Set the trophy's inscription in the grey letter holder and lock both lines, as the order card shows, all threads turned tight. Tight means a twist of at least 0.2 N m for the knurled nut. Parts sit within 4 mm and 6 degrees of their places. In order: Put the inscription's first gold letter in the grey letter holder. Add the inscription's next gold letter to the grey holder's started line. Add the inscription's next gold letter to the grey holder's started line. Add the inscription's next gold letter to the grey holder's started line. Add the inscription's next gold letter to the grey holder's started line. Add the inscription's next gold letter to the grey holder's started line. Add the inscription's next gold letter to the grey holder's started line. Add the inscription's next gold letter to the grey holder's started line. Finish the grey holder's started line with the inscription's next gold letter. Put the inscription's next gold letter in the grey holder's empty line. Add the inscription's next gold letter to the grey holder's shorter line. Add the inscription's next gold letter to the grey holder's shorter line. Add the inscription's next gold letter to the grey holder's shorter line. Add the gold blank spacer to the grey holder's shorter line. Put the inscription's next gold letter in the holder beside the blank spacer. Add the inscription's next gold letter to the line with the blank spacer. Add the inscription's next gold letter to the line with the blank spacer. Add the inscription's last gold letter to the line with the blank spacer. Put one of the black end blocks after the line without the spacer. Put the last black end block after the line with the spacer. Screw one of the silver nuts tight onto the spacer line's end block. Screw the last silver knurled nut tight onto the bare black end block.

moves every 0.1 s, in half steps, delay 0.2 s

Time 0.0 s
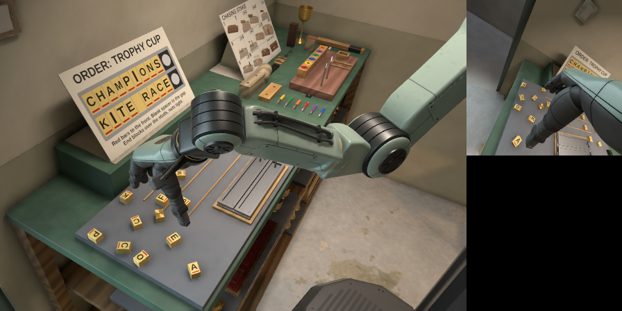C539 R472623370500600500427500569115t519487648i527625649m505626650r484626645e571596383

hold
Rm500498500
Ri497500500m500477498r500488501
Ri495500500m501448482r500451492
Ri493500499m502436455r502430465
Rm502455450r503442438
Rm502481466r503474446
Rm501496487
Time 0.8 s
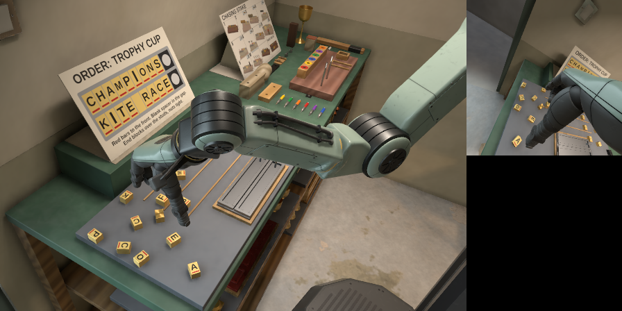C539 R472623370500600500427500569091t519487648i522623649m506571629r483574635e571596383

Rm500499493r500500492
Rm500500494
B500500504
B500500516
B500500531
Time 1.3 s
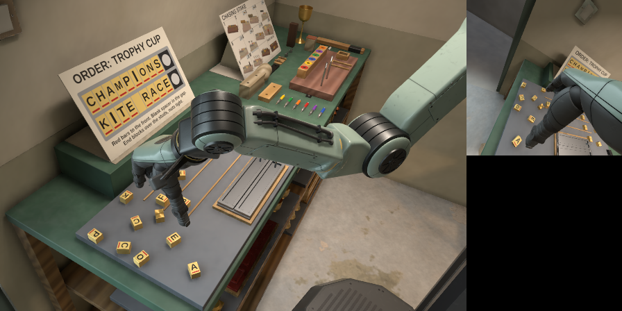C539 R472623370500600500427500569081t520487647i520621650m508553591r486548580e571596383

R500500496 B500500542
B500500549
B500500551
R502500500 B500500547
B500500539
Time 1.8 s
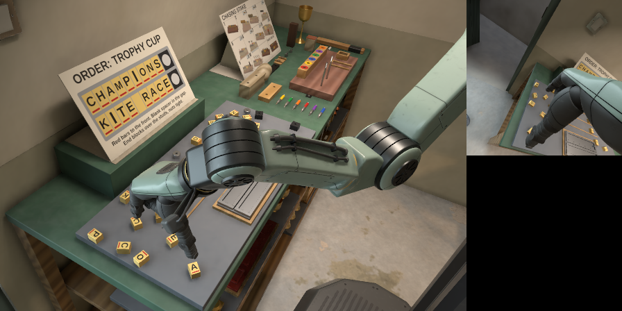C539 R476623348500600500419500559081t520487647i520621650m508553590r486548580e573596374

B500500526
B500500511
R498500504
hold
hold
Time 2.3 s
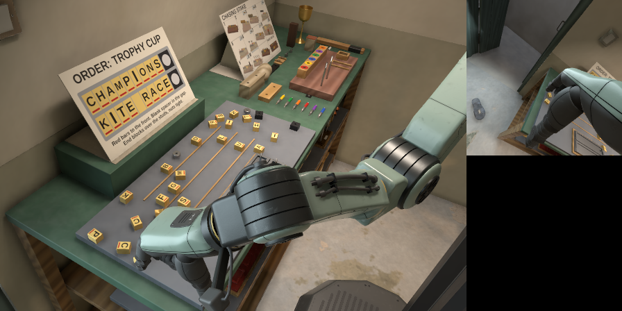C539 R484623326500600500413500549081t520487647i520621650m508553590r486548580e577596364

hold
hold
hold
R500498500e498506498
Re496514496
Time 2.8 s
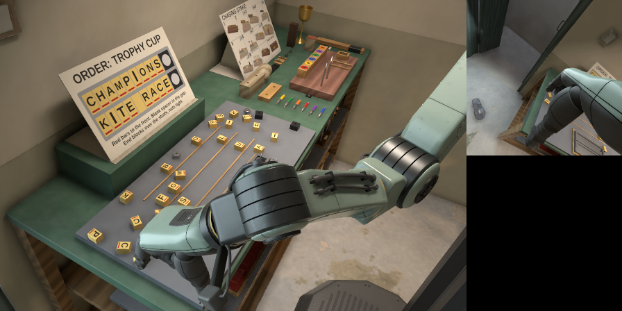C539 R483624327500600500413500549081t520487647i520621650m508553590r486548580e577596365

Re494518495
Re493522493
Re491524493
Re491524493
Re491522493
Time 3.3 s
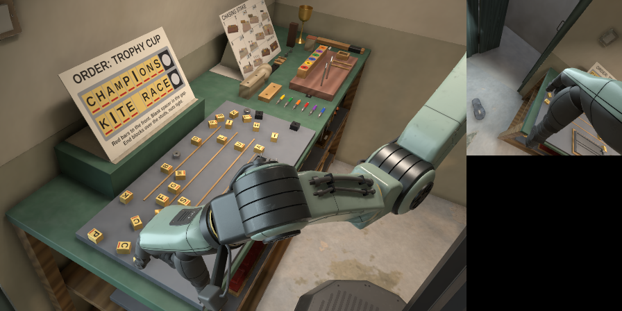C539 R483623327500600500413500549081t520487647i520621650m508553590r486548580e576600364

R500500502e492518495
Re494512495
hold
hold
R500502502i500501500
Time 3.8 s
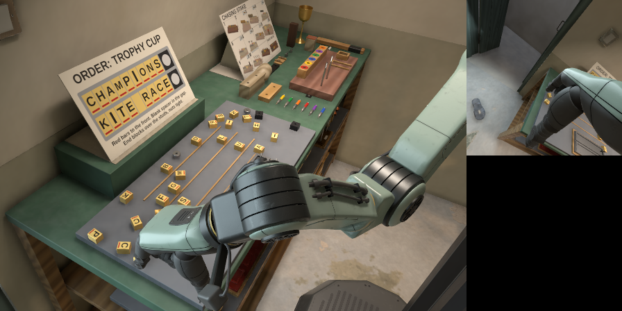C539 R483623327500600500413500549081t520487647i520621650m508553590r486548580e573605362

R497508510500496500500t500503501i500497500
R492514519500492500500t500507501i500493500
R485522535500486500500t500510501i500491500
R477528550500480500500t500511500i500491500
R473536560500476500500t500510500i500490500
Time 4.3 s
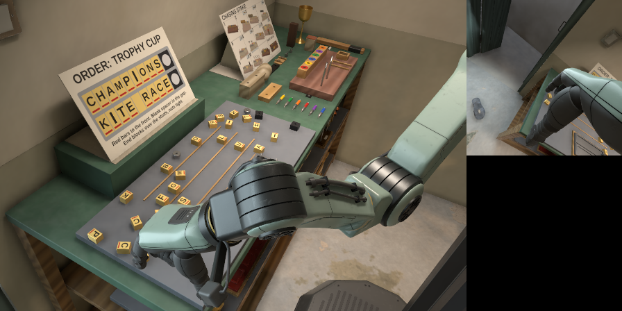C539 R482625329500600500411500546075t520490648i520616650m508553590r486548580e574607364

R470538564498474500500t500510500i500490500
R470542566498474500500t500510500i500490500
R470542566500474502500t500511500i500490500
R470540566500474502500t500511500i500489500
R472540566500474502500t500510500i500489500
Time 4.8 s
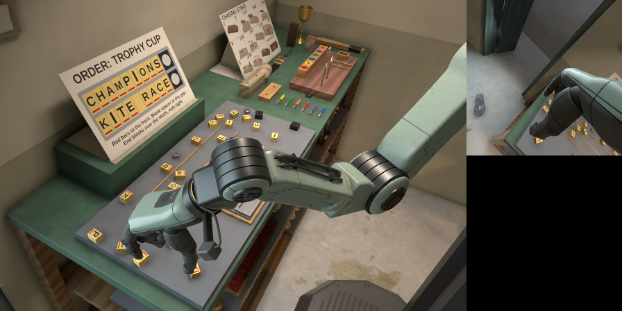C539 R475635345501600500403501525051t520507649i520601650m508553590r486548580e575613377

R472540566500474502500t500510500i500489500
R470540566500474500500t500510500i500495500
R470540566498474500500t500510500i500495500
R470540566498474502500t500503499i500494499r500500499
R470540566500474502500t501514497i502480496m500500497r500500497
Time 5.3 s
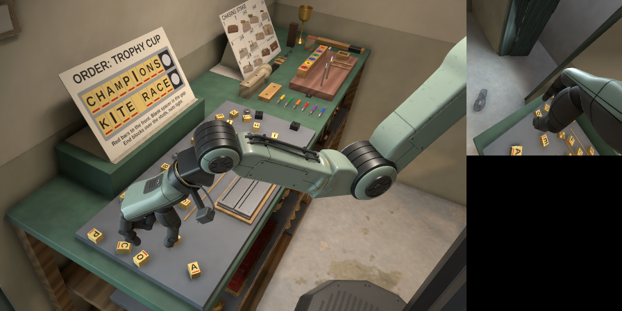C539 R466646364501600501400501499027t520523649i520585650m508552590r486548580e574616390

R470538566500474502500t500501500i500499500m500500501r500500499
R470540566500474502500t500503500i500499500m500500501
R470542566500476500500t499496502i498510502r500500501
R470540566500474500500i499505501r500500501
R470538564498474502500
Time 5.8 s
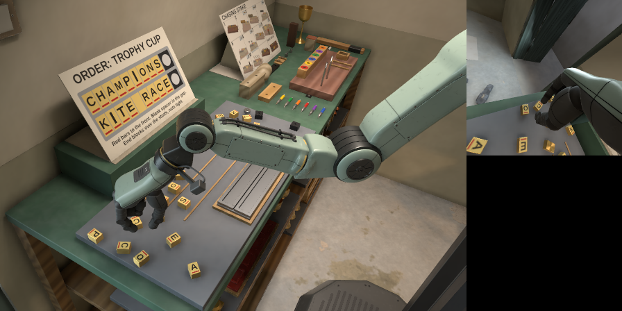C539 R458658382500600500404500473013t520532648i521577649m508552590r487548579e570615401

R473538560498476502500
R477534552500480500500
R485528535500486500500
R490522517
R497512506500498502500
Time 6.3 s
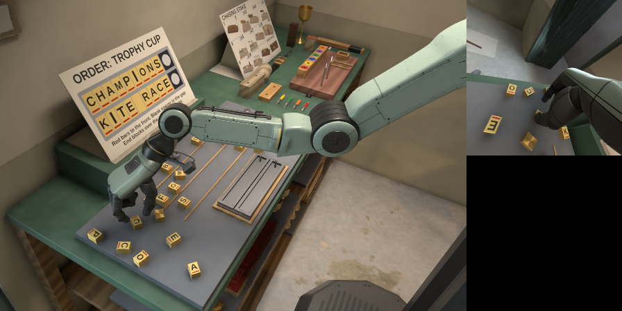C539 R450669399501600500412501452018t519530649i520581650m508553590r487548580e559605411

hold
R500498500
hold
R500502500
R502508502502498500500
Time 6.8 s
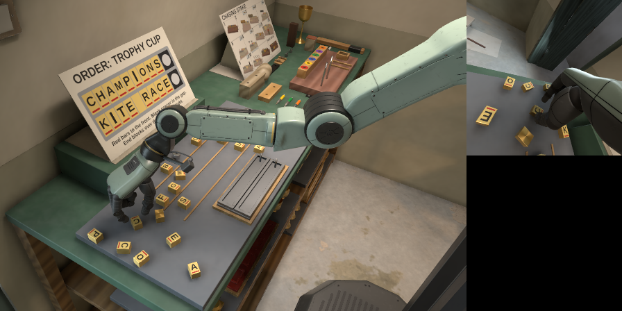C539 R448672401500600500414500449018t519530649i520581650m508553590r487548580e557603413

R502516504
R502520504
R502524502
R500520500
R500512500
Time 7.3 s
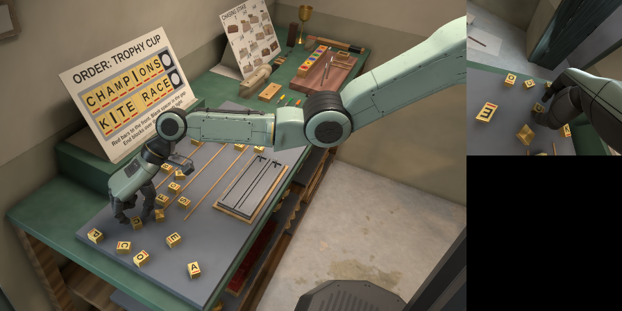C539 R449675402500600500415500448018t519530649i520581650m508553590r487548580e556602413

R500506500
hold
hold
hold
Rt500507499i500496500
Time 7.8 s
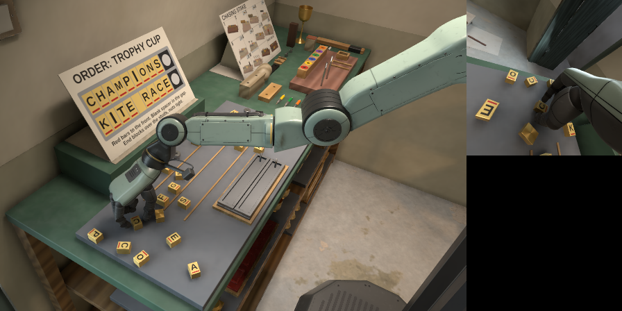C539 R449678402500600500415500448018t519530649i520581650m508553590r487548580e555601413

R500502500t500508499i501495500
Ri501494500
Rt500504500i501494500
Rt500500501i500499500
Rt500503499i500495498m500500499r500500499
Rt501508497i501491497m500500496r500500497
Rt501512496i502488496r500500496
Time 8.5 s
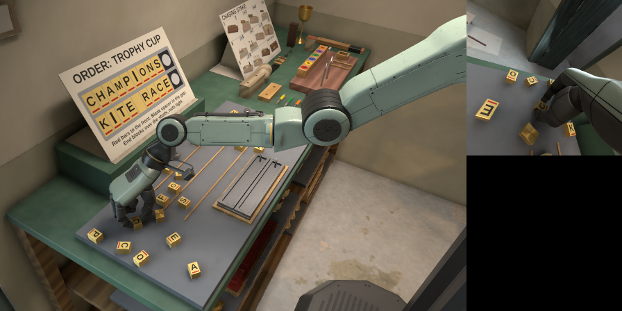C539 R449678402500600500415500448008t519537649i521576651m508552590r487548580e555601413

R500496500m500500496r500500496
R500490500i502489497m500500496r500500497
R500482500t501512497m500500496r500500497
R500472500m500500496r500501497
R504454502500506500500m500500496r500501497
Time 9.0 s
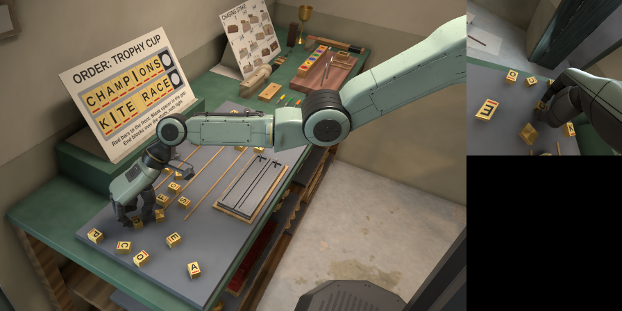C539 R449678402500600500415500448006t519538648i521574650m508553584r487548575e556601413

R510446503500512500500m500500496r500501497
R520460506502522500500
R525480510502530500500t502511497m500501497r500501497
R523500508500526500500
R516512505500518498500
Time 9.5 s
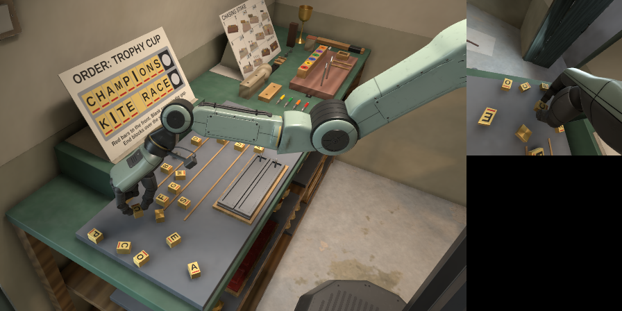C539 R451667403499600501410500457006t519539648i521574650m508553578r486550570e562608412

Rr500501499
hold
R500498500
hold
R502500500
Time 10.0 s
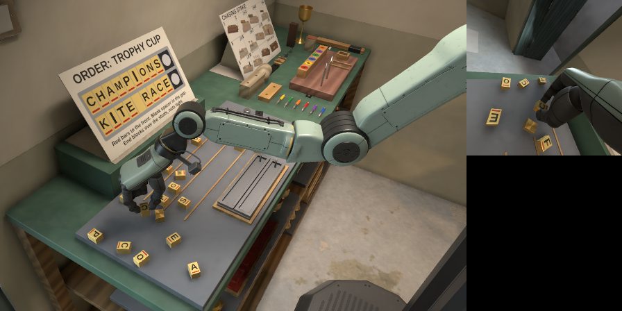C539 R454668404500600501405500470007t520538648i521574650m508554576r486551567e568613410

hold
R500502500e502492500
Re502482500
Re502474500
Re500470500
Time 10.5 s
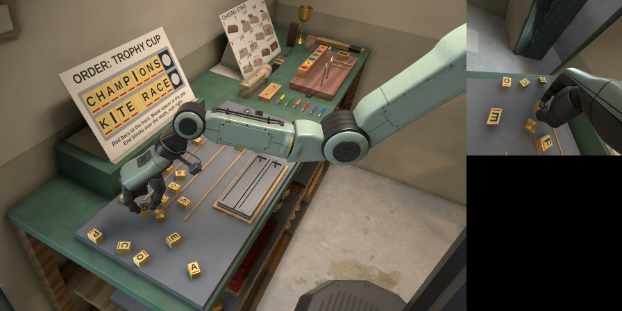C539 R454668404500600501405501470007t520538648i521574650m508554576r486551567e568612410

Re500466500
Re500462500
Re498460500
Re498460500
Re498460500
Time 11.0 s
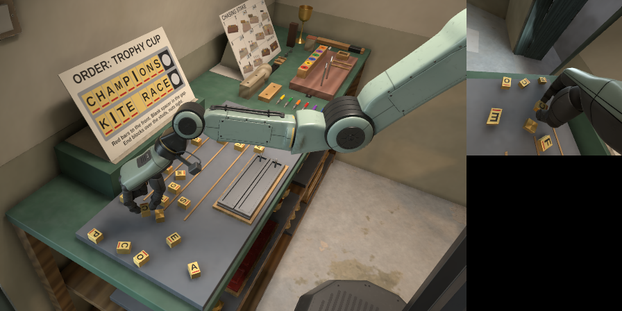C539 R454668404500600501405501470007t520538648i521574650m508554576r486551567e567603410

Re496458500
R500498500e494460499
Re496466500
Re498476500
Re500486500
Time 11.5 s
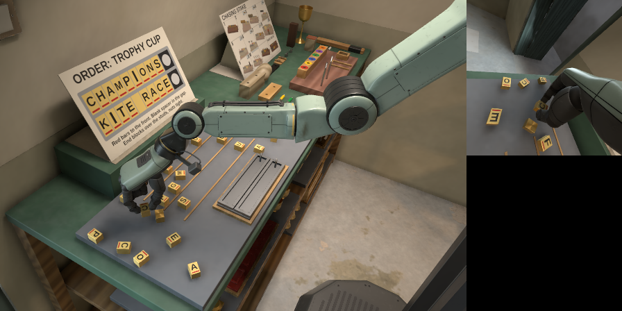C539 R454668404500600501405501470007t520538648i521574650m508554576r486551567e565591411

hold
hold
hold
R510492505500512500500
R519486508502524500500
R531490511502534500500
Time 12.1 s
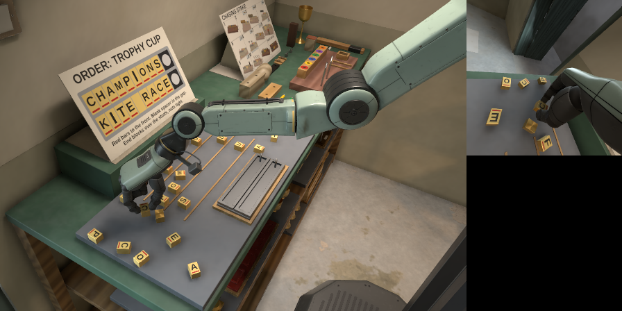C539 R454668404500600501405500470007t520538648i521574650m508554576r486551567e565588411

R539496514502544500500
R543500516504552500500
R543498518504554500500
R543498518504554500500
R545500518504556498500
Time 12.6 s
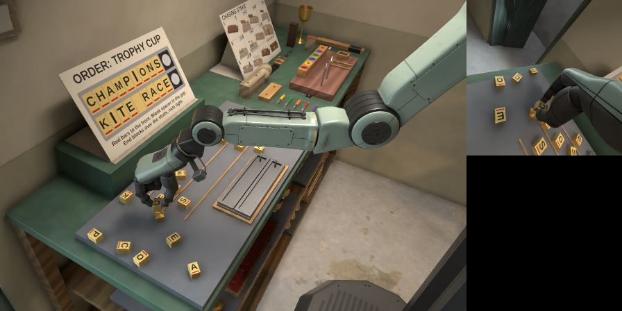C539 R463666407500600503400500506007t520538648i521574650m508554576r486551567e579598407

R549500518502558498500
R551500519502560498500
R554500523504566496500
R558502523505572494500
R558500523503574494500
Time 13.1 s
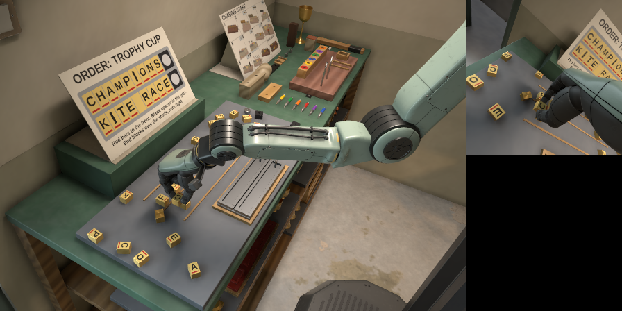C539 R476666413502600503418500557007t520538648i521574650m508554576r486551567e588603403

R558500525503572494500
R558500525503572494500
R560500525503572494500t503511497i501489497
R558498525501572494500
R558500525499572494500
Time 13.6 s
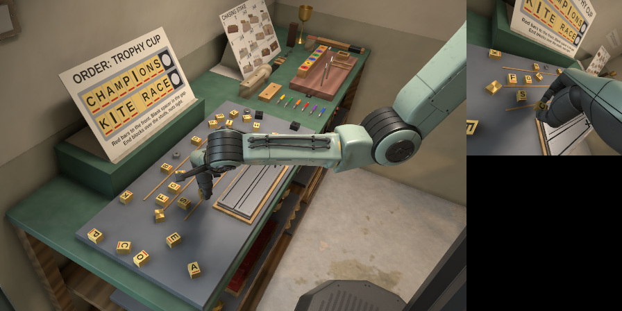C539 R493666420507600501474500597007t520538648i521574650m508554576r486551567e586602400

R558500525499570492500
R550502523499560494500
R535510515499542494500
R521512508500526496500
hold
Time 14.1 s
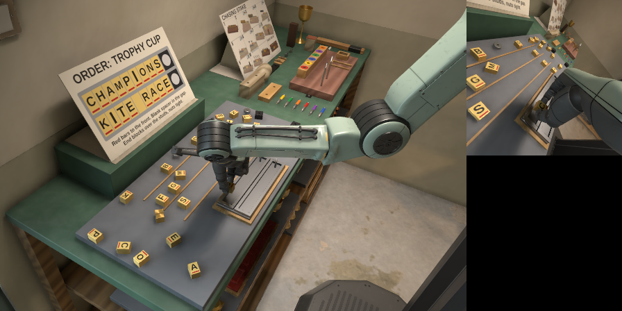C539 R508667426509600496538501592007t521538648i521574650m508554576r486551567e581600403

hold
R500498500498500498500
Rt501511497
R500500500
R500504500500498498500
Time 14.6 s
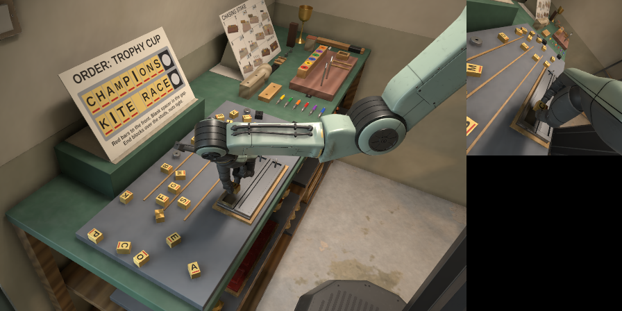C539 R511668427510599494549500587007t521538648i521574650m508554576r486551567e579599404

R498514500501494492500
R498520500501492490500
R498518500501494494500t500511497
R498512502
R498504502
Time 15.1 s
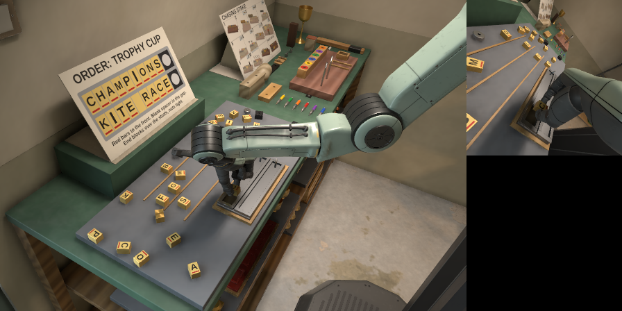C539 R511671428515599495545498589007t521538648i521574650m508554576r486551567e576597404

R498500502502500504500
R500502500505500510500
R504506498507500515500
R506506497507500513500
R506506497507500511500
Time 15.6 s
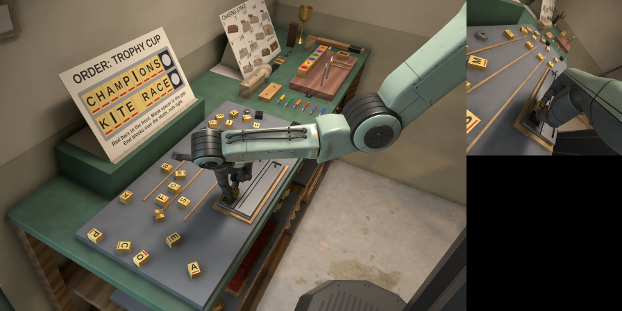C539 R510673428513599497545497589007t520538648i521574650m508554576r486551567e577597403

hold
hold
hold
R500498500t501510497i502490497
Rt500504499i500496499
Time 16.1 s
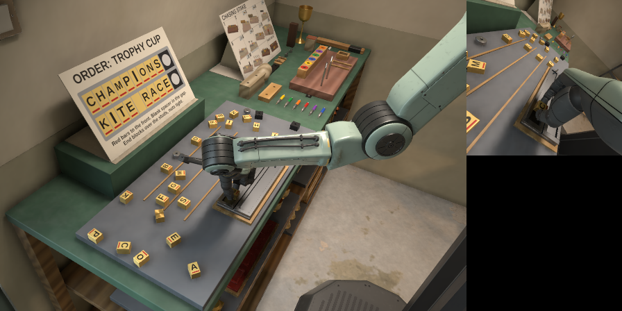C539 R511674427505600501545497589007t520538648i521574650m508554576r486551567e582600402

R500498500t500499500i499500500
R500494500i500501500
R500480500t500499500
R502468504500498500500i500501500
R506472523500486502500t500498500i499503500m500500501r500499501
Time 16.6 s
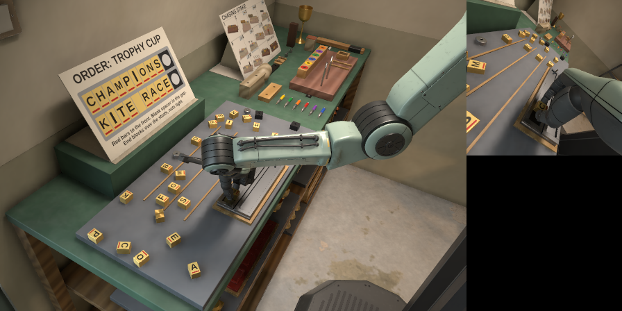C539 R511674427505600501545497589009t520537648i521576650m508554576r486551567e582600402

R512484545500472504500t500494500i499506500m500498504r500498506
R522494572501456506500m500497506r500497508
R528498595501444510500m500501506r500498508
R529500601501440512500m500500505r500500506
R529500599501440512500r500500504
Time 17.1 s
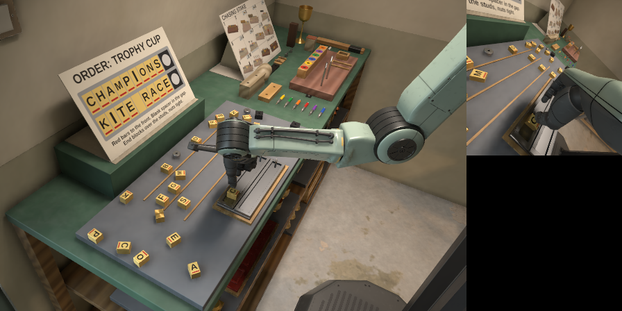C539 R513668437502600502525498597015t520532648i520581650m508552580r487549573e594606405

R526502591501444510500m500500503
R521502580499450510500m500500503
R519500574499456510500
R518500568499460508500m500500503
R517500562499464506500
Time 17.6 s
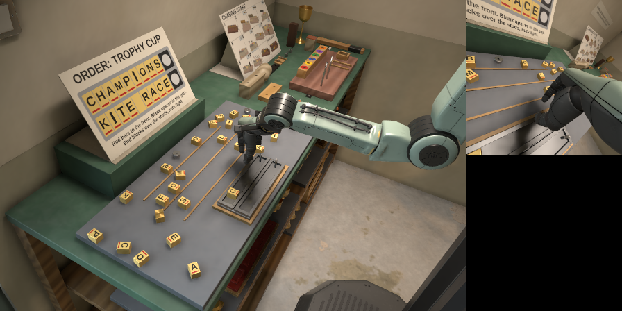C539 R520668463493600498472500596017t520531648i520582650m508552586r487548579e618612410

R515500560499466506500
R515500560497466508500
R515500560495466506500
R515500560498466504500
R515500560498464504500
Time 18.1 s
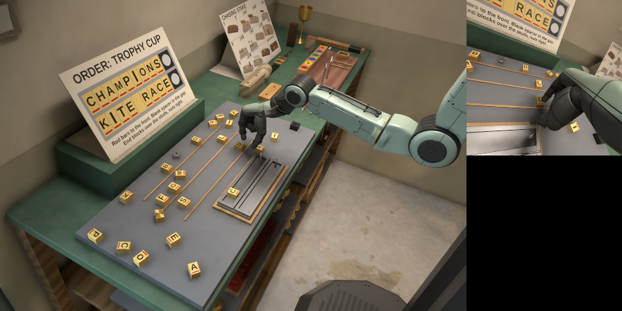C539 R524668480489599492439500580017t520531648i520582650m508552589r487548579e621612413

R514500564496462504500
R516500568494462503500
R516500570494460503500
R514502564496462504500
R513506555496468502500
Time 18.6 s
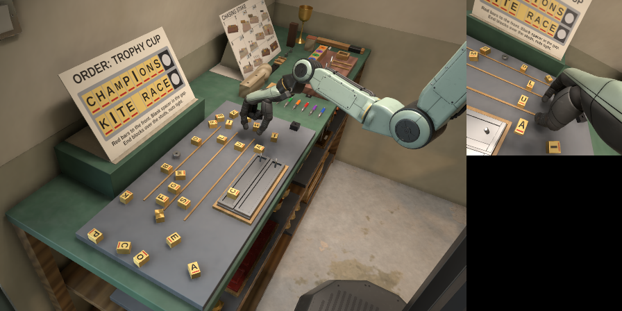C539 R528668497490598483415500553017t520531648i520582650m508552589r487548579e614609427

R514508549496470500500
R512508547496472500500
R508516541496478502500
R505524529498484500500
R505518514500492500500
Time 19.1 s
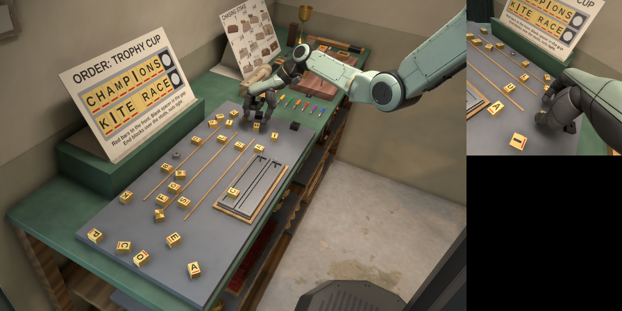C539 R532670513495597476403500523017t520531648i520582650m508552589r487548579e606599450

R502504504500498500500
hold
R500500498
R500504500i500498500
R502516500502502500500t500504500i501495500
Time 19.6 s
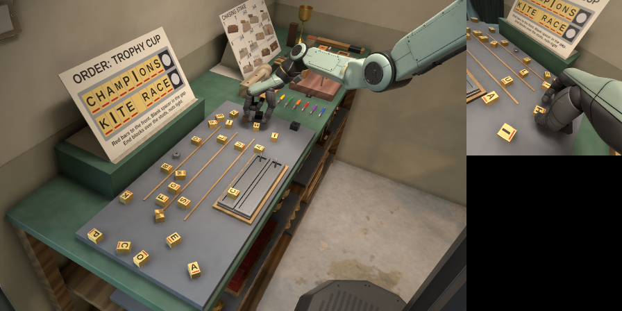C539 R532673517496596474401500516017t520531648i520582650m508552589r487548579e603593459

R504528498i501494500
R504526496500502500500i501494500
R502514498t500503500i500495500
Rt500503501i500499500
R500502500t500503500
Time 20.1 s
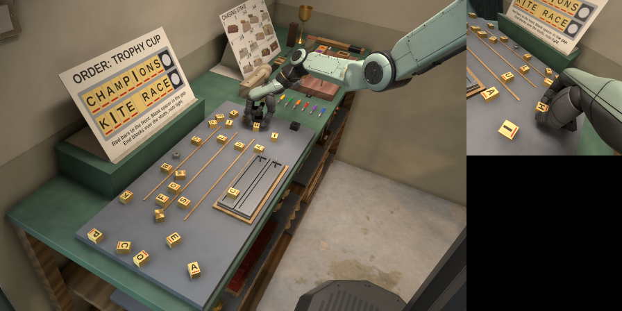C539 R533678516496597475401500517011t520534648i521577650m508552589r487548579e603593459

Rt500499500i500497500
Rt500504498i501492498
R500496500t500509498i501488497m500500496r500500497
R500492500t501513497i502487496r500500496
R500480498500502500500m500500496
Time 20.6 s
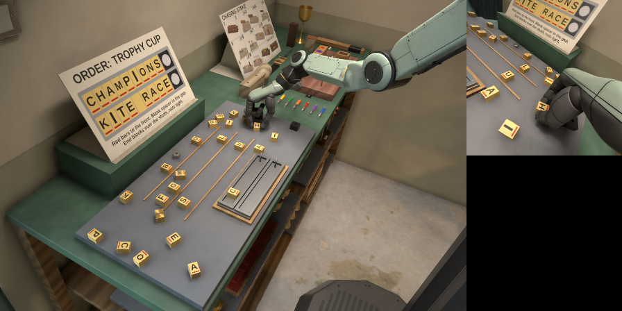C539 R533679516496597475401500517008t520536649i521574651m508552589r487548579e603593459

R499468494500504500500t501513496i502487496m500500496r500500497
R496468482502512500500m500500496r500500497
R495474467502520500500m500500496r500500497
R494478459500524498500t502513497m500500496r500501497
R491476461500526498500m500500496r500501497
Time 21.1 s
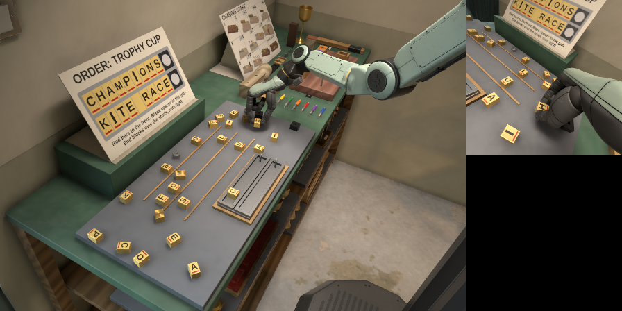C539 R533673515494597476402500522007t519537648i521572650m508552582r487548574e606597453

R490482453502532500500
R489490441502540500500m500501497r500501497
R488492433502544498500
R488494435502542498500
R487498441502540500500r500502499
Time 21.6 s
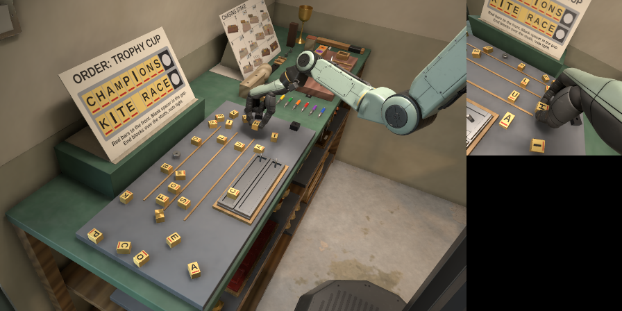C539 R530668502489597480414500550007t520537649i521572650m509553577r487549569e614608431

R489500445502538500500
R489500445502536498500
R489500445500536498500
R489500447500536498500
R489500447500536498500
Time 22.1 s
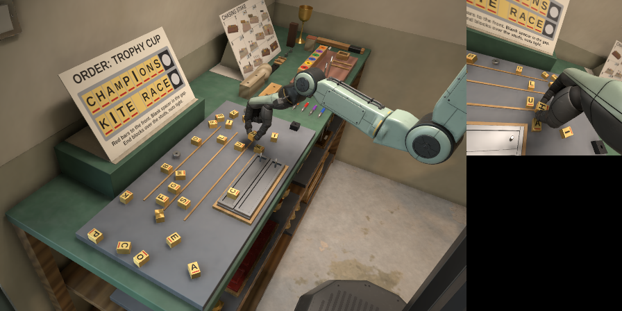C539 R527667485484598488439500579007t520537649i521572650m509554576r487552567e622612413

R489500445500538498500
R487500443500540498500
R487502443500540498500
R487502441500540498500
R484502432498546496500
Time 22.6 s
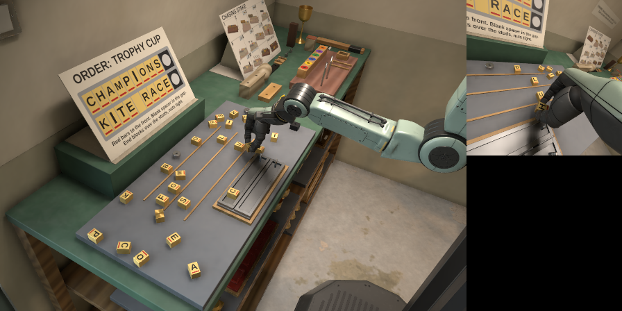C539 R524667470482598495472499596007t520537649i521572650m509554576r487552567e625612408

R483500426498550496500
R481500422498554496500
R480502414496560496500
R481504418494556495500
R485510440496540496500
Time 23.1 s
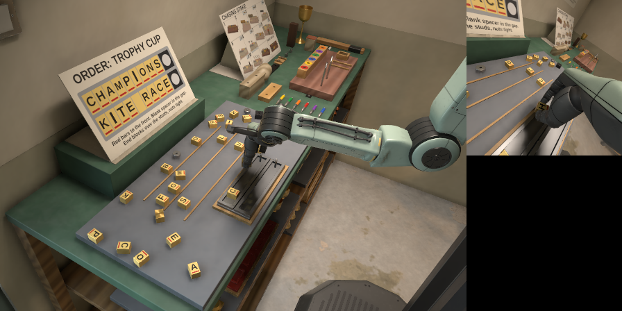C539 R520667451483598505518498598007t520537649i521573650m509554576r487552567e614611408

R493512465496524496500
R499506486
hold
hold
R500500500
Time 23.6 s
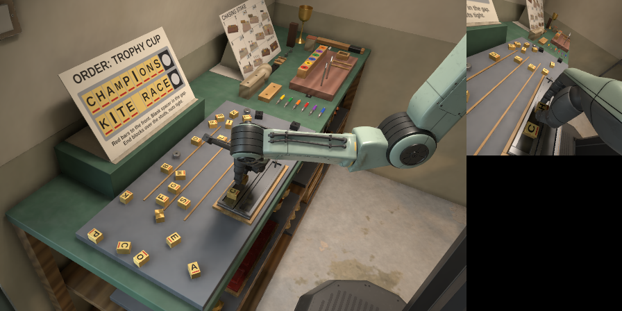C539 R517669437487599508549499587007t520537649i521572650m509554576r487552567e599608405

hold
hold
R500500500
R500500500
hold
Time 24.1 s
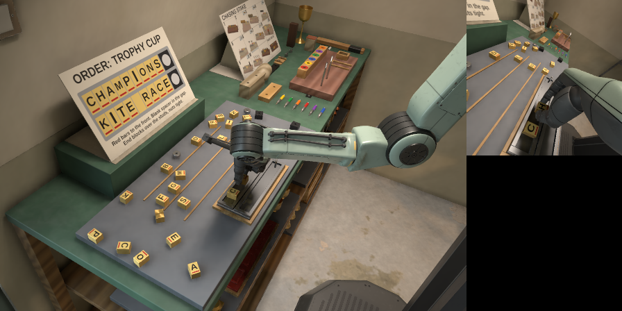C539 R517669437488599507548499588007t520537649i521572650m509554576r487552567e599608405

hold
R496496502499508494500
R493496505497514490500
R493506505499510494500
R500518502
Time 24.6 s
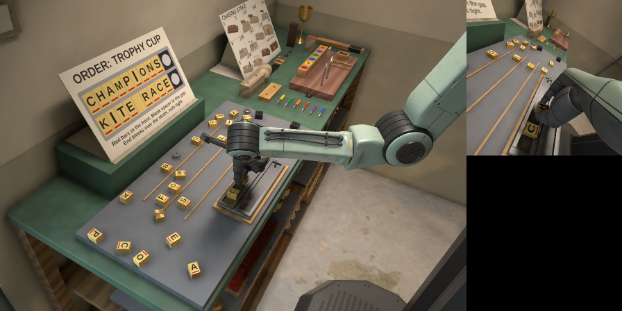C539 R517669438491599507552499586007t520537649i521572650m509553576r487552567e597607405

R502518500
R502512498
R498506500
R496502502
R498502502503500506500
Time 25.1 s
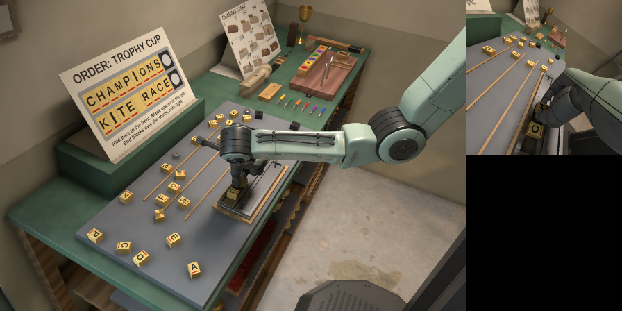C539 R517673438493599507554498584007t520537649i521572650m509554576r487552567e593605406

R504504498507500513500
R506506497507500515500
R506508497507500513500
hold
hold
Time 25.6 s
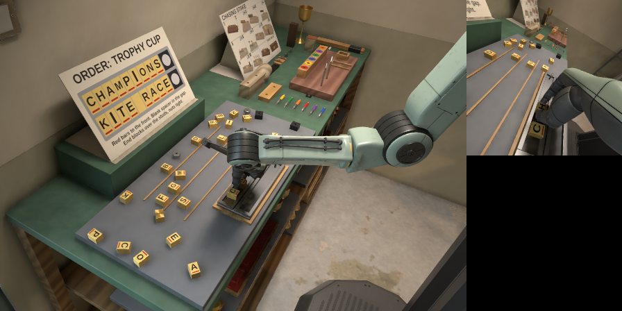C539 R517674438484598511554499584007t520537649i521573650m509553576r487552567e597607405

hold
hold
hold
Rt503513496i502488496m500501500
hold
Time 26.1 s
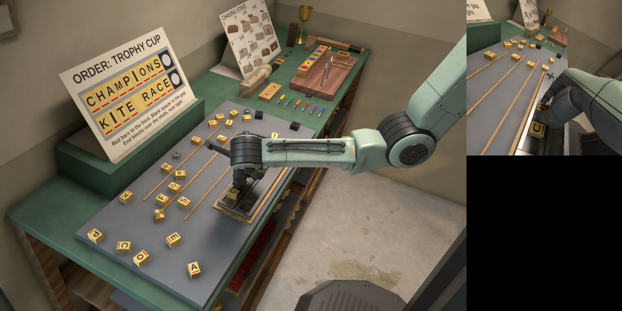C539 R517674438483598513554499584007t520537649i521573650m509553576r487552567e599607405

hold
hold
Rt501506499i501494499
R502498500t500499500i500499500
R500496500i500501500
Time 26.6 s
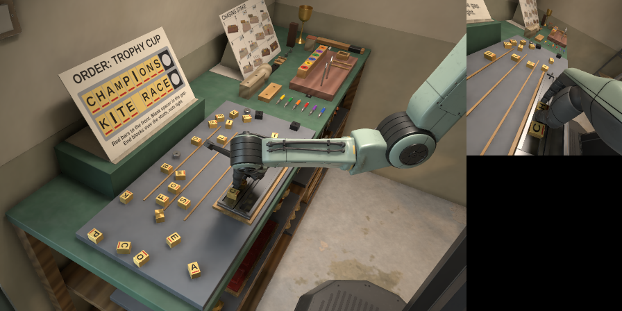C539 R517674438483598512554499584008t521537648i521573650m509554576r487552567e599607405

R500494500
R500480500t500500499
R500470498t500499500i500501500
R493472483498492500500t500495500i499506499m500499502r500499502
R483482462498484498500t500492501i499509500m500501504r500498506
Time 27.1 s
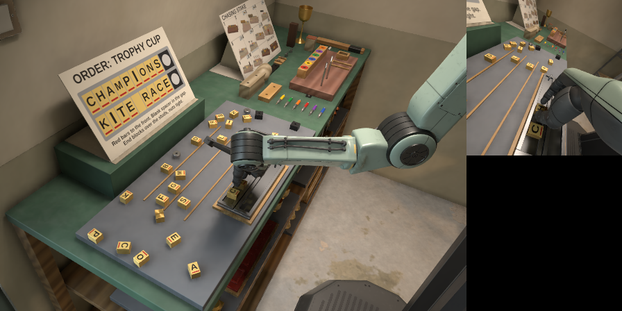C539 R517671438483598513554499584010t520536648i521574650m509554576r487552567e599608405

R471492437499476494500t500491501i499510500m499500506r500499506
R463498418497468494500t499495500i499506500m499499509r500499507
R460500410497464494500r500499506
R458500406497462492500m500500503r500498505
R458500406495462491500m500500503r500499503
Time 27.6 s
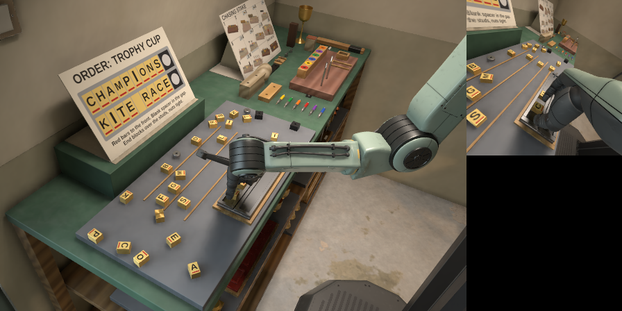C539 R510668422485599507535499594024t520526649i520586650m508553584r487550575e598607401

R458498408495462491500
R460498408497462492500
R458500406499462492500m500500502
R458500406499462492500
R458500406499464492500
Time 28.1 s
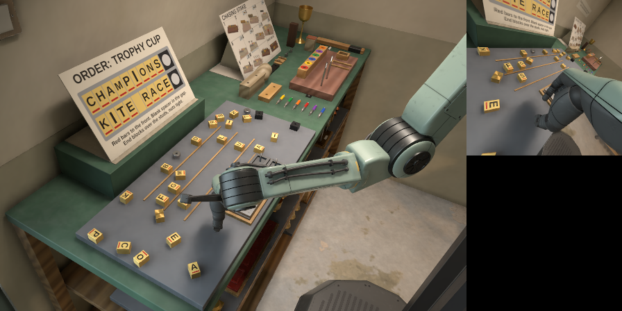C539 R499668395492600501499499600024t519526648i520586650m508553588r487548579e590603392

R460506410499464494500
R463514418499468494500
R475522446500478496500
R487524471500488498500
R497518490498494500500
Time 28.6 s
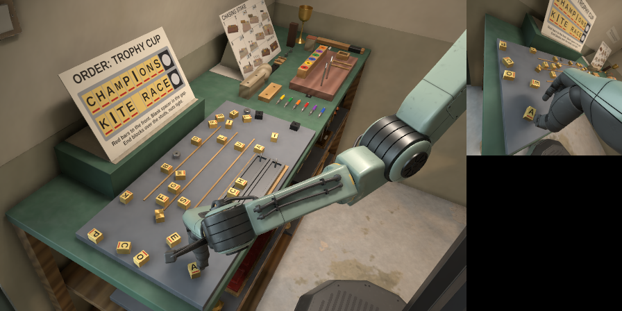C539 R489670371500600500466500594024t519526648i520586650m508552589r487548579e580595381

hold
R502500502
hold
R500502500t500501500i500498500
R498514500t500504500i500495500
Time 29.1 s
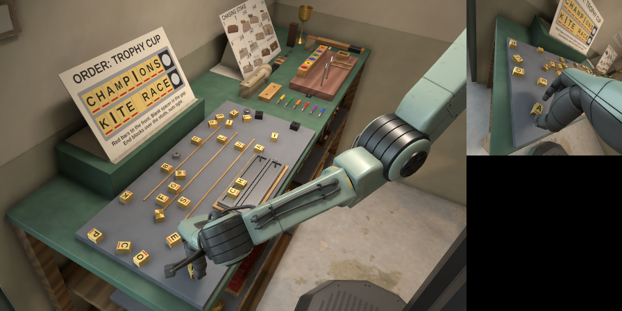C539 R488673368501600500462500593024t519526648i520586650m508552589r487548579e578593379

R500526502500502502500
R500522502t500504500i501495500
R500512500t500503500i501495500
Rt500503500i501495500
Rt500503500i500498500
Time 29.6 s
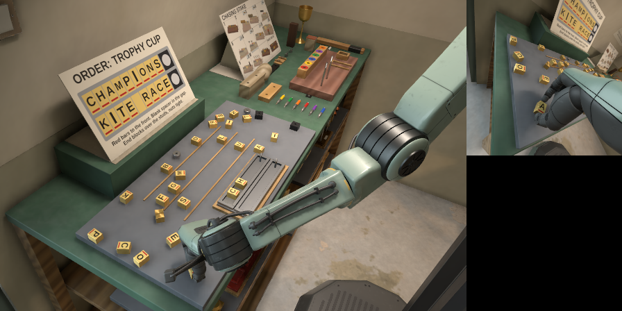C539 R488678368500600500463500593017t520531648i520581650m508553589r487548579e576592378

R500500500t500504500i499500500
Rt500502500i500496499
Rt500506499i501490498m500500497r500500498
Rt501511497i502486496m500500496r500500496
R500498500
R500492500t501513497i502487497m500500496r500500496
R502476502500498500500m500500496r500500497
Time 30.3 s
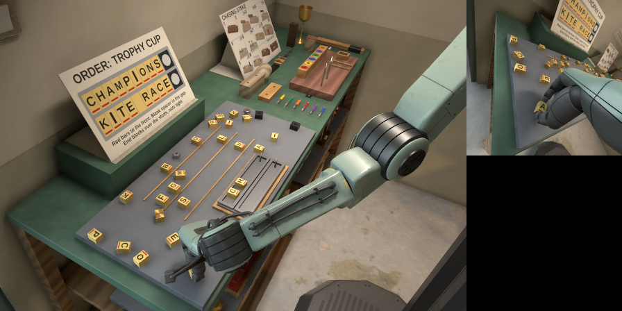C539 R488678368500600500463500593013t520533649i521577650m508553587r487549577e576592378

R503464508m500500496r500500497
R510462525500494500500m500500496r500501497
R517464540498490500500
R524466548498488498500m500500496r500501497
R528472565498484498500
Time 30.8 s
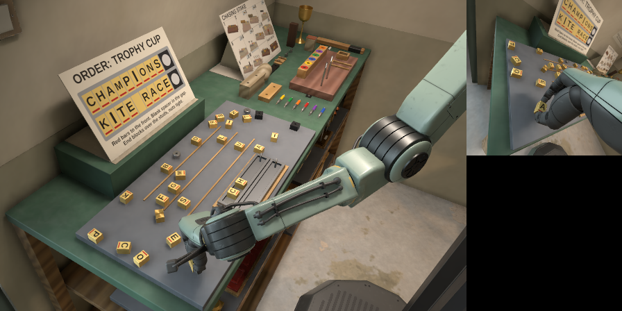C539 R489671371500600500461500592013t519533649i521577650m508553581r487549572e581596381

R533480579496480498500m500501497r500501497
R538488590496478498500
R542494594498476498500
R542498596498474498500
R541500598496474498500
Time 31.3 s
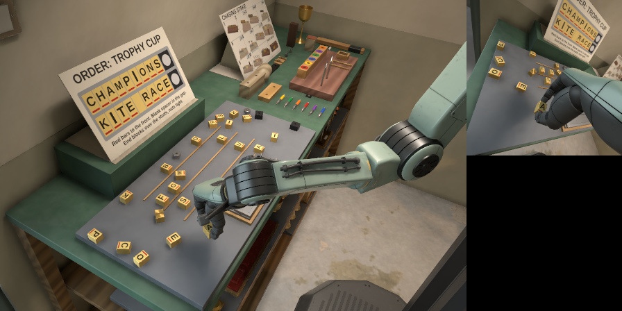C539 R497664390502600496446504584013t519533649i521577650m508554576r487551568e598607395

R542500596496476498500
R542500596498476498500
R542500596498476498500
R542502596498476498500
R540504594500476496500
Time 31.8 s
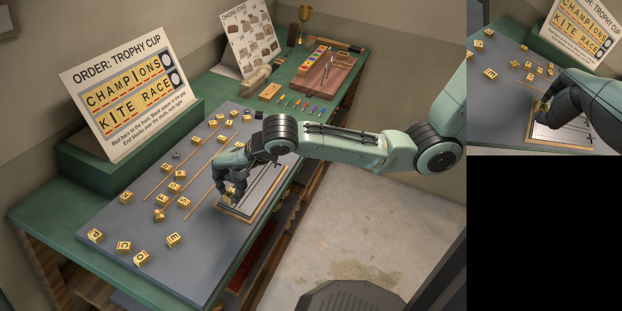C539 R508664417506600494427508568013t519533649i521577650m508554576r487551568e616612405

R538506590500476496500
R530514569500482498500
R518522542500490498500
R508516519
R501504506
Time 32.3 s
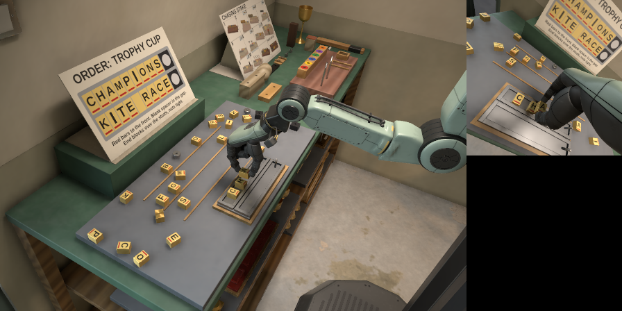C539 R519666442509599493414512550013t519533649i521577650m508554576r487551568e623612408

R500500500502500500500
hold
R500500500
R498506500502502502500
R498514500504502502500
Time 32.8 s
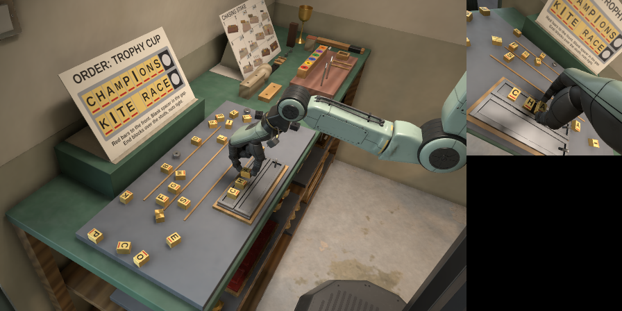C539 R520668444510599494413512548013t519533649i521577650m508554576r487551568e623612408

R500518498504502502500
R500516500
R498510502
R496504502
R498502500504500504500
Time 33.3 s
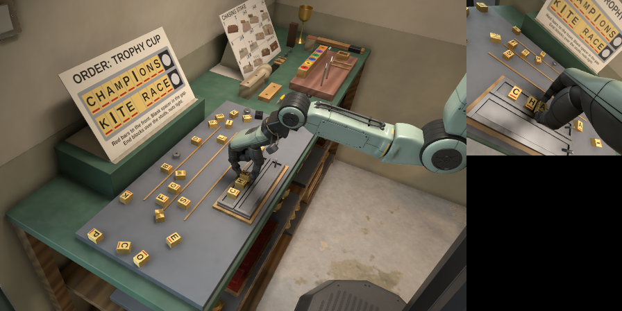C539 R520672444509600496414509550013t519533649i521577650m508554576r487551568e624612408

R502502496507500513500
R503502490509500515500
R501502488509500513500
R494502481505500509500
R486500473
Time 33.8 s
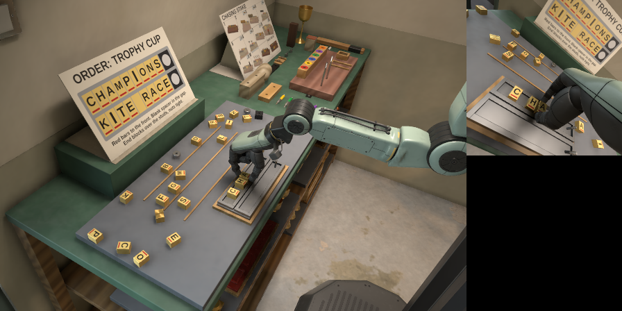C539 R519673443502600500414501550014t519533649i521576650m508554576r487551568e629613406

R483500468
R481500466
R481500466
R483500466
R488500477
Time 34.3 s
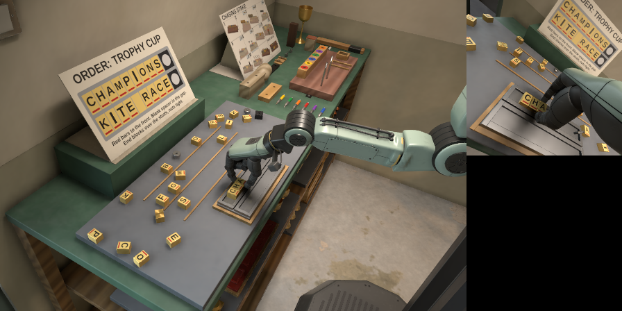C539 R516673436498600503414497550014t519533649i521576650m508554576r487551568e629613406

R495504490
hold
R500502500
hold
hold
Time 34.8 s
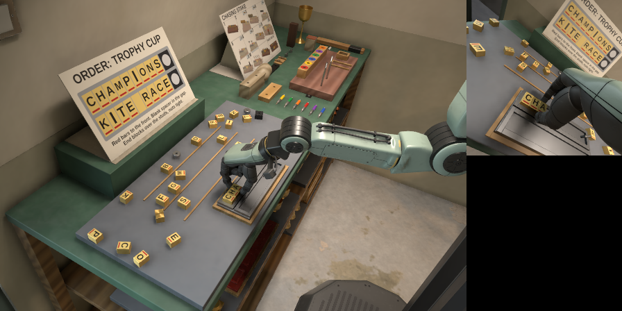C539 R513674431498600503414497550013t519533649i521576650m508554576r487551568e628613406

Rt502509498i501492498r500501500
R500500500t500502500i500498500r500501500
Rt500499500i500501500r500499500
R500496500r500499500
R500480500t500498500
R498466500500498500500i500500499
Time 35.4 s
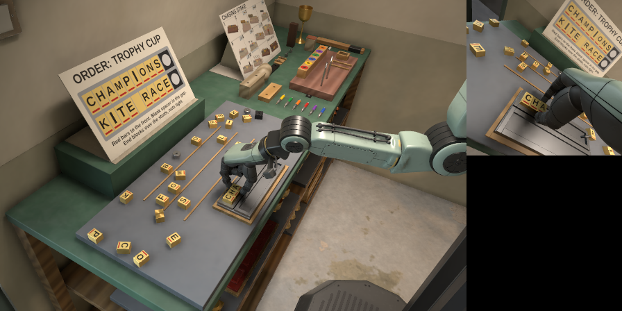C539 R513674431498600503414497550015t519532649i521579651m508554576r487551568e627613406

R479470508498488500500t500496500i499504500m500500502r500500502
R454484520498478500500t500494500i499508500m500501505r500499506
R427494532498468498500m500500506r500499508
R408500538498458498500t501498500m500498508r500499507
R402498541500456498500m500499507r500499506
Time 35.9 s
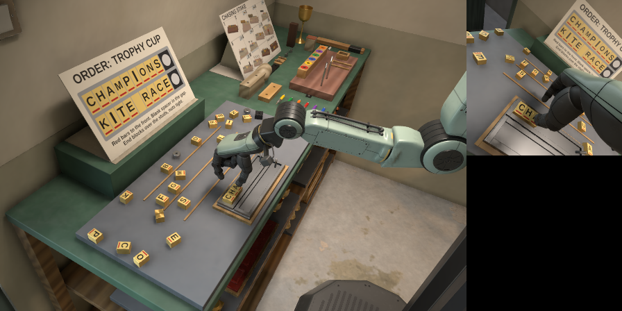C539 R506668434498600502408498539023t519527649i520584650m508554579r487550572e623612407

R408498540500456500500m500500503
R421502535498462500500t500501500m500500503
R433506530498468500500r500500501
R439510527500472502500
R452518520500478502500m500500502
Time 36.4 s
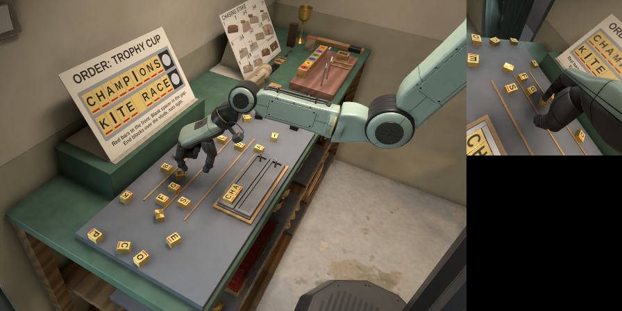C539 R481668444501600500400501500024t520526649i520586650m508553587r487548579e594605418

R469526511500486500500
R486522505500494500500
R498508502500498502500
hold
hold
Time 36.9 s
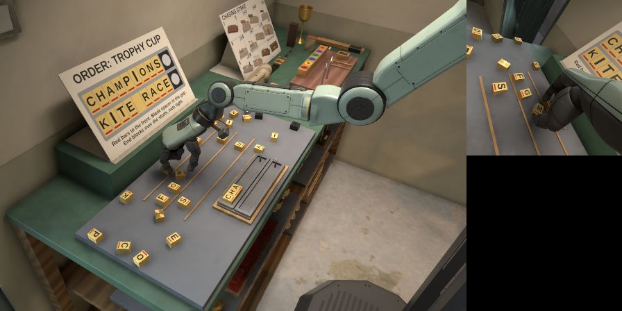C539 R472673448501600500401501485024t520527649i520586650m508552590r487548580e578596426

R500516500t500502500i500498500
R500530500t500505500i500495500
R500524500t500505500i500494500
R500512500t500505500i501494500
R500504500t500505500i501494500
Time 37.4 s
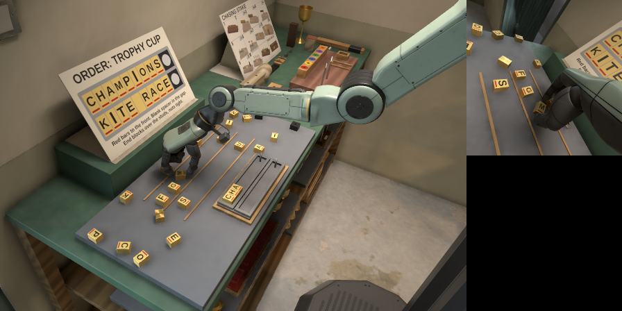C539 R472677448500600500401500485019t520530649i520583650m508552590r487548580e578595427

Rt500504500i501494500
Rt500502499i500496499
Rt500507498i501492498m500500497r500500498
Rt501512497i502488496m500499496r500500496
Rt501513497
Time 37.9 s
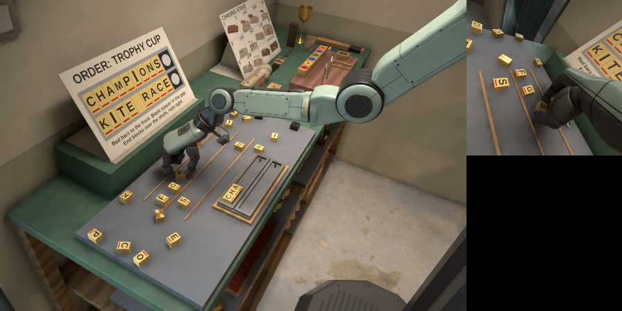C539 R472678448500600500401500485014t520533649i521578651m508552590r487548579e577595427

R502498500t501514497i502487497m500500496r500500496
R500492500m500500496r500500497
R502478500m500500496r500500497
R506466497500502500500m500500496r500501497
R525462492500510498500
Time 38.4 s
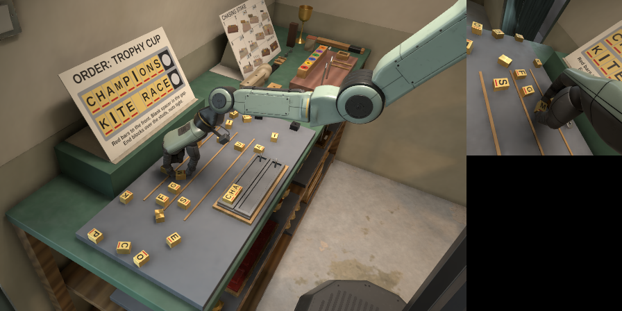C539 R472677448500600500401500485012t520534649i521578651m508552583r487548573e578595427

R541462490500518496500m500500496r500501497
R555468487501522494500
R568478484501528494500t502513497m500501497r500501497
R582488481501536492500
R592494478499540492500
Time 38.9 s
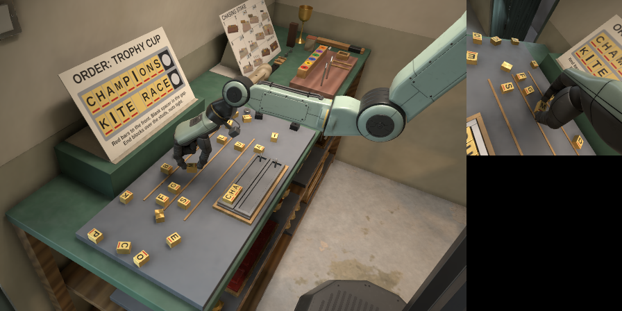C539 R482667446502600500400502500012t519534649i521578651m509552577r487550569e590603421

R596498477499540492500m500501499r500501499
R594502476497540492500
R588504480497538492500
R568508486499530492500
R543514490499518494500
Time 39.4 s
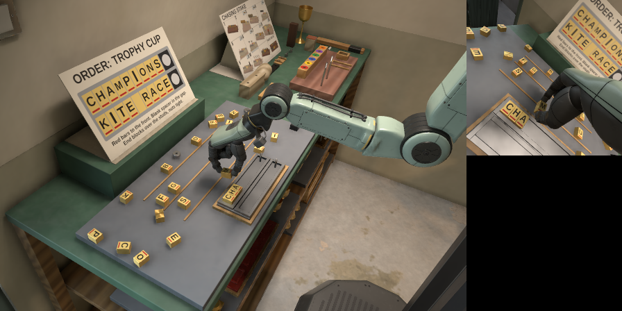C539 R508666440508600496408509537013t520534649i521578651m509554576r487551567e614611411

R520512496498508496500
hold
hold
hold
R500508498504500502500
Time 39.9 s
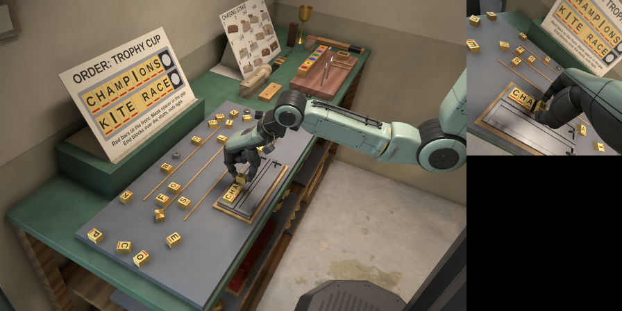C539 R517668438511599494413512548013t520534649i521578651m509554576r487551567e622612408

R500516498506500505500
R502518500
R500514500
R498508502
R496502502502502502500
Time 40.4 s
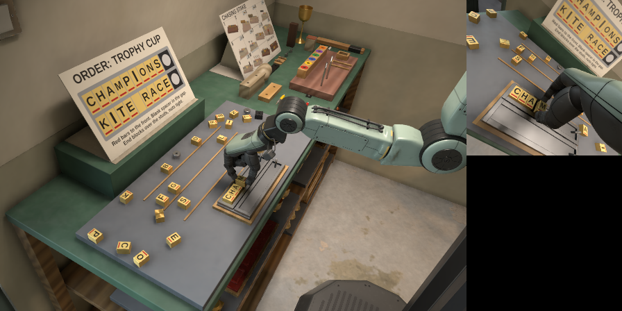C539 R517672438509600497413509548013t520534649i521578651m509554576r487551567e623612407

R498502500505502509500
R503504494507500513500
R503504492507500513500
R501504490507500513500
R501504492
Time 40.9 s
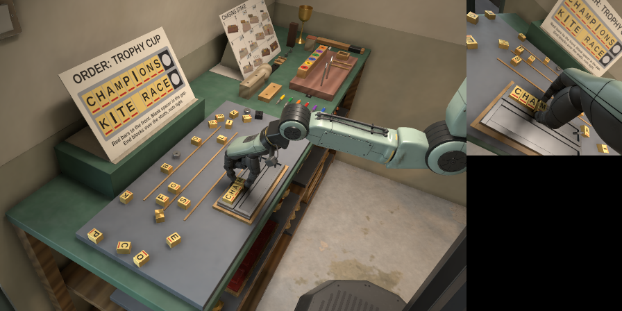C539 R516673437502600500413502549013t520534649i521577651m509554576r487551567e626613407

R500504496
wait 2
Rt501507498i500493498
R500500500t500499500i500499500
Ri500501500
R500496500t500499500
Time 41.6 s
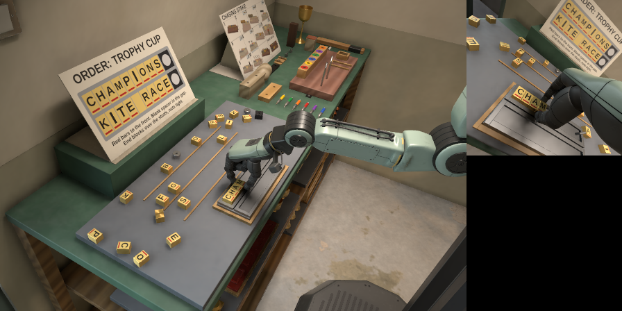C539 R516674436498600503413497549013t520534649i521578651m509554576r487551567e630613406

R502480498t500499500i500500499
R500468498t500498500i500501500
R500476500t500495500i499505500m500500501r500499501
Rt500493500i499507500m500499507r500498506
Rt500496500r500499508
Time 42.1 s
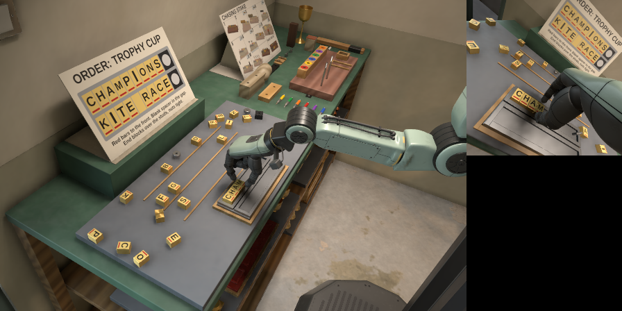C539 R516670436498600503413497549016t520532649i521579650m509554576r487551567e630613406

Rt500498500m499500507r500500508
Rm499500507r500499506
R500500500m500500503r500499504
Ri500499500m500500503r500499503
Rm500500503
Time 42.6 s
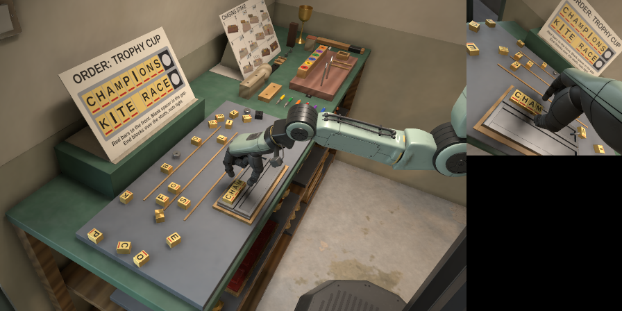C539 R516669436498600503413497549025t520526649i520587650m508553585r487549577e630613406

hold
R500498500e500512500
Re500522500
Re498528500
Re498530500
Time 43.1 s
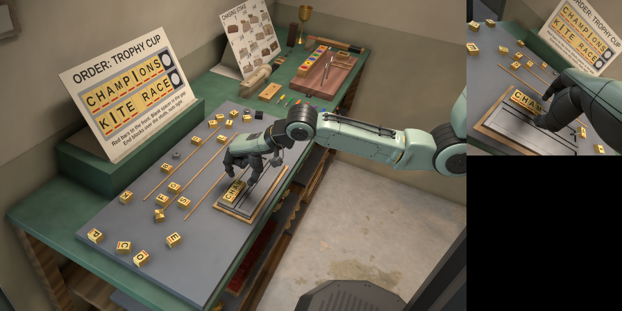C539 R516669436498600503413497549024t520526649i520586650m508552589r487548580e630614406

Re496534502
Re496536502
Re494538501
Re492540501
Re492540501
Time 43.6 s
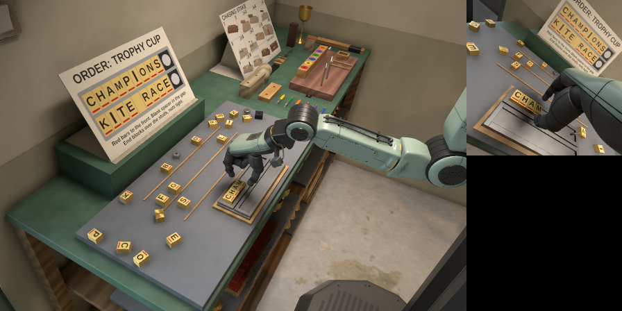C539 R516669436498600503413497549024t520526649i520586650m508552589r487548580e630623406

Re490540503
Re490540503
Re488540503
Re488540503
Re488536503
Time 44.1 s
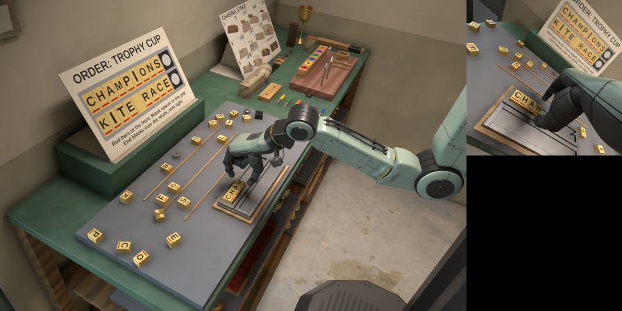C539 R516669436498600503413497549024t520526649i520586650m508552589r487548580e627634406

Re488530503
R498500500e490526503
R500502500e492522501
R500502500e494516501
Re496510502
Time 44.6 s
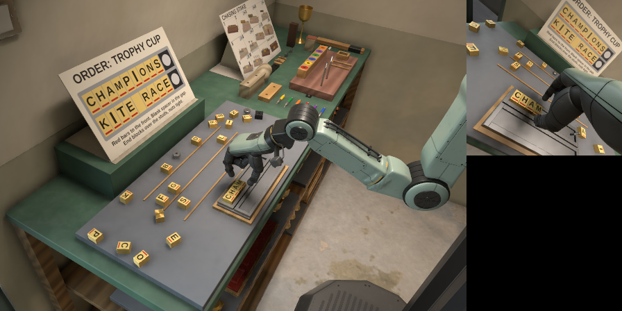C539 R516669436498600503413497549024t520526649i520586650m508552589r487548580e624643407

hold
hold
R490496495498500500500
R475492488496500502500
R448494475494500503500
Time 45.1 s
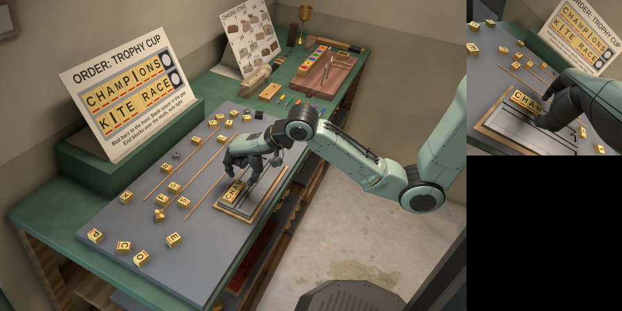C539 R516669436498600503413497549024t520526649i520586650m508552589r487548580e623646407

R423502463490502505500
R411504458487502507500
R408504456485502509500
R406504455485502509500
R406504455485502509500
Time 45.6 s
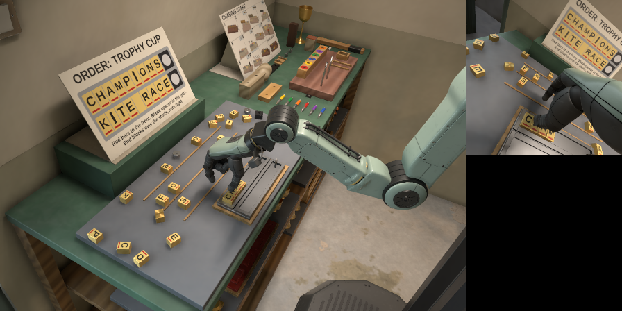C539 R500668428495600495413498550024t520526649i520586650m508552589r487548580e611644408

R406504453485502509500
R408504454487502509500
R406504455487504511500
R406504455487504511500
R408504456487502509500
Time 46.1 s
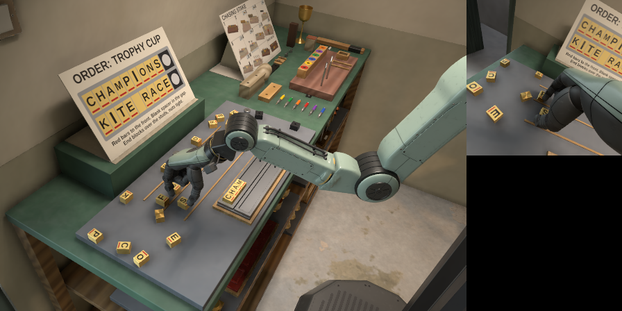C539 R473670414488598482414499552024t520526649i520586650m508552589r487548580e591638408

R408504456485502509500
R408504456485502511500
R412504456487502511500
R419504461489504509500
R429504468491504509500
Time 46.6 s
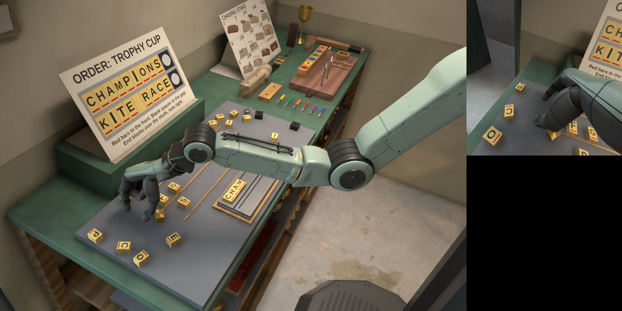C539 R447671401481593469416501554024t520526649i520586650m508552589r487548580e571627406

R438506472491502507500
R454512478493502505500
R471512485495502506500
R488508495
hold
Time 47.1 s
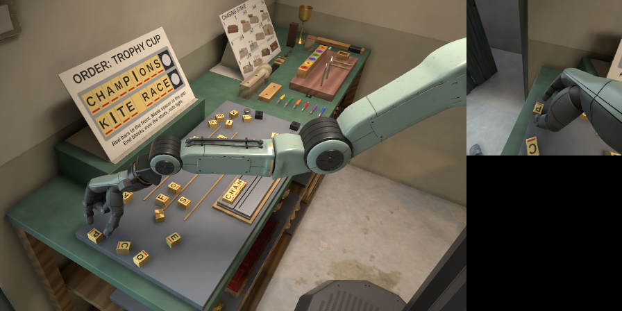C539 R428673391476589462417501555024t520526649i520586650m508552589r487548580e555612403

hold
hold
R498516502500498500500t500503500i500496500
R498528502500496500500t500505500i500494500
R498524502t500505500i501493500
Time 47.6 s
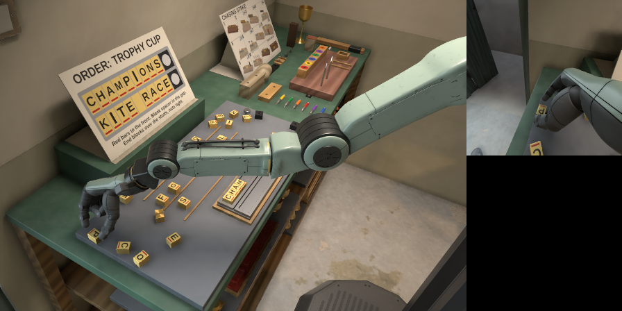C539 R426673391474588461417500556024t520526649i520586650m508552589r487548580e554610403

R500514500t500505500i501493500
R500506500t500504500i501493500
Rt500504500i500498500
Rt500503499i500495498
Rt500508498i501490497m500500497r500500497
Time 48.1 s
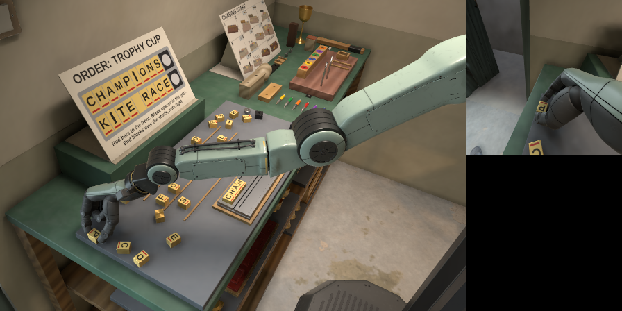C539 R426679391475588460416500554014t520532649i521578651m508552589r487548580e551607403

Rt501512497i502486496m500500496r500500496
hold
R502496500t501513497i502486497m500500496r500500497
R502492500m500500496r500500497
R500476500m500500496r500500497
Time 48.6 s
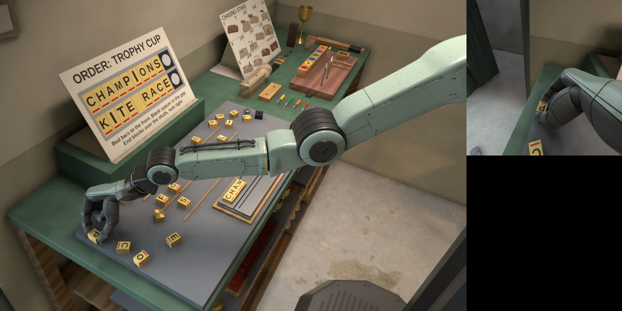C539 R426679391475588460416500554013t520533649i521577650m508553586r487549576e551607403

R502464500500502500500i502487496m500500496r500501497
R518470502500516500500m500500496r500501497
R536484503500530500500
R548494504500540500500m500500497r500501497
R554498505500548500500
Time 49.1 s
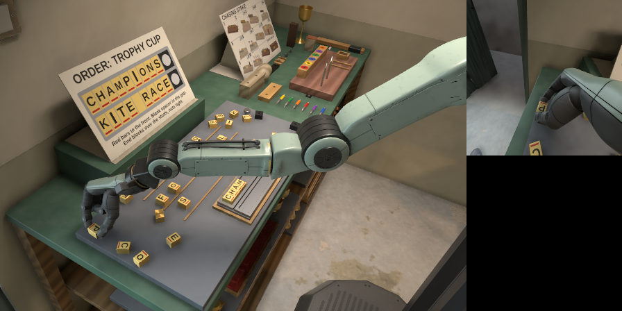C539 R428673391473588462419500558013t520533649i521576650m508553580r487549571e556612402

R560500507500554500500m500501498r500501498
R566500508500560500500
R572500506502564498500
R576500507502568498500
R580502507500574498500
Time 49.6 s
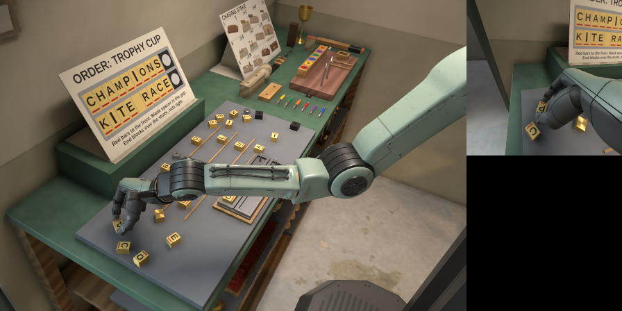C539 R443672394458588478455500589013t520533649i521576650m508554576r487551568e569624395

R580506507500576498500
R576510507502574498500
R560518505502560498500
R538526503500538498500
R518526502500518496500
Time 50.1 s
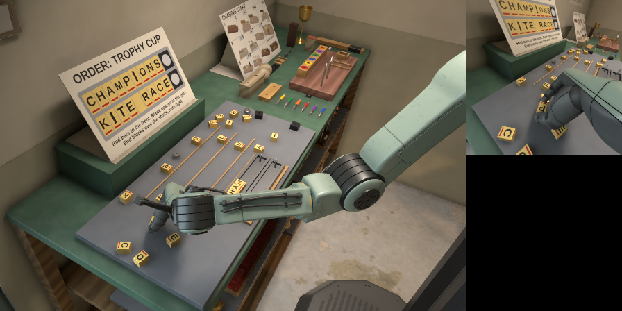C539 R464673398453588510522501598014t520533649i521576650m508554576r487551568e570624387

R508520503500506496500
R502508500
R500502500
hold
hold
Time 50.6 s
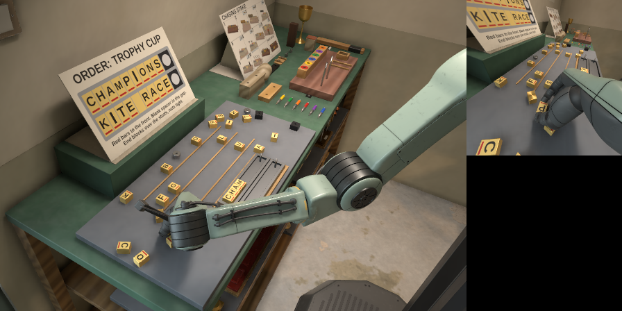C539 R470679399457588519539500592014t520533649i521576650m508554576r487551568e568621385

Rt501509498i501491498r500501499
R500498500t500503499i500497499r500501500
Rt500499500i500501500r500499500
R500494500r500499501
R502480500t500499500i500501500
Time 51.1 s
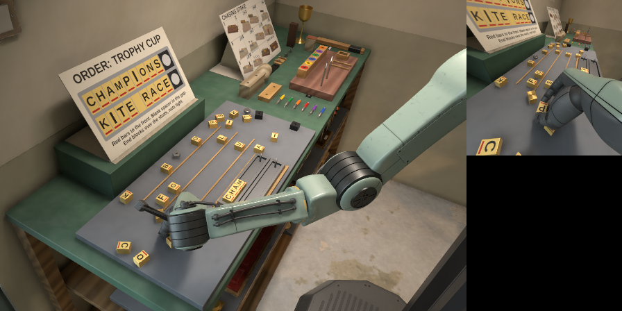C539 R470678399457588518539500592015t519532649i520577650m508554576r487552568e567621385

R502468500500496500500
R500470502498476498500t500497500i499504500m500500501r500500501
R499478506497456494500t500494500i499507500m500498505r500498505
R501490508499442490500t500495500i499507500m500499509r500499506
R499496506501434490500t500498500m500500506r500499507
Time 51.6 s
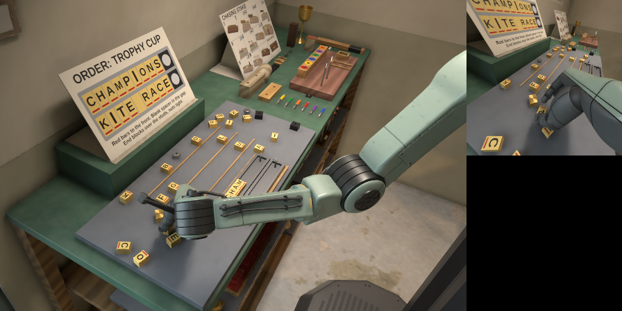C539 R470672399456589512527500596019t519529649i520580651m508554577r487550569e571624386

R497500506501432492500m500500503r500499506
R498500504501432492500m500500503
R498500504503434492500r500500503
R496498504505436492500m500500503
R496500502505438492500m500500503
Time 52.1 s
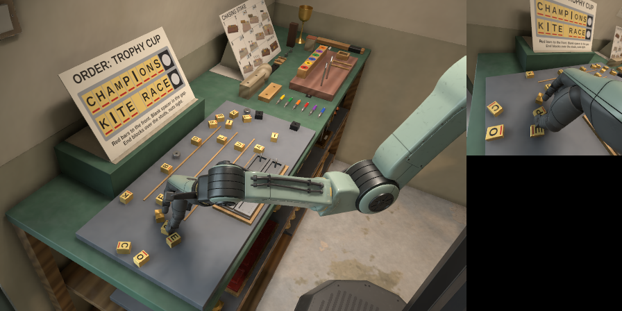C539 R470672399467593487465500594025t519526649i519586651m508552585r487548578e585634395

R496500502505438492500
R496500502505438494500m500500502
R496500502506438497500
R496500500506440497500
R496500500506440497500
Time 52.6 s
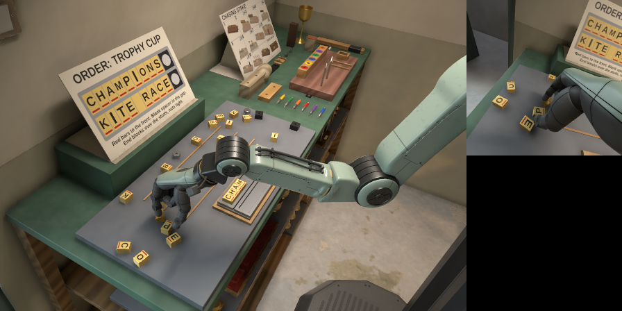C539 R469671399485596478418500557024t519526649i519587651m508552589r487549580e589637402

R496498500508438497500
R496500500508438499500
R496500500508438499500
R498500498508436499500
R498498498508434503500
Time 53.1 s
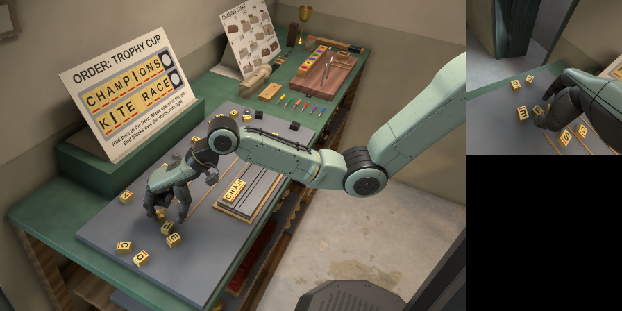C539 R469671399500598482400500501024t519526649i519587651m508552589r487549580e584634408

R500500498510434503500
R500502498510432503500
R498500498508430505500
R500500500505430507500
R502500498505432507500
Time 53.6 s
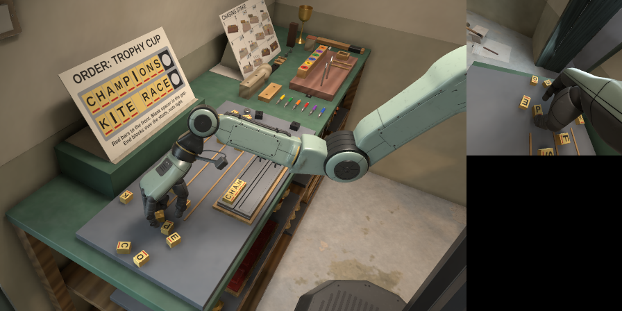C539 R469672399505600494420500440024t519526649i519587651m508552589r487549580e573628413

R502504498505442507500
R500510500504460504500
R500510500502478502500
hold
hold
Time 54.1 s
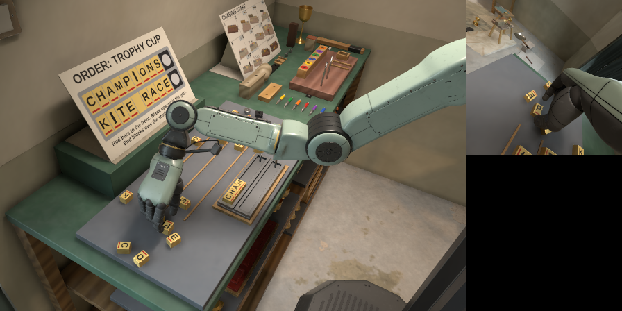C539 R469673399500600500461500408024t519526649i519587651m508552589r487549580e561618416

R500500500
hold
R500508500500498500500t500504500i500494500
R502522502500496500500t500506500i501492500
R502526502i501492500
R500518500t500505500i501492500
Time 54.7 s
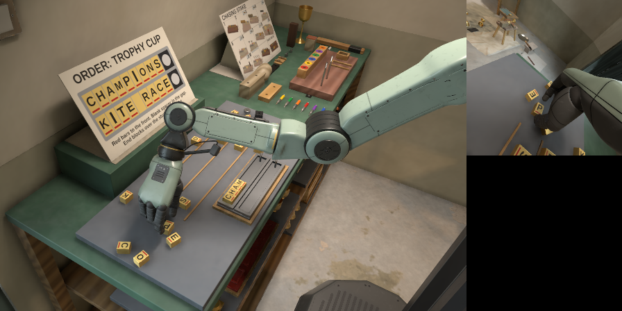C539 R469675399500600500463500407021t519528649i520584651m508552589r487549580e560617416

R500508500t500504500i500498499
Rt500501500i500496499
R502502500t500505499i501492498m500500499r500500499
Rt501510497i502487497m500500496r500500496
Rt501513497i502484496
Ri502485496m500500496r500500496
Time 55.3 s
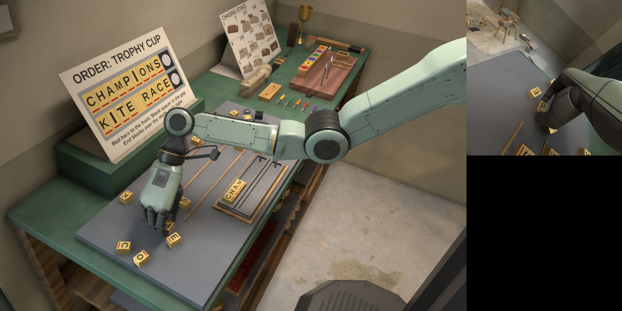C539 R469678399500600500464500407014t519532649i520578651m508552589r487549580e560616416

R500498502t501513497m500500496r500500497
R500496502m500500496r500500497
R502486502m500500496r500500497
R504470502500502500500m500500496r500501497
R511462509500510500500
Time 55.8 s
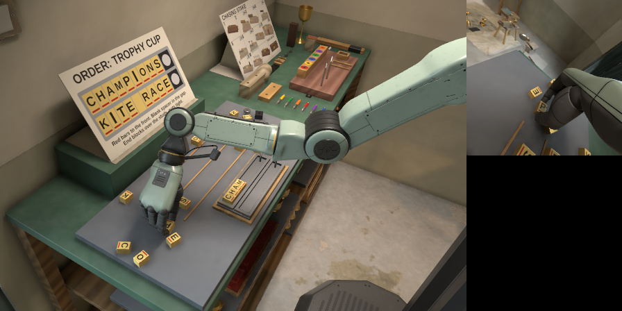C539 R469678399500600500464500407013t519532649i521576650m509552582r487549574e560616416

R522462520500524498500t502513497m500500497r500501497
R534464527502532498500
R539468532502536498500m500501498r500501498
R547478538502544498500
R552486547502550496500m500501499r500502499
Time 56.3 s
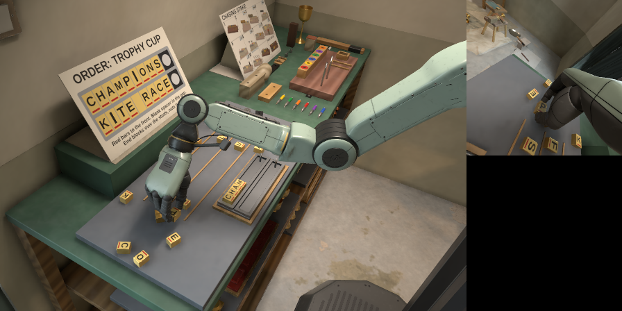C539 R474669403500600501449501414013t519532649i521576650m509553577r487550569e568623417

R560490552503558494500
R569494560503566494500
R575498565503572494500
R574500567503574494500
R574500567503574492500
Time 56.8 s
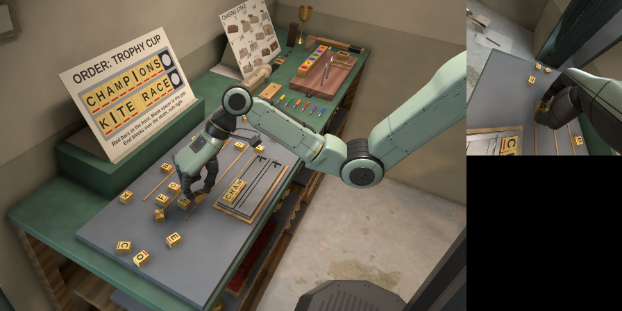C539 R489664417504600501413504451014t519532649i521576650m509554576r487552568e589636416

R574502567503572492500
R573504565503572492500
R571508563501570492500
R558514551501554494500
R535522533500534496500
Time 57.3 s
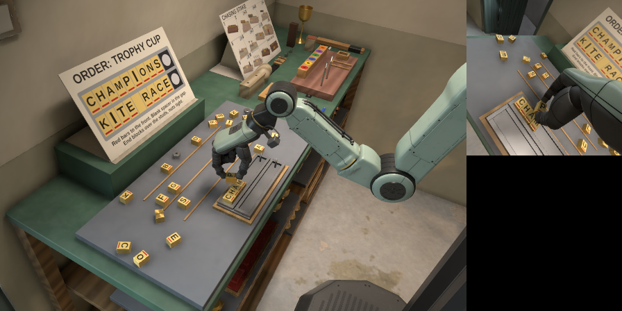C539 R510664435509600497402509520014t519532649i521576650m509554576r487552568e609643412

R517520516500518496500
R503510506
R500504500502500498500
R500500500
hold
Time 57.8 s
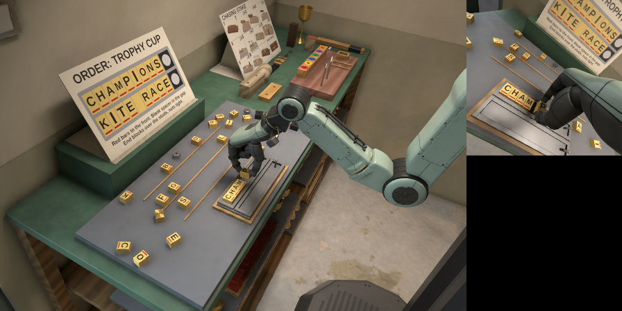C539 R519668443510599493413512548014t519532649i521576650m509554576r487552568e615644411

R498504500502498500500
R498514498504498500500
R498518498504498500500
R500516498
R498510502
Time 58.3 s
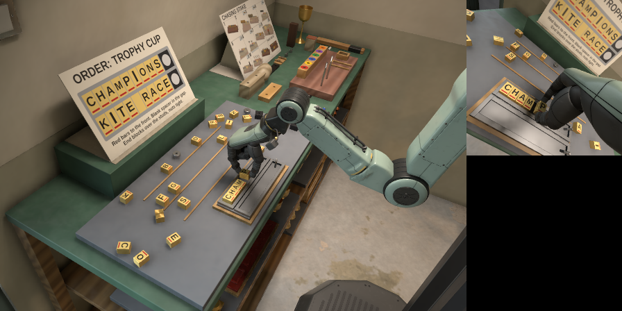C539 R519670443510599496413511547014t519532649i521576650m509554576r487552568e616645411

R496504504
R498502500504500504500
R502502496507500513500
R503504492509500515500
R503504490507500513500
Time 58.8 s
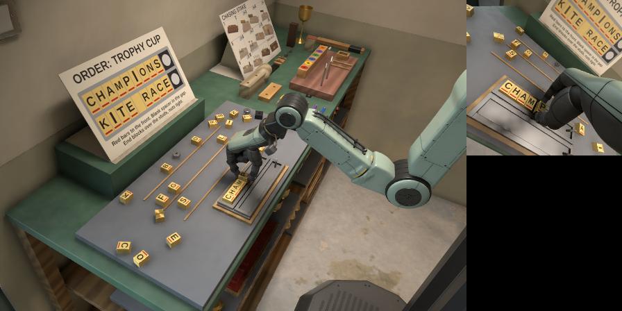C539 R518673443509600497412509547014t520532649i521576650m509554576r487552568e618645410

R501504490503500508500
R499504494502500504500
hold
R500502500
hold
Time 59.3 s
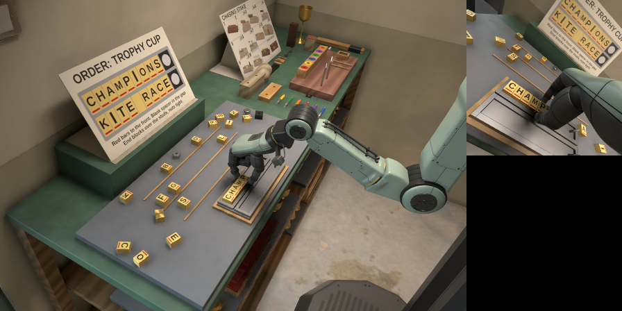C539 R518674442500600502412498547014t520532649i521576650m509554576r487552568e625646407

hold
Rt501510498i501491498
R500500500t500503499i500497499
Rt500499500i500501500
R500496500
R504484504t500499500
R507470513498500502500t500499500i500500499
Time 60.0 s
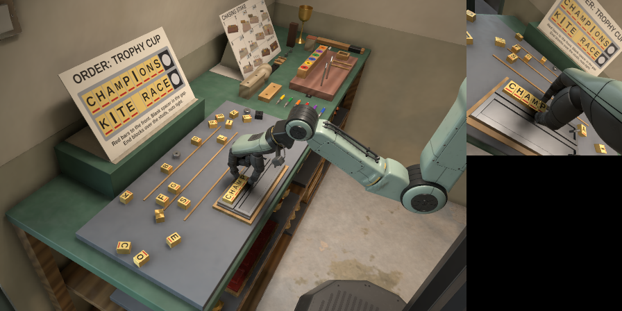C539 R518674441499600502412498547015t519532649i520577651m509554576r487552568e625646407

R519470538492496503500t500496500i499503500m500500501r500500501
R531476563487492507500t500497500i499506500m500500502r500498505
R535486575485492507500t500499500m499499508r500499506
R537496576483492507500t500501500m499500507r500499506
R537498576483492507500m500501506r500499506
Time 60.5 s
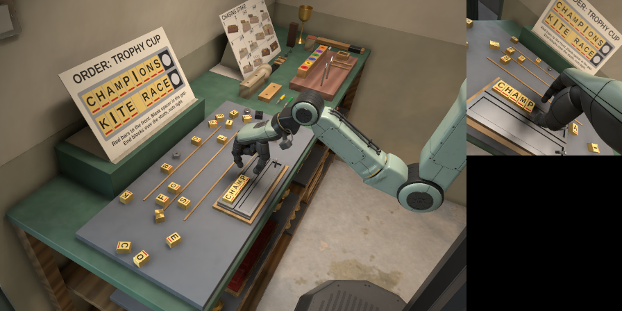C539 R522667449496600497411498545020t519528649i520580650m509554577r487551569e625646408

R539498578483492507500m500501504r500498505
R539500582483492507500r500498504
R542500588481492506500m500500503
R544502592482490504500
R544502594482490504500m500500502
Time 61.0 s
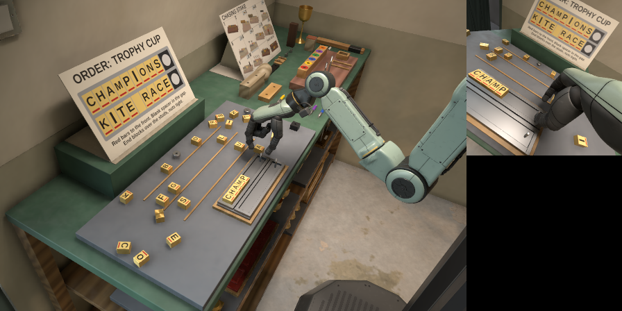C539 R532667470490597480407499537021t519529649i520584650m508554586r487549579e621645416

R544504594480490504500m500499502
R542514588482490504500
R537522578484492505500
R526528550490496501500
R512526523496498500500
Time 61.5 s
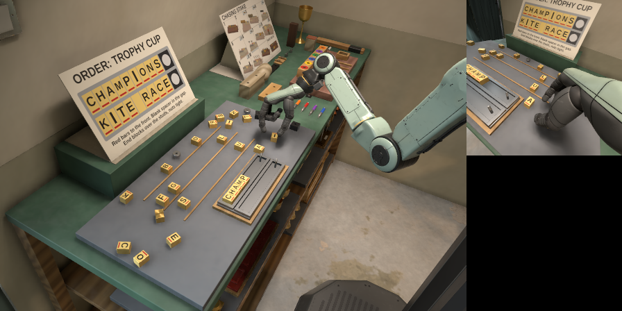C539 R544668495488591460404500528020t519529649i520584650m508553589r487548579e616639438

R503516506
hold
hold
hold
R500518500t500503500i500497500
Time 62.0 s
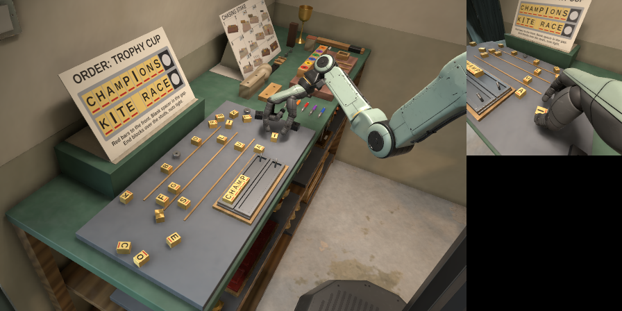C539 R548673503488588455403500525020t519529649i520584650m508552589r487548579e616636446

R500532500500498500500t500506500i501494500
R500526498i501494500
R500514500t500505500i501494500
Rt500504500i501494500
Rt500504500i501494500
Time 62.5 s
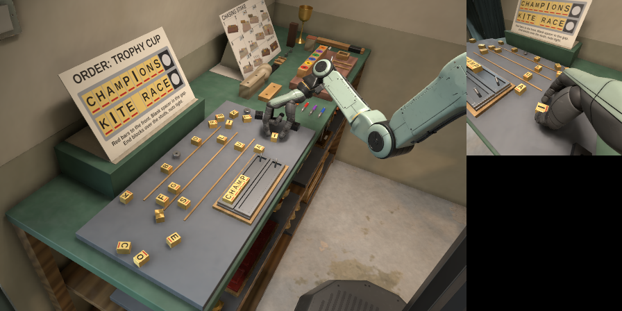C539 R548678503489588455403500524013t520534649i521579650m508552589r487548579e616636446

Rt500505500i500499500
Rt500504498i500495498
Rt501509497i501490497m500500497r500501497
R500500500t501512496i502486496m500500496r500500496
R500498500
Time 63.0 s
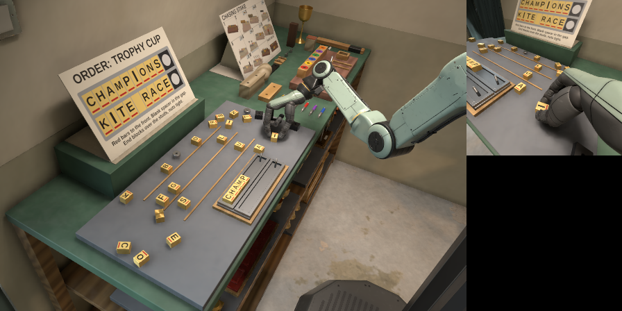C539 R548679503489588455403500525008t520537649i521575651m508553589r487548579e616636445

R500492500t501513497m500500496r500500497
R500478498m500500496r500500497
R498464496500504500500m500500496r500500497
R493454483500518500500m500500496r500501497
R489448467502532498500t502513496m500500496r500501497
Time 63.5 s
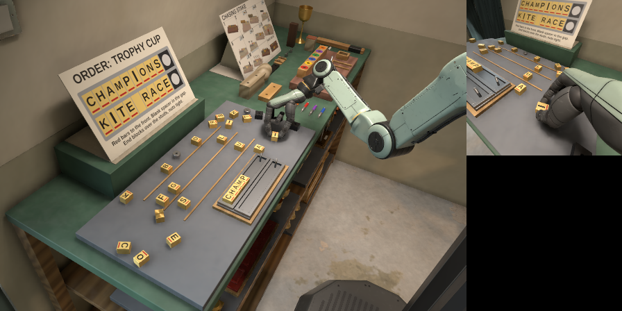C539 R548677502489589455403500525007t519538649i521573650m508553583r487549574e616636445

R484456454502542498500
R481470448502550500500m500500497r500501497
R479480444502552498500
R477486444502554498500t502512497m500501498r500501498
R477490444502556498500
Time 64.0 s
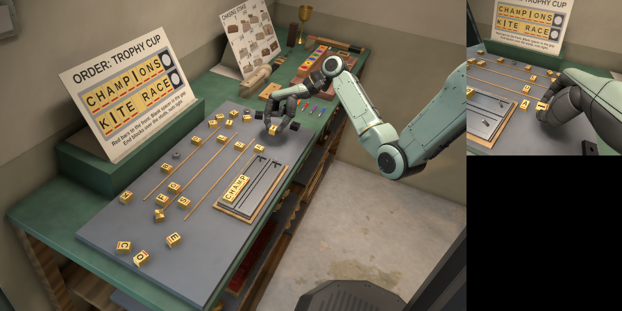C539 R544665493476590463416500555006t519538648i521574650m508553578r487550570e620643428

R479494446502552498500
R480496450502546498500
R482498454502544498500
R482500456500544498500
R480500456500542498500
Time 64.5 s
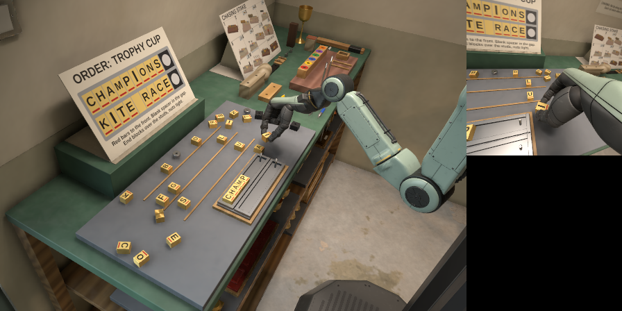C539 R538662479464591481453500588007t519538649i521573650m509554576r487551568e630646407

R480500456500542498500
R480500456500542498500
R480502454500544496500
R478502454498546496500
R476504452498548496500
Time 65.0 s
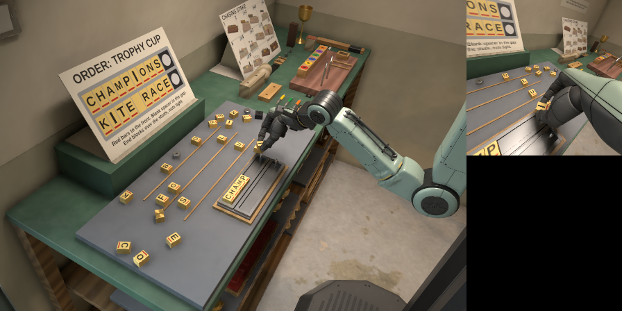C539 R533662467461592498493499600007t519538649i521573650m509554576r487551568e633646405

R473514445496554496500
R473522447496554496500
R481528464498536496500
R491528483496518498500
R498516496496506498500
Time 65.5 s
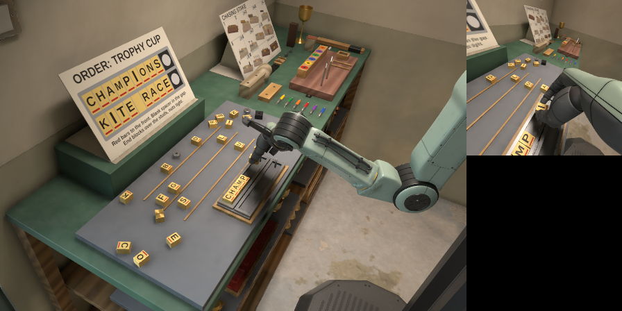C539 R526665454466593516541499591007t519538649i521573650m509554576r487551568e617645407

hold
hold
R500500500
hold
R502498500502498502500
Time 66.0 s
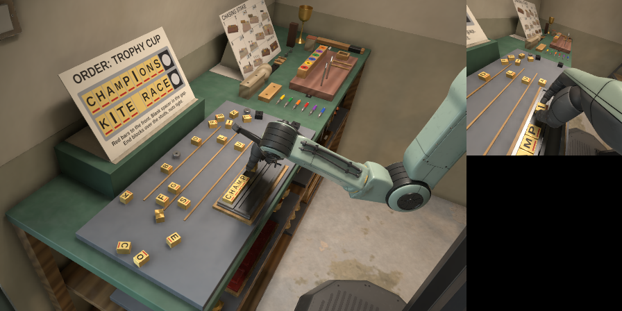C539 R525669452469593518549499587007t519538649i521573650m509554576r487551568e613644407

R502500502504498502500
R502510502
R500520500
R500520500
R500514500
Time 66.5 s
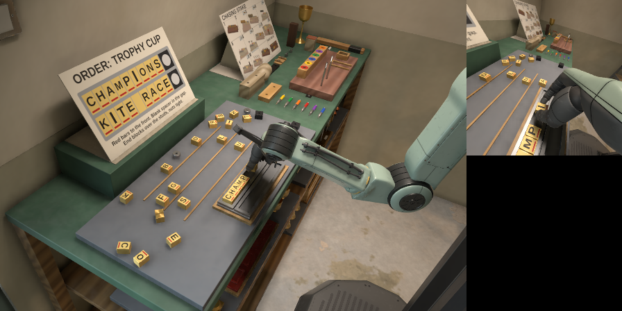C539 R525670452468593519548498588007t519538649i521573650m509554576r487551568e615644407

R498506502
R498502502502500502500
R500502500505500509500
R504506498509500515500
R504508496507500515500
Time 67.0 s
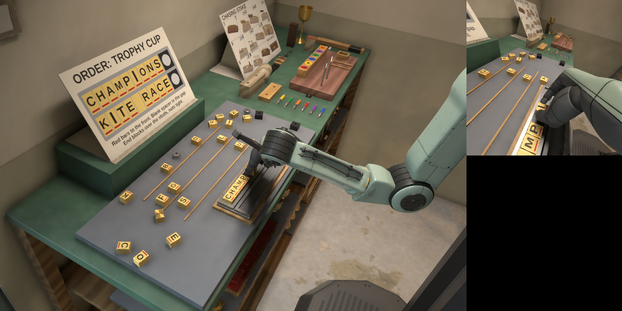C539 R525673452467593520548498588007t520538649i521573650m509554576r487551568e615645407

R504508496505500510500
R502506498503500506500
hold
hold
Rt501508498i501492498r500501500
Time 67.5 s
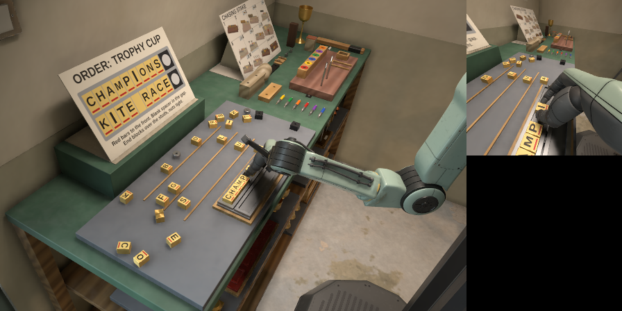C539 R526674452458587525548498588007t520538649i521573650m509554576r487551568e622645406

R500502500t500502500i500498500r500501500
Rt500499500i500501500r500499500
R500498500r500499500
R500484500t500499500
R498470500500498498500t500499500i500501500
R489470489498486498500t500496500i499504500m500500501r500500501
R478480476498472496500t500493500i499508500m500500502r500499506
R463490463497454492500t500491500i499509500m500499508r500499506
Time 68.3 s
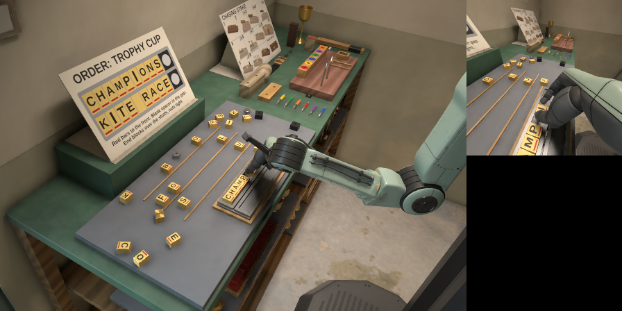C539 R525671452458587524547498588010t520536649i521575650m509554576r487550568e621645406

R448496449497438490500t500494500m500499505r500499507
R441500442499430490500m499499509r500499506
R439500440499428490500r500499505
R439498440499428490500m500500506
R439496438501428490500
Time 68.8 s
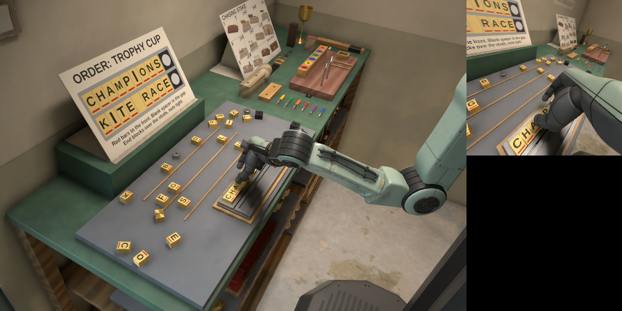C539 R514668439459591503502498600023t519527649i520585651m508552584r487549576e622645406

R439498438503428490500r500500501
R437498438505428490500
R435498436507428493500
R435498436507428493500
R437498436509428495500
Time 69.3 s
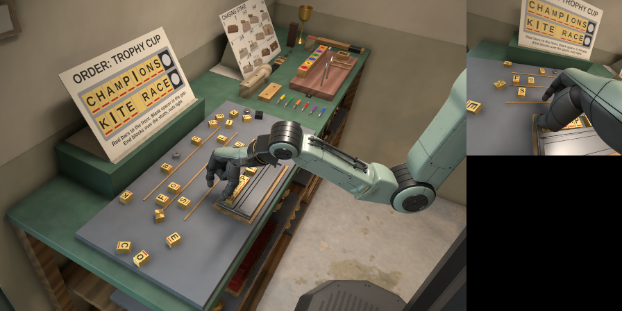C539 R498668421477596482437499578024t519526649i520586651m508552589r487548580e614644406

R437498436508428497500
R438498434510428497500
R438498434510428499500
R438498432510428501500
R440498432510428501500
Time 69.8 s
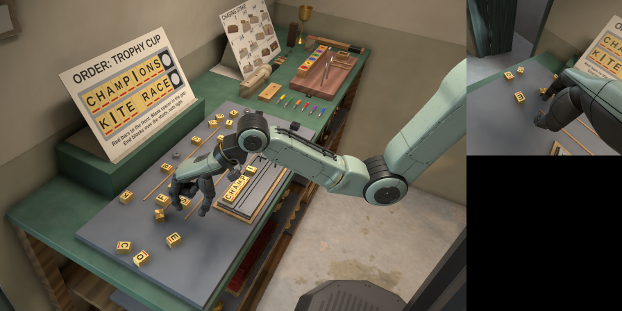C539 R481668403496598483402499520024t519526649i520586651m508552589r487548580e596640407

R440498432510428503500
R442498433510430505500
R447502439509438507500
R454508448507444509500
R466516459503456506500
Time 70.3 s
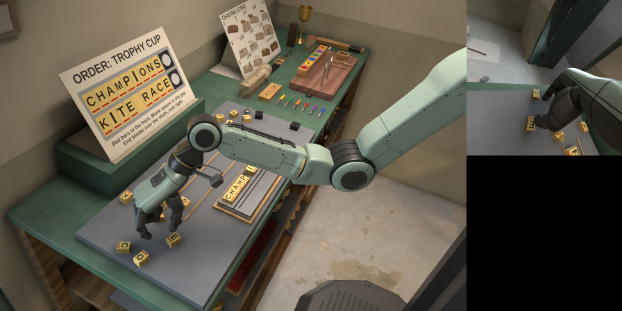C539 R465668384504600494412501452024t519526649i520586651m508552589r487548580e572627406

R478524474502472504500
R489522487500486502500
hold
R500500500500500502500
hold
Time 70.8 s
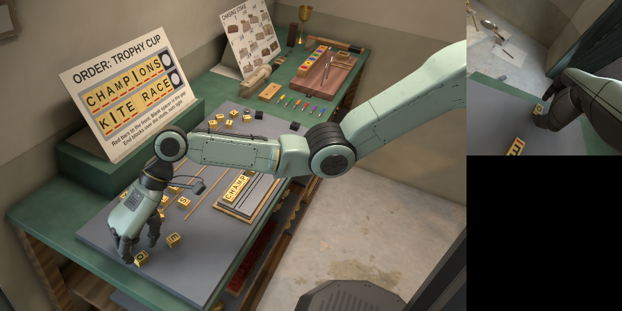C539 R457673375501600500434500425024t519526649i520586651m508552589r487548580e559616404

hold
R500518502500498500500t500504500i500494500
R500532504t500506500i500492500
R502526504i501492500
R500512502t500505500i501492500
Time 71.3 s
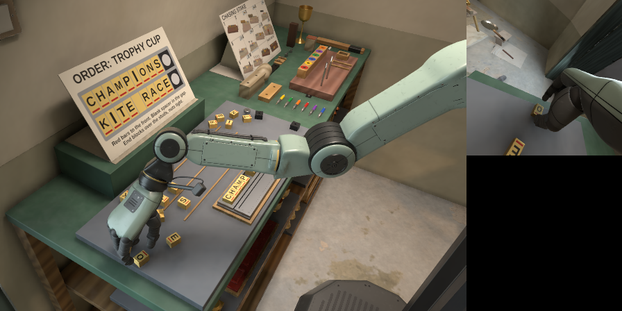C539 R457674375500600500435500424022t520527649i520585651m508552589r487548580e559616404

R502506500t500504500i500497499
Rt500502499i500494498
Rt501506498i502490497m500500498r500500498
Rt501511497i502485496m500499496r500500496
Rt501513497i502485496
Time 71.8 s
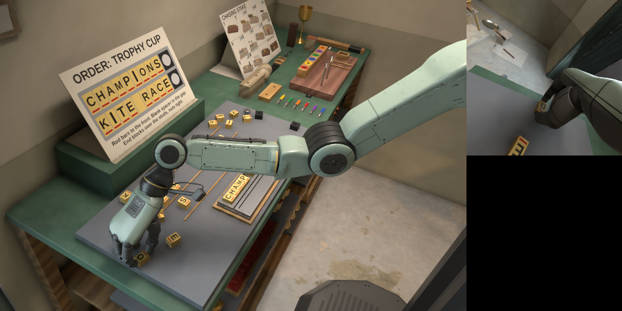C539 R457678375500600500435500424014t519533649i520578651m508553589r487548580e559616404

Ri502486496m500500496r500500496
R500496500m500500496r500500497
R500492500m500500496r500500497
R502476502m500500496r500501497
R507462507502502500500
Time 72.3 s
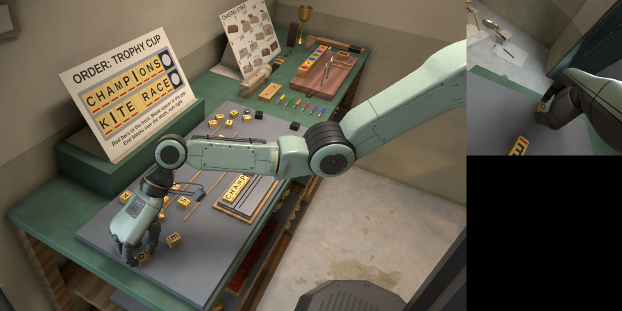C539 R457678375500600500435500424013t519532649i521576650m508552584r487548574e559616404

R520456522502510498500m500500496r500501497
R533458537500518498500
R542464550500522498500t502514497m500501497r500501497
R551474563502528496500
R560482572502534496500
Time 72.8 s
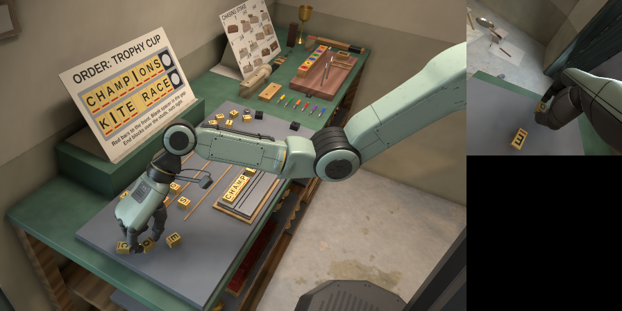C539 R461669380500600500430500429013t519532649i521576650m509552578r487550570e564621405

R565490576502538496500t502513497m500501499r499502499
R569496580502538496500
R571498583503538494500
R571500585503540494500
R571502585503540494500
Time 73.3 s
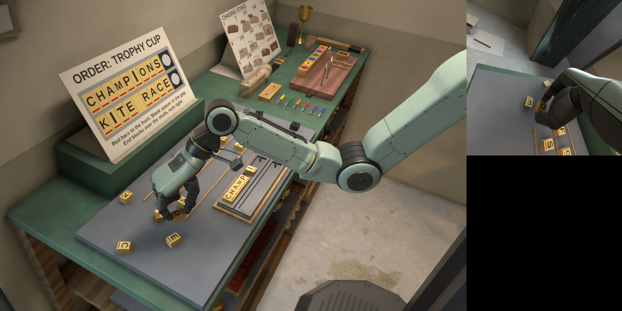C539 R478664400502600501411502455014t520532649i521576650m509554576r486552567e583633410

R571502583501538494500
R569500582501538494500
R571500585503540494500
R571500585503540494500
R571500585501538494500
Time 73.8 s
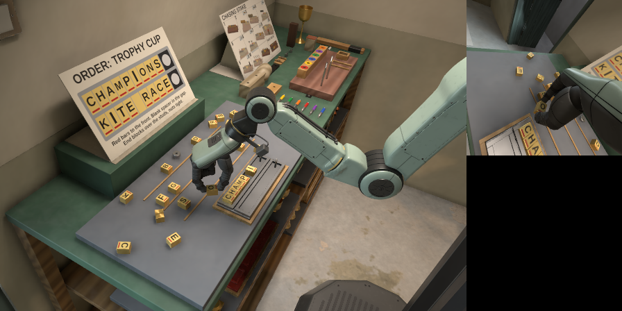C539 R497664423506600500401506491014t520532649i521576650m509554576r486552567e600641413

R571500585501540494500
R571502585501540494500
R569504582500538496500
R565510576500536496500
R547518556500526496500
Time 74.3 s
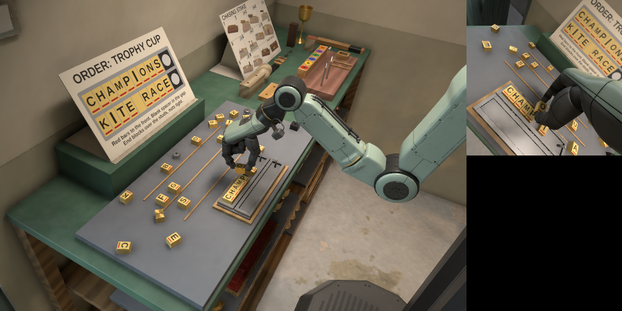C539 R517664446509599496405510529014t520532649i521576650m509554576r486552567e612644414

R525522532500514496500
R511516515502506496500
R504506504502502498500
hold
hold
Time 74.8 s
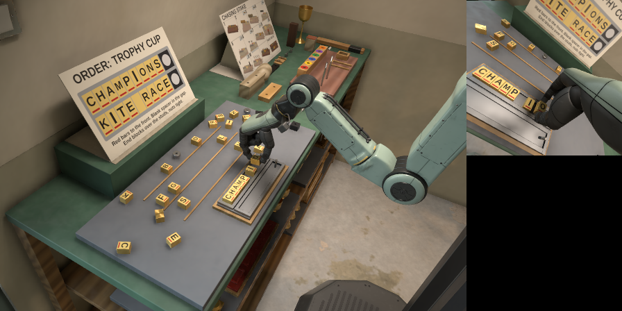C539 R528668459511599494413512548014t520532649i521576650m509554576r486552567e618645413

R498506500504502500500
R498516500
R498518498502500500500
R498514500
R498508502
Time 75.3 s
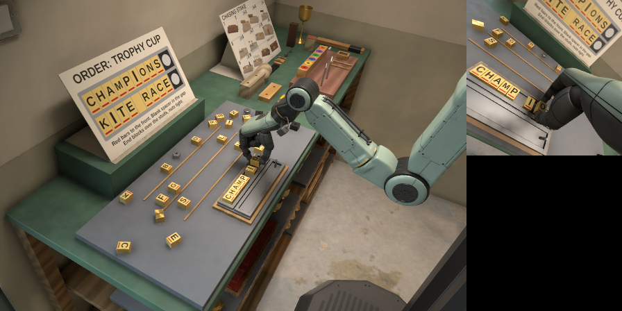C539 R528670459511599495413512549014t520532649i521576650m509554576r486552567e619645412

R498502504502500502500
R500500500505500509500
R503502494507500513500
R501504490507500515500t501513497i502488497
R499504486507500513500
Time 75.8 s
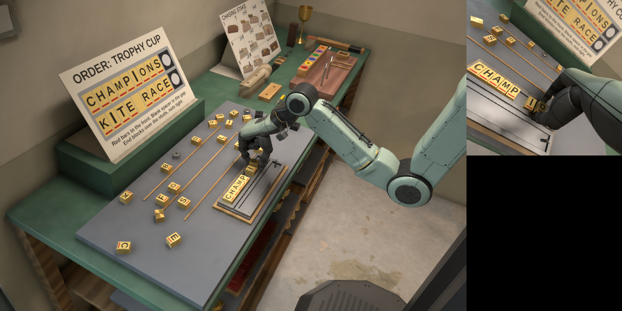C539 R527673459508600498413508549014t520532649i521576650m509554576r486552567e621645411

R494500481t501514497
R488500477
R486500475
R486500475
R491502483
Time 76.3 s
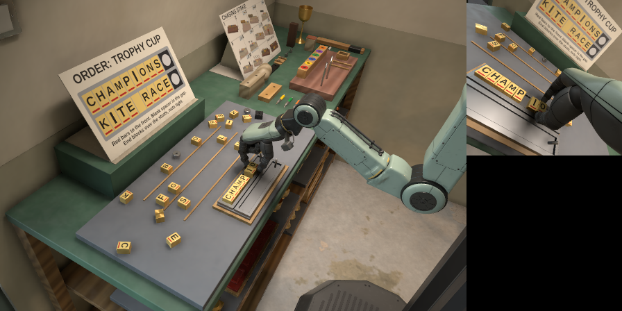C539 R526673455500600502413499549014t520533649i521576650m509554576r486552567e627646407

R497504494
hold
hold
Rt501507498i501493498
R500500500t499500500i500499500
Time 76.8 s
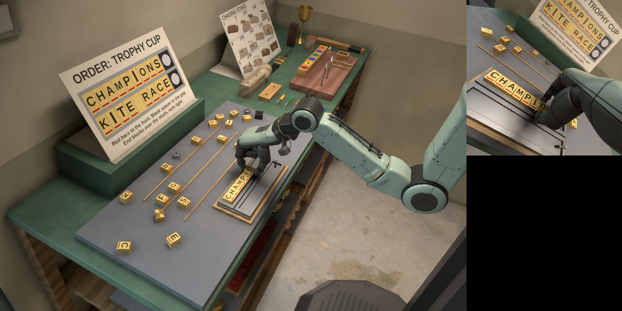C539 R524674451500600502413499549014t520533649i521576650m509554576r486552567e627646407

Rt500499500i500501500
R500496500
R500480500t501500500i500501500
R500464502t500499500i500501500
R499462510502496498500t500496500i499506500m500499503r500499502
R496468526504488498500t500494500i499508500m500499507r501497507
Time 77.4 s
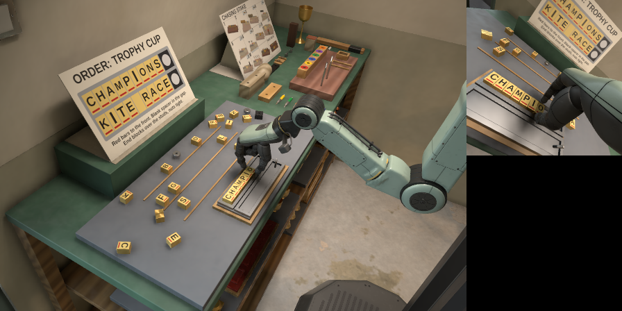C539 R524671451500600502413499549016t520531649i521578651m509554576r486552567e626646408

R491482553508474497500t500496500i499506499m500500507r501497508
R489494579513462493500t500499500m499500507r500498508
R489498595515454493500m499500507r500499505
R489500599514452495500m500500503r500500504
R489500599516452497500m500500503r500500502
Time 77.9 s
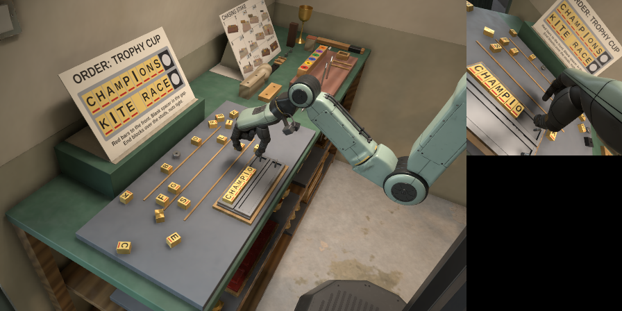C539 R522665465502599510404499527025t520526649i520586650m508553585r486549577e618645413

R491498602518452500500m500500502
R491498602518452502500
R491500600518450504500
R491500600518452506500m500500501
R491500600518452506500
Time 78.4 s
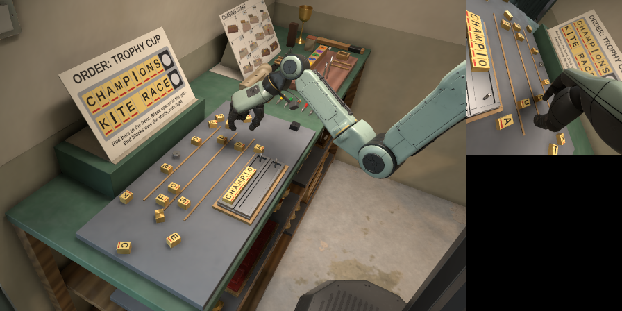C539 R518665494494597525402500480024t520526649i520586650m508553589r486548579e606639431

R494502594516454505500
R494504588513458507500
R495508578511464507500
R496514566509470507500
R497520558509474507500
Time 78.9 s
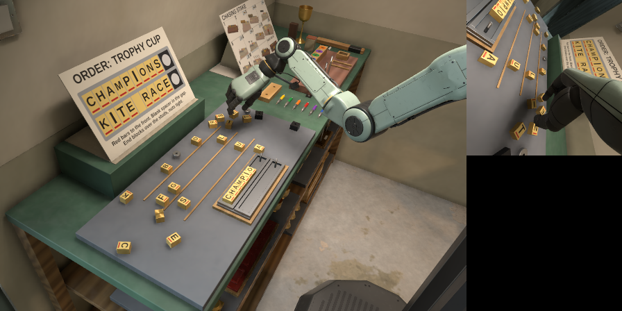C539 R515666521476592532420500440024t520526649i520586650m508552589r486548579e598628453

R498524546508478505500
R497528530504486504500
R499526516502494502500
R502514504502498500500
hold
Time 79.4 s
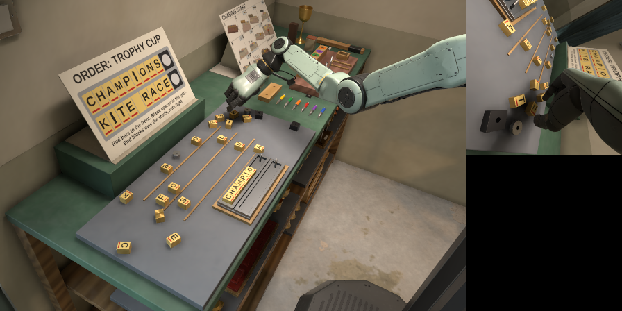C539 R514672534464588530434499425024t520526649i520586650m508552589r486548579e594616468

hold
hold
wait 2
R498500500
hold
hold
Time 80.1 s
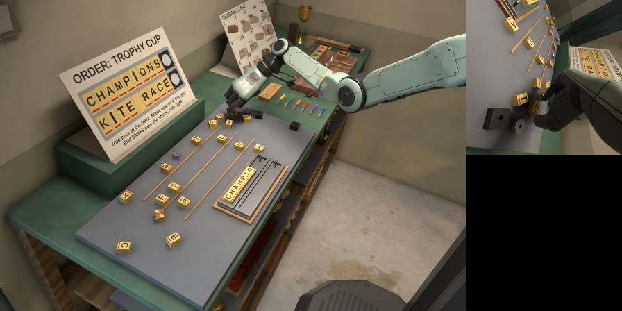C539 R514673534464588531434500424024t520526649i520586650m508552589r486548579e594615468

hold
R500514502500498500500t500504500i500498500
R502528502500496500500t500506500i500496500
R502526502
R500514500t500505500i500496500
R500506498t500504500i501496500
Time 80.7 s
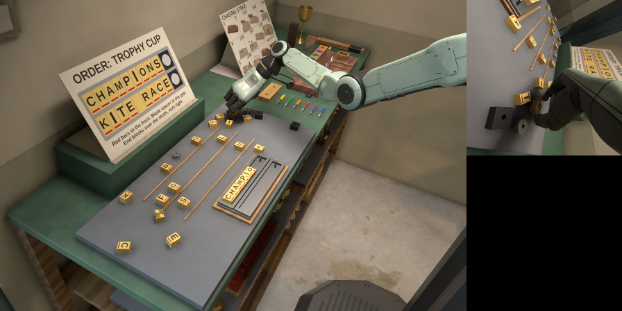C539 R513676534464588530436500423020t520529649i520585650m508552589r486548579e593614470

Rt500504500i501496500
R500500500t500499500i500496500
Rt500503499i500498500
R500500500t500508498i500494499m500500498r500500498
Rt501513497i501490497m500499496r500500496
R500496500t501513497i501489497
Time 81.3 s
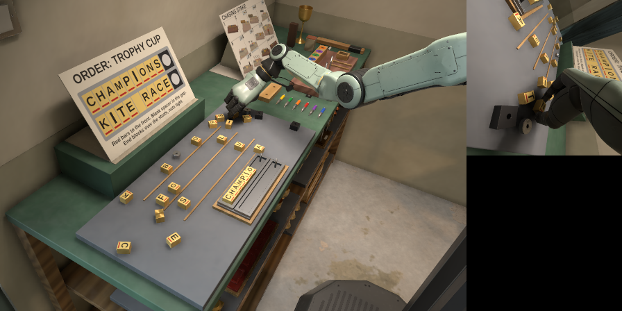C539 R513678534464588530436500423014t520533649i520580650m508552590r486548579e593613470

R500492500t501513497i502488497m500500496r500500497
R500478498m500500496r500500497
R501464492500502500500m500500496r500500497
R502462482500510500500m500500496r500501497
R505466470500516498500m500500496r500501497
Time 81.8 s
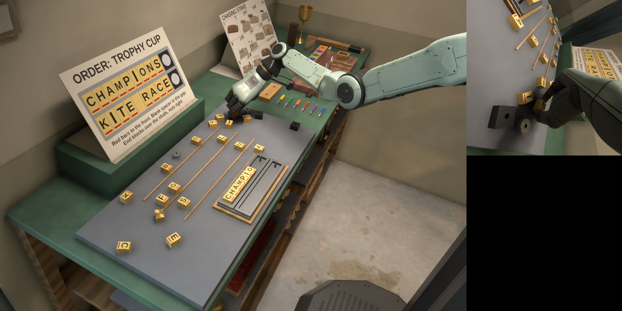C539 R514676534464588530436500423011t519535649i521579650m508552584r486549574e594614470

R505468464500516498500
R503470462502518500500m500501497r500501497
R504476454502522498500
R507482442500528498500
R508484438500530498500m500501498r500502498
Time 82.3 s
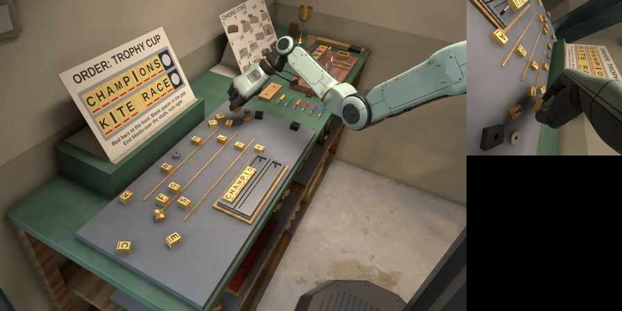C539 R515666527469588536426501433011t519535649i521579650m508552578r486550570e598625458

R508488428502534498500
R509490417502540496500
R510494407502546496500
R511496401500550496500
R513500399500552496500
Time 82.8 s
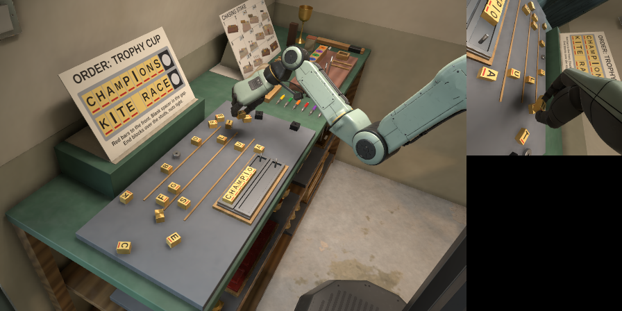C539 R518662508485588544408504460012t519535649i521579650m508554575r486552567e605637437

R513500401501550494500
R511500405500548496500
R511500405500550496500
R512504407499550494500
R510514409499548494500
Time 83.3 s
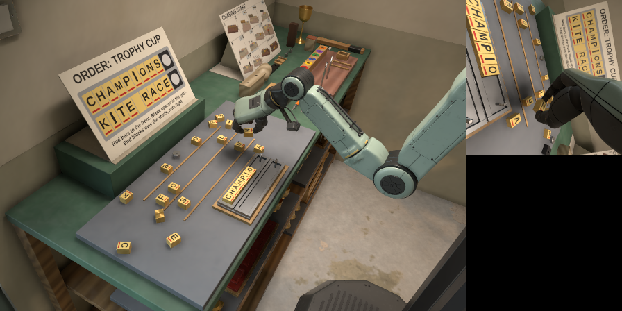C539 R523662481510588546401508507012t519535649i521579650m508554575r486552567e614644416

R509522419498542496500
R507528446498528498500
R502528476498514498500
R501518492
hold
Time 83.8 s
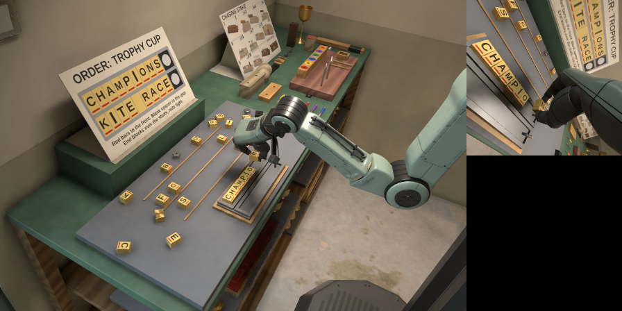C539 R527666458530588538412510546012t519535649i521579650m508554575r486552567e615644409

R500500500498500500500
hold
R500502500
R502510500502500502500
R502518500504502504500
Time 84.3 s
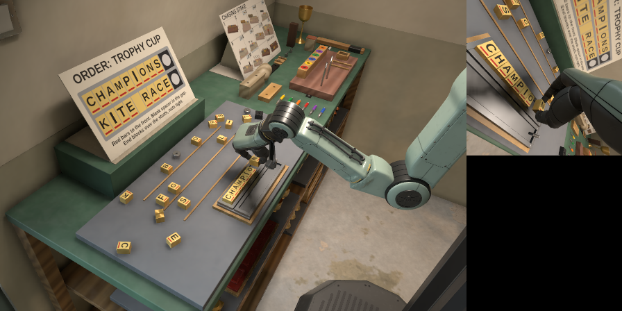C539 R527668457532588536413512548012t519535649i521579650m508554575r486552567e615644409

R502518500
R500512502
R498506502
R496502502502500502500
R498502498505500509500t503513497
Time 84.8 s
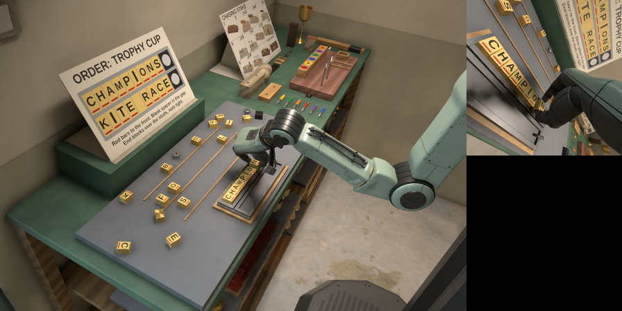C539 R527672457531588537413510549012t519535649i521579650m508554575r486552567e618645408

R503504494507498515500
R503504490507498515500
R501504490507500511500
R499504494503500506500
R498504498
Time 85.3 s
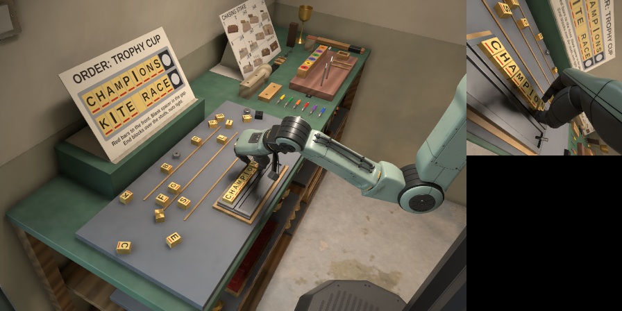C539 R527673456523588541413500549012t520535649i521579650m508554575r486552567e623645407

R500502500
hold
R500502500
hold
Rt501508498i501492498
Rt500502500i500498500
R500500500t500499500i500501500
R500498500
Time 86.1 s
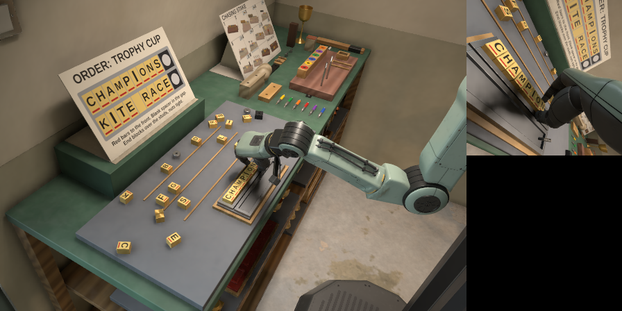C539 R527674455520588542413497548013t520535649i521579650m508554575r486552567e625646406

R500494500t501499500
R500480500t501498500i500501500
R496468498t501496500i500503500
R483472488496502502500t500492500i499506500m500499505r500498505
R464482477490502503500t499494500i499504500m500498508r500498506
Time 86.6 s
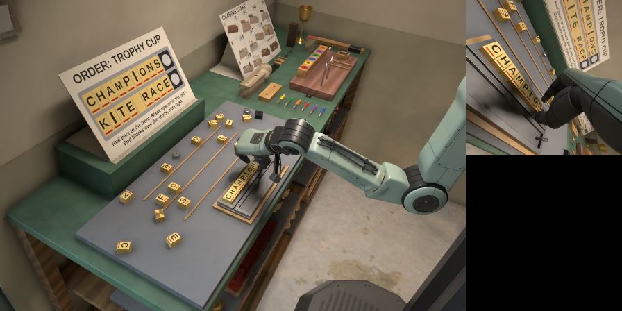C539 R527671455520588542413497548016t520533649i520581650m508554575r486552567e625646407

R443490463485502507500m500499510r500499506
R428496453481502508500m500500507r500499506
R420498447479504510500m500500506r500499506
R420498447479504512500m500500503r500498505
R420498447479502512500m500500502r500499503
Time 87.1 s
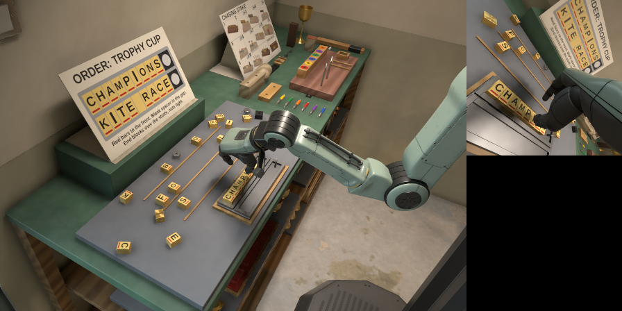C539 R512667445516594531414498551024t520527649i520586650m508552586r486550576e613644408

R420498447479502512500
R420498447479502512500
R422502449479502512500
R426510451481502512500
R436518456483502513500
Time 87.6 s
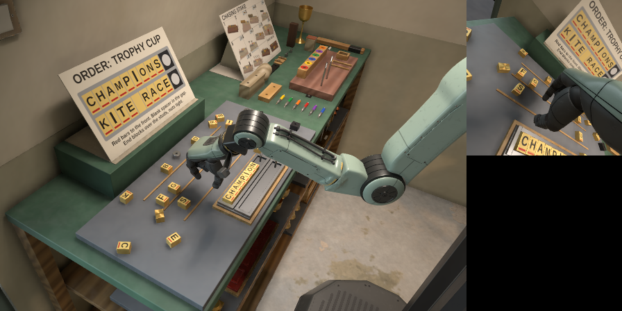C539 R490668429507599511415500553024t520526649i520586650m508552589r486548580e596640407

R458526472489502509500
R481526488493502505500
R494514495
R500504500
hold
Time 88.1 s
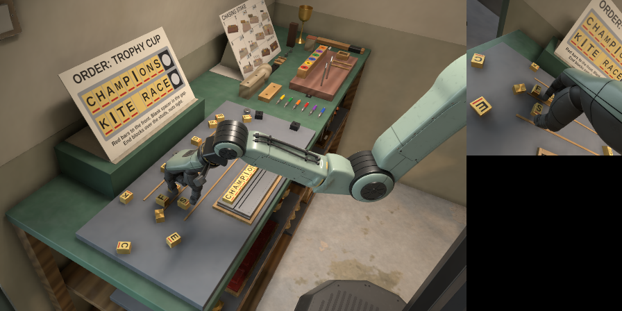C539 R477673420501600500417501555024t520526649i520586650m508552589r486548580e588636406

hold
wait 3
R502500500
hold
hold
R500512500500498500500t500502500i500499500
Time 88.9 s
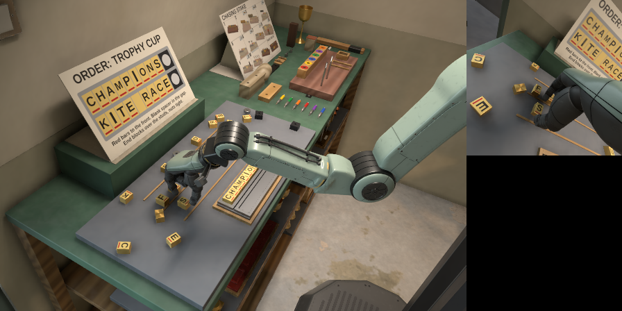C539 R477673420500600499416500555024t520526649i520586650m508552589r486548580e589637406

R498524500t500505500i501495500
R500522500502498500500t500506500i501494500
R500512500t500505500i501494500
R500506500500500500500t500505500i500495500
R500502500t500505500i500495500
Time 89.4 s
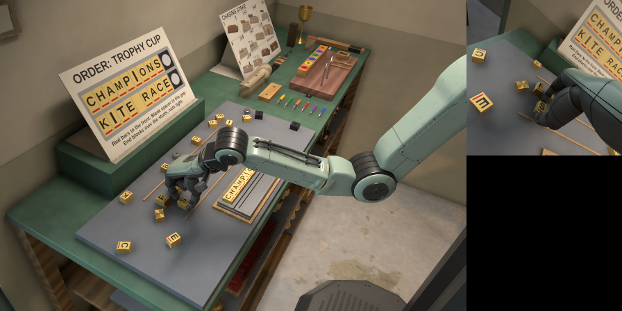C539 R477677420500600500416500554016t520532649i520581650m508552589r486548580e589637406

Rt500501499i500498499
Rt500505498i501494498m500500499r500500499
Rt501510497i502489497m500500496r500500496
Rt501513497i502487497
R500496500m500500496r500500496
R500490500m500500496r500500497
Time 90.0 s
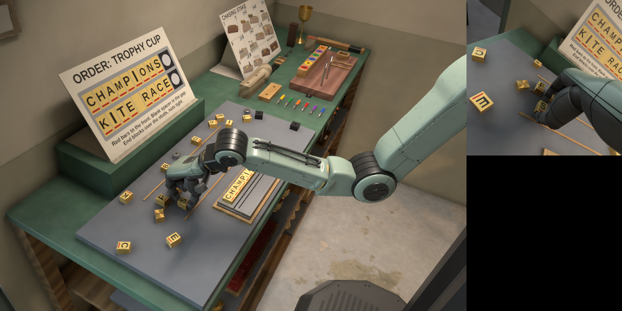C539 R477678420500600500416500554013t520534648i521579650m508552587r486548578e590637406

R502478502m500500496r500500497
R508464505m500500496r500501497
R526452520498500498500
R549448540498498496500m500500496r500501497
R567460554498498496500
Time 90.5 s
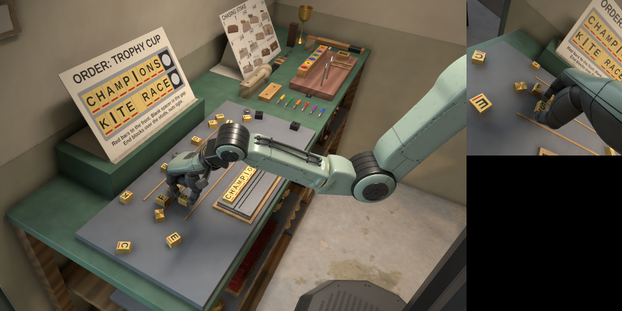C539 R478673421500600500416500554012t520534648i521578650m509552581r486549572e589637406

R577476561496498496500m500501497r500501497
R579488563497496494500
R580494565497496494500
R580498565497498494500m500501499r500501499
R580500565497498494500
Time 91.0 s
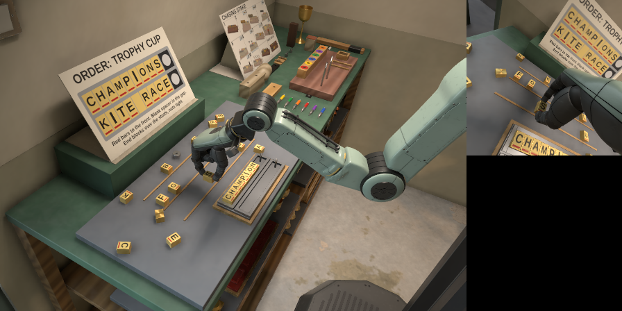C539 R496664435503600498415504552013t520534648i521578650m509553576r486550568e600641411

R581500563499496494500
R581500563499496494500
R577504561499498494500
R569510556499498494500
R551516541
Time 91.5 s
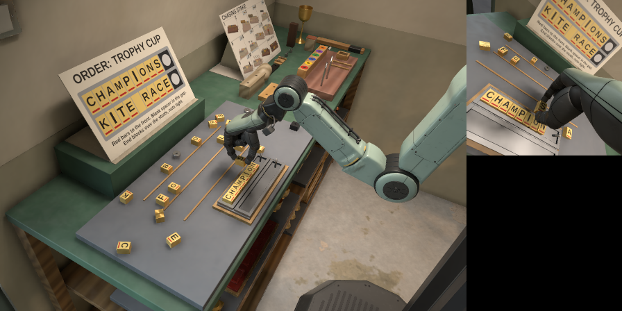C539 R518664453508600495413509549013t520534648i521578650m509554575r486551567e612644414

R528520523
R511514509500500498500
hold
R500500500
hold
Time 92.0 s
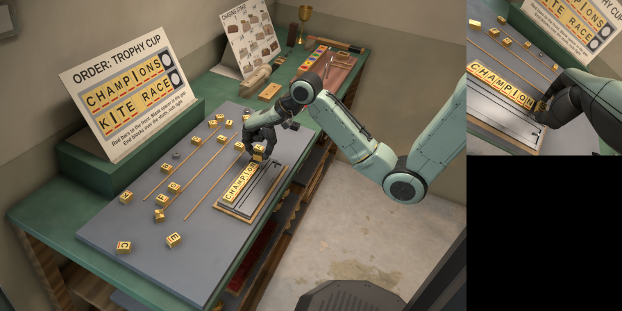C539 R530668463510599494413512548013t519534648i521578650m509554575r486551567e618645414

R500502500
R500510498502502500500
R500518496504504502500
R500520498504504502500
R500516500
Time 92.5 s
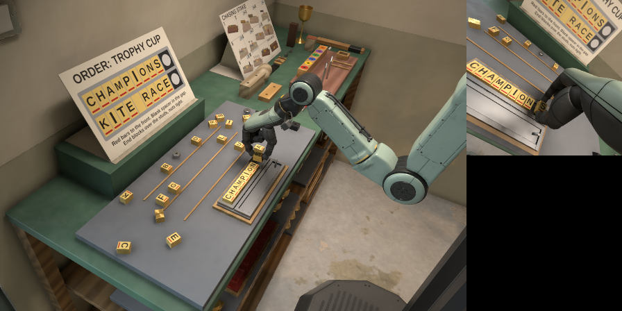C539 R530669463511599495413512548013t519534648i521578650m509554575r486551567e619645413

R498508502
R496502502502500502500
R498502498503500508500
R503504494507500513500
R503504492509500515500
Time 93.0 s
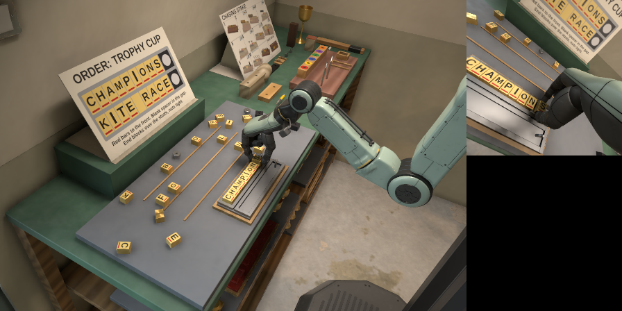C539 R530673463509600497414509550013t519534648i521578650m509554575r486551567e621645412

R501504488507500513500
R499504492
R498504496
hold
Rt502512497i501489497
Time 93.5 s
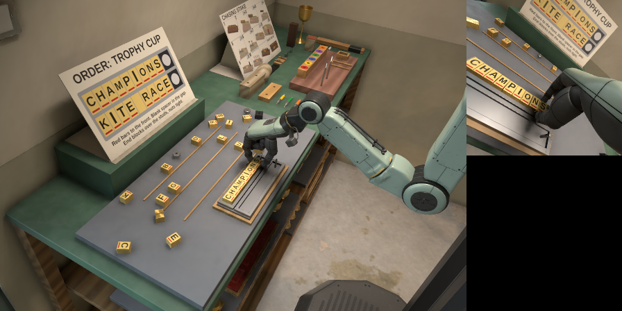C539 R530674461499600502414498550013t519534649i521578650m509554575r486551567e628646407

hold
hold
Rt501506499i501494499
R500500500t499500500i501500500
Rt500499500i500501500
R500496500
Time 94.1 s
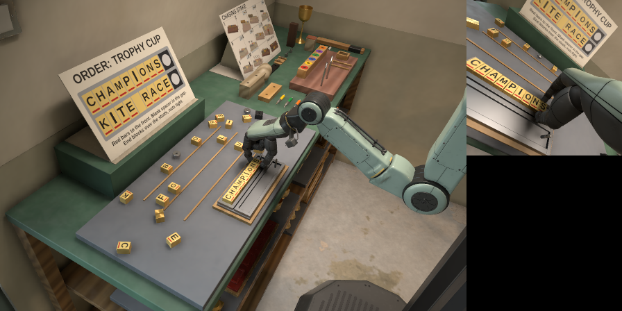C539 R529674461499600502414498550013t520534649i520578650m509554575r486551567e629646407

R500482500t500498500i499500500
R498468500502498500500t500498500i500501500
R481470492502490498500t500495500i500504500m500499502r500499502
R459482482504480496500t500494500i499505500m500499507r500498506
R434492474509468495500i499504500m499500508r500499506
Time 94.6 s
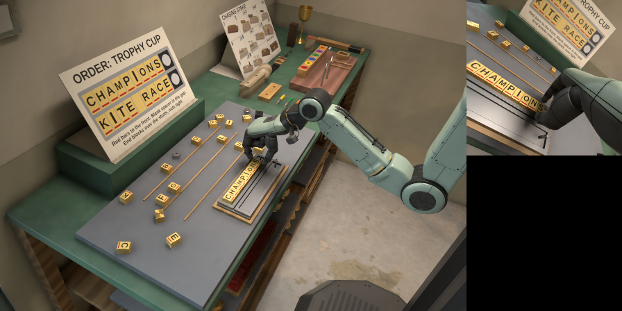C539 R529670461499600503413497550016t519532649i520580650m509554575r486551567e627646408

R413498464510458495500t500498500m499500507r500499507
R405500459512454497500i500501500m500500503r500499506
R403500459514454497500m500500503r500499505
R405498459514454499500m500500503
R405498459512452501500
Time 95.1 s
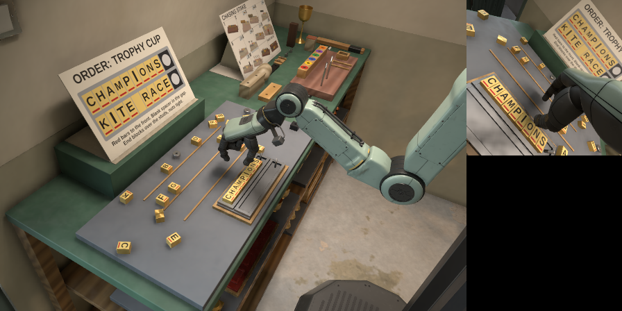C539 R510668453501599511402499519024t519526649i520586650m508553584r486549577e613644413

R405500459512452503500m500500503
R405500459514452505500
R407500460514452505500m500500502
R407500460512454505500
R407500462511454507500m500500501
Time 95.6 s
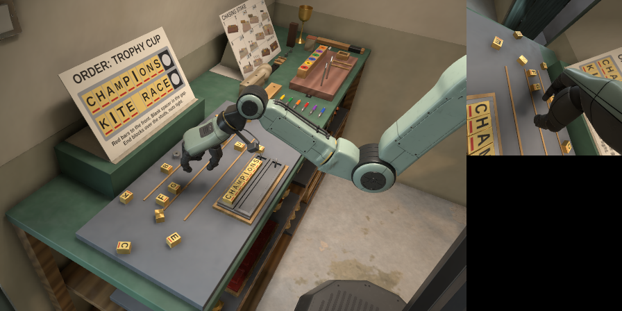C539 R484668442493597524403500474024t519526649i520586650m508553588r486549579e594638417

R407502462511452509500
R407502462511452511500
R409502464509454513500
R422506469507460511500
R434512474507466511500
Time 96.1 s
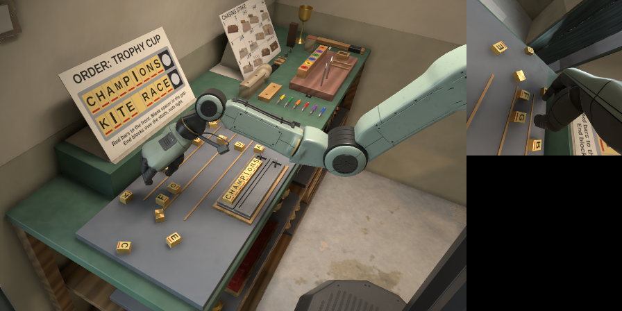C539 R457668431476593529425501434024t519526649i520586650m508552589r486549579e573627419

R446518479505472510500
R463524487501480506500
R480524494500488504500
R494514499
hold
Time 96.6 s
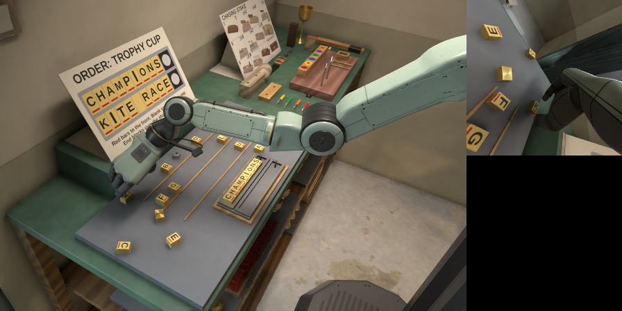C539 R439672423461589524448501415024t519526649i520586650m508552589r486549579e557613421

R502500500
hold
R500506500t500503500i500496500
R500518502t500505500i500494500
R500524502502500500500t500505500i500494500
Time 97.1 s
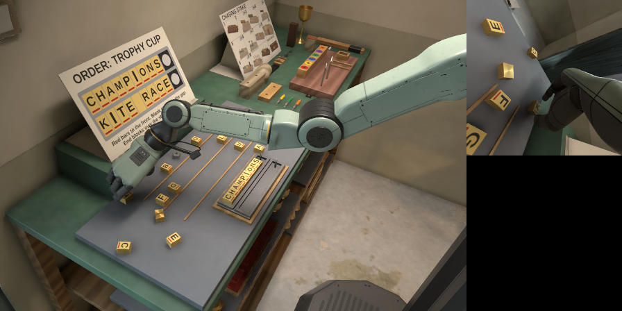C539 R438674423460588523449500414024t519526649i520586650m508552589r486549579e556612421

R500520502t500504500i501493500
R500510500t500504500i501493500
R500504500t500504500i500498500
Rt500501500i500496499
Rt500506499i501491498m500500498r500500499
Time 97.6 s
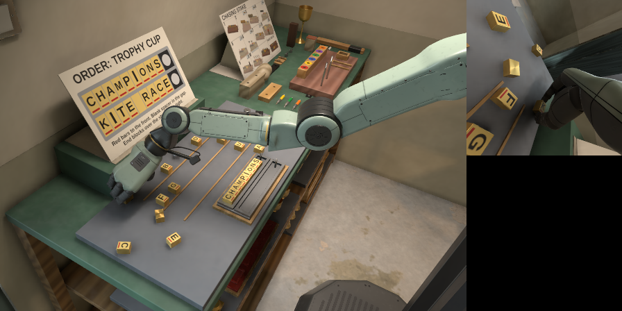C539 R438678423460588524449500414015t519532649i520579651m508552589r486549579e556611421

Rt501510497i502486496m500499496r500500496
Rt501513497i502485496
R500500502i502486496m500500496r500500496
R500496502m500500496r500500497
R502488500m500500496r500500497
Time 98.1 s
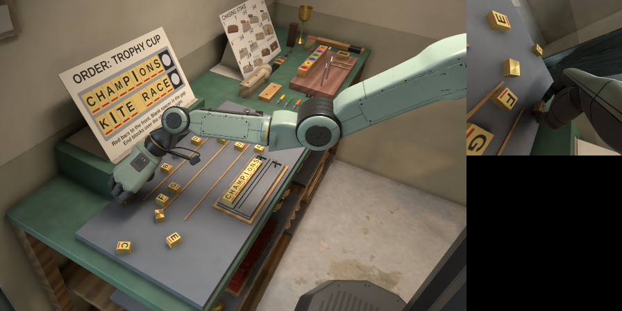C539 R438678423460588524449500414012t519533649i521577650m508552586r486549576e556611421

R504474500500502502500m500500496r500501497
R510466499500508502500
R524468496498514500500i502487496m500500496r500501497
R537472493498518500500
R541476494500522500500m500501497r500501497
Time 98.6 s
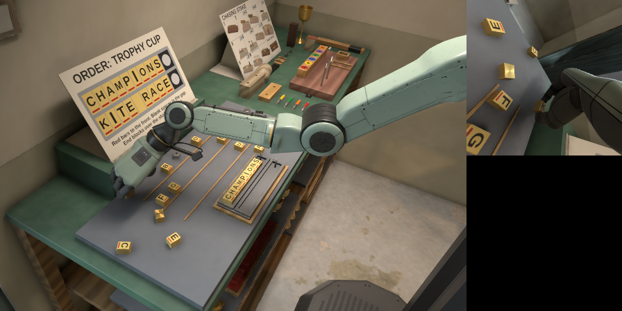C539 R440673423460588525446500416013t519533649i521577650m508552580r486550571e559614420

R545480494500526502500
R555486493498532502500
R565490492498536502500
R575492489498542502500
R587496488500550502500
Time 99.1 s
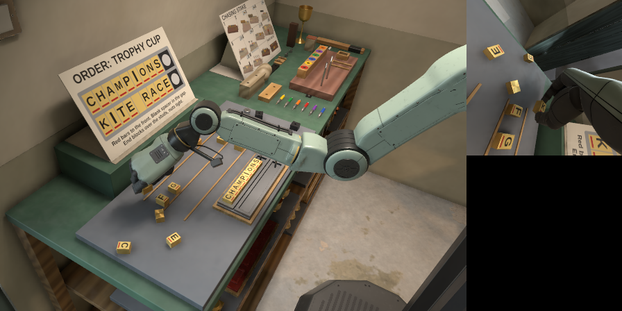C539 R454667422466588533426497432013t519533649i521576650m508553576r486551568e574628415

R598500487500554502500
R600500487500556504500
R599500489500556504500
R599500489500556504500
R599500489502558502500
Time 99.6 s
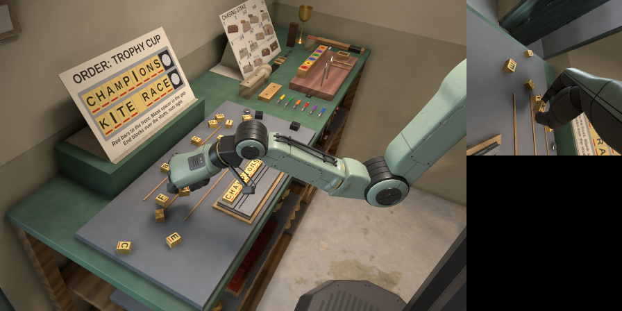C539 R480666419482588544403493475013t519533649i521576650m508553576r486551568e598640406

R599502491502558502500
R597502491502556502500
R595502490502554502500
R581506491504548500500
R555512495502534498500
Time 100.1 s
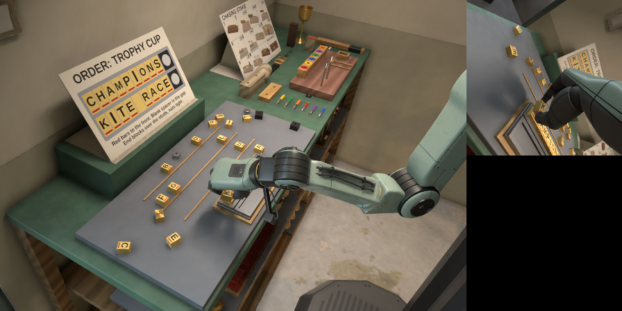C539 R509667417503588547405488528013t519533649i521576650m508553576r486551568e616645403

R530512497502520498500
R512508497t502513497i502488497m500501499r500501500
hold
R500500500
R500498500500500498500
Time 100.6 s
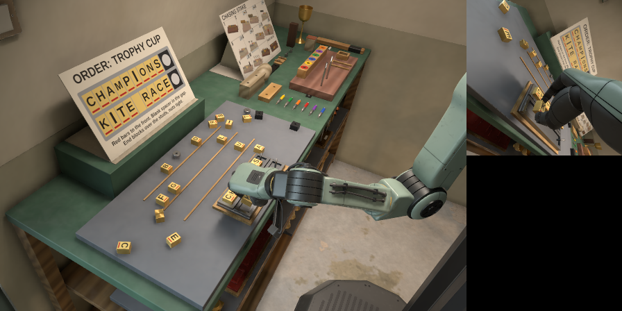C539 R520669416512588547413487548014t520533649i521576650m508554576r486551568e620645402

hold
hold
R498500502
R496500502500500498500
R498508500
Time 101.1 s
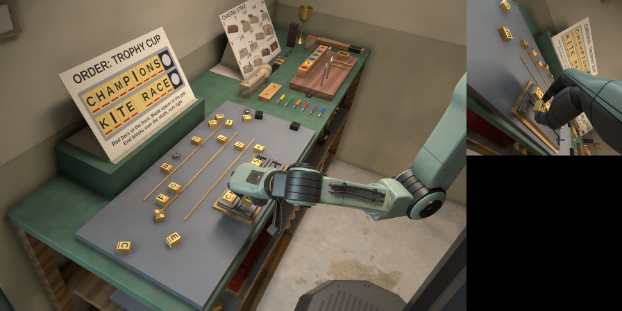C539 R520669416513587547413487548014t520533649i521576650m508554575r486552568e620645402

R500518500
R500520500
R500514500
R502506498
R504502496
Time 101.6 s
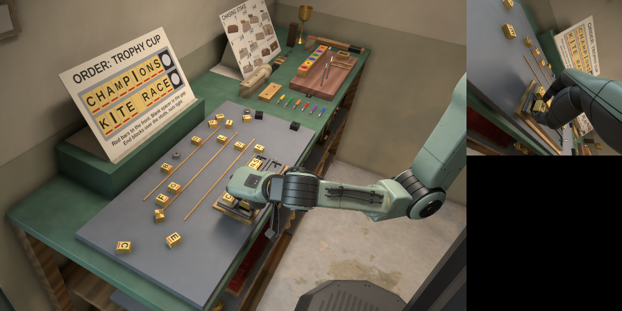C539 R520672416514587547413488548014t520533649i521576650m508554575r486552568e620645402

R500502498497500494500
R494504499493500487500
R490504497491500485500
R490504495493500489500
R494502495497500494500
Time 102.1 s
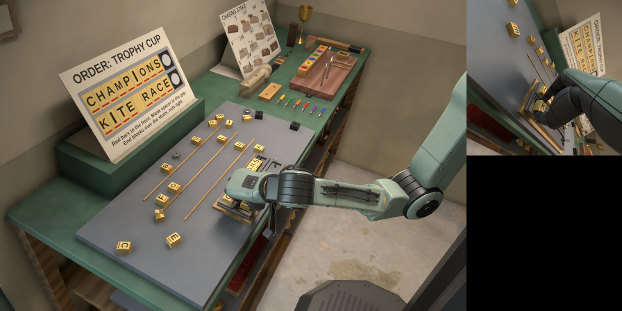C539 R519674416520588544413495548014t520533649i521577650m508554575r486552568e618645402

R498504496
R498506498
hold
hold
Rt501510498i501491498
R500504500t500503499i500497499
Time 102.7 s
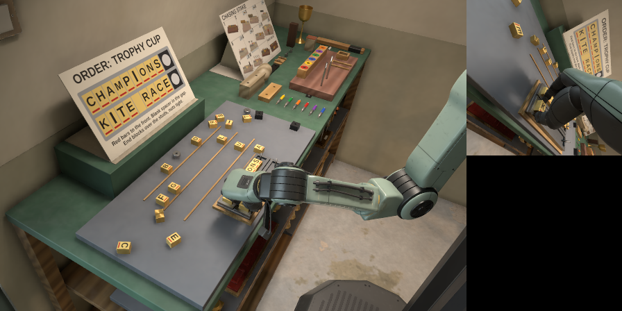C539 R518674415523588542413500548014t520533649i521577650m508554575r486552568e614644401

Rt500499500i500501500
R500500500
R500484500i500501500
R500470504500502500500t500499500i500501500
R498470524498508502500t500497500i499504500m500500501r500499501
R496482548494516503500t500494500i499507500m500499506r500498506
R491492578491528505500i499507500m500499505
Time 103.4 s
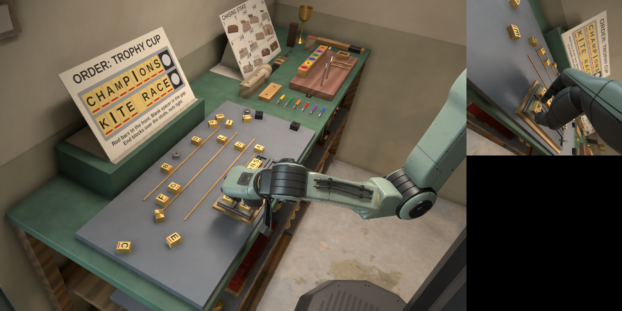C539 R518670415523588542413500549016t520531649i521578650m508554575r486552568e613644401

R489496599489536507500t500498500m500499508r500499507
R488498609489538509500m500501505r500499506
R490500610491538511500m499502505r500499505
R490498610493538513500m499500503
R490498610493538513500m500500502
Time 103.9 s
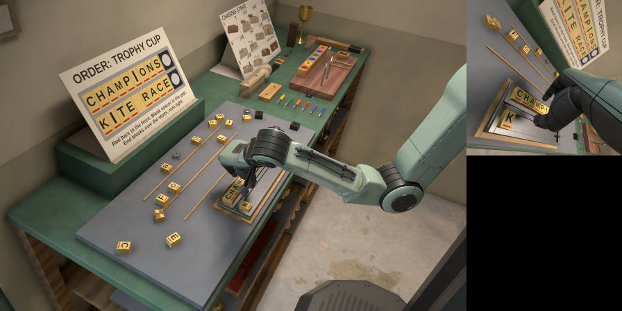C539 R516668437528592527429501570025t520526649i519586650m508553584r487549576e605643405

R492500610495538514500m500500502r500500501
R492500610495538514500m500500502
R492498610497538514500
R490498608499538514500m500499501
R490500608499538516500m500499501
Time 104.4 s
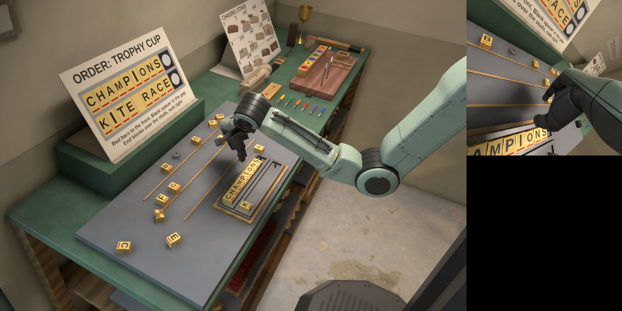C539 R513668466523597509460501591025t520526649i519587650m508554588r487548580e595639415

R492500608499538516500
R492500608501538514500m500500501
R493500606503538514500
R493506602503538516500
R492516594505534514500
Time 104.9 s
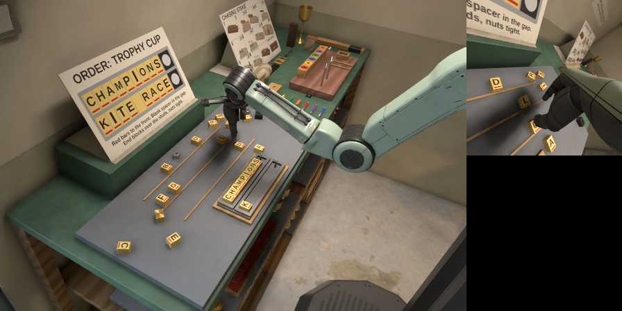C539 R510668496511599499496501600025t520526649i519587650m508552589r486549580e584631429

R494524564503524510500
R497528534503512506500
R499518512504506502500
hold
R498500498
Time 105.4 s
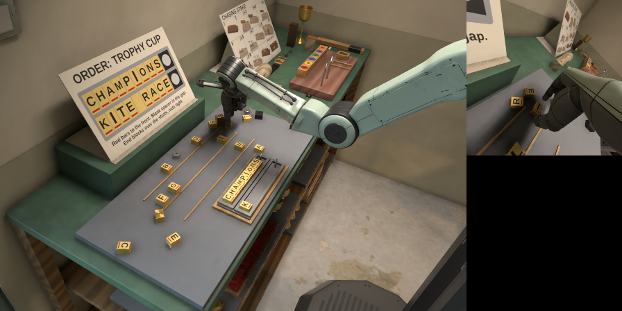C539 R508673517501600499522501598025t520526649i519587650m508552590r486549580e577623440

hold
hold
hold
hold
hold
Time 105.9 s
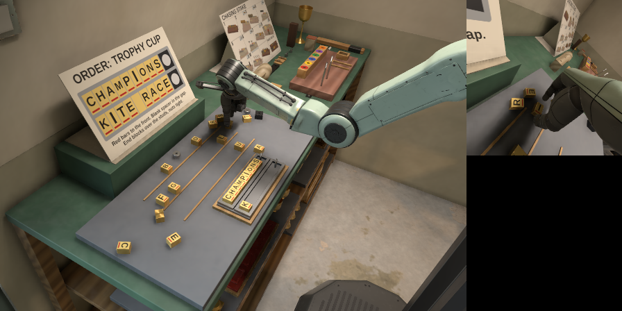C539 R508674518500600500523500597025t520526649i519587650m508552590r486549580e577623440

R498500500
hold
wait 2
R502512500t500504500i501494500
R502524500t500506500i501493500
R500520500i501493500
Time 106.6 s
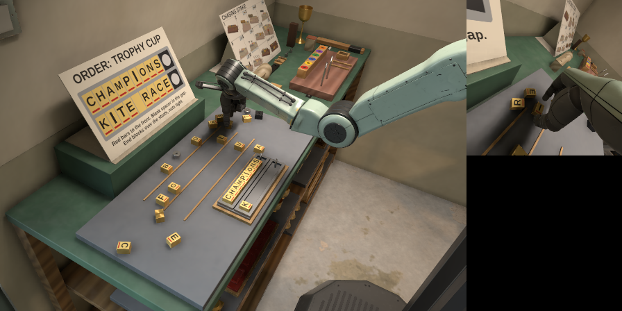C539 R508674518500600500523500597024t520526649i519587650m508552590r486549580e577623440

R500510500t499505500i500493500
R500504500t500505500i500498500
Rt500505500
Rt500504499i501493498m500500499
Rt501508498i502487497m500500496r500500497
Rt501512496i502483495r500500496
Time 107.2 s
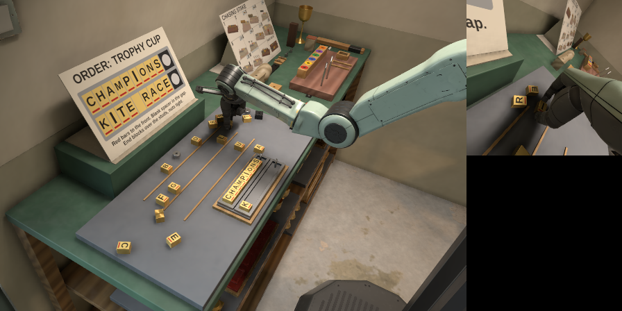C539 R508678518500600500523500597014t520533649i520580651m508553590r486549580e577623440

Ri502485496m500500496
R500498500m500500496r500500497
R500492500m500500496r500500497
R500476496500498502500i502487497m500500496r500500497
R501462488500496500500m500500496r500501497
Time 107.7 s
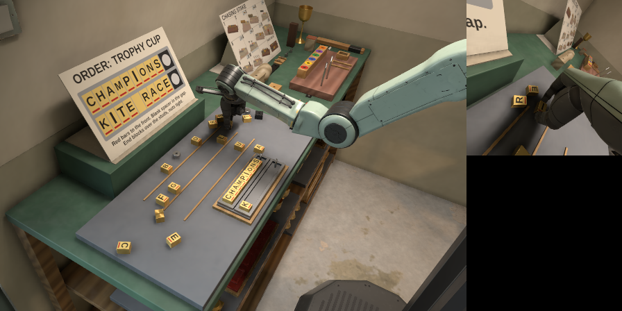C539 R508678518500600500523500597013t520533649i521577650m508553584r487549575e577623440

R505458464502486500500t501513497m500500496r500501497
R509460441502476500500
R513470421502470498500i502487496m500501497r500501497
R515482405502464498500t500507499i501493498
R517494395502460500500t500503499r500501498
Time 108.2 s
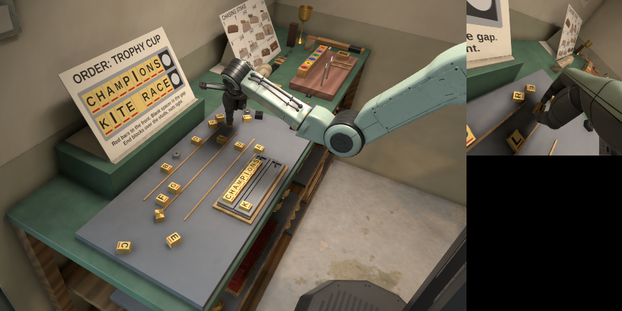C539 R509669510499600501513499599002t520540647i522569649m508553578r486550571e582628435

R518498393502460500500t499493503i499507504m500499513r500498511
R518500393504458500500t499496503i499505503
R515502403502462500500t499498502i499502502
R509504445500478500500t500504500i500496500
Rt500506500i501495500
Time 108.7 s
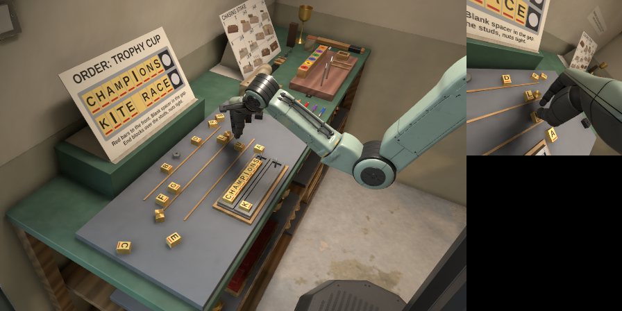C539 R514666482498600505475494597000t520541648i522569650m508552587r487548577e600640419

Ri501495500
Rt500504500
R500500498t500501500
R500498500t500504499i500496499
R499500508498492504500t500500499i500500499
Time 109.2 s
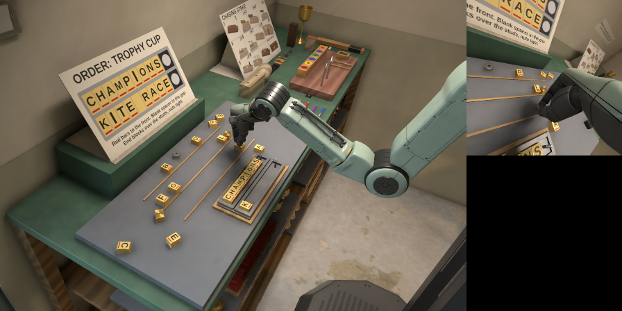C539 R515666476498600505466494594000t520547649i522564651m508553589r486548580e605642416

R496504518493482509500t500491500i498511501
R495506530485472513500t500485500i498518501
R494504540480464516500t500487500i498519500
R492504545478462518500i499511498
R490504545476460516500
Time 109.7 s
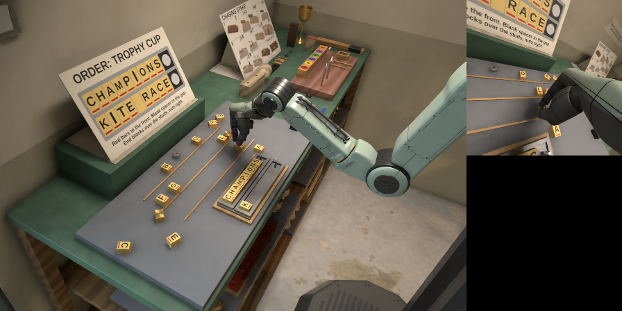C539 R514667479492600498454498589004t519539649i521570652m508553589r486548580e607642418

R490504545476458516500
R490504545477460514500
R488506543475464510500
R488506541475464508500
R491504537479468506500
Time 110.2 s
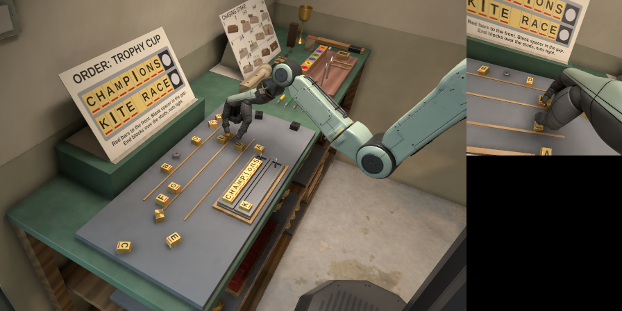C539 R511668490484595471424507564017t519532649i520581650m508553589r486548580e604638432

R491502531482474504500
R492504527484478503500
R492504525484478503500
R494508524486480501500
R492514521490484499500
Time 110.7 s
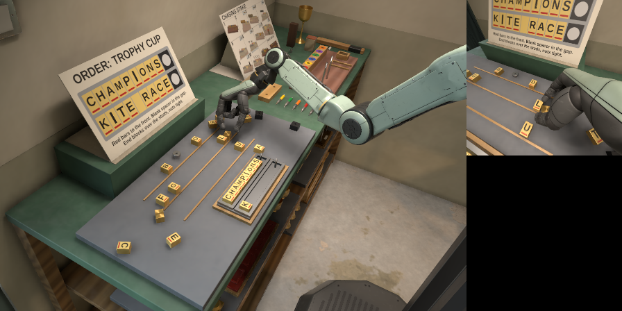C539 R508669498492586449408514538017t519532649i520581650m508553589r486548580e595627452

R495512512494490499500
hold
hold
hold
R502520500
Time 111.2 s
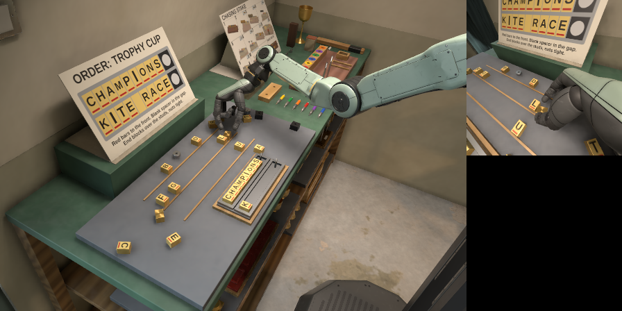C539 R507672502499581441404516524017t519532649i520581650m508553589r486548580e589616463

R502540502
R500534500
R500516500
R500506500
R500502500
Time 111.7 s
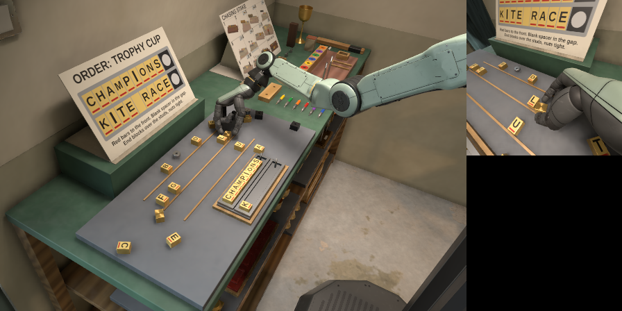C539 R507677502499581441404516524017t519532649i520581650m508553589r486548580e588616464

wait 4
R502500500
hold
hold
hold
Rt500504500i500496500
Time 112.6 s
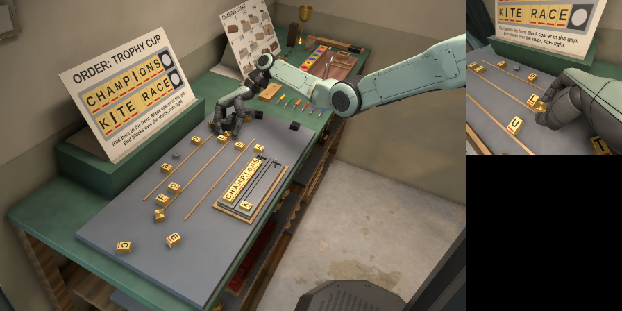C539 R507678502499581441404516524017t519532649i520581650m508553589r486548580e588616464

R500502500t500506500i500494500
Ri501494500
Rt500504500i501494500
Rt500504500i500499500
Rt500501499i500497499
Rt500506498i501492497m500500498r500500498
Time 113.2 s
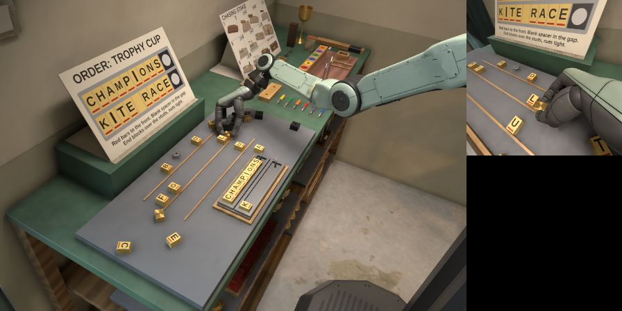C539 R507679502499581441404516524008t520537649i521575651m508553589r486548580e588616464

Rt501510497i502487496m500499496r500500496
Rt501513496i502487496
R500498500m500500496r500500496
R500496500m500500496r500500497
R500492500t502512497m500500496r500500497
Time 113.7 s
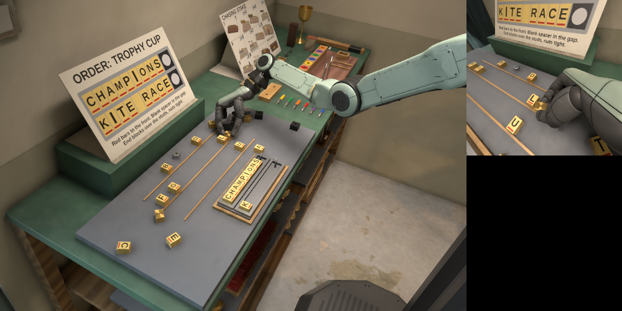C539 R507679502499581441404516524006t519538648i521574650m508552586r487548576e588616464

R500480500m500500496r500501497
R500468498
R499460492506500501500m500500496r500501497
R497462486512500499500
R494476473521502494500m500501497r500501497
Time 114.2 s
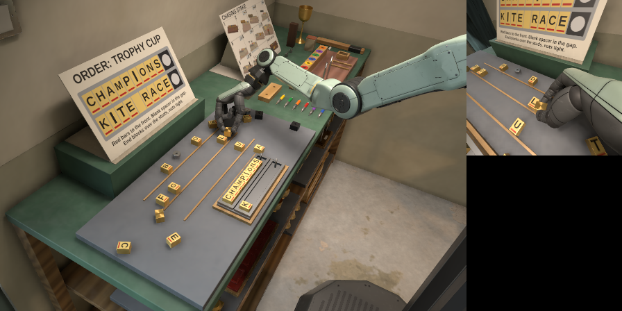C539 R507673502499582442404516525006t519538648i521574650m509553580r486549571e589617463

R489490463527504492500
R490496459531504493500
R488496453535504489500m500501499r500501499
R485498444543506488500
R483498438549506486500
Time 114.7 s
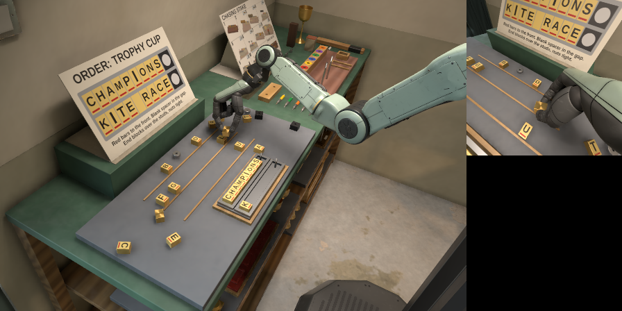C539 R505669494502593464406514532007t519538648i521574650m509554576r486551568e592627450

R484500436550506484500
R481500438548506482500
R481502438548506482500
R481502440548506482500
R481504440546508480500
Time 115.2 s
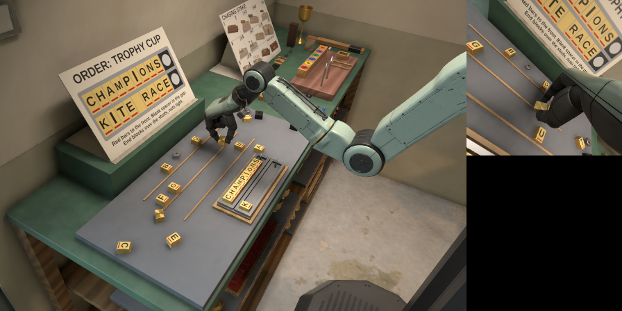C539 R501669480515599509410510543007t519538648i521574650m509554576r486551567e594636428

R481506438546508478500
R481508438548506478500
R481510440548506478500
R483516444542506478500
R484522450538506479500
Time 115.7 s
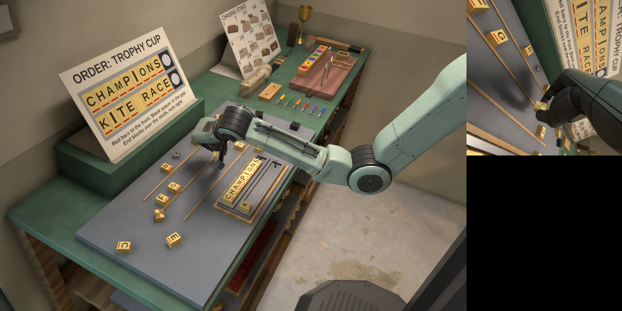C539 R498670464534580549415504553007t520538648i521574650m509554576r486551567e590637413

R488526457534504481500
R491530471523502486500
R495530484513502493500
R499524494
R500516500
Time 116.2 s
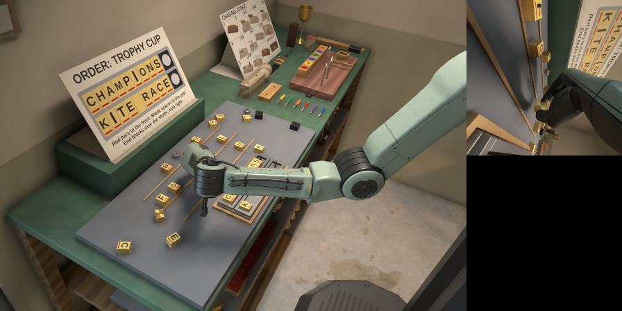C539 R495676454548555568418500557007t520538648i521574650m509554576r486551567e580632404

hold
hold
hold
Rt501509498i501492498
Rt500503499i500497499
R500498500t500499500i500501500
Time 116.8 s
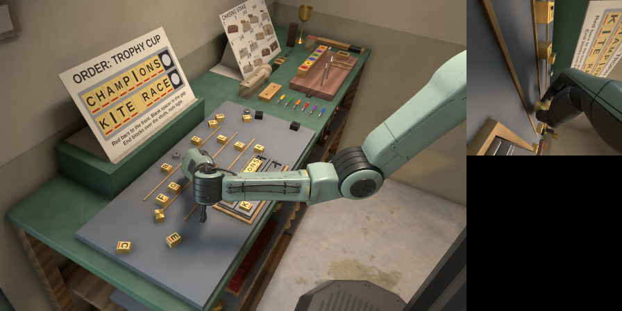C539 R495679454548555569418500557007t520538648i521574650m509554576r486551567e579631403

R500494500
R500480500t500499500
R502464500498500502500i500501500
R504462502485500511500t500497500i500503500
R505466507470500519500t500496500i499505500m500500501r500499501
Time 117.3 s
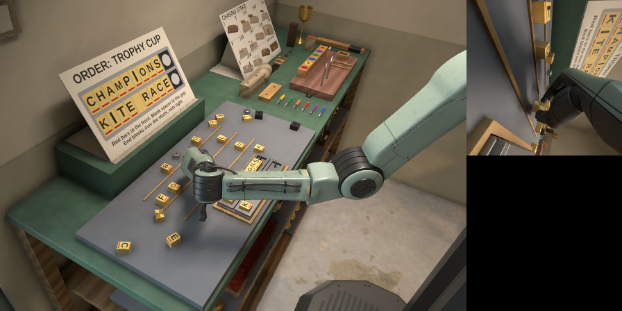C539 R495677454548555569418500557010t520536648i521575650m509554576r486551567e579631403

R507472511461500527500m500498505r500498506
R509482513453502534500m500499507r500497508
R509490515448502538500t500499500i500501500m500497507r500498508
R509492515446500537500m499500508r500500506
R511496515446500537500r500500504
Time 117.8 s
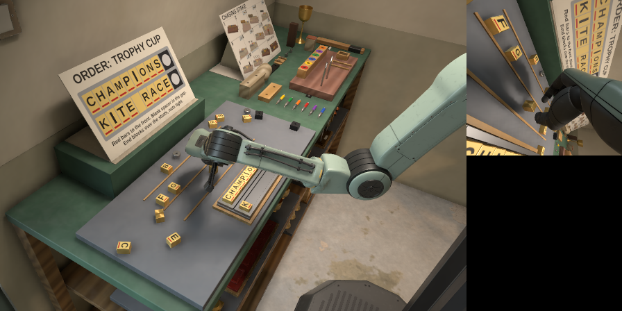C539 R496669455534581548418500557016t520532648i520580650m509553580r487549573e588636408

R511498515448500538500m499501504
R511500515448502538500m500500502
R511500513451502536500m500500502r500500501
R511502513453500534500
R511506513451500534500
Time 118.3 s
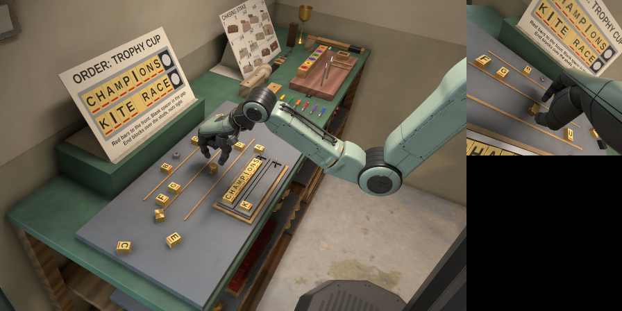C539 R497669456500600500418500557016t520532648i520581650m508552588r487548579e601641416

R509506513451502534500
R509508513453502534500
R509510513457500532500
R507516509468500525500
R503516506478502516500
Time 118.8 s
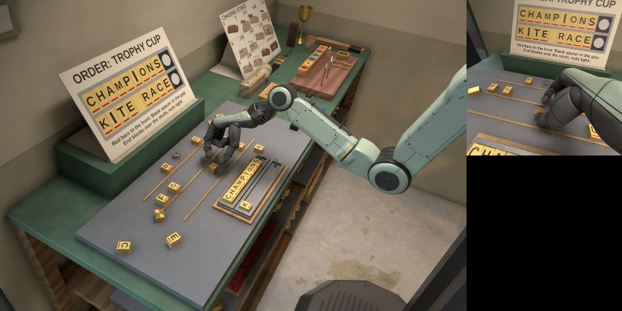C539 R498669458469585456418500558016t520532648i520581650m508552590r487548580e611643420

R502510502
hold
R500500498500500500500
R500500500
hold
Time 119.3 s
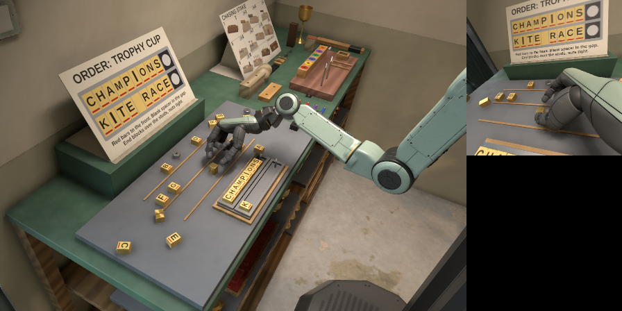C539 R499671459459571443419500558016t520532648i520581650m508552590r487548580e613643421

hold
R496502496
R495506493498502498500
R496522496
R500534498500502500500
R500528498
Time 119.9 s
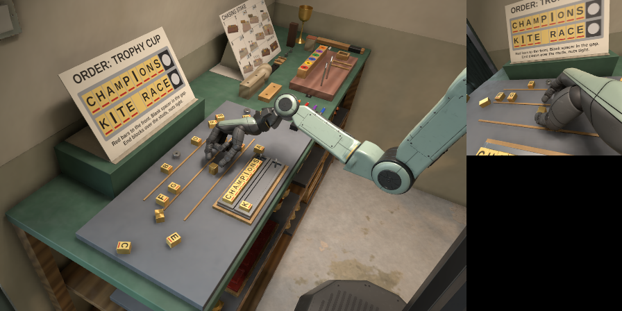C539 R498672458459571443419501559016t520532648i520581650m508552590r487548580e613643421

R500516500
R500508500
hold
hold
hold
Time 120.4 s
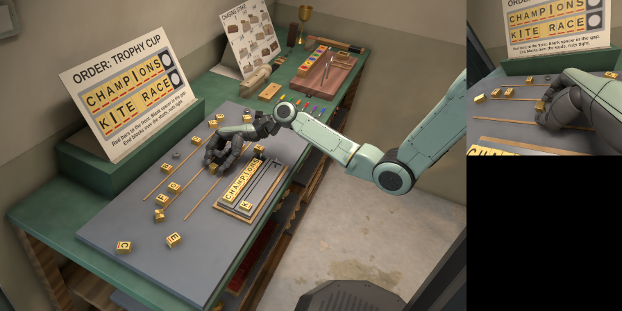C539 R498678458458571443419501559016t520532648i520581650m508552590r487548580e614643420

Rt500503500i500497500
R500502500t500504500i500495500
Rt500504500
Rt500504500i501495500
Ri501495500
Rt500503500i500497500
Rt500501500i500497499
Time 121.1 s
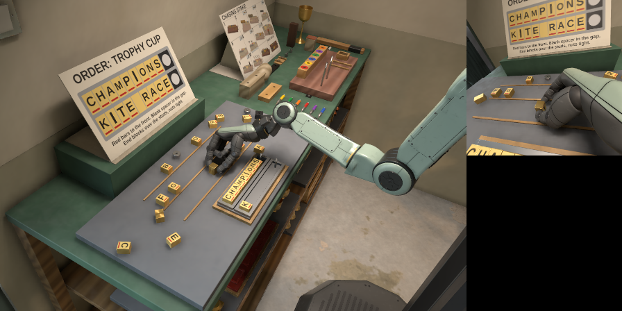C539 R498678458458571443419501559009t520536648i521576650m508552590r487548580e614643420

Rt501506498i501493497m500500498r500500498
Rt501511497i502488496m500500496r500500496
Rt501512497
R502496500t501512497m500500496r500500496
R502492500m500500496r500500497
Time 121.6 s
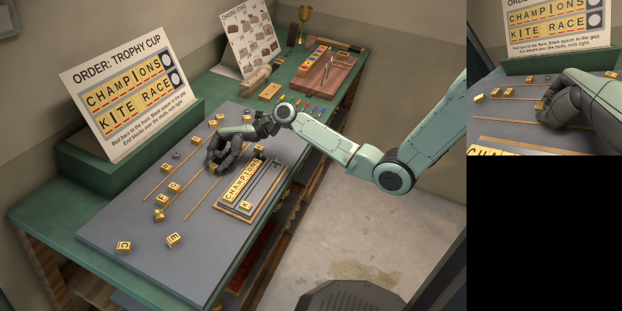C539 R498678458458571443419501559007t520537648i521573649m508553587r487548577e614643420

R500482500502500500500m500500496r500500497
R500474500504502496500m500500496r500501497
R502480504515508485500
R503490508528514476500m500500496r500501497
R503492508535516471500
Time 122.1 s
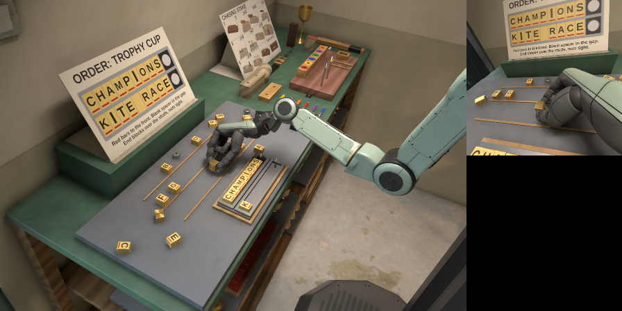C539 R498674458460574446420501561007t519538648i521574650m508553581r487549572e614643420

R503494508535516469500m500500497r500501497
R503496510533516469500m500501498
R501496512533518465500
R501496512533518463500m500501499r500502499
R499498512534518459500
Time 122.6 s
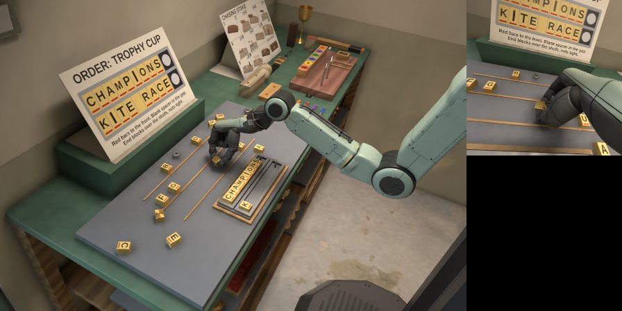C539 R500674462478595478431501573007t519538648i521574650m508553576r486550568e611643417

R499500514534522455500
R499500516535522451500
R499500514531520451500
R499500514526520452500
R499502514524518456500
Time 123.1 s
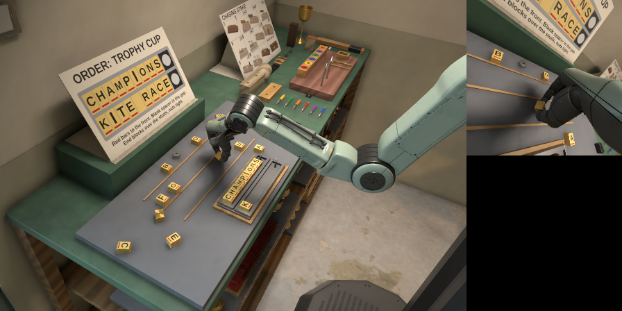C539 R502674468517598510447500585007t519538648i521574650m508554576r486552567e595639416

R499504512518514461500
R499506510513512467500
R499506510513512471500
R499508510512510473500
R499514508510508477500
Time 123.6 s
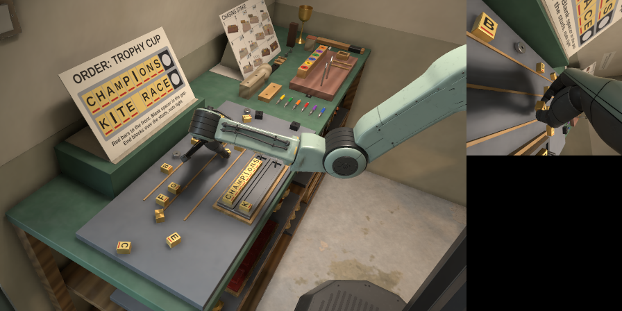C539 R503675472553582522461501592007t519538648i521574650m508554576r486552567e574628416

R499520506506506482500
R500518504503504492500
R500512500
R500506498
hold
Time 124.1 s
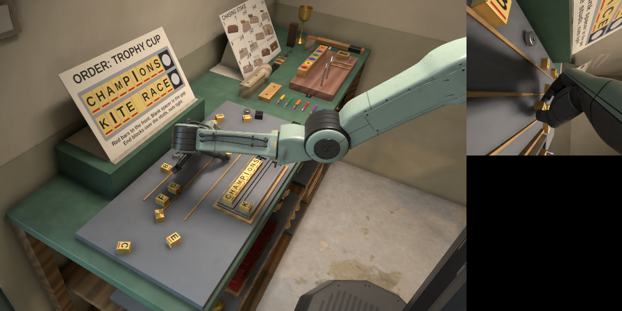C539 R504679474567570523468500595007t520538648i521574650m508554576r486552567e561617418

R500500500
hold
Rt502508498i501493498
Rt500502499i500498499
R500498500t500499500i500501500
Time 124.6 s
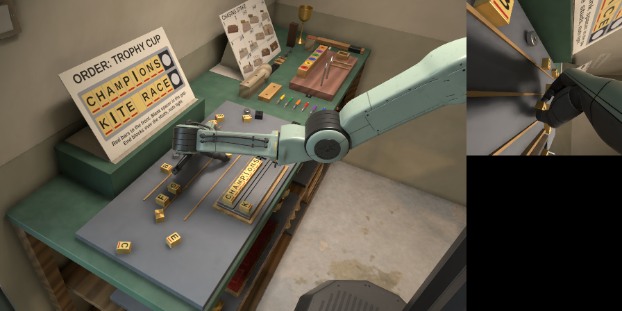C539 R504679473567571523467500595007t519538648i521574650m508554576r486552567e561617418

R500496500
R500492500t500499500i500501500
R502480500500496500500
R502470500498492504500t500497500i500503500
R502476498495484508500t500493500i499507500m500500502r500498504
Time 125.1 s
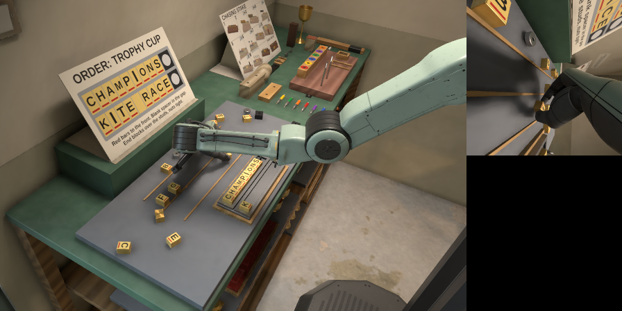C539 R504678473567571523467500594011t520535648i521576650m508554576r486552567e561617418

R504484498495476510500t500492500i499509500m500498508r500499506
R506488499495474510500t500494500i499507500m500500507r500499506
R506486499495472512500m500500507r500499506
R506490499491466513500i499501500m500500506r500498505
R508496499489460515500m500499505r500498505
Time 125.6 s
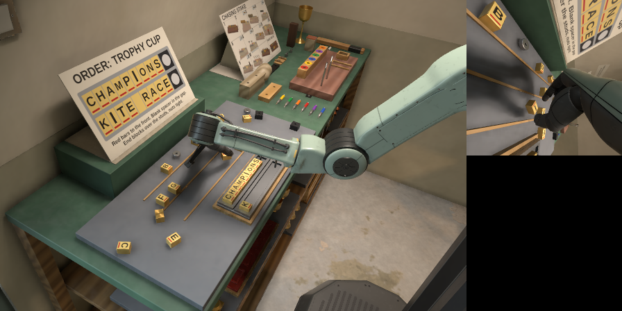C539 R504672473555577532449501586023t519527648i520585650m508553583r487551574e574628416

R510498501486458517500m500500504
R510498501482452517500
R510498503478448516500
R508500503477448514500
R508500503477450512500
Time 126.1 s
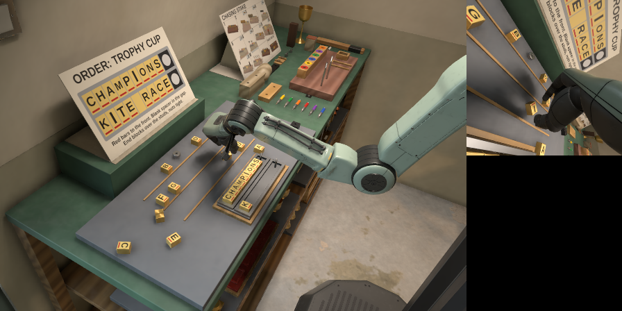C539 R505671473527588538418501557024t519527648i520586650m508553589r487548579e595639415

R506500505477452510500
R506500505475454506500
R504500504476454504500
R503502506474450504500
R503502508470446499500
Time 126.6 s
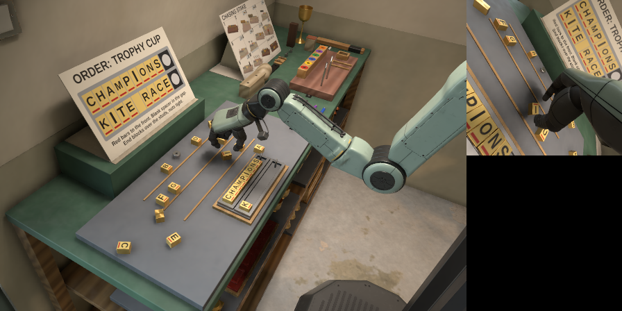C539 R506671473504597525401501513024t519527648i520586650m508553589r487548579e605641419

R503502508470444495500
R501506506476456496500
R500512504482472496500
R500508500490486497500
hold
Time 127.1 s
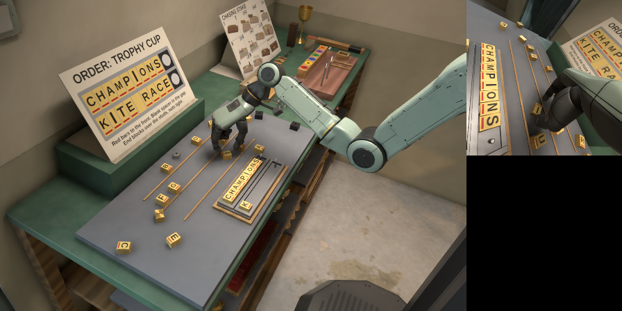C539 R506673474499600502405500467024t519527648i520586650m508553589r487548579e598637433

R502500500
hold
hold
hold
R498492500502506500500t500503500i500497500
R498486498504514500500
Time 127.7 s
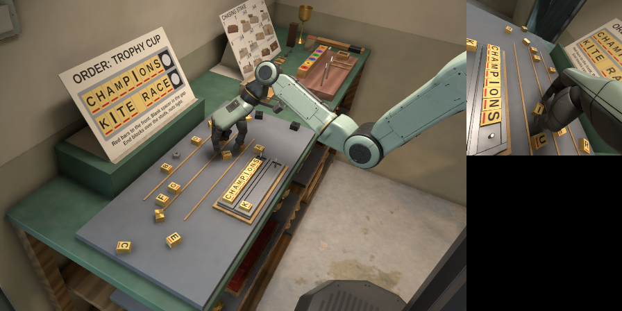C539 R507673474500600500407500464024t519527648i520586650m508553589r487548579e597635435

R500492498510530501500t501516497i502485497m500500497r500500498
R500498496516548503500t500501500i500499500m499500500r500500501
R501500494518558502500t501507499i501493499m500499500r500500499
R499500494520560500500t499494502i499505502m500500502r500500501
R496502496520560498500
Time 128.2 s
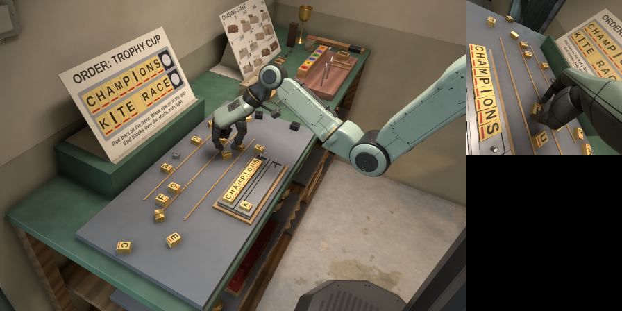C539 R506672474500600507401501486009t520537647i521576648m508553588r487548579e601638429

R494502497520558496500
R494500499519558494500t500498500i500502500
R494500499519558492500
R494500497519560490500
R494502497517562485500
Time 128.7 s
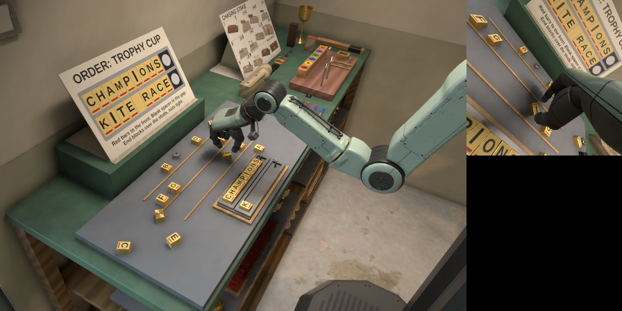C539 R506672474511597521409501542017t519531649i520581650m508553590r487548579e603641418

R492502501515564485500
R492502501514562483500
R492504501509552485500
R494508501507536489500
R500508500503520492500
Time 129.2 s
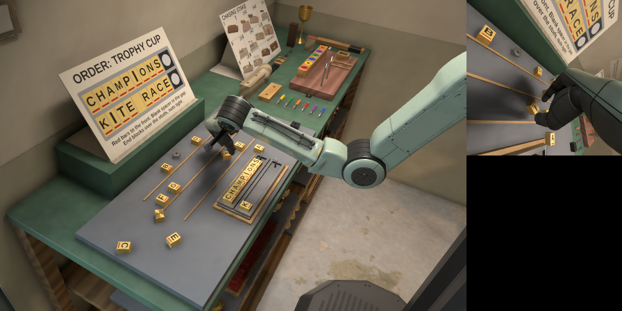C539 R506672474536591521449500586018t519531649i520582650m508553590r487548579e586635417

R502504500
hold
R500500500
hold
R498508498t500504500i500496500
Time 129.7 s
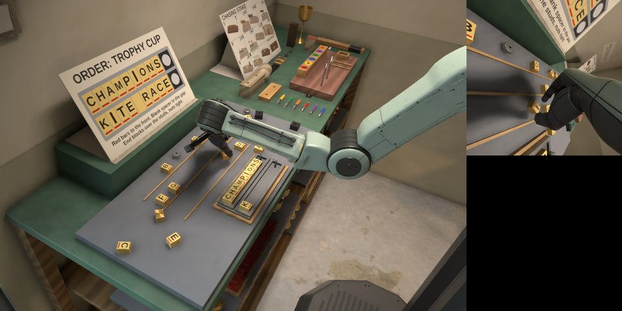C539 R505673474544588516465500594018t519531649i520582650m508553590r487548579e577630418

R498522498500504500500t500506500i500495500
R500526498i500494500
R500520500500502502500t500505500i500494500
R500510500t500504500i501494500
R500504500t500504500i500499500
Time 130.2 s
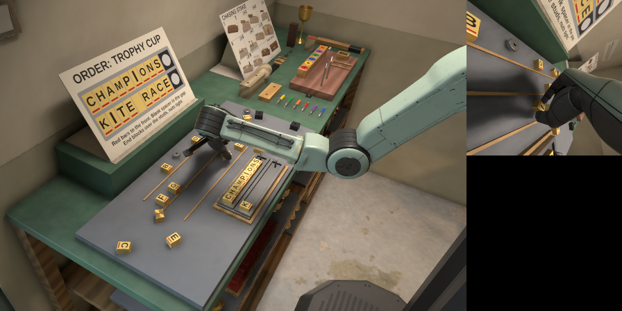C539 R505678473545588515467500594010t519536649i520577650m508553590r487548579e577629418

Rt500503499i501495499m500500499
Rt501508498i502490497m500500497r500501497
R500500500t501512496i502485495m500499496r500500496
R500496500m500500496
R500486498t502513496i502486496m500500496r500500497
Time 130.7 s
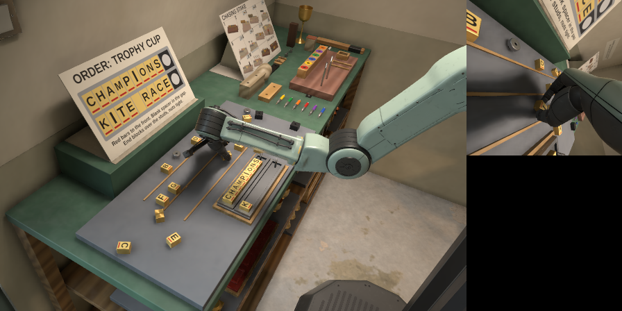C539 R505679473544588515467500595007t519538649i521575651m508553588r487549578e577629418

R502472496500498500500m500500496r500500497
R505462488502486498500m500500496r500500497
R510458475502468498500m500500496r500501497
R515462463500454498500m500500496r500501497
R522474454502442496500
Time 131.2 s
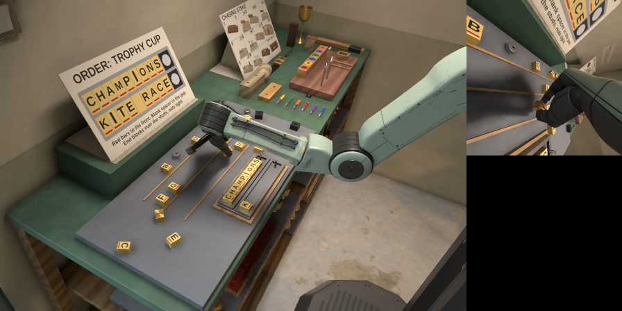C539 R506672471543588519460500591006t520538648i521574650m508553581r487549573e579631417

R525486446502434496500m500500497r500501497
R527494444502430496500
R527498444502428498500m500501498r500501498
R529502444502428498500
R529502444502428498500
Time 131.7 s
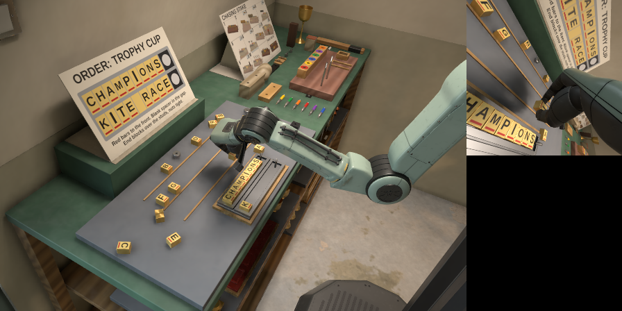C539 R511667459526586543414500552006t520538648i521574650m508553577r487550568e602641410

R529502448502428498500
R529502450502430500500
R526502452502434500500
R524502456502438500500
R524502458502438502500
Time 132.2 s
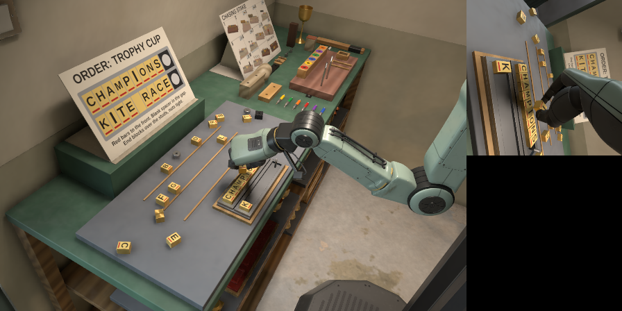C539 R518667444492584553401500486007t520538648i521574650m508554576r487551568e628646406

R524502460500438502500
R522502460500440500500
R522502460500438502500
R521506462500438502500
R517512471500452500500
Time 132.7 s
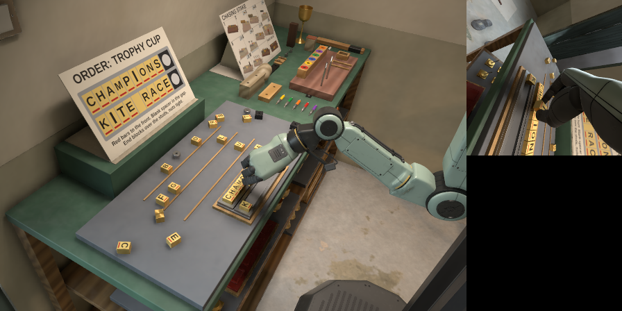C539 R523667432462582542426500432007t520538648i521574650m508554576r487551568e640645402

R510514481500470500500
R505510490498486500500
R502506498498496498500
hold
hold
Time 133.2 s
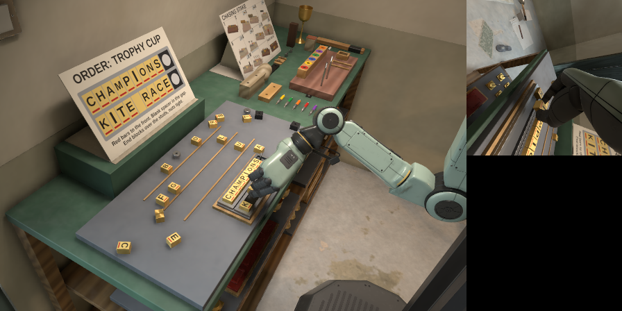C539 R526669425449581528452500412007t520538648i521574650m508554576r487551568e640645401

R500510502496504502500
R502520502496508502500
R502518500498506502500
R500514498
R502508498
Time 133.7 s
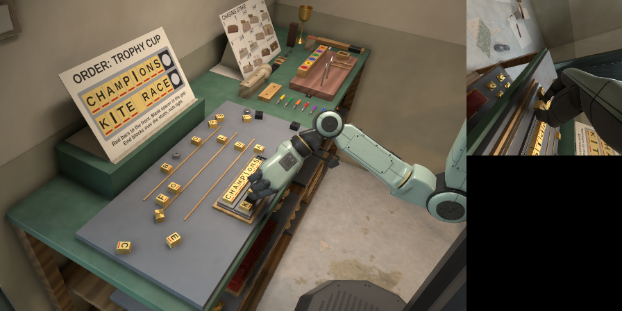C539 R526672426450582528449498414007t520538648i521574650m508554576r487551568e640645401

R504502498
R502500500497500494500
R498502502491500487500
R494506503491500485500
R494506503493500487500
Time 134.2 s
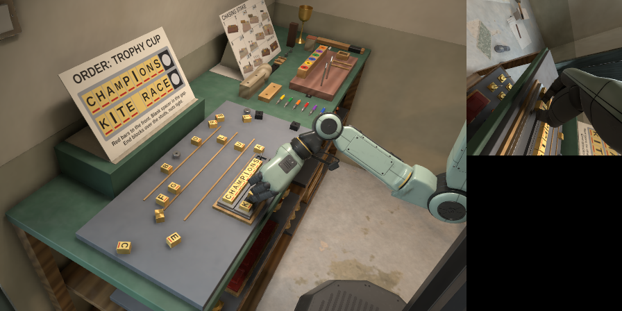C539 R527674425452584526449498414007t519538648i521574650m508554576r487551568e641645400

hold
hold
hold
R500500500
hold
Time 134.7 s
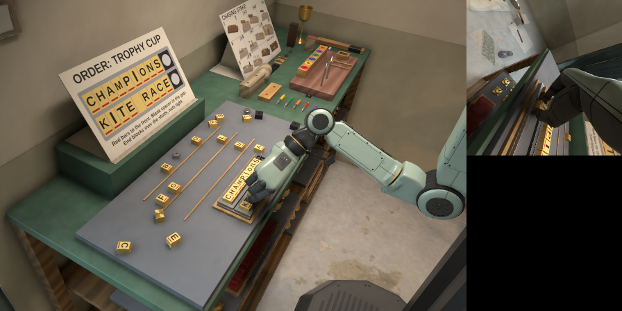C539 R526675426458588523448498414007t520538648i521574650m508554576r487551568e635646403

hold
Rt501507498i501493498
Rt501500500i500499500
R500498500t500499500i500501500
R500494500
R500480504t500499500i500501500
R499466512500502498500
R499460538498508496500t500495500i499505500m500500501r500500501
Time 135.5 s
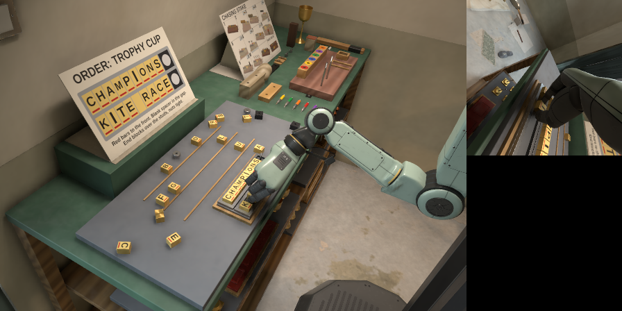C539 R526674426458588523448498414010t520536649i521576651m508554576r487551568e635646403

R500462568496514496500t500492500i499508499m500500502r500498506
R498472590496520496500t500491500i499509499m500499508r500499506
R497486598497522494500m500499505r500499507
R499494602497522494500m500500507r500499506
R499498602497522494500m500500507r500499505
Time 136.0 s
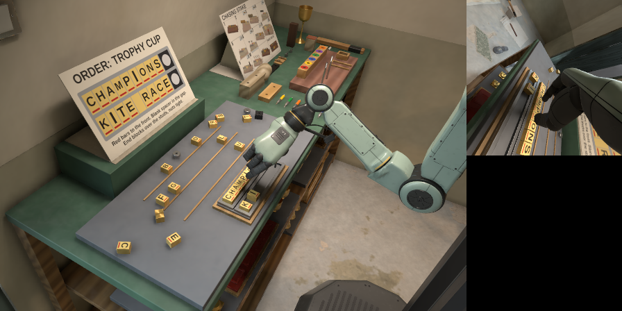C539 R526665442464590525438497421022t519528649i520585650m508553581r487549573e627646408

R499500602499524494500
R499500602499524494500
R499500602497522494500
R499500602497522494500
R497500602496524496500
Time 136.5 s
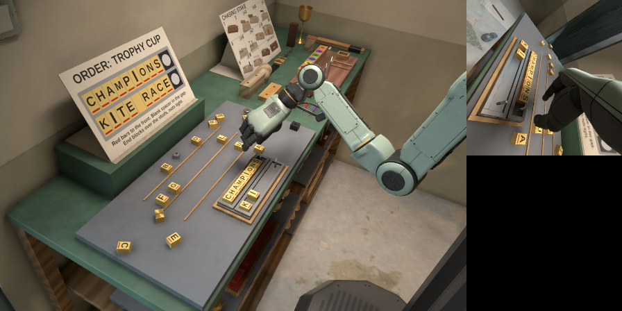C539 R526664471475593528423498436024t519526649i520586650m508553589r487548579e617644420

R497500602496524496500
R499500602496522496500
R499500602496522496500
R499502602496522496500
R499508600496522498500
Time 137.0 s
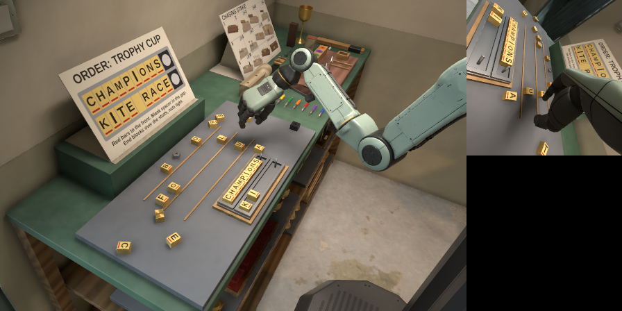C539 R526664500485595527411499455024t519526649i520586650m508553589r487548579e608638436

R498522594496522498500
R499532582496520498500
R499536552500512500500
R500534524502506500500
R499522506
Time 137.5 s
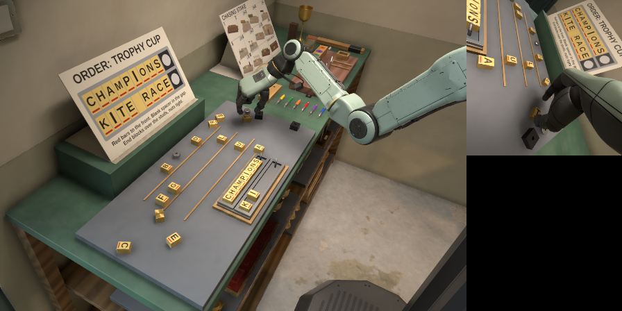C539 R525670526493597524404500473024t519526649i520586650m508553589r487548579e602630452

hold
hold
hold
R498514500500498500500t500502500
R498524500t500505500i500496500
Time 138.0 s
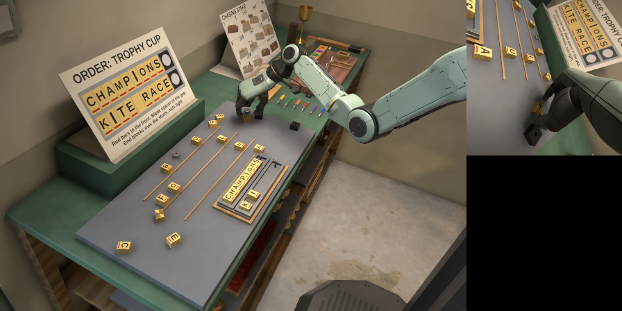C539 R525674527494597525403500474024t519526649i520586650m508553589r487548579e602629453

R500520500502498502500t500505500
R500512500t500505500i500496500
R500506500500500500500t500504500i500496500
Rt500504500i501496500
Rt500504500i501496500
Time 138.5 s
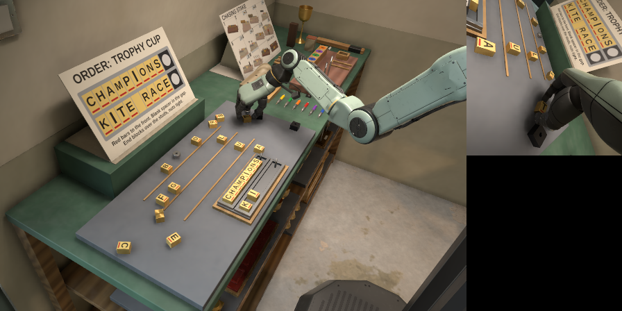C539 R525678527493596525404500473017t520532649i520582650m508553589r487548579e602629453

Rt499500500i499500500
Rt500505499i500496499m500500499
Rt501509498i501491498m500500496r500500497
R500496500t501513497i502488497r500500496
R500490500m500500496
R500476498t501513496i502488497m500500496r500500497
R501460490500502500500m500500496r500500497
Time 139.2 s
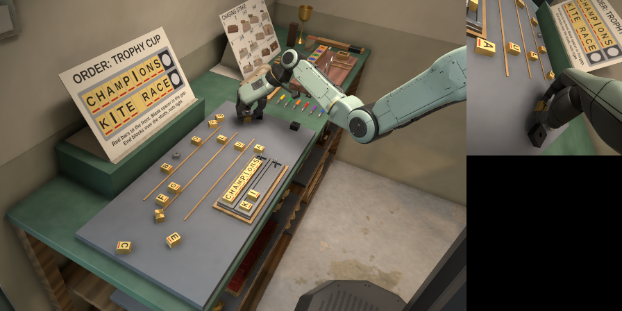C539 R525678527493597525404500473012t520535649i521579650m508553585r487548576e602629453

R501450466500508502500t501512497m500500496r500500497
R501446440500514502500m500500496r500501497
R502454416500520502500
R501468400500522504500m500500497r500501497
R502482392498524504500
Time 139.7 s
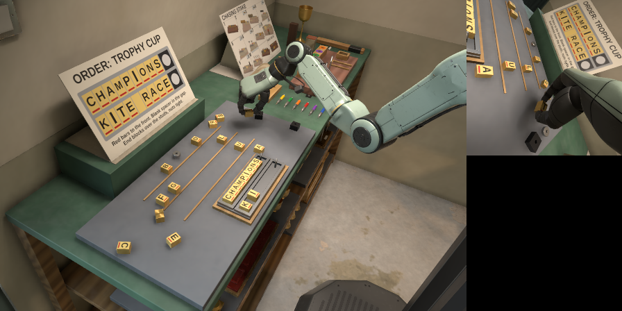C539 R526666518493596526402499481012t520535648i521579650m509553579r487549571e604633447

R502490392498526504500m500501498r500501497
R504496392500526504500
R504498390500524504500
R502500390500524504500r500501499
R502500392500524502500
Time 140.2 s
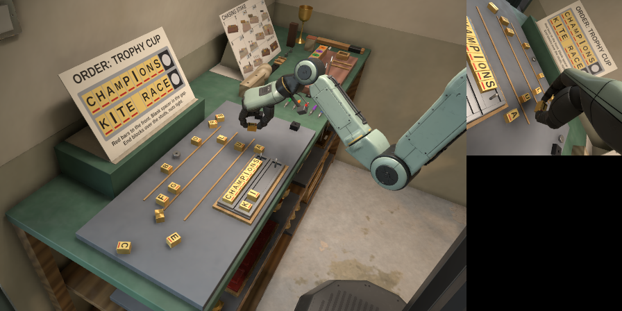C539 R527662488496596527400494505012t520535648i521579650m509554576r487550568e614643424

R501500396500524502500
R501500402500522504500
R502502408500520504500
R502502412500520504500
R502502412500520502500
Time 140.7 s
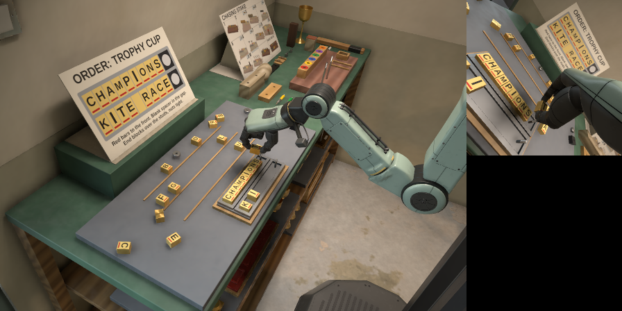C539 R528662459499596528404491528012t520535648i521579650m509554576r487551567e627646407

R502510414500520502500
R501516418500518504500
R502524434500514502500
R500530458498510500500
R500524480
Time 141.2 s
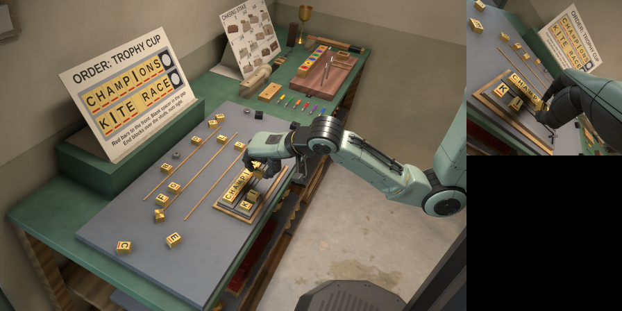C539 R529664435501596529412487545012t520535648i521579650m509554576r487551567e636646405

R500510496
R500502500
hold
hold
R500506498504500500500t502512497i501488497
R500516496510502503500
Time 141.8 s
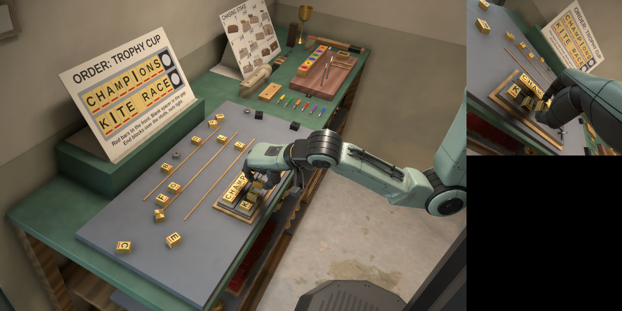C539 R529668431502596528413488548012t520535648i521579650m509554576r487551567e637646406

R500518496508502503500
R500516498
R500510498
R502504498
R502502498498500496500
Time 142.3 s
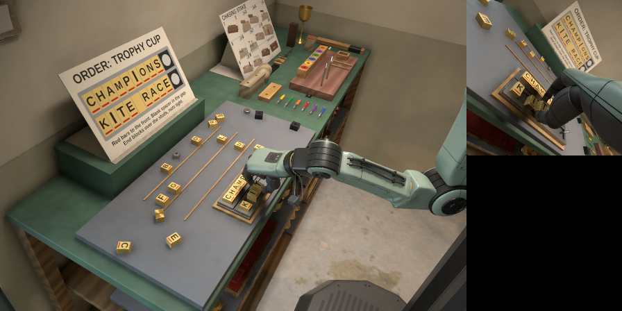C539 R529672431501594533414485548012t520535649i520579650m509554576r487551567e639645406

R498502498495500490500
R492504497491500485500
R488504495493500485500
R487500489495500491500
R488498481
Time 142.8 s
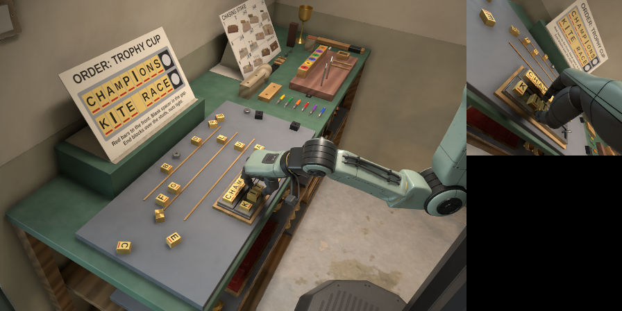C539 R528673430508595529413492548012t520535648i520579650m509554576r487551567e634646406

R486498475
R484498474
R488500481
R495504490
hold
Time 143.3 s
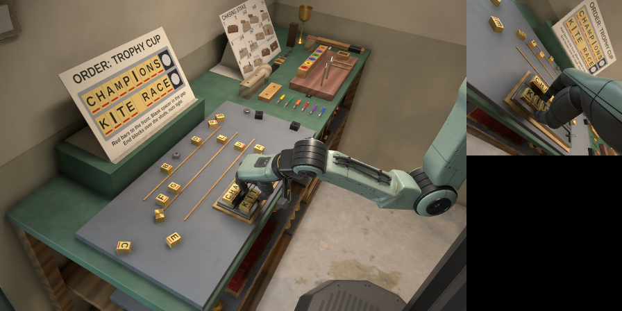C539 R525674425511596527413496549012t520535649i520579650m509554576r487551567e628646405

hold
hold
R500502500500500498500t501506499i501494499
Rt500499500i500501500
R500500500
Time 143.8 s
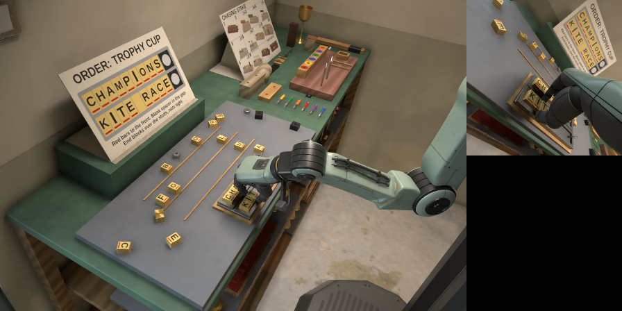C539 R524674424511596527413496549012t520535648i520579650m509554576r487551567e628646405

R500496500i500501500
R500482500t500500499i500501500
R498470498t500499500i500501500
R485472489502504500500t500496500i500502500m500499502r500499502
R466480479502506498500m500499507r500498506
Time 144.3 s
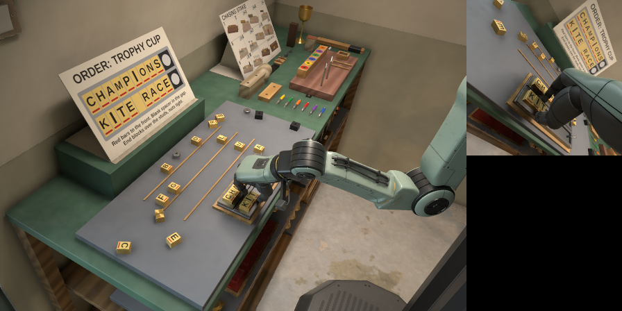C539 R524672423512595528413497548015t520534648i520581650m509554576r487551567e627646405

R443492463505510494500m500498509r500498509
R424498451507514493500m499499508r500498508
R415500444507514495500m499500503r500499506
R415500442505514494500m500500503
R421498445505514494500m500500503r500500502
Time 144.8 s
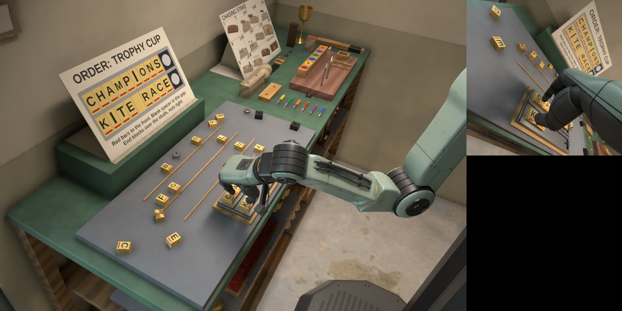C539 R513668416517594530417497555018t520530648i520583650m508552585r487549576e609643401

R422498447505514494500
R430500454504512496500m500501502r500500501
R437500458504510496500
R441502461502510496500
R449504467502508498500
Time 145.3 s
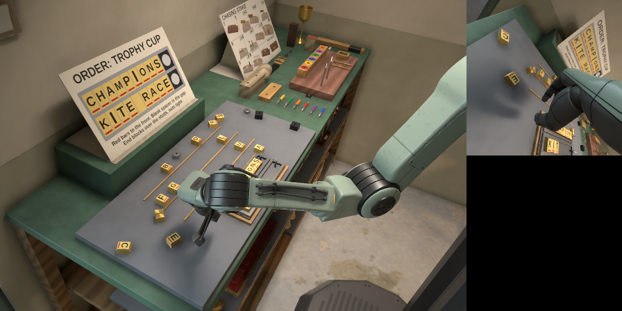C539 R491668401527591532425499566019t520530648i520583650m508552588r487548579e582632390

R456508472502508498500
R460510474500506498500
R464512477500506498500
R474520482
R481524486500502500500
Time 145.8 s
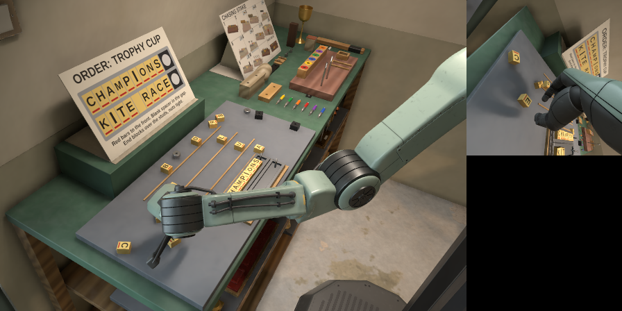C539 R477669391533589532431500572019t520530648i520583650m508552589r487548580e563617382

R491516493
hold
hold
R502502502
R502516502500502502500t500503500i500497500
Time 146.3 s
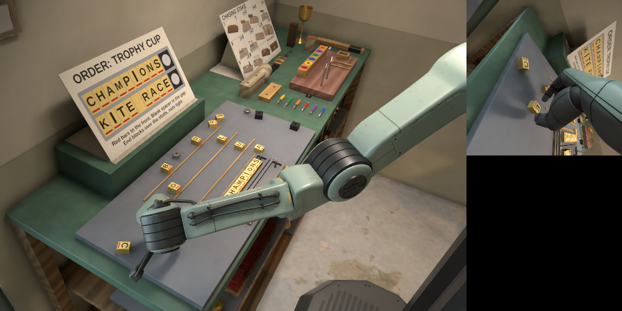C539 R473673388535588532433500574019t520530648i520583650m508552589r487548580e556608379

R502528502498506502500t500504500i500495500
R500524502t500504500
R498512502500500500500t500503500i500495500
R500504500t500503500i501495500
Rt500503500i501495500
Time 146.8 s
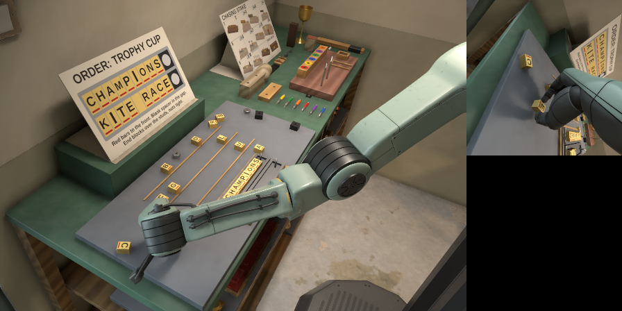C539 R473678389535589530435500576013t520533648i520579650m508552589r487548580e555607379

Rt500503500i501495500
Rt500503500i499500500
Rt500501500i500497499
Rt500506498i501492497m500500498r500500498
R502498500t501510497i502487496m500500496r500500496
R502492500t501512496i502487496
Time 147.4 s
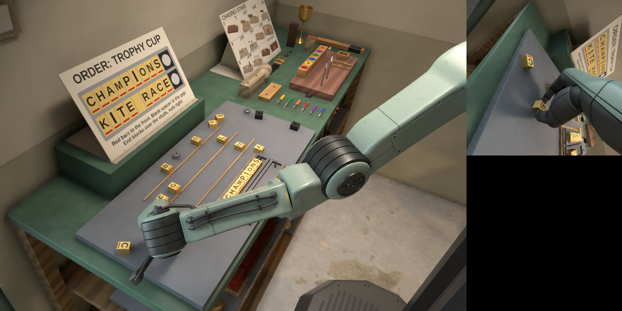C539 R473679389535589531434500575008t520537649i521575650m508552589r487548580e555607379

R502478502t501512497m500500496r500500496
R504468504500496500500i502489497m500500496r500500497
R511470509500488500500m500500496r500500497
R521478514502482498500m500500496r500501497
R525480516502480498500
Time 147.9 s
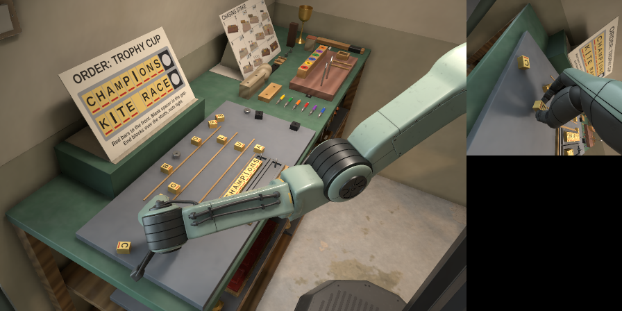C539 R474674389534589531433500575007t520537648i521573650m508553584r487548574e558610380

R525480516502478498500m500500496r500501497
R526484518502478498500
R532488523502472498500m500501497r500501497
R540492528502466498500
R542494530502464498500
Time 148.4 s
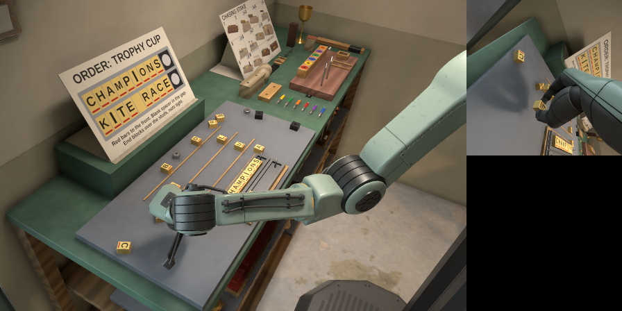C539 R480669394528588538420500560007t520537648i522573650m508553578r487550570e571624385

R545494530502462498500r500502499
R551498535504458498500
R555500539504452498500
R560500544504448500500
R564500548504446500500
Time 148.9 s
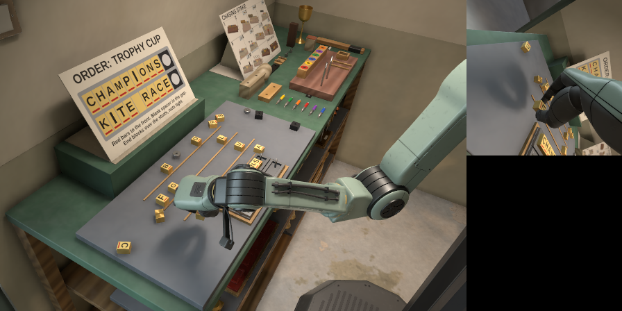C539 R491667403513587548404500526007t520537648i522573650m508554576r487552567e594638394

R566502548504444500500
R560502544504448500500
R555502541504454500500
R551500539502456500500
R549500539502458500500
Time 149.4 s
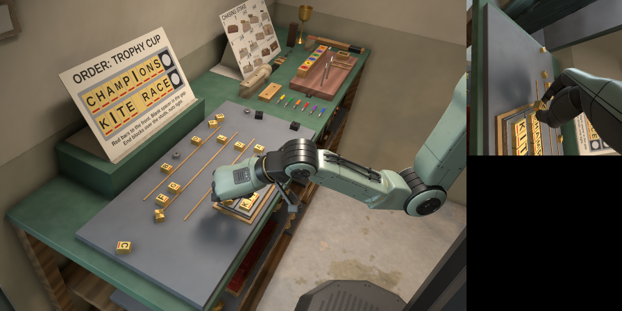C539 R507667415486585551403499474007t520537648i522573650m508554576r487552567e624646405

R547502536504460500500
R545502536504460500500
R545502536502460500500
R545502536502460500500
R545504538502460500500
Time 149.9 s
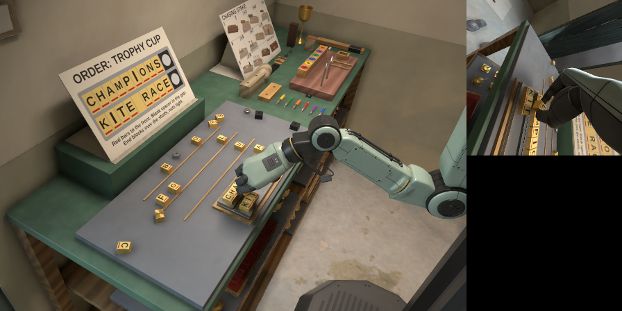C539 R520667425465583543422499438007t520537648i522573650m508554576r487552567e640645403

R541506534502464500500
R532510527502470500500
R520512518502480498500
R509508509
hold
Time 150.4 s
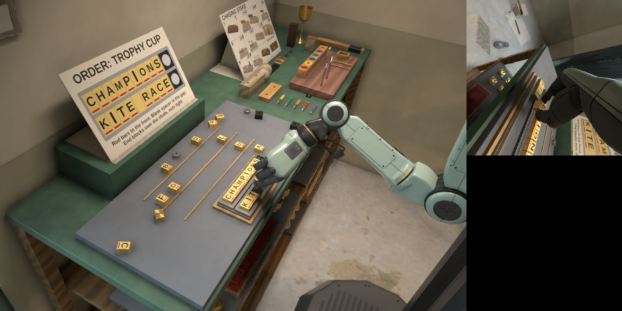C539 R531668434449581529449498414007t520537648i522573650m508554576r487552567e639645400

hold
R498500498498504502500
R498500500496508504500
R500510500
R500518500
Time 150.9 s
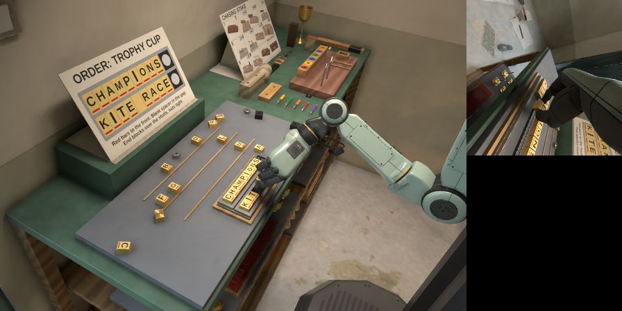C539 R532669435449581528451498413007t520537648i522573650m508554576r487552567e639645400

R500518500
R500514498
R502508498
R504502498
R502502500497500494500
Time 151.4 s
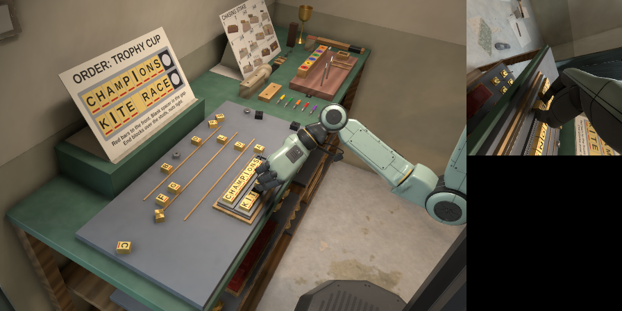C539 R531673435449581528449497414007t520537648i522573650m508554576r487552567e640645399

R498502502491500487500
R494504503491500485500
R496506502493500487500
R498502502
R500500500
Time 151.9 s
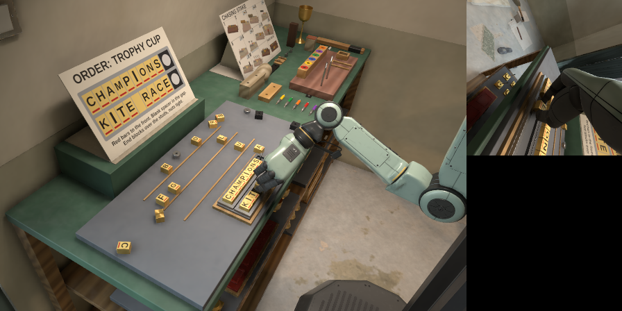C539 R531674435455586524448497414007t520538648i521573650m508554576r487552567e636646402

hold
hold
hold
hold
Rt501506499i500494499
Rt501500500i500499500
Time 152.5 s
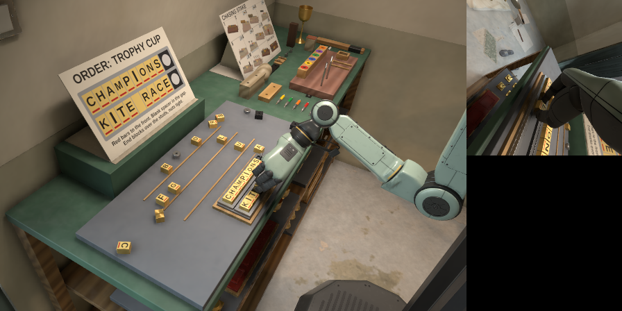C539 R531675435458588523448497415007t520537648i521573650m508554576r487552567e635646403

R500498500t500499500i500501500
R500494500
R500482502t500499500i500501500
R496470500500502500500
R485472493498514498500t500496500i500505500m500500501r500500501
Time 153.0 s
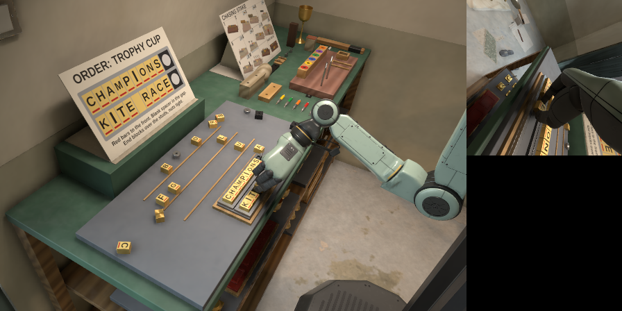C539 R531674435458588523448497414010t520535649i521575650m508554576r487552567e635646403

R471482487497526494500t500492500i499509500m500501504r500498505
R457490482495538491500t500492500i498509499m500500506r500499506
R448496479493548493500m500500507r500499506
R444498477493550493500i499503500r500499506
R442498477492550495500r500498505
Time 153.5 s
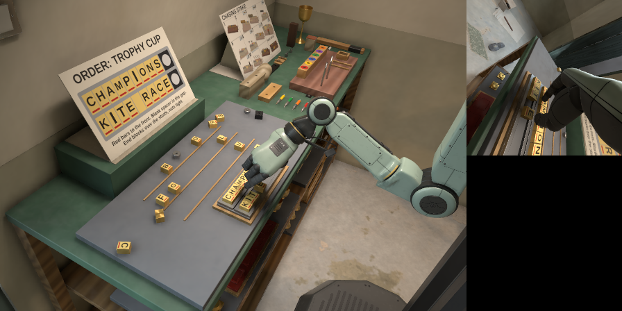C539 R524668432469590529429498429022t519528649i520584650m508554581r487551572e633646405

R442498479490552495500m499500503r500498504
R442500479490552497500r500499503
R440500479490554499500m500500503
R440498479490554499500m500500502
R440498479488556499500m500500502
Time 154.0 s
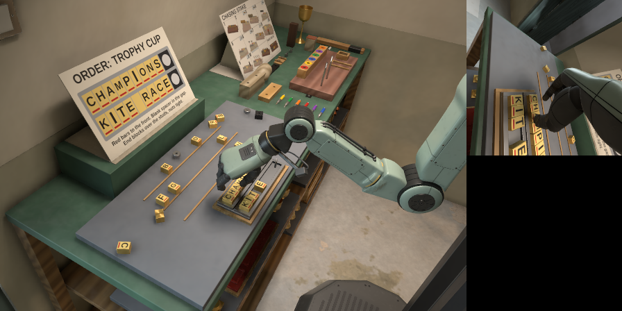C539 R509669426490594531404499473025t519526649i519587650m508554586r487548579e623645407

R438500478488558501500m500499502
R436500478488558503500
R434498476488560503500
R432498476488564505500
R432498476487566507500
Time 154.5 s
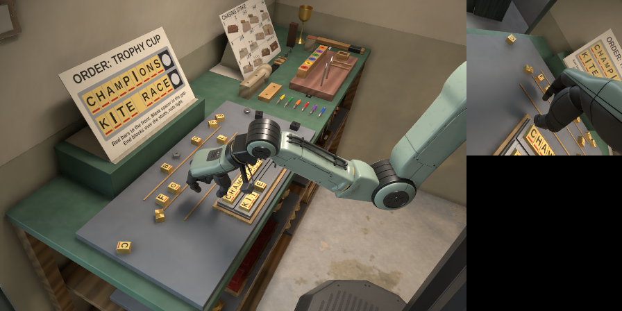C539 R492668420505598521404499528024t519526649i519587650m508552589r487548580e603642405

R432500476489564509500
R434500478491564509500
R440500479491560509500
R446504479493552511500
R453510482495546510500
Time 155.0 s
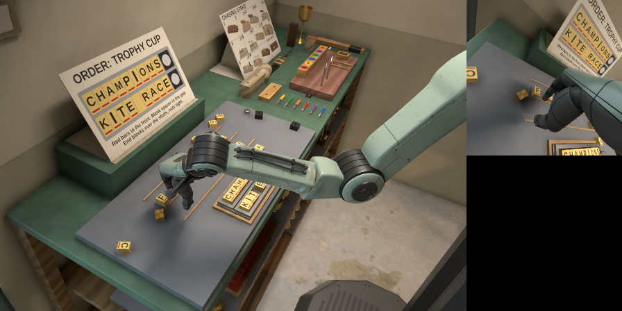C539 R473669413507600505439500580024t519526649i519587650m508552589r487548580e577630399

R463516485497538508500
R475522490497526506500
R486522495500514504500
R494510499500506504500
hold
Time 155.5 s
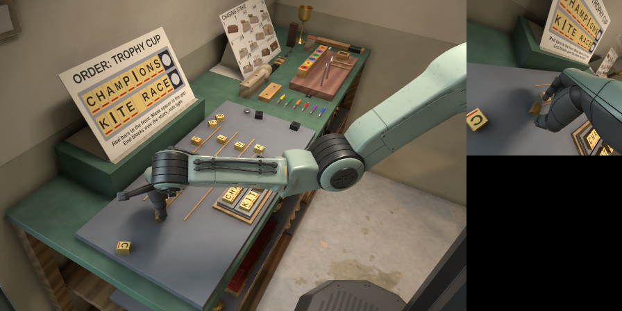C539 R463673408502600500471500596024t519526649i519587650m508552589r487548580e560617394

hold
hold
R500500500
R500498500e500508500
Re500518500
Re498526500
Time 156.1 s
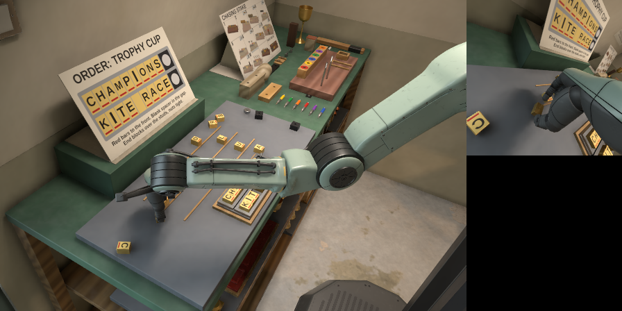C539 R462674408500600500473500596024t519526649i519587650m508552589r487548580e560616394

Re498530500
Re496532500
Re496530500
R500500500e496526500
Re496520500
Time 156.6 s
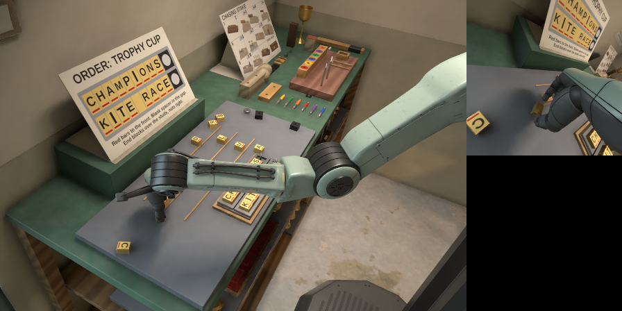C539 R462674408500600500473500596024t519526649i519587650m508552589r487548580e560623394

Re496514500
R500500500
hold
hold
hold
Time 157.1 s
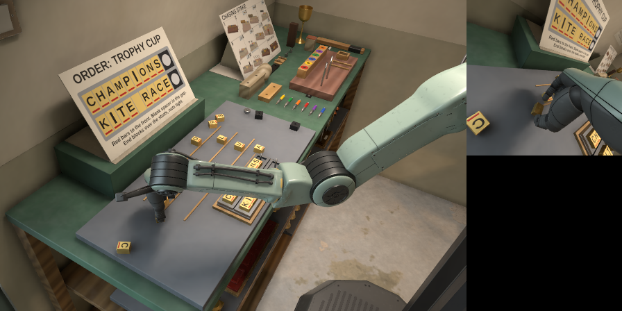C539 R462674408500600500473500596024t519526649i519587650m508552589r487548580e559628394

R500514500t500501500i500498500
R500524500t500504500i501494500
R500520500t500505500
R500512500i501494500
Rt500504500i500494500
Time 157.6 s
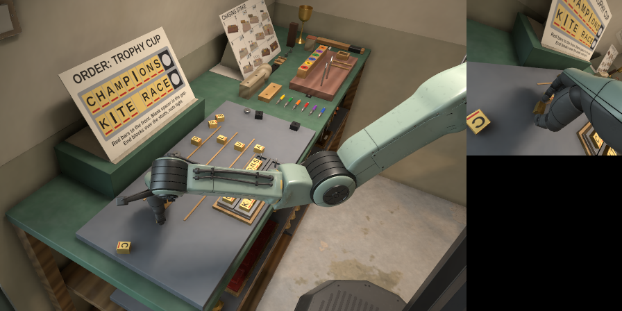C539 R462677408500600500473500596020t519529649i520583650m508552589r487548580e559628394

Rt500503500i500494500
Rt500504500i500500499
Rt500502500i501496499
Rt500507498i501491497m500500498r500500497
Rt501511497i502486497m500500496r500500496
R500498500t501512497i502486497
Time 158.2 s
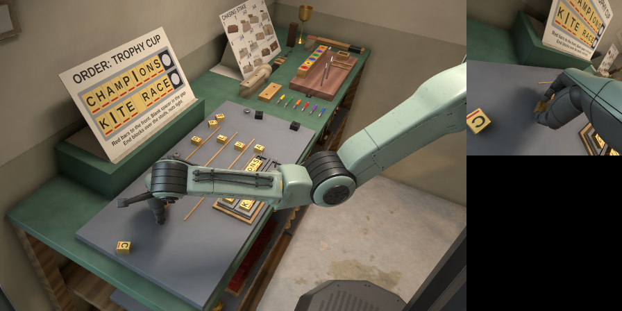C539 R462678408500600500473500596014t520533649i521579650m508552589r487548580e559628394

R500492500m500500496r500500496
R502476500500498500500m500500496
R508464503m500500496r500500497
R525460512502494500500m500500496r500501497
R542458520502486500500
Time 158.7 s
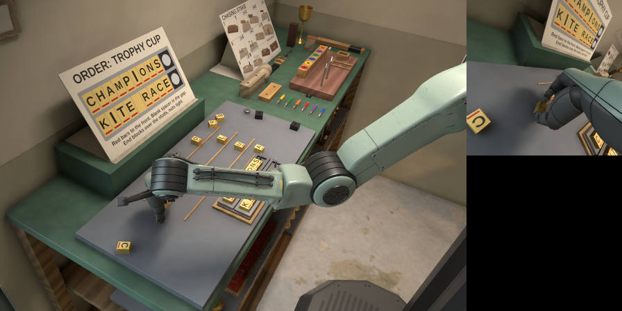C539 R462676408500600500472500596013t519533649i521577650m508553584r487548574e559629394

R554462525502484500500m500500496r500501497
R562474528502482500500
R568484530504478500500m500501497r500501497
R577490535504476500500
R585492540504474500500
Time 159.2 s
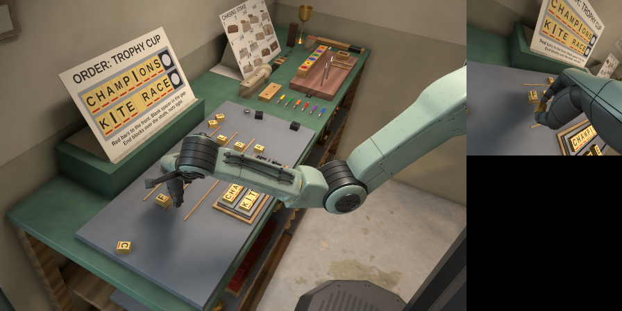C539 R474666413499600502461498592013t519533649i521577650m508553578r487550570e571639397

R591496542504472500500r500501499
R595500543504472500500
R595500543504472500500
R593500542504470502500
R593500542502470502500
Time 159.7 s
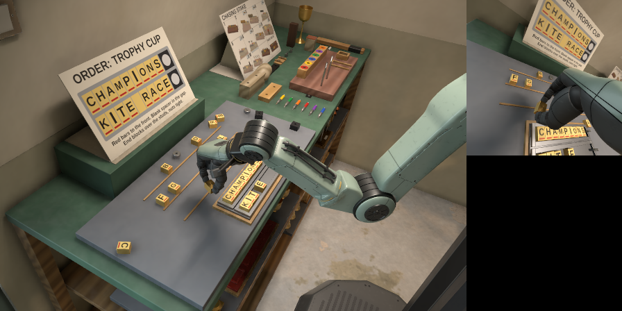C539 R498664425496600505438494578013t519533649i521577650m508554576r487551567e596653404

R595500543502472502500
R593504542504474502500
R589508540504474502500
R570512530502480502500
R542520520500488502500
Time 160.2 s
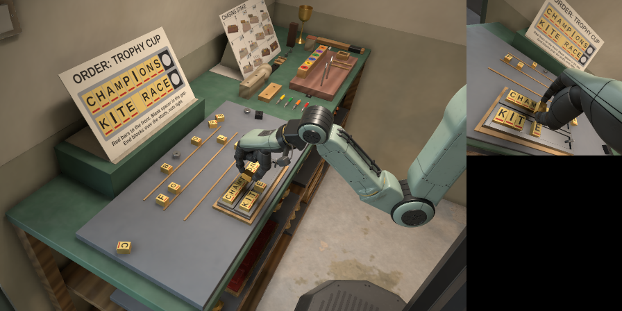C539 R524664437492599506419490558013t519533649i521577650m508554576r487551567e625659407

R519520510500494500500
Rt502513497i501488497
hold
R500498500
hold
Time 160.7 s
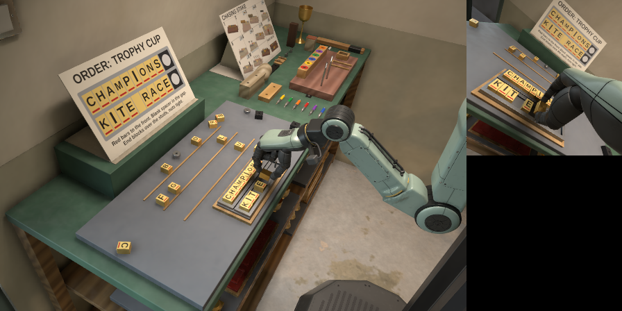C539 R534668442489599506413488548013t519533649i521577650m508554576r487551567e638658403

hold
R498500500504502500500
R496502498508504501500
R498512498
R500520498502500500500
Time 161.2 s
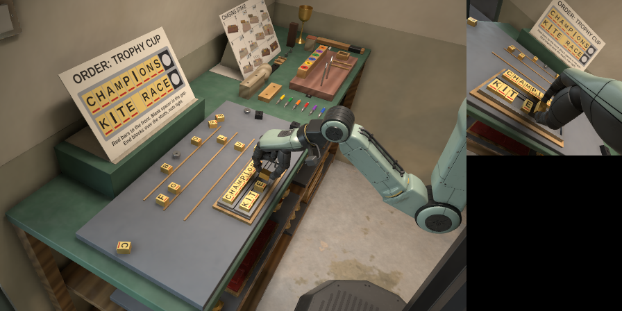C539 R534668442490599508414487549013t520533649i521577650m508554576r487551567e638658403

R502520500
R502514500
R502506500
R502502498
R500502498497500494500
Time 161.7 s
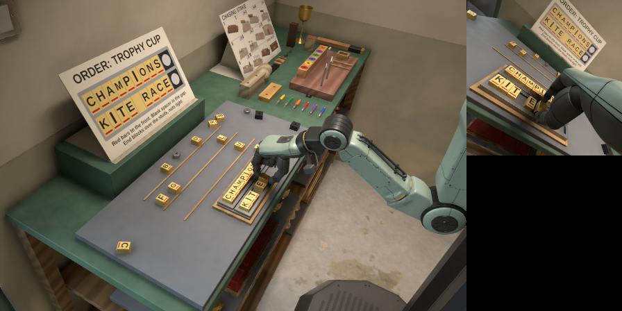C539 R534672442490599510414486549013t520533649i521577650m508554576r487551567e642658402

R494504497491500485500
R490504497491500485500
R489502493493500487500
R487500485
R488498479
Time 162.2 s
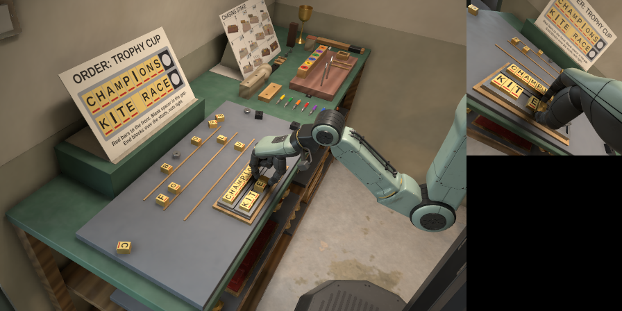C539 R533674441499600505413496549013t520533649i520577651m508554576r487551567e636659404

R486498475
R488500477
R491502485
R497504494
hold
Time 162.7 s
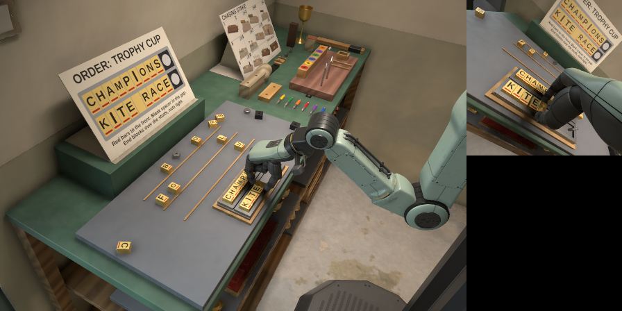C539 R530674435500600504413498549013t520533649i520577651m508554576r487551567e631659405

hold
Rt501506498i501493498
Rt500499500i500499500
R500500500i500501500
R500496500
R500480500t500499500i500501500
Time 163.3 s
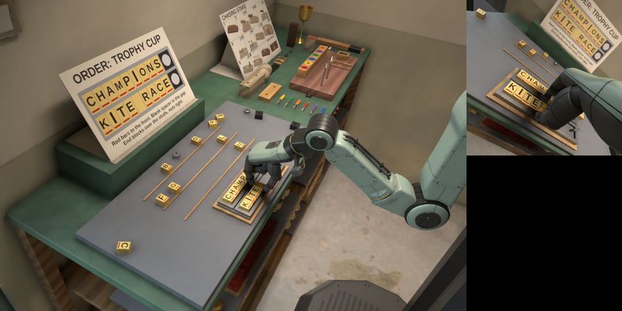C539 R530674435500600504413498549014t520533648i520578651m508554576r487551567e632659405

R500466504
R492470519500494498500t500495500i499505500m500500502r500499502
R480482540502488498500t500494500i499508499m500501505r500498506
R470494566504482496500i499506499m500499505r500498509
R462498585506476497500t500499500m500497506r500498508
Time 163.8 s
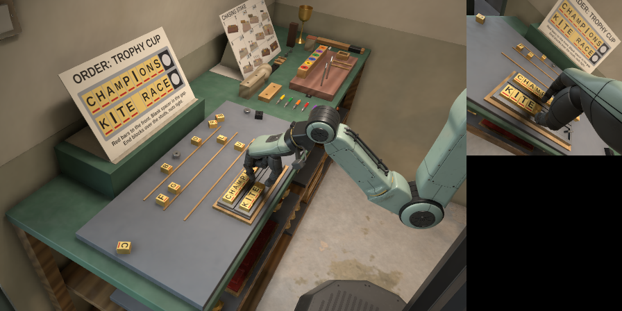C539 R529668437500600504412498548018t520530649i520580651m508554577r487551567e627659406

R459498595508472497500m500498506r500499506
R459500595508472497500m500500507
R457500595508472499500m500500503r500500502
R457498595508472501500i500499500m500500503
R459498595508472499500m499501502
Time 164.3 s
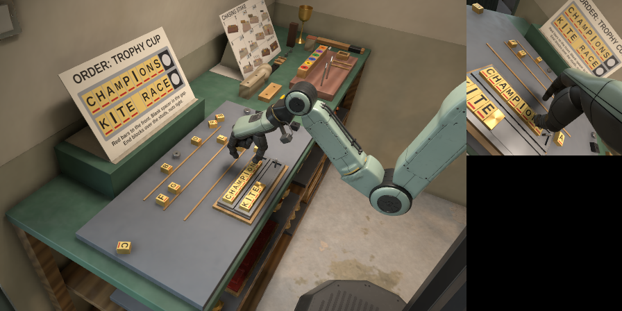C539 R519668459503599510403500526024t520526649i519587650m508552586r487548579e611656416

R459500595508474499500
R459500595508474501500
R460500593510472503500
R460500593510472503500
R460500593508472501500
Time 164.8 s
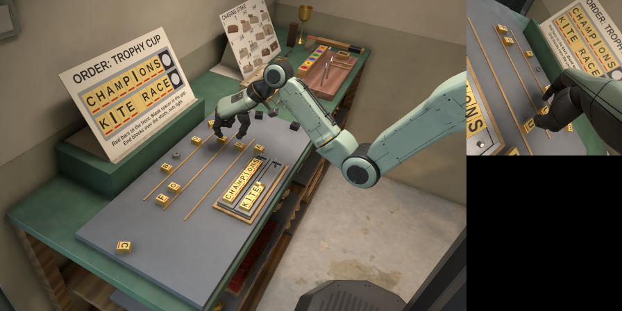C539 R507668486501599517400501499024t520526649i520586650m508552589r487548579e597649434

R462508589508474503500
R465516581508476503500
R475524556506484503500
R485526531504492502500
R495520510504496502500
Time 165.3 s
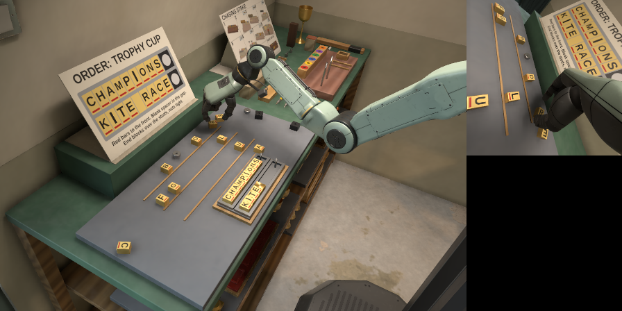C539 R496669512494597523404501473024t520526649i520586650m508552589r487548579e585635452

R498506500
hold
hold
R500518500t500501500i500499500
R500530502500498500500t500505500i501495500
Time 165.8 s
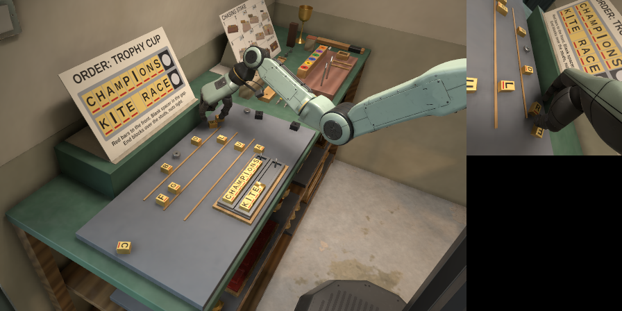C539 R494673516492596525405500469024t520526649i520586650m508552589r487548579e584633455

R502526502
R502514500t500504500i500495500
Rt500504500i500495500
Rt500504500i500495500
Rt500504500i500498500
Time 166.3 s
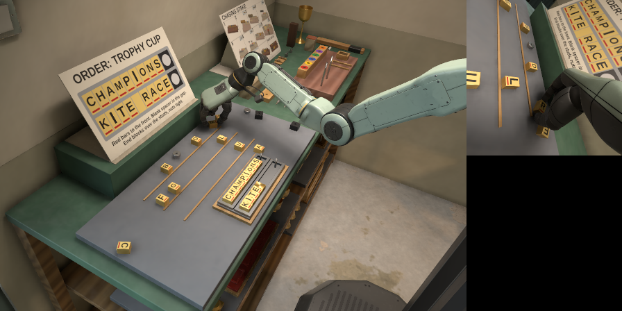C539 R494678516492597525405500468017t520531649i521582650m508552590r487548579e584633455

Rt500501500i500498500
Rt500505498i501493498m500500499r500500499
Rt500510497i501488497m500500496r500500496
R500498500t501512497i502486496
R500492500i502488497m500500496r500500496
R500476498500502500500t501512497i502488497m500500496r500500497
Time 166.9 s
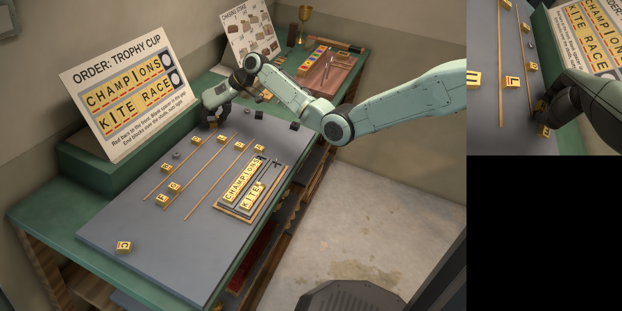C539 R494678516492596525405500468013t520534648i521578650m508553588r487548578e585633455

R505462490500504500500r500500497
R515460469498508500500m500500496r500501497
R525464450498514502500
R532468437500520502500m500500496r500501497
R537478425500524502500
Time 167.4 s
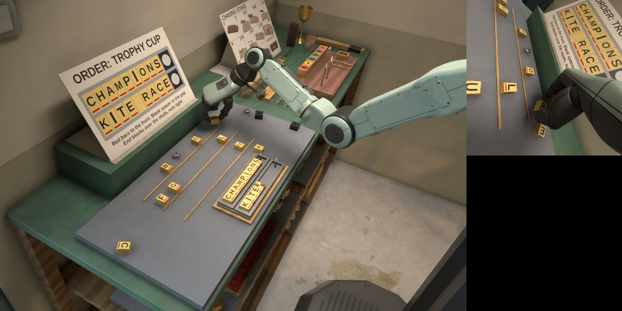C539 R495672513493597525404500472012t520534648i521578650m508553582r487549572e586635452

R542488417500526504500m500500497r500501497
R544496410500526504500m500501497
R547500406498528504500
R547500404498530502500r500502499
R547500404500530502500
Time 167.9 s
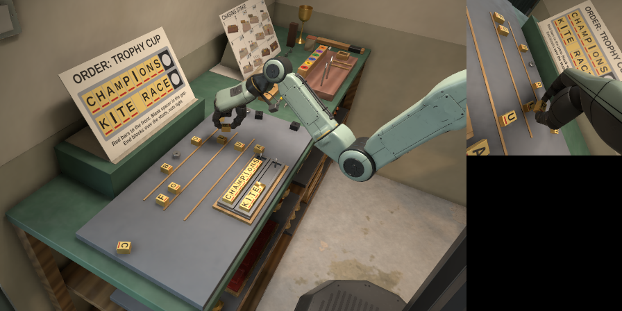C539 R506666492494596526400496494013t520534648i521578650m508553577r487550568e598649434

R549502404500530504500
R549502404500530504500
R549500404502530502500
R547500404502528502500
R544502408500528502500
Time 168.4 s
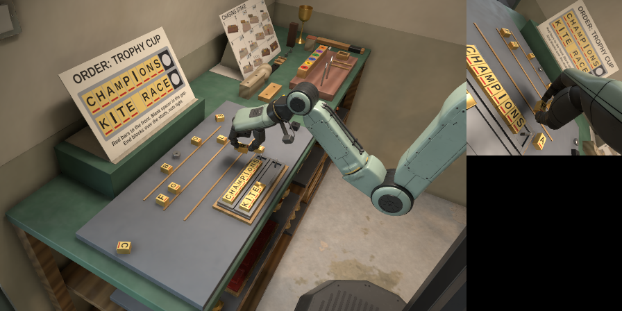C539 R520666466498596527403491523013t520534648i521578650m508554576r487552567e617657413

R542504417500526502500
R532508439500518502500
R520514460500512500500
R508510481
R503504494
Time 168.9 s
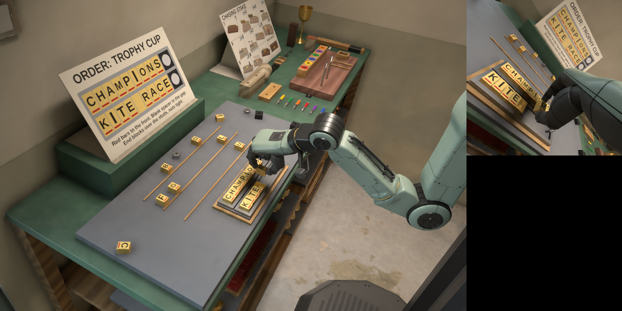C539 R532667443501596529412487546013t520534648i521578650m508554576r487552567e633659405

hold
R500500500
R500502500500500500500
R500510498504502500500
R500518496506502501500
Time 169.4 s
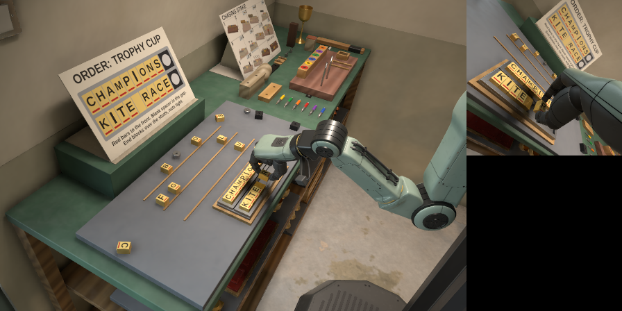C539 R534668441503596528413488548013t520534648i521578650m508554576r487552567e635659405

R500518498t502512497
R500514500
R502508498
R504502498
R500502498497500494500
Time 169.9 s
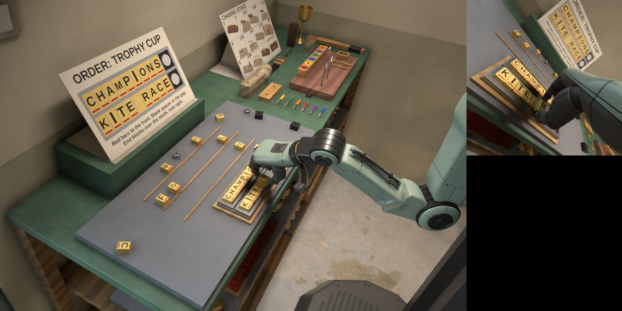C539 R534672440503595531414487548013t520534648i521578650m508554576r487552567e637659405

R494504497493500487500
R492504497491500485500
R490504495493500487500
R494502495
R498504496
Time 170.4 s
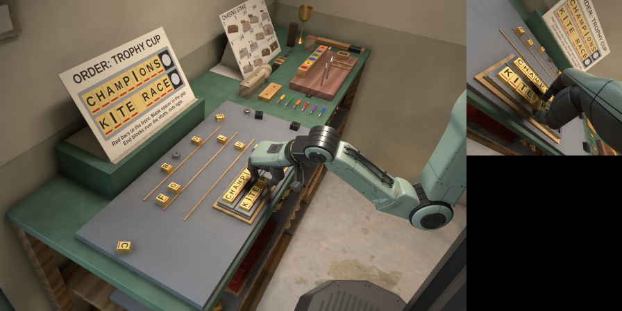C539 R533674440510596527413495549013t520535648i521578650m508554576r487552567e632659405

hold
hold
Rt501506499i501494499
Rt500501500i500500501
R500502498t500499500i500501500
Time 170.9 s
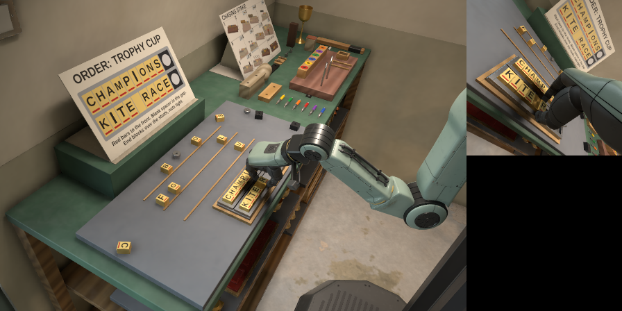C539 R533674439512596526413497549013t520534648i520578650m508554576r487552567e630659406

R498498500
R498486500t500499499i500501499
R500470502t500499500
R501462508498500500500t500495500i499505500m500500501r500500501
R502464520496500500500i499506500m500499506r500498505
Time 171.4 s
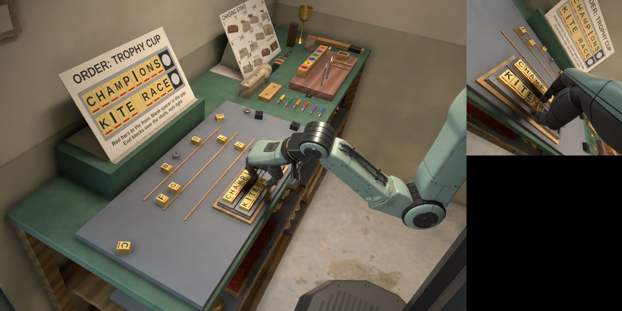C539 R532671439512596526413498549015t520533648i520580650m508554576r487552567e629659406

R502476548492500503500t499496500m500498509r500499506
R501492576487500507500t499498500m500498509r500499506
R504498589485502507500m500500506r500499506
R504498589487502507500m500501504r500498505
R504502591487500509500t500499500i500499500m500500503r500498504
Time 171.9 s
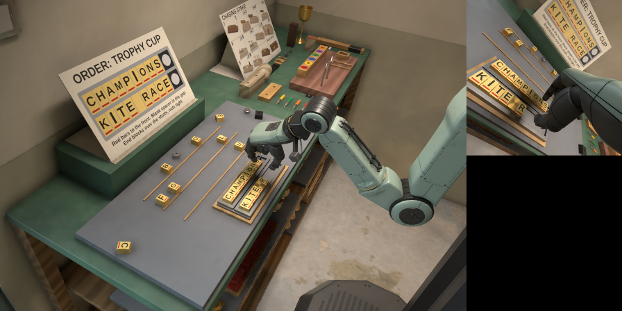C539 R533665451509598518413499549023t520527648i519587650m508551585r487551574e623658408

R504504593485500509500m500501503r500499503
R504514593485502509500
R504524589487502507500m500501501
R502530564491502505500
R501534532
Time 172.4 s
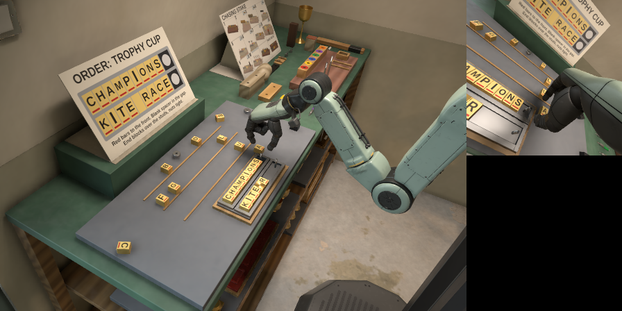C539 R533668477502600503413500550024t519527648i520586650m508552589r487548580e617657417

R501524512500500502500
R500510502
hold
hold
R500502498
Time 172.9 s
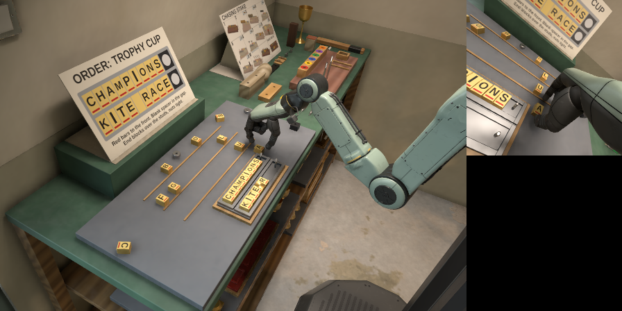C539 R533673484500600499413500550024t519527648i520586650m508553589r487548580e616657420

R500514498502502500500t500503500i500497500
R500524500t500504500i500495500
R502522500
R502514500t500503500i501495500
R500506500t500503500i501495500
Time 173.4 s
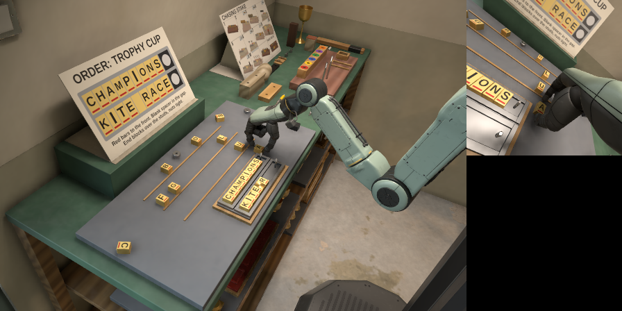C539 R533677483500600500414500550019t520529648i520583650m508553589r487548580e617657419

Ri501495500
Rt500503500i500501500
Rt500503500
Ri500495499m500500499r500500499
Rt500507499i501489498m500500496r500500497
R500498500t501511497i502485497r500500496
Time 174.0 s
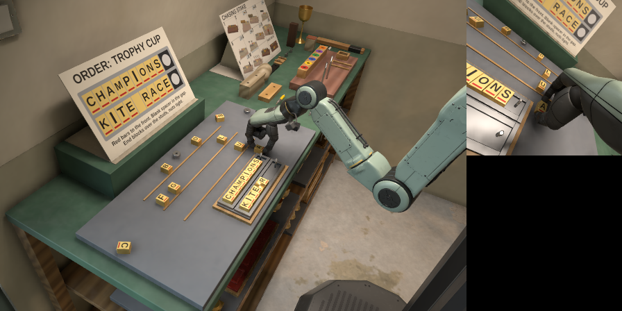C539 R533678483500600500414500551015t520533649i521581650m508553590r487548580e618657418

R500492500i502487497m500500496r500500496
R500478500t501513497i502487497m500500496r500500497
R500464496m500500496r500500497
R502446480502500502500m500500496r500500497
R504436460m500500496r500501497
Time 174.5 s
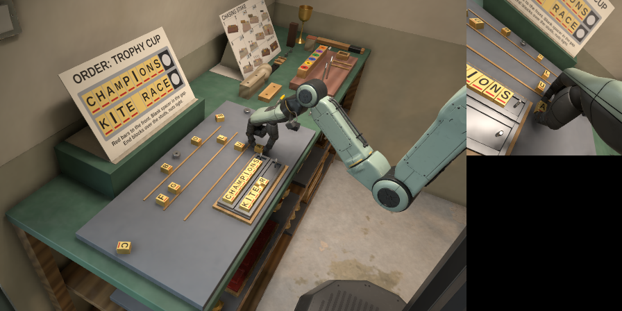C539 R533676483500600500414500551013t520533648i521577650m508553584r487549575e617657419

R506446434502498504500m500500496r500501497
R508466412503498506500
R509486404503498506500m500501497r500501497
R509498402503498506500
R508512406503498508500
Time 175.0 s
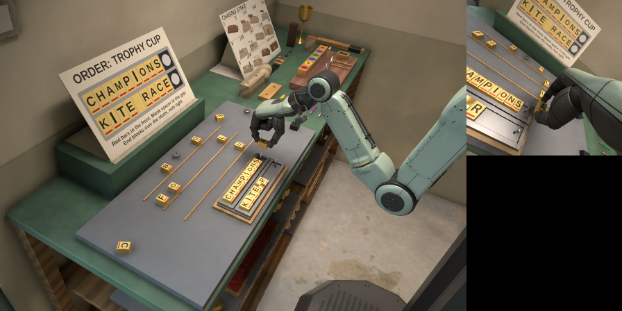C539 R535662470496600503414495550013t519534649i521577650m508553578r487550570e620658414

R507522418501498508500r500502499
R505528444500498504500
R502528472500498502500
R501518490
R500506498
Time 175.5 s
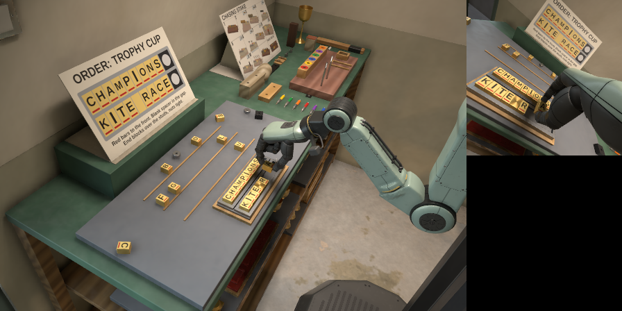C539 R537666447490599507413488548013t519533649i521577650m508554576r487552568e637659403

hold
hold
R500498500502504502500
R498498502504508502500
R500508502504506502500
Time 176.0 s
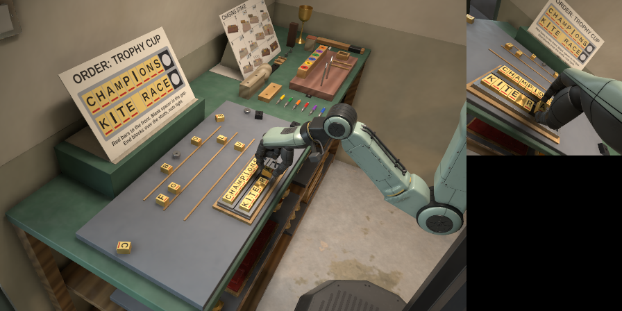C539 R537668446489599507413487548013t519533649i521577650m508554576r487552567e639658402

R500518500
R500518498
R500514500
R502508498
R504502498500500498500
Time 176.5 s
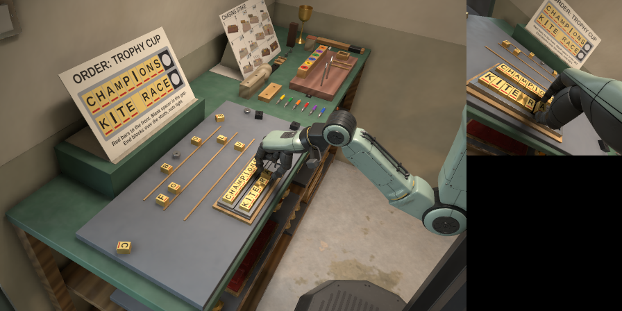C539 R536672446488599509415485551013t519533649i521577650m508554576r487552567e642658401

R500504498497500492500t502513497
R494506499493500487500
R490506497491500487500
R490504495493500487500
R494502495
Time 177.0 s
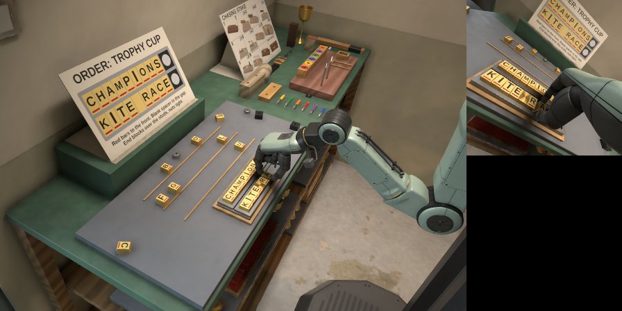C539 R536673446494600506415492551013t520534649i521577650m508554576r487552567e640658402

R498502498498500498500
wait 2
Rt501506498i501493498
Rt499500500i500499500
R500500500t500499500i500501500
R500496500
R500482500t500499500i500501500
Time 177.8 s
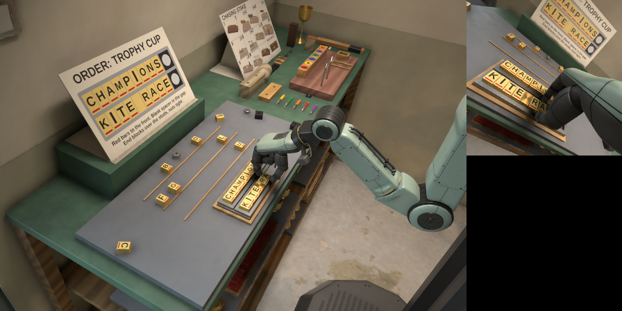C539 R535674445499600503414497552014t519533648i521578650m508554576r487552567e634659404

R496470498i500501500
R483472488500498500500t500495500i499505500m500499502r500499502
R466480477500494500500t500494500i499507499m500499507r500498506
R443490461500490500500t500496500m500498509r500499506
R424498451498488500500m500499508r500499507
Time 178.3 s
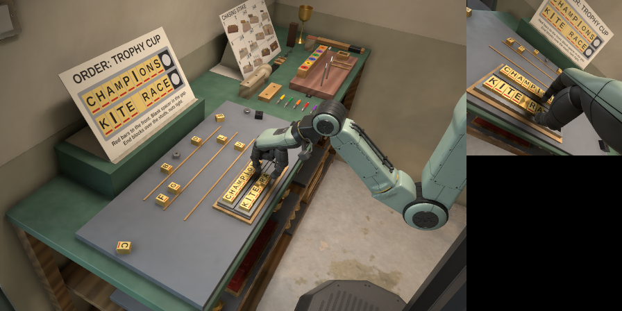C539 R534669444499600503414497551018t519531649i521581651m508554576r487552568e631659406

R417500444498486500500m500500506r500499506
R415500442498484500500m500500503r500498505
R415500442498484500500i500499500m500500503
R415498442498486502500m500501502
R415498442498486502500
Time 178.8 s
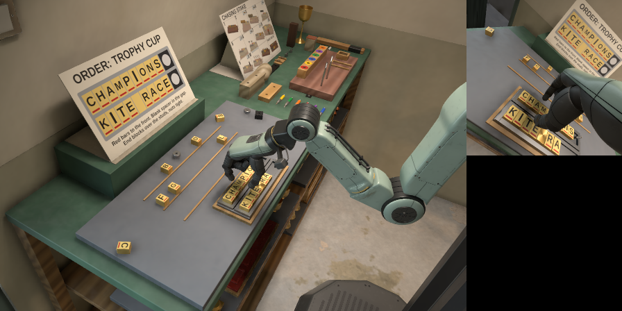C539 R514668430499600503409498540024t519526649i520587650m508552588r487549578e615657408

R415500444500484502500
R415500444500484502500
R415500442498486502500
R415500442498486502500
R415500442498484502500
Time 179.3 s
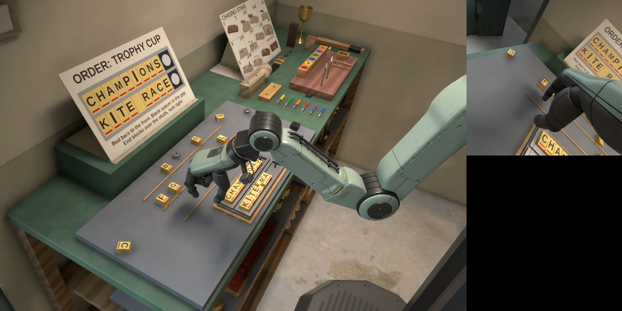C539 R490668413500600502404499527024t519526649i520586650m508553589r487548579e596652407

R415498442498484502500
R415498444498486502500
R415500444498486502500
R415502444498486502500
R418508447500486502500
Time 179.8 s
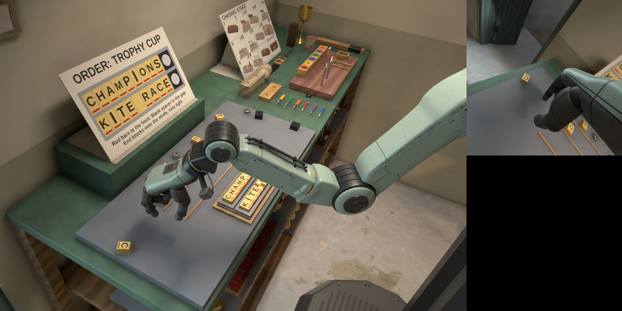C539 R467668397500600501401500513024t519526649i520586650m508553590r487548579e576643402

R426516451500486502500
R449524467
R473526484498496504500
R491518493
hold
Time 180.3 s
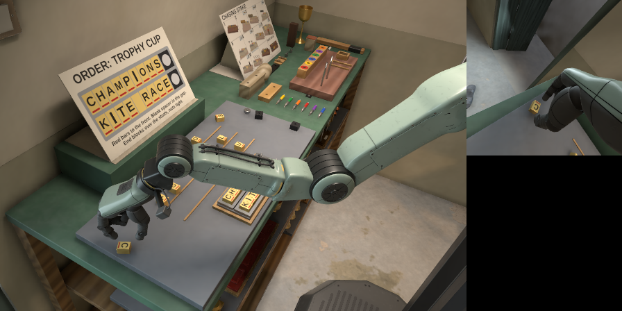C539 R446671383502600501400502501024t519526649i520586650m508553590r487548579e560629397

hold
hold
hold
hold
R500514502t500503500i500498500
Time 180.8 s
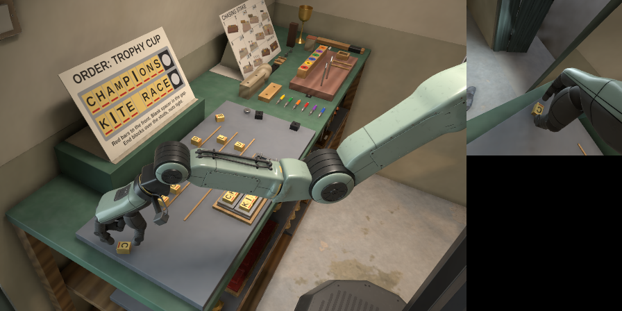C539 R445673382500600500400500500024t519526649i520586650m508553590r487548579e560629397

R498528502500502500500t500505500i500496500
R500526502
R500512500t500504500i500496500
Rt500504500i500496500
R500500500t500504500i500496500
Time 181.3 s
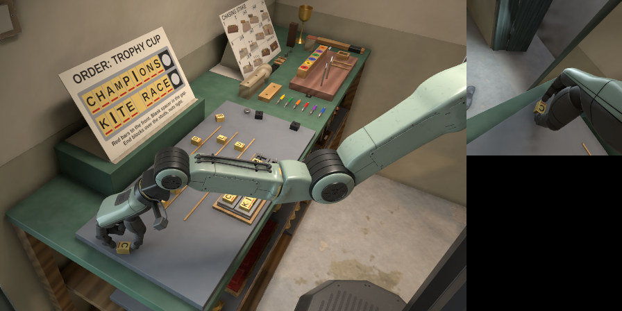C539 R445678382500600500400500501018t519531649i520583650m508553590r487548579e560630397

Rt500504500i500496500
Rt500502499i500498499
Rt501507498i501493498m500500497r500500498
Rt501512497i502489497m500499496r500500496
R500496500t501512497m500500496
R500492500t501512497i501489497m500500496r500500496
R504484502500504500500m500500496r500500497
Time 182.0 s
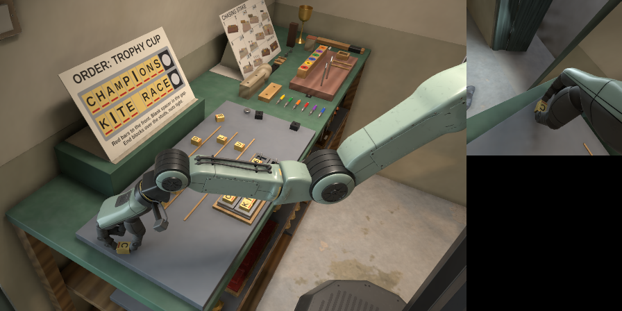C539 R445678382500600500400500501013t519534648i521579649m508553587r487548577e560630397

R510480505500512500500m500500496r500500497
R521486508500530500500m500500496r500501497
R535492511500548500500
R545498514502558500500m500500496r500501497
R549500516502564500500
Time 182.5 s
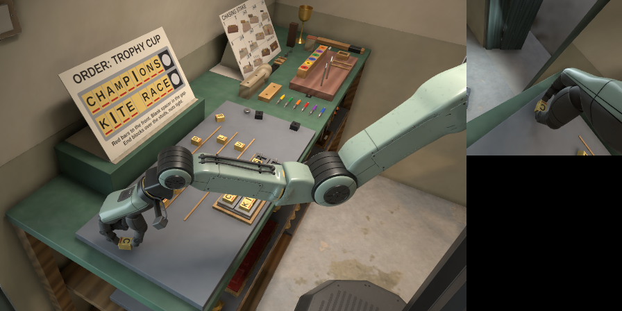C539 R447675383500600500401500513012t520535648i520579649m509553581r487549572e562631396

R549500518500566498500m500501497r500501498
R549500518500566498500
R549500518502568498500r500502499
R549500518502568498500
R547500516502564498500
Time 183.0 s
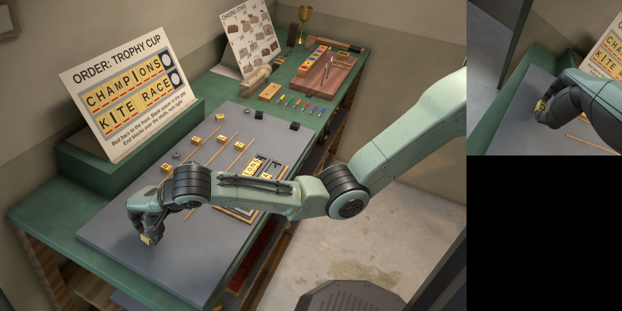C539 R460675388499600499426500567012t520535648i520579649m509554576r487550569e568636391

R545504516500558496500
R533508511500542496500
R520512506502526498500
R508514503500512498500
R502512502
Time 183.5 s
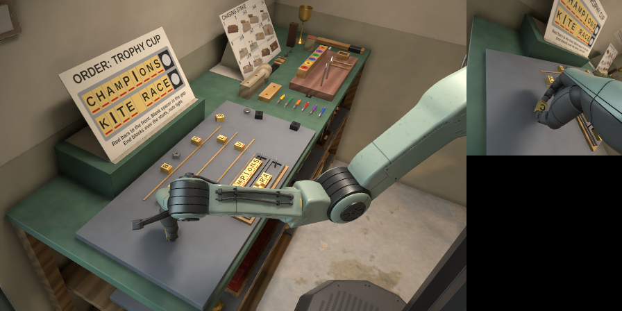C539 R472676393499600500472500596013t519535648i520579649m509554576r487552568e567634387

R500506502
hold
hold
Rt501509498i501492498
Rt500503499i500497499
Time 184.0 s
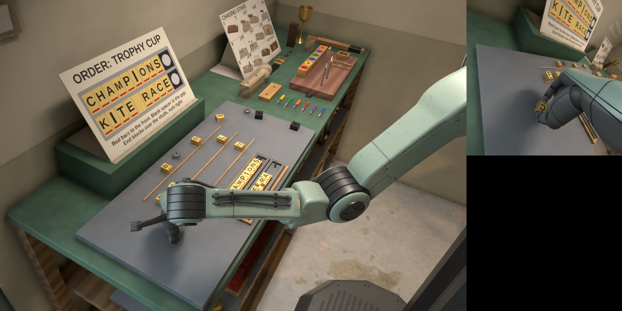C539 R473678393500600500477500597013t519535648i520579649m509554576r487552568e566634387

R500496500t500499500i500501500
R500494500
R502482500500498500500t500499500
R502470500500490500500i500501500
R500470500500468500500t500496500i499503500m500500501r500499501
R500478500500448500500t500494500i499505500m500499506r500498505
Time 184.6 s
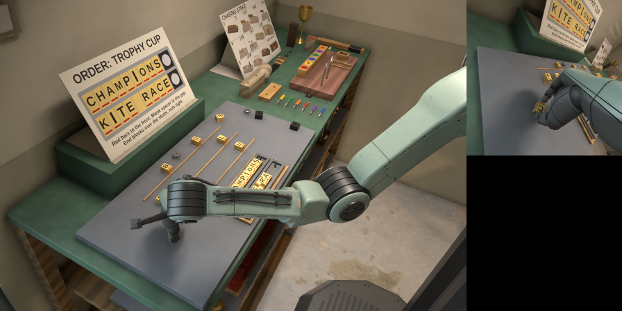C539 R473675393500600500475500597015t519533648i520580650m509554576r487552568e566634387

R502488500500436500500m500498509r500499506
R500496502500430500500t500497500m499498509r500499507
R500500502500428502500m499500507r500499506
R500502502500428502500m500500503r500498505
R500502502500428500500m500501502
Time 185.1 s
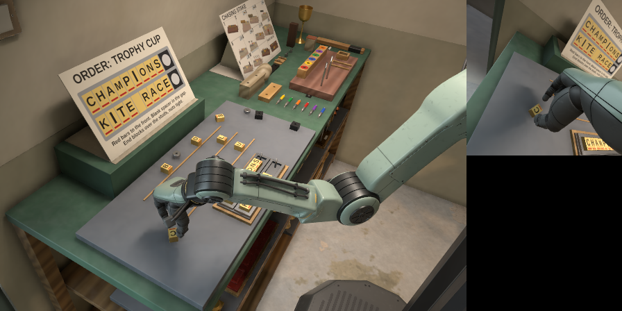C539 R473671393501600500428500569022t519527648i520585650m508551586r487550575e576641392

R500500500498428500500m500501502
R500500500498430502500r500500501
R500500502498430502500
R500500502498430500500
R500500502498432498500
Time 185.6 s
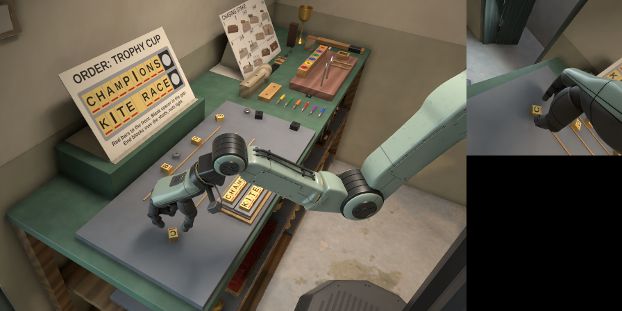C539 R473671393500600501400500507023t519527648i520586650m508552589r487548579e583647401

R500500502498432500500
R500502502496428500500
R498500500498428498500
R498500500498428498500
R500500502498428498500
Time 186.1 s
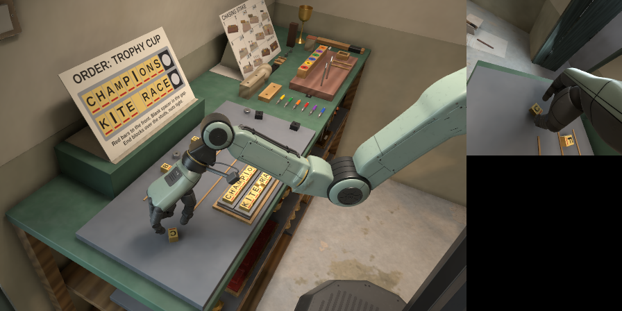C539 R473671393499600501419500442023t519527648i520586650m508552589r487548580e577644408

R500500502498428498500
R500498500498428498500
R500498502498428498500
R500498502498432498500
R500500500500436498500
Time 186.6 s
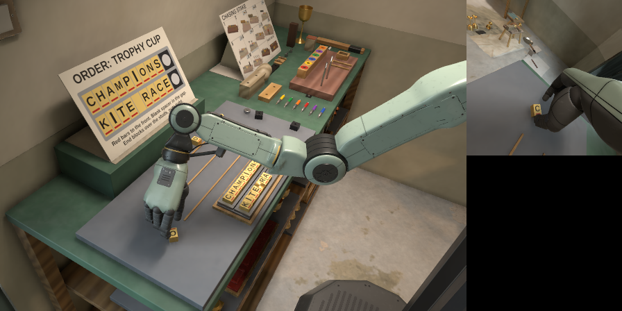C539 R473671393499600501475500403023t519527648i520586650m508552589r487548580e562631414

R500504500500448498500
R500508500500466500500
R500508500500482500500
R502504500
hold
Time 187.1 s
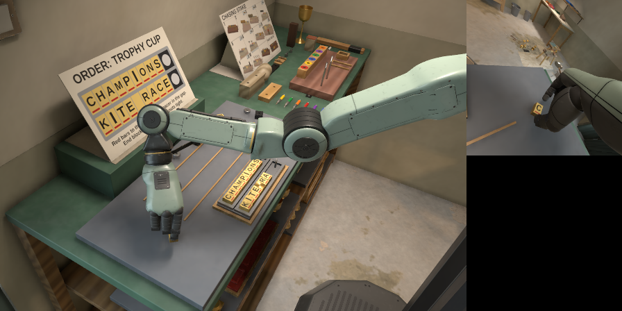C539 R473673393500600500523500403023t519527648i520586650m508552589r487548580e547614414

R500500500500500500500
hold
Ri500501500
R500510500t500503500i500497500
R500522498502498500500t500504500
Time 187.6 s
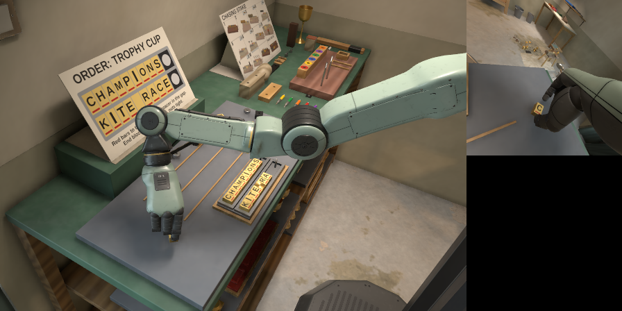C539 R473673393500600500524500403023t519527648i520586650m508552589r487548580e546612414

R500524498t500504500i500496500
R500516500500498500500t500504500i500496500
R500510502t500503500i500496500
Rt500503500i500496500
R500500500t500503500i500496500
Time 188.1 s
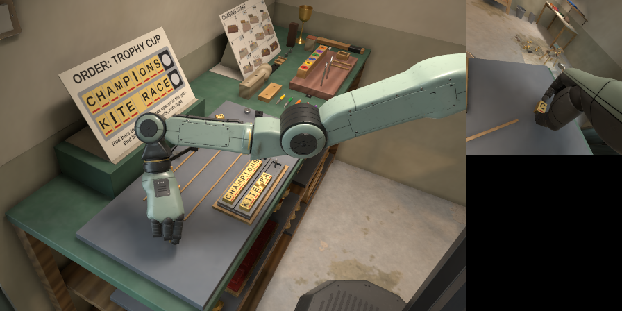C539 R473678393500600500526500403016t519532648i520582650m508552589r487548580e545611414

Rt500503500i500501500
Rt500501500i500497500
Rt500506498i501493498m500500498r500500498
R500498500t501511497i502487497m500500496r500500496
R500494500t501511497
R502482502500502500500t501512497i502488497m500500496r500500496
R504468502500504500500m500500496r500500497
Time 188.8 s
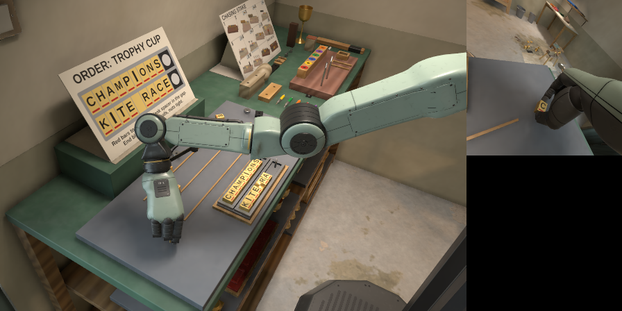C539 R473678393500600500526500403013t519534648i520579650m508553587r487548578e545611414

R509464509500510500500m500500496r500500497
R519468516498518500500m500500496r500501497
R526474520498524500500
R528474525498526500500m500500496r500501497
R530478527498530500500
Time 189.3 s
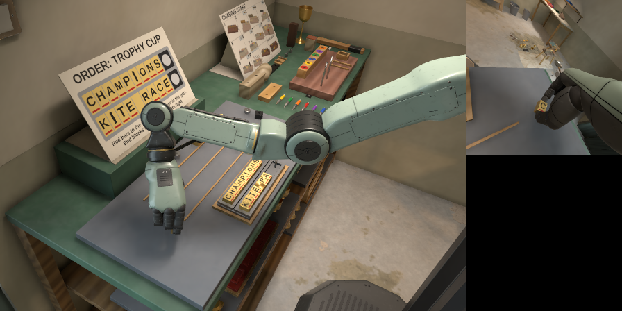C539 R475671395500600500518500402012t519535648i521578650m508553581r487549572e550618415

R536484529498536498500m500501497r500501497
R541488534496540498500
R545490538496542500500
R550494543498548500500t502512497r500501499
R556496547498554500500
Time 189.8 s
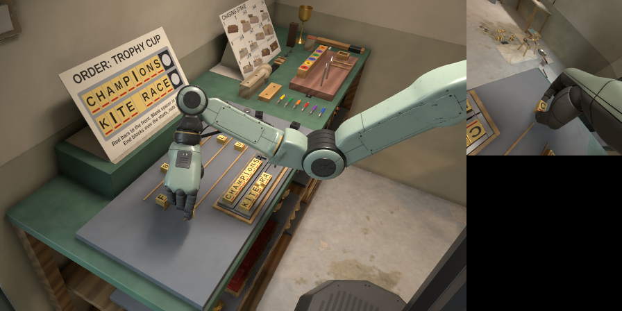C539 R484665403499600498485498401013t519535648i521578650m508554576r487550568e565633419

R560498550498558502500
R563500554498564502500
R567500556496568502500
R571500561498570502500
R575502563500572502500
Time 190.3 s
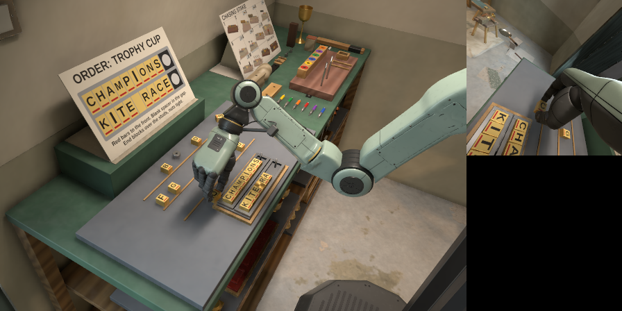C539 R500664417496600497436495423013t520535648i521578650m508554576r487551567e589649420

R575502563500574502500
R575502563500574502500
R575500561502574502500
R575502561502574502500
R571506561502572502500
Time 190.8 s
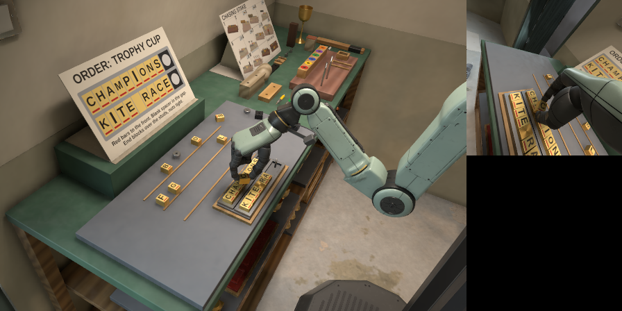C539 R520664434491600498402491483013t520535648i521579650m508554576r487551567e617658413

R563510556504566502500
R545518540504546500500
R524524522504526500500
R509518509
R502506502502502498500
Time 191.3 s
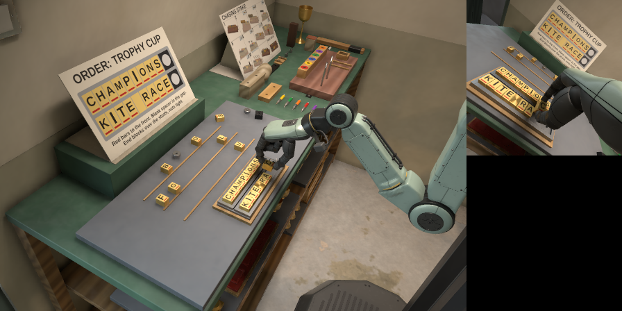C539 R538666450488599504411488544013t520535648i521578650m508554576r487551567e637659402

hold
hold
R500500498504500498500
R502502496508502499500
R502512498
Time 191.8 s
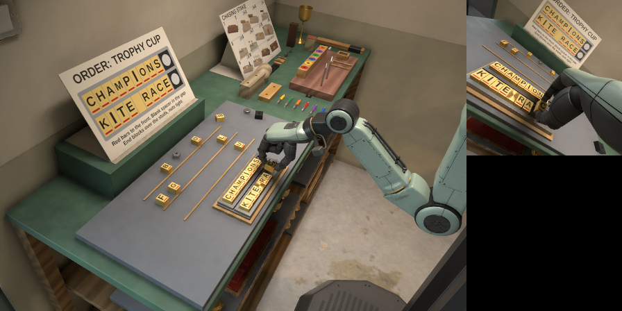C539 R539668451489599506413487548013t520535648i521578650m508554576r487551567e639658401

R502520498
R500520500
R500514500
R502508498
R504502496
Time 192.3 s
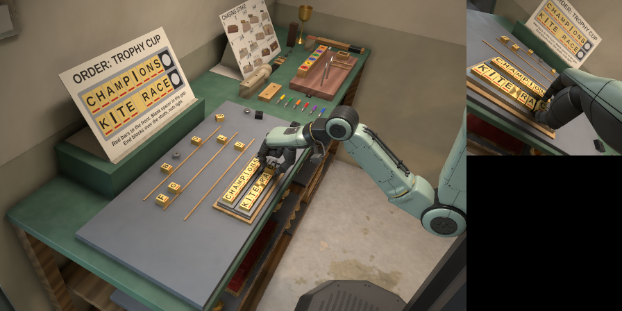C539 R540672451490599510414486548013t520535648i521578650m508554576r487551567e642658400

R500502498497500494500
R494504499491500485500
R492506497491500485500
R490504495493500489500
R494502495497500494500
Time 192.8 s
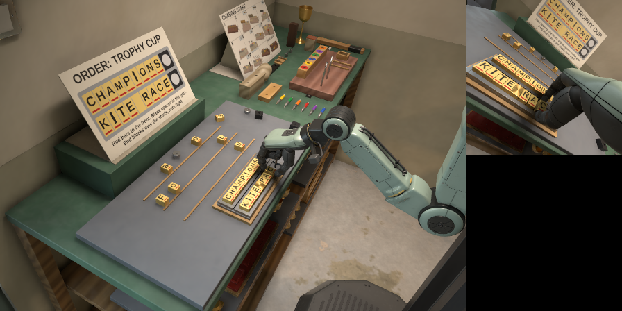C539 R540673450495600507413492549012t520535648i521579650m508554576r487551567e639658401

R498502498
R498504498
hold
hold
Rt501508498i501491498
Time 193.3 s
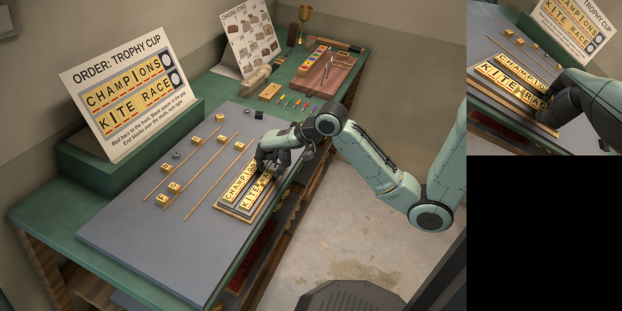C539 R538674449500600504413498549012t520535648i521579650m508554576r487551567e635659404

R500502498t500503499i500497499
R500500498t500499500i500501500
R500496500
R500482500i500501500
R498466502500502500500t500499500
R495462510498508500500t500496500i500503500m500499502r500499502
R490466521496518502500t500494500i499505500m500499507r500498506
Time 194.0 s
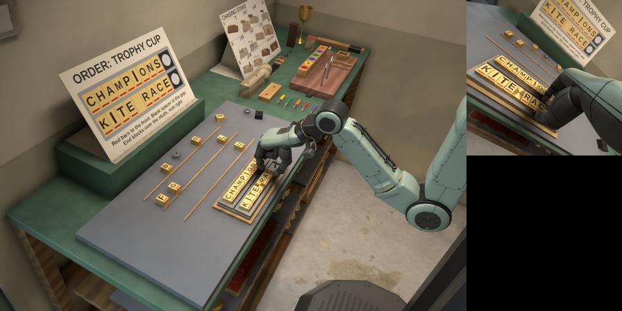C539 R538671449500600504413498549015t520534648i520580650m508554576r487551567e634659404

R478480546493536505500t500494500r500499506
R468494569491556507500m500500507r500499507
R463500581489566509500i500501500m500500503r500499506
R460500585491570513500m500500503r500499505
R462500585495572516500m500500503
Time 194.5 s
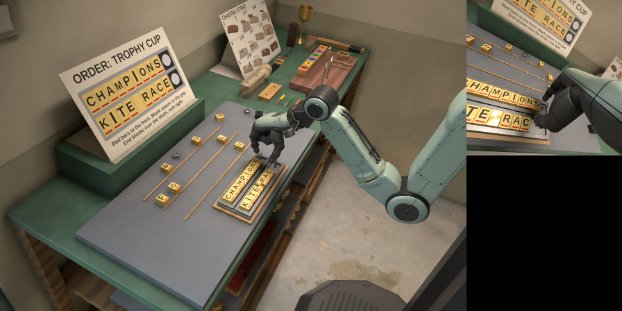C539 R533665461496600498435499576023t520527648i520586650m508552584r487549575e623658410

R462500585497572516500
R460500583499572516500m500500503r500500501
R460500583501572516500
R460502583503572514500
R461502581507572515500
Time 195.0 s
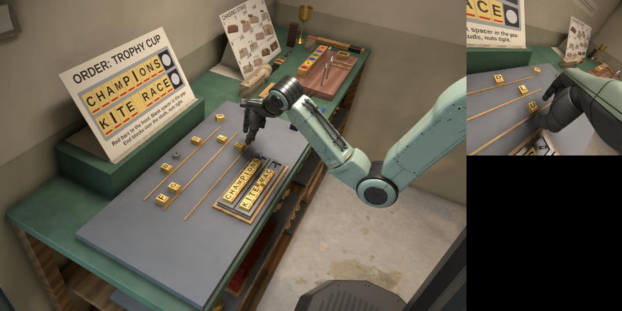C539 R521665485480598500498500600024t520526648i520586650m508552588r487548579e605654419

R461500575509568515500
R464500569509564513500
R468500561509556511500
R471502554509548509500
R474504548507544507500
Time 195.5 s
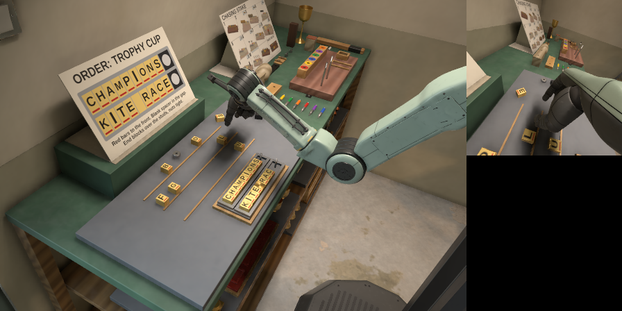C539 R510665506473594521559499581024t520526648i520586650m508552589r487549580e584644429

R476506542507540507500
R481510534508532505500
R483512529506526503500
R484512527504524502500
R484512527504522504500
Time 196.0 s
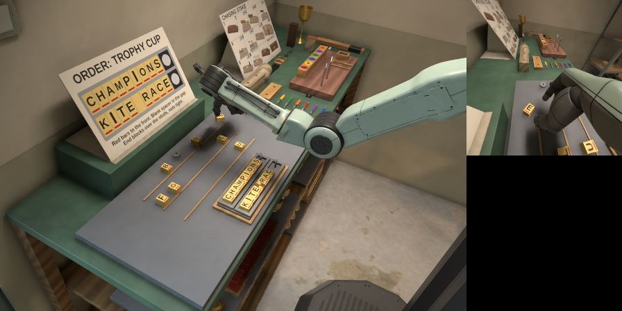C539 R504668519478590537585499553024t520526648i520586650m508552589r487549580e569631438

R486516525506520505500
R490526519504516502500
R495526512502510500500
R498514504500504500500
hold
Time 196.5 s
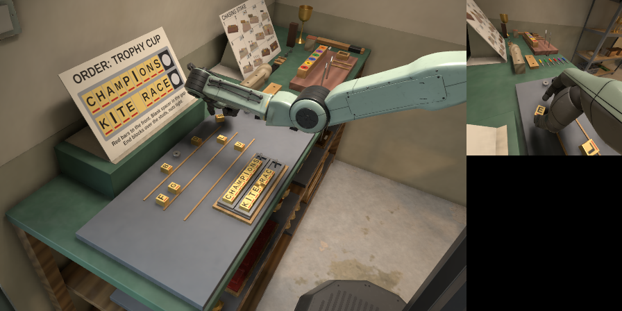C539 R500673526484588544593499536024t520526648i520586650m508552589r487549580e558616445

hold
hold
R500514502500500502500t500502500i500498500
R500526504t500504500i500496500
R502520504i500496500
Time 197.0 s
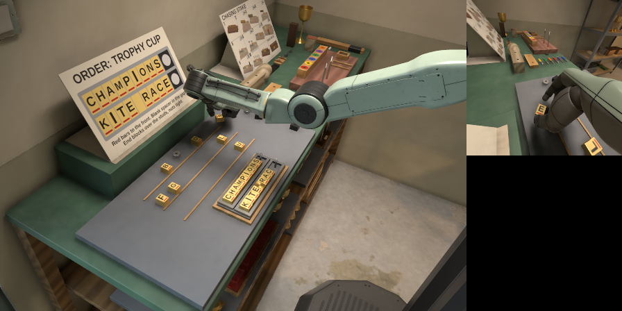C539 R500674526484588544594500535024t520526648i520586650m508552589r487549580e556613446

R500510502t500503500i501496500
Rt500503500i501495500
hold
Rt500503500i500496500
Ri499500500
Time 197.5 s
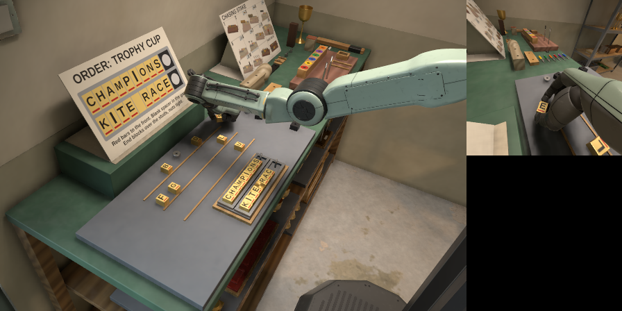C539 R500678527483588544594500535016t520531648i521580650m508552589r487549580e555612447

Rt500498500i500499500
Rt500503500i501495499r500500499
R500498500t500508498i501490497m500500497r500500496
R500492500t501512497i502487496m500500496
R500478500r500500496
R502466498t501512497m500500496r500500497
R505456494500494500500m500500496r500500497
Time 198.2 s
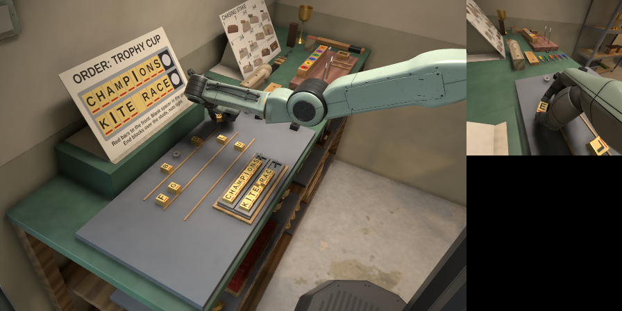C539 R500678527483588544594500535013t519533648i521577649m508552586r487549576e556612446

R507450491500490500500m500500496r500500497
R509448487500490500500m500500496r500501497
R512454483500486498500
R514462479502480498500m500500496r500501497
R516464475502476498500
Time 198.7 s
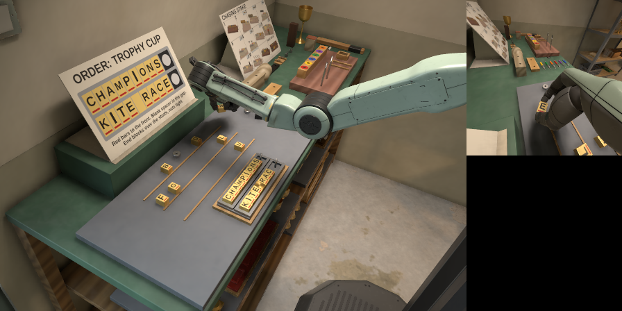C539 R501665525480588543591501541013t519533648i521577649m508552580r487549572e561621443

R518466474502476498500
R521470472502472498500t502512497m500502499r500502498
R523474466500466498500
R525476462502464498500
R528478460502462498500
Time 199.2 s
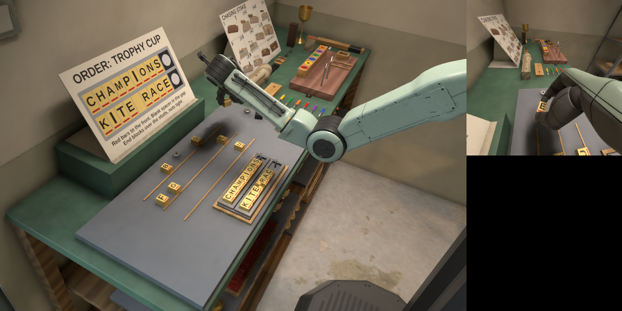C539 R506655517472588538579499561013t519533648i521577649m508553576r487550568e572634436

R530484455502456498500
R533486451502452498500
R537488447502448500500
R542492439502440500500
R544496434504434500500
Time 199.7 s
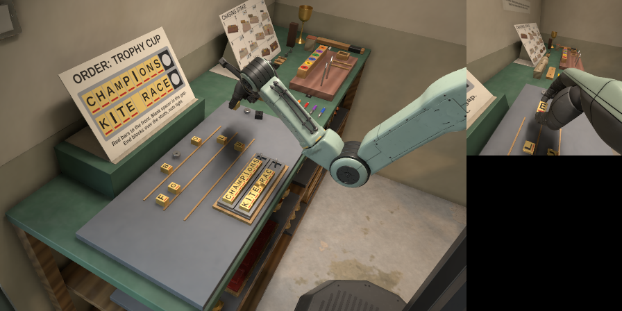C539 R513650505461588525548496588014t520533648i521577649m508554576r487552567e589647427

R544498432504432500500
R544502434504432500500
R542504435502434500500
R540508435502436502500
R538514437502436502500
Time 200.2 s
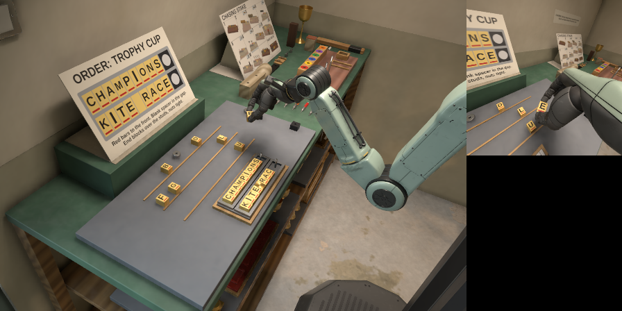C539 R525649486453588501488492599014t520533648i521577649m508554576r487552567e614657417

R538518439500438502500
R538528437500436502500
R536540439500438502500
R531556449500448502500
R524566460498458502500
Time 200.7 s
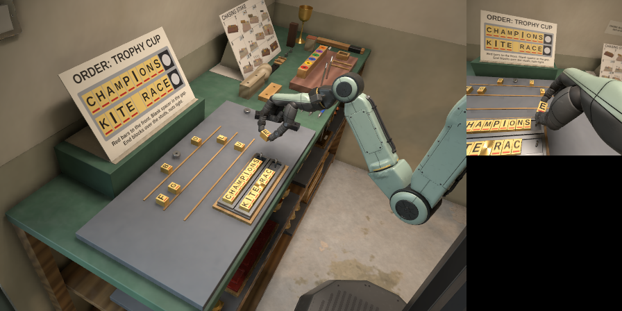C539 R536653466459588476433489573014t520533648i521577649m508554576r487552567e628659408

R512558477498474502500
R505542492498490500500
R502524498
hold
hold
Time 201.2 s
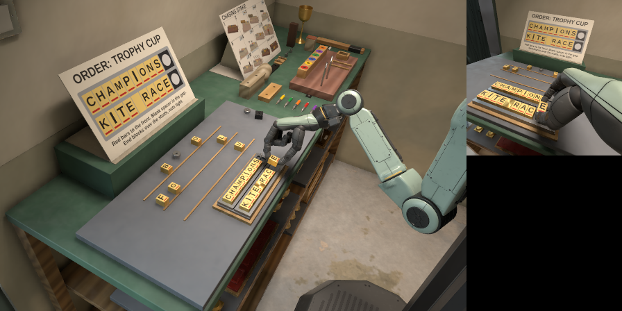C539 R542667457468588464413487548014t520533648i521577649m508554576r487552567e633659402

hold
R500510500502502502500
R500520500
R500518500
R502514500500502500500
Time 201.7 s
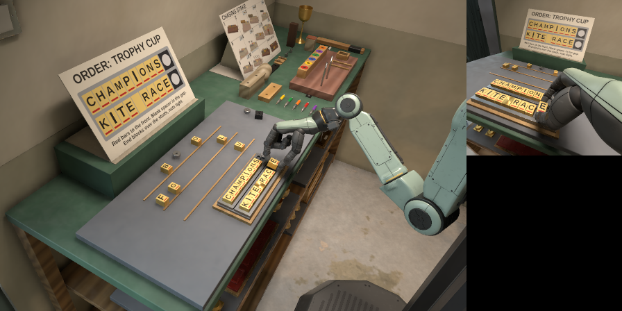C539 R542670457467588465414487549014t520533648i521577649m508554576r487552567e634659401

R504508500
R504502498
R500502498497500494500
R494504497493500487500
R490504497491500485500
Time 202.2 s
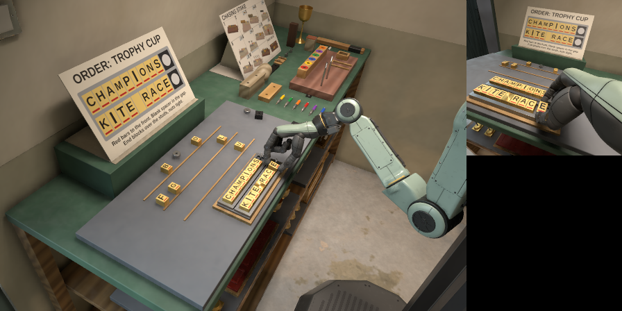C539 R543673456467588465414487550014t520533648i521577649m508554576r487552567e636658399

R490504497493500487500
R494502497
R496502498
R498502498500500500500
Rt503512497i501490498
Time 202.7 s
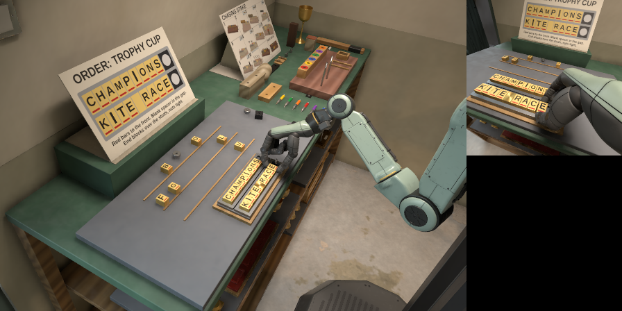C539 R541674455476588460413498550014t520533648i521577649m508554576r487552567e632659404

hold
hold
Rt502509498i501493498
R498500500t500503499i500497499
Rt500499500i500501500
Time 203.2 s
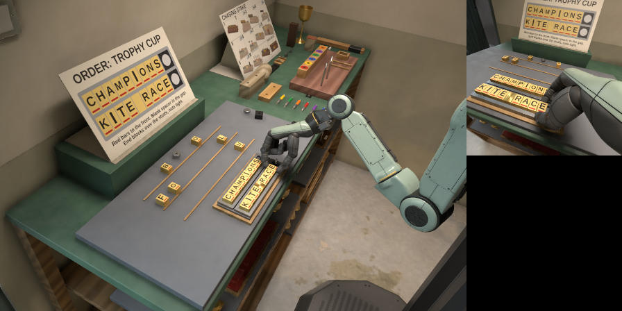C539 R541674455475588460413498550014t521533648i521577650m509554576r487552567e632659404

R500496500
R500482500i500501500
R500466504t500499500i500501500
R499458516502498498500t500497500i500504500m500499503r500499502
R499460532504494496500t499496500i499506500m500498507r500497507
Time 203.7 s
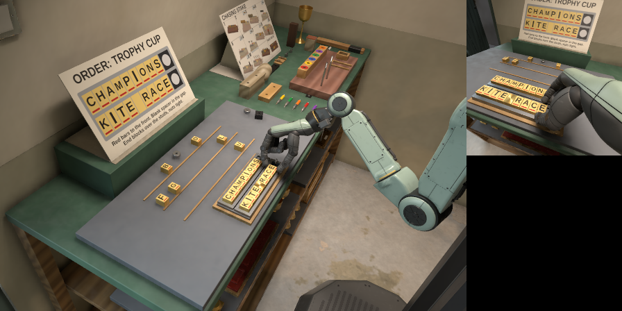C539 R541671455475588460413498550016t520532648i521578650m509554576r487552567e632659404

R495472560509492495500t499496500i499505500m500498509r500497508
R493486584513488493500i499503500m499499508r500498508
R494494594515486491500m499500506r500500506
R493498598515486491500i500501500m500500503r500500504
R493498598517486493500m500501502
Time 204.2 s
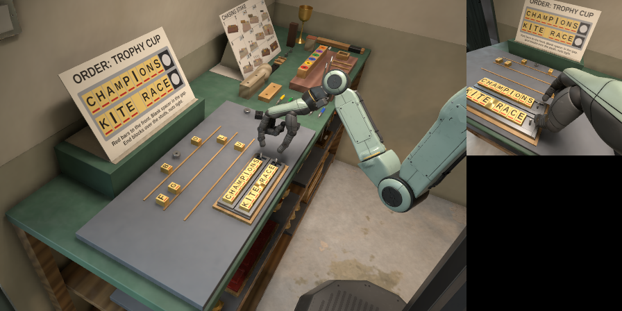C539 R540664471482592466410499543023t520527648i520585650m508552586r487548577e622658418

R495498596517488493500
R495498596517488493500
R493498596519488494500m500500501
R493498596519488494500
R495500596519486494500
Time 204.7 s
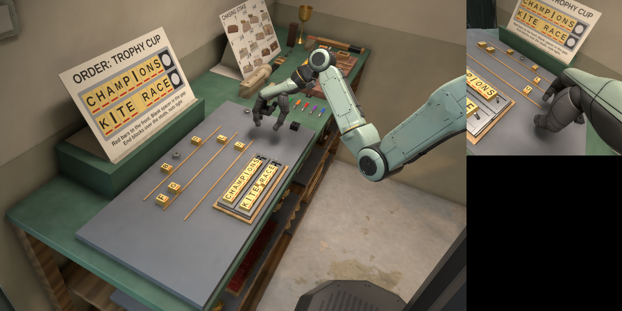C539 R539664499492597478405499530024t519527648i520586650m508553589r487548579e612651439

R495504596518486496500
R494510594518488498500
R494522588518490498500
R495532576516490497500
R498536548510494499500
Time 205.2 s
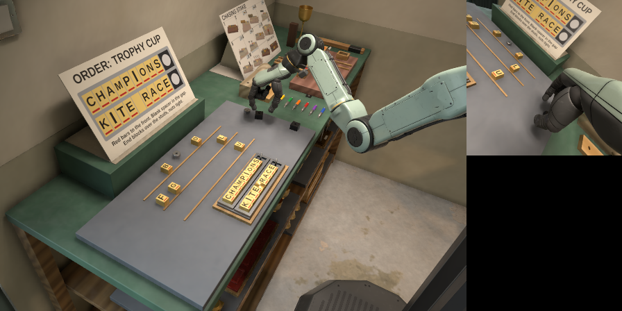C539 R537666526499600493402500517024t519527648i520586650m508552589r487548579e605641457

R498532522506498501500
R499520506
hold
R500502498502500500500
hold
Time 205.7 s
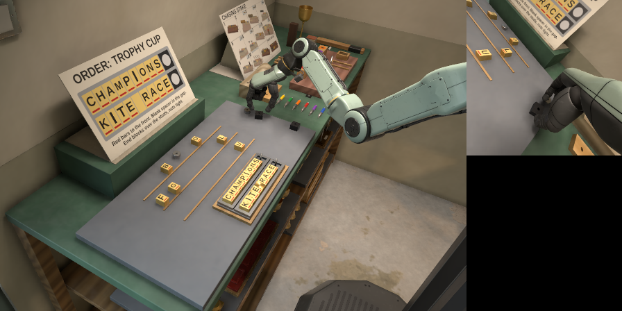C539 R537673536500600499401500513024t519527648i520586650m508552589r487548579e604637463

hold
R500514498t500504500i500496500
R500528498502502500500
R500524498i500496500
R500512500t500503500i500496500
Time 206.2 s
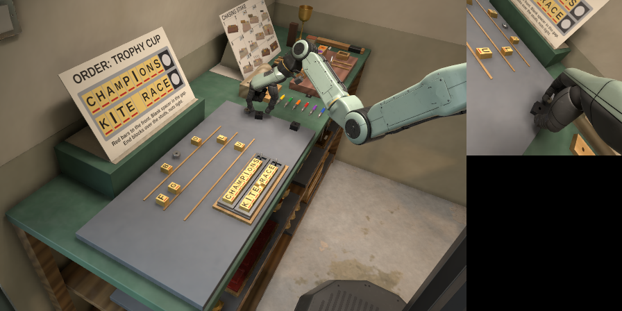C539 R537676536500600500401500513021t519528648i520584650m508552589r487548579e604637462

R500506500i500496500
R500502500t500503500i500496500
Rt500503500i500501500
Ri500501500
Rt500499500i500499500
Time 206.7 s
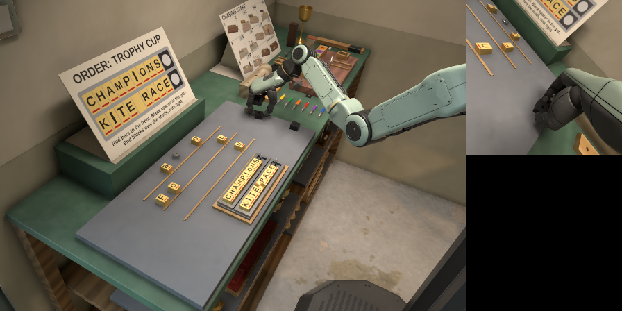C539 R537678536500600501401500514015t520533648i520580650m508552589r487548579e604638460

Rt500503499i501493499m500500499r500500499
R500498500t500508498i501489497m500499496r500500496
R500492498t501511498i502487497
R500476498m500500496r500500496
R499462492500502500500t501512497m500500496r500500497
R497448468500506500500m500500496r500500497
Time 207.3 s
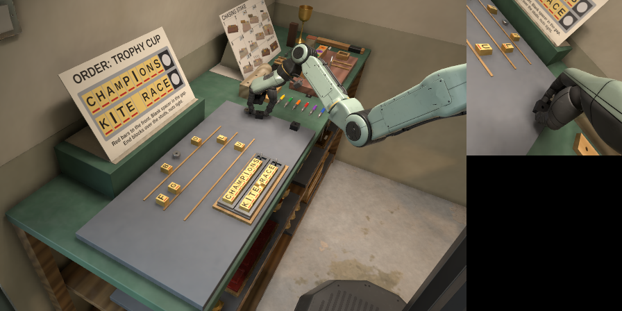C539 R537677535500600501401500514012t519534648i521577650m508552586r487548576e604638460

R495442439500508500500m500500496r500501497
R494454415500512500500m500500496r500501497
R495470403498514500500
R493484397498514500500m500500497r500501497
R493492395498516500500
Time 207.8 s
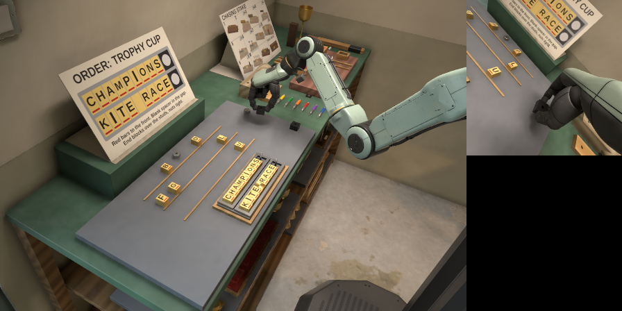C539 R536664521500600502402499522012t519534648i521578650m508552579r487549571e605643453

R493496395498516500500m500501498
R491498395498516500500r499502499
R491502395498516498500
R493502395498514498500m500501499
R495502399498514500500
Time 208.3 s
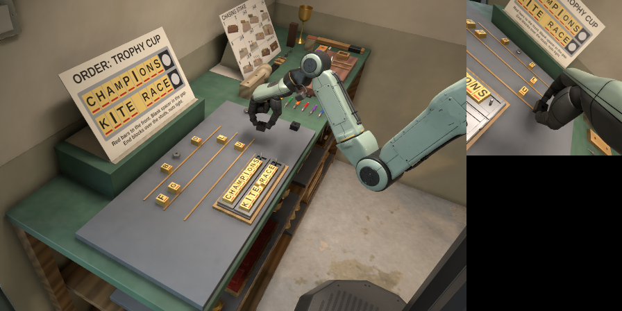C539 R534662492500600501407499537012t519534648i521578650m508553577r486551568e610653432

R494502407498514500500
R496508431498510500500
R498512458498506500500
R498510482
hold
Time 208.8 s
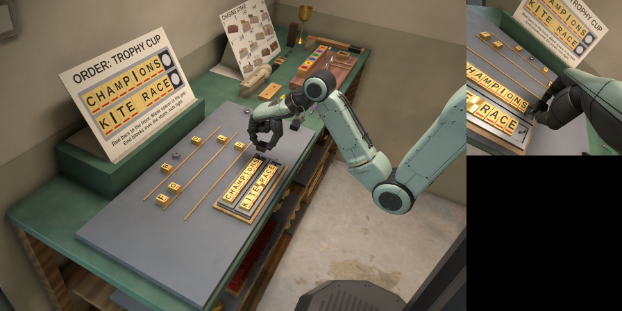C539 R533664468500600501412500548013t519534648i521578650m508554576r486552568e617657416

R500500500
hold
hold
R500504500504502500500t502511498
R500510500506504501500
R502514498
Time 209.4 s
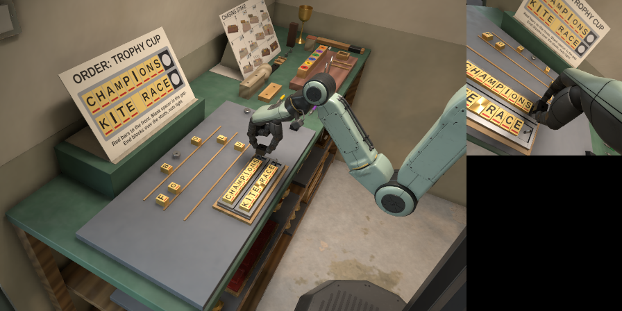C539 R533665467500600500413500549013t519534648i521578650m508554576r486552568e618657415

R500518500
R500522500
R500524500502500500500
R500522498
R500516498
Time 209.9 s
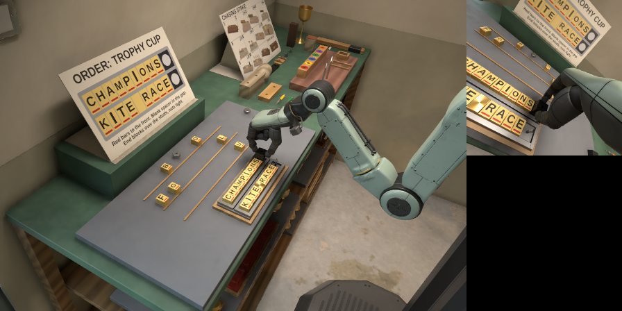C539 R533669467500600503414499550013t520534649i521578650m508554576r486552568e621658412

R500512500
R500510500
R500506500
hold
hold
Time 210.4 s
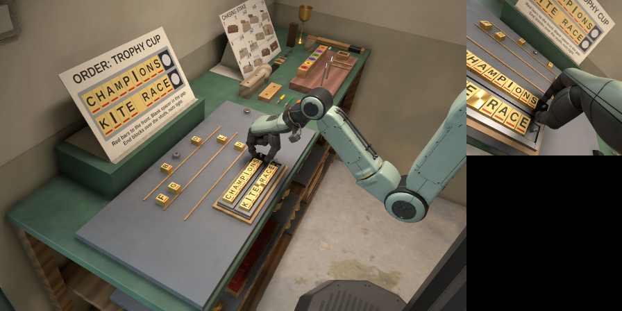C539 R533674467500600504414498550013t520534649i521577650m508554576r486552568e623658411

Rt501506499i501494499
Rt500499500i500499500
R500500500i500501500
R500498500t500499500
R502486500t500499500i500501500
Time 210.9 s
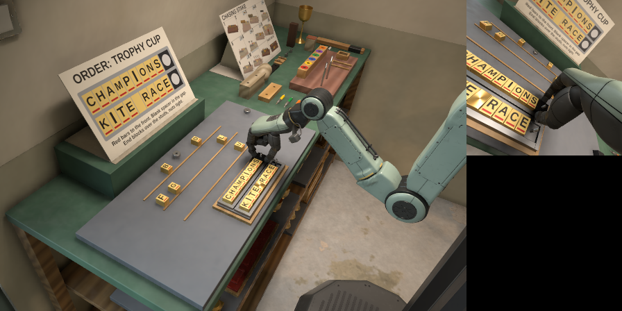C539 R533674467500600504414498550013t520533649i521578650m508554576r486552568e624658411

R506476505t500498500
R518480526t500495500i499504500m500500501r500500501
R532492549498500500500t500494500i499505500m500499506r500498505
R544500568i499505500m500498509r500499506
R551500579498498500500m500498509r500499506
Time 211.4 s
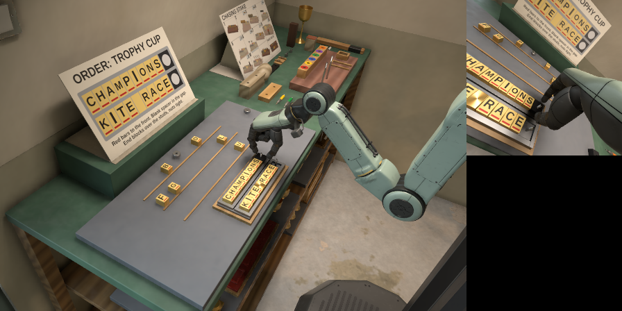C539 R535670469500600504413498550018t520531649i521581650m508554576r486552568e622658412

R555500581m500500507r501499506
R557500581500498500500r501498505
R555500581500498500500r500498504
R555500581498498498500m500501502r500499502
R555500581
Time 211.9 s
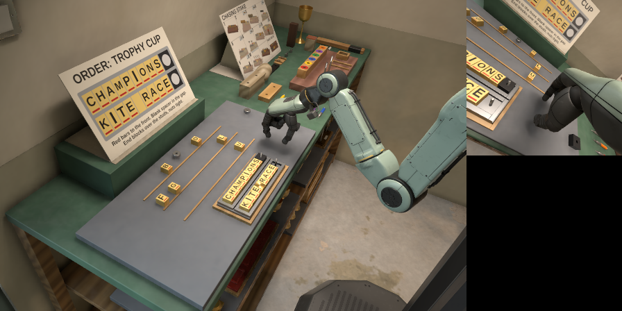C539 R549670490499600502413498549024t520526649i520586650m508552588r487549578e621657419

R555500579
R551502577500500500500
R548504571498498500500
R534512549
R520518528
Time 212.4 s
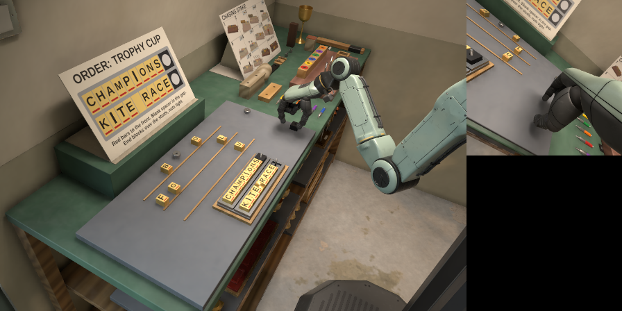C539 R564671513499600500412499547024t520526649i520586650m508553589r487548580e621655432

R509512511
R502502502
hold
hold
R498514500502502500500t500503500i501495500
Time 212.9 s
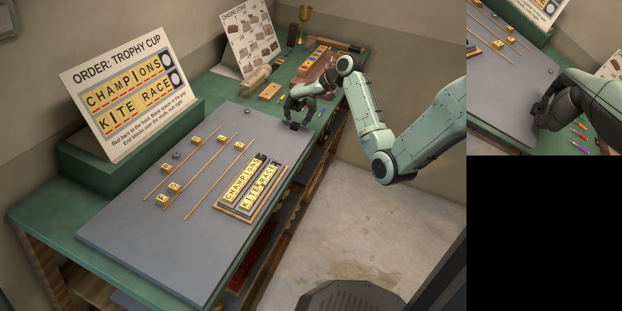C539 R569673520500600500412500547024t520526649i520586650m508553589r487548580e621653437

R498526500502504500500t500505500i501494500
R500524498i501494500
R500514500t499504500i500494500
Rt499504500i500494500
Rt500504500i500499500
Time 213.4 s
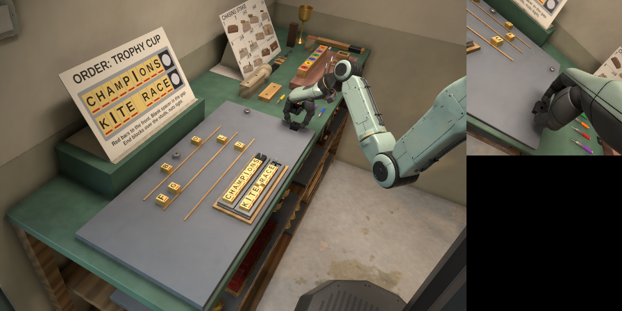C539 R569677521500600500412500548017t520530649i521580650m508553590r487548580e622654435

Rt500501500i500496499
Rt500506499i501491498m500500498r500500499
Rt501510497i502486496m500499496r500500496
Rt501513497i502486496
R500498500t501514496i502486496m500500496r500500496
R500492500m500500496r500500497
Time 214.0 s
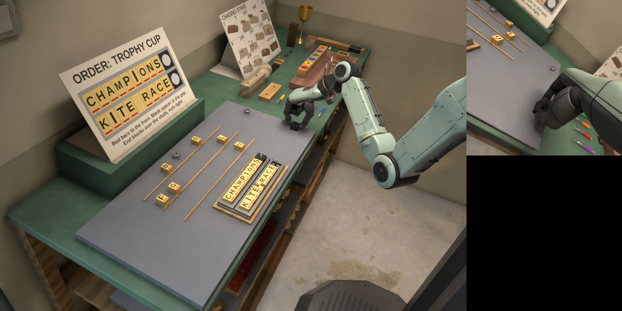C539 R569678521500600501413499548013t519533649i521577650m508553588r487548578e622654435

R500478498m500500496r500500497
R499464492t501513497m500500496r500501497
R488450473
R478442452m500500496r500501497
R470452431
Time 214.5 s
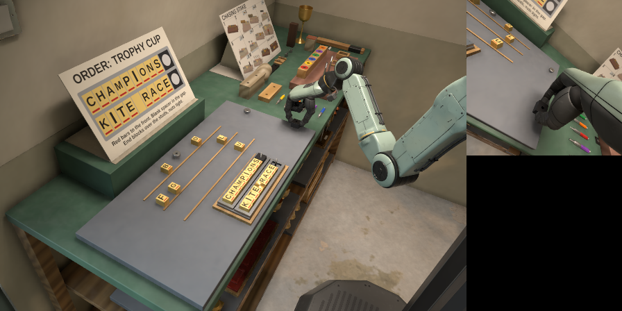C539 R569674520500600501413499549013t519533648i521576650m509553581r487549572e621654435

R465468417m500501497r500501497
R462482410
R460490408
R462496408t502514497m500501499r500501499
R462500408
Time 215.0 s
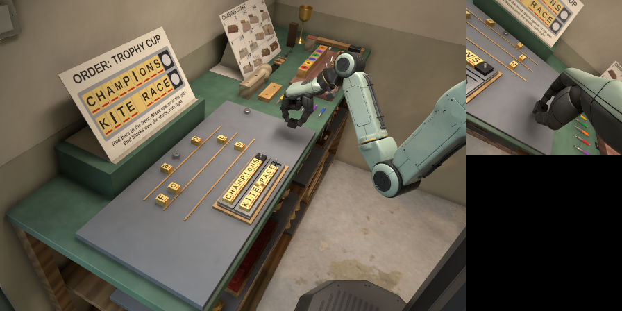C539 R560663501500600501413499549013t519533648i521576650m509554577r487550568e620656427

R462500408
R462500408
R464500412
R465502421
R475508440
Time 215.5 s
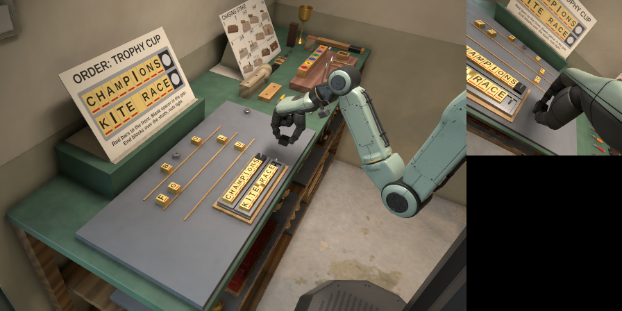C539 R550662475500600501413499549014t519533649i521576650m509555576r487551567e624658413

R485512465
R493508485
R498502496
hold
R500500500
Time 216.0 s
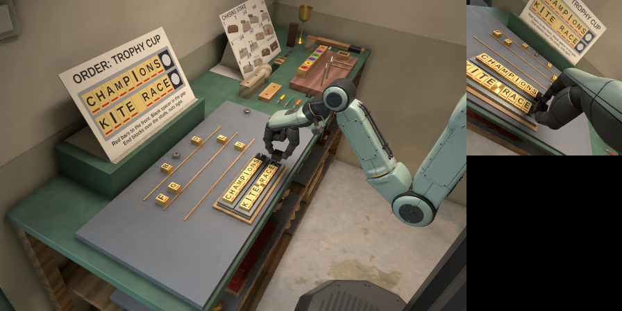C539 R544664460500600501413499549014t519533649i521576650m509555576r487551567e628659408

hold
R500498502
R500498502502500500500
R500504502
R500512500
R500518500
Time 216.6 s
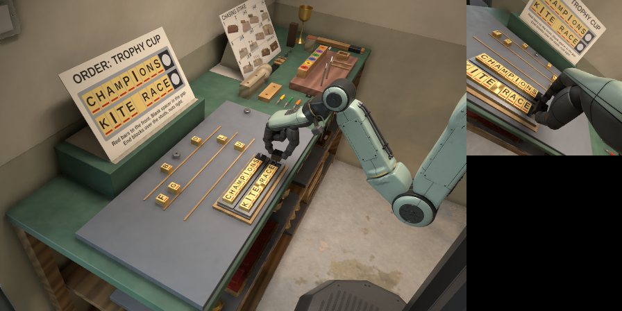C539 R544664461500600501413499548014t519533649i521576650m509555576r487551567e628659408

R500520500
R500522500
R500522500
R500520500
R500516498
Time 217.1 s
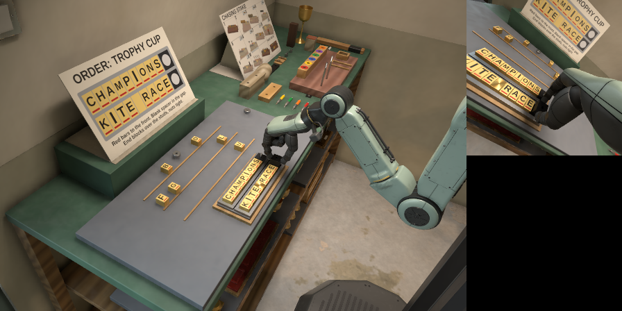C539 R544670461500600501413499548014t519533649i521576650m509555576r487551567e630659406

R500514498
R500510500
R500506500
hold
R500504500500502498500
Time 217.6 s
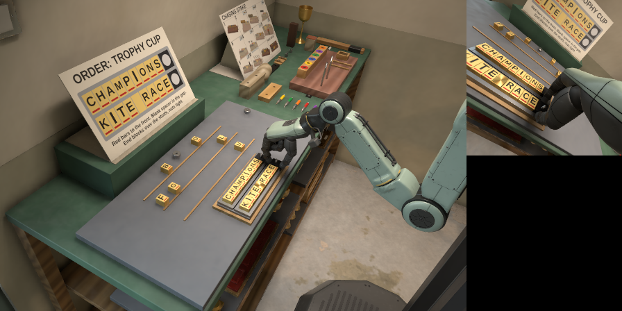C539 R544674461499600502413499548014t519533649i521576650m509555576r487551567e633659404

hold
hold
Rt501510498i502490498
R502502500t500504499i500497499
Rt500499500i500501500
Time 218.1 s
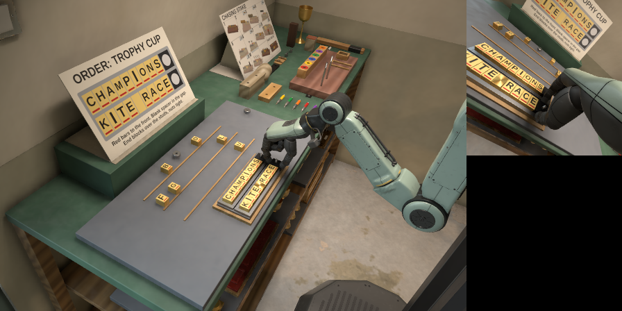C539 R544674461500600502413499549014t519533649i521576650m509555576r487551567e633659404

R500498500
R500486500t500499500i500501500
R500474500
R500462500t500497500i499503500
R498456500t500496500i499506500m500498504r500498505
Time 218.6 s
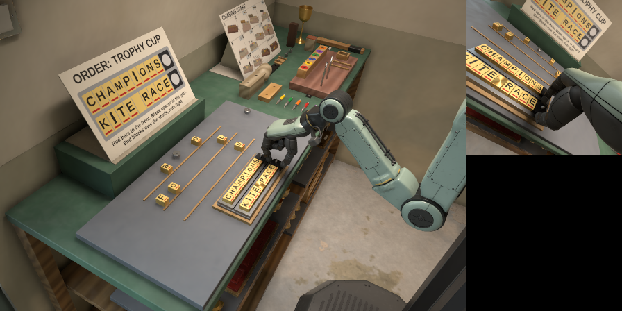C539 R544672461500600502413499549016t519531649i521578650m509555576r487551567e632659405

R498464500t500498500m500499504r500497508
R500478500m499499510r500497508
Rm499499509r500499507
Rm500498505
Rm500500503
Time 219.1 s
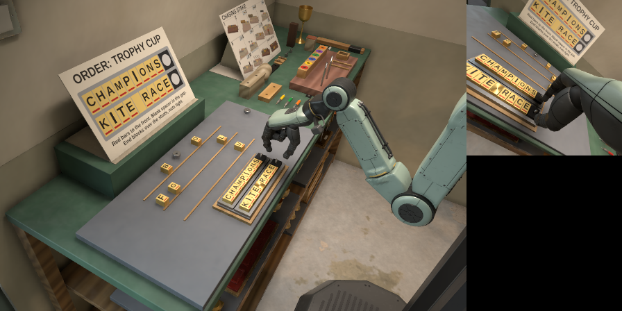C539 R544663461500600502413499549021t519528649i520584650m508552583r487548576e627659408

Rm500501502r500500501
Rm500501502
Rt500496501i500506501m500500506
Rt500483502i502518502m499504525
Rt500470501i505528501m498529550
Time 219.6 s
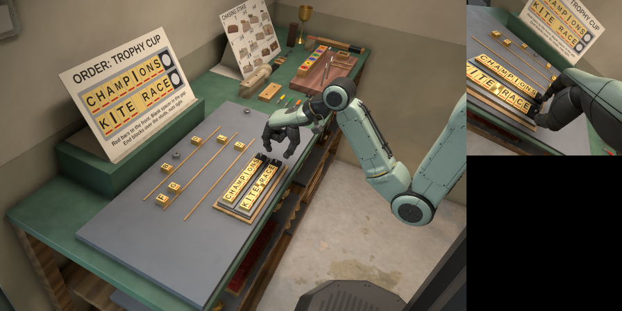C539 R544663461500600502413499549021t519528649i520584650m508552589r487548579e627659408

Rt501466498i507529499m498560553
Rt501475497i507523497m501561532
Ri506512497m502543509
Rt500496499m502520500
hold
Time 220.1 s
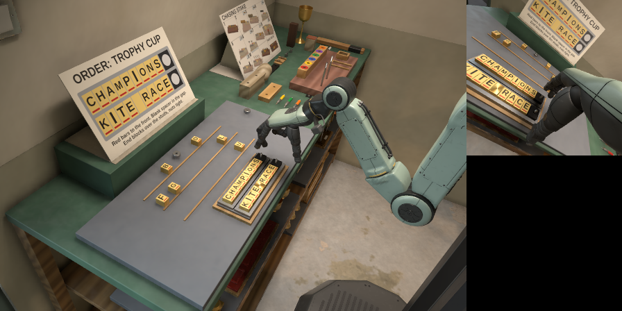C539 R544663461500600502413499549110t520489648i528623650m507612650r487548579e627659408

R498500500t499503501i501501499m501498499
R490500501500502500500t500507501i501498499m500492500
R480500504500506500500t500510501i501496499m500489500
R467504505500512500500t500510500i500493499m500489500
R455506508500518500500t500510500i500492499m500489500
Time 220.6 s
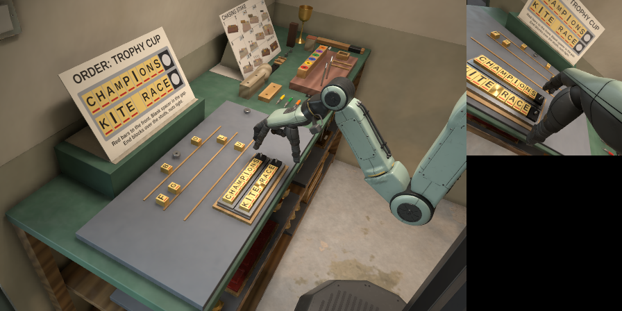C539 R542663461500600502414499550107t520492649i531618651m508618650r487548579e626659409

R443506509500522500500t500510500i500490500m500489500
R435508510500524500500t500511500i500490500m500489500
R431508510500526500500t500511500i500489500m500489500
R429506510500526502500t500511500i500489500m500490500
R431506512502526502500t500510500i500489500m500490500
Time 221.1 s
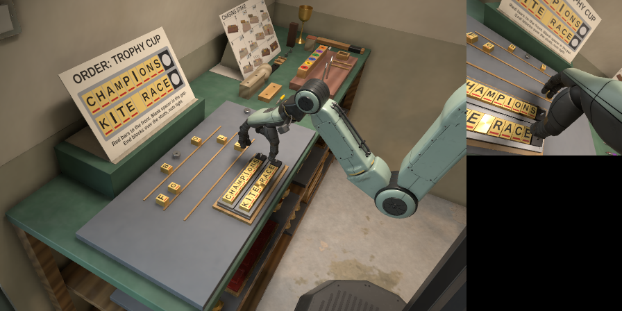C539 R527665463501600501425500566074t520509649i531603650m508600650r487548579e617657413

R431508512502526500500t500510500i500490500m500489500
R431508510500526500500t500509500i500490500m500495500
R431506510500526502500t500508500i500495500m500495500
R431506510500526502500t500503500i500496500
R431508510500526502500t500499500i500499500m500499500
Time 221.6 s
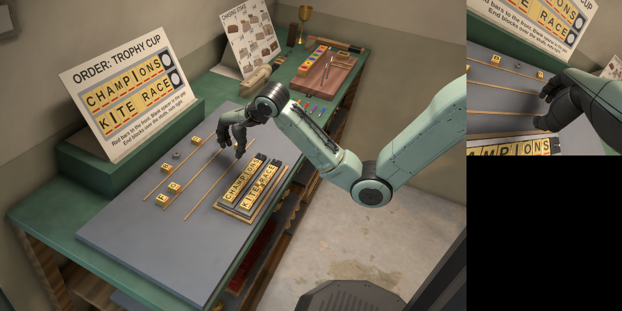C539 R508667466502600500445501583043t520525649i531586650m508586650r487548579e599653417

R431508510502524502500t500506499i500495499m500497499r500500499
R431506512502524500500t500501500i500499500m500499500r500500501
R431506510500526500500t500504500i500498500m500498500r500501500
R433508510500526502500t500499500i500502500m500501500r500500501
R433508510502526502500m500501500
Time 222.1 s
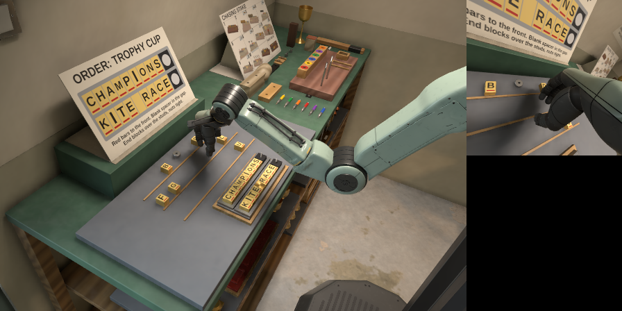C539 R488669469502600500467501595035t520529649i531582650m508583650r487548579e581644420

R435506510502524502500
R441506509500522502500
R449510507500518502500
R465512505500512502500
R482510504500506502500
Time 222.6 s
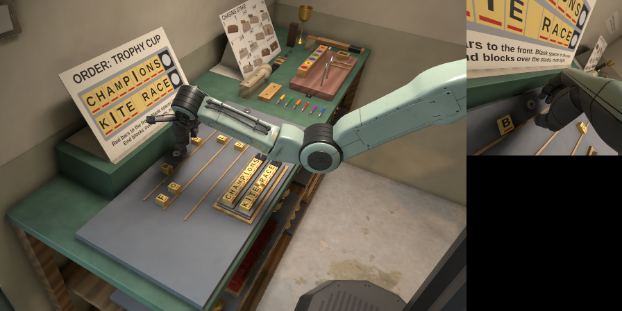C539 R470672471501600500491500600036t520529648i531584650m508584650r487548580e561629422

R494506501
hold
R500500500500500500500
hold
hold
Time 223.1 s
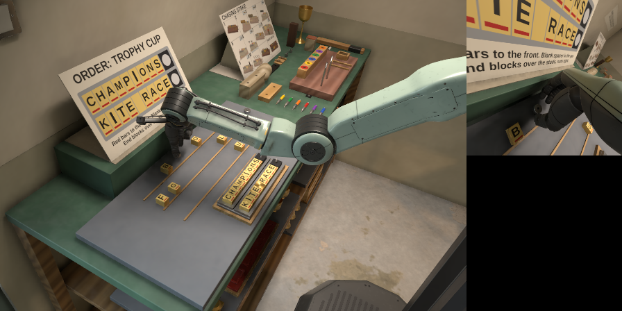C539 R466674472500600499495501600036t520529648i531584650m508584650r487548580e556623423

R500516502502502500500t500501500m500499500
R498532502502502502500t500505500i500496500m500496500
R498528500m500495500
R500516500t500504500i500496500m500495500
Rt500504500i500496500m500495500
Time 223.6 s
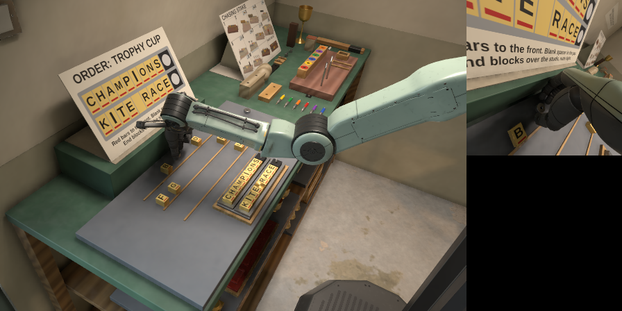C539 R466678472500600500496500600031t520531648i531582650m508581650r487548580e555623423

Ri500496500m500495500
Rt500503500i500496500m500495500
Rt500503500i500496500m500495500
Rt500499500i500496500m500501500
Ri500496500
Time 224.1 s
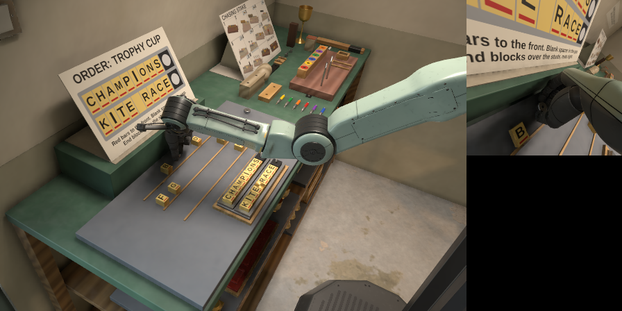C539 R466679472500600500496500600020t520536649i531576650m508574650r487548580e556624423

R500498500i500496500
R500492500t500503500i499500500m500498500
R502478500500498500500t500508499i499499499m500495499r500501497
R506466499500496500500t500507499r500500496
R518464498500488500500i500498499
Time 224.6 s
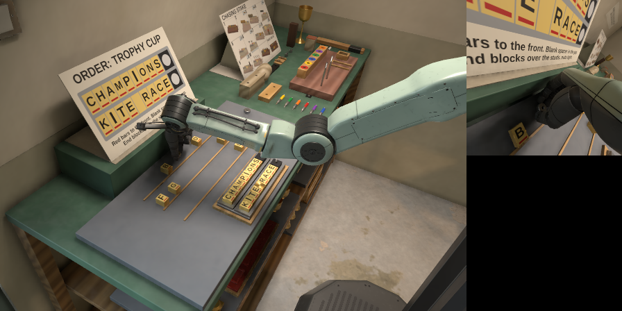C539 R466678472500600500496500600019t520535649i530572650m508575650r487548580e556624423

R533464495500480498500t500507498i500497499m500495498r500500497
R539464493500476498500t500508498r500500497
R545470494500470500500t500509497i500496499m500494497r500500497
R553480493500464500500t500510497r500501497
R559484491498462500500t500511497i499496499m499493497r500501497
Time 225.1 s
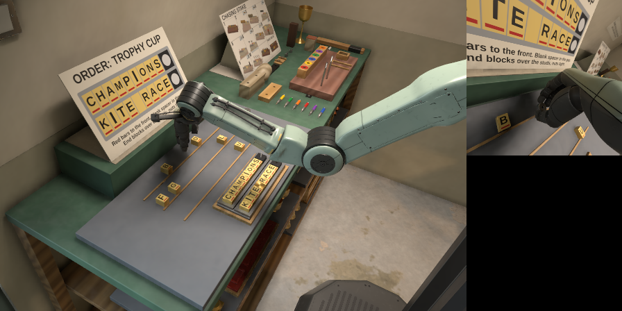C539 R473668471500600501479499598017t520537649i531572649m508574650r487548574e563631422

R565486490498458498500r500501497
R575490489500450498500r500501497
R583494487500446500500
R592496486498440500500
R598498485498434498500r500502498
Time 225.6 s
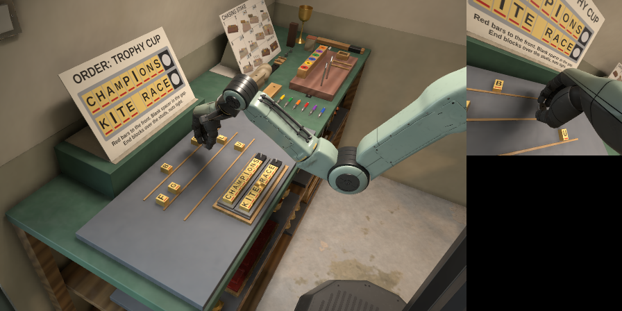C539 R492664468500600501440499580017t520537648i530571649m508574650r487550569e583645421

R600500485500432498500
R602502485498432498500
R602502485498434498500
R600502485498434498500
R598502485498434498500
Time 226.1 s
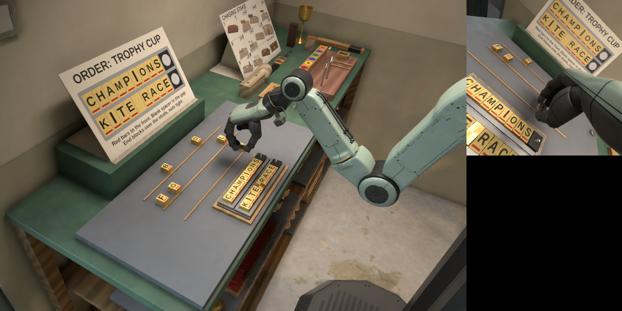C539 R519663464499600501404499529017t520537648i530571649m508574650r487552567e607655420

R592502486496438498500
R569510490496454498500
R543514494498470498500
R520512496498484496500
hold
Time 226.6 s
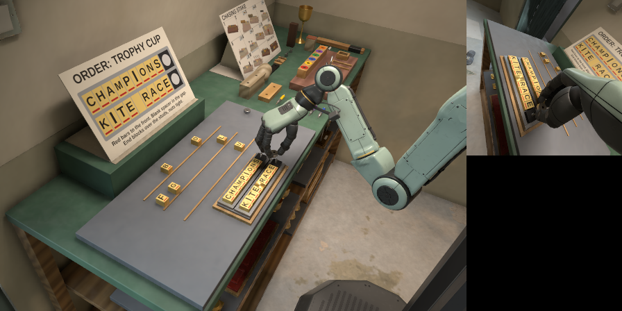C539 R543664460498600501403499477017t520537648i530571649m508574650r487552567e618657420

hold
Rt499511497
hold
hold
Re504494496
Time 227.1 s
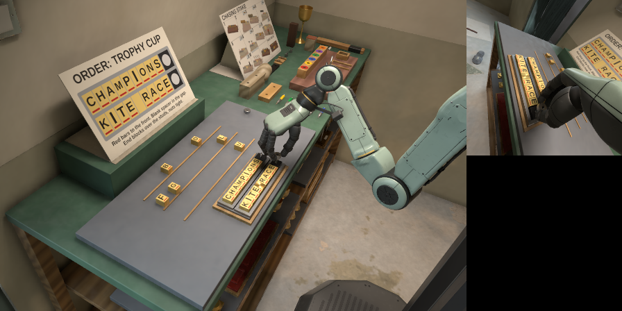C539 R544665460500600501404500472016t520537648i530571649m508574650r487552567e618657420

R500502500e507488493
Re509484491
Re509480489
Re511474487
Re513470485
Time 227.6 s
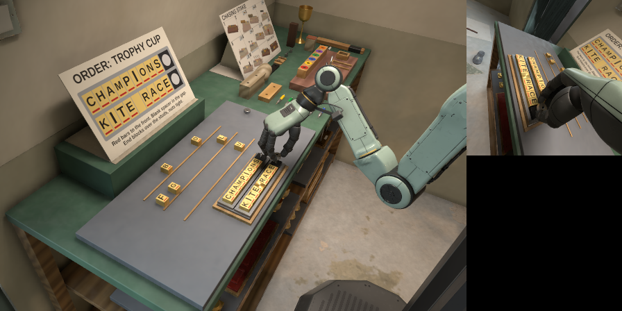C539 R544666460500600500404500472016t519537648i530571649m508574650r487552567e620655419

Re513466485
Re513464485
Re513462485
Re513462485
Re511462487
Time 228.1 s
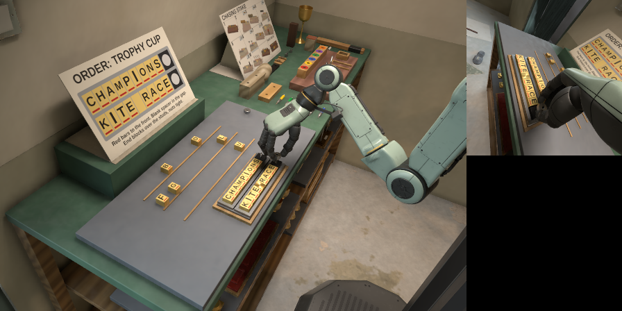C539 R544666460500600500404500472016t519537648i530571649m508574650r487552567e623646415

Re511462487
Re511462487
Re509462489
Re509462491
Re507464493
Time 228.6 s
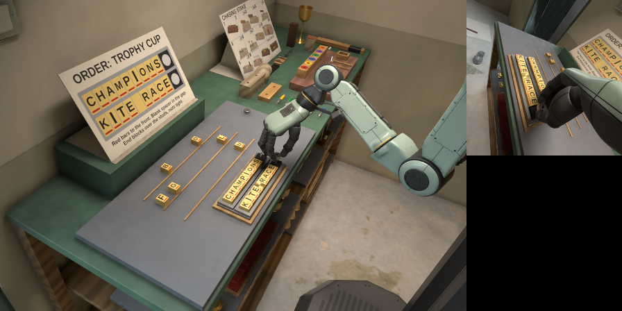C539 R544666460500600500404500472016t519537648i530571649m508574650r487552567e626635412

R500498500e507470493
Re505476494
Re504480496
R500498500
Re502492498
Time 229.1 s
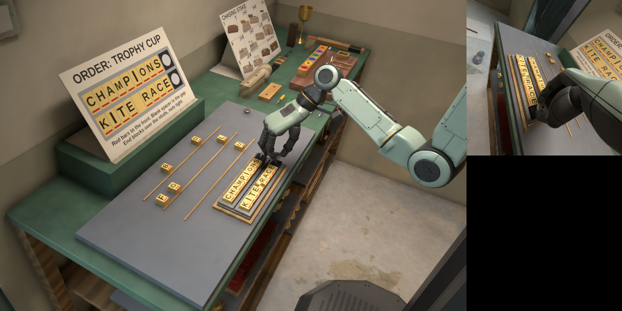C539 R544666460500600500404500472016t519537648i530571649m508574650r487552567e627626410

hold
hold
hold
hold
R500502500
R500506500
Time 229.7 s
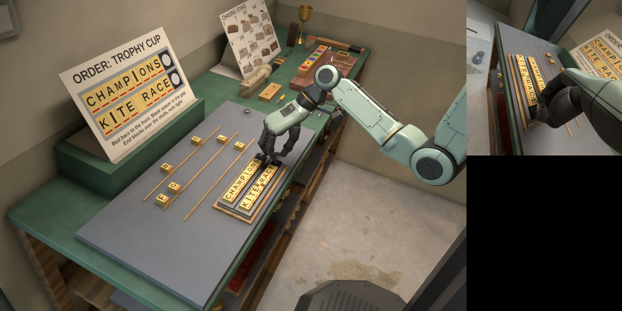C539 R544666460500600501404500472016t519537648i530571649m508574650r487552567e628624410

R500508500
R500508500
R500510500
R500510500
R500508500
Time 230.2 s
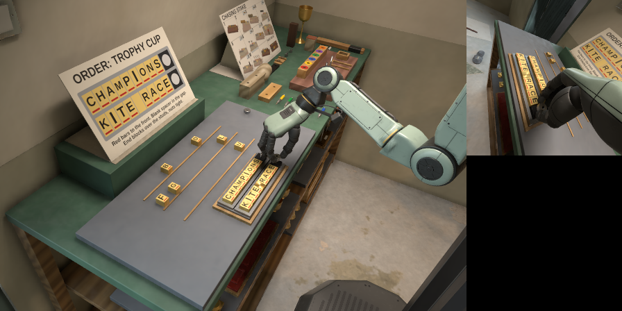C539 R544668460500600500404500472016t519537648i530571649m508574650r487552567e628624409

hold
hold
R500500502498500500500t500509497i500498499m500495498
R502500504t500503500i500499500m500498500
R502502502t500499500i500501500m500501500
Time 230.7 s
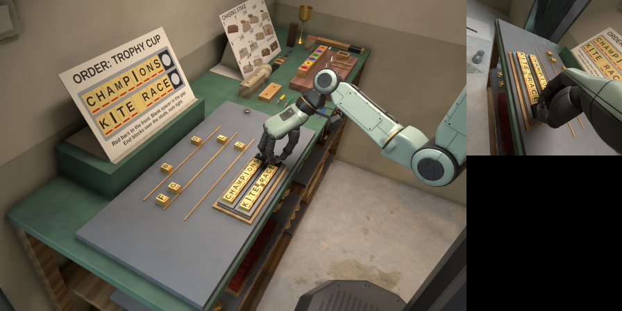C539 R544669460500600500404500472016t519537648i530571649m508574649r487552567e628624409

hold
Rt499499500i500501500
Rt500499500m500501500
Rt500498500i500502500m500502500
hold
R500500500t500499500i499501500
R494502499
R489502493t500501500i500502500r500499503
R496500476r500498505
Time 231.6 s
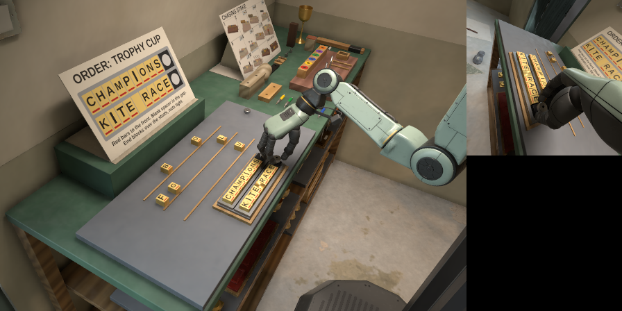C539 R545669460500600500404500472023t519534649i530575650m508577650r487552567e628624409

R508498461r500498505
R521500472
R528500502r500499503
R507500551i500501500r500499505
R483502583r500499505
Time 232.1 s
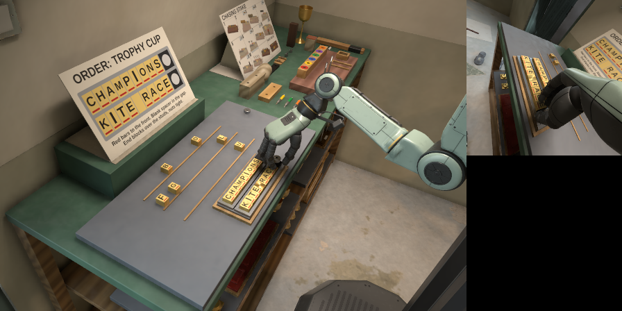C539 R546669455500600500404500472024t519534649i530576650m508577650r487550572e631624405

R468502561
R469500513
R492498451
R518498415m501504501
R531500441t502501500r500500501
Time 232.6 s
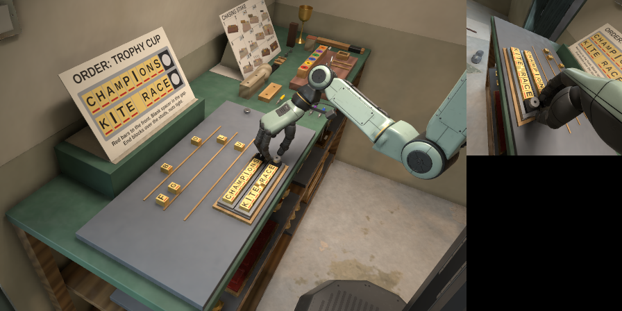C539 R542670466500600499404500472023t519534649i530578650m508574648r487549578e624624414

R531500493t503504499
R507502551t501501500r500500501
R483504583r500500501
R468502561m499494499
R469500511m499497500
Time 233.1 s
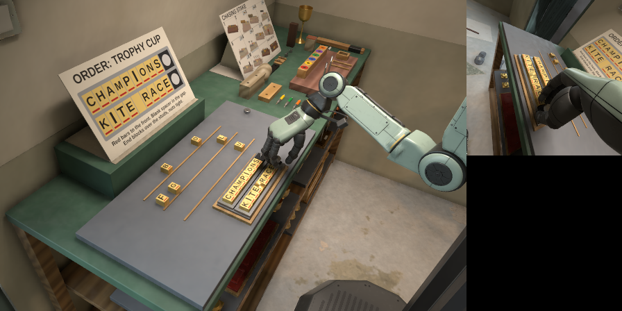C539 R547669459499600500404499472027t519535648i530578650m509583651r487549579e630624407

R492498451i500498500
R517498417m500504501
R531500443
R531502493m500501500
R507502551
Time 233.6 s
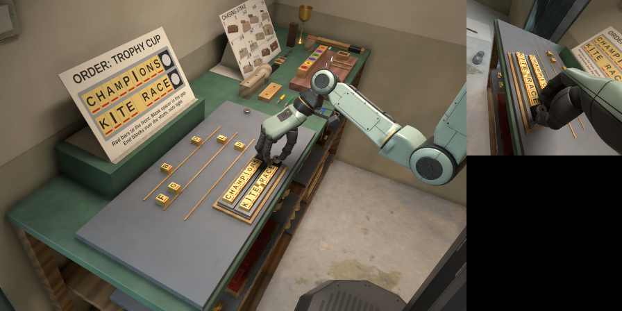C539 R544669457500600500404500472028t517531649i531578650m508577650r487549579e629624408

R483502583
R469502559m499494499
R469500511
R492498453m500499500
R517498419m500504501
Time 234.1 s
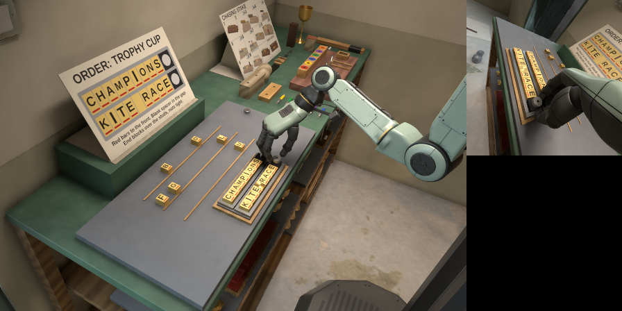C539 R543670466500600499404500472026t520534649i531580650m508579650r487549579e625624413

R531500441
R529502491
R507502551
R483502583
R468502561m500494499
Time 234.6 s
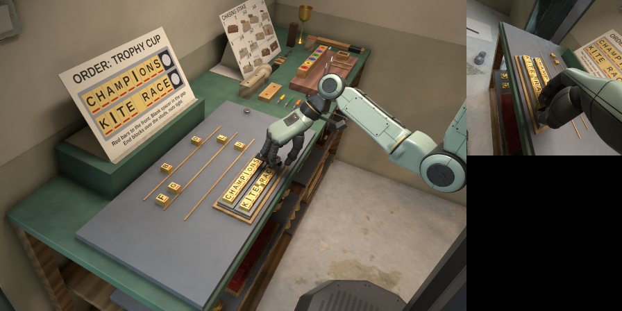C539 R547670455500600500404500472025t519534649i531578650m508578650r487549579e631624405

R469500511
R492498451
R517500417m500504501
R531500441
R529500493
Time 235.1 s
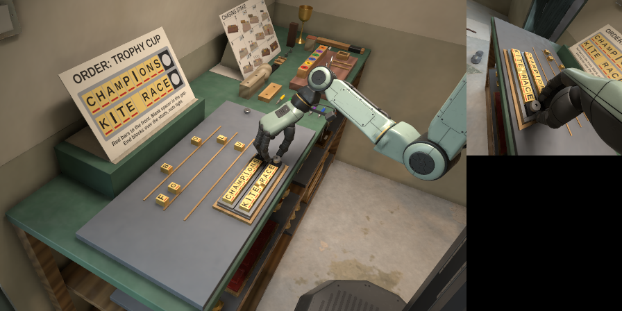C539 R542670462500600500404500472025t517533649i531578650m508576650r487549579e626624411

R507502551
R483502583
R469502559
R469500511m500497499
R494498451m500499500
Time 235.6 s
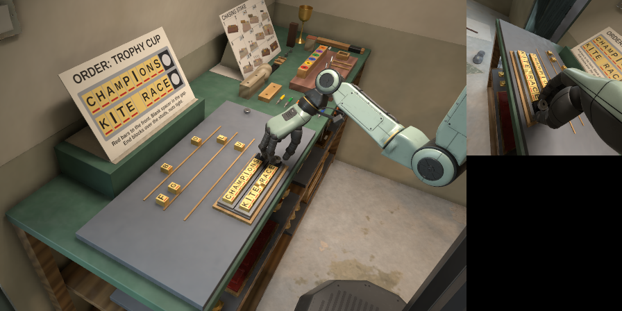C539 R545670463500600499404499472028t520534649i532582651m508580650r487549579e627624411

R517500417m500504502
R531502443
R529500493m500501500
R506502549
R483502583
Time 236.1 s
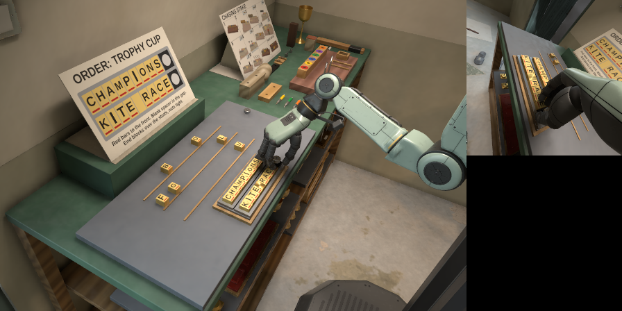C539 R546670455500600500404500472025t519534649i531578650m508578650r487549579e631624406

R471502560m499494499
R469500511
R492498451m500499500
R517500419m500505501
R531502443
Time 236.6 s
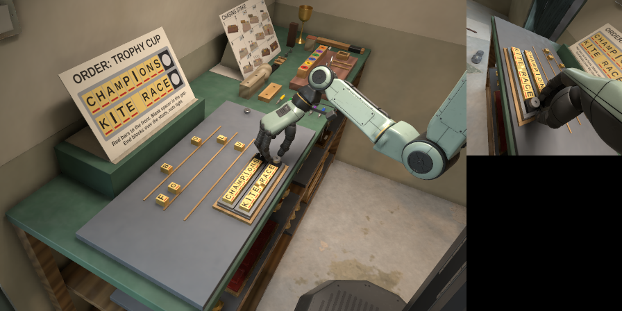C539 R542670466500600499404500472022t520534649i531578650m508573649r487549579e624624414

R529500493m500501500
R506502549
R483502583
R471502560m499494499
R471500515
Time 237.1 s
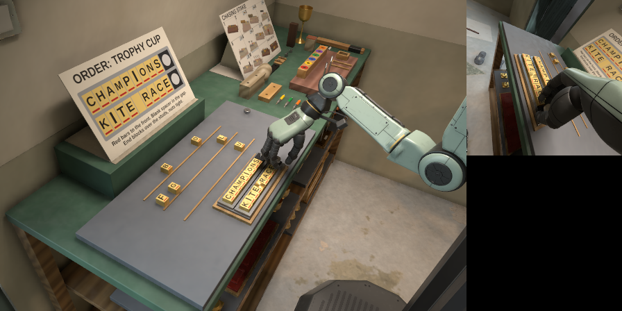C539 R547670459499600500404499472027t520534649i531578650m509583651r487549579e630624407

R494498475
R516500461m500505501
R517502471
hold
hold
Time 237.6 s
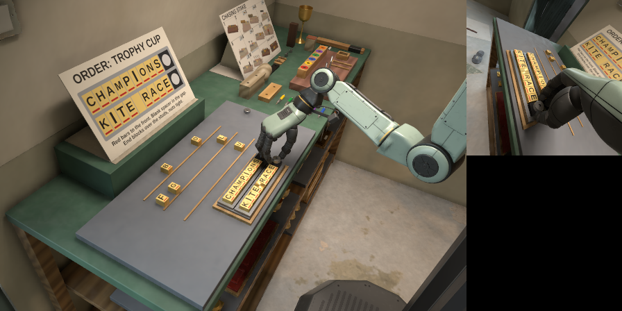C539 R544670462500600500404500472024t520534649i531578650m508577650r487549579e627624410

hold
R492500497
R489498491
R496498476
R508500461
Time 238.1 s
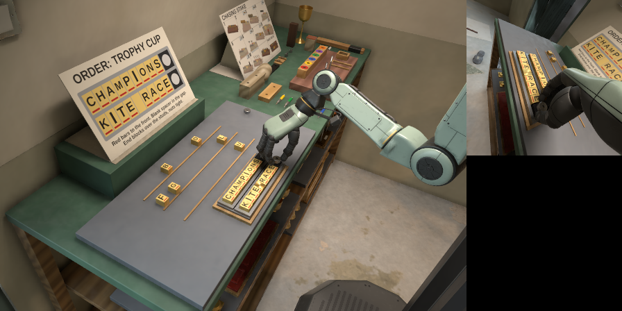C539 R544670460500600500404500472025t520534649i531578650m508578650r487549579e628624409

R520500474t501504499
R528500502
R508502549t500501500
R483502581t500499500
R468502561m499494499
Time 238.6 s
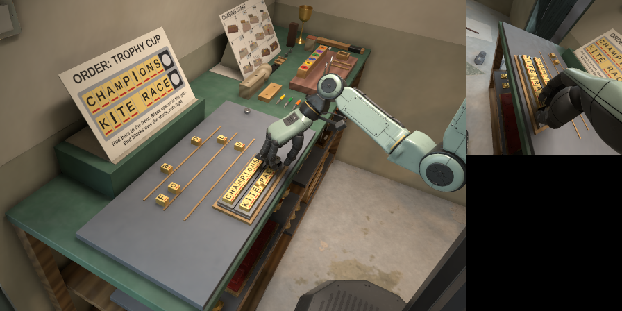C539 R547670455500600500404500472024t520535648i531578650m508579650r487549579e631624405

R469500513
R494498451
R517500417m500505502
R529502440
R529500493t502503500
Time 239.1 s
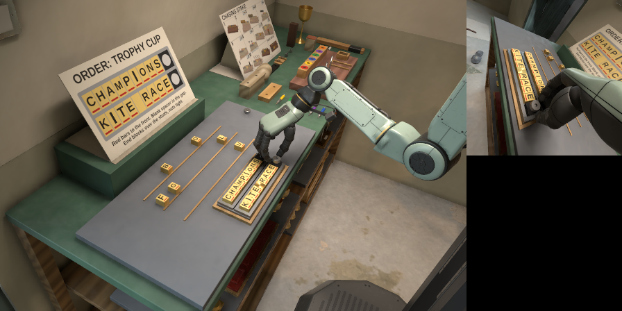C539 R542670462500600499404500472025t518533649i531578650m508576649r487549579e626624411

R507502551
R483502583
R469502559m500494498
R469500511
R492498451m500501500
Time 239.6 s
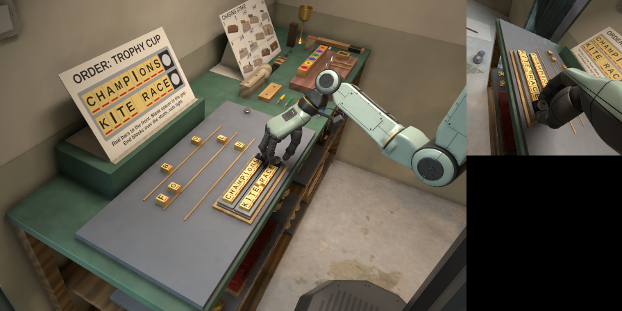C539 R545670464500600499404499472028t520534649i532582651m508580651r487549579e627624411

R517500417
R531502443
R529500493
R508500549
R483502581
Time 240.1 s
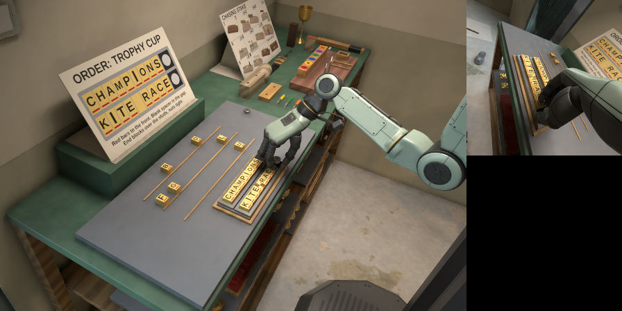C539 R546670455500600500404500472025t519533649i531578650m508578650r487549579e631624406

R469502559m499494499
R469500513
R492498453
R515500417m500505502
R531502441m500502500
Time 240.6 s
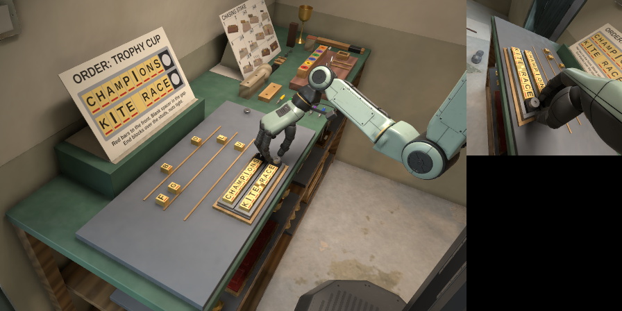C539 R542670466500600499404500472023t519534649i531578650m508573648r487549579e624624414

R531500491
R508502549
R481502583
R468502561m500494499
R469500511
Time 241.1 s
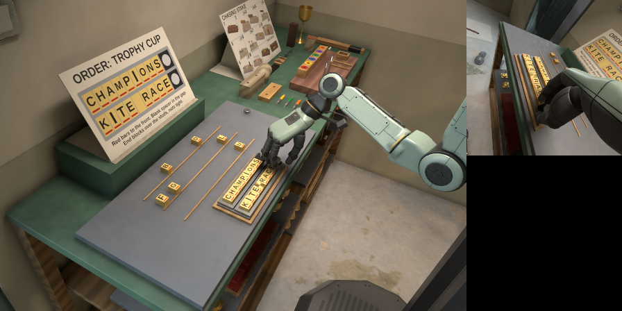C539 R547670459499600500404499472028t519534649i531578650m509584651r487549579e630624407

R492498451
R517500417m500505502
R531502441m500502500
R529500493
R505500551
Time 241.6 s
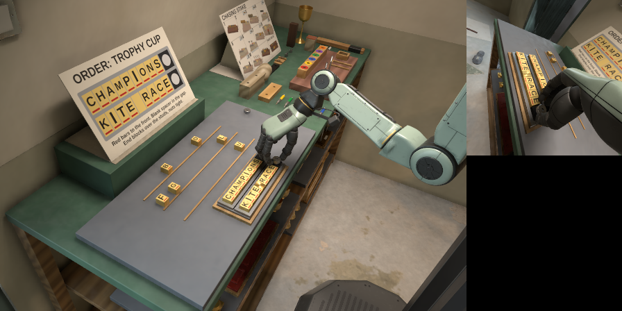C539 R544670457500600500404500472027t517531649i531578650m508577650r487549579e629624408

R483502583
R469502559m499494499
R469500513
R492498453
R517500419m500505502
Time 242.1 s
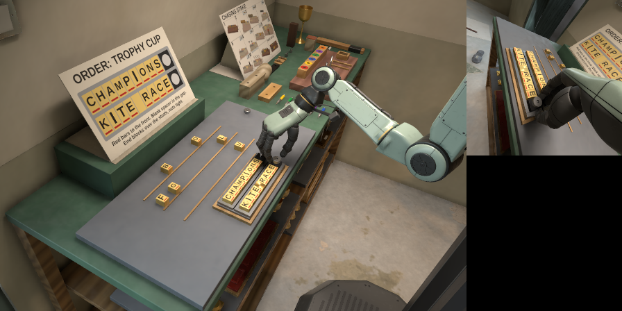C539 R543670466500600499404500472026t519534649i531580650m509578650r487549579e625624413

R531500443m500502500
R529500493
R506502549
R483502583
R468500561m499494499
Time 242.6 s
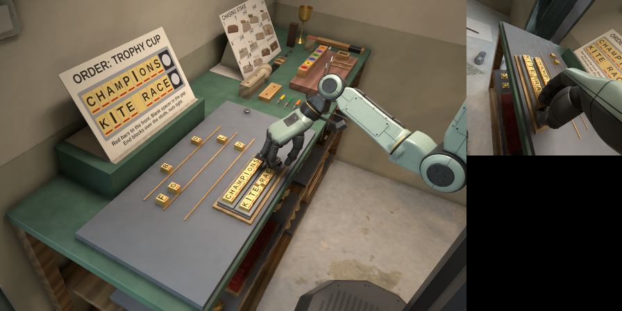C539 R547670455500600500404500472025t519534649i531578650m508578650r487549579e631624405

R468500517
R494498477
R516500461
R517502471m500502500
hold
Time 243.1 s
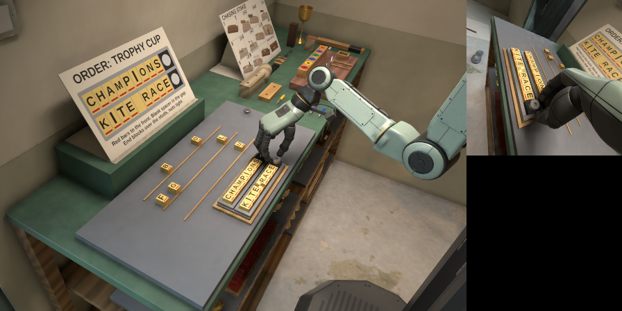C539 R542670464500600499404500472024t520534649i531578650m508576650r487549579e625624413

hold
hold
R494500497
R489500491
R496500474
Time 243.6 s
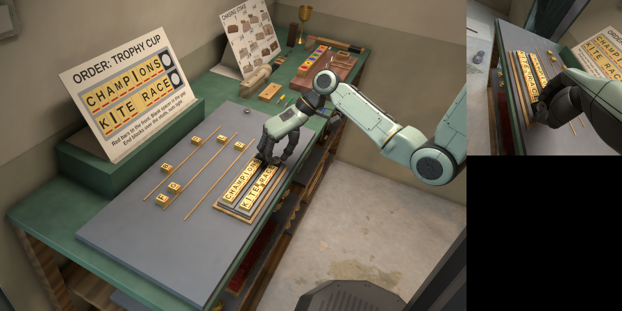C539 R545670461500600500404500472025t520534649i531578650m508578650r487549579e628624409

R508500461
R520500474
R526500502
R508500549
R483500581
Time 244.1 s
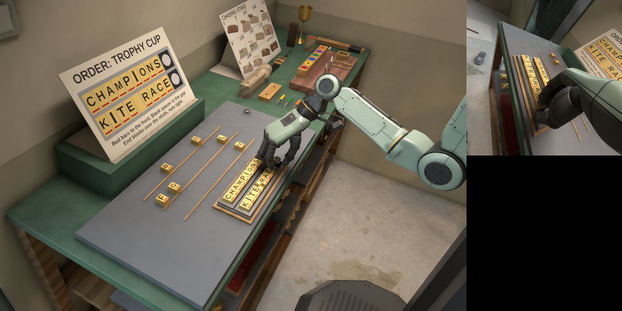C539 R546670455500600500404500472025t519534649i531578650m508578650r487549579e631624405

R468500561m499494499
R469500513
R494500453
R517500419m500505502
R529500440m500502500
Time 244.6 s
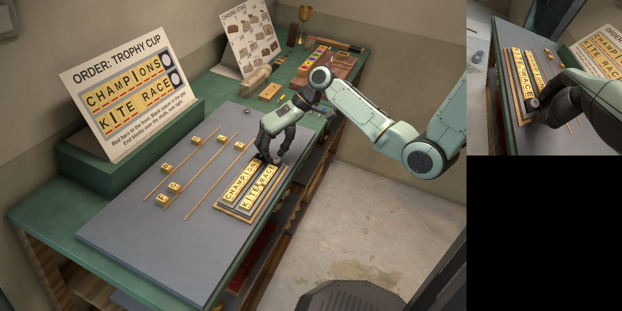C539 R542670466500600499404500472022t520534649i531578650m508573648r487549579e624624414

R529500487
R506502527
R482502543
R481500530
Rm500497500
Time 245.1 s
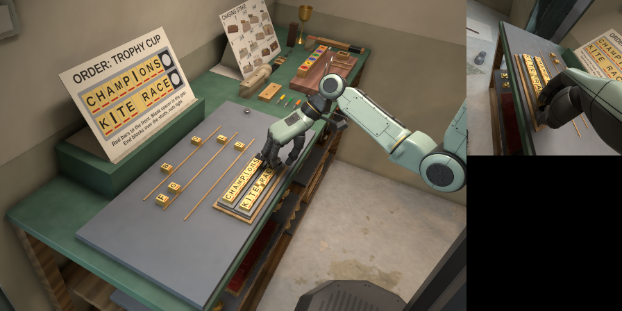C539 R547670457500600500404500472026t519534649i531578650m509580650r487549579e631624406

Rm500499500
hold
Rt500502500i500498500m500498500
Rt500505500i500495500m500495500
R500502502500502500500t500505500i500495500m500495500
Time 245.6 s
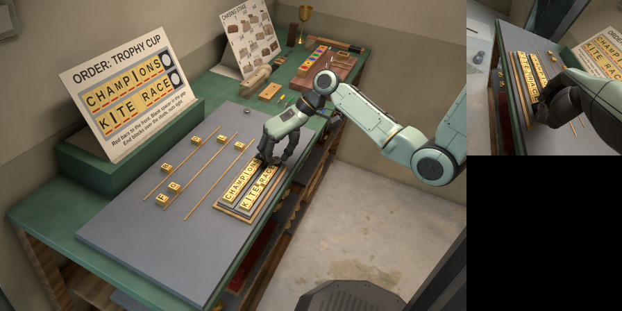C539 R545670460500600500404500472025t519534649i531578650m508578650r487549579e628624409

R500502500t500502500i500495500m500500499
R500500498500502500500t500502499i500499499m500498499
R500500500500502500500t501517495i499493497m499491496r500500498
R500500500500506500500t503531489i498487495m499484494r500500496
R500500500500528500500t504535485i497484494m499482492
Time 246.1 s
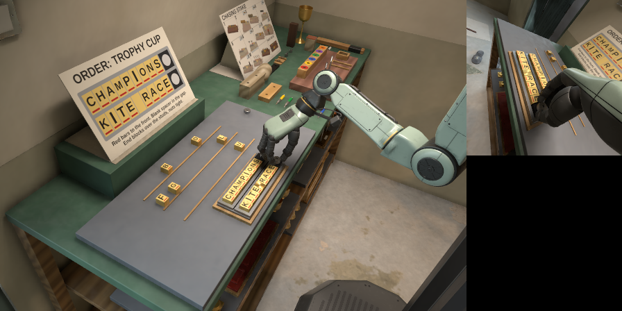C539 R545670460500600500404500474019t519537649i531573650m508576650r487549579e628624409

R500500500500550500500t504534486r500500497
R500500500502558500500t506537484i496483494m499482492r500500497
R498500500502558500500r500500497
R498500502502558502500m499481491r500501497
R500500504500556502500t511539482i497483493m499480490r500501497
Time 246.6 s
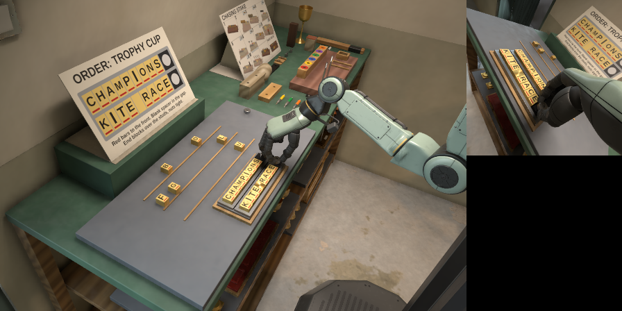C539 R545670460500600499400500506013t516540648i531571649m508574650r487549574e634624402

R500500504500554500500
R500500504502552500500t513539482r500501497
R502500504502552500500
R502500504500554498500
R501500506500554498500t516538482m498478489r500501498
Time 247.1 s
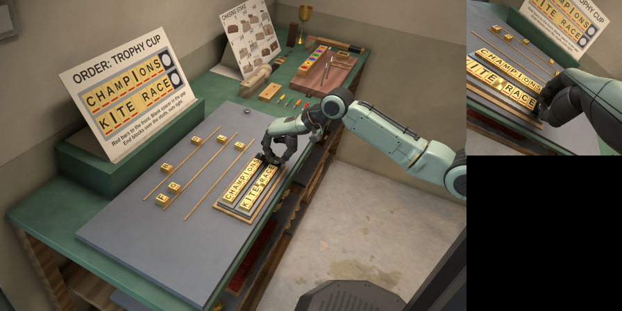C539 R544670460499600500416500555012t513540648i532569649m508574650r487550570e642623398

R501500506500554498500
R503498506500556498500t519538482i496486494
R503498506500560498500
R505498507500562498500t521538482
R507498507498562498500
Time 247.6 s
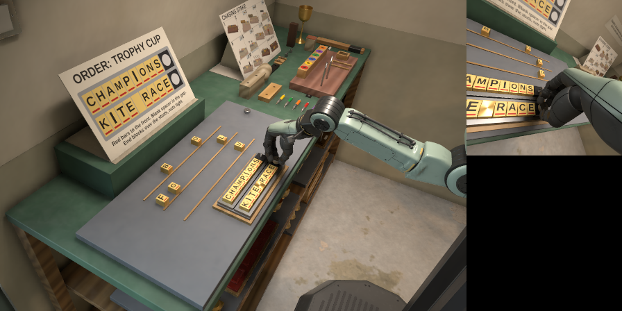C539 R544670460499600500453500588011t510541647i532568649m506575650r487551567e641624401

R508498505498562498500t524538482i496486494m501477489
R508498505500554498500t526538482
R504498502498542498500t526538482i494482492m500480490
R498498502498524498500t525538481i494479490m498483491
hold
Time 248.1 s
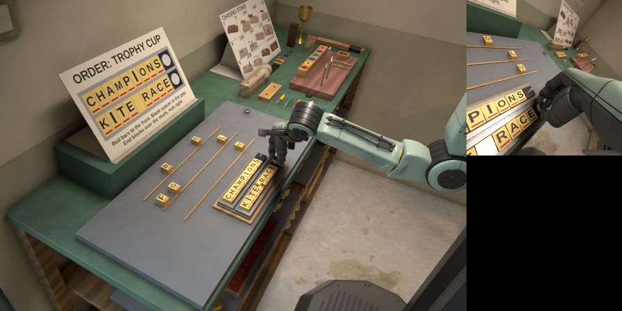C539 R545671460499600501505499600010t510542647i533571650m509571649r487551567e631624406

R498498502498504498500
hold
R498498502t517529489i494483493m498487494
Rt508510498i497494498m499495498
Rt501500500i500501500m500501500
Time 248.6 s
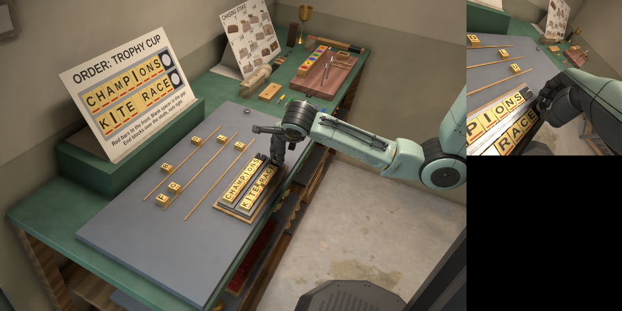C539 R545671460499600500514500599010t510542647i534571649m510571648r487551567e627624406

Rt501500500
Rt502500500i501501500
Rt502500500i500501500m500501500
Rt502498500i500503500m500503500
Rt506493500i500507500m500507500r500499504
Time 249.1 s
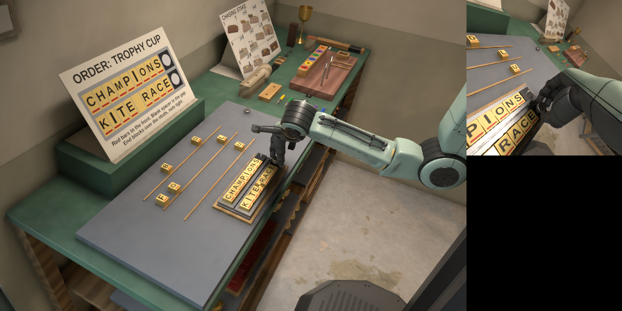C539 R545670461499600500515500599014t508540647i534573650m509573649r487551567e627624407

Rt510489501i498510500m499512500r500498506
Rt510489501m499509500r500499506
Rt505495501i498504500m499504500r500499507
Rm500500501r500499506
Rr500499505
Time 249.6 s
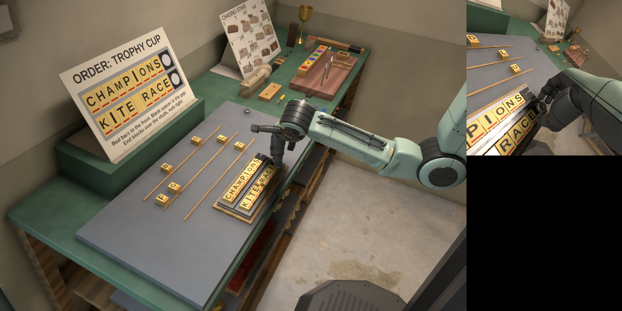C539 R544670461499600500515500599036t517529648i532583650m509584649r487550572e627624407

R500498500i499500500
Rt500501500
R500498500
R500494500
R500482500
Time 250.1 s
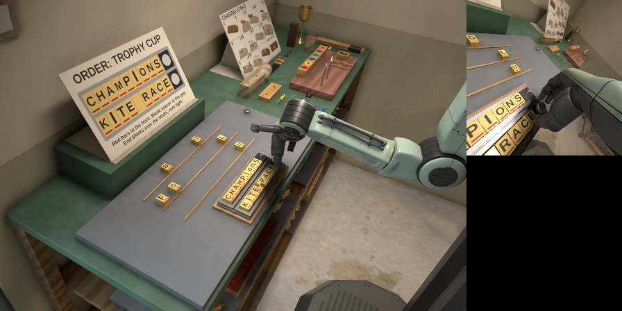C539 R544670461500600500515500599037t519528648i531584650m509584650r487548579e626624407

R500472502
R496474518500494500500
R493482537500484500500
R486494563500474500500
R480500585500466500500
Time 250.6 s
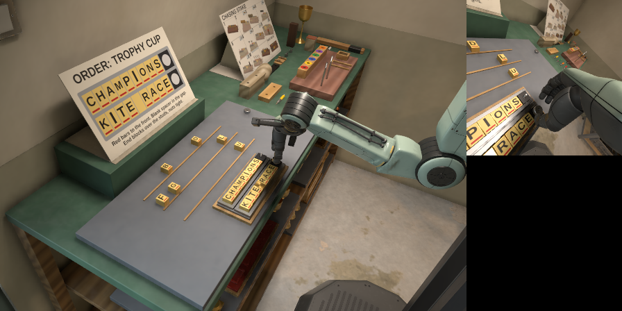C539 R544665462499600500513500599037t519528648i531584650m509584650r487549579e626624407

R479504597500462500500
R479504599502460500500
R479504599502460502500
R479504597502460502500
R479504599504460502500
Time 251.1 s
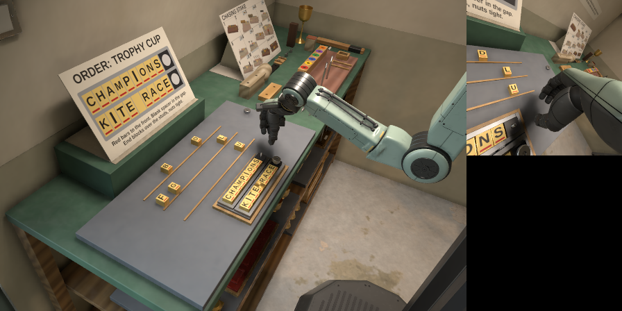C539 R539665485501600499481501598037t519528648i531584650m509584650r487549579e620623412

R479504599504460502500
R479504599502460502500
R477504598502460502500
R477504598502460502500
R479504597502462502500
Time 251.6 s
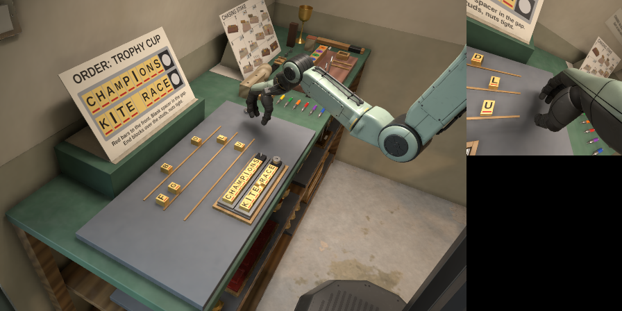C539 R533666512501600499445501584036t519528648i531584650m509584650r487549579e611620427

R482510585502466502500
R484516571502472502500
R487520555500478502500
R491526535500484502500
R496524518502492500500
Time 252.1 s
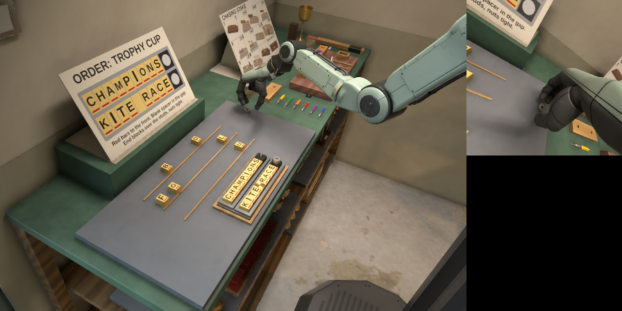C539 R527669537500600500420500560036t519528648i531584650m509584650r487549579e601609451

R498512504
R498502500
hold
hold
R498518498t500502500i500498500m500496500
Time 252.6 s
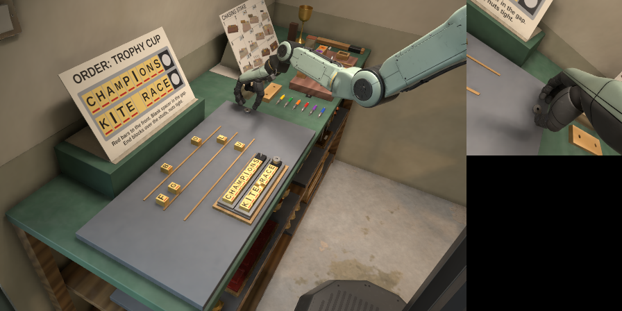C539 R526673542500600500416500554036t519528648i531584650m509584650r487549579e599604458

R496534498t500504500i500496500m500495500
R498530498500498502500m500494499
R500516500t500503500i500496500m500494499
R500508500t500503500i500496500m500495500
R500502498t500503500i500496500m500496500
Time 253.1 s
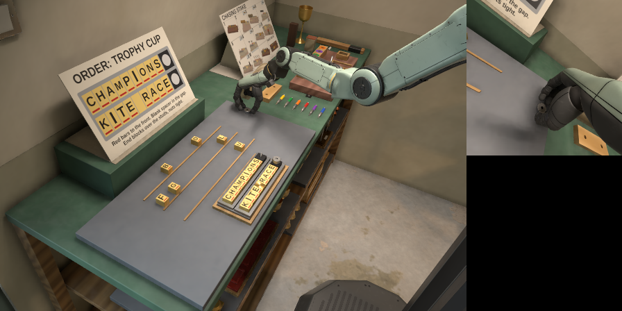C539 R525678542500600500415500553029t519532648i531580650m509579650r487549579e598603459

Rt500503500i500496500m500496500
Rt500504500i500496500m500498500
Rt500499500i500496500m499500500
Ri500496500
R500498500t500502500i500501500m500499500
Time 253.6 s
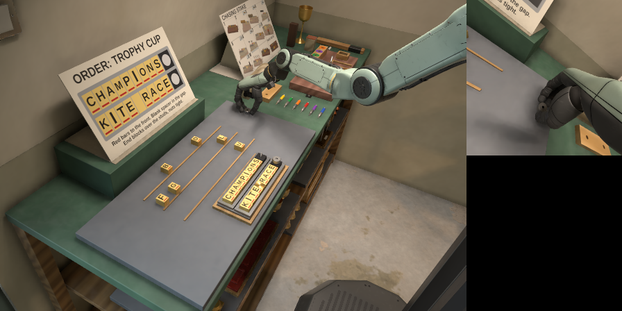C539 R525679542499600500415499553020t519535649i531574650m509574650r487549579e598603459

R500492500t501507499i500499499m500497499r500500499
R500480498t501509499i499498499m500496499r500500496
R501466492500498500500t500506499
R502452472500490500500t500506498i499496499m500496498r500500496
R504446450500482500500t500508498i500495499m500495498r500500497
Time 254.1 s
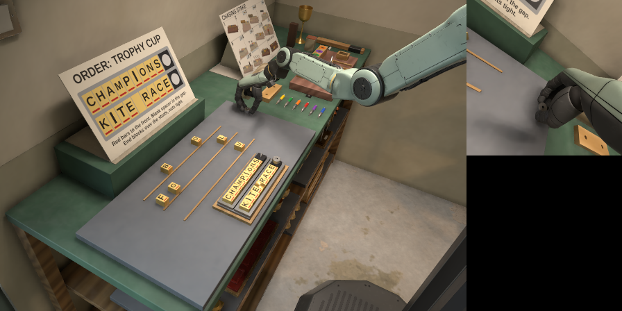C539 R525677542499600500415500553019t520536649i531573650m508574650r487549578e599603458

R506456428500472500500t500510498r500500497
R508468412498466498500t501511497m500494498r500501497
R509480404498464498500t501512496i499495498r500501497
R509488402498462500500t501512497r500501497
R509496400498462500500m499493497r500501497
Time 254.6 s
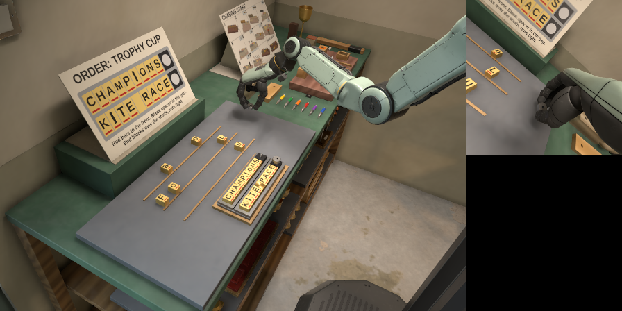C539 R527665526499600501406499535018t519536649i531572650m508573650r487549572e604611447

R509498400498462500500
R509500400496462500500
R509502402496462500500r500501499
R509502402498462500500
R509500402498462498500
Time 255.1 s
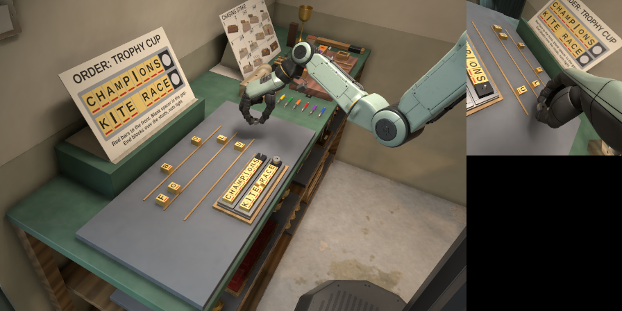C539 R530663499499600501400499500017t519536649i531572649m508573650r487550568e611618434

R509502404498464498500
R508504410498466500500
R506508432498474500500
R502514458498484500500
R502510480496492500500
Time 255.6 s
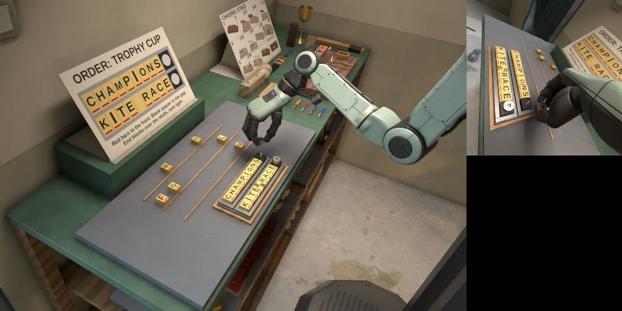C539 R533664472499600501406500466017t519536649i531572649m508573650r487551567e616621423

R501504494
hold
hold
hold
R498498500502500500500
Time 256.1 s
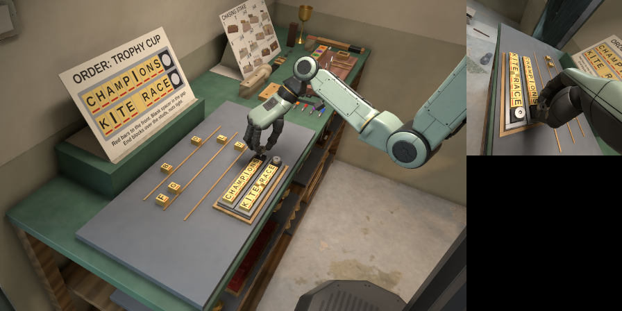C539 R533665467500600500409500459017t519536649i531572649m508573650r487551567e616622421

R498504500
R500510500
R500510500
R500510500
R500510500
R500510500
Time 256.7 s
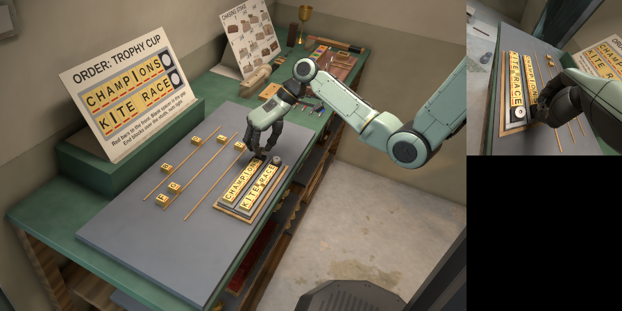C539 R533667467500600501409500459017t519536649i531572649m508573650r487551567e617622421

R500508500
R500504500
hold
hold
Rt500506499i499498500m500497499
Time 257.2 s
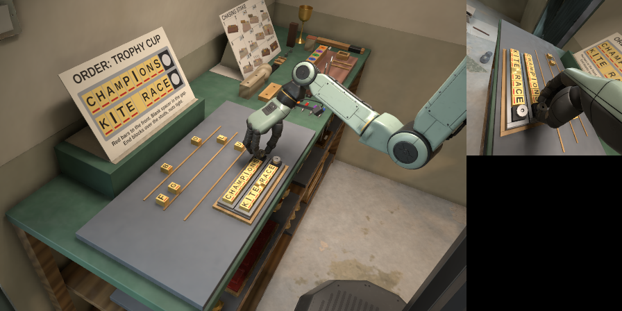C539 R533669467500600501409500459018t519535649i531572650m508573650r487551567e617622421

R500498502t500501500i500500501m500499500
R500500502t500499500i500501500m500501500
R500502502
Rt500499499i500501499m500501499
Rt500499500i500501500m500501500
Rt500498500i500502500m500502500
hold
Rt500501500r500500501
R494500497i500502500m500502500r500498506
R491500491r500499506
R500500474r500499507
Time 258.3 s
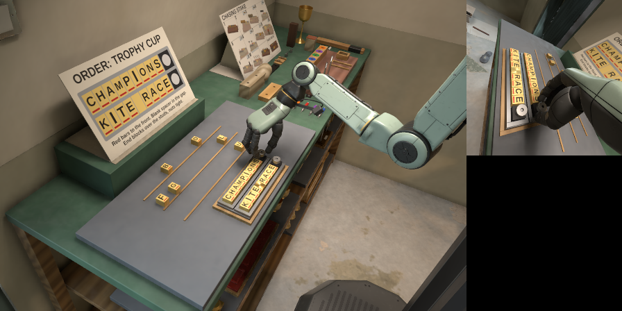C539 R533669467500600501409500459024t519533649i531576650m508576650r487551568e617622421

R514502461r500499505
R524500476t501504499
R526500506r500499502
R502502550
R473502578498500498500t501498501
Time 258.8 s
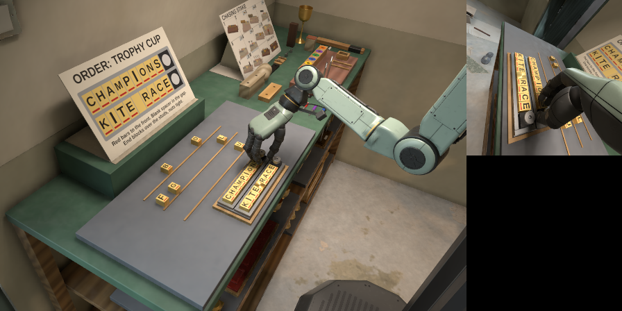C539 R535669461499600501409500459024t519534649i531577650m508578650r487549577e620623417

R461500555
R469500507
R500500452r500500501
R529496422
R541498445r500500501
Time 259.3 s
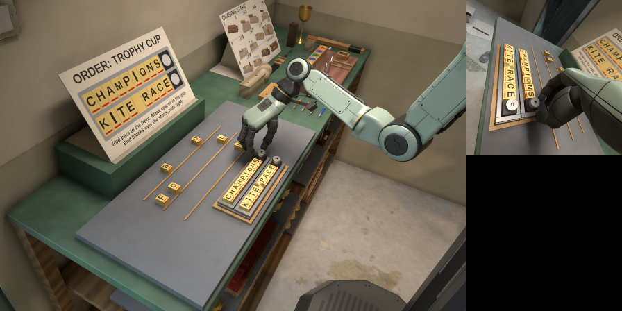C539 R530670472500600499409500459024t520535649i531578650m508578650r487548578e613621425

R531500495t503504499
R500502550
R473504580
R461502557
R469500507t500499500
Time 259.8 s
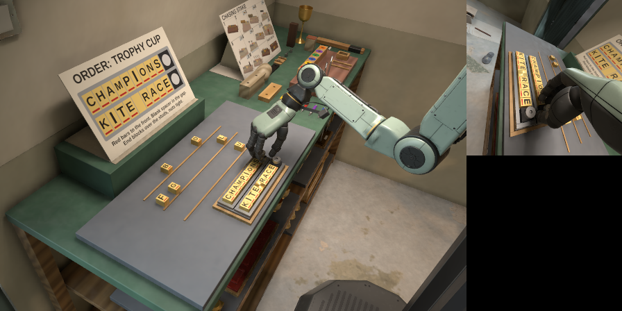C539 R536669465500600500409500459025t519536648i531578650m509582651r487548579e618622419

R500498450
R529496422r500500501
R539500447
R530500497t503504500
R500502550t501501500
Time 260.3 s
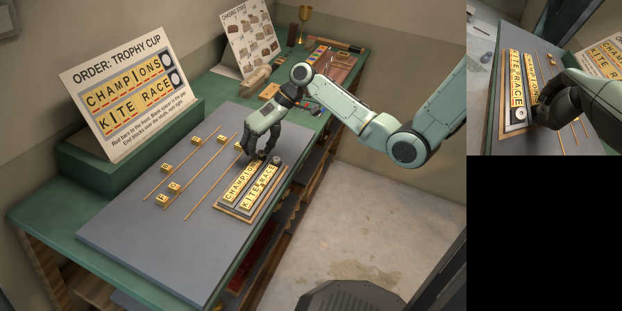C539 R533670464500600500409501459028t517531649i531578650m508578650r487548579e618622419

R473504578t502497501
R463502557t500499500
R469498507
R498498450
R529498422
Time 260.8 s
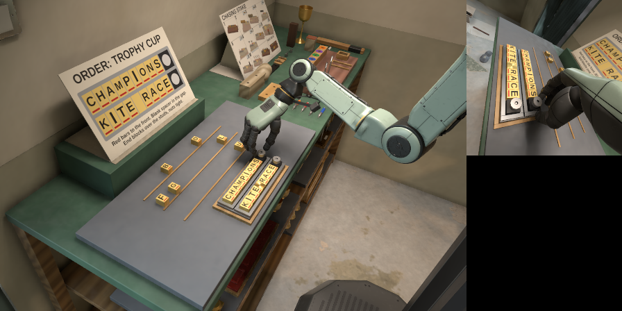C539 R531670472500600500409500459025t520535649i531579650m508578650r487548580e614621425

R541500447
R530500497
R500502550
R473504578t502497501
R463502557
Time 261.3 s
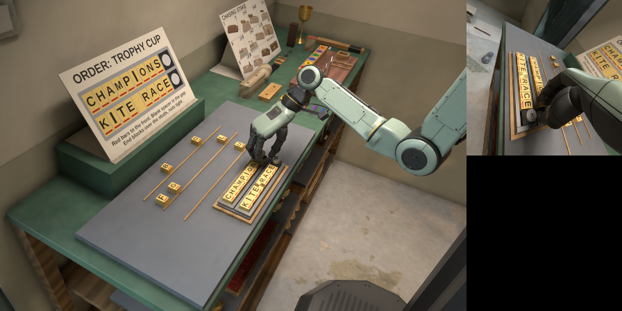C539 R536669462500600501409500459022t518537648i531578650m508578650r487548580e620623417

R469498507
R498498450
R529498422
R539500447t502502500
R530500497
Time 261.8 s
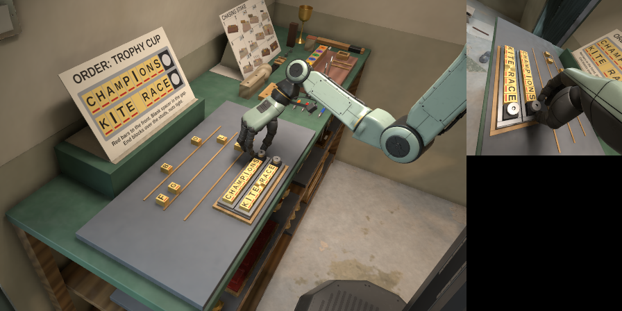C539 R530670468500600500409500459026t517533649i531578650m508578650r487548580e615621423

R502502550
R473504578
R461502557
R469498509
R500498452
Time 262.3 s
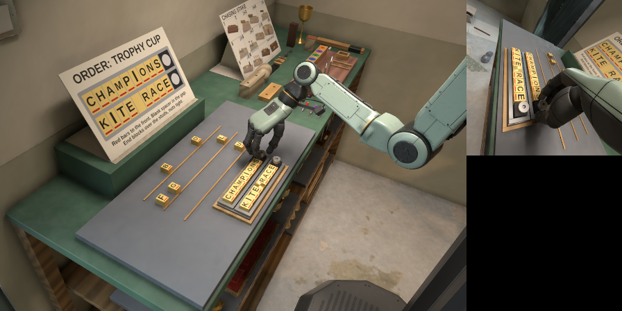C539 R533670470500600500409500459026t519535649i532581650m508579650r487548580e616621423

R529498422
R539500445
R531500495t504504499
R500502550t502501500
R473504580
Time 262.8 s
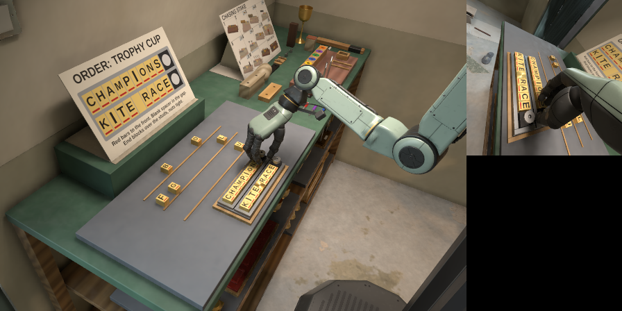C539 R535670461500600501409500459025t518534649i531578650m508578650r487548580e620623417

R463502557t500498500
R469498507
R500498450
R529498422
R541500447t502502500
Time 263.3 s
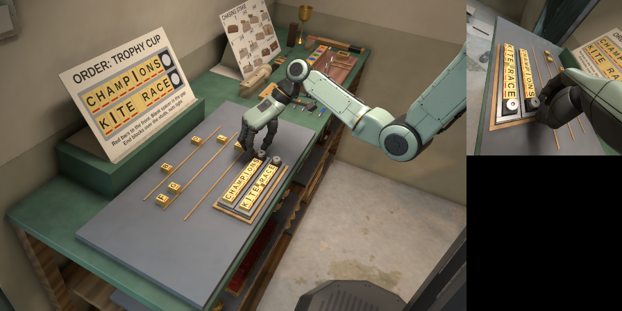C539 R530670472500600500409500459025t520534648i531578650m508578650r487548580e613621425

R530500497t503505500
R500502550t502501500
R473504578t502497501
R463502557
R469500511
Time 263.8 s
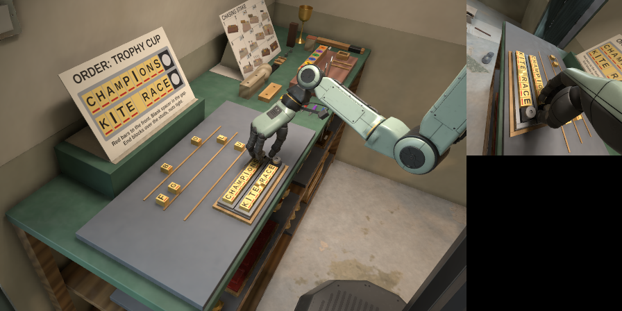C539 R535670465500600500409500459025t520536648i531578650m508582651r487548580e618622419

R498498476
R523496464
R522498474
hold
hold
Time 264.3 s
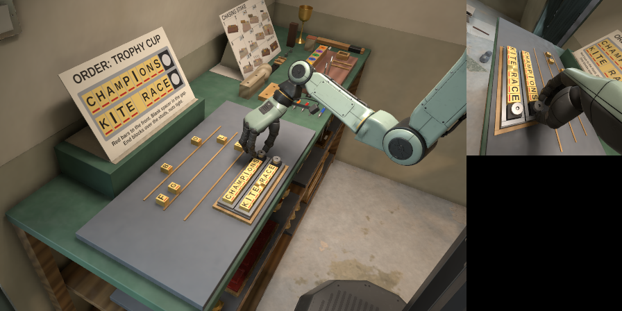C539 R532670468500600500409500459025t520534649i531578650m508578650r487548580e616622422

hold
hold
hold
hold
R500500500
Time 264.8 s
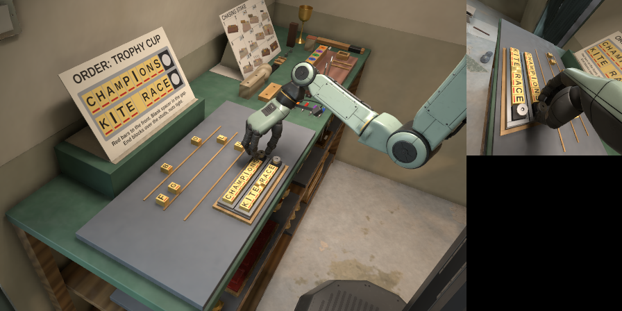C539 R533670467500600500409500459025t520534649i531578650m508578650r487548580e617622421

hold
hold
hold
R494500495
R491500491
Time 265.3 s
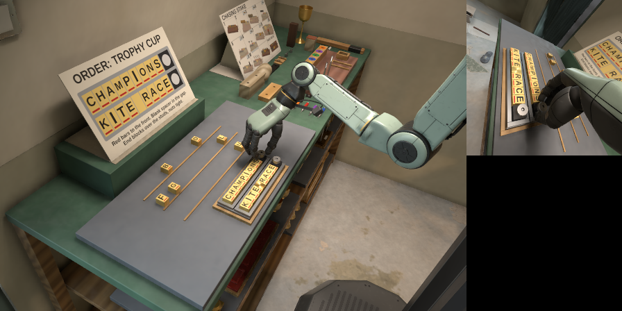C539 R533670467500600500409500459025t520534649i531578650m508578650r487548580e617622421

R500500476t499500500
R512500461t500503499
R524500476
R528500506
R502500550
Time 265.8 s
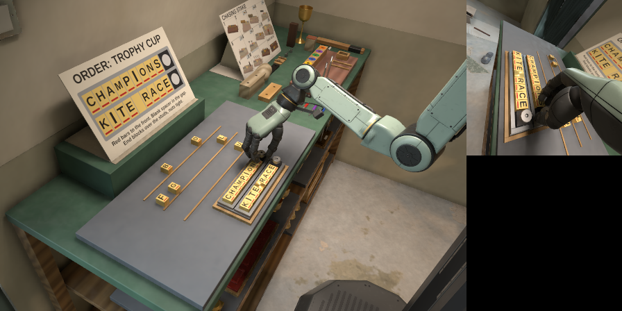C539 R533670462500600500409500459026t519533649i531578650m508578650r487548580e619623418

R473502578t501496501
R463502557
R469500507
R498498450
R529496422
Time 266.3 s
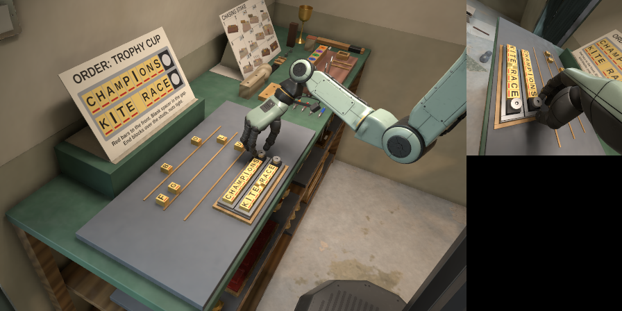C539 R531670472500600500409500459025t519535648i531579650m508578650r487548580e614621425

R541500447t503502500
R530500497
R500502550
R473504578t502497501
R463502555
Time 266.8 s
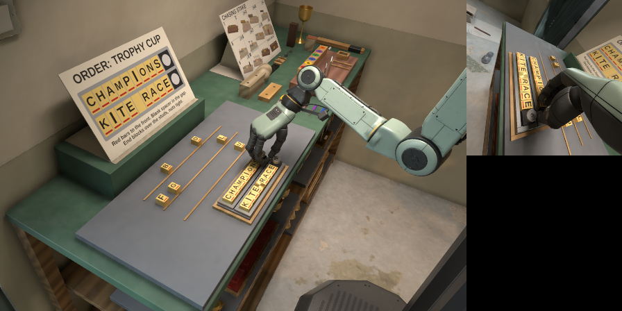C539 R536670462499600501409500459021t518537648i531578650m508578650r487548580e620623417

R471498507
R500498452
R529498422
R539500447
R530500497t503504499
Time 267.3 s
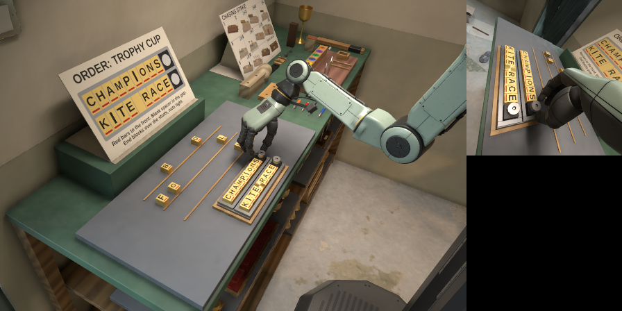C539 R530670468500600500409500459026t517533649i531578650m508578650r487548580e615621423

R502502550
R473504578
R463500557
R469498507t499499501
R500498452
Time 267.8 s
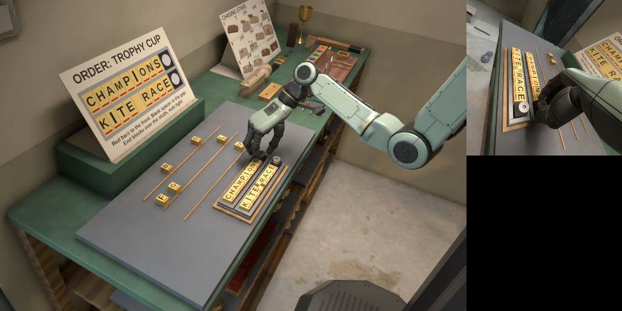C539 R533670470500600500409500459026t520535648i532581650m508579650r487548580e616621423

R529498422
R541500445
R530500497t504505499
R500502550t503501499
R473504578t503497500
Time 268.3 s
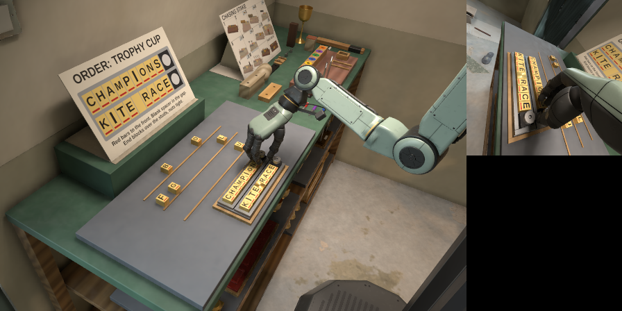C539 R535670461500600501409500459025t517534649i531578650m508578650r487548580e620623417

R463500557t500498500
R471498507
R500498452
R529498422
R539500447
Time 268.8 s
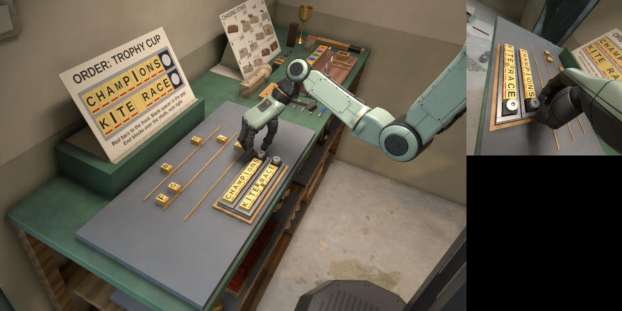C539 R530670471500600500409500459024t520535648i531578650m508578650r487548580e613621425

R530500497t503504500
R502502550
R473504578t502497501
R463500557
R469498509
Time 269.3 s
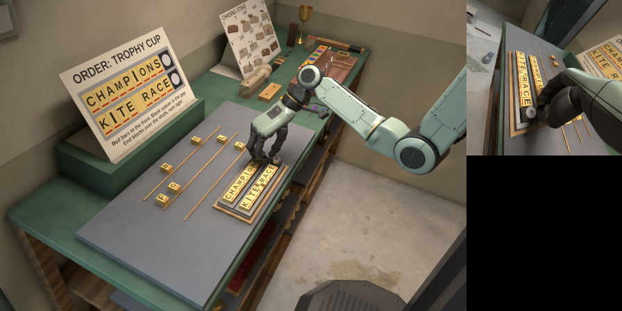C539 R536670465500600500409500459025t520536648i531578650m508582651r487548580e619622419

R500500452
R529498422
R539498447
R531500493
R504502526
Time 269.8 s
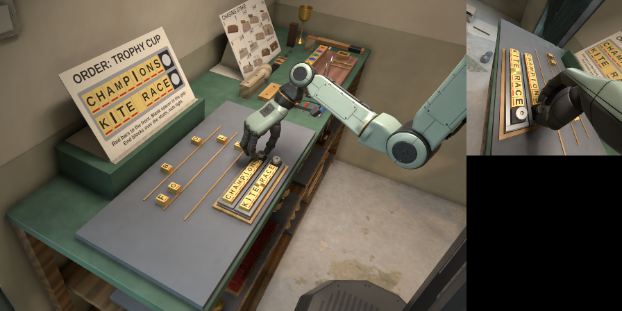C539 R533670463500600500409500459028t518531649i531578650m508578650r487548580e618622419

R481504536
R480500526
Rt500499500
R500498500
hold
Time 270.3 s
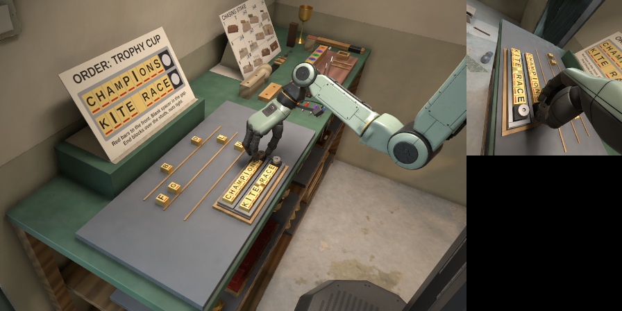C539 R533670467500600500409500459024t520535649i531578650m508578650r487548580e617622421

hold
hold
R498502502
R498502502
hold
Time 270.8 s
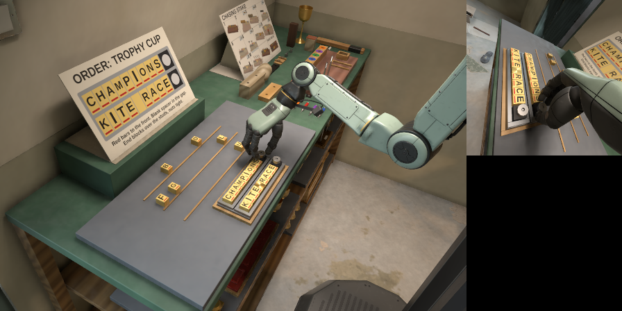C539 R533670467500600500409500459025t520534649i531578650m508578650r487548580e617622421

hold
Rt500502500i500499500m500499500
R500502500500502500500t500505500i500496500m500495500
hold
R500500500500502500500t499499500i500496500m500495500
Ri500496500m501500500
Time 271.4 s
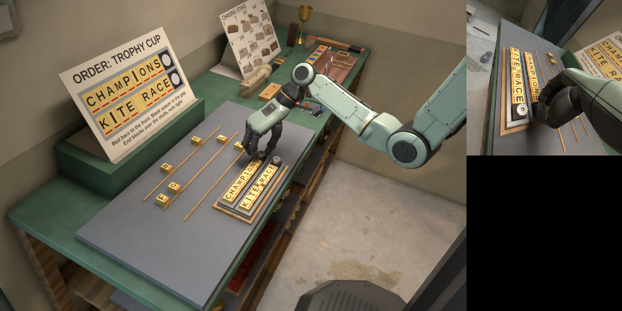C539 R533671467500600500408500460022t520535649i531576650m508576650r487548580e617622421

R500500500500506500500t500508498i499498499m500497498
R500500500500528500500t502525493i498492497m499490496r500500497
R500500500500550500500t504537485i497485494m499484492r500500496
R500498500502558502500t504532488i498487495m499487494
R498498500502560502500t506534486i497485494m499486493r500500496
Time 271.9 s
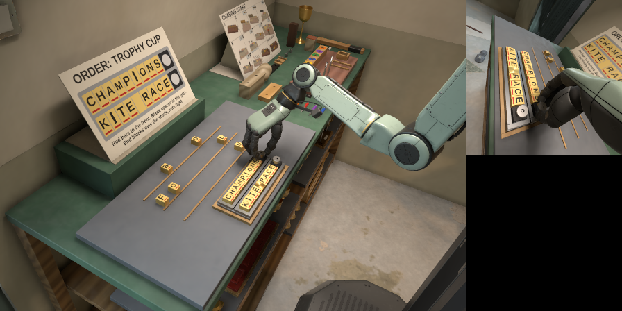C539 R533671467501600500405500470017t519537649i531573649m508573649r487548579e619622419

R498498502502562500500t508535485i497484494m499484493
R498498502502560500500t510538483i497483494m499482492r500500497
R498498502502558502500r500501497
R498498504500558502500t511538483r500501497
R498498504500556500500t512538483i496484493r500501497
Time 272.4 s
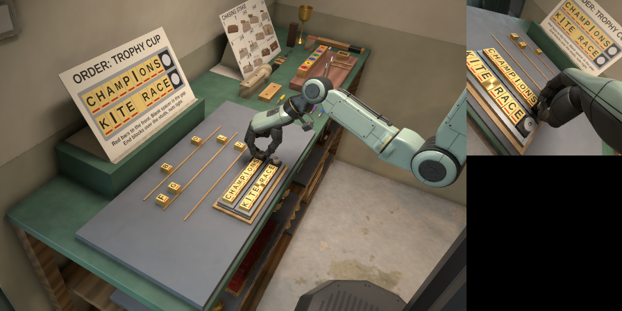C539 R533671467501600500403501526013t515540648i531571649m507572649r487548573e628624408

R498498504502554500500
R498498504502554500500t514538483r500501498
R500498504502554500500
R500498504500552498500t517538483m501482491r500501498
R501498506500548498500
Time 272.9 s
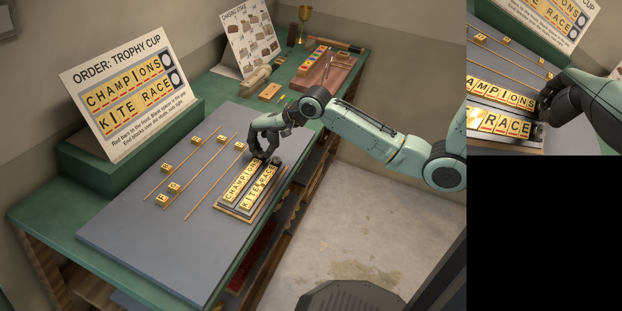C539 R533671466499600500430500571012t512540647i532569649m506572649r487550569e631624405

R501498506500536500500t519538483r500501499
R502498504500518500500
R500498502500506498500t521539482i495484493m497481490
hold
Rt521539482i496482493m498483492
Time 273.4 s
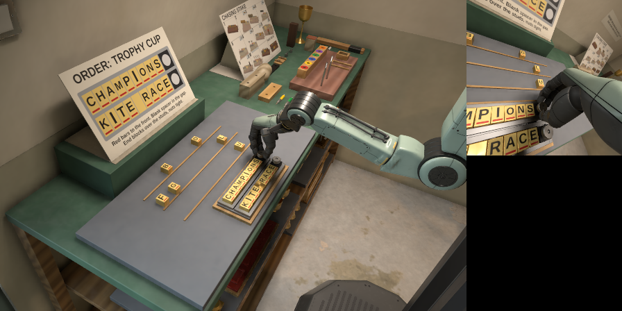C539 R533671467499600500458499591012t511540647i532570649m510573649r487551567e628624407

R496498500500510500500i497480492m501491496
R496498500500530500500
R494498499500542500500t520539481i496479491
R492498499500540500500
R492498501500530498500t522538482i495478491m499489495
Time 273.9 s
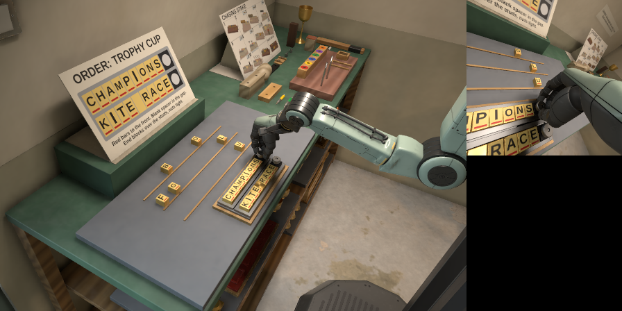C539 R534671467500600501468499595010t514541647i532572649m508567647r487552567e627624407

R494498501498516498500
R494498501498506500500t525538481
hold
hold
Rt516524492i496487495m499493497
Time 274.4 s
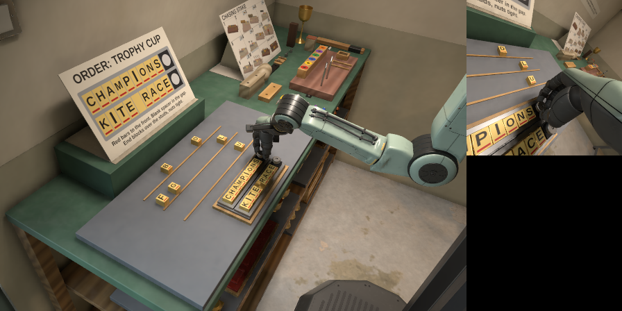C539 R534671467500600501488499599009t511542647i533571649m508567647r487552567e622624409

R492496501t503504499i499498499m500499499
Rt500499500i500501500m500501500
R494492499
R496476500t502500500i500501500m500501500
R500458500t503500500i500501500
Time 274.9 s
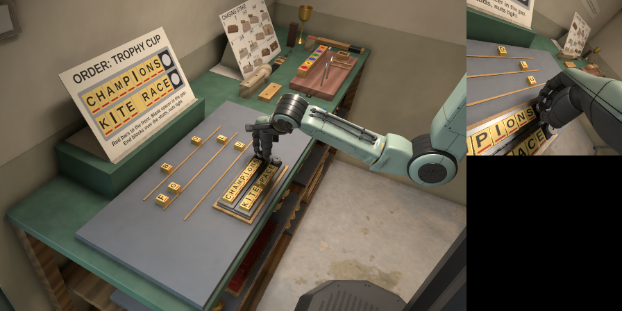C539 R533671467500600500489499599012t509539647i533572649m508569648r487552567e622624409

R517436508t502497500i500504500m500503500
R536422519t504492501i499508501m500509501r500498505
R556424529t505490501i499511500m501513501r500497507
R563434532t506489501i498512500m501514501r500497508
R554452525t504492501i499508500m500509501r500499507
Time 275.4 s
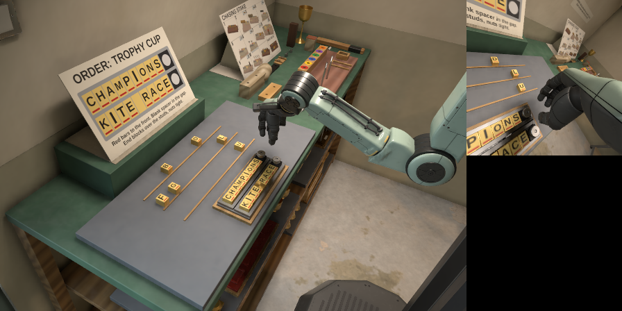C539 R538654470499600501489499599024t513534648i533579650m508576648r487550570e622624409

R537470517m500505501r500500505
R519488510i500500501
Rt501499500
Rt501500500r500500501
hold
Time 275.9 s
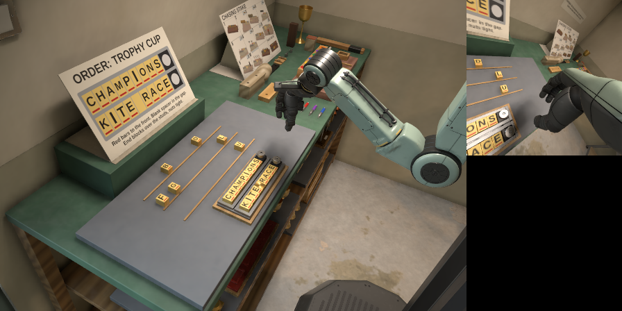C539 R549645475499600500489500599045t518524649i531588650m508587650r487548579e626624408

hold
hold
hold
R500500498
hold
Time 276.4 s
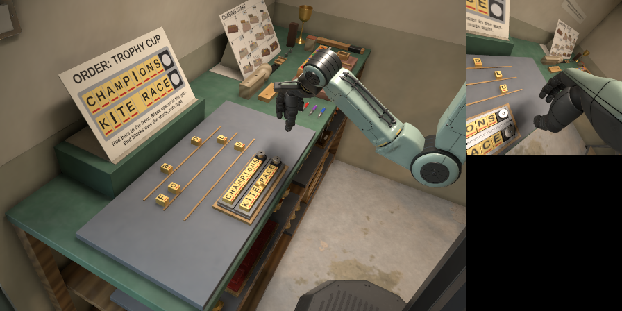C539 R549645475500600500489500599044t519524649i531588650m508587650r487548580e625624409

hold
hold
hold
hold
hold
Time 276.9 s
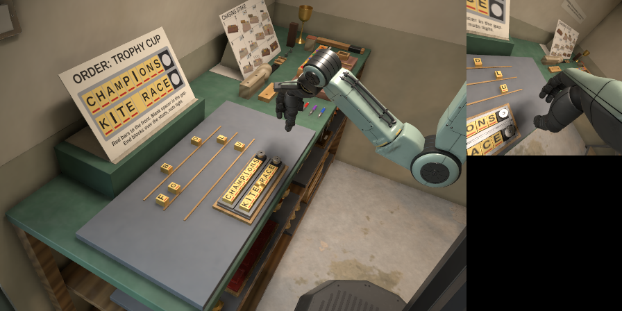C539 R549645475500600500489500599044t519524649i531588650m508587650r487548580e625624408

done
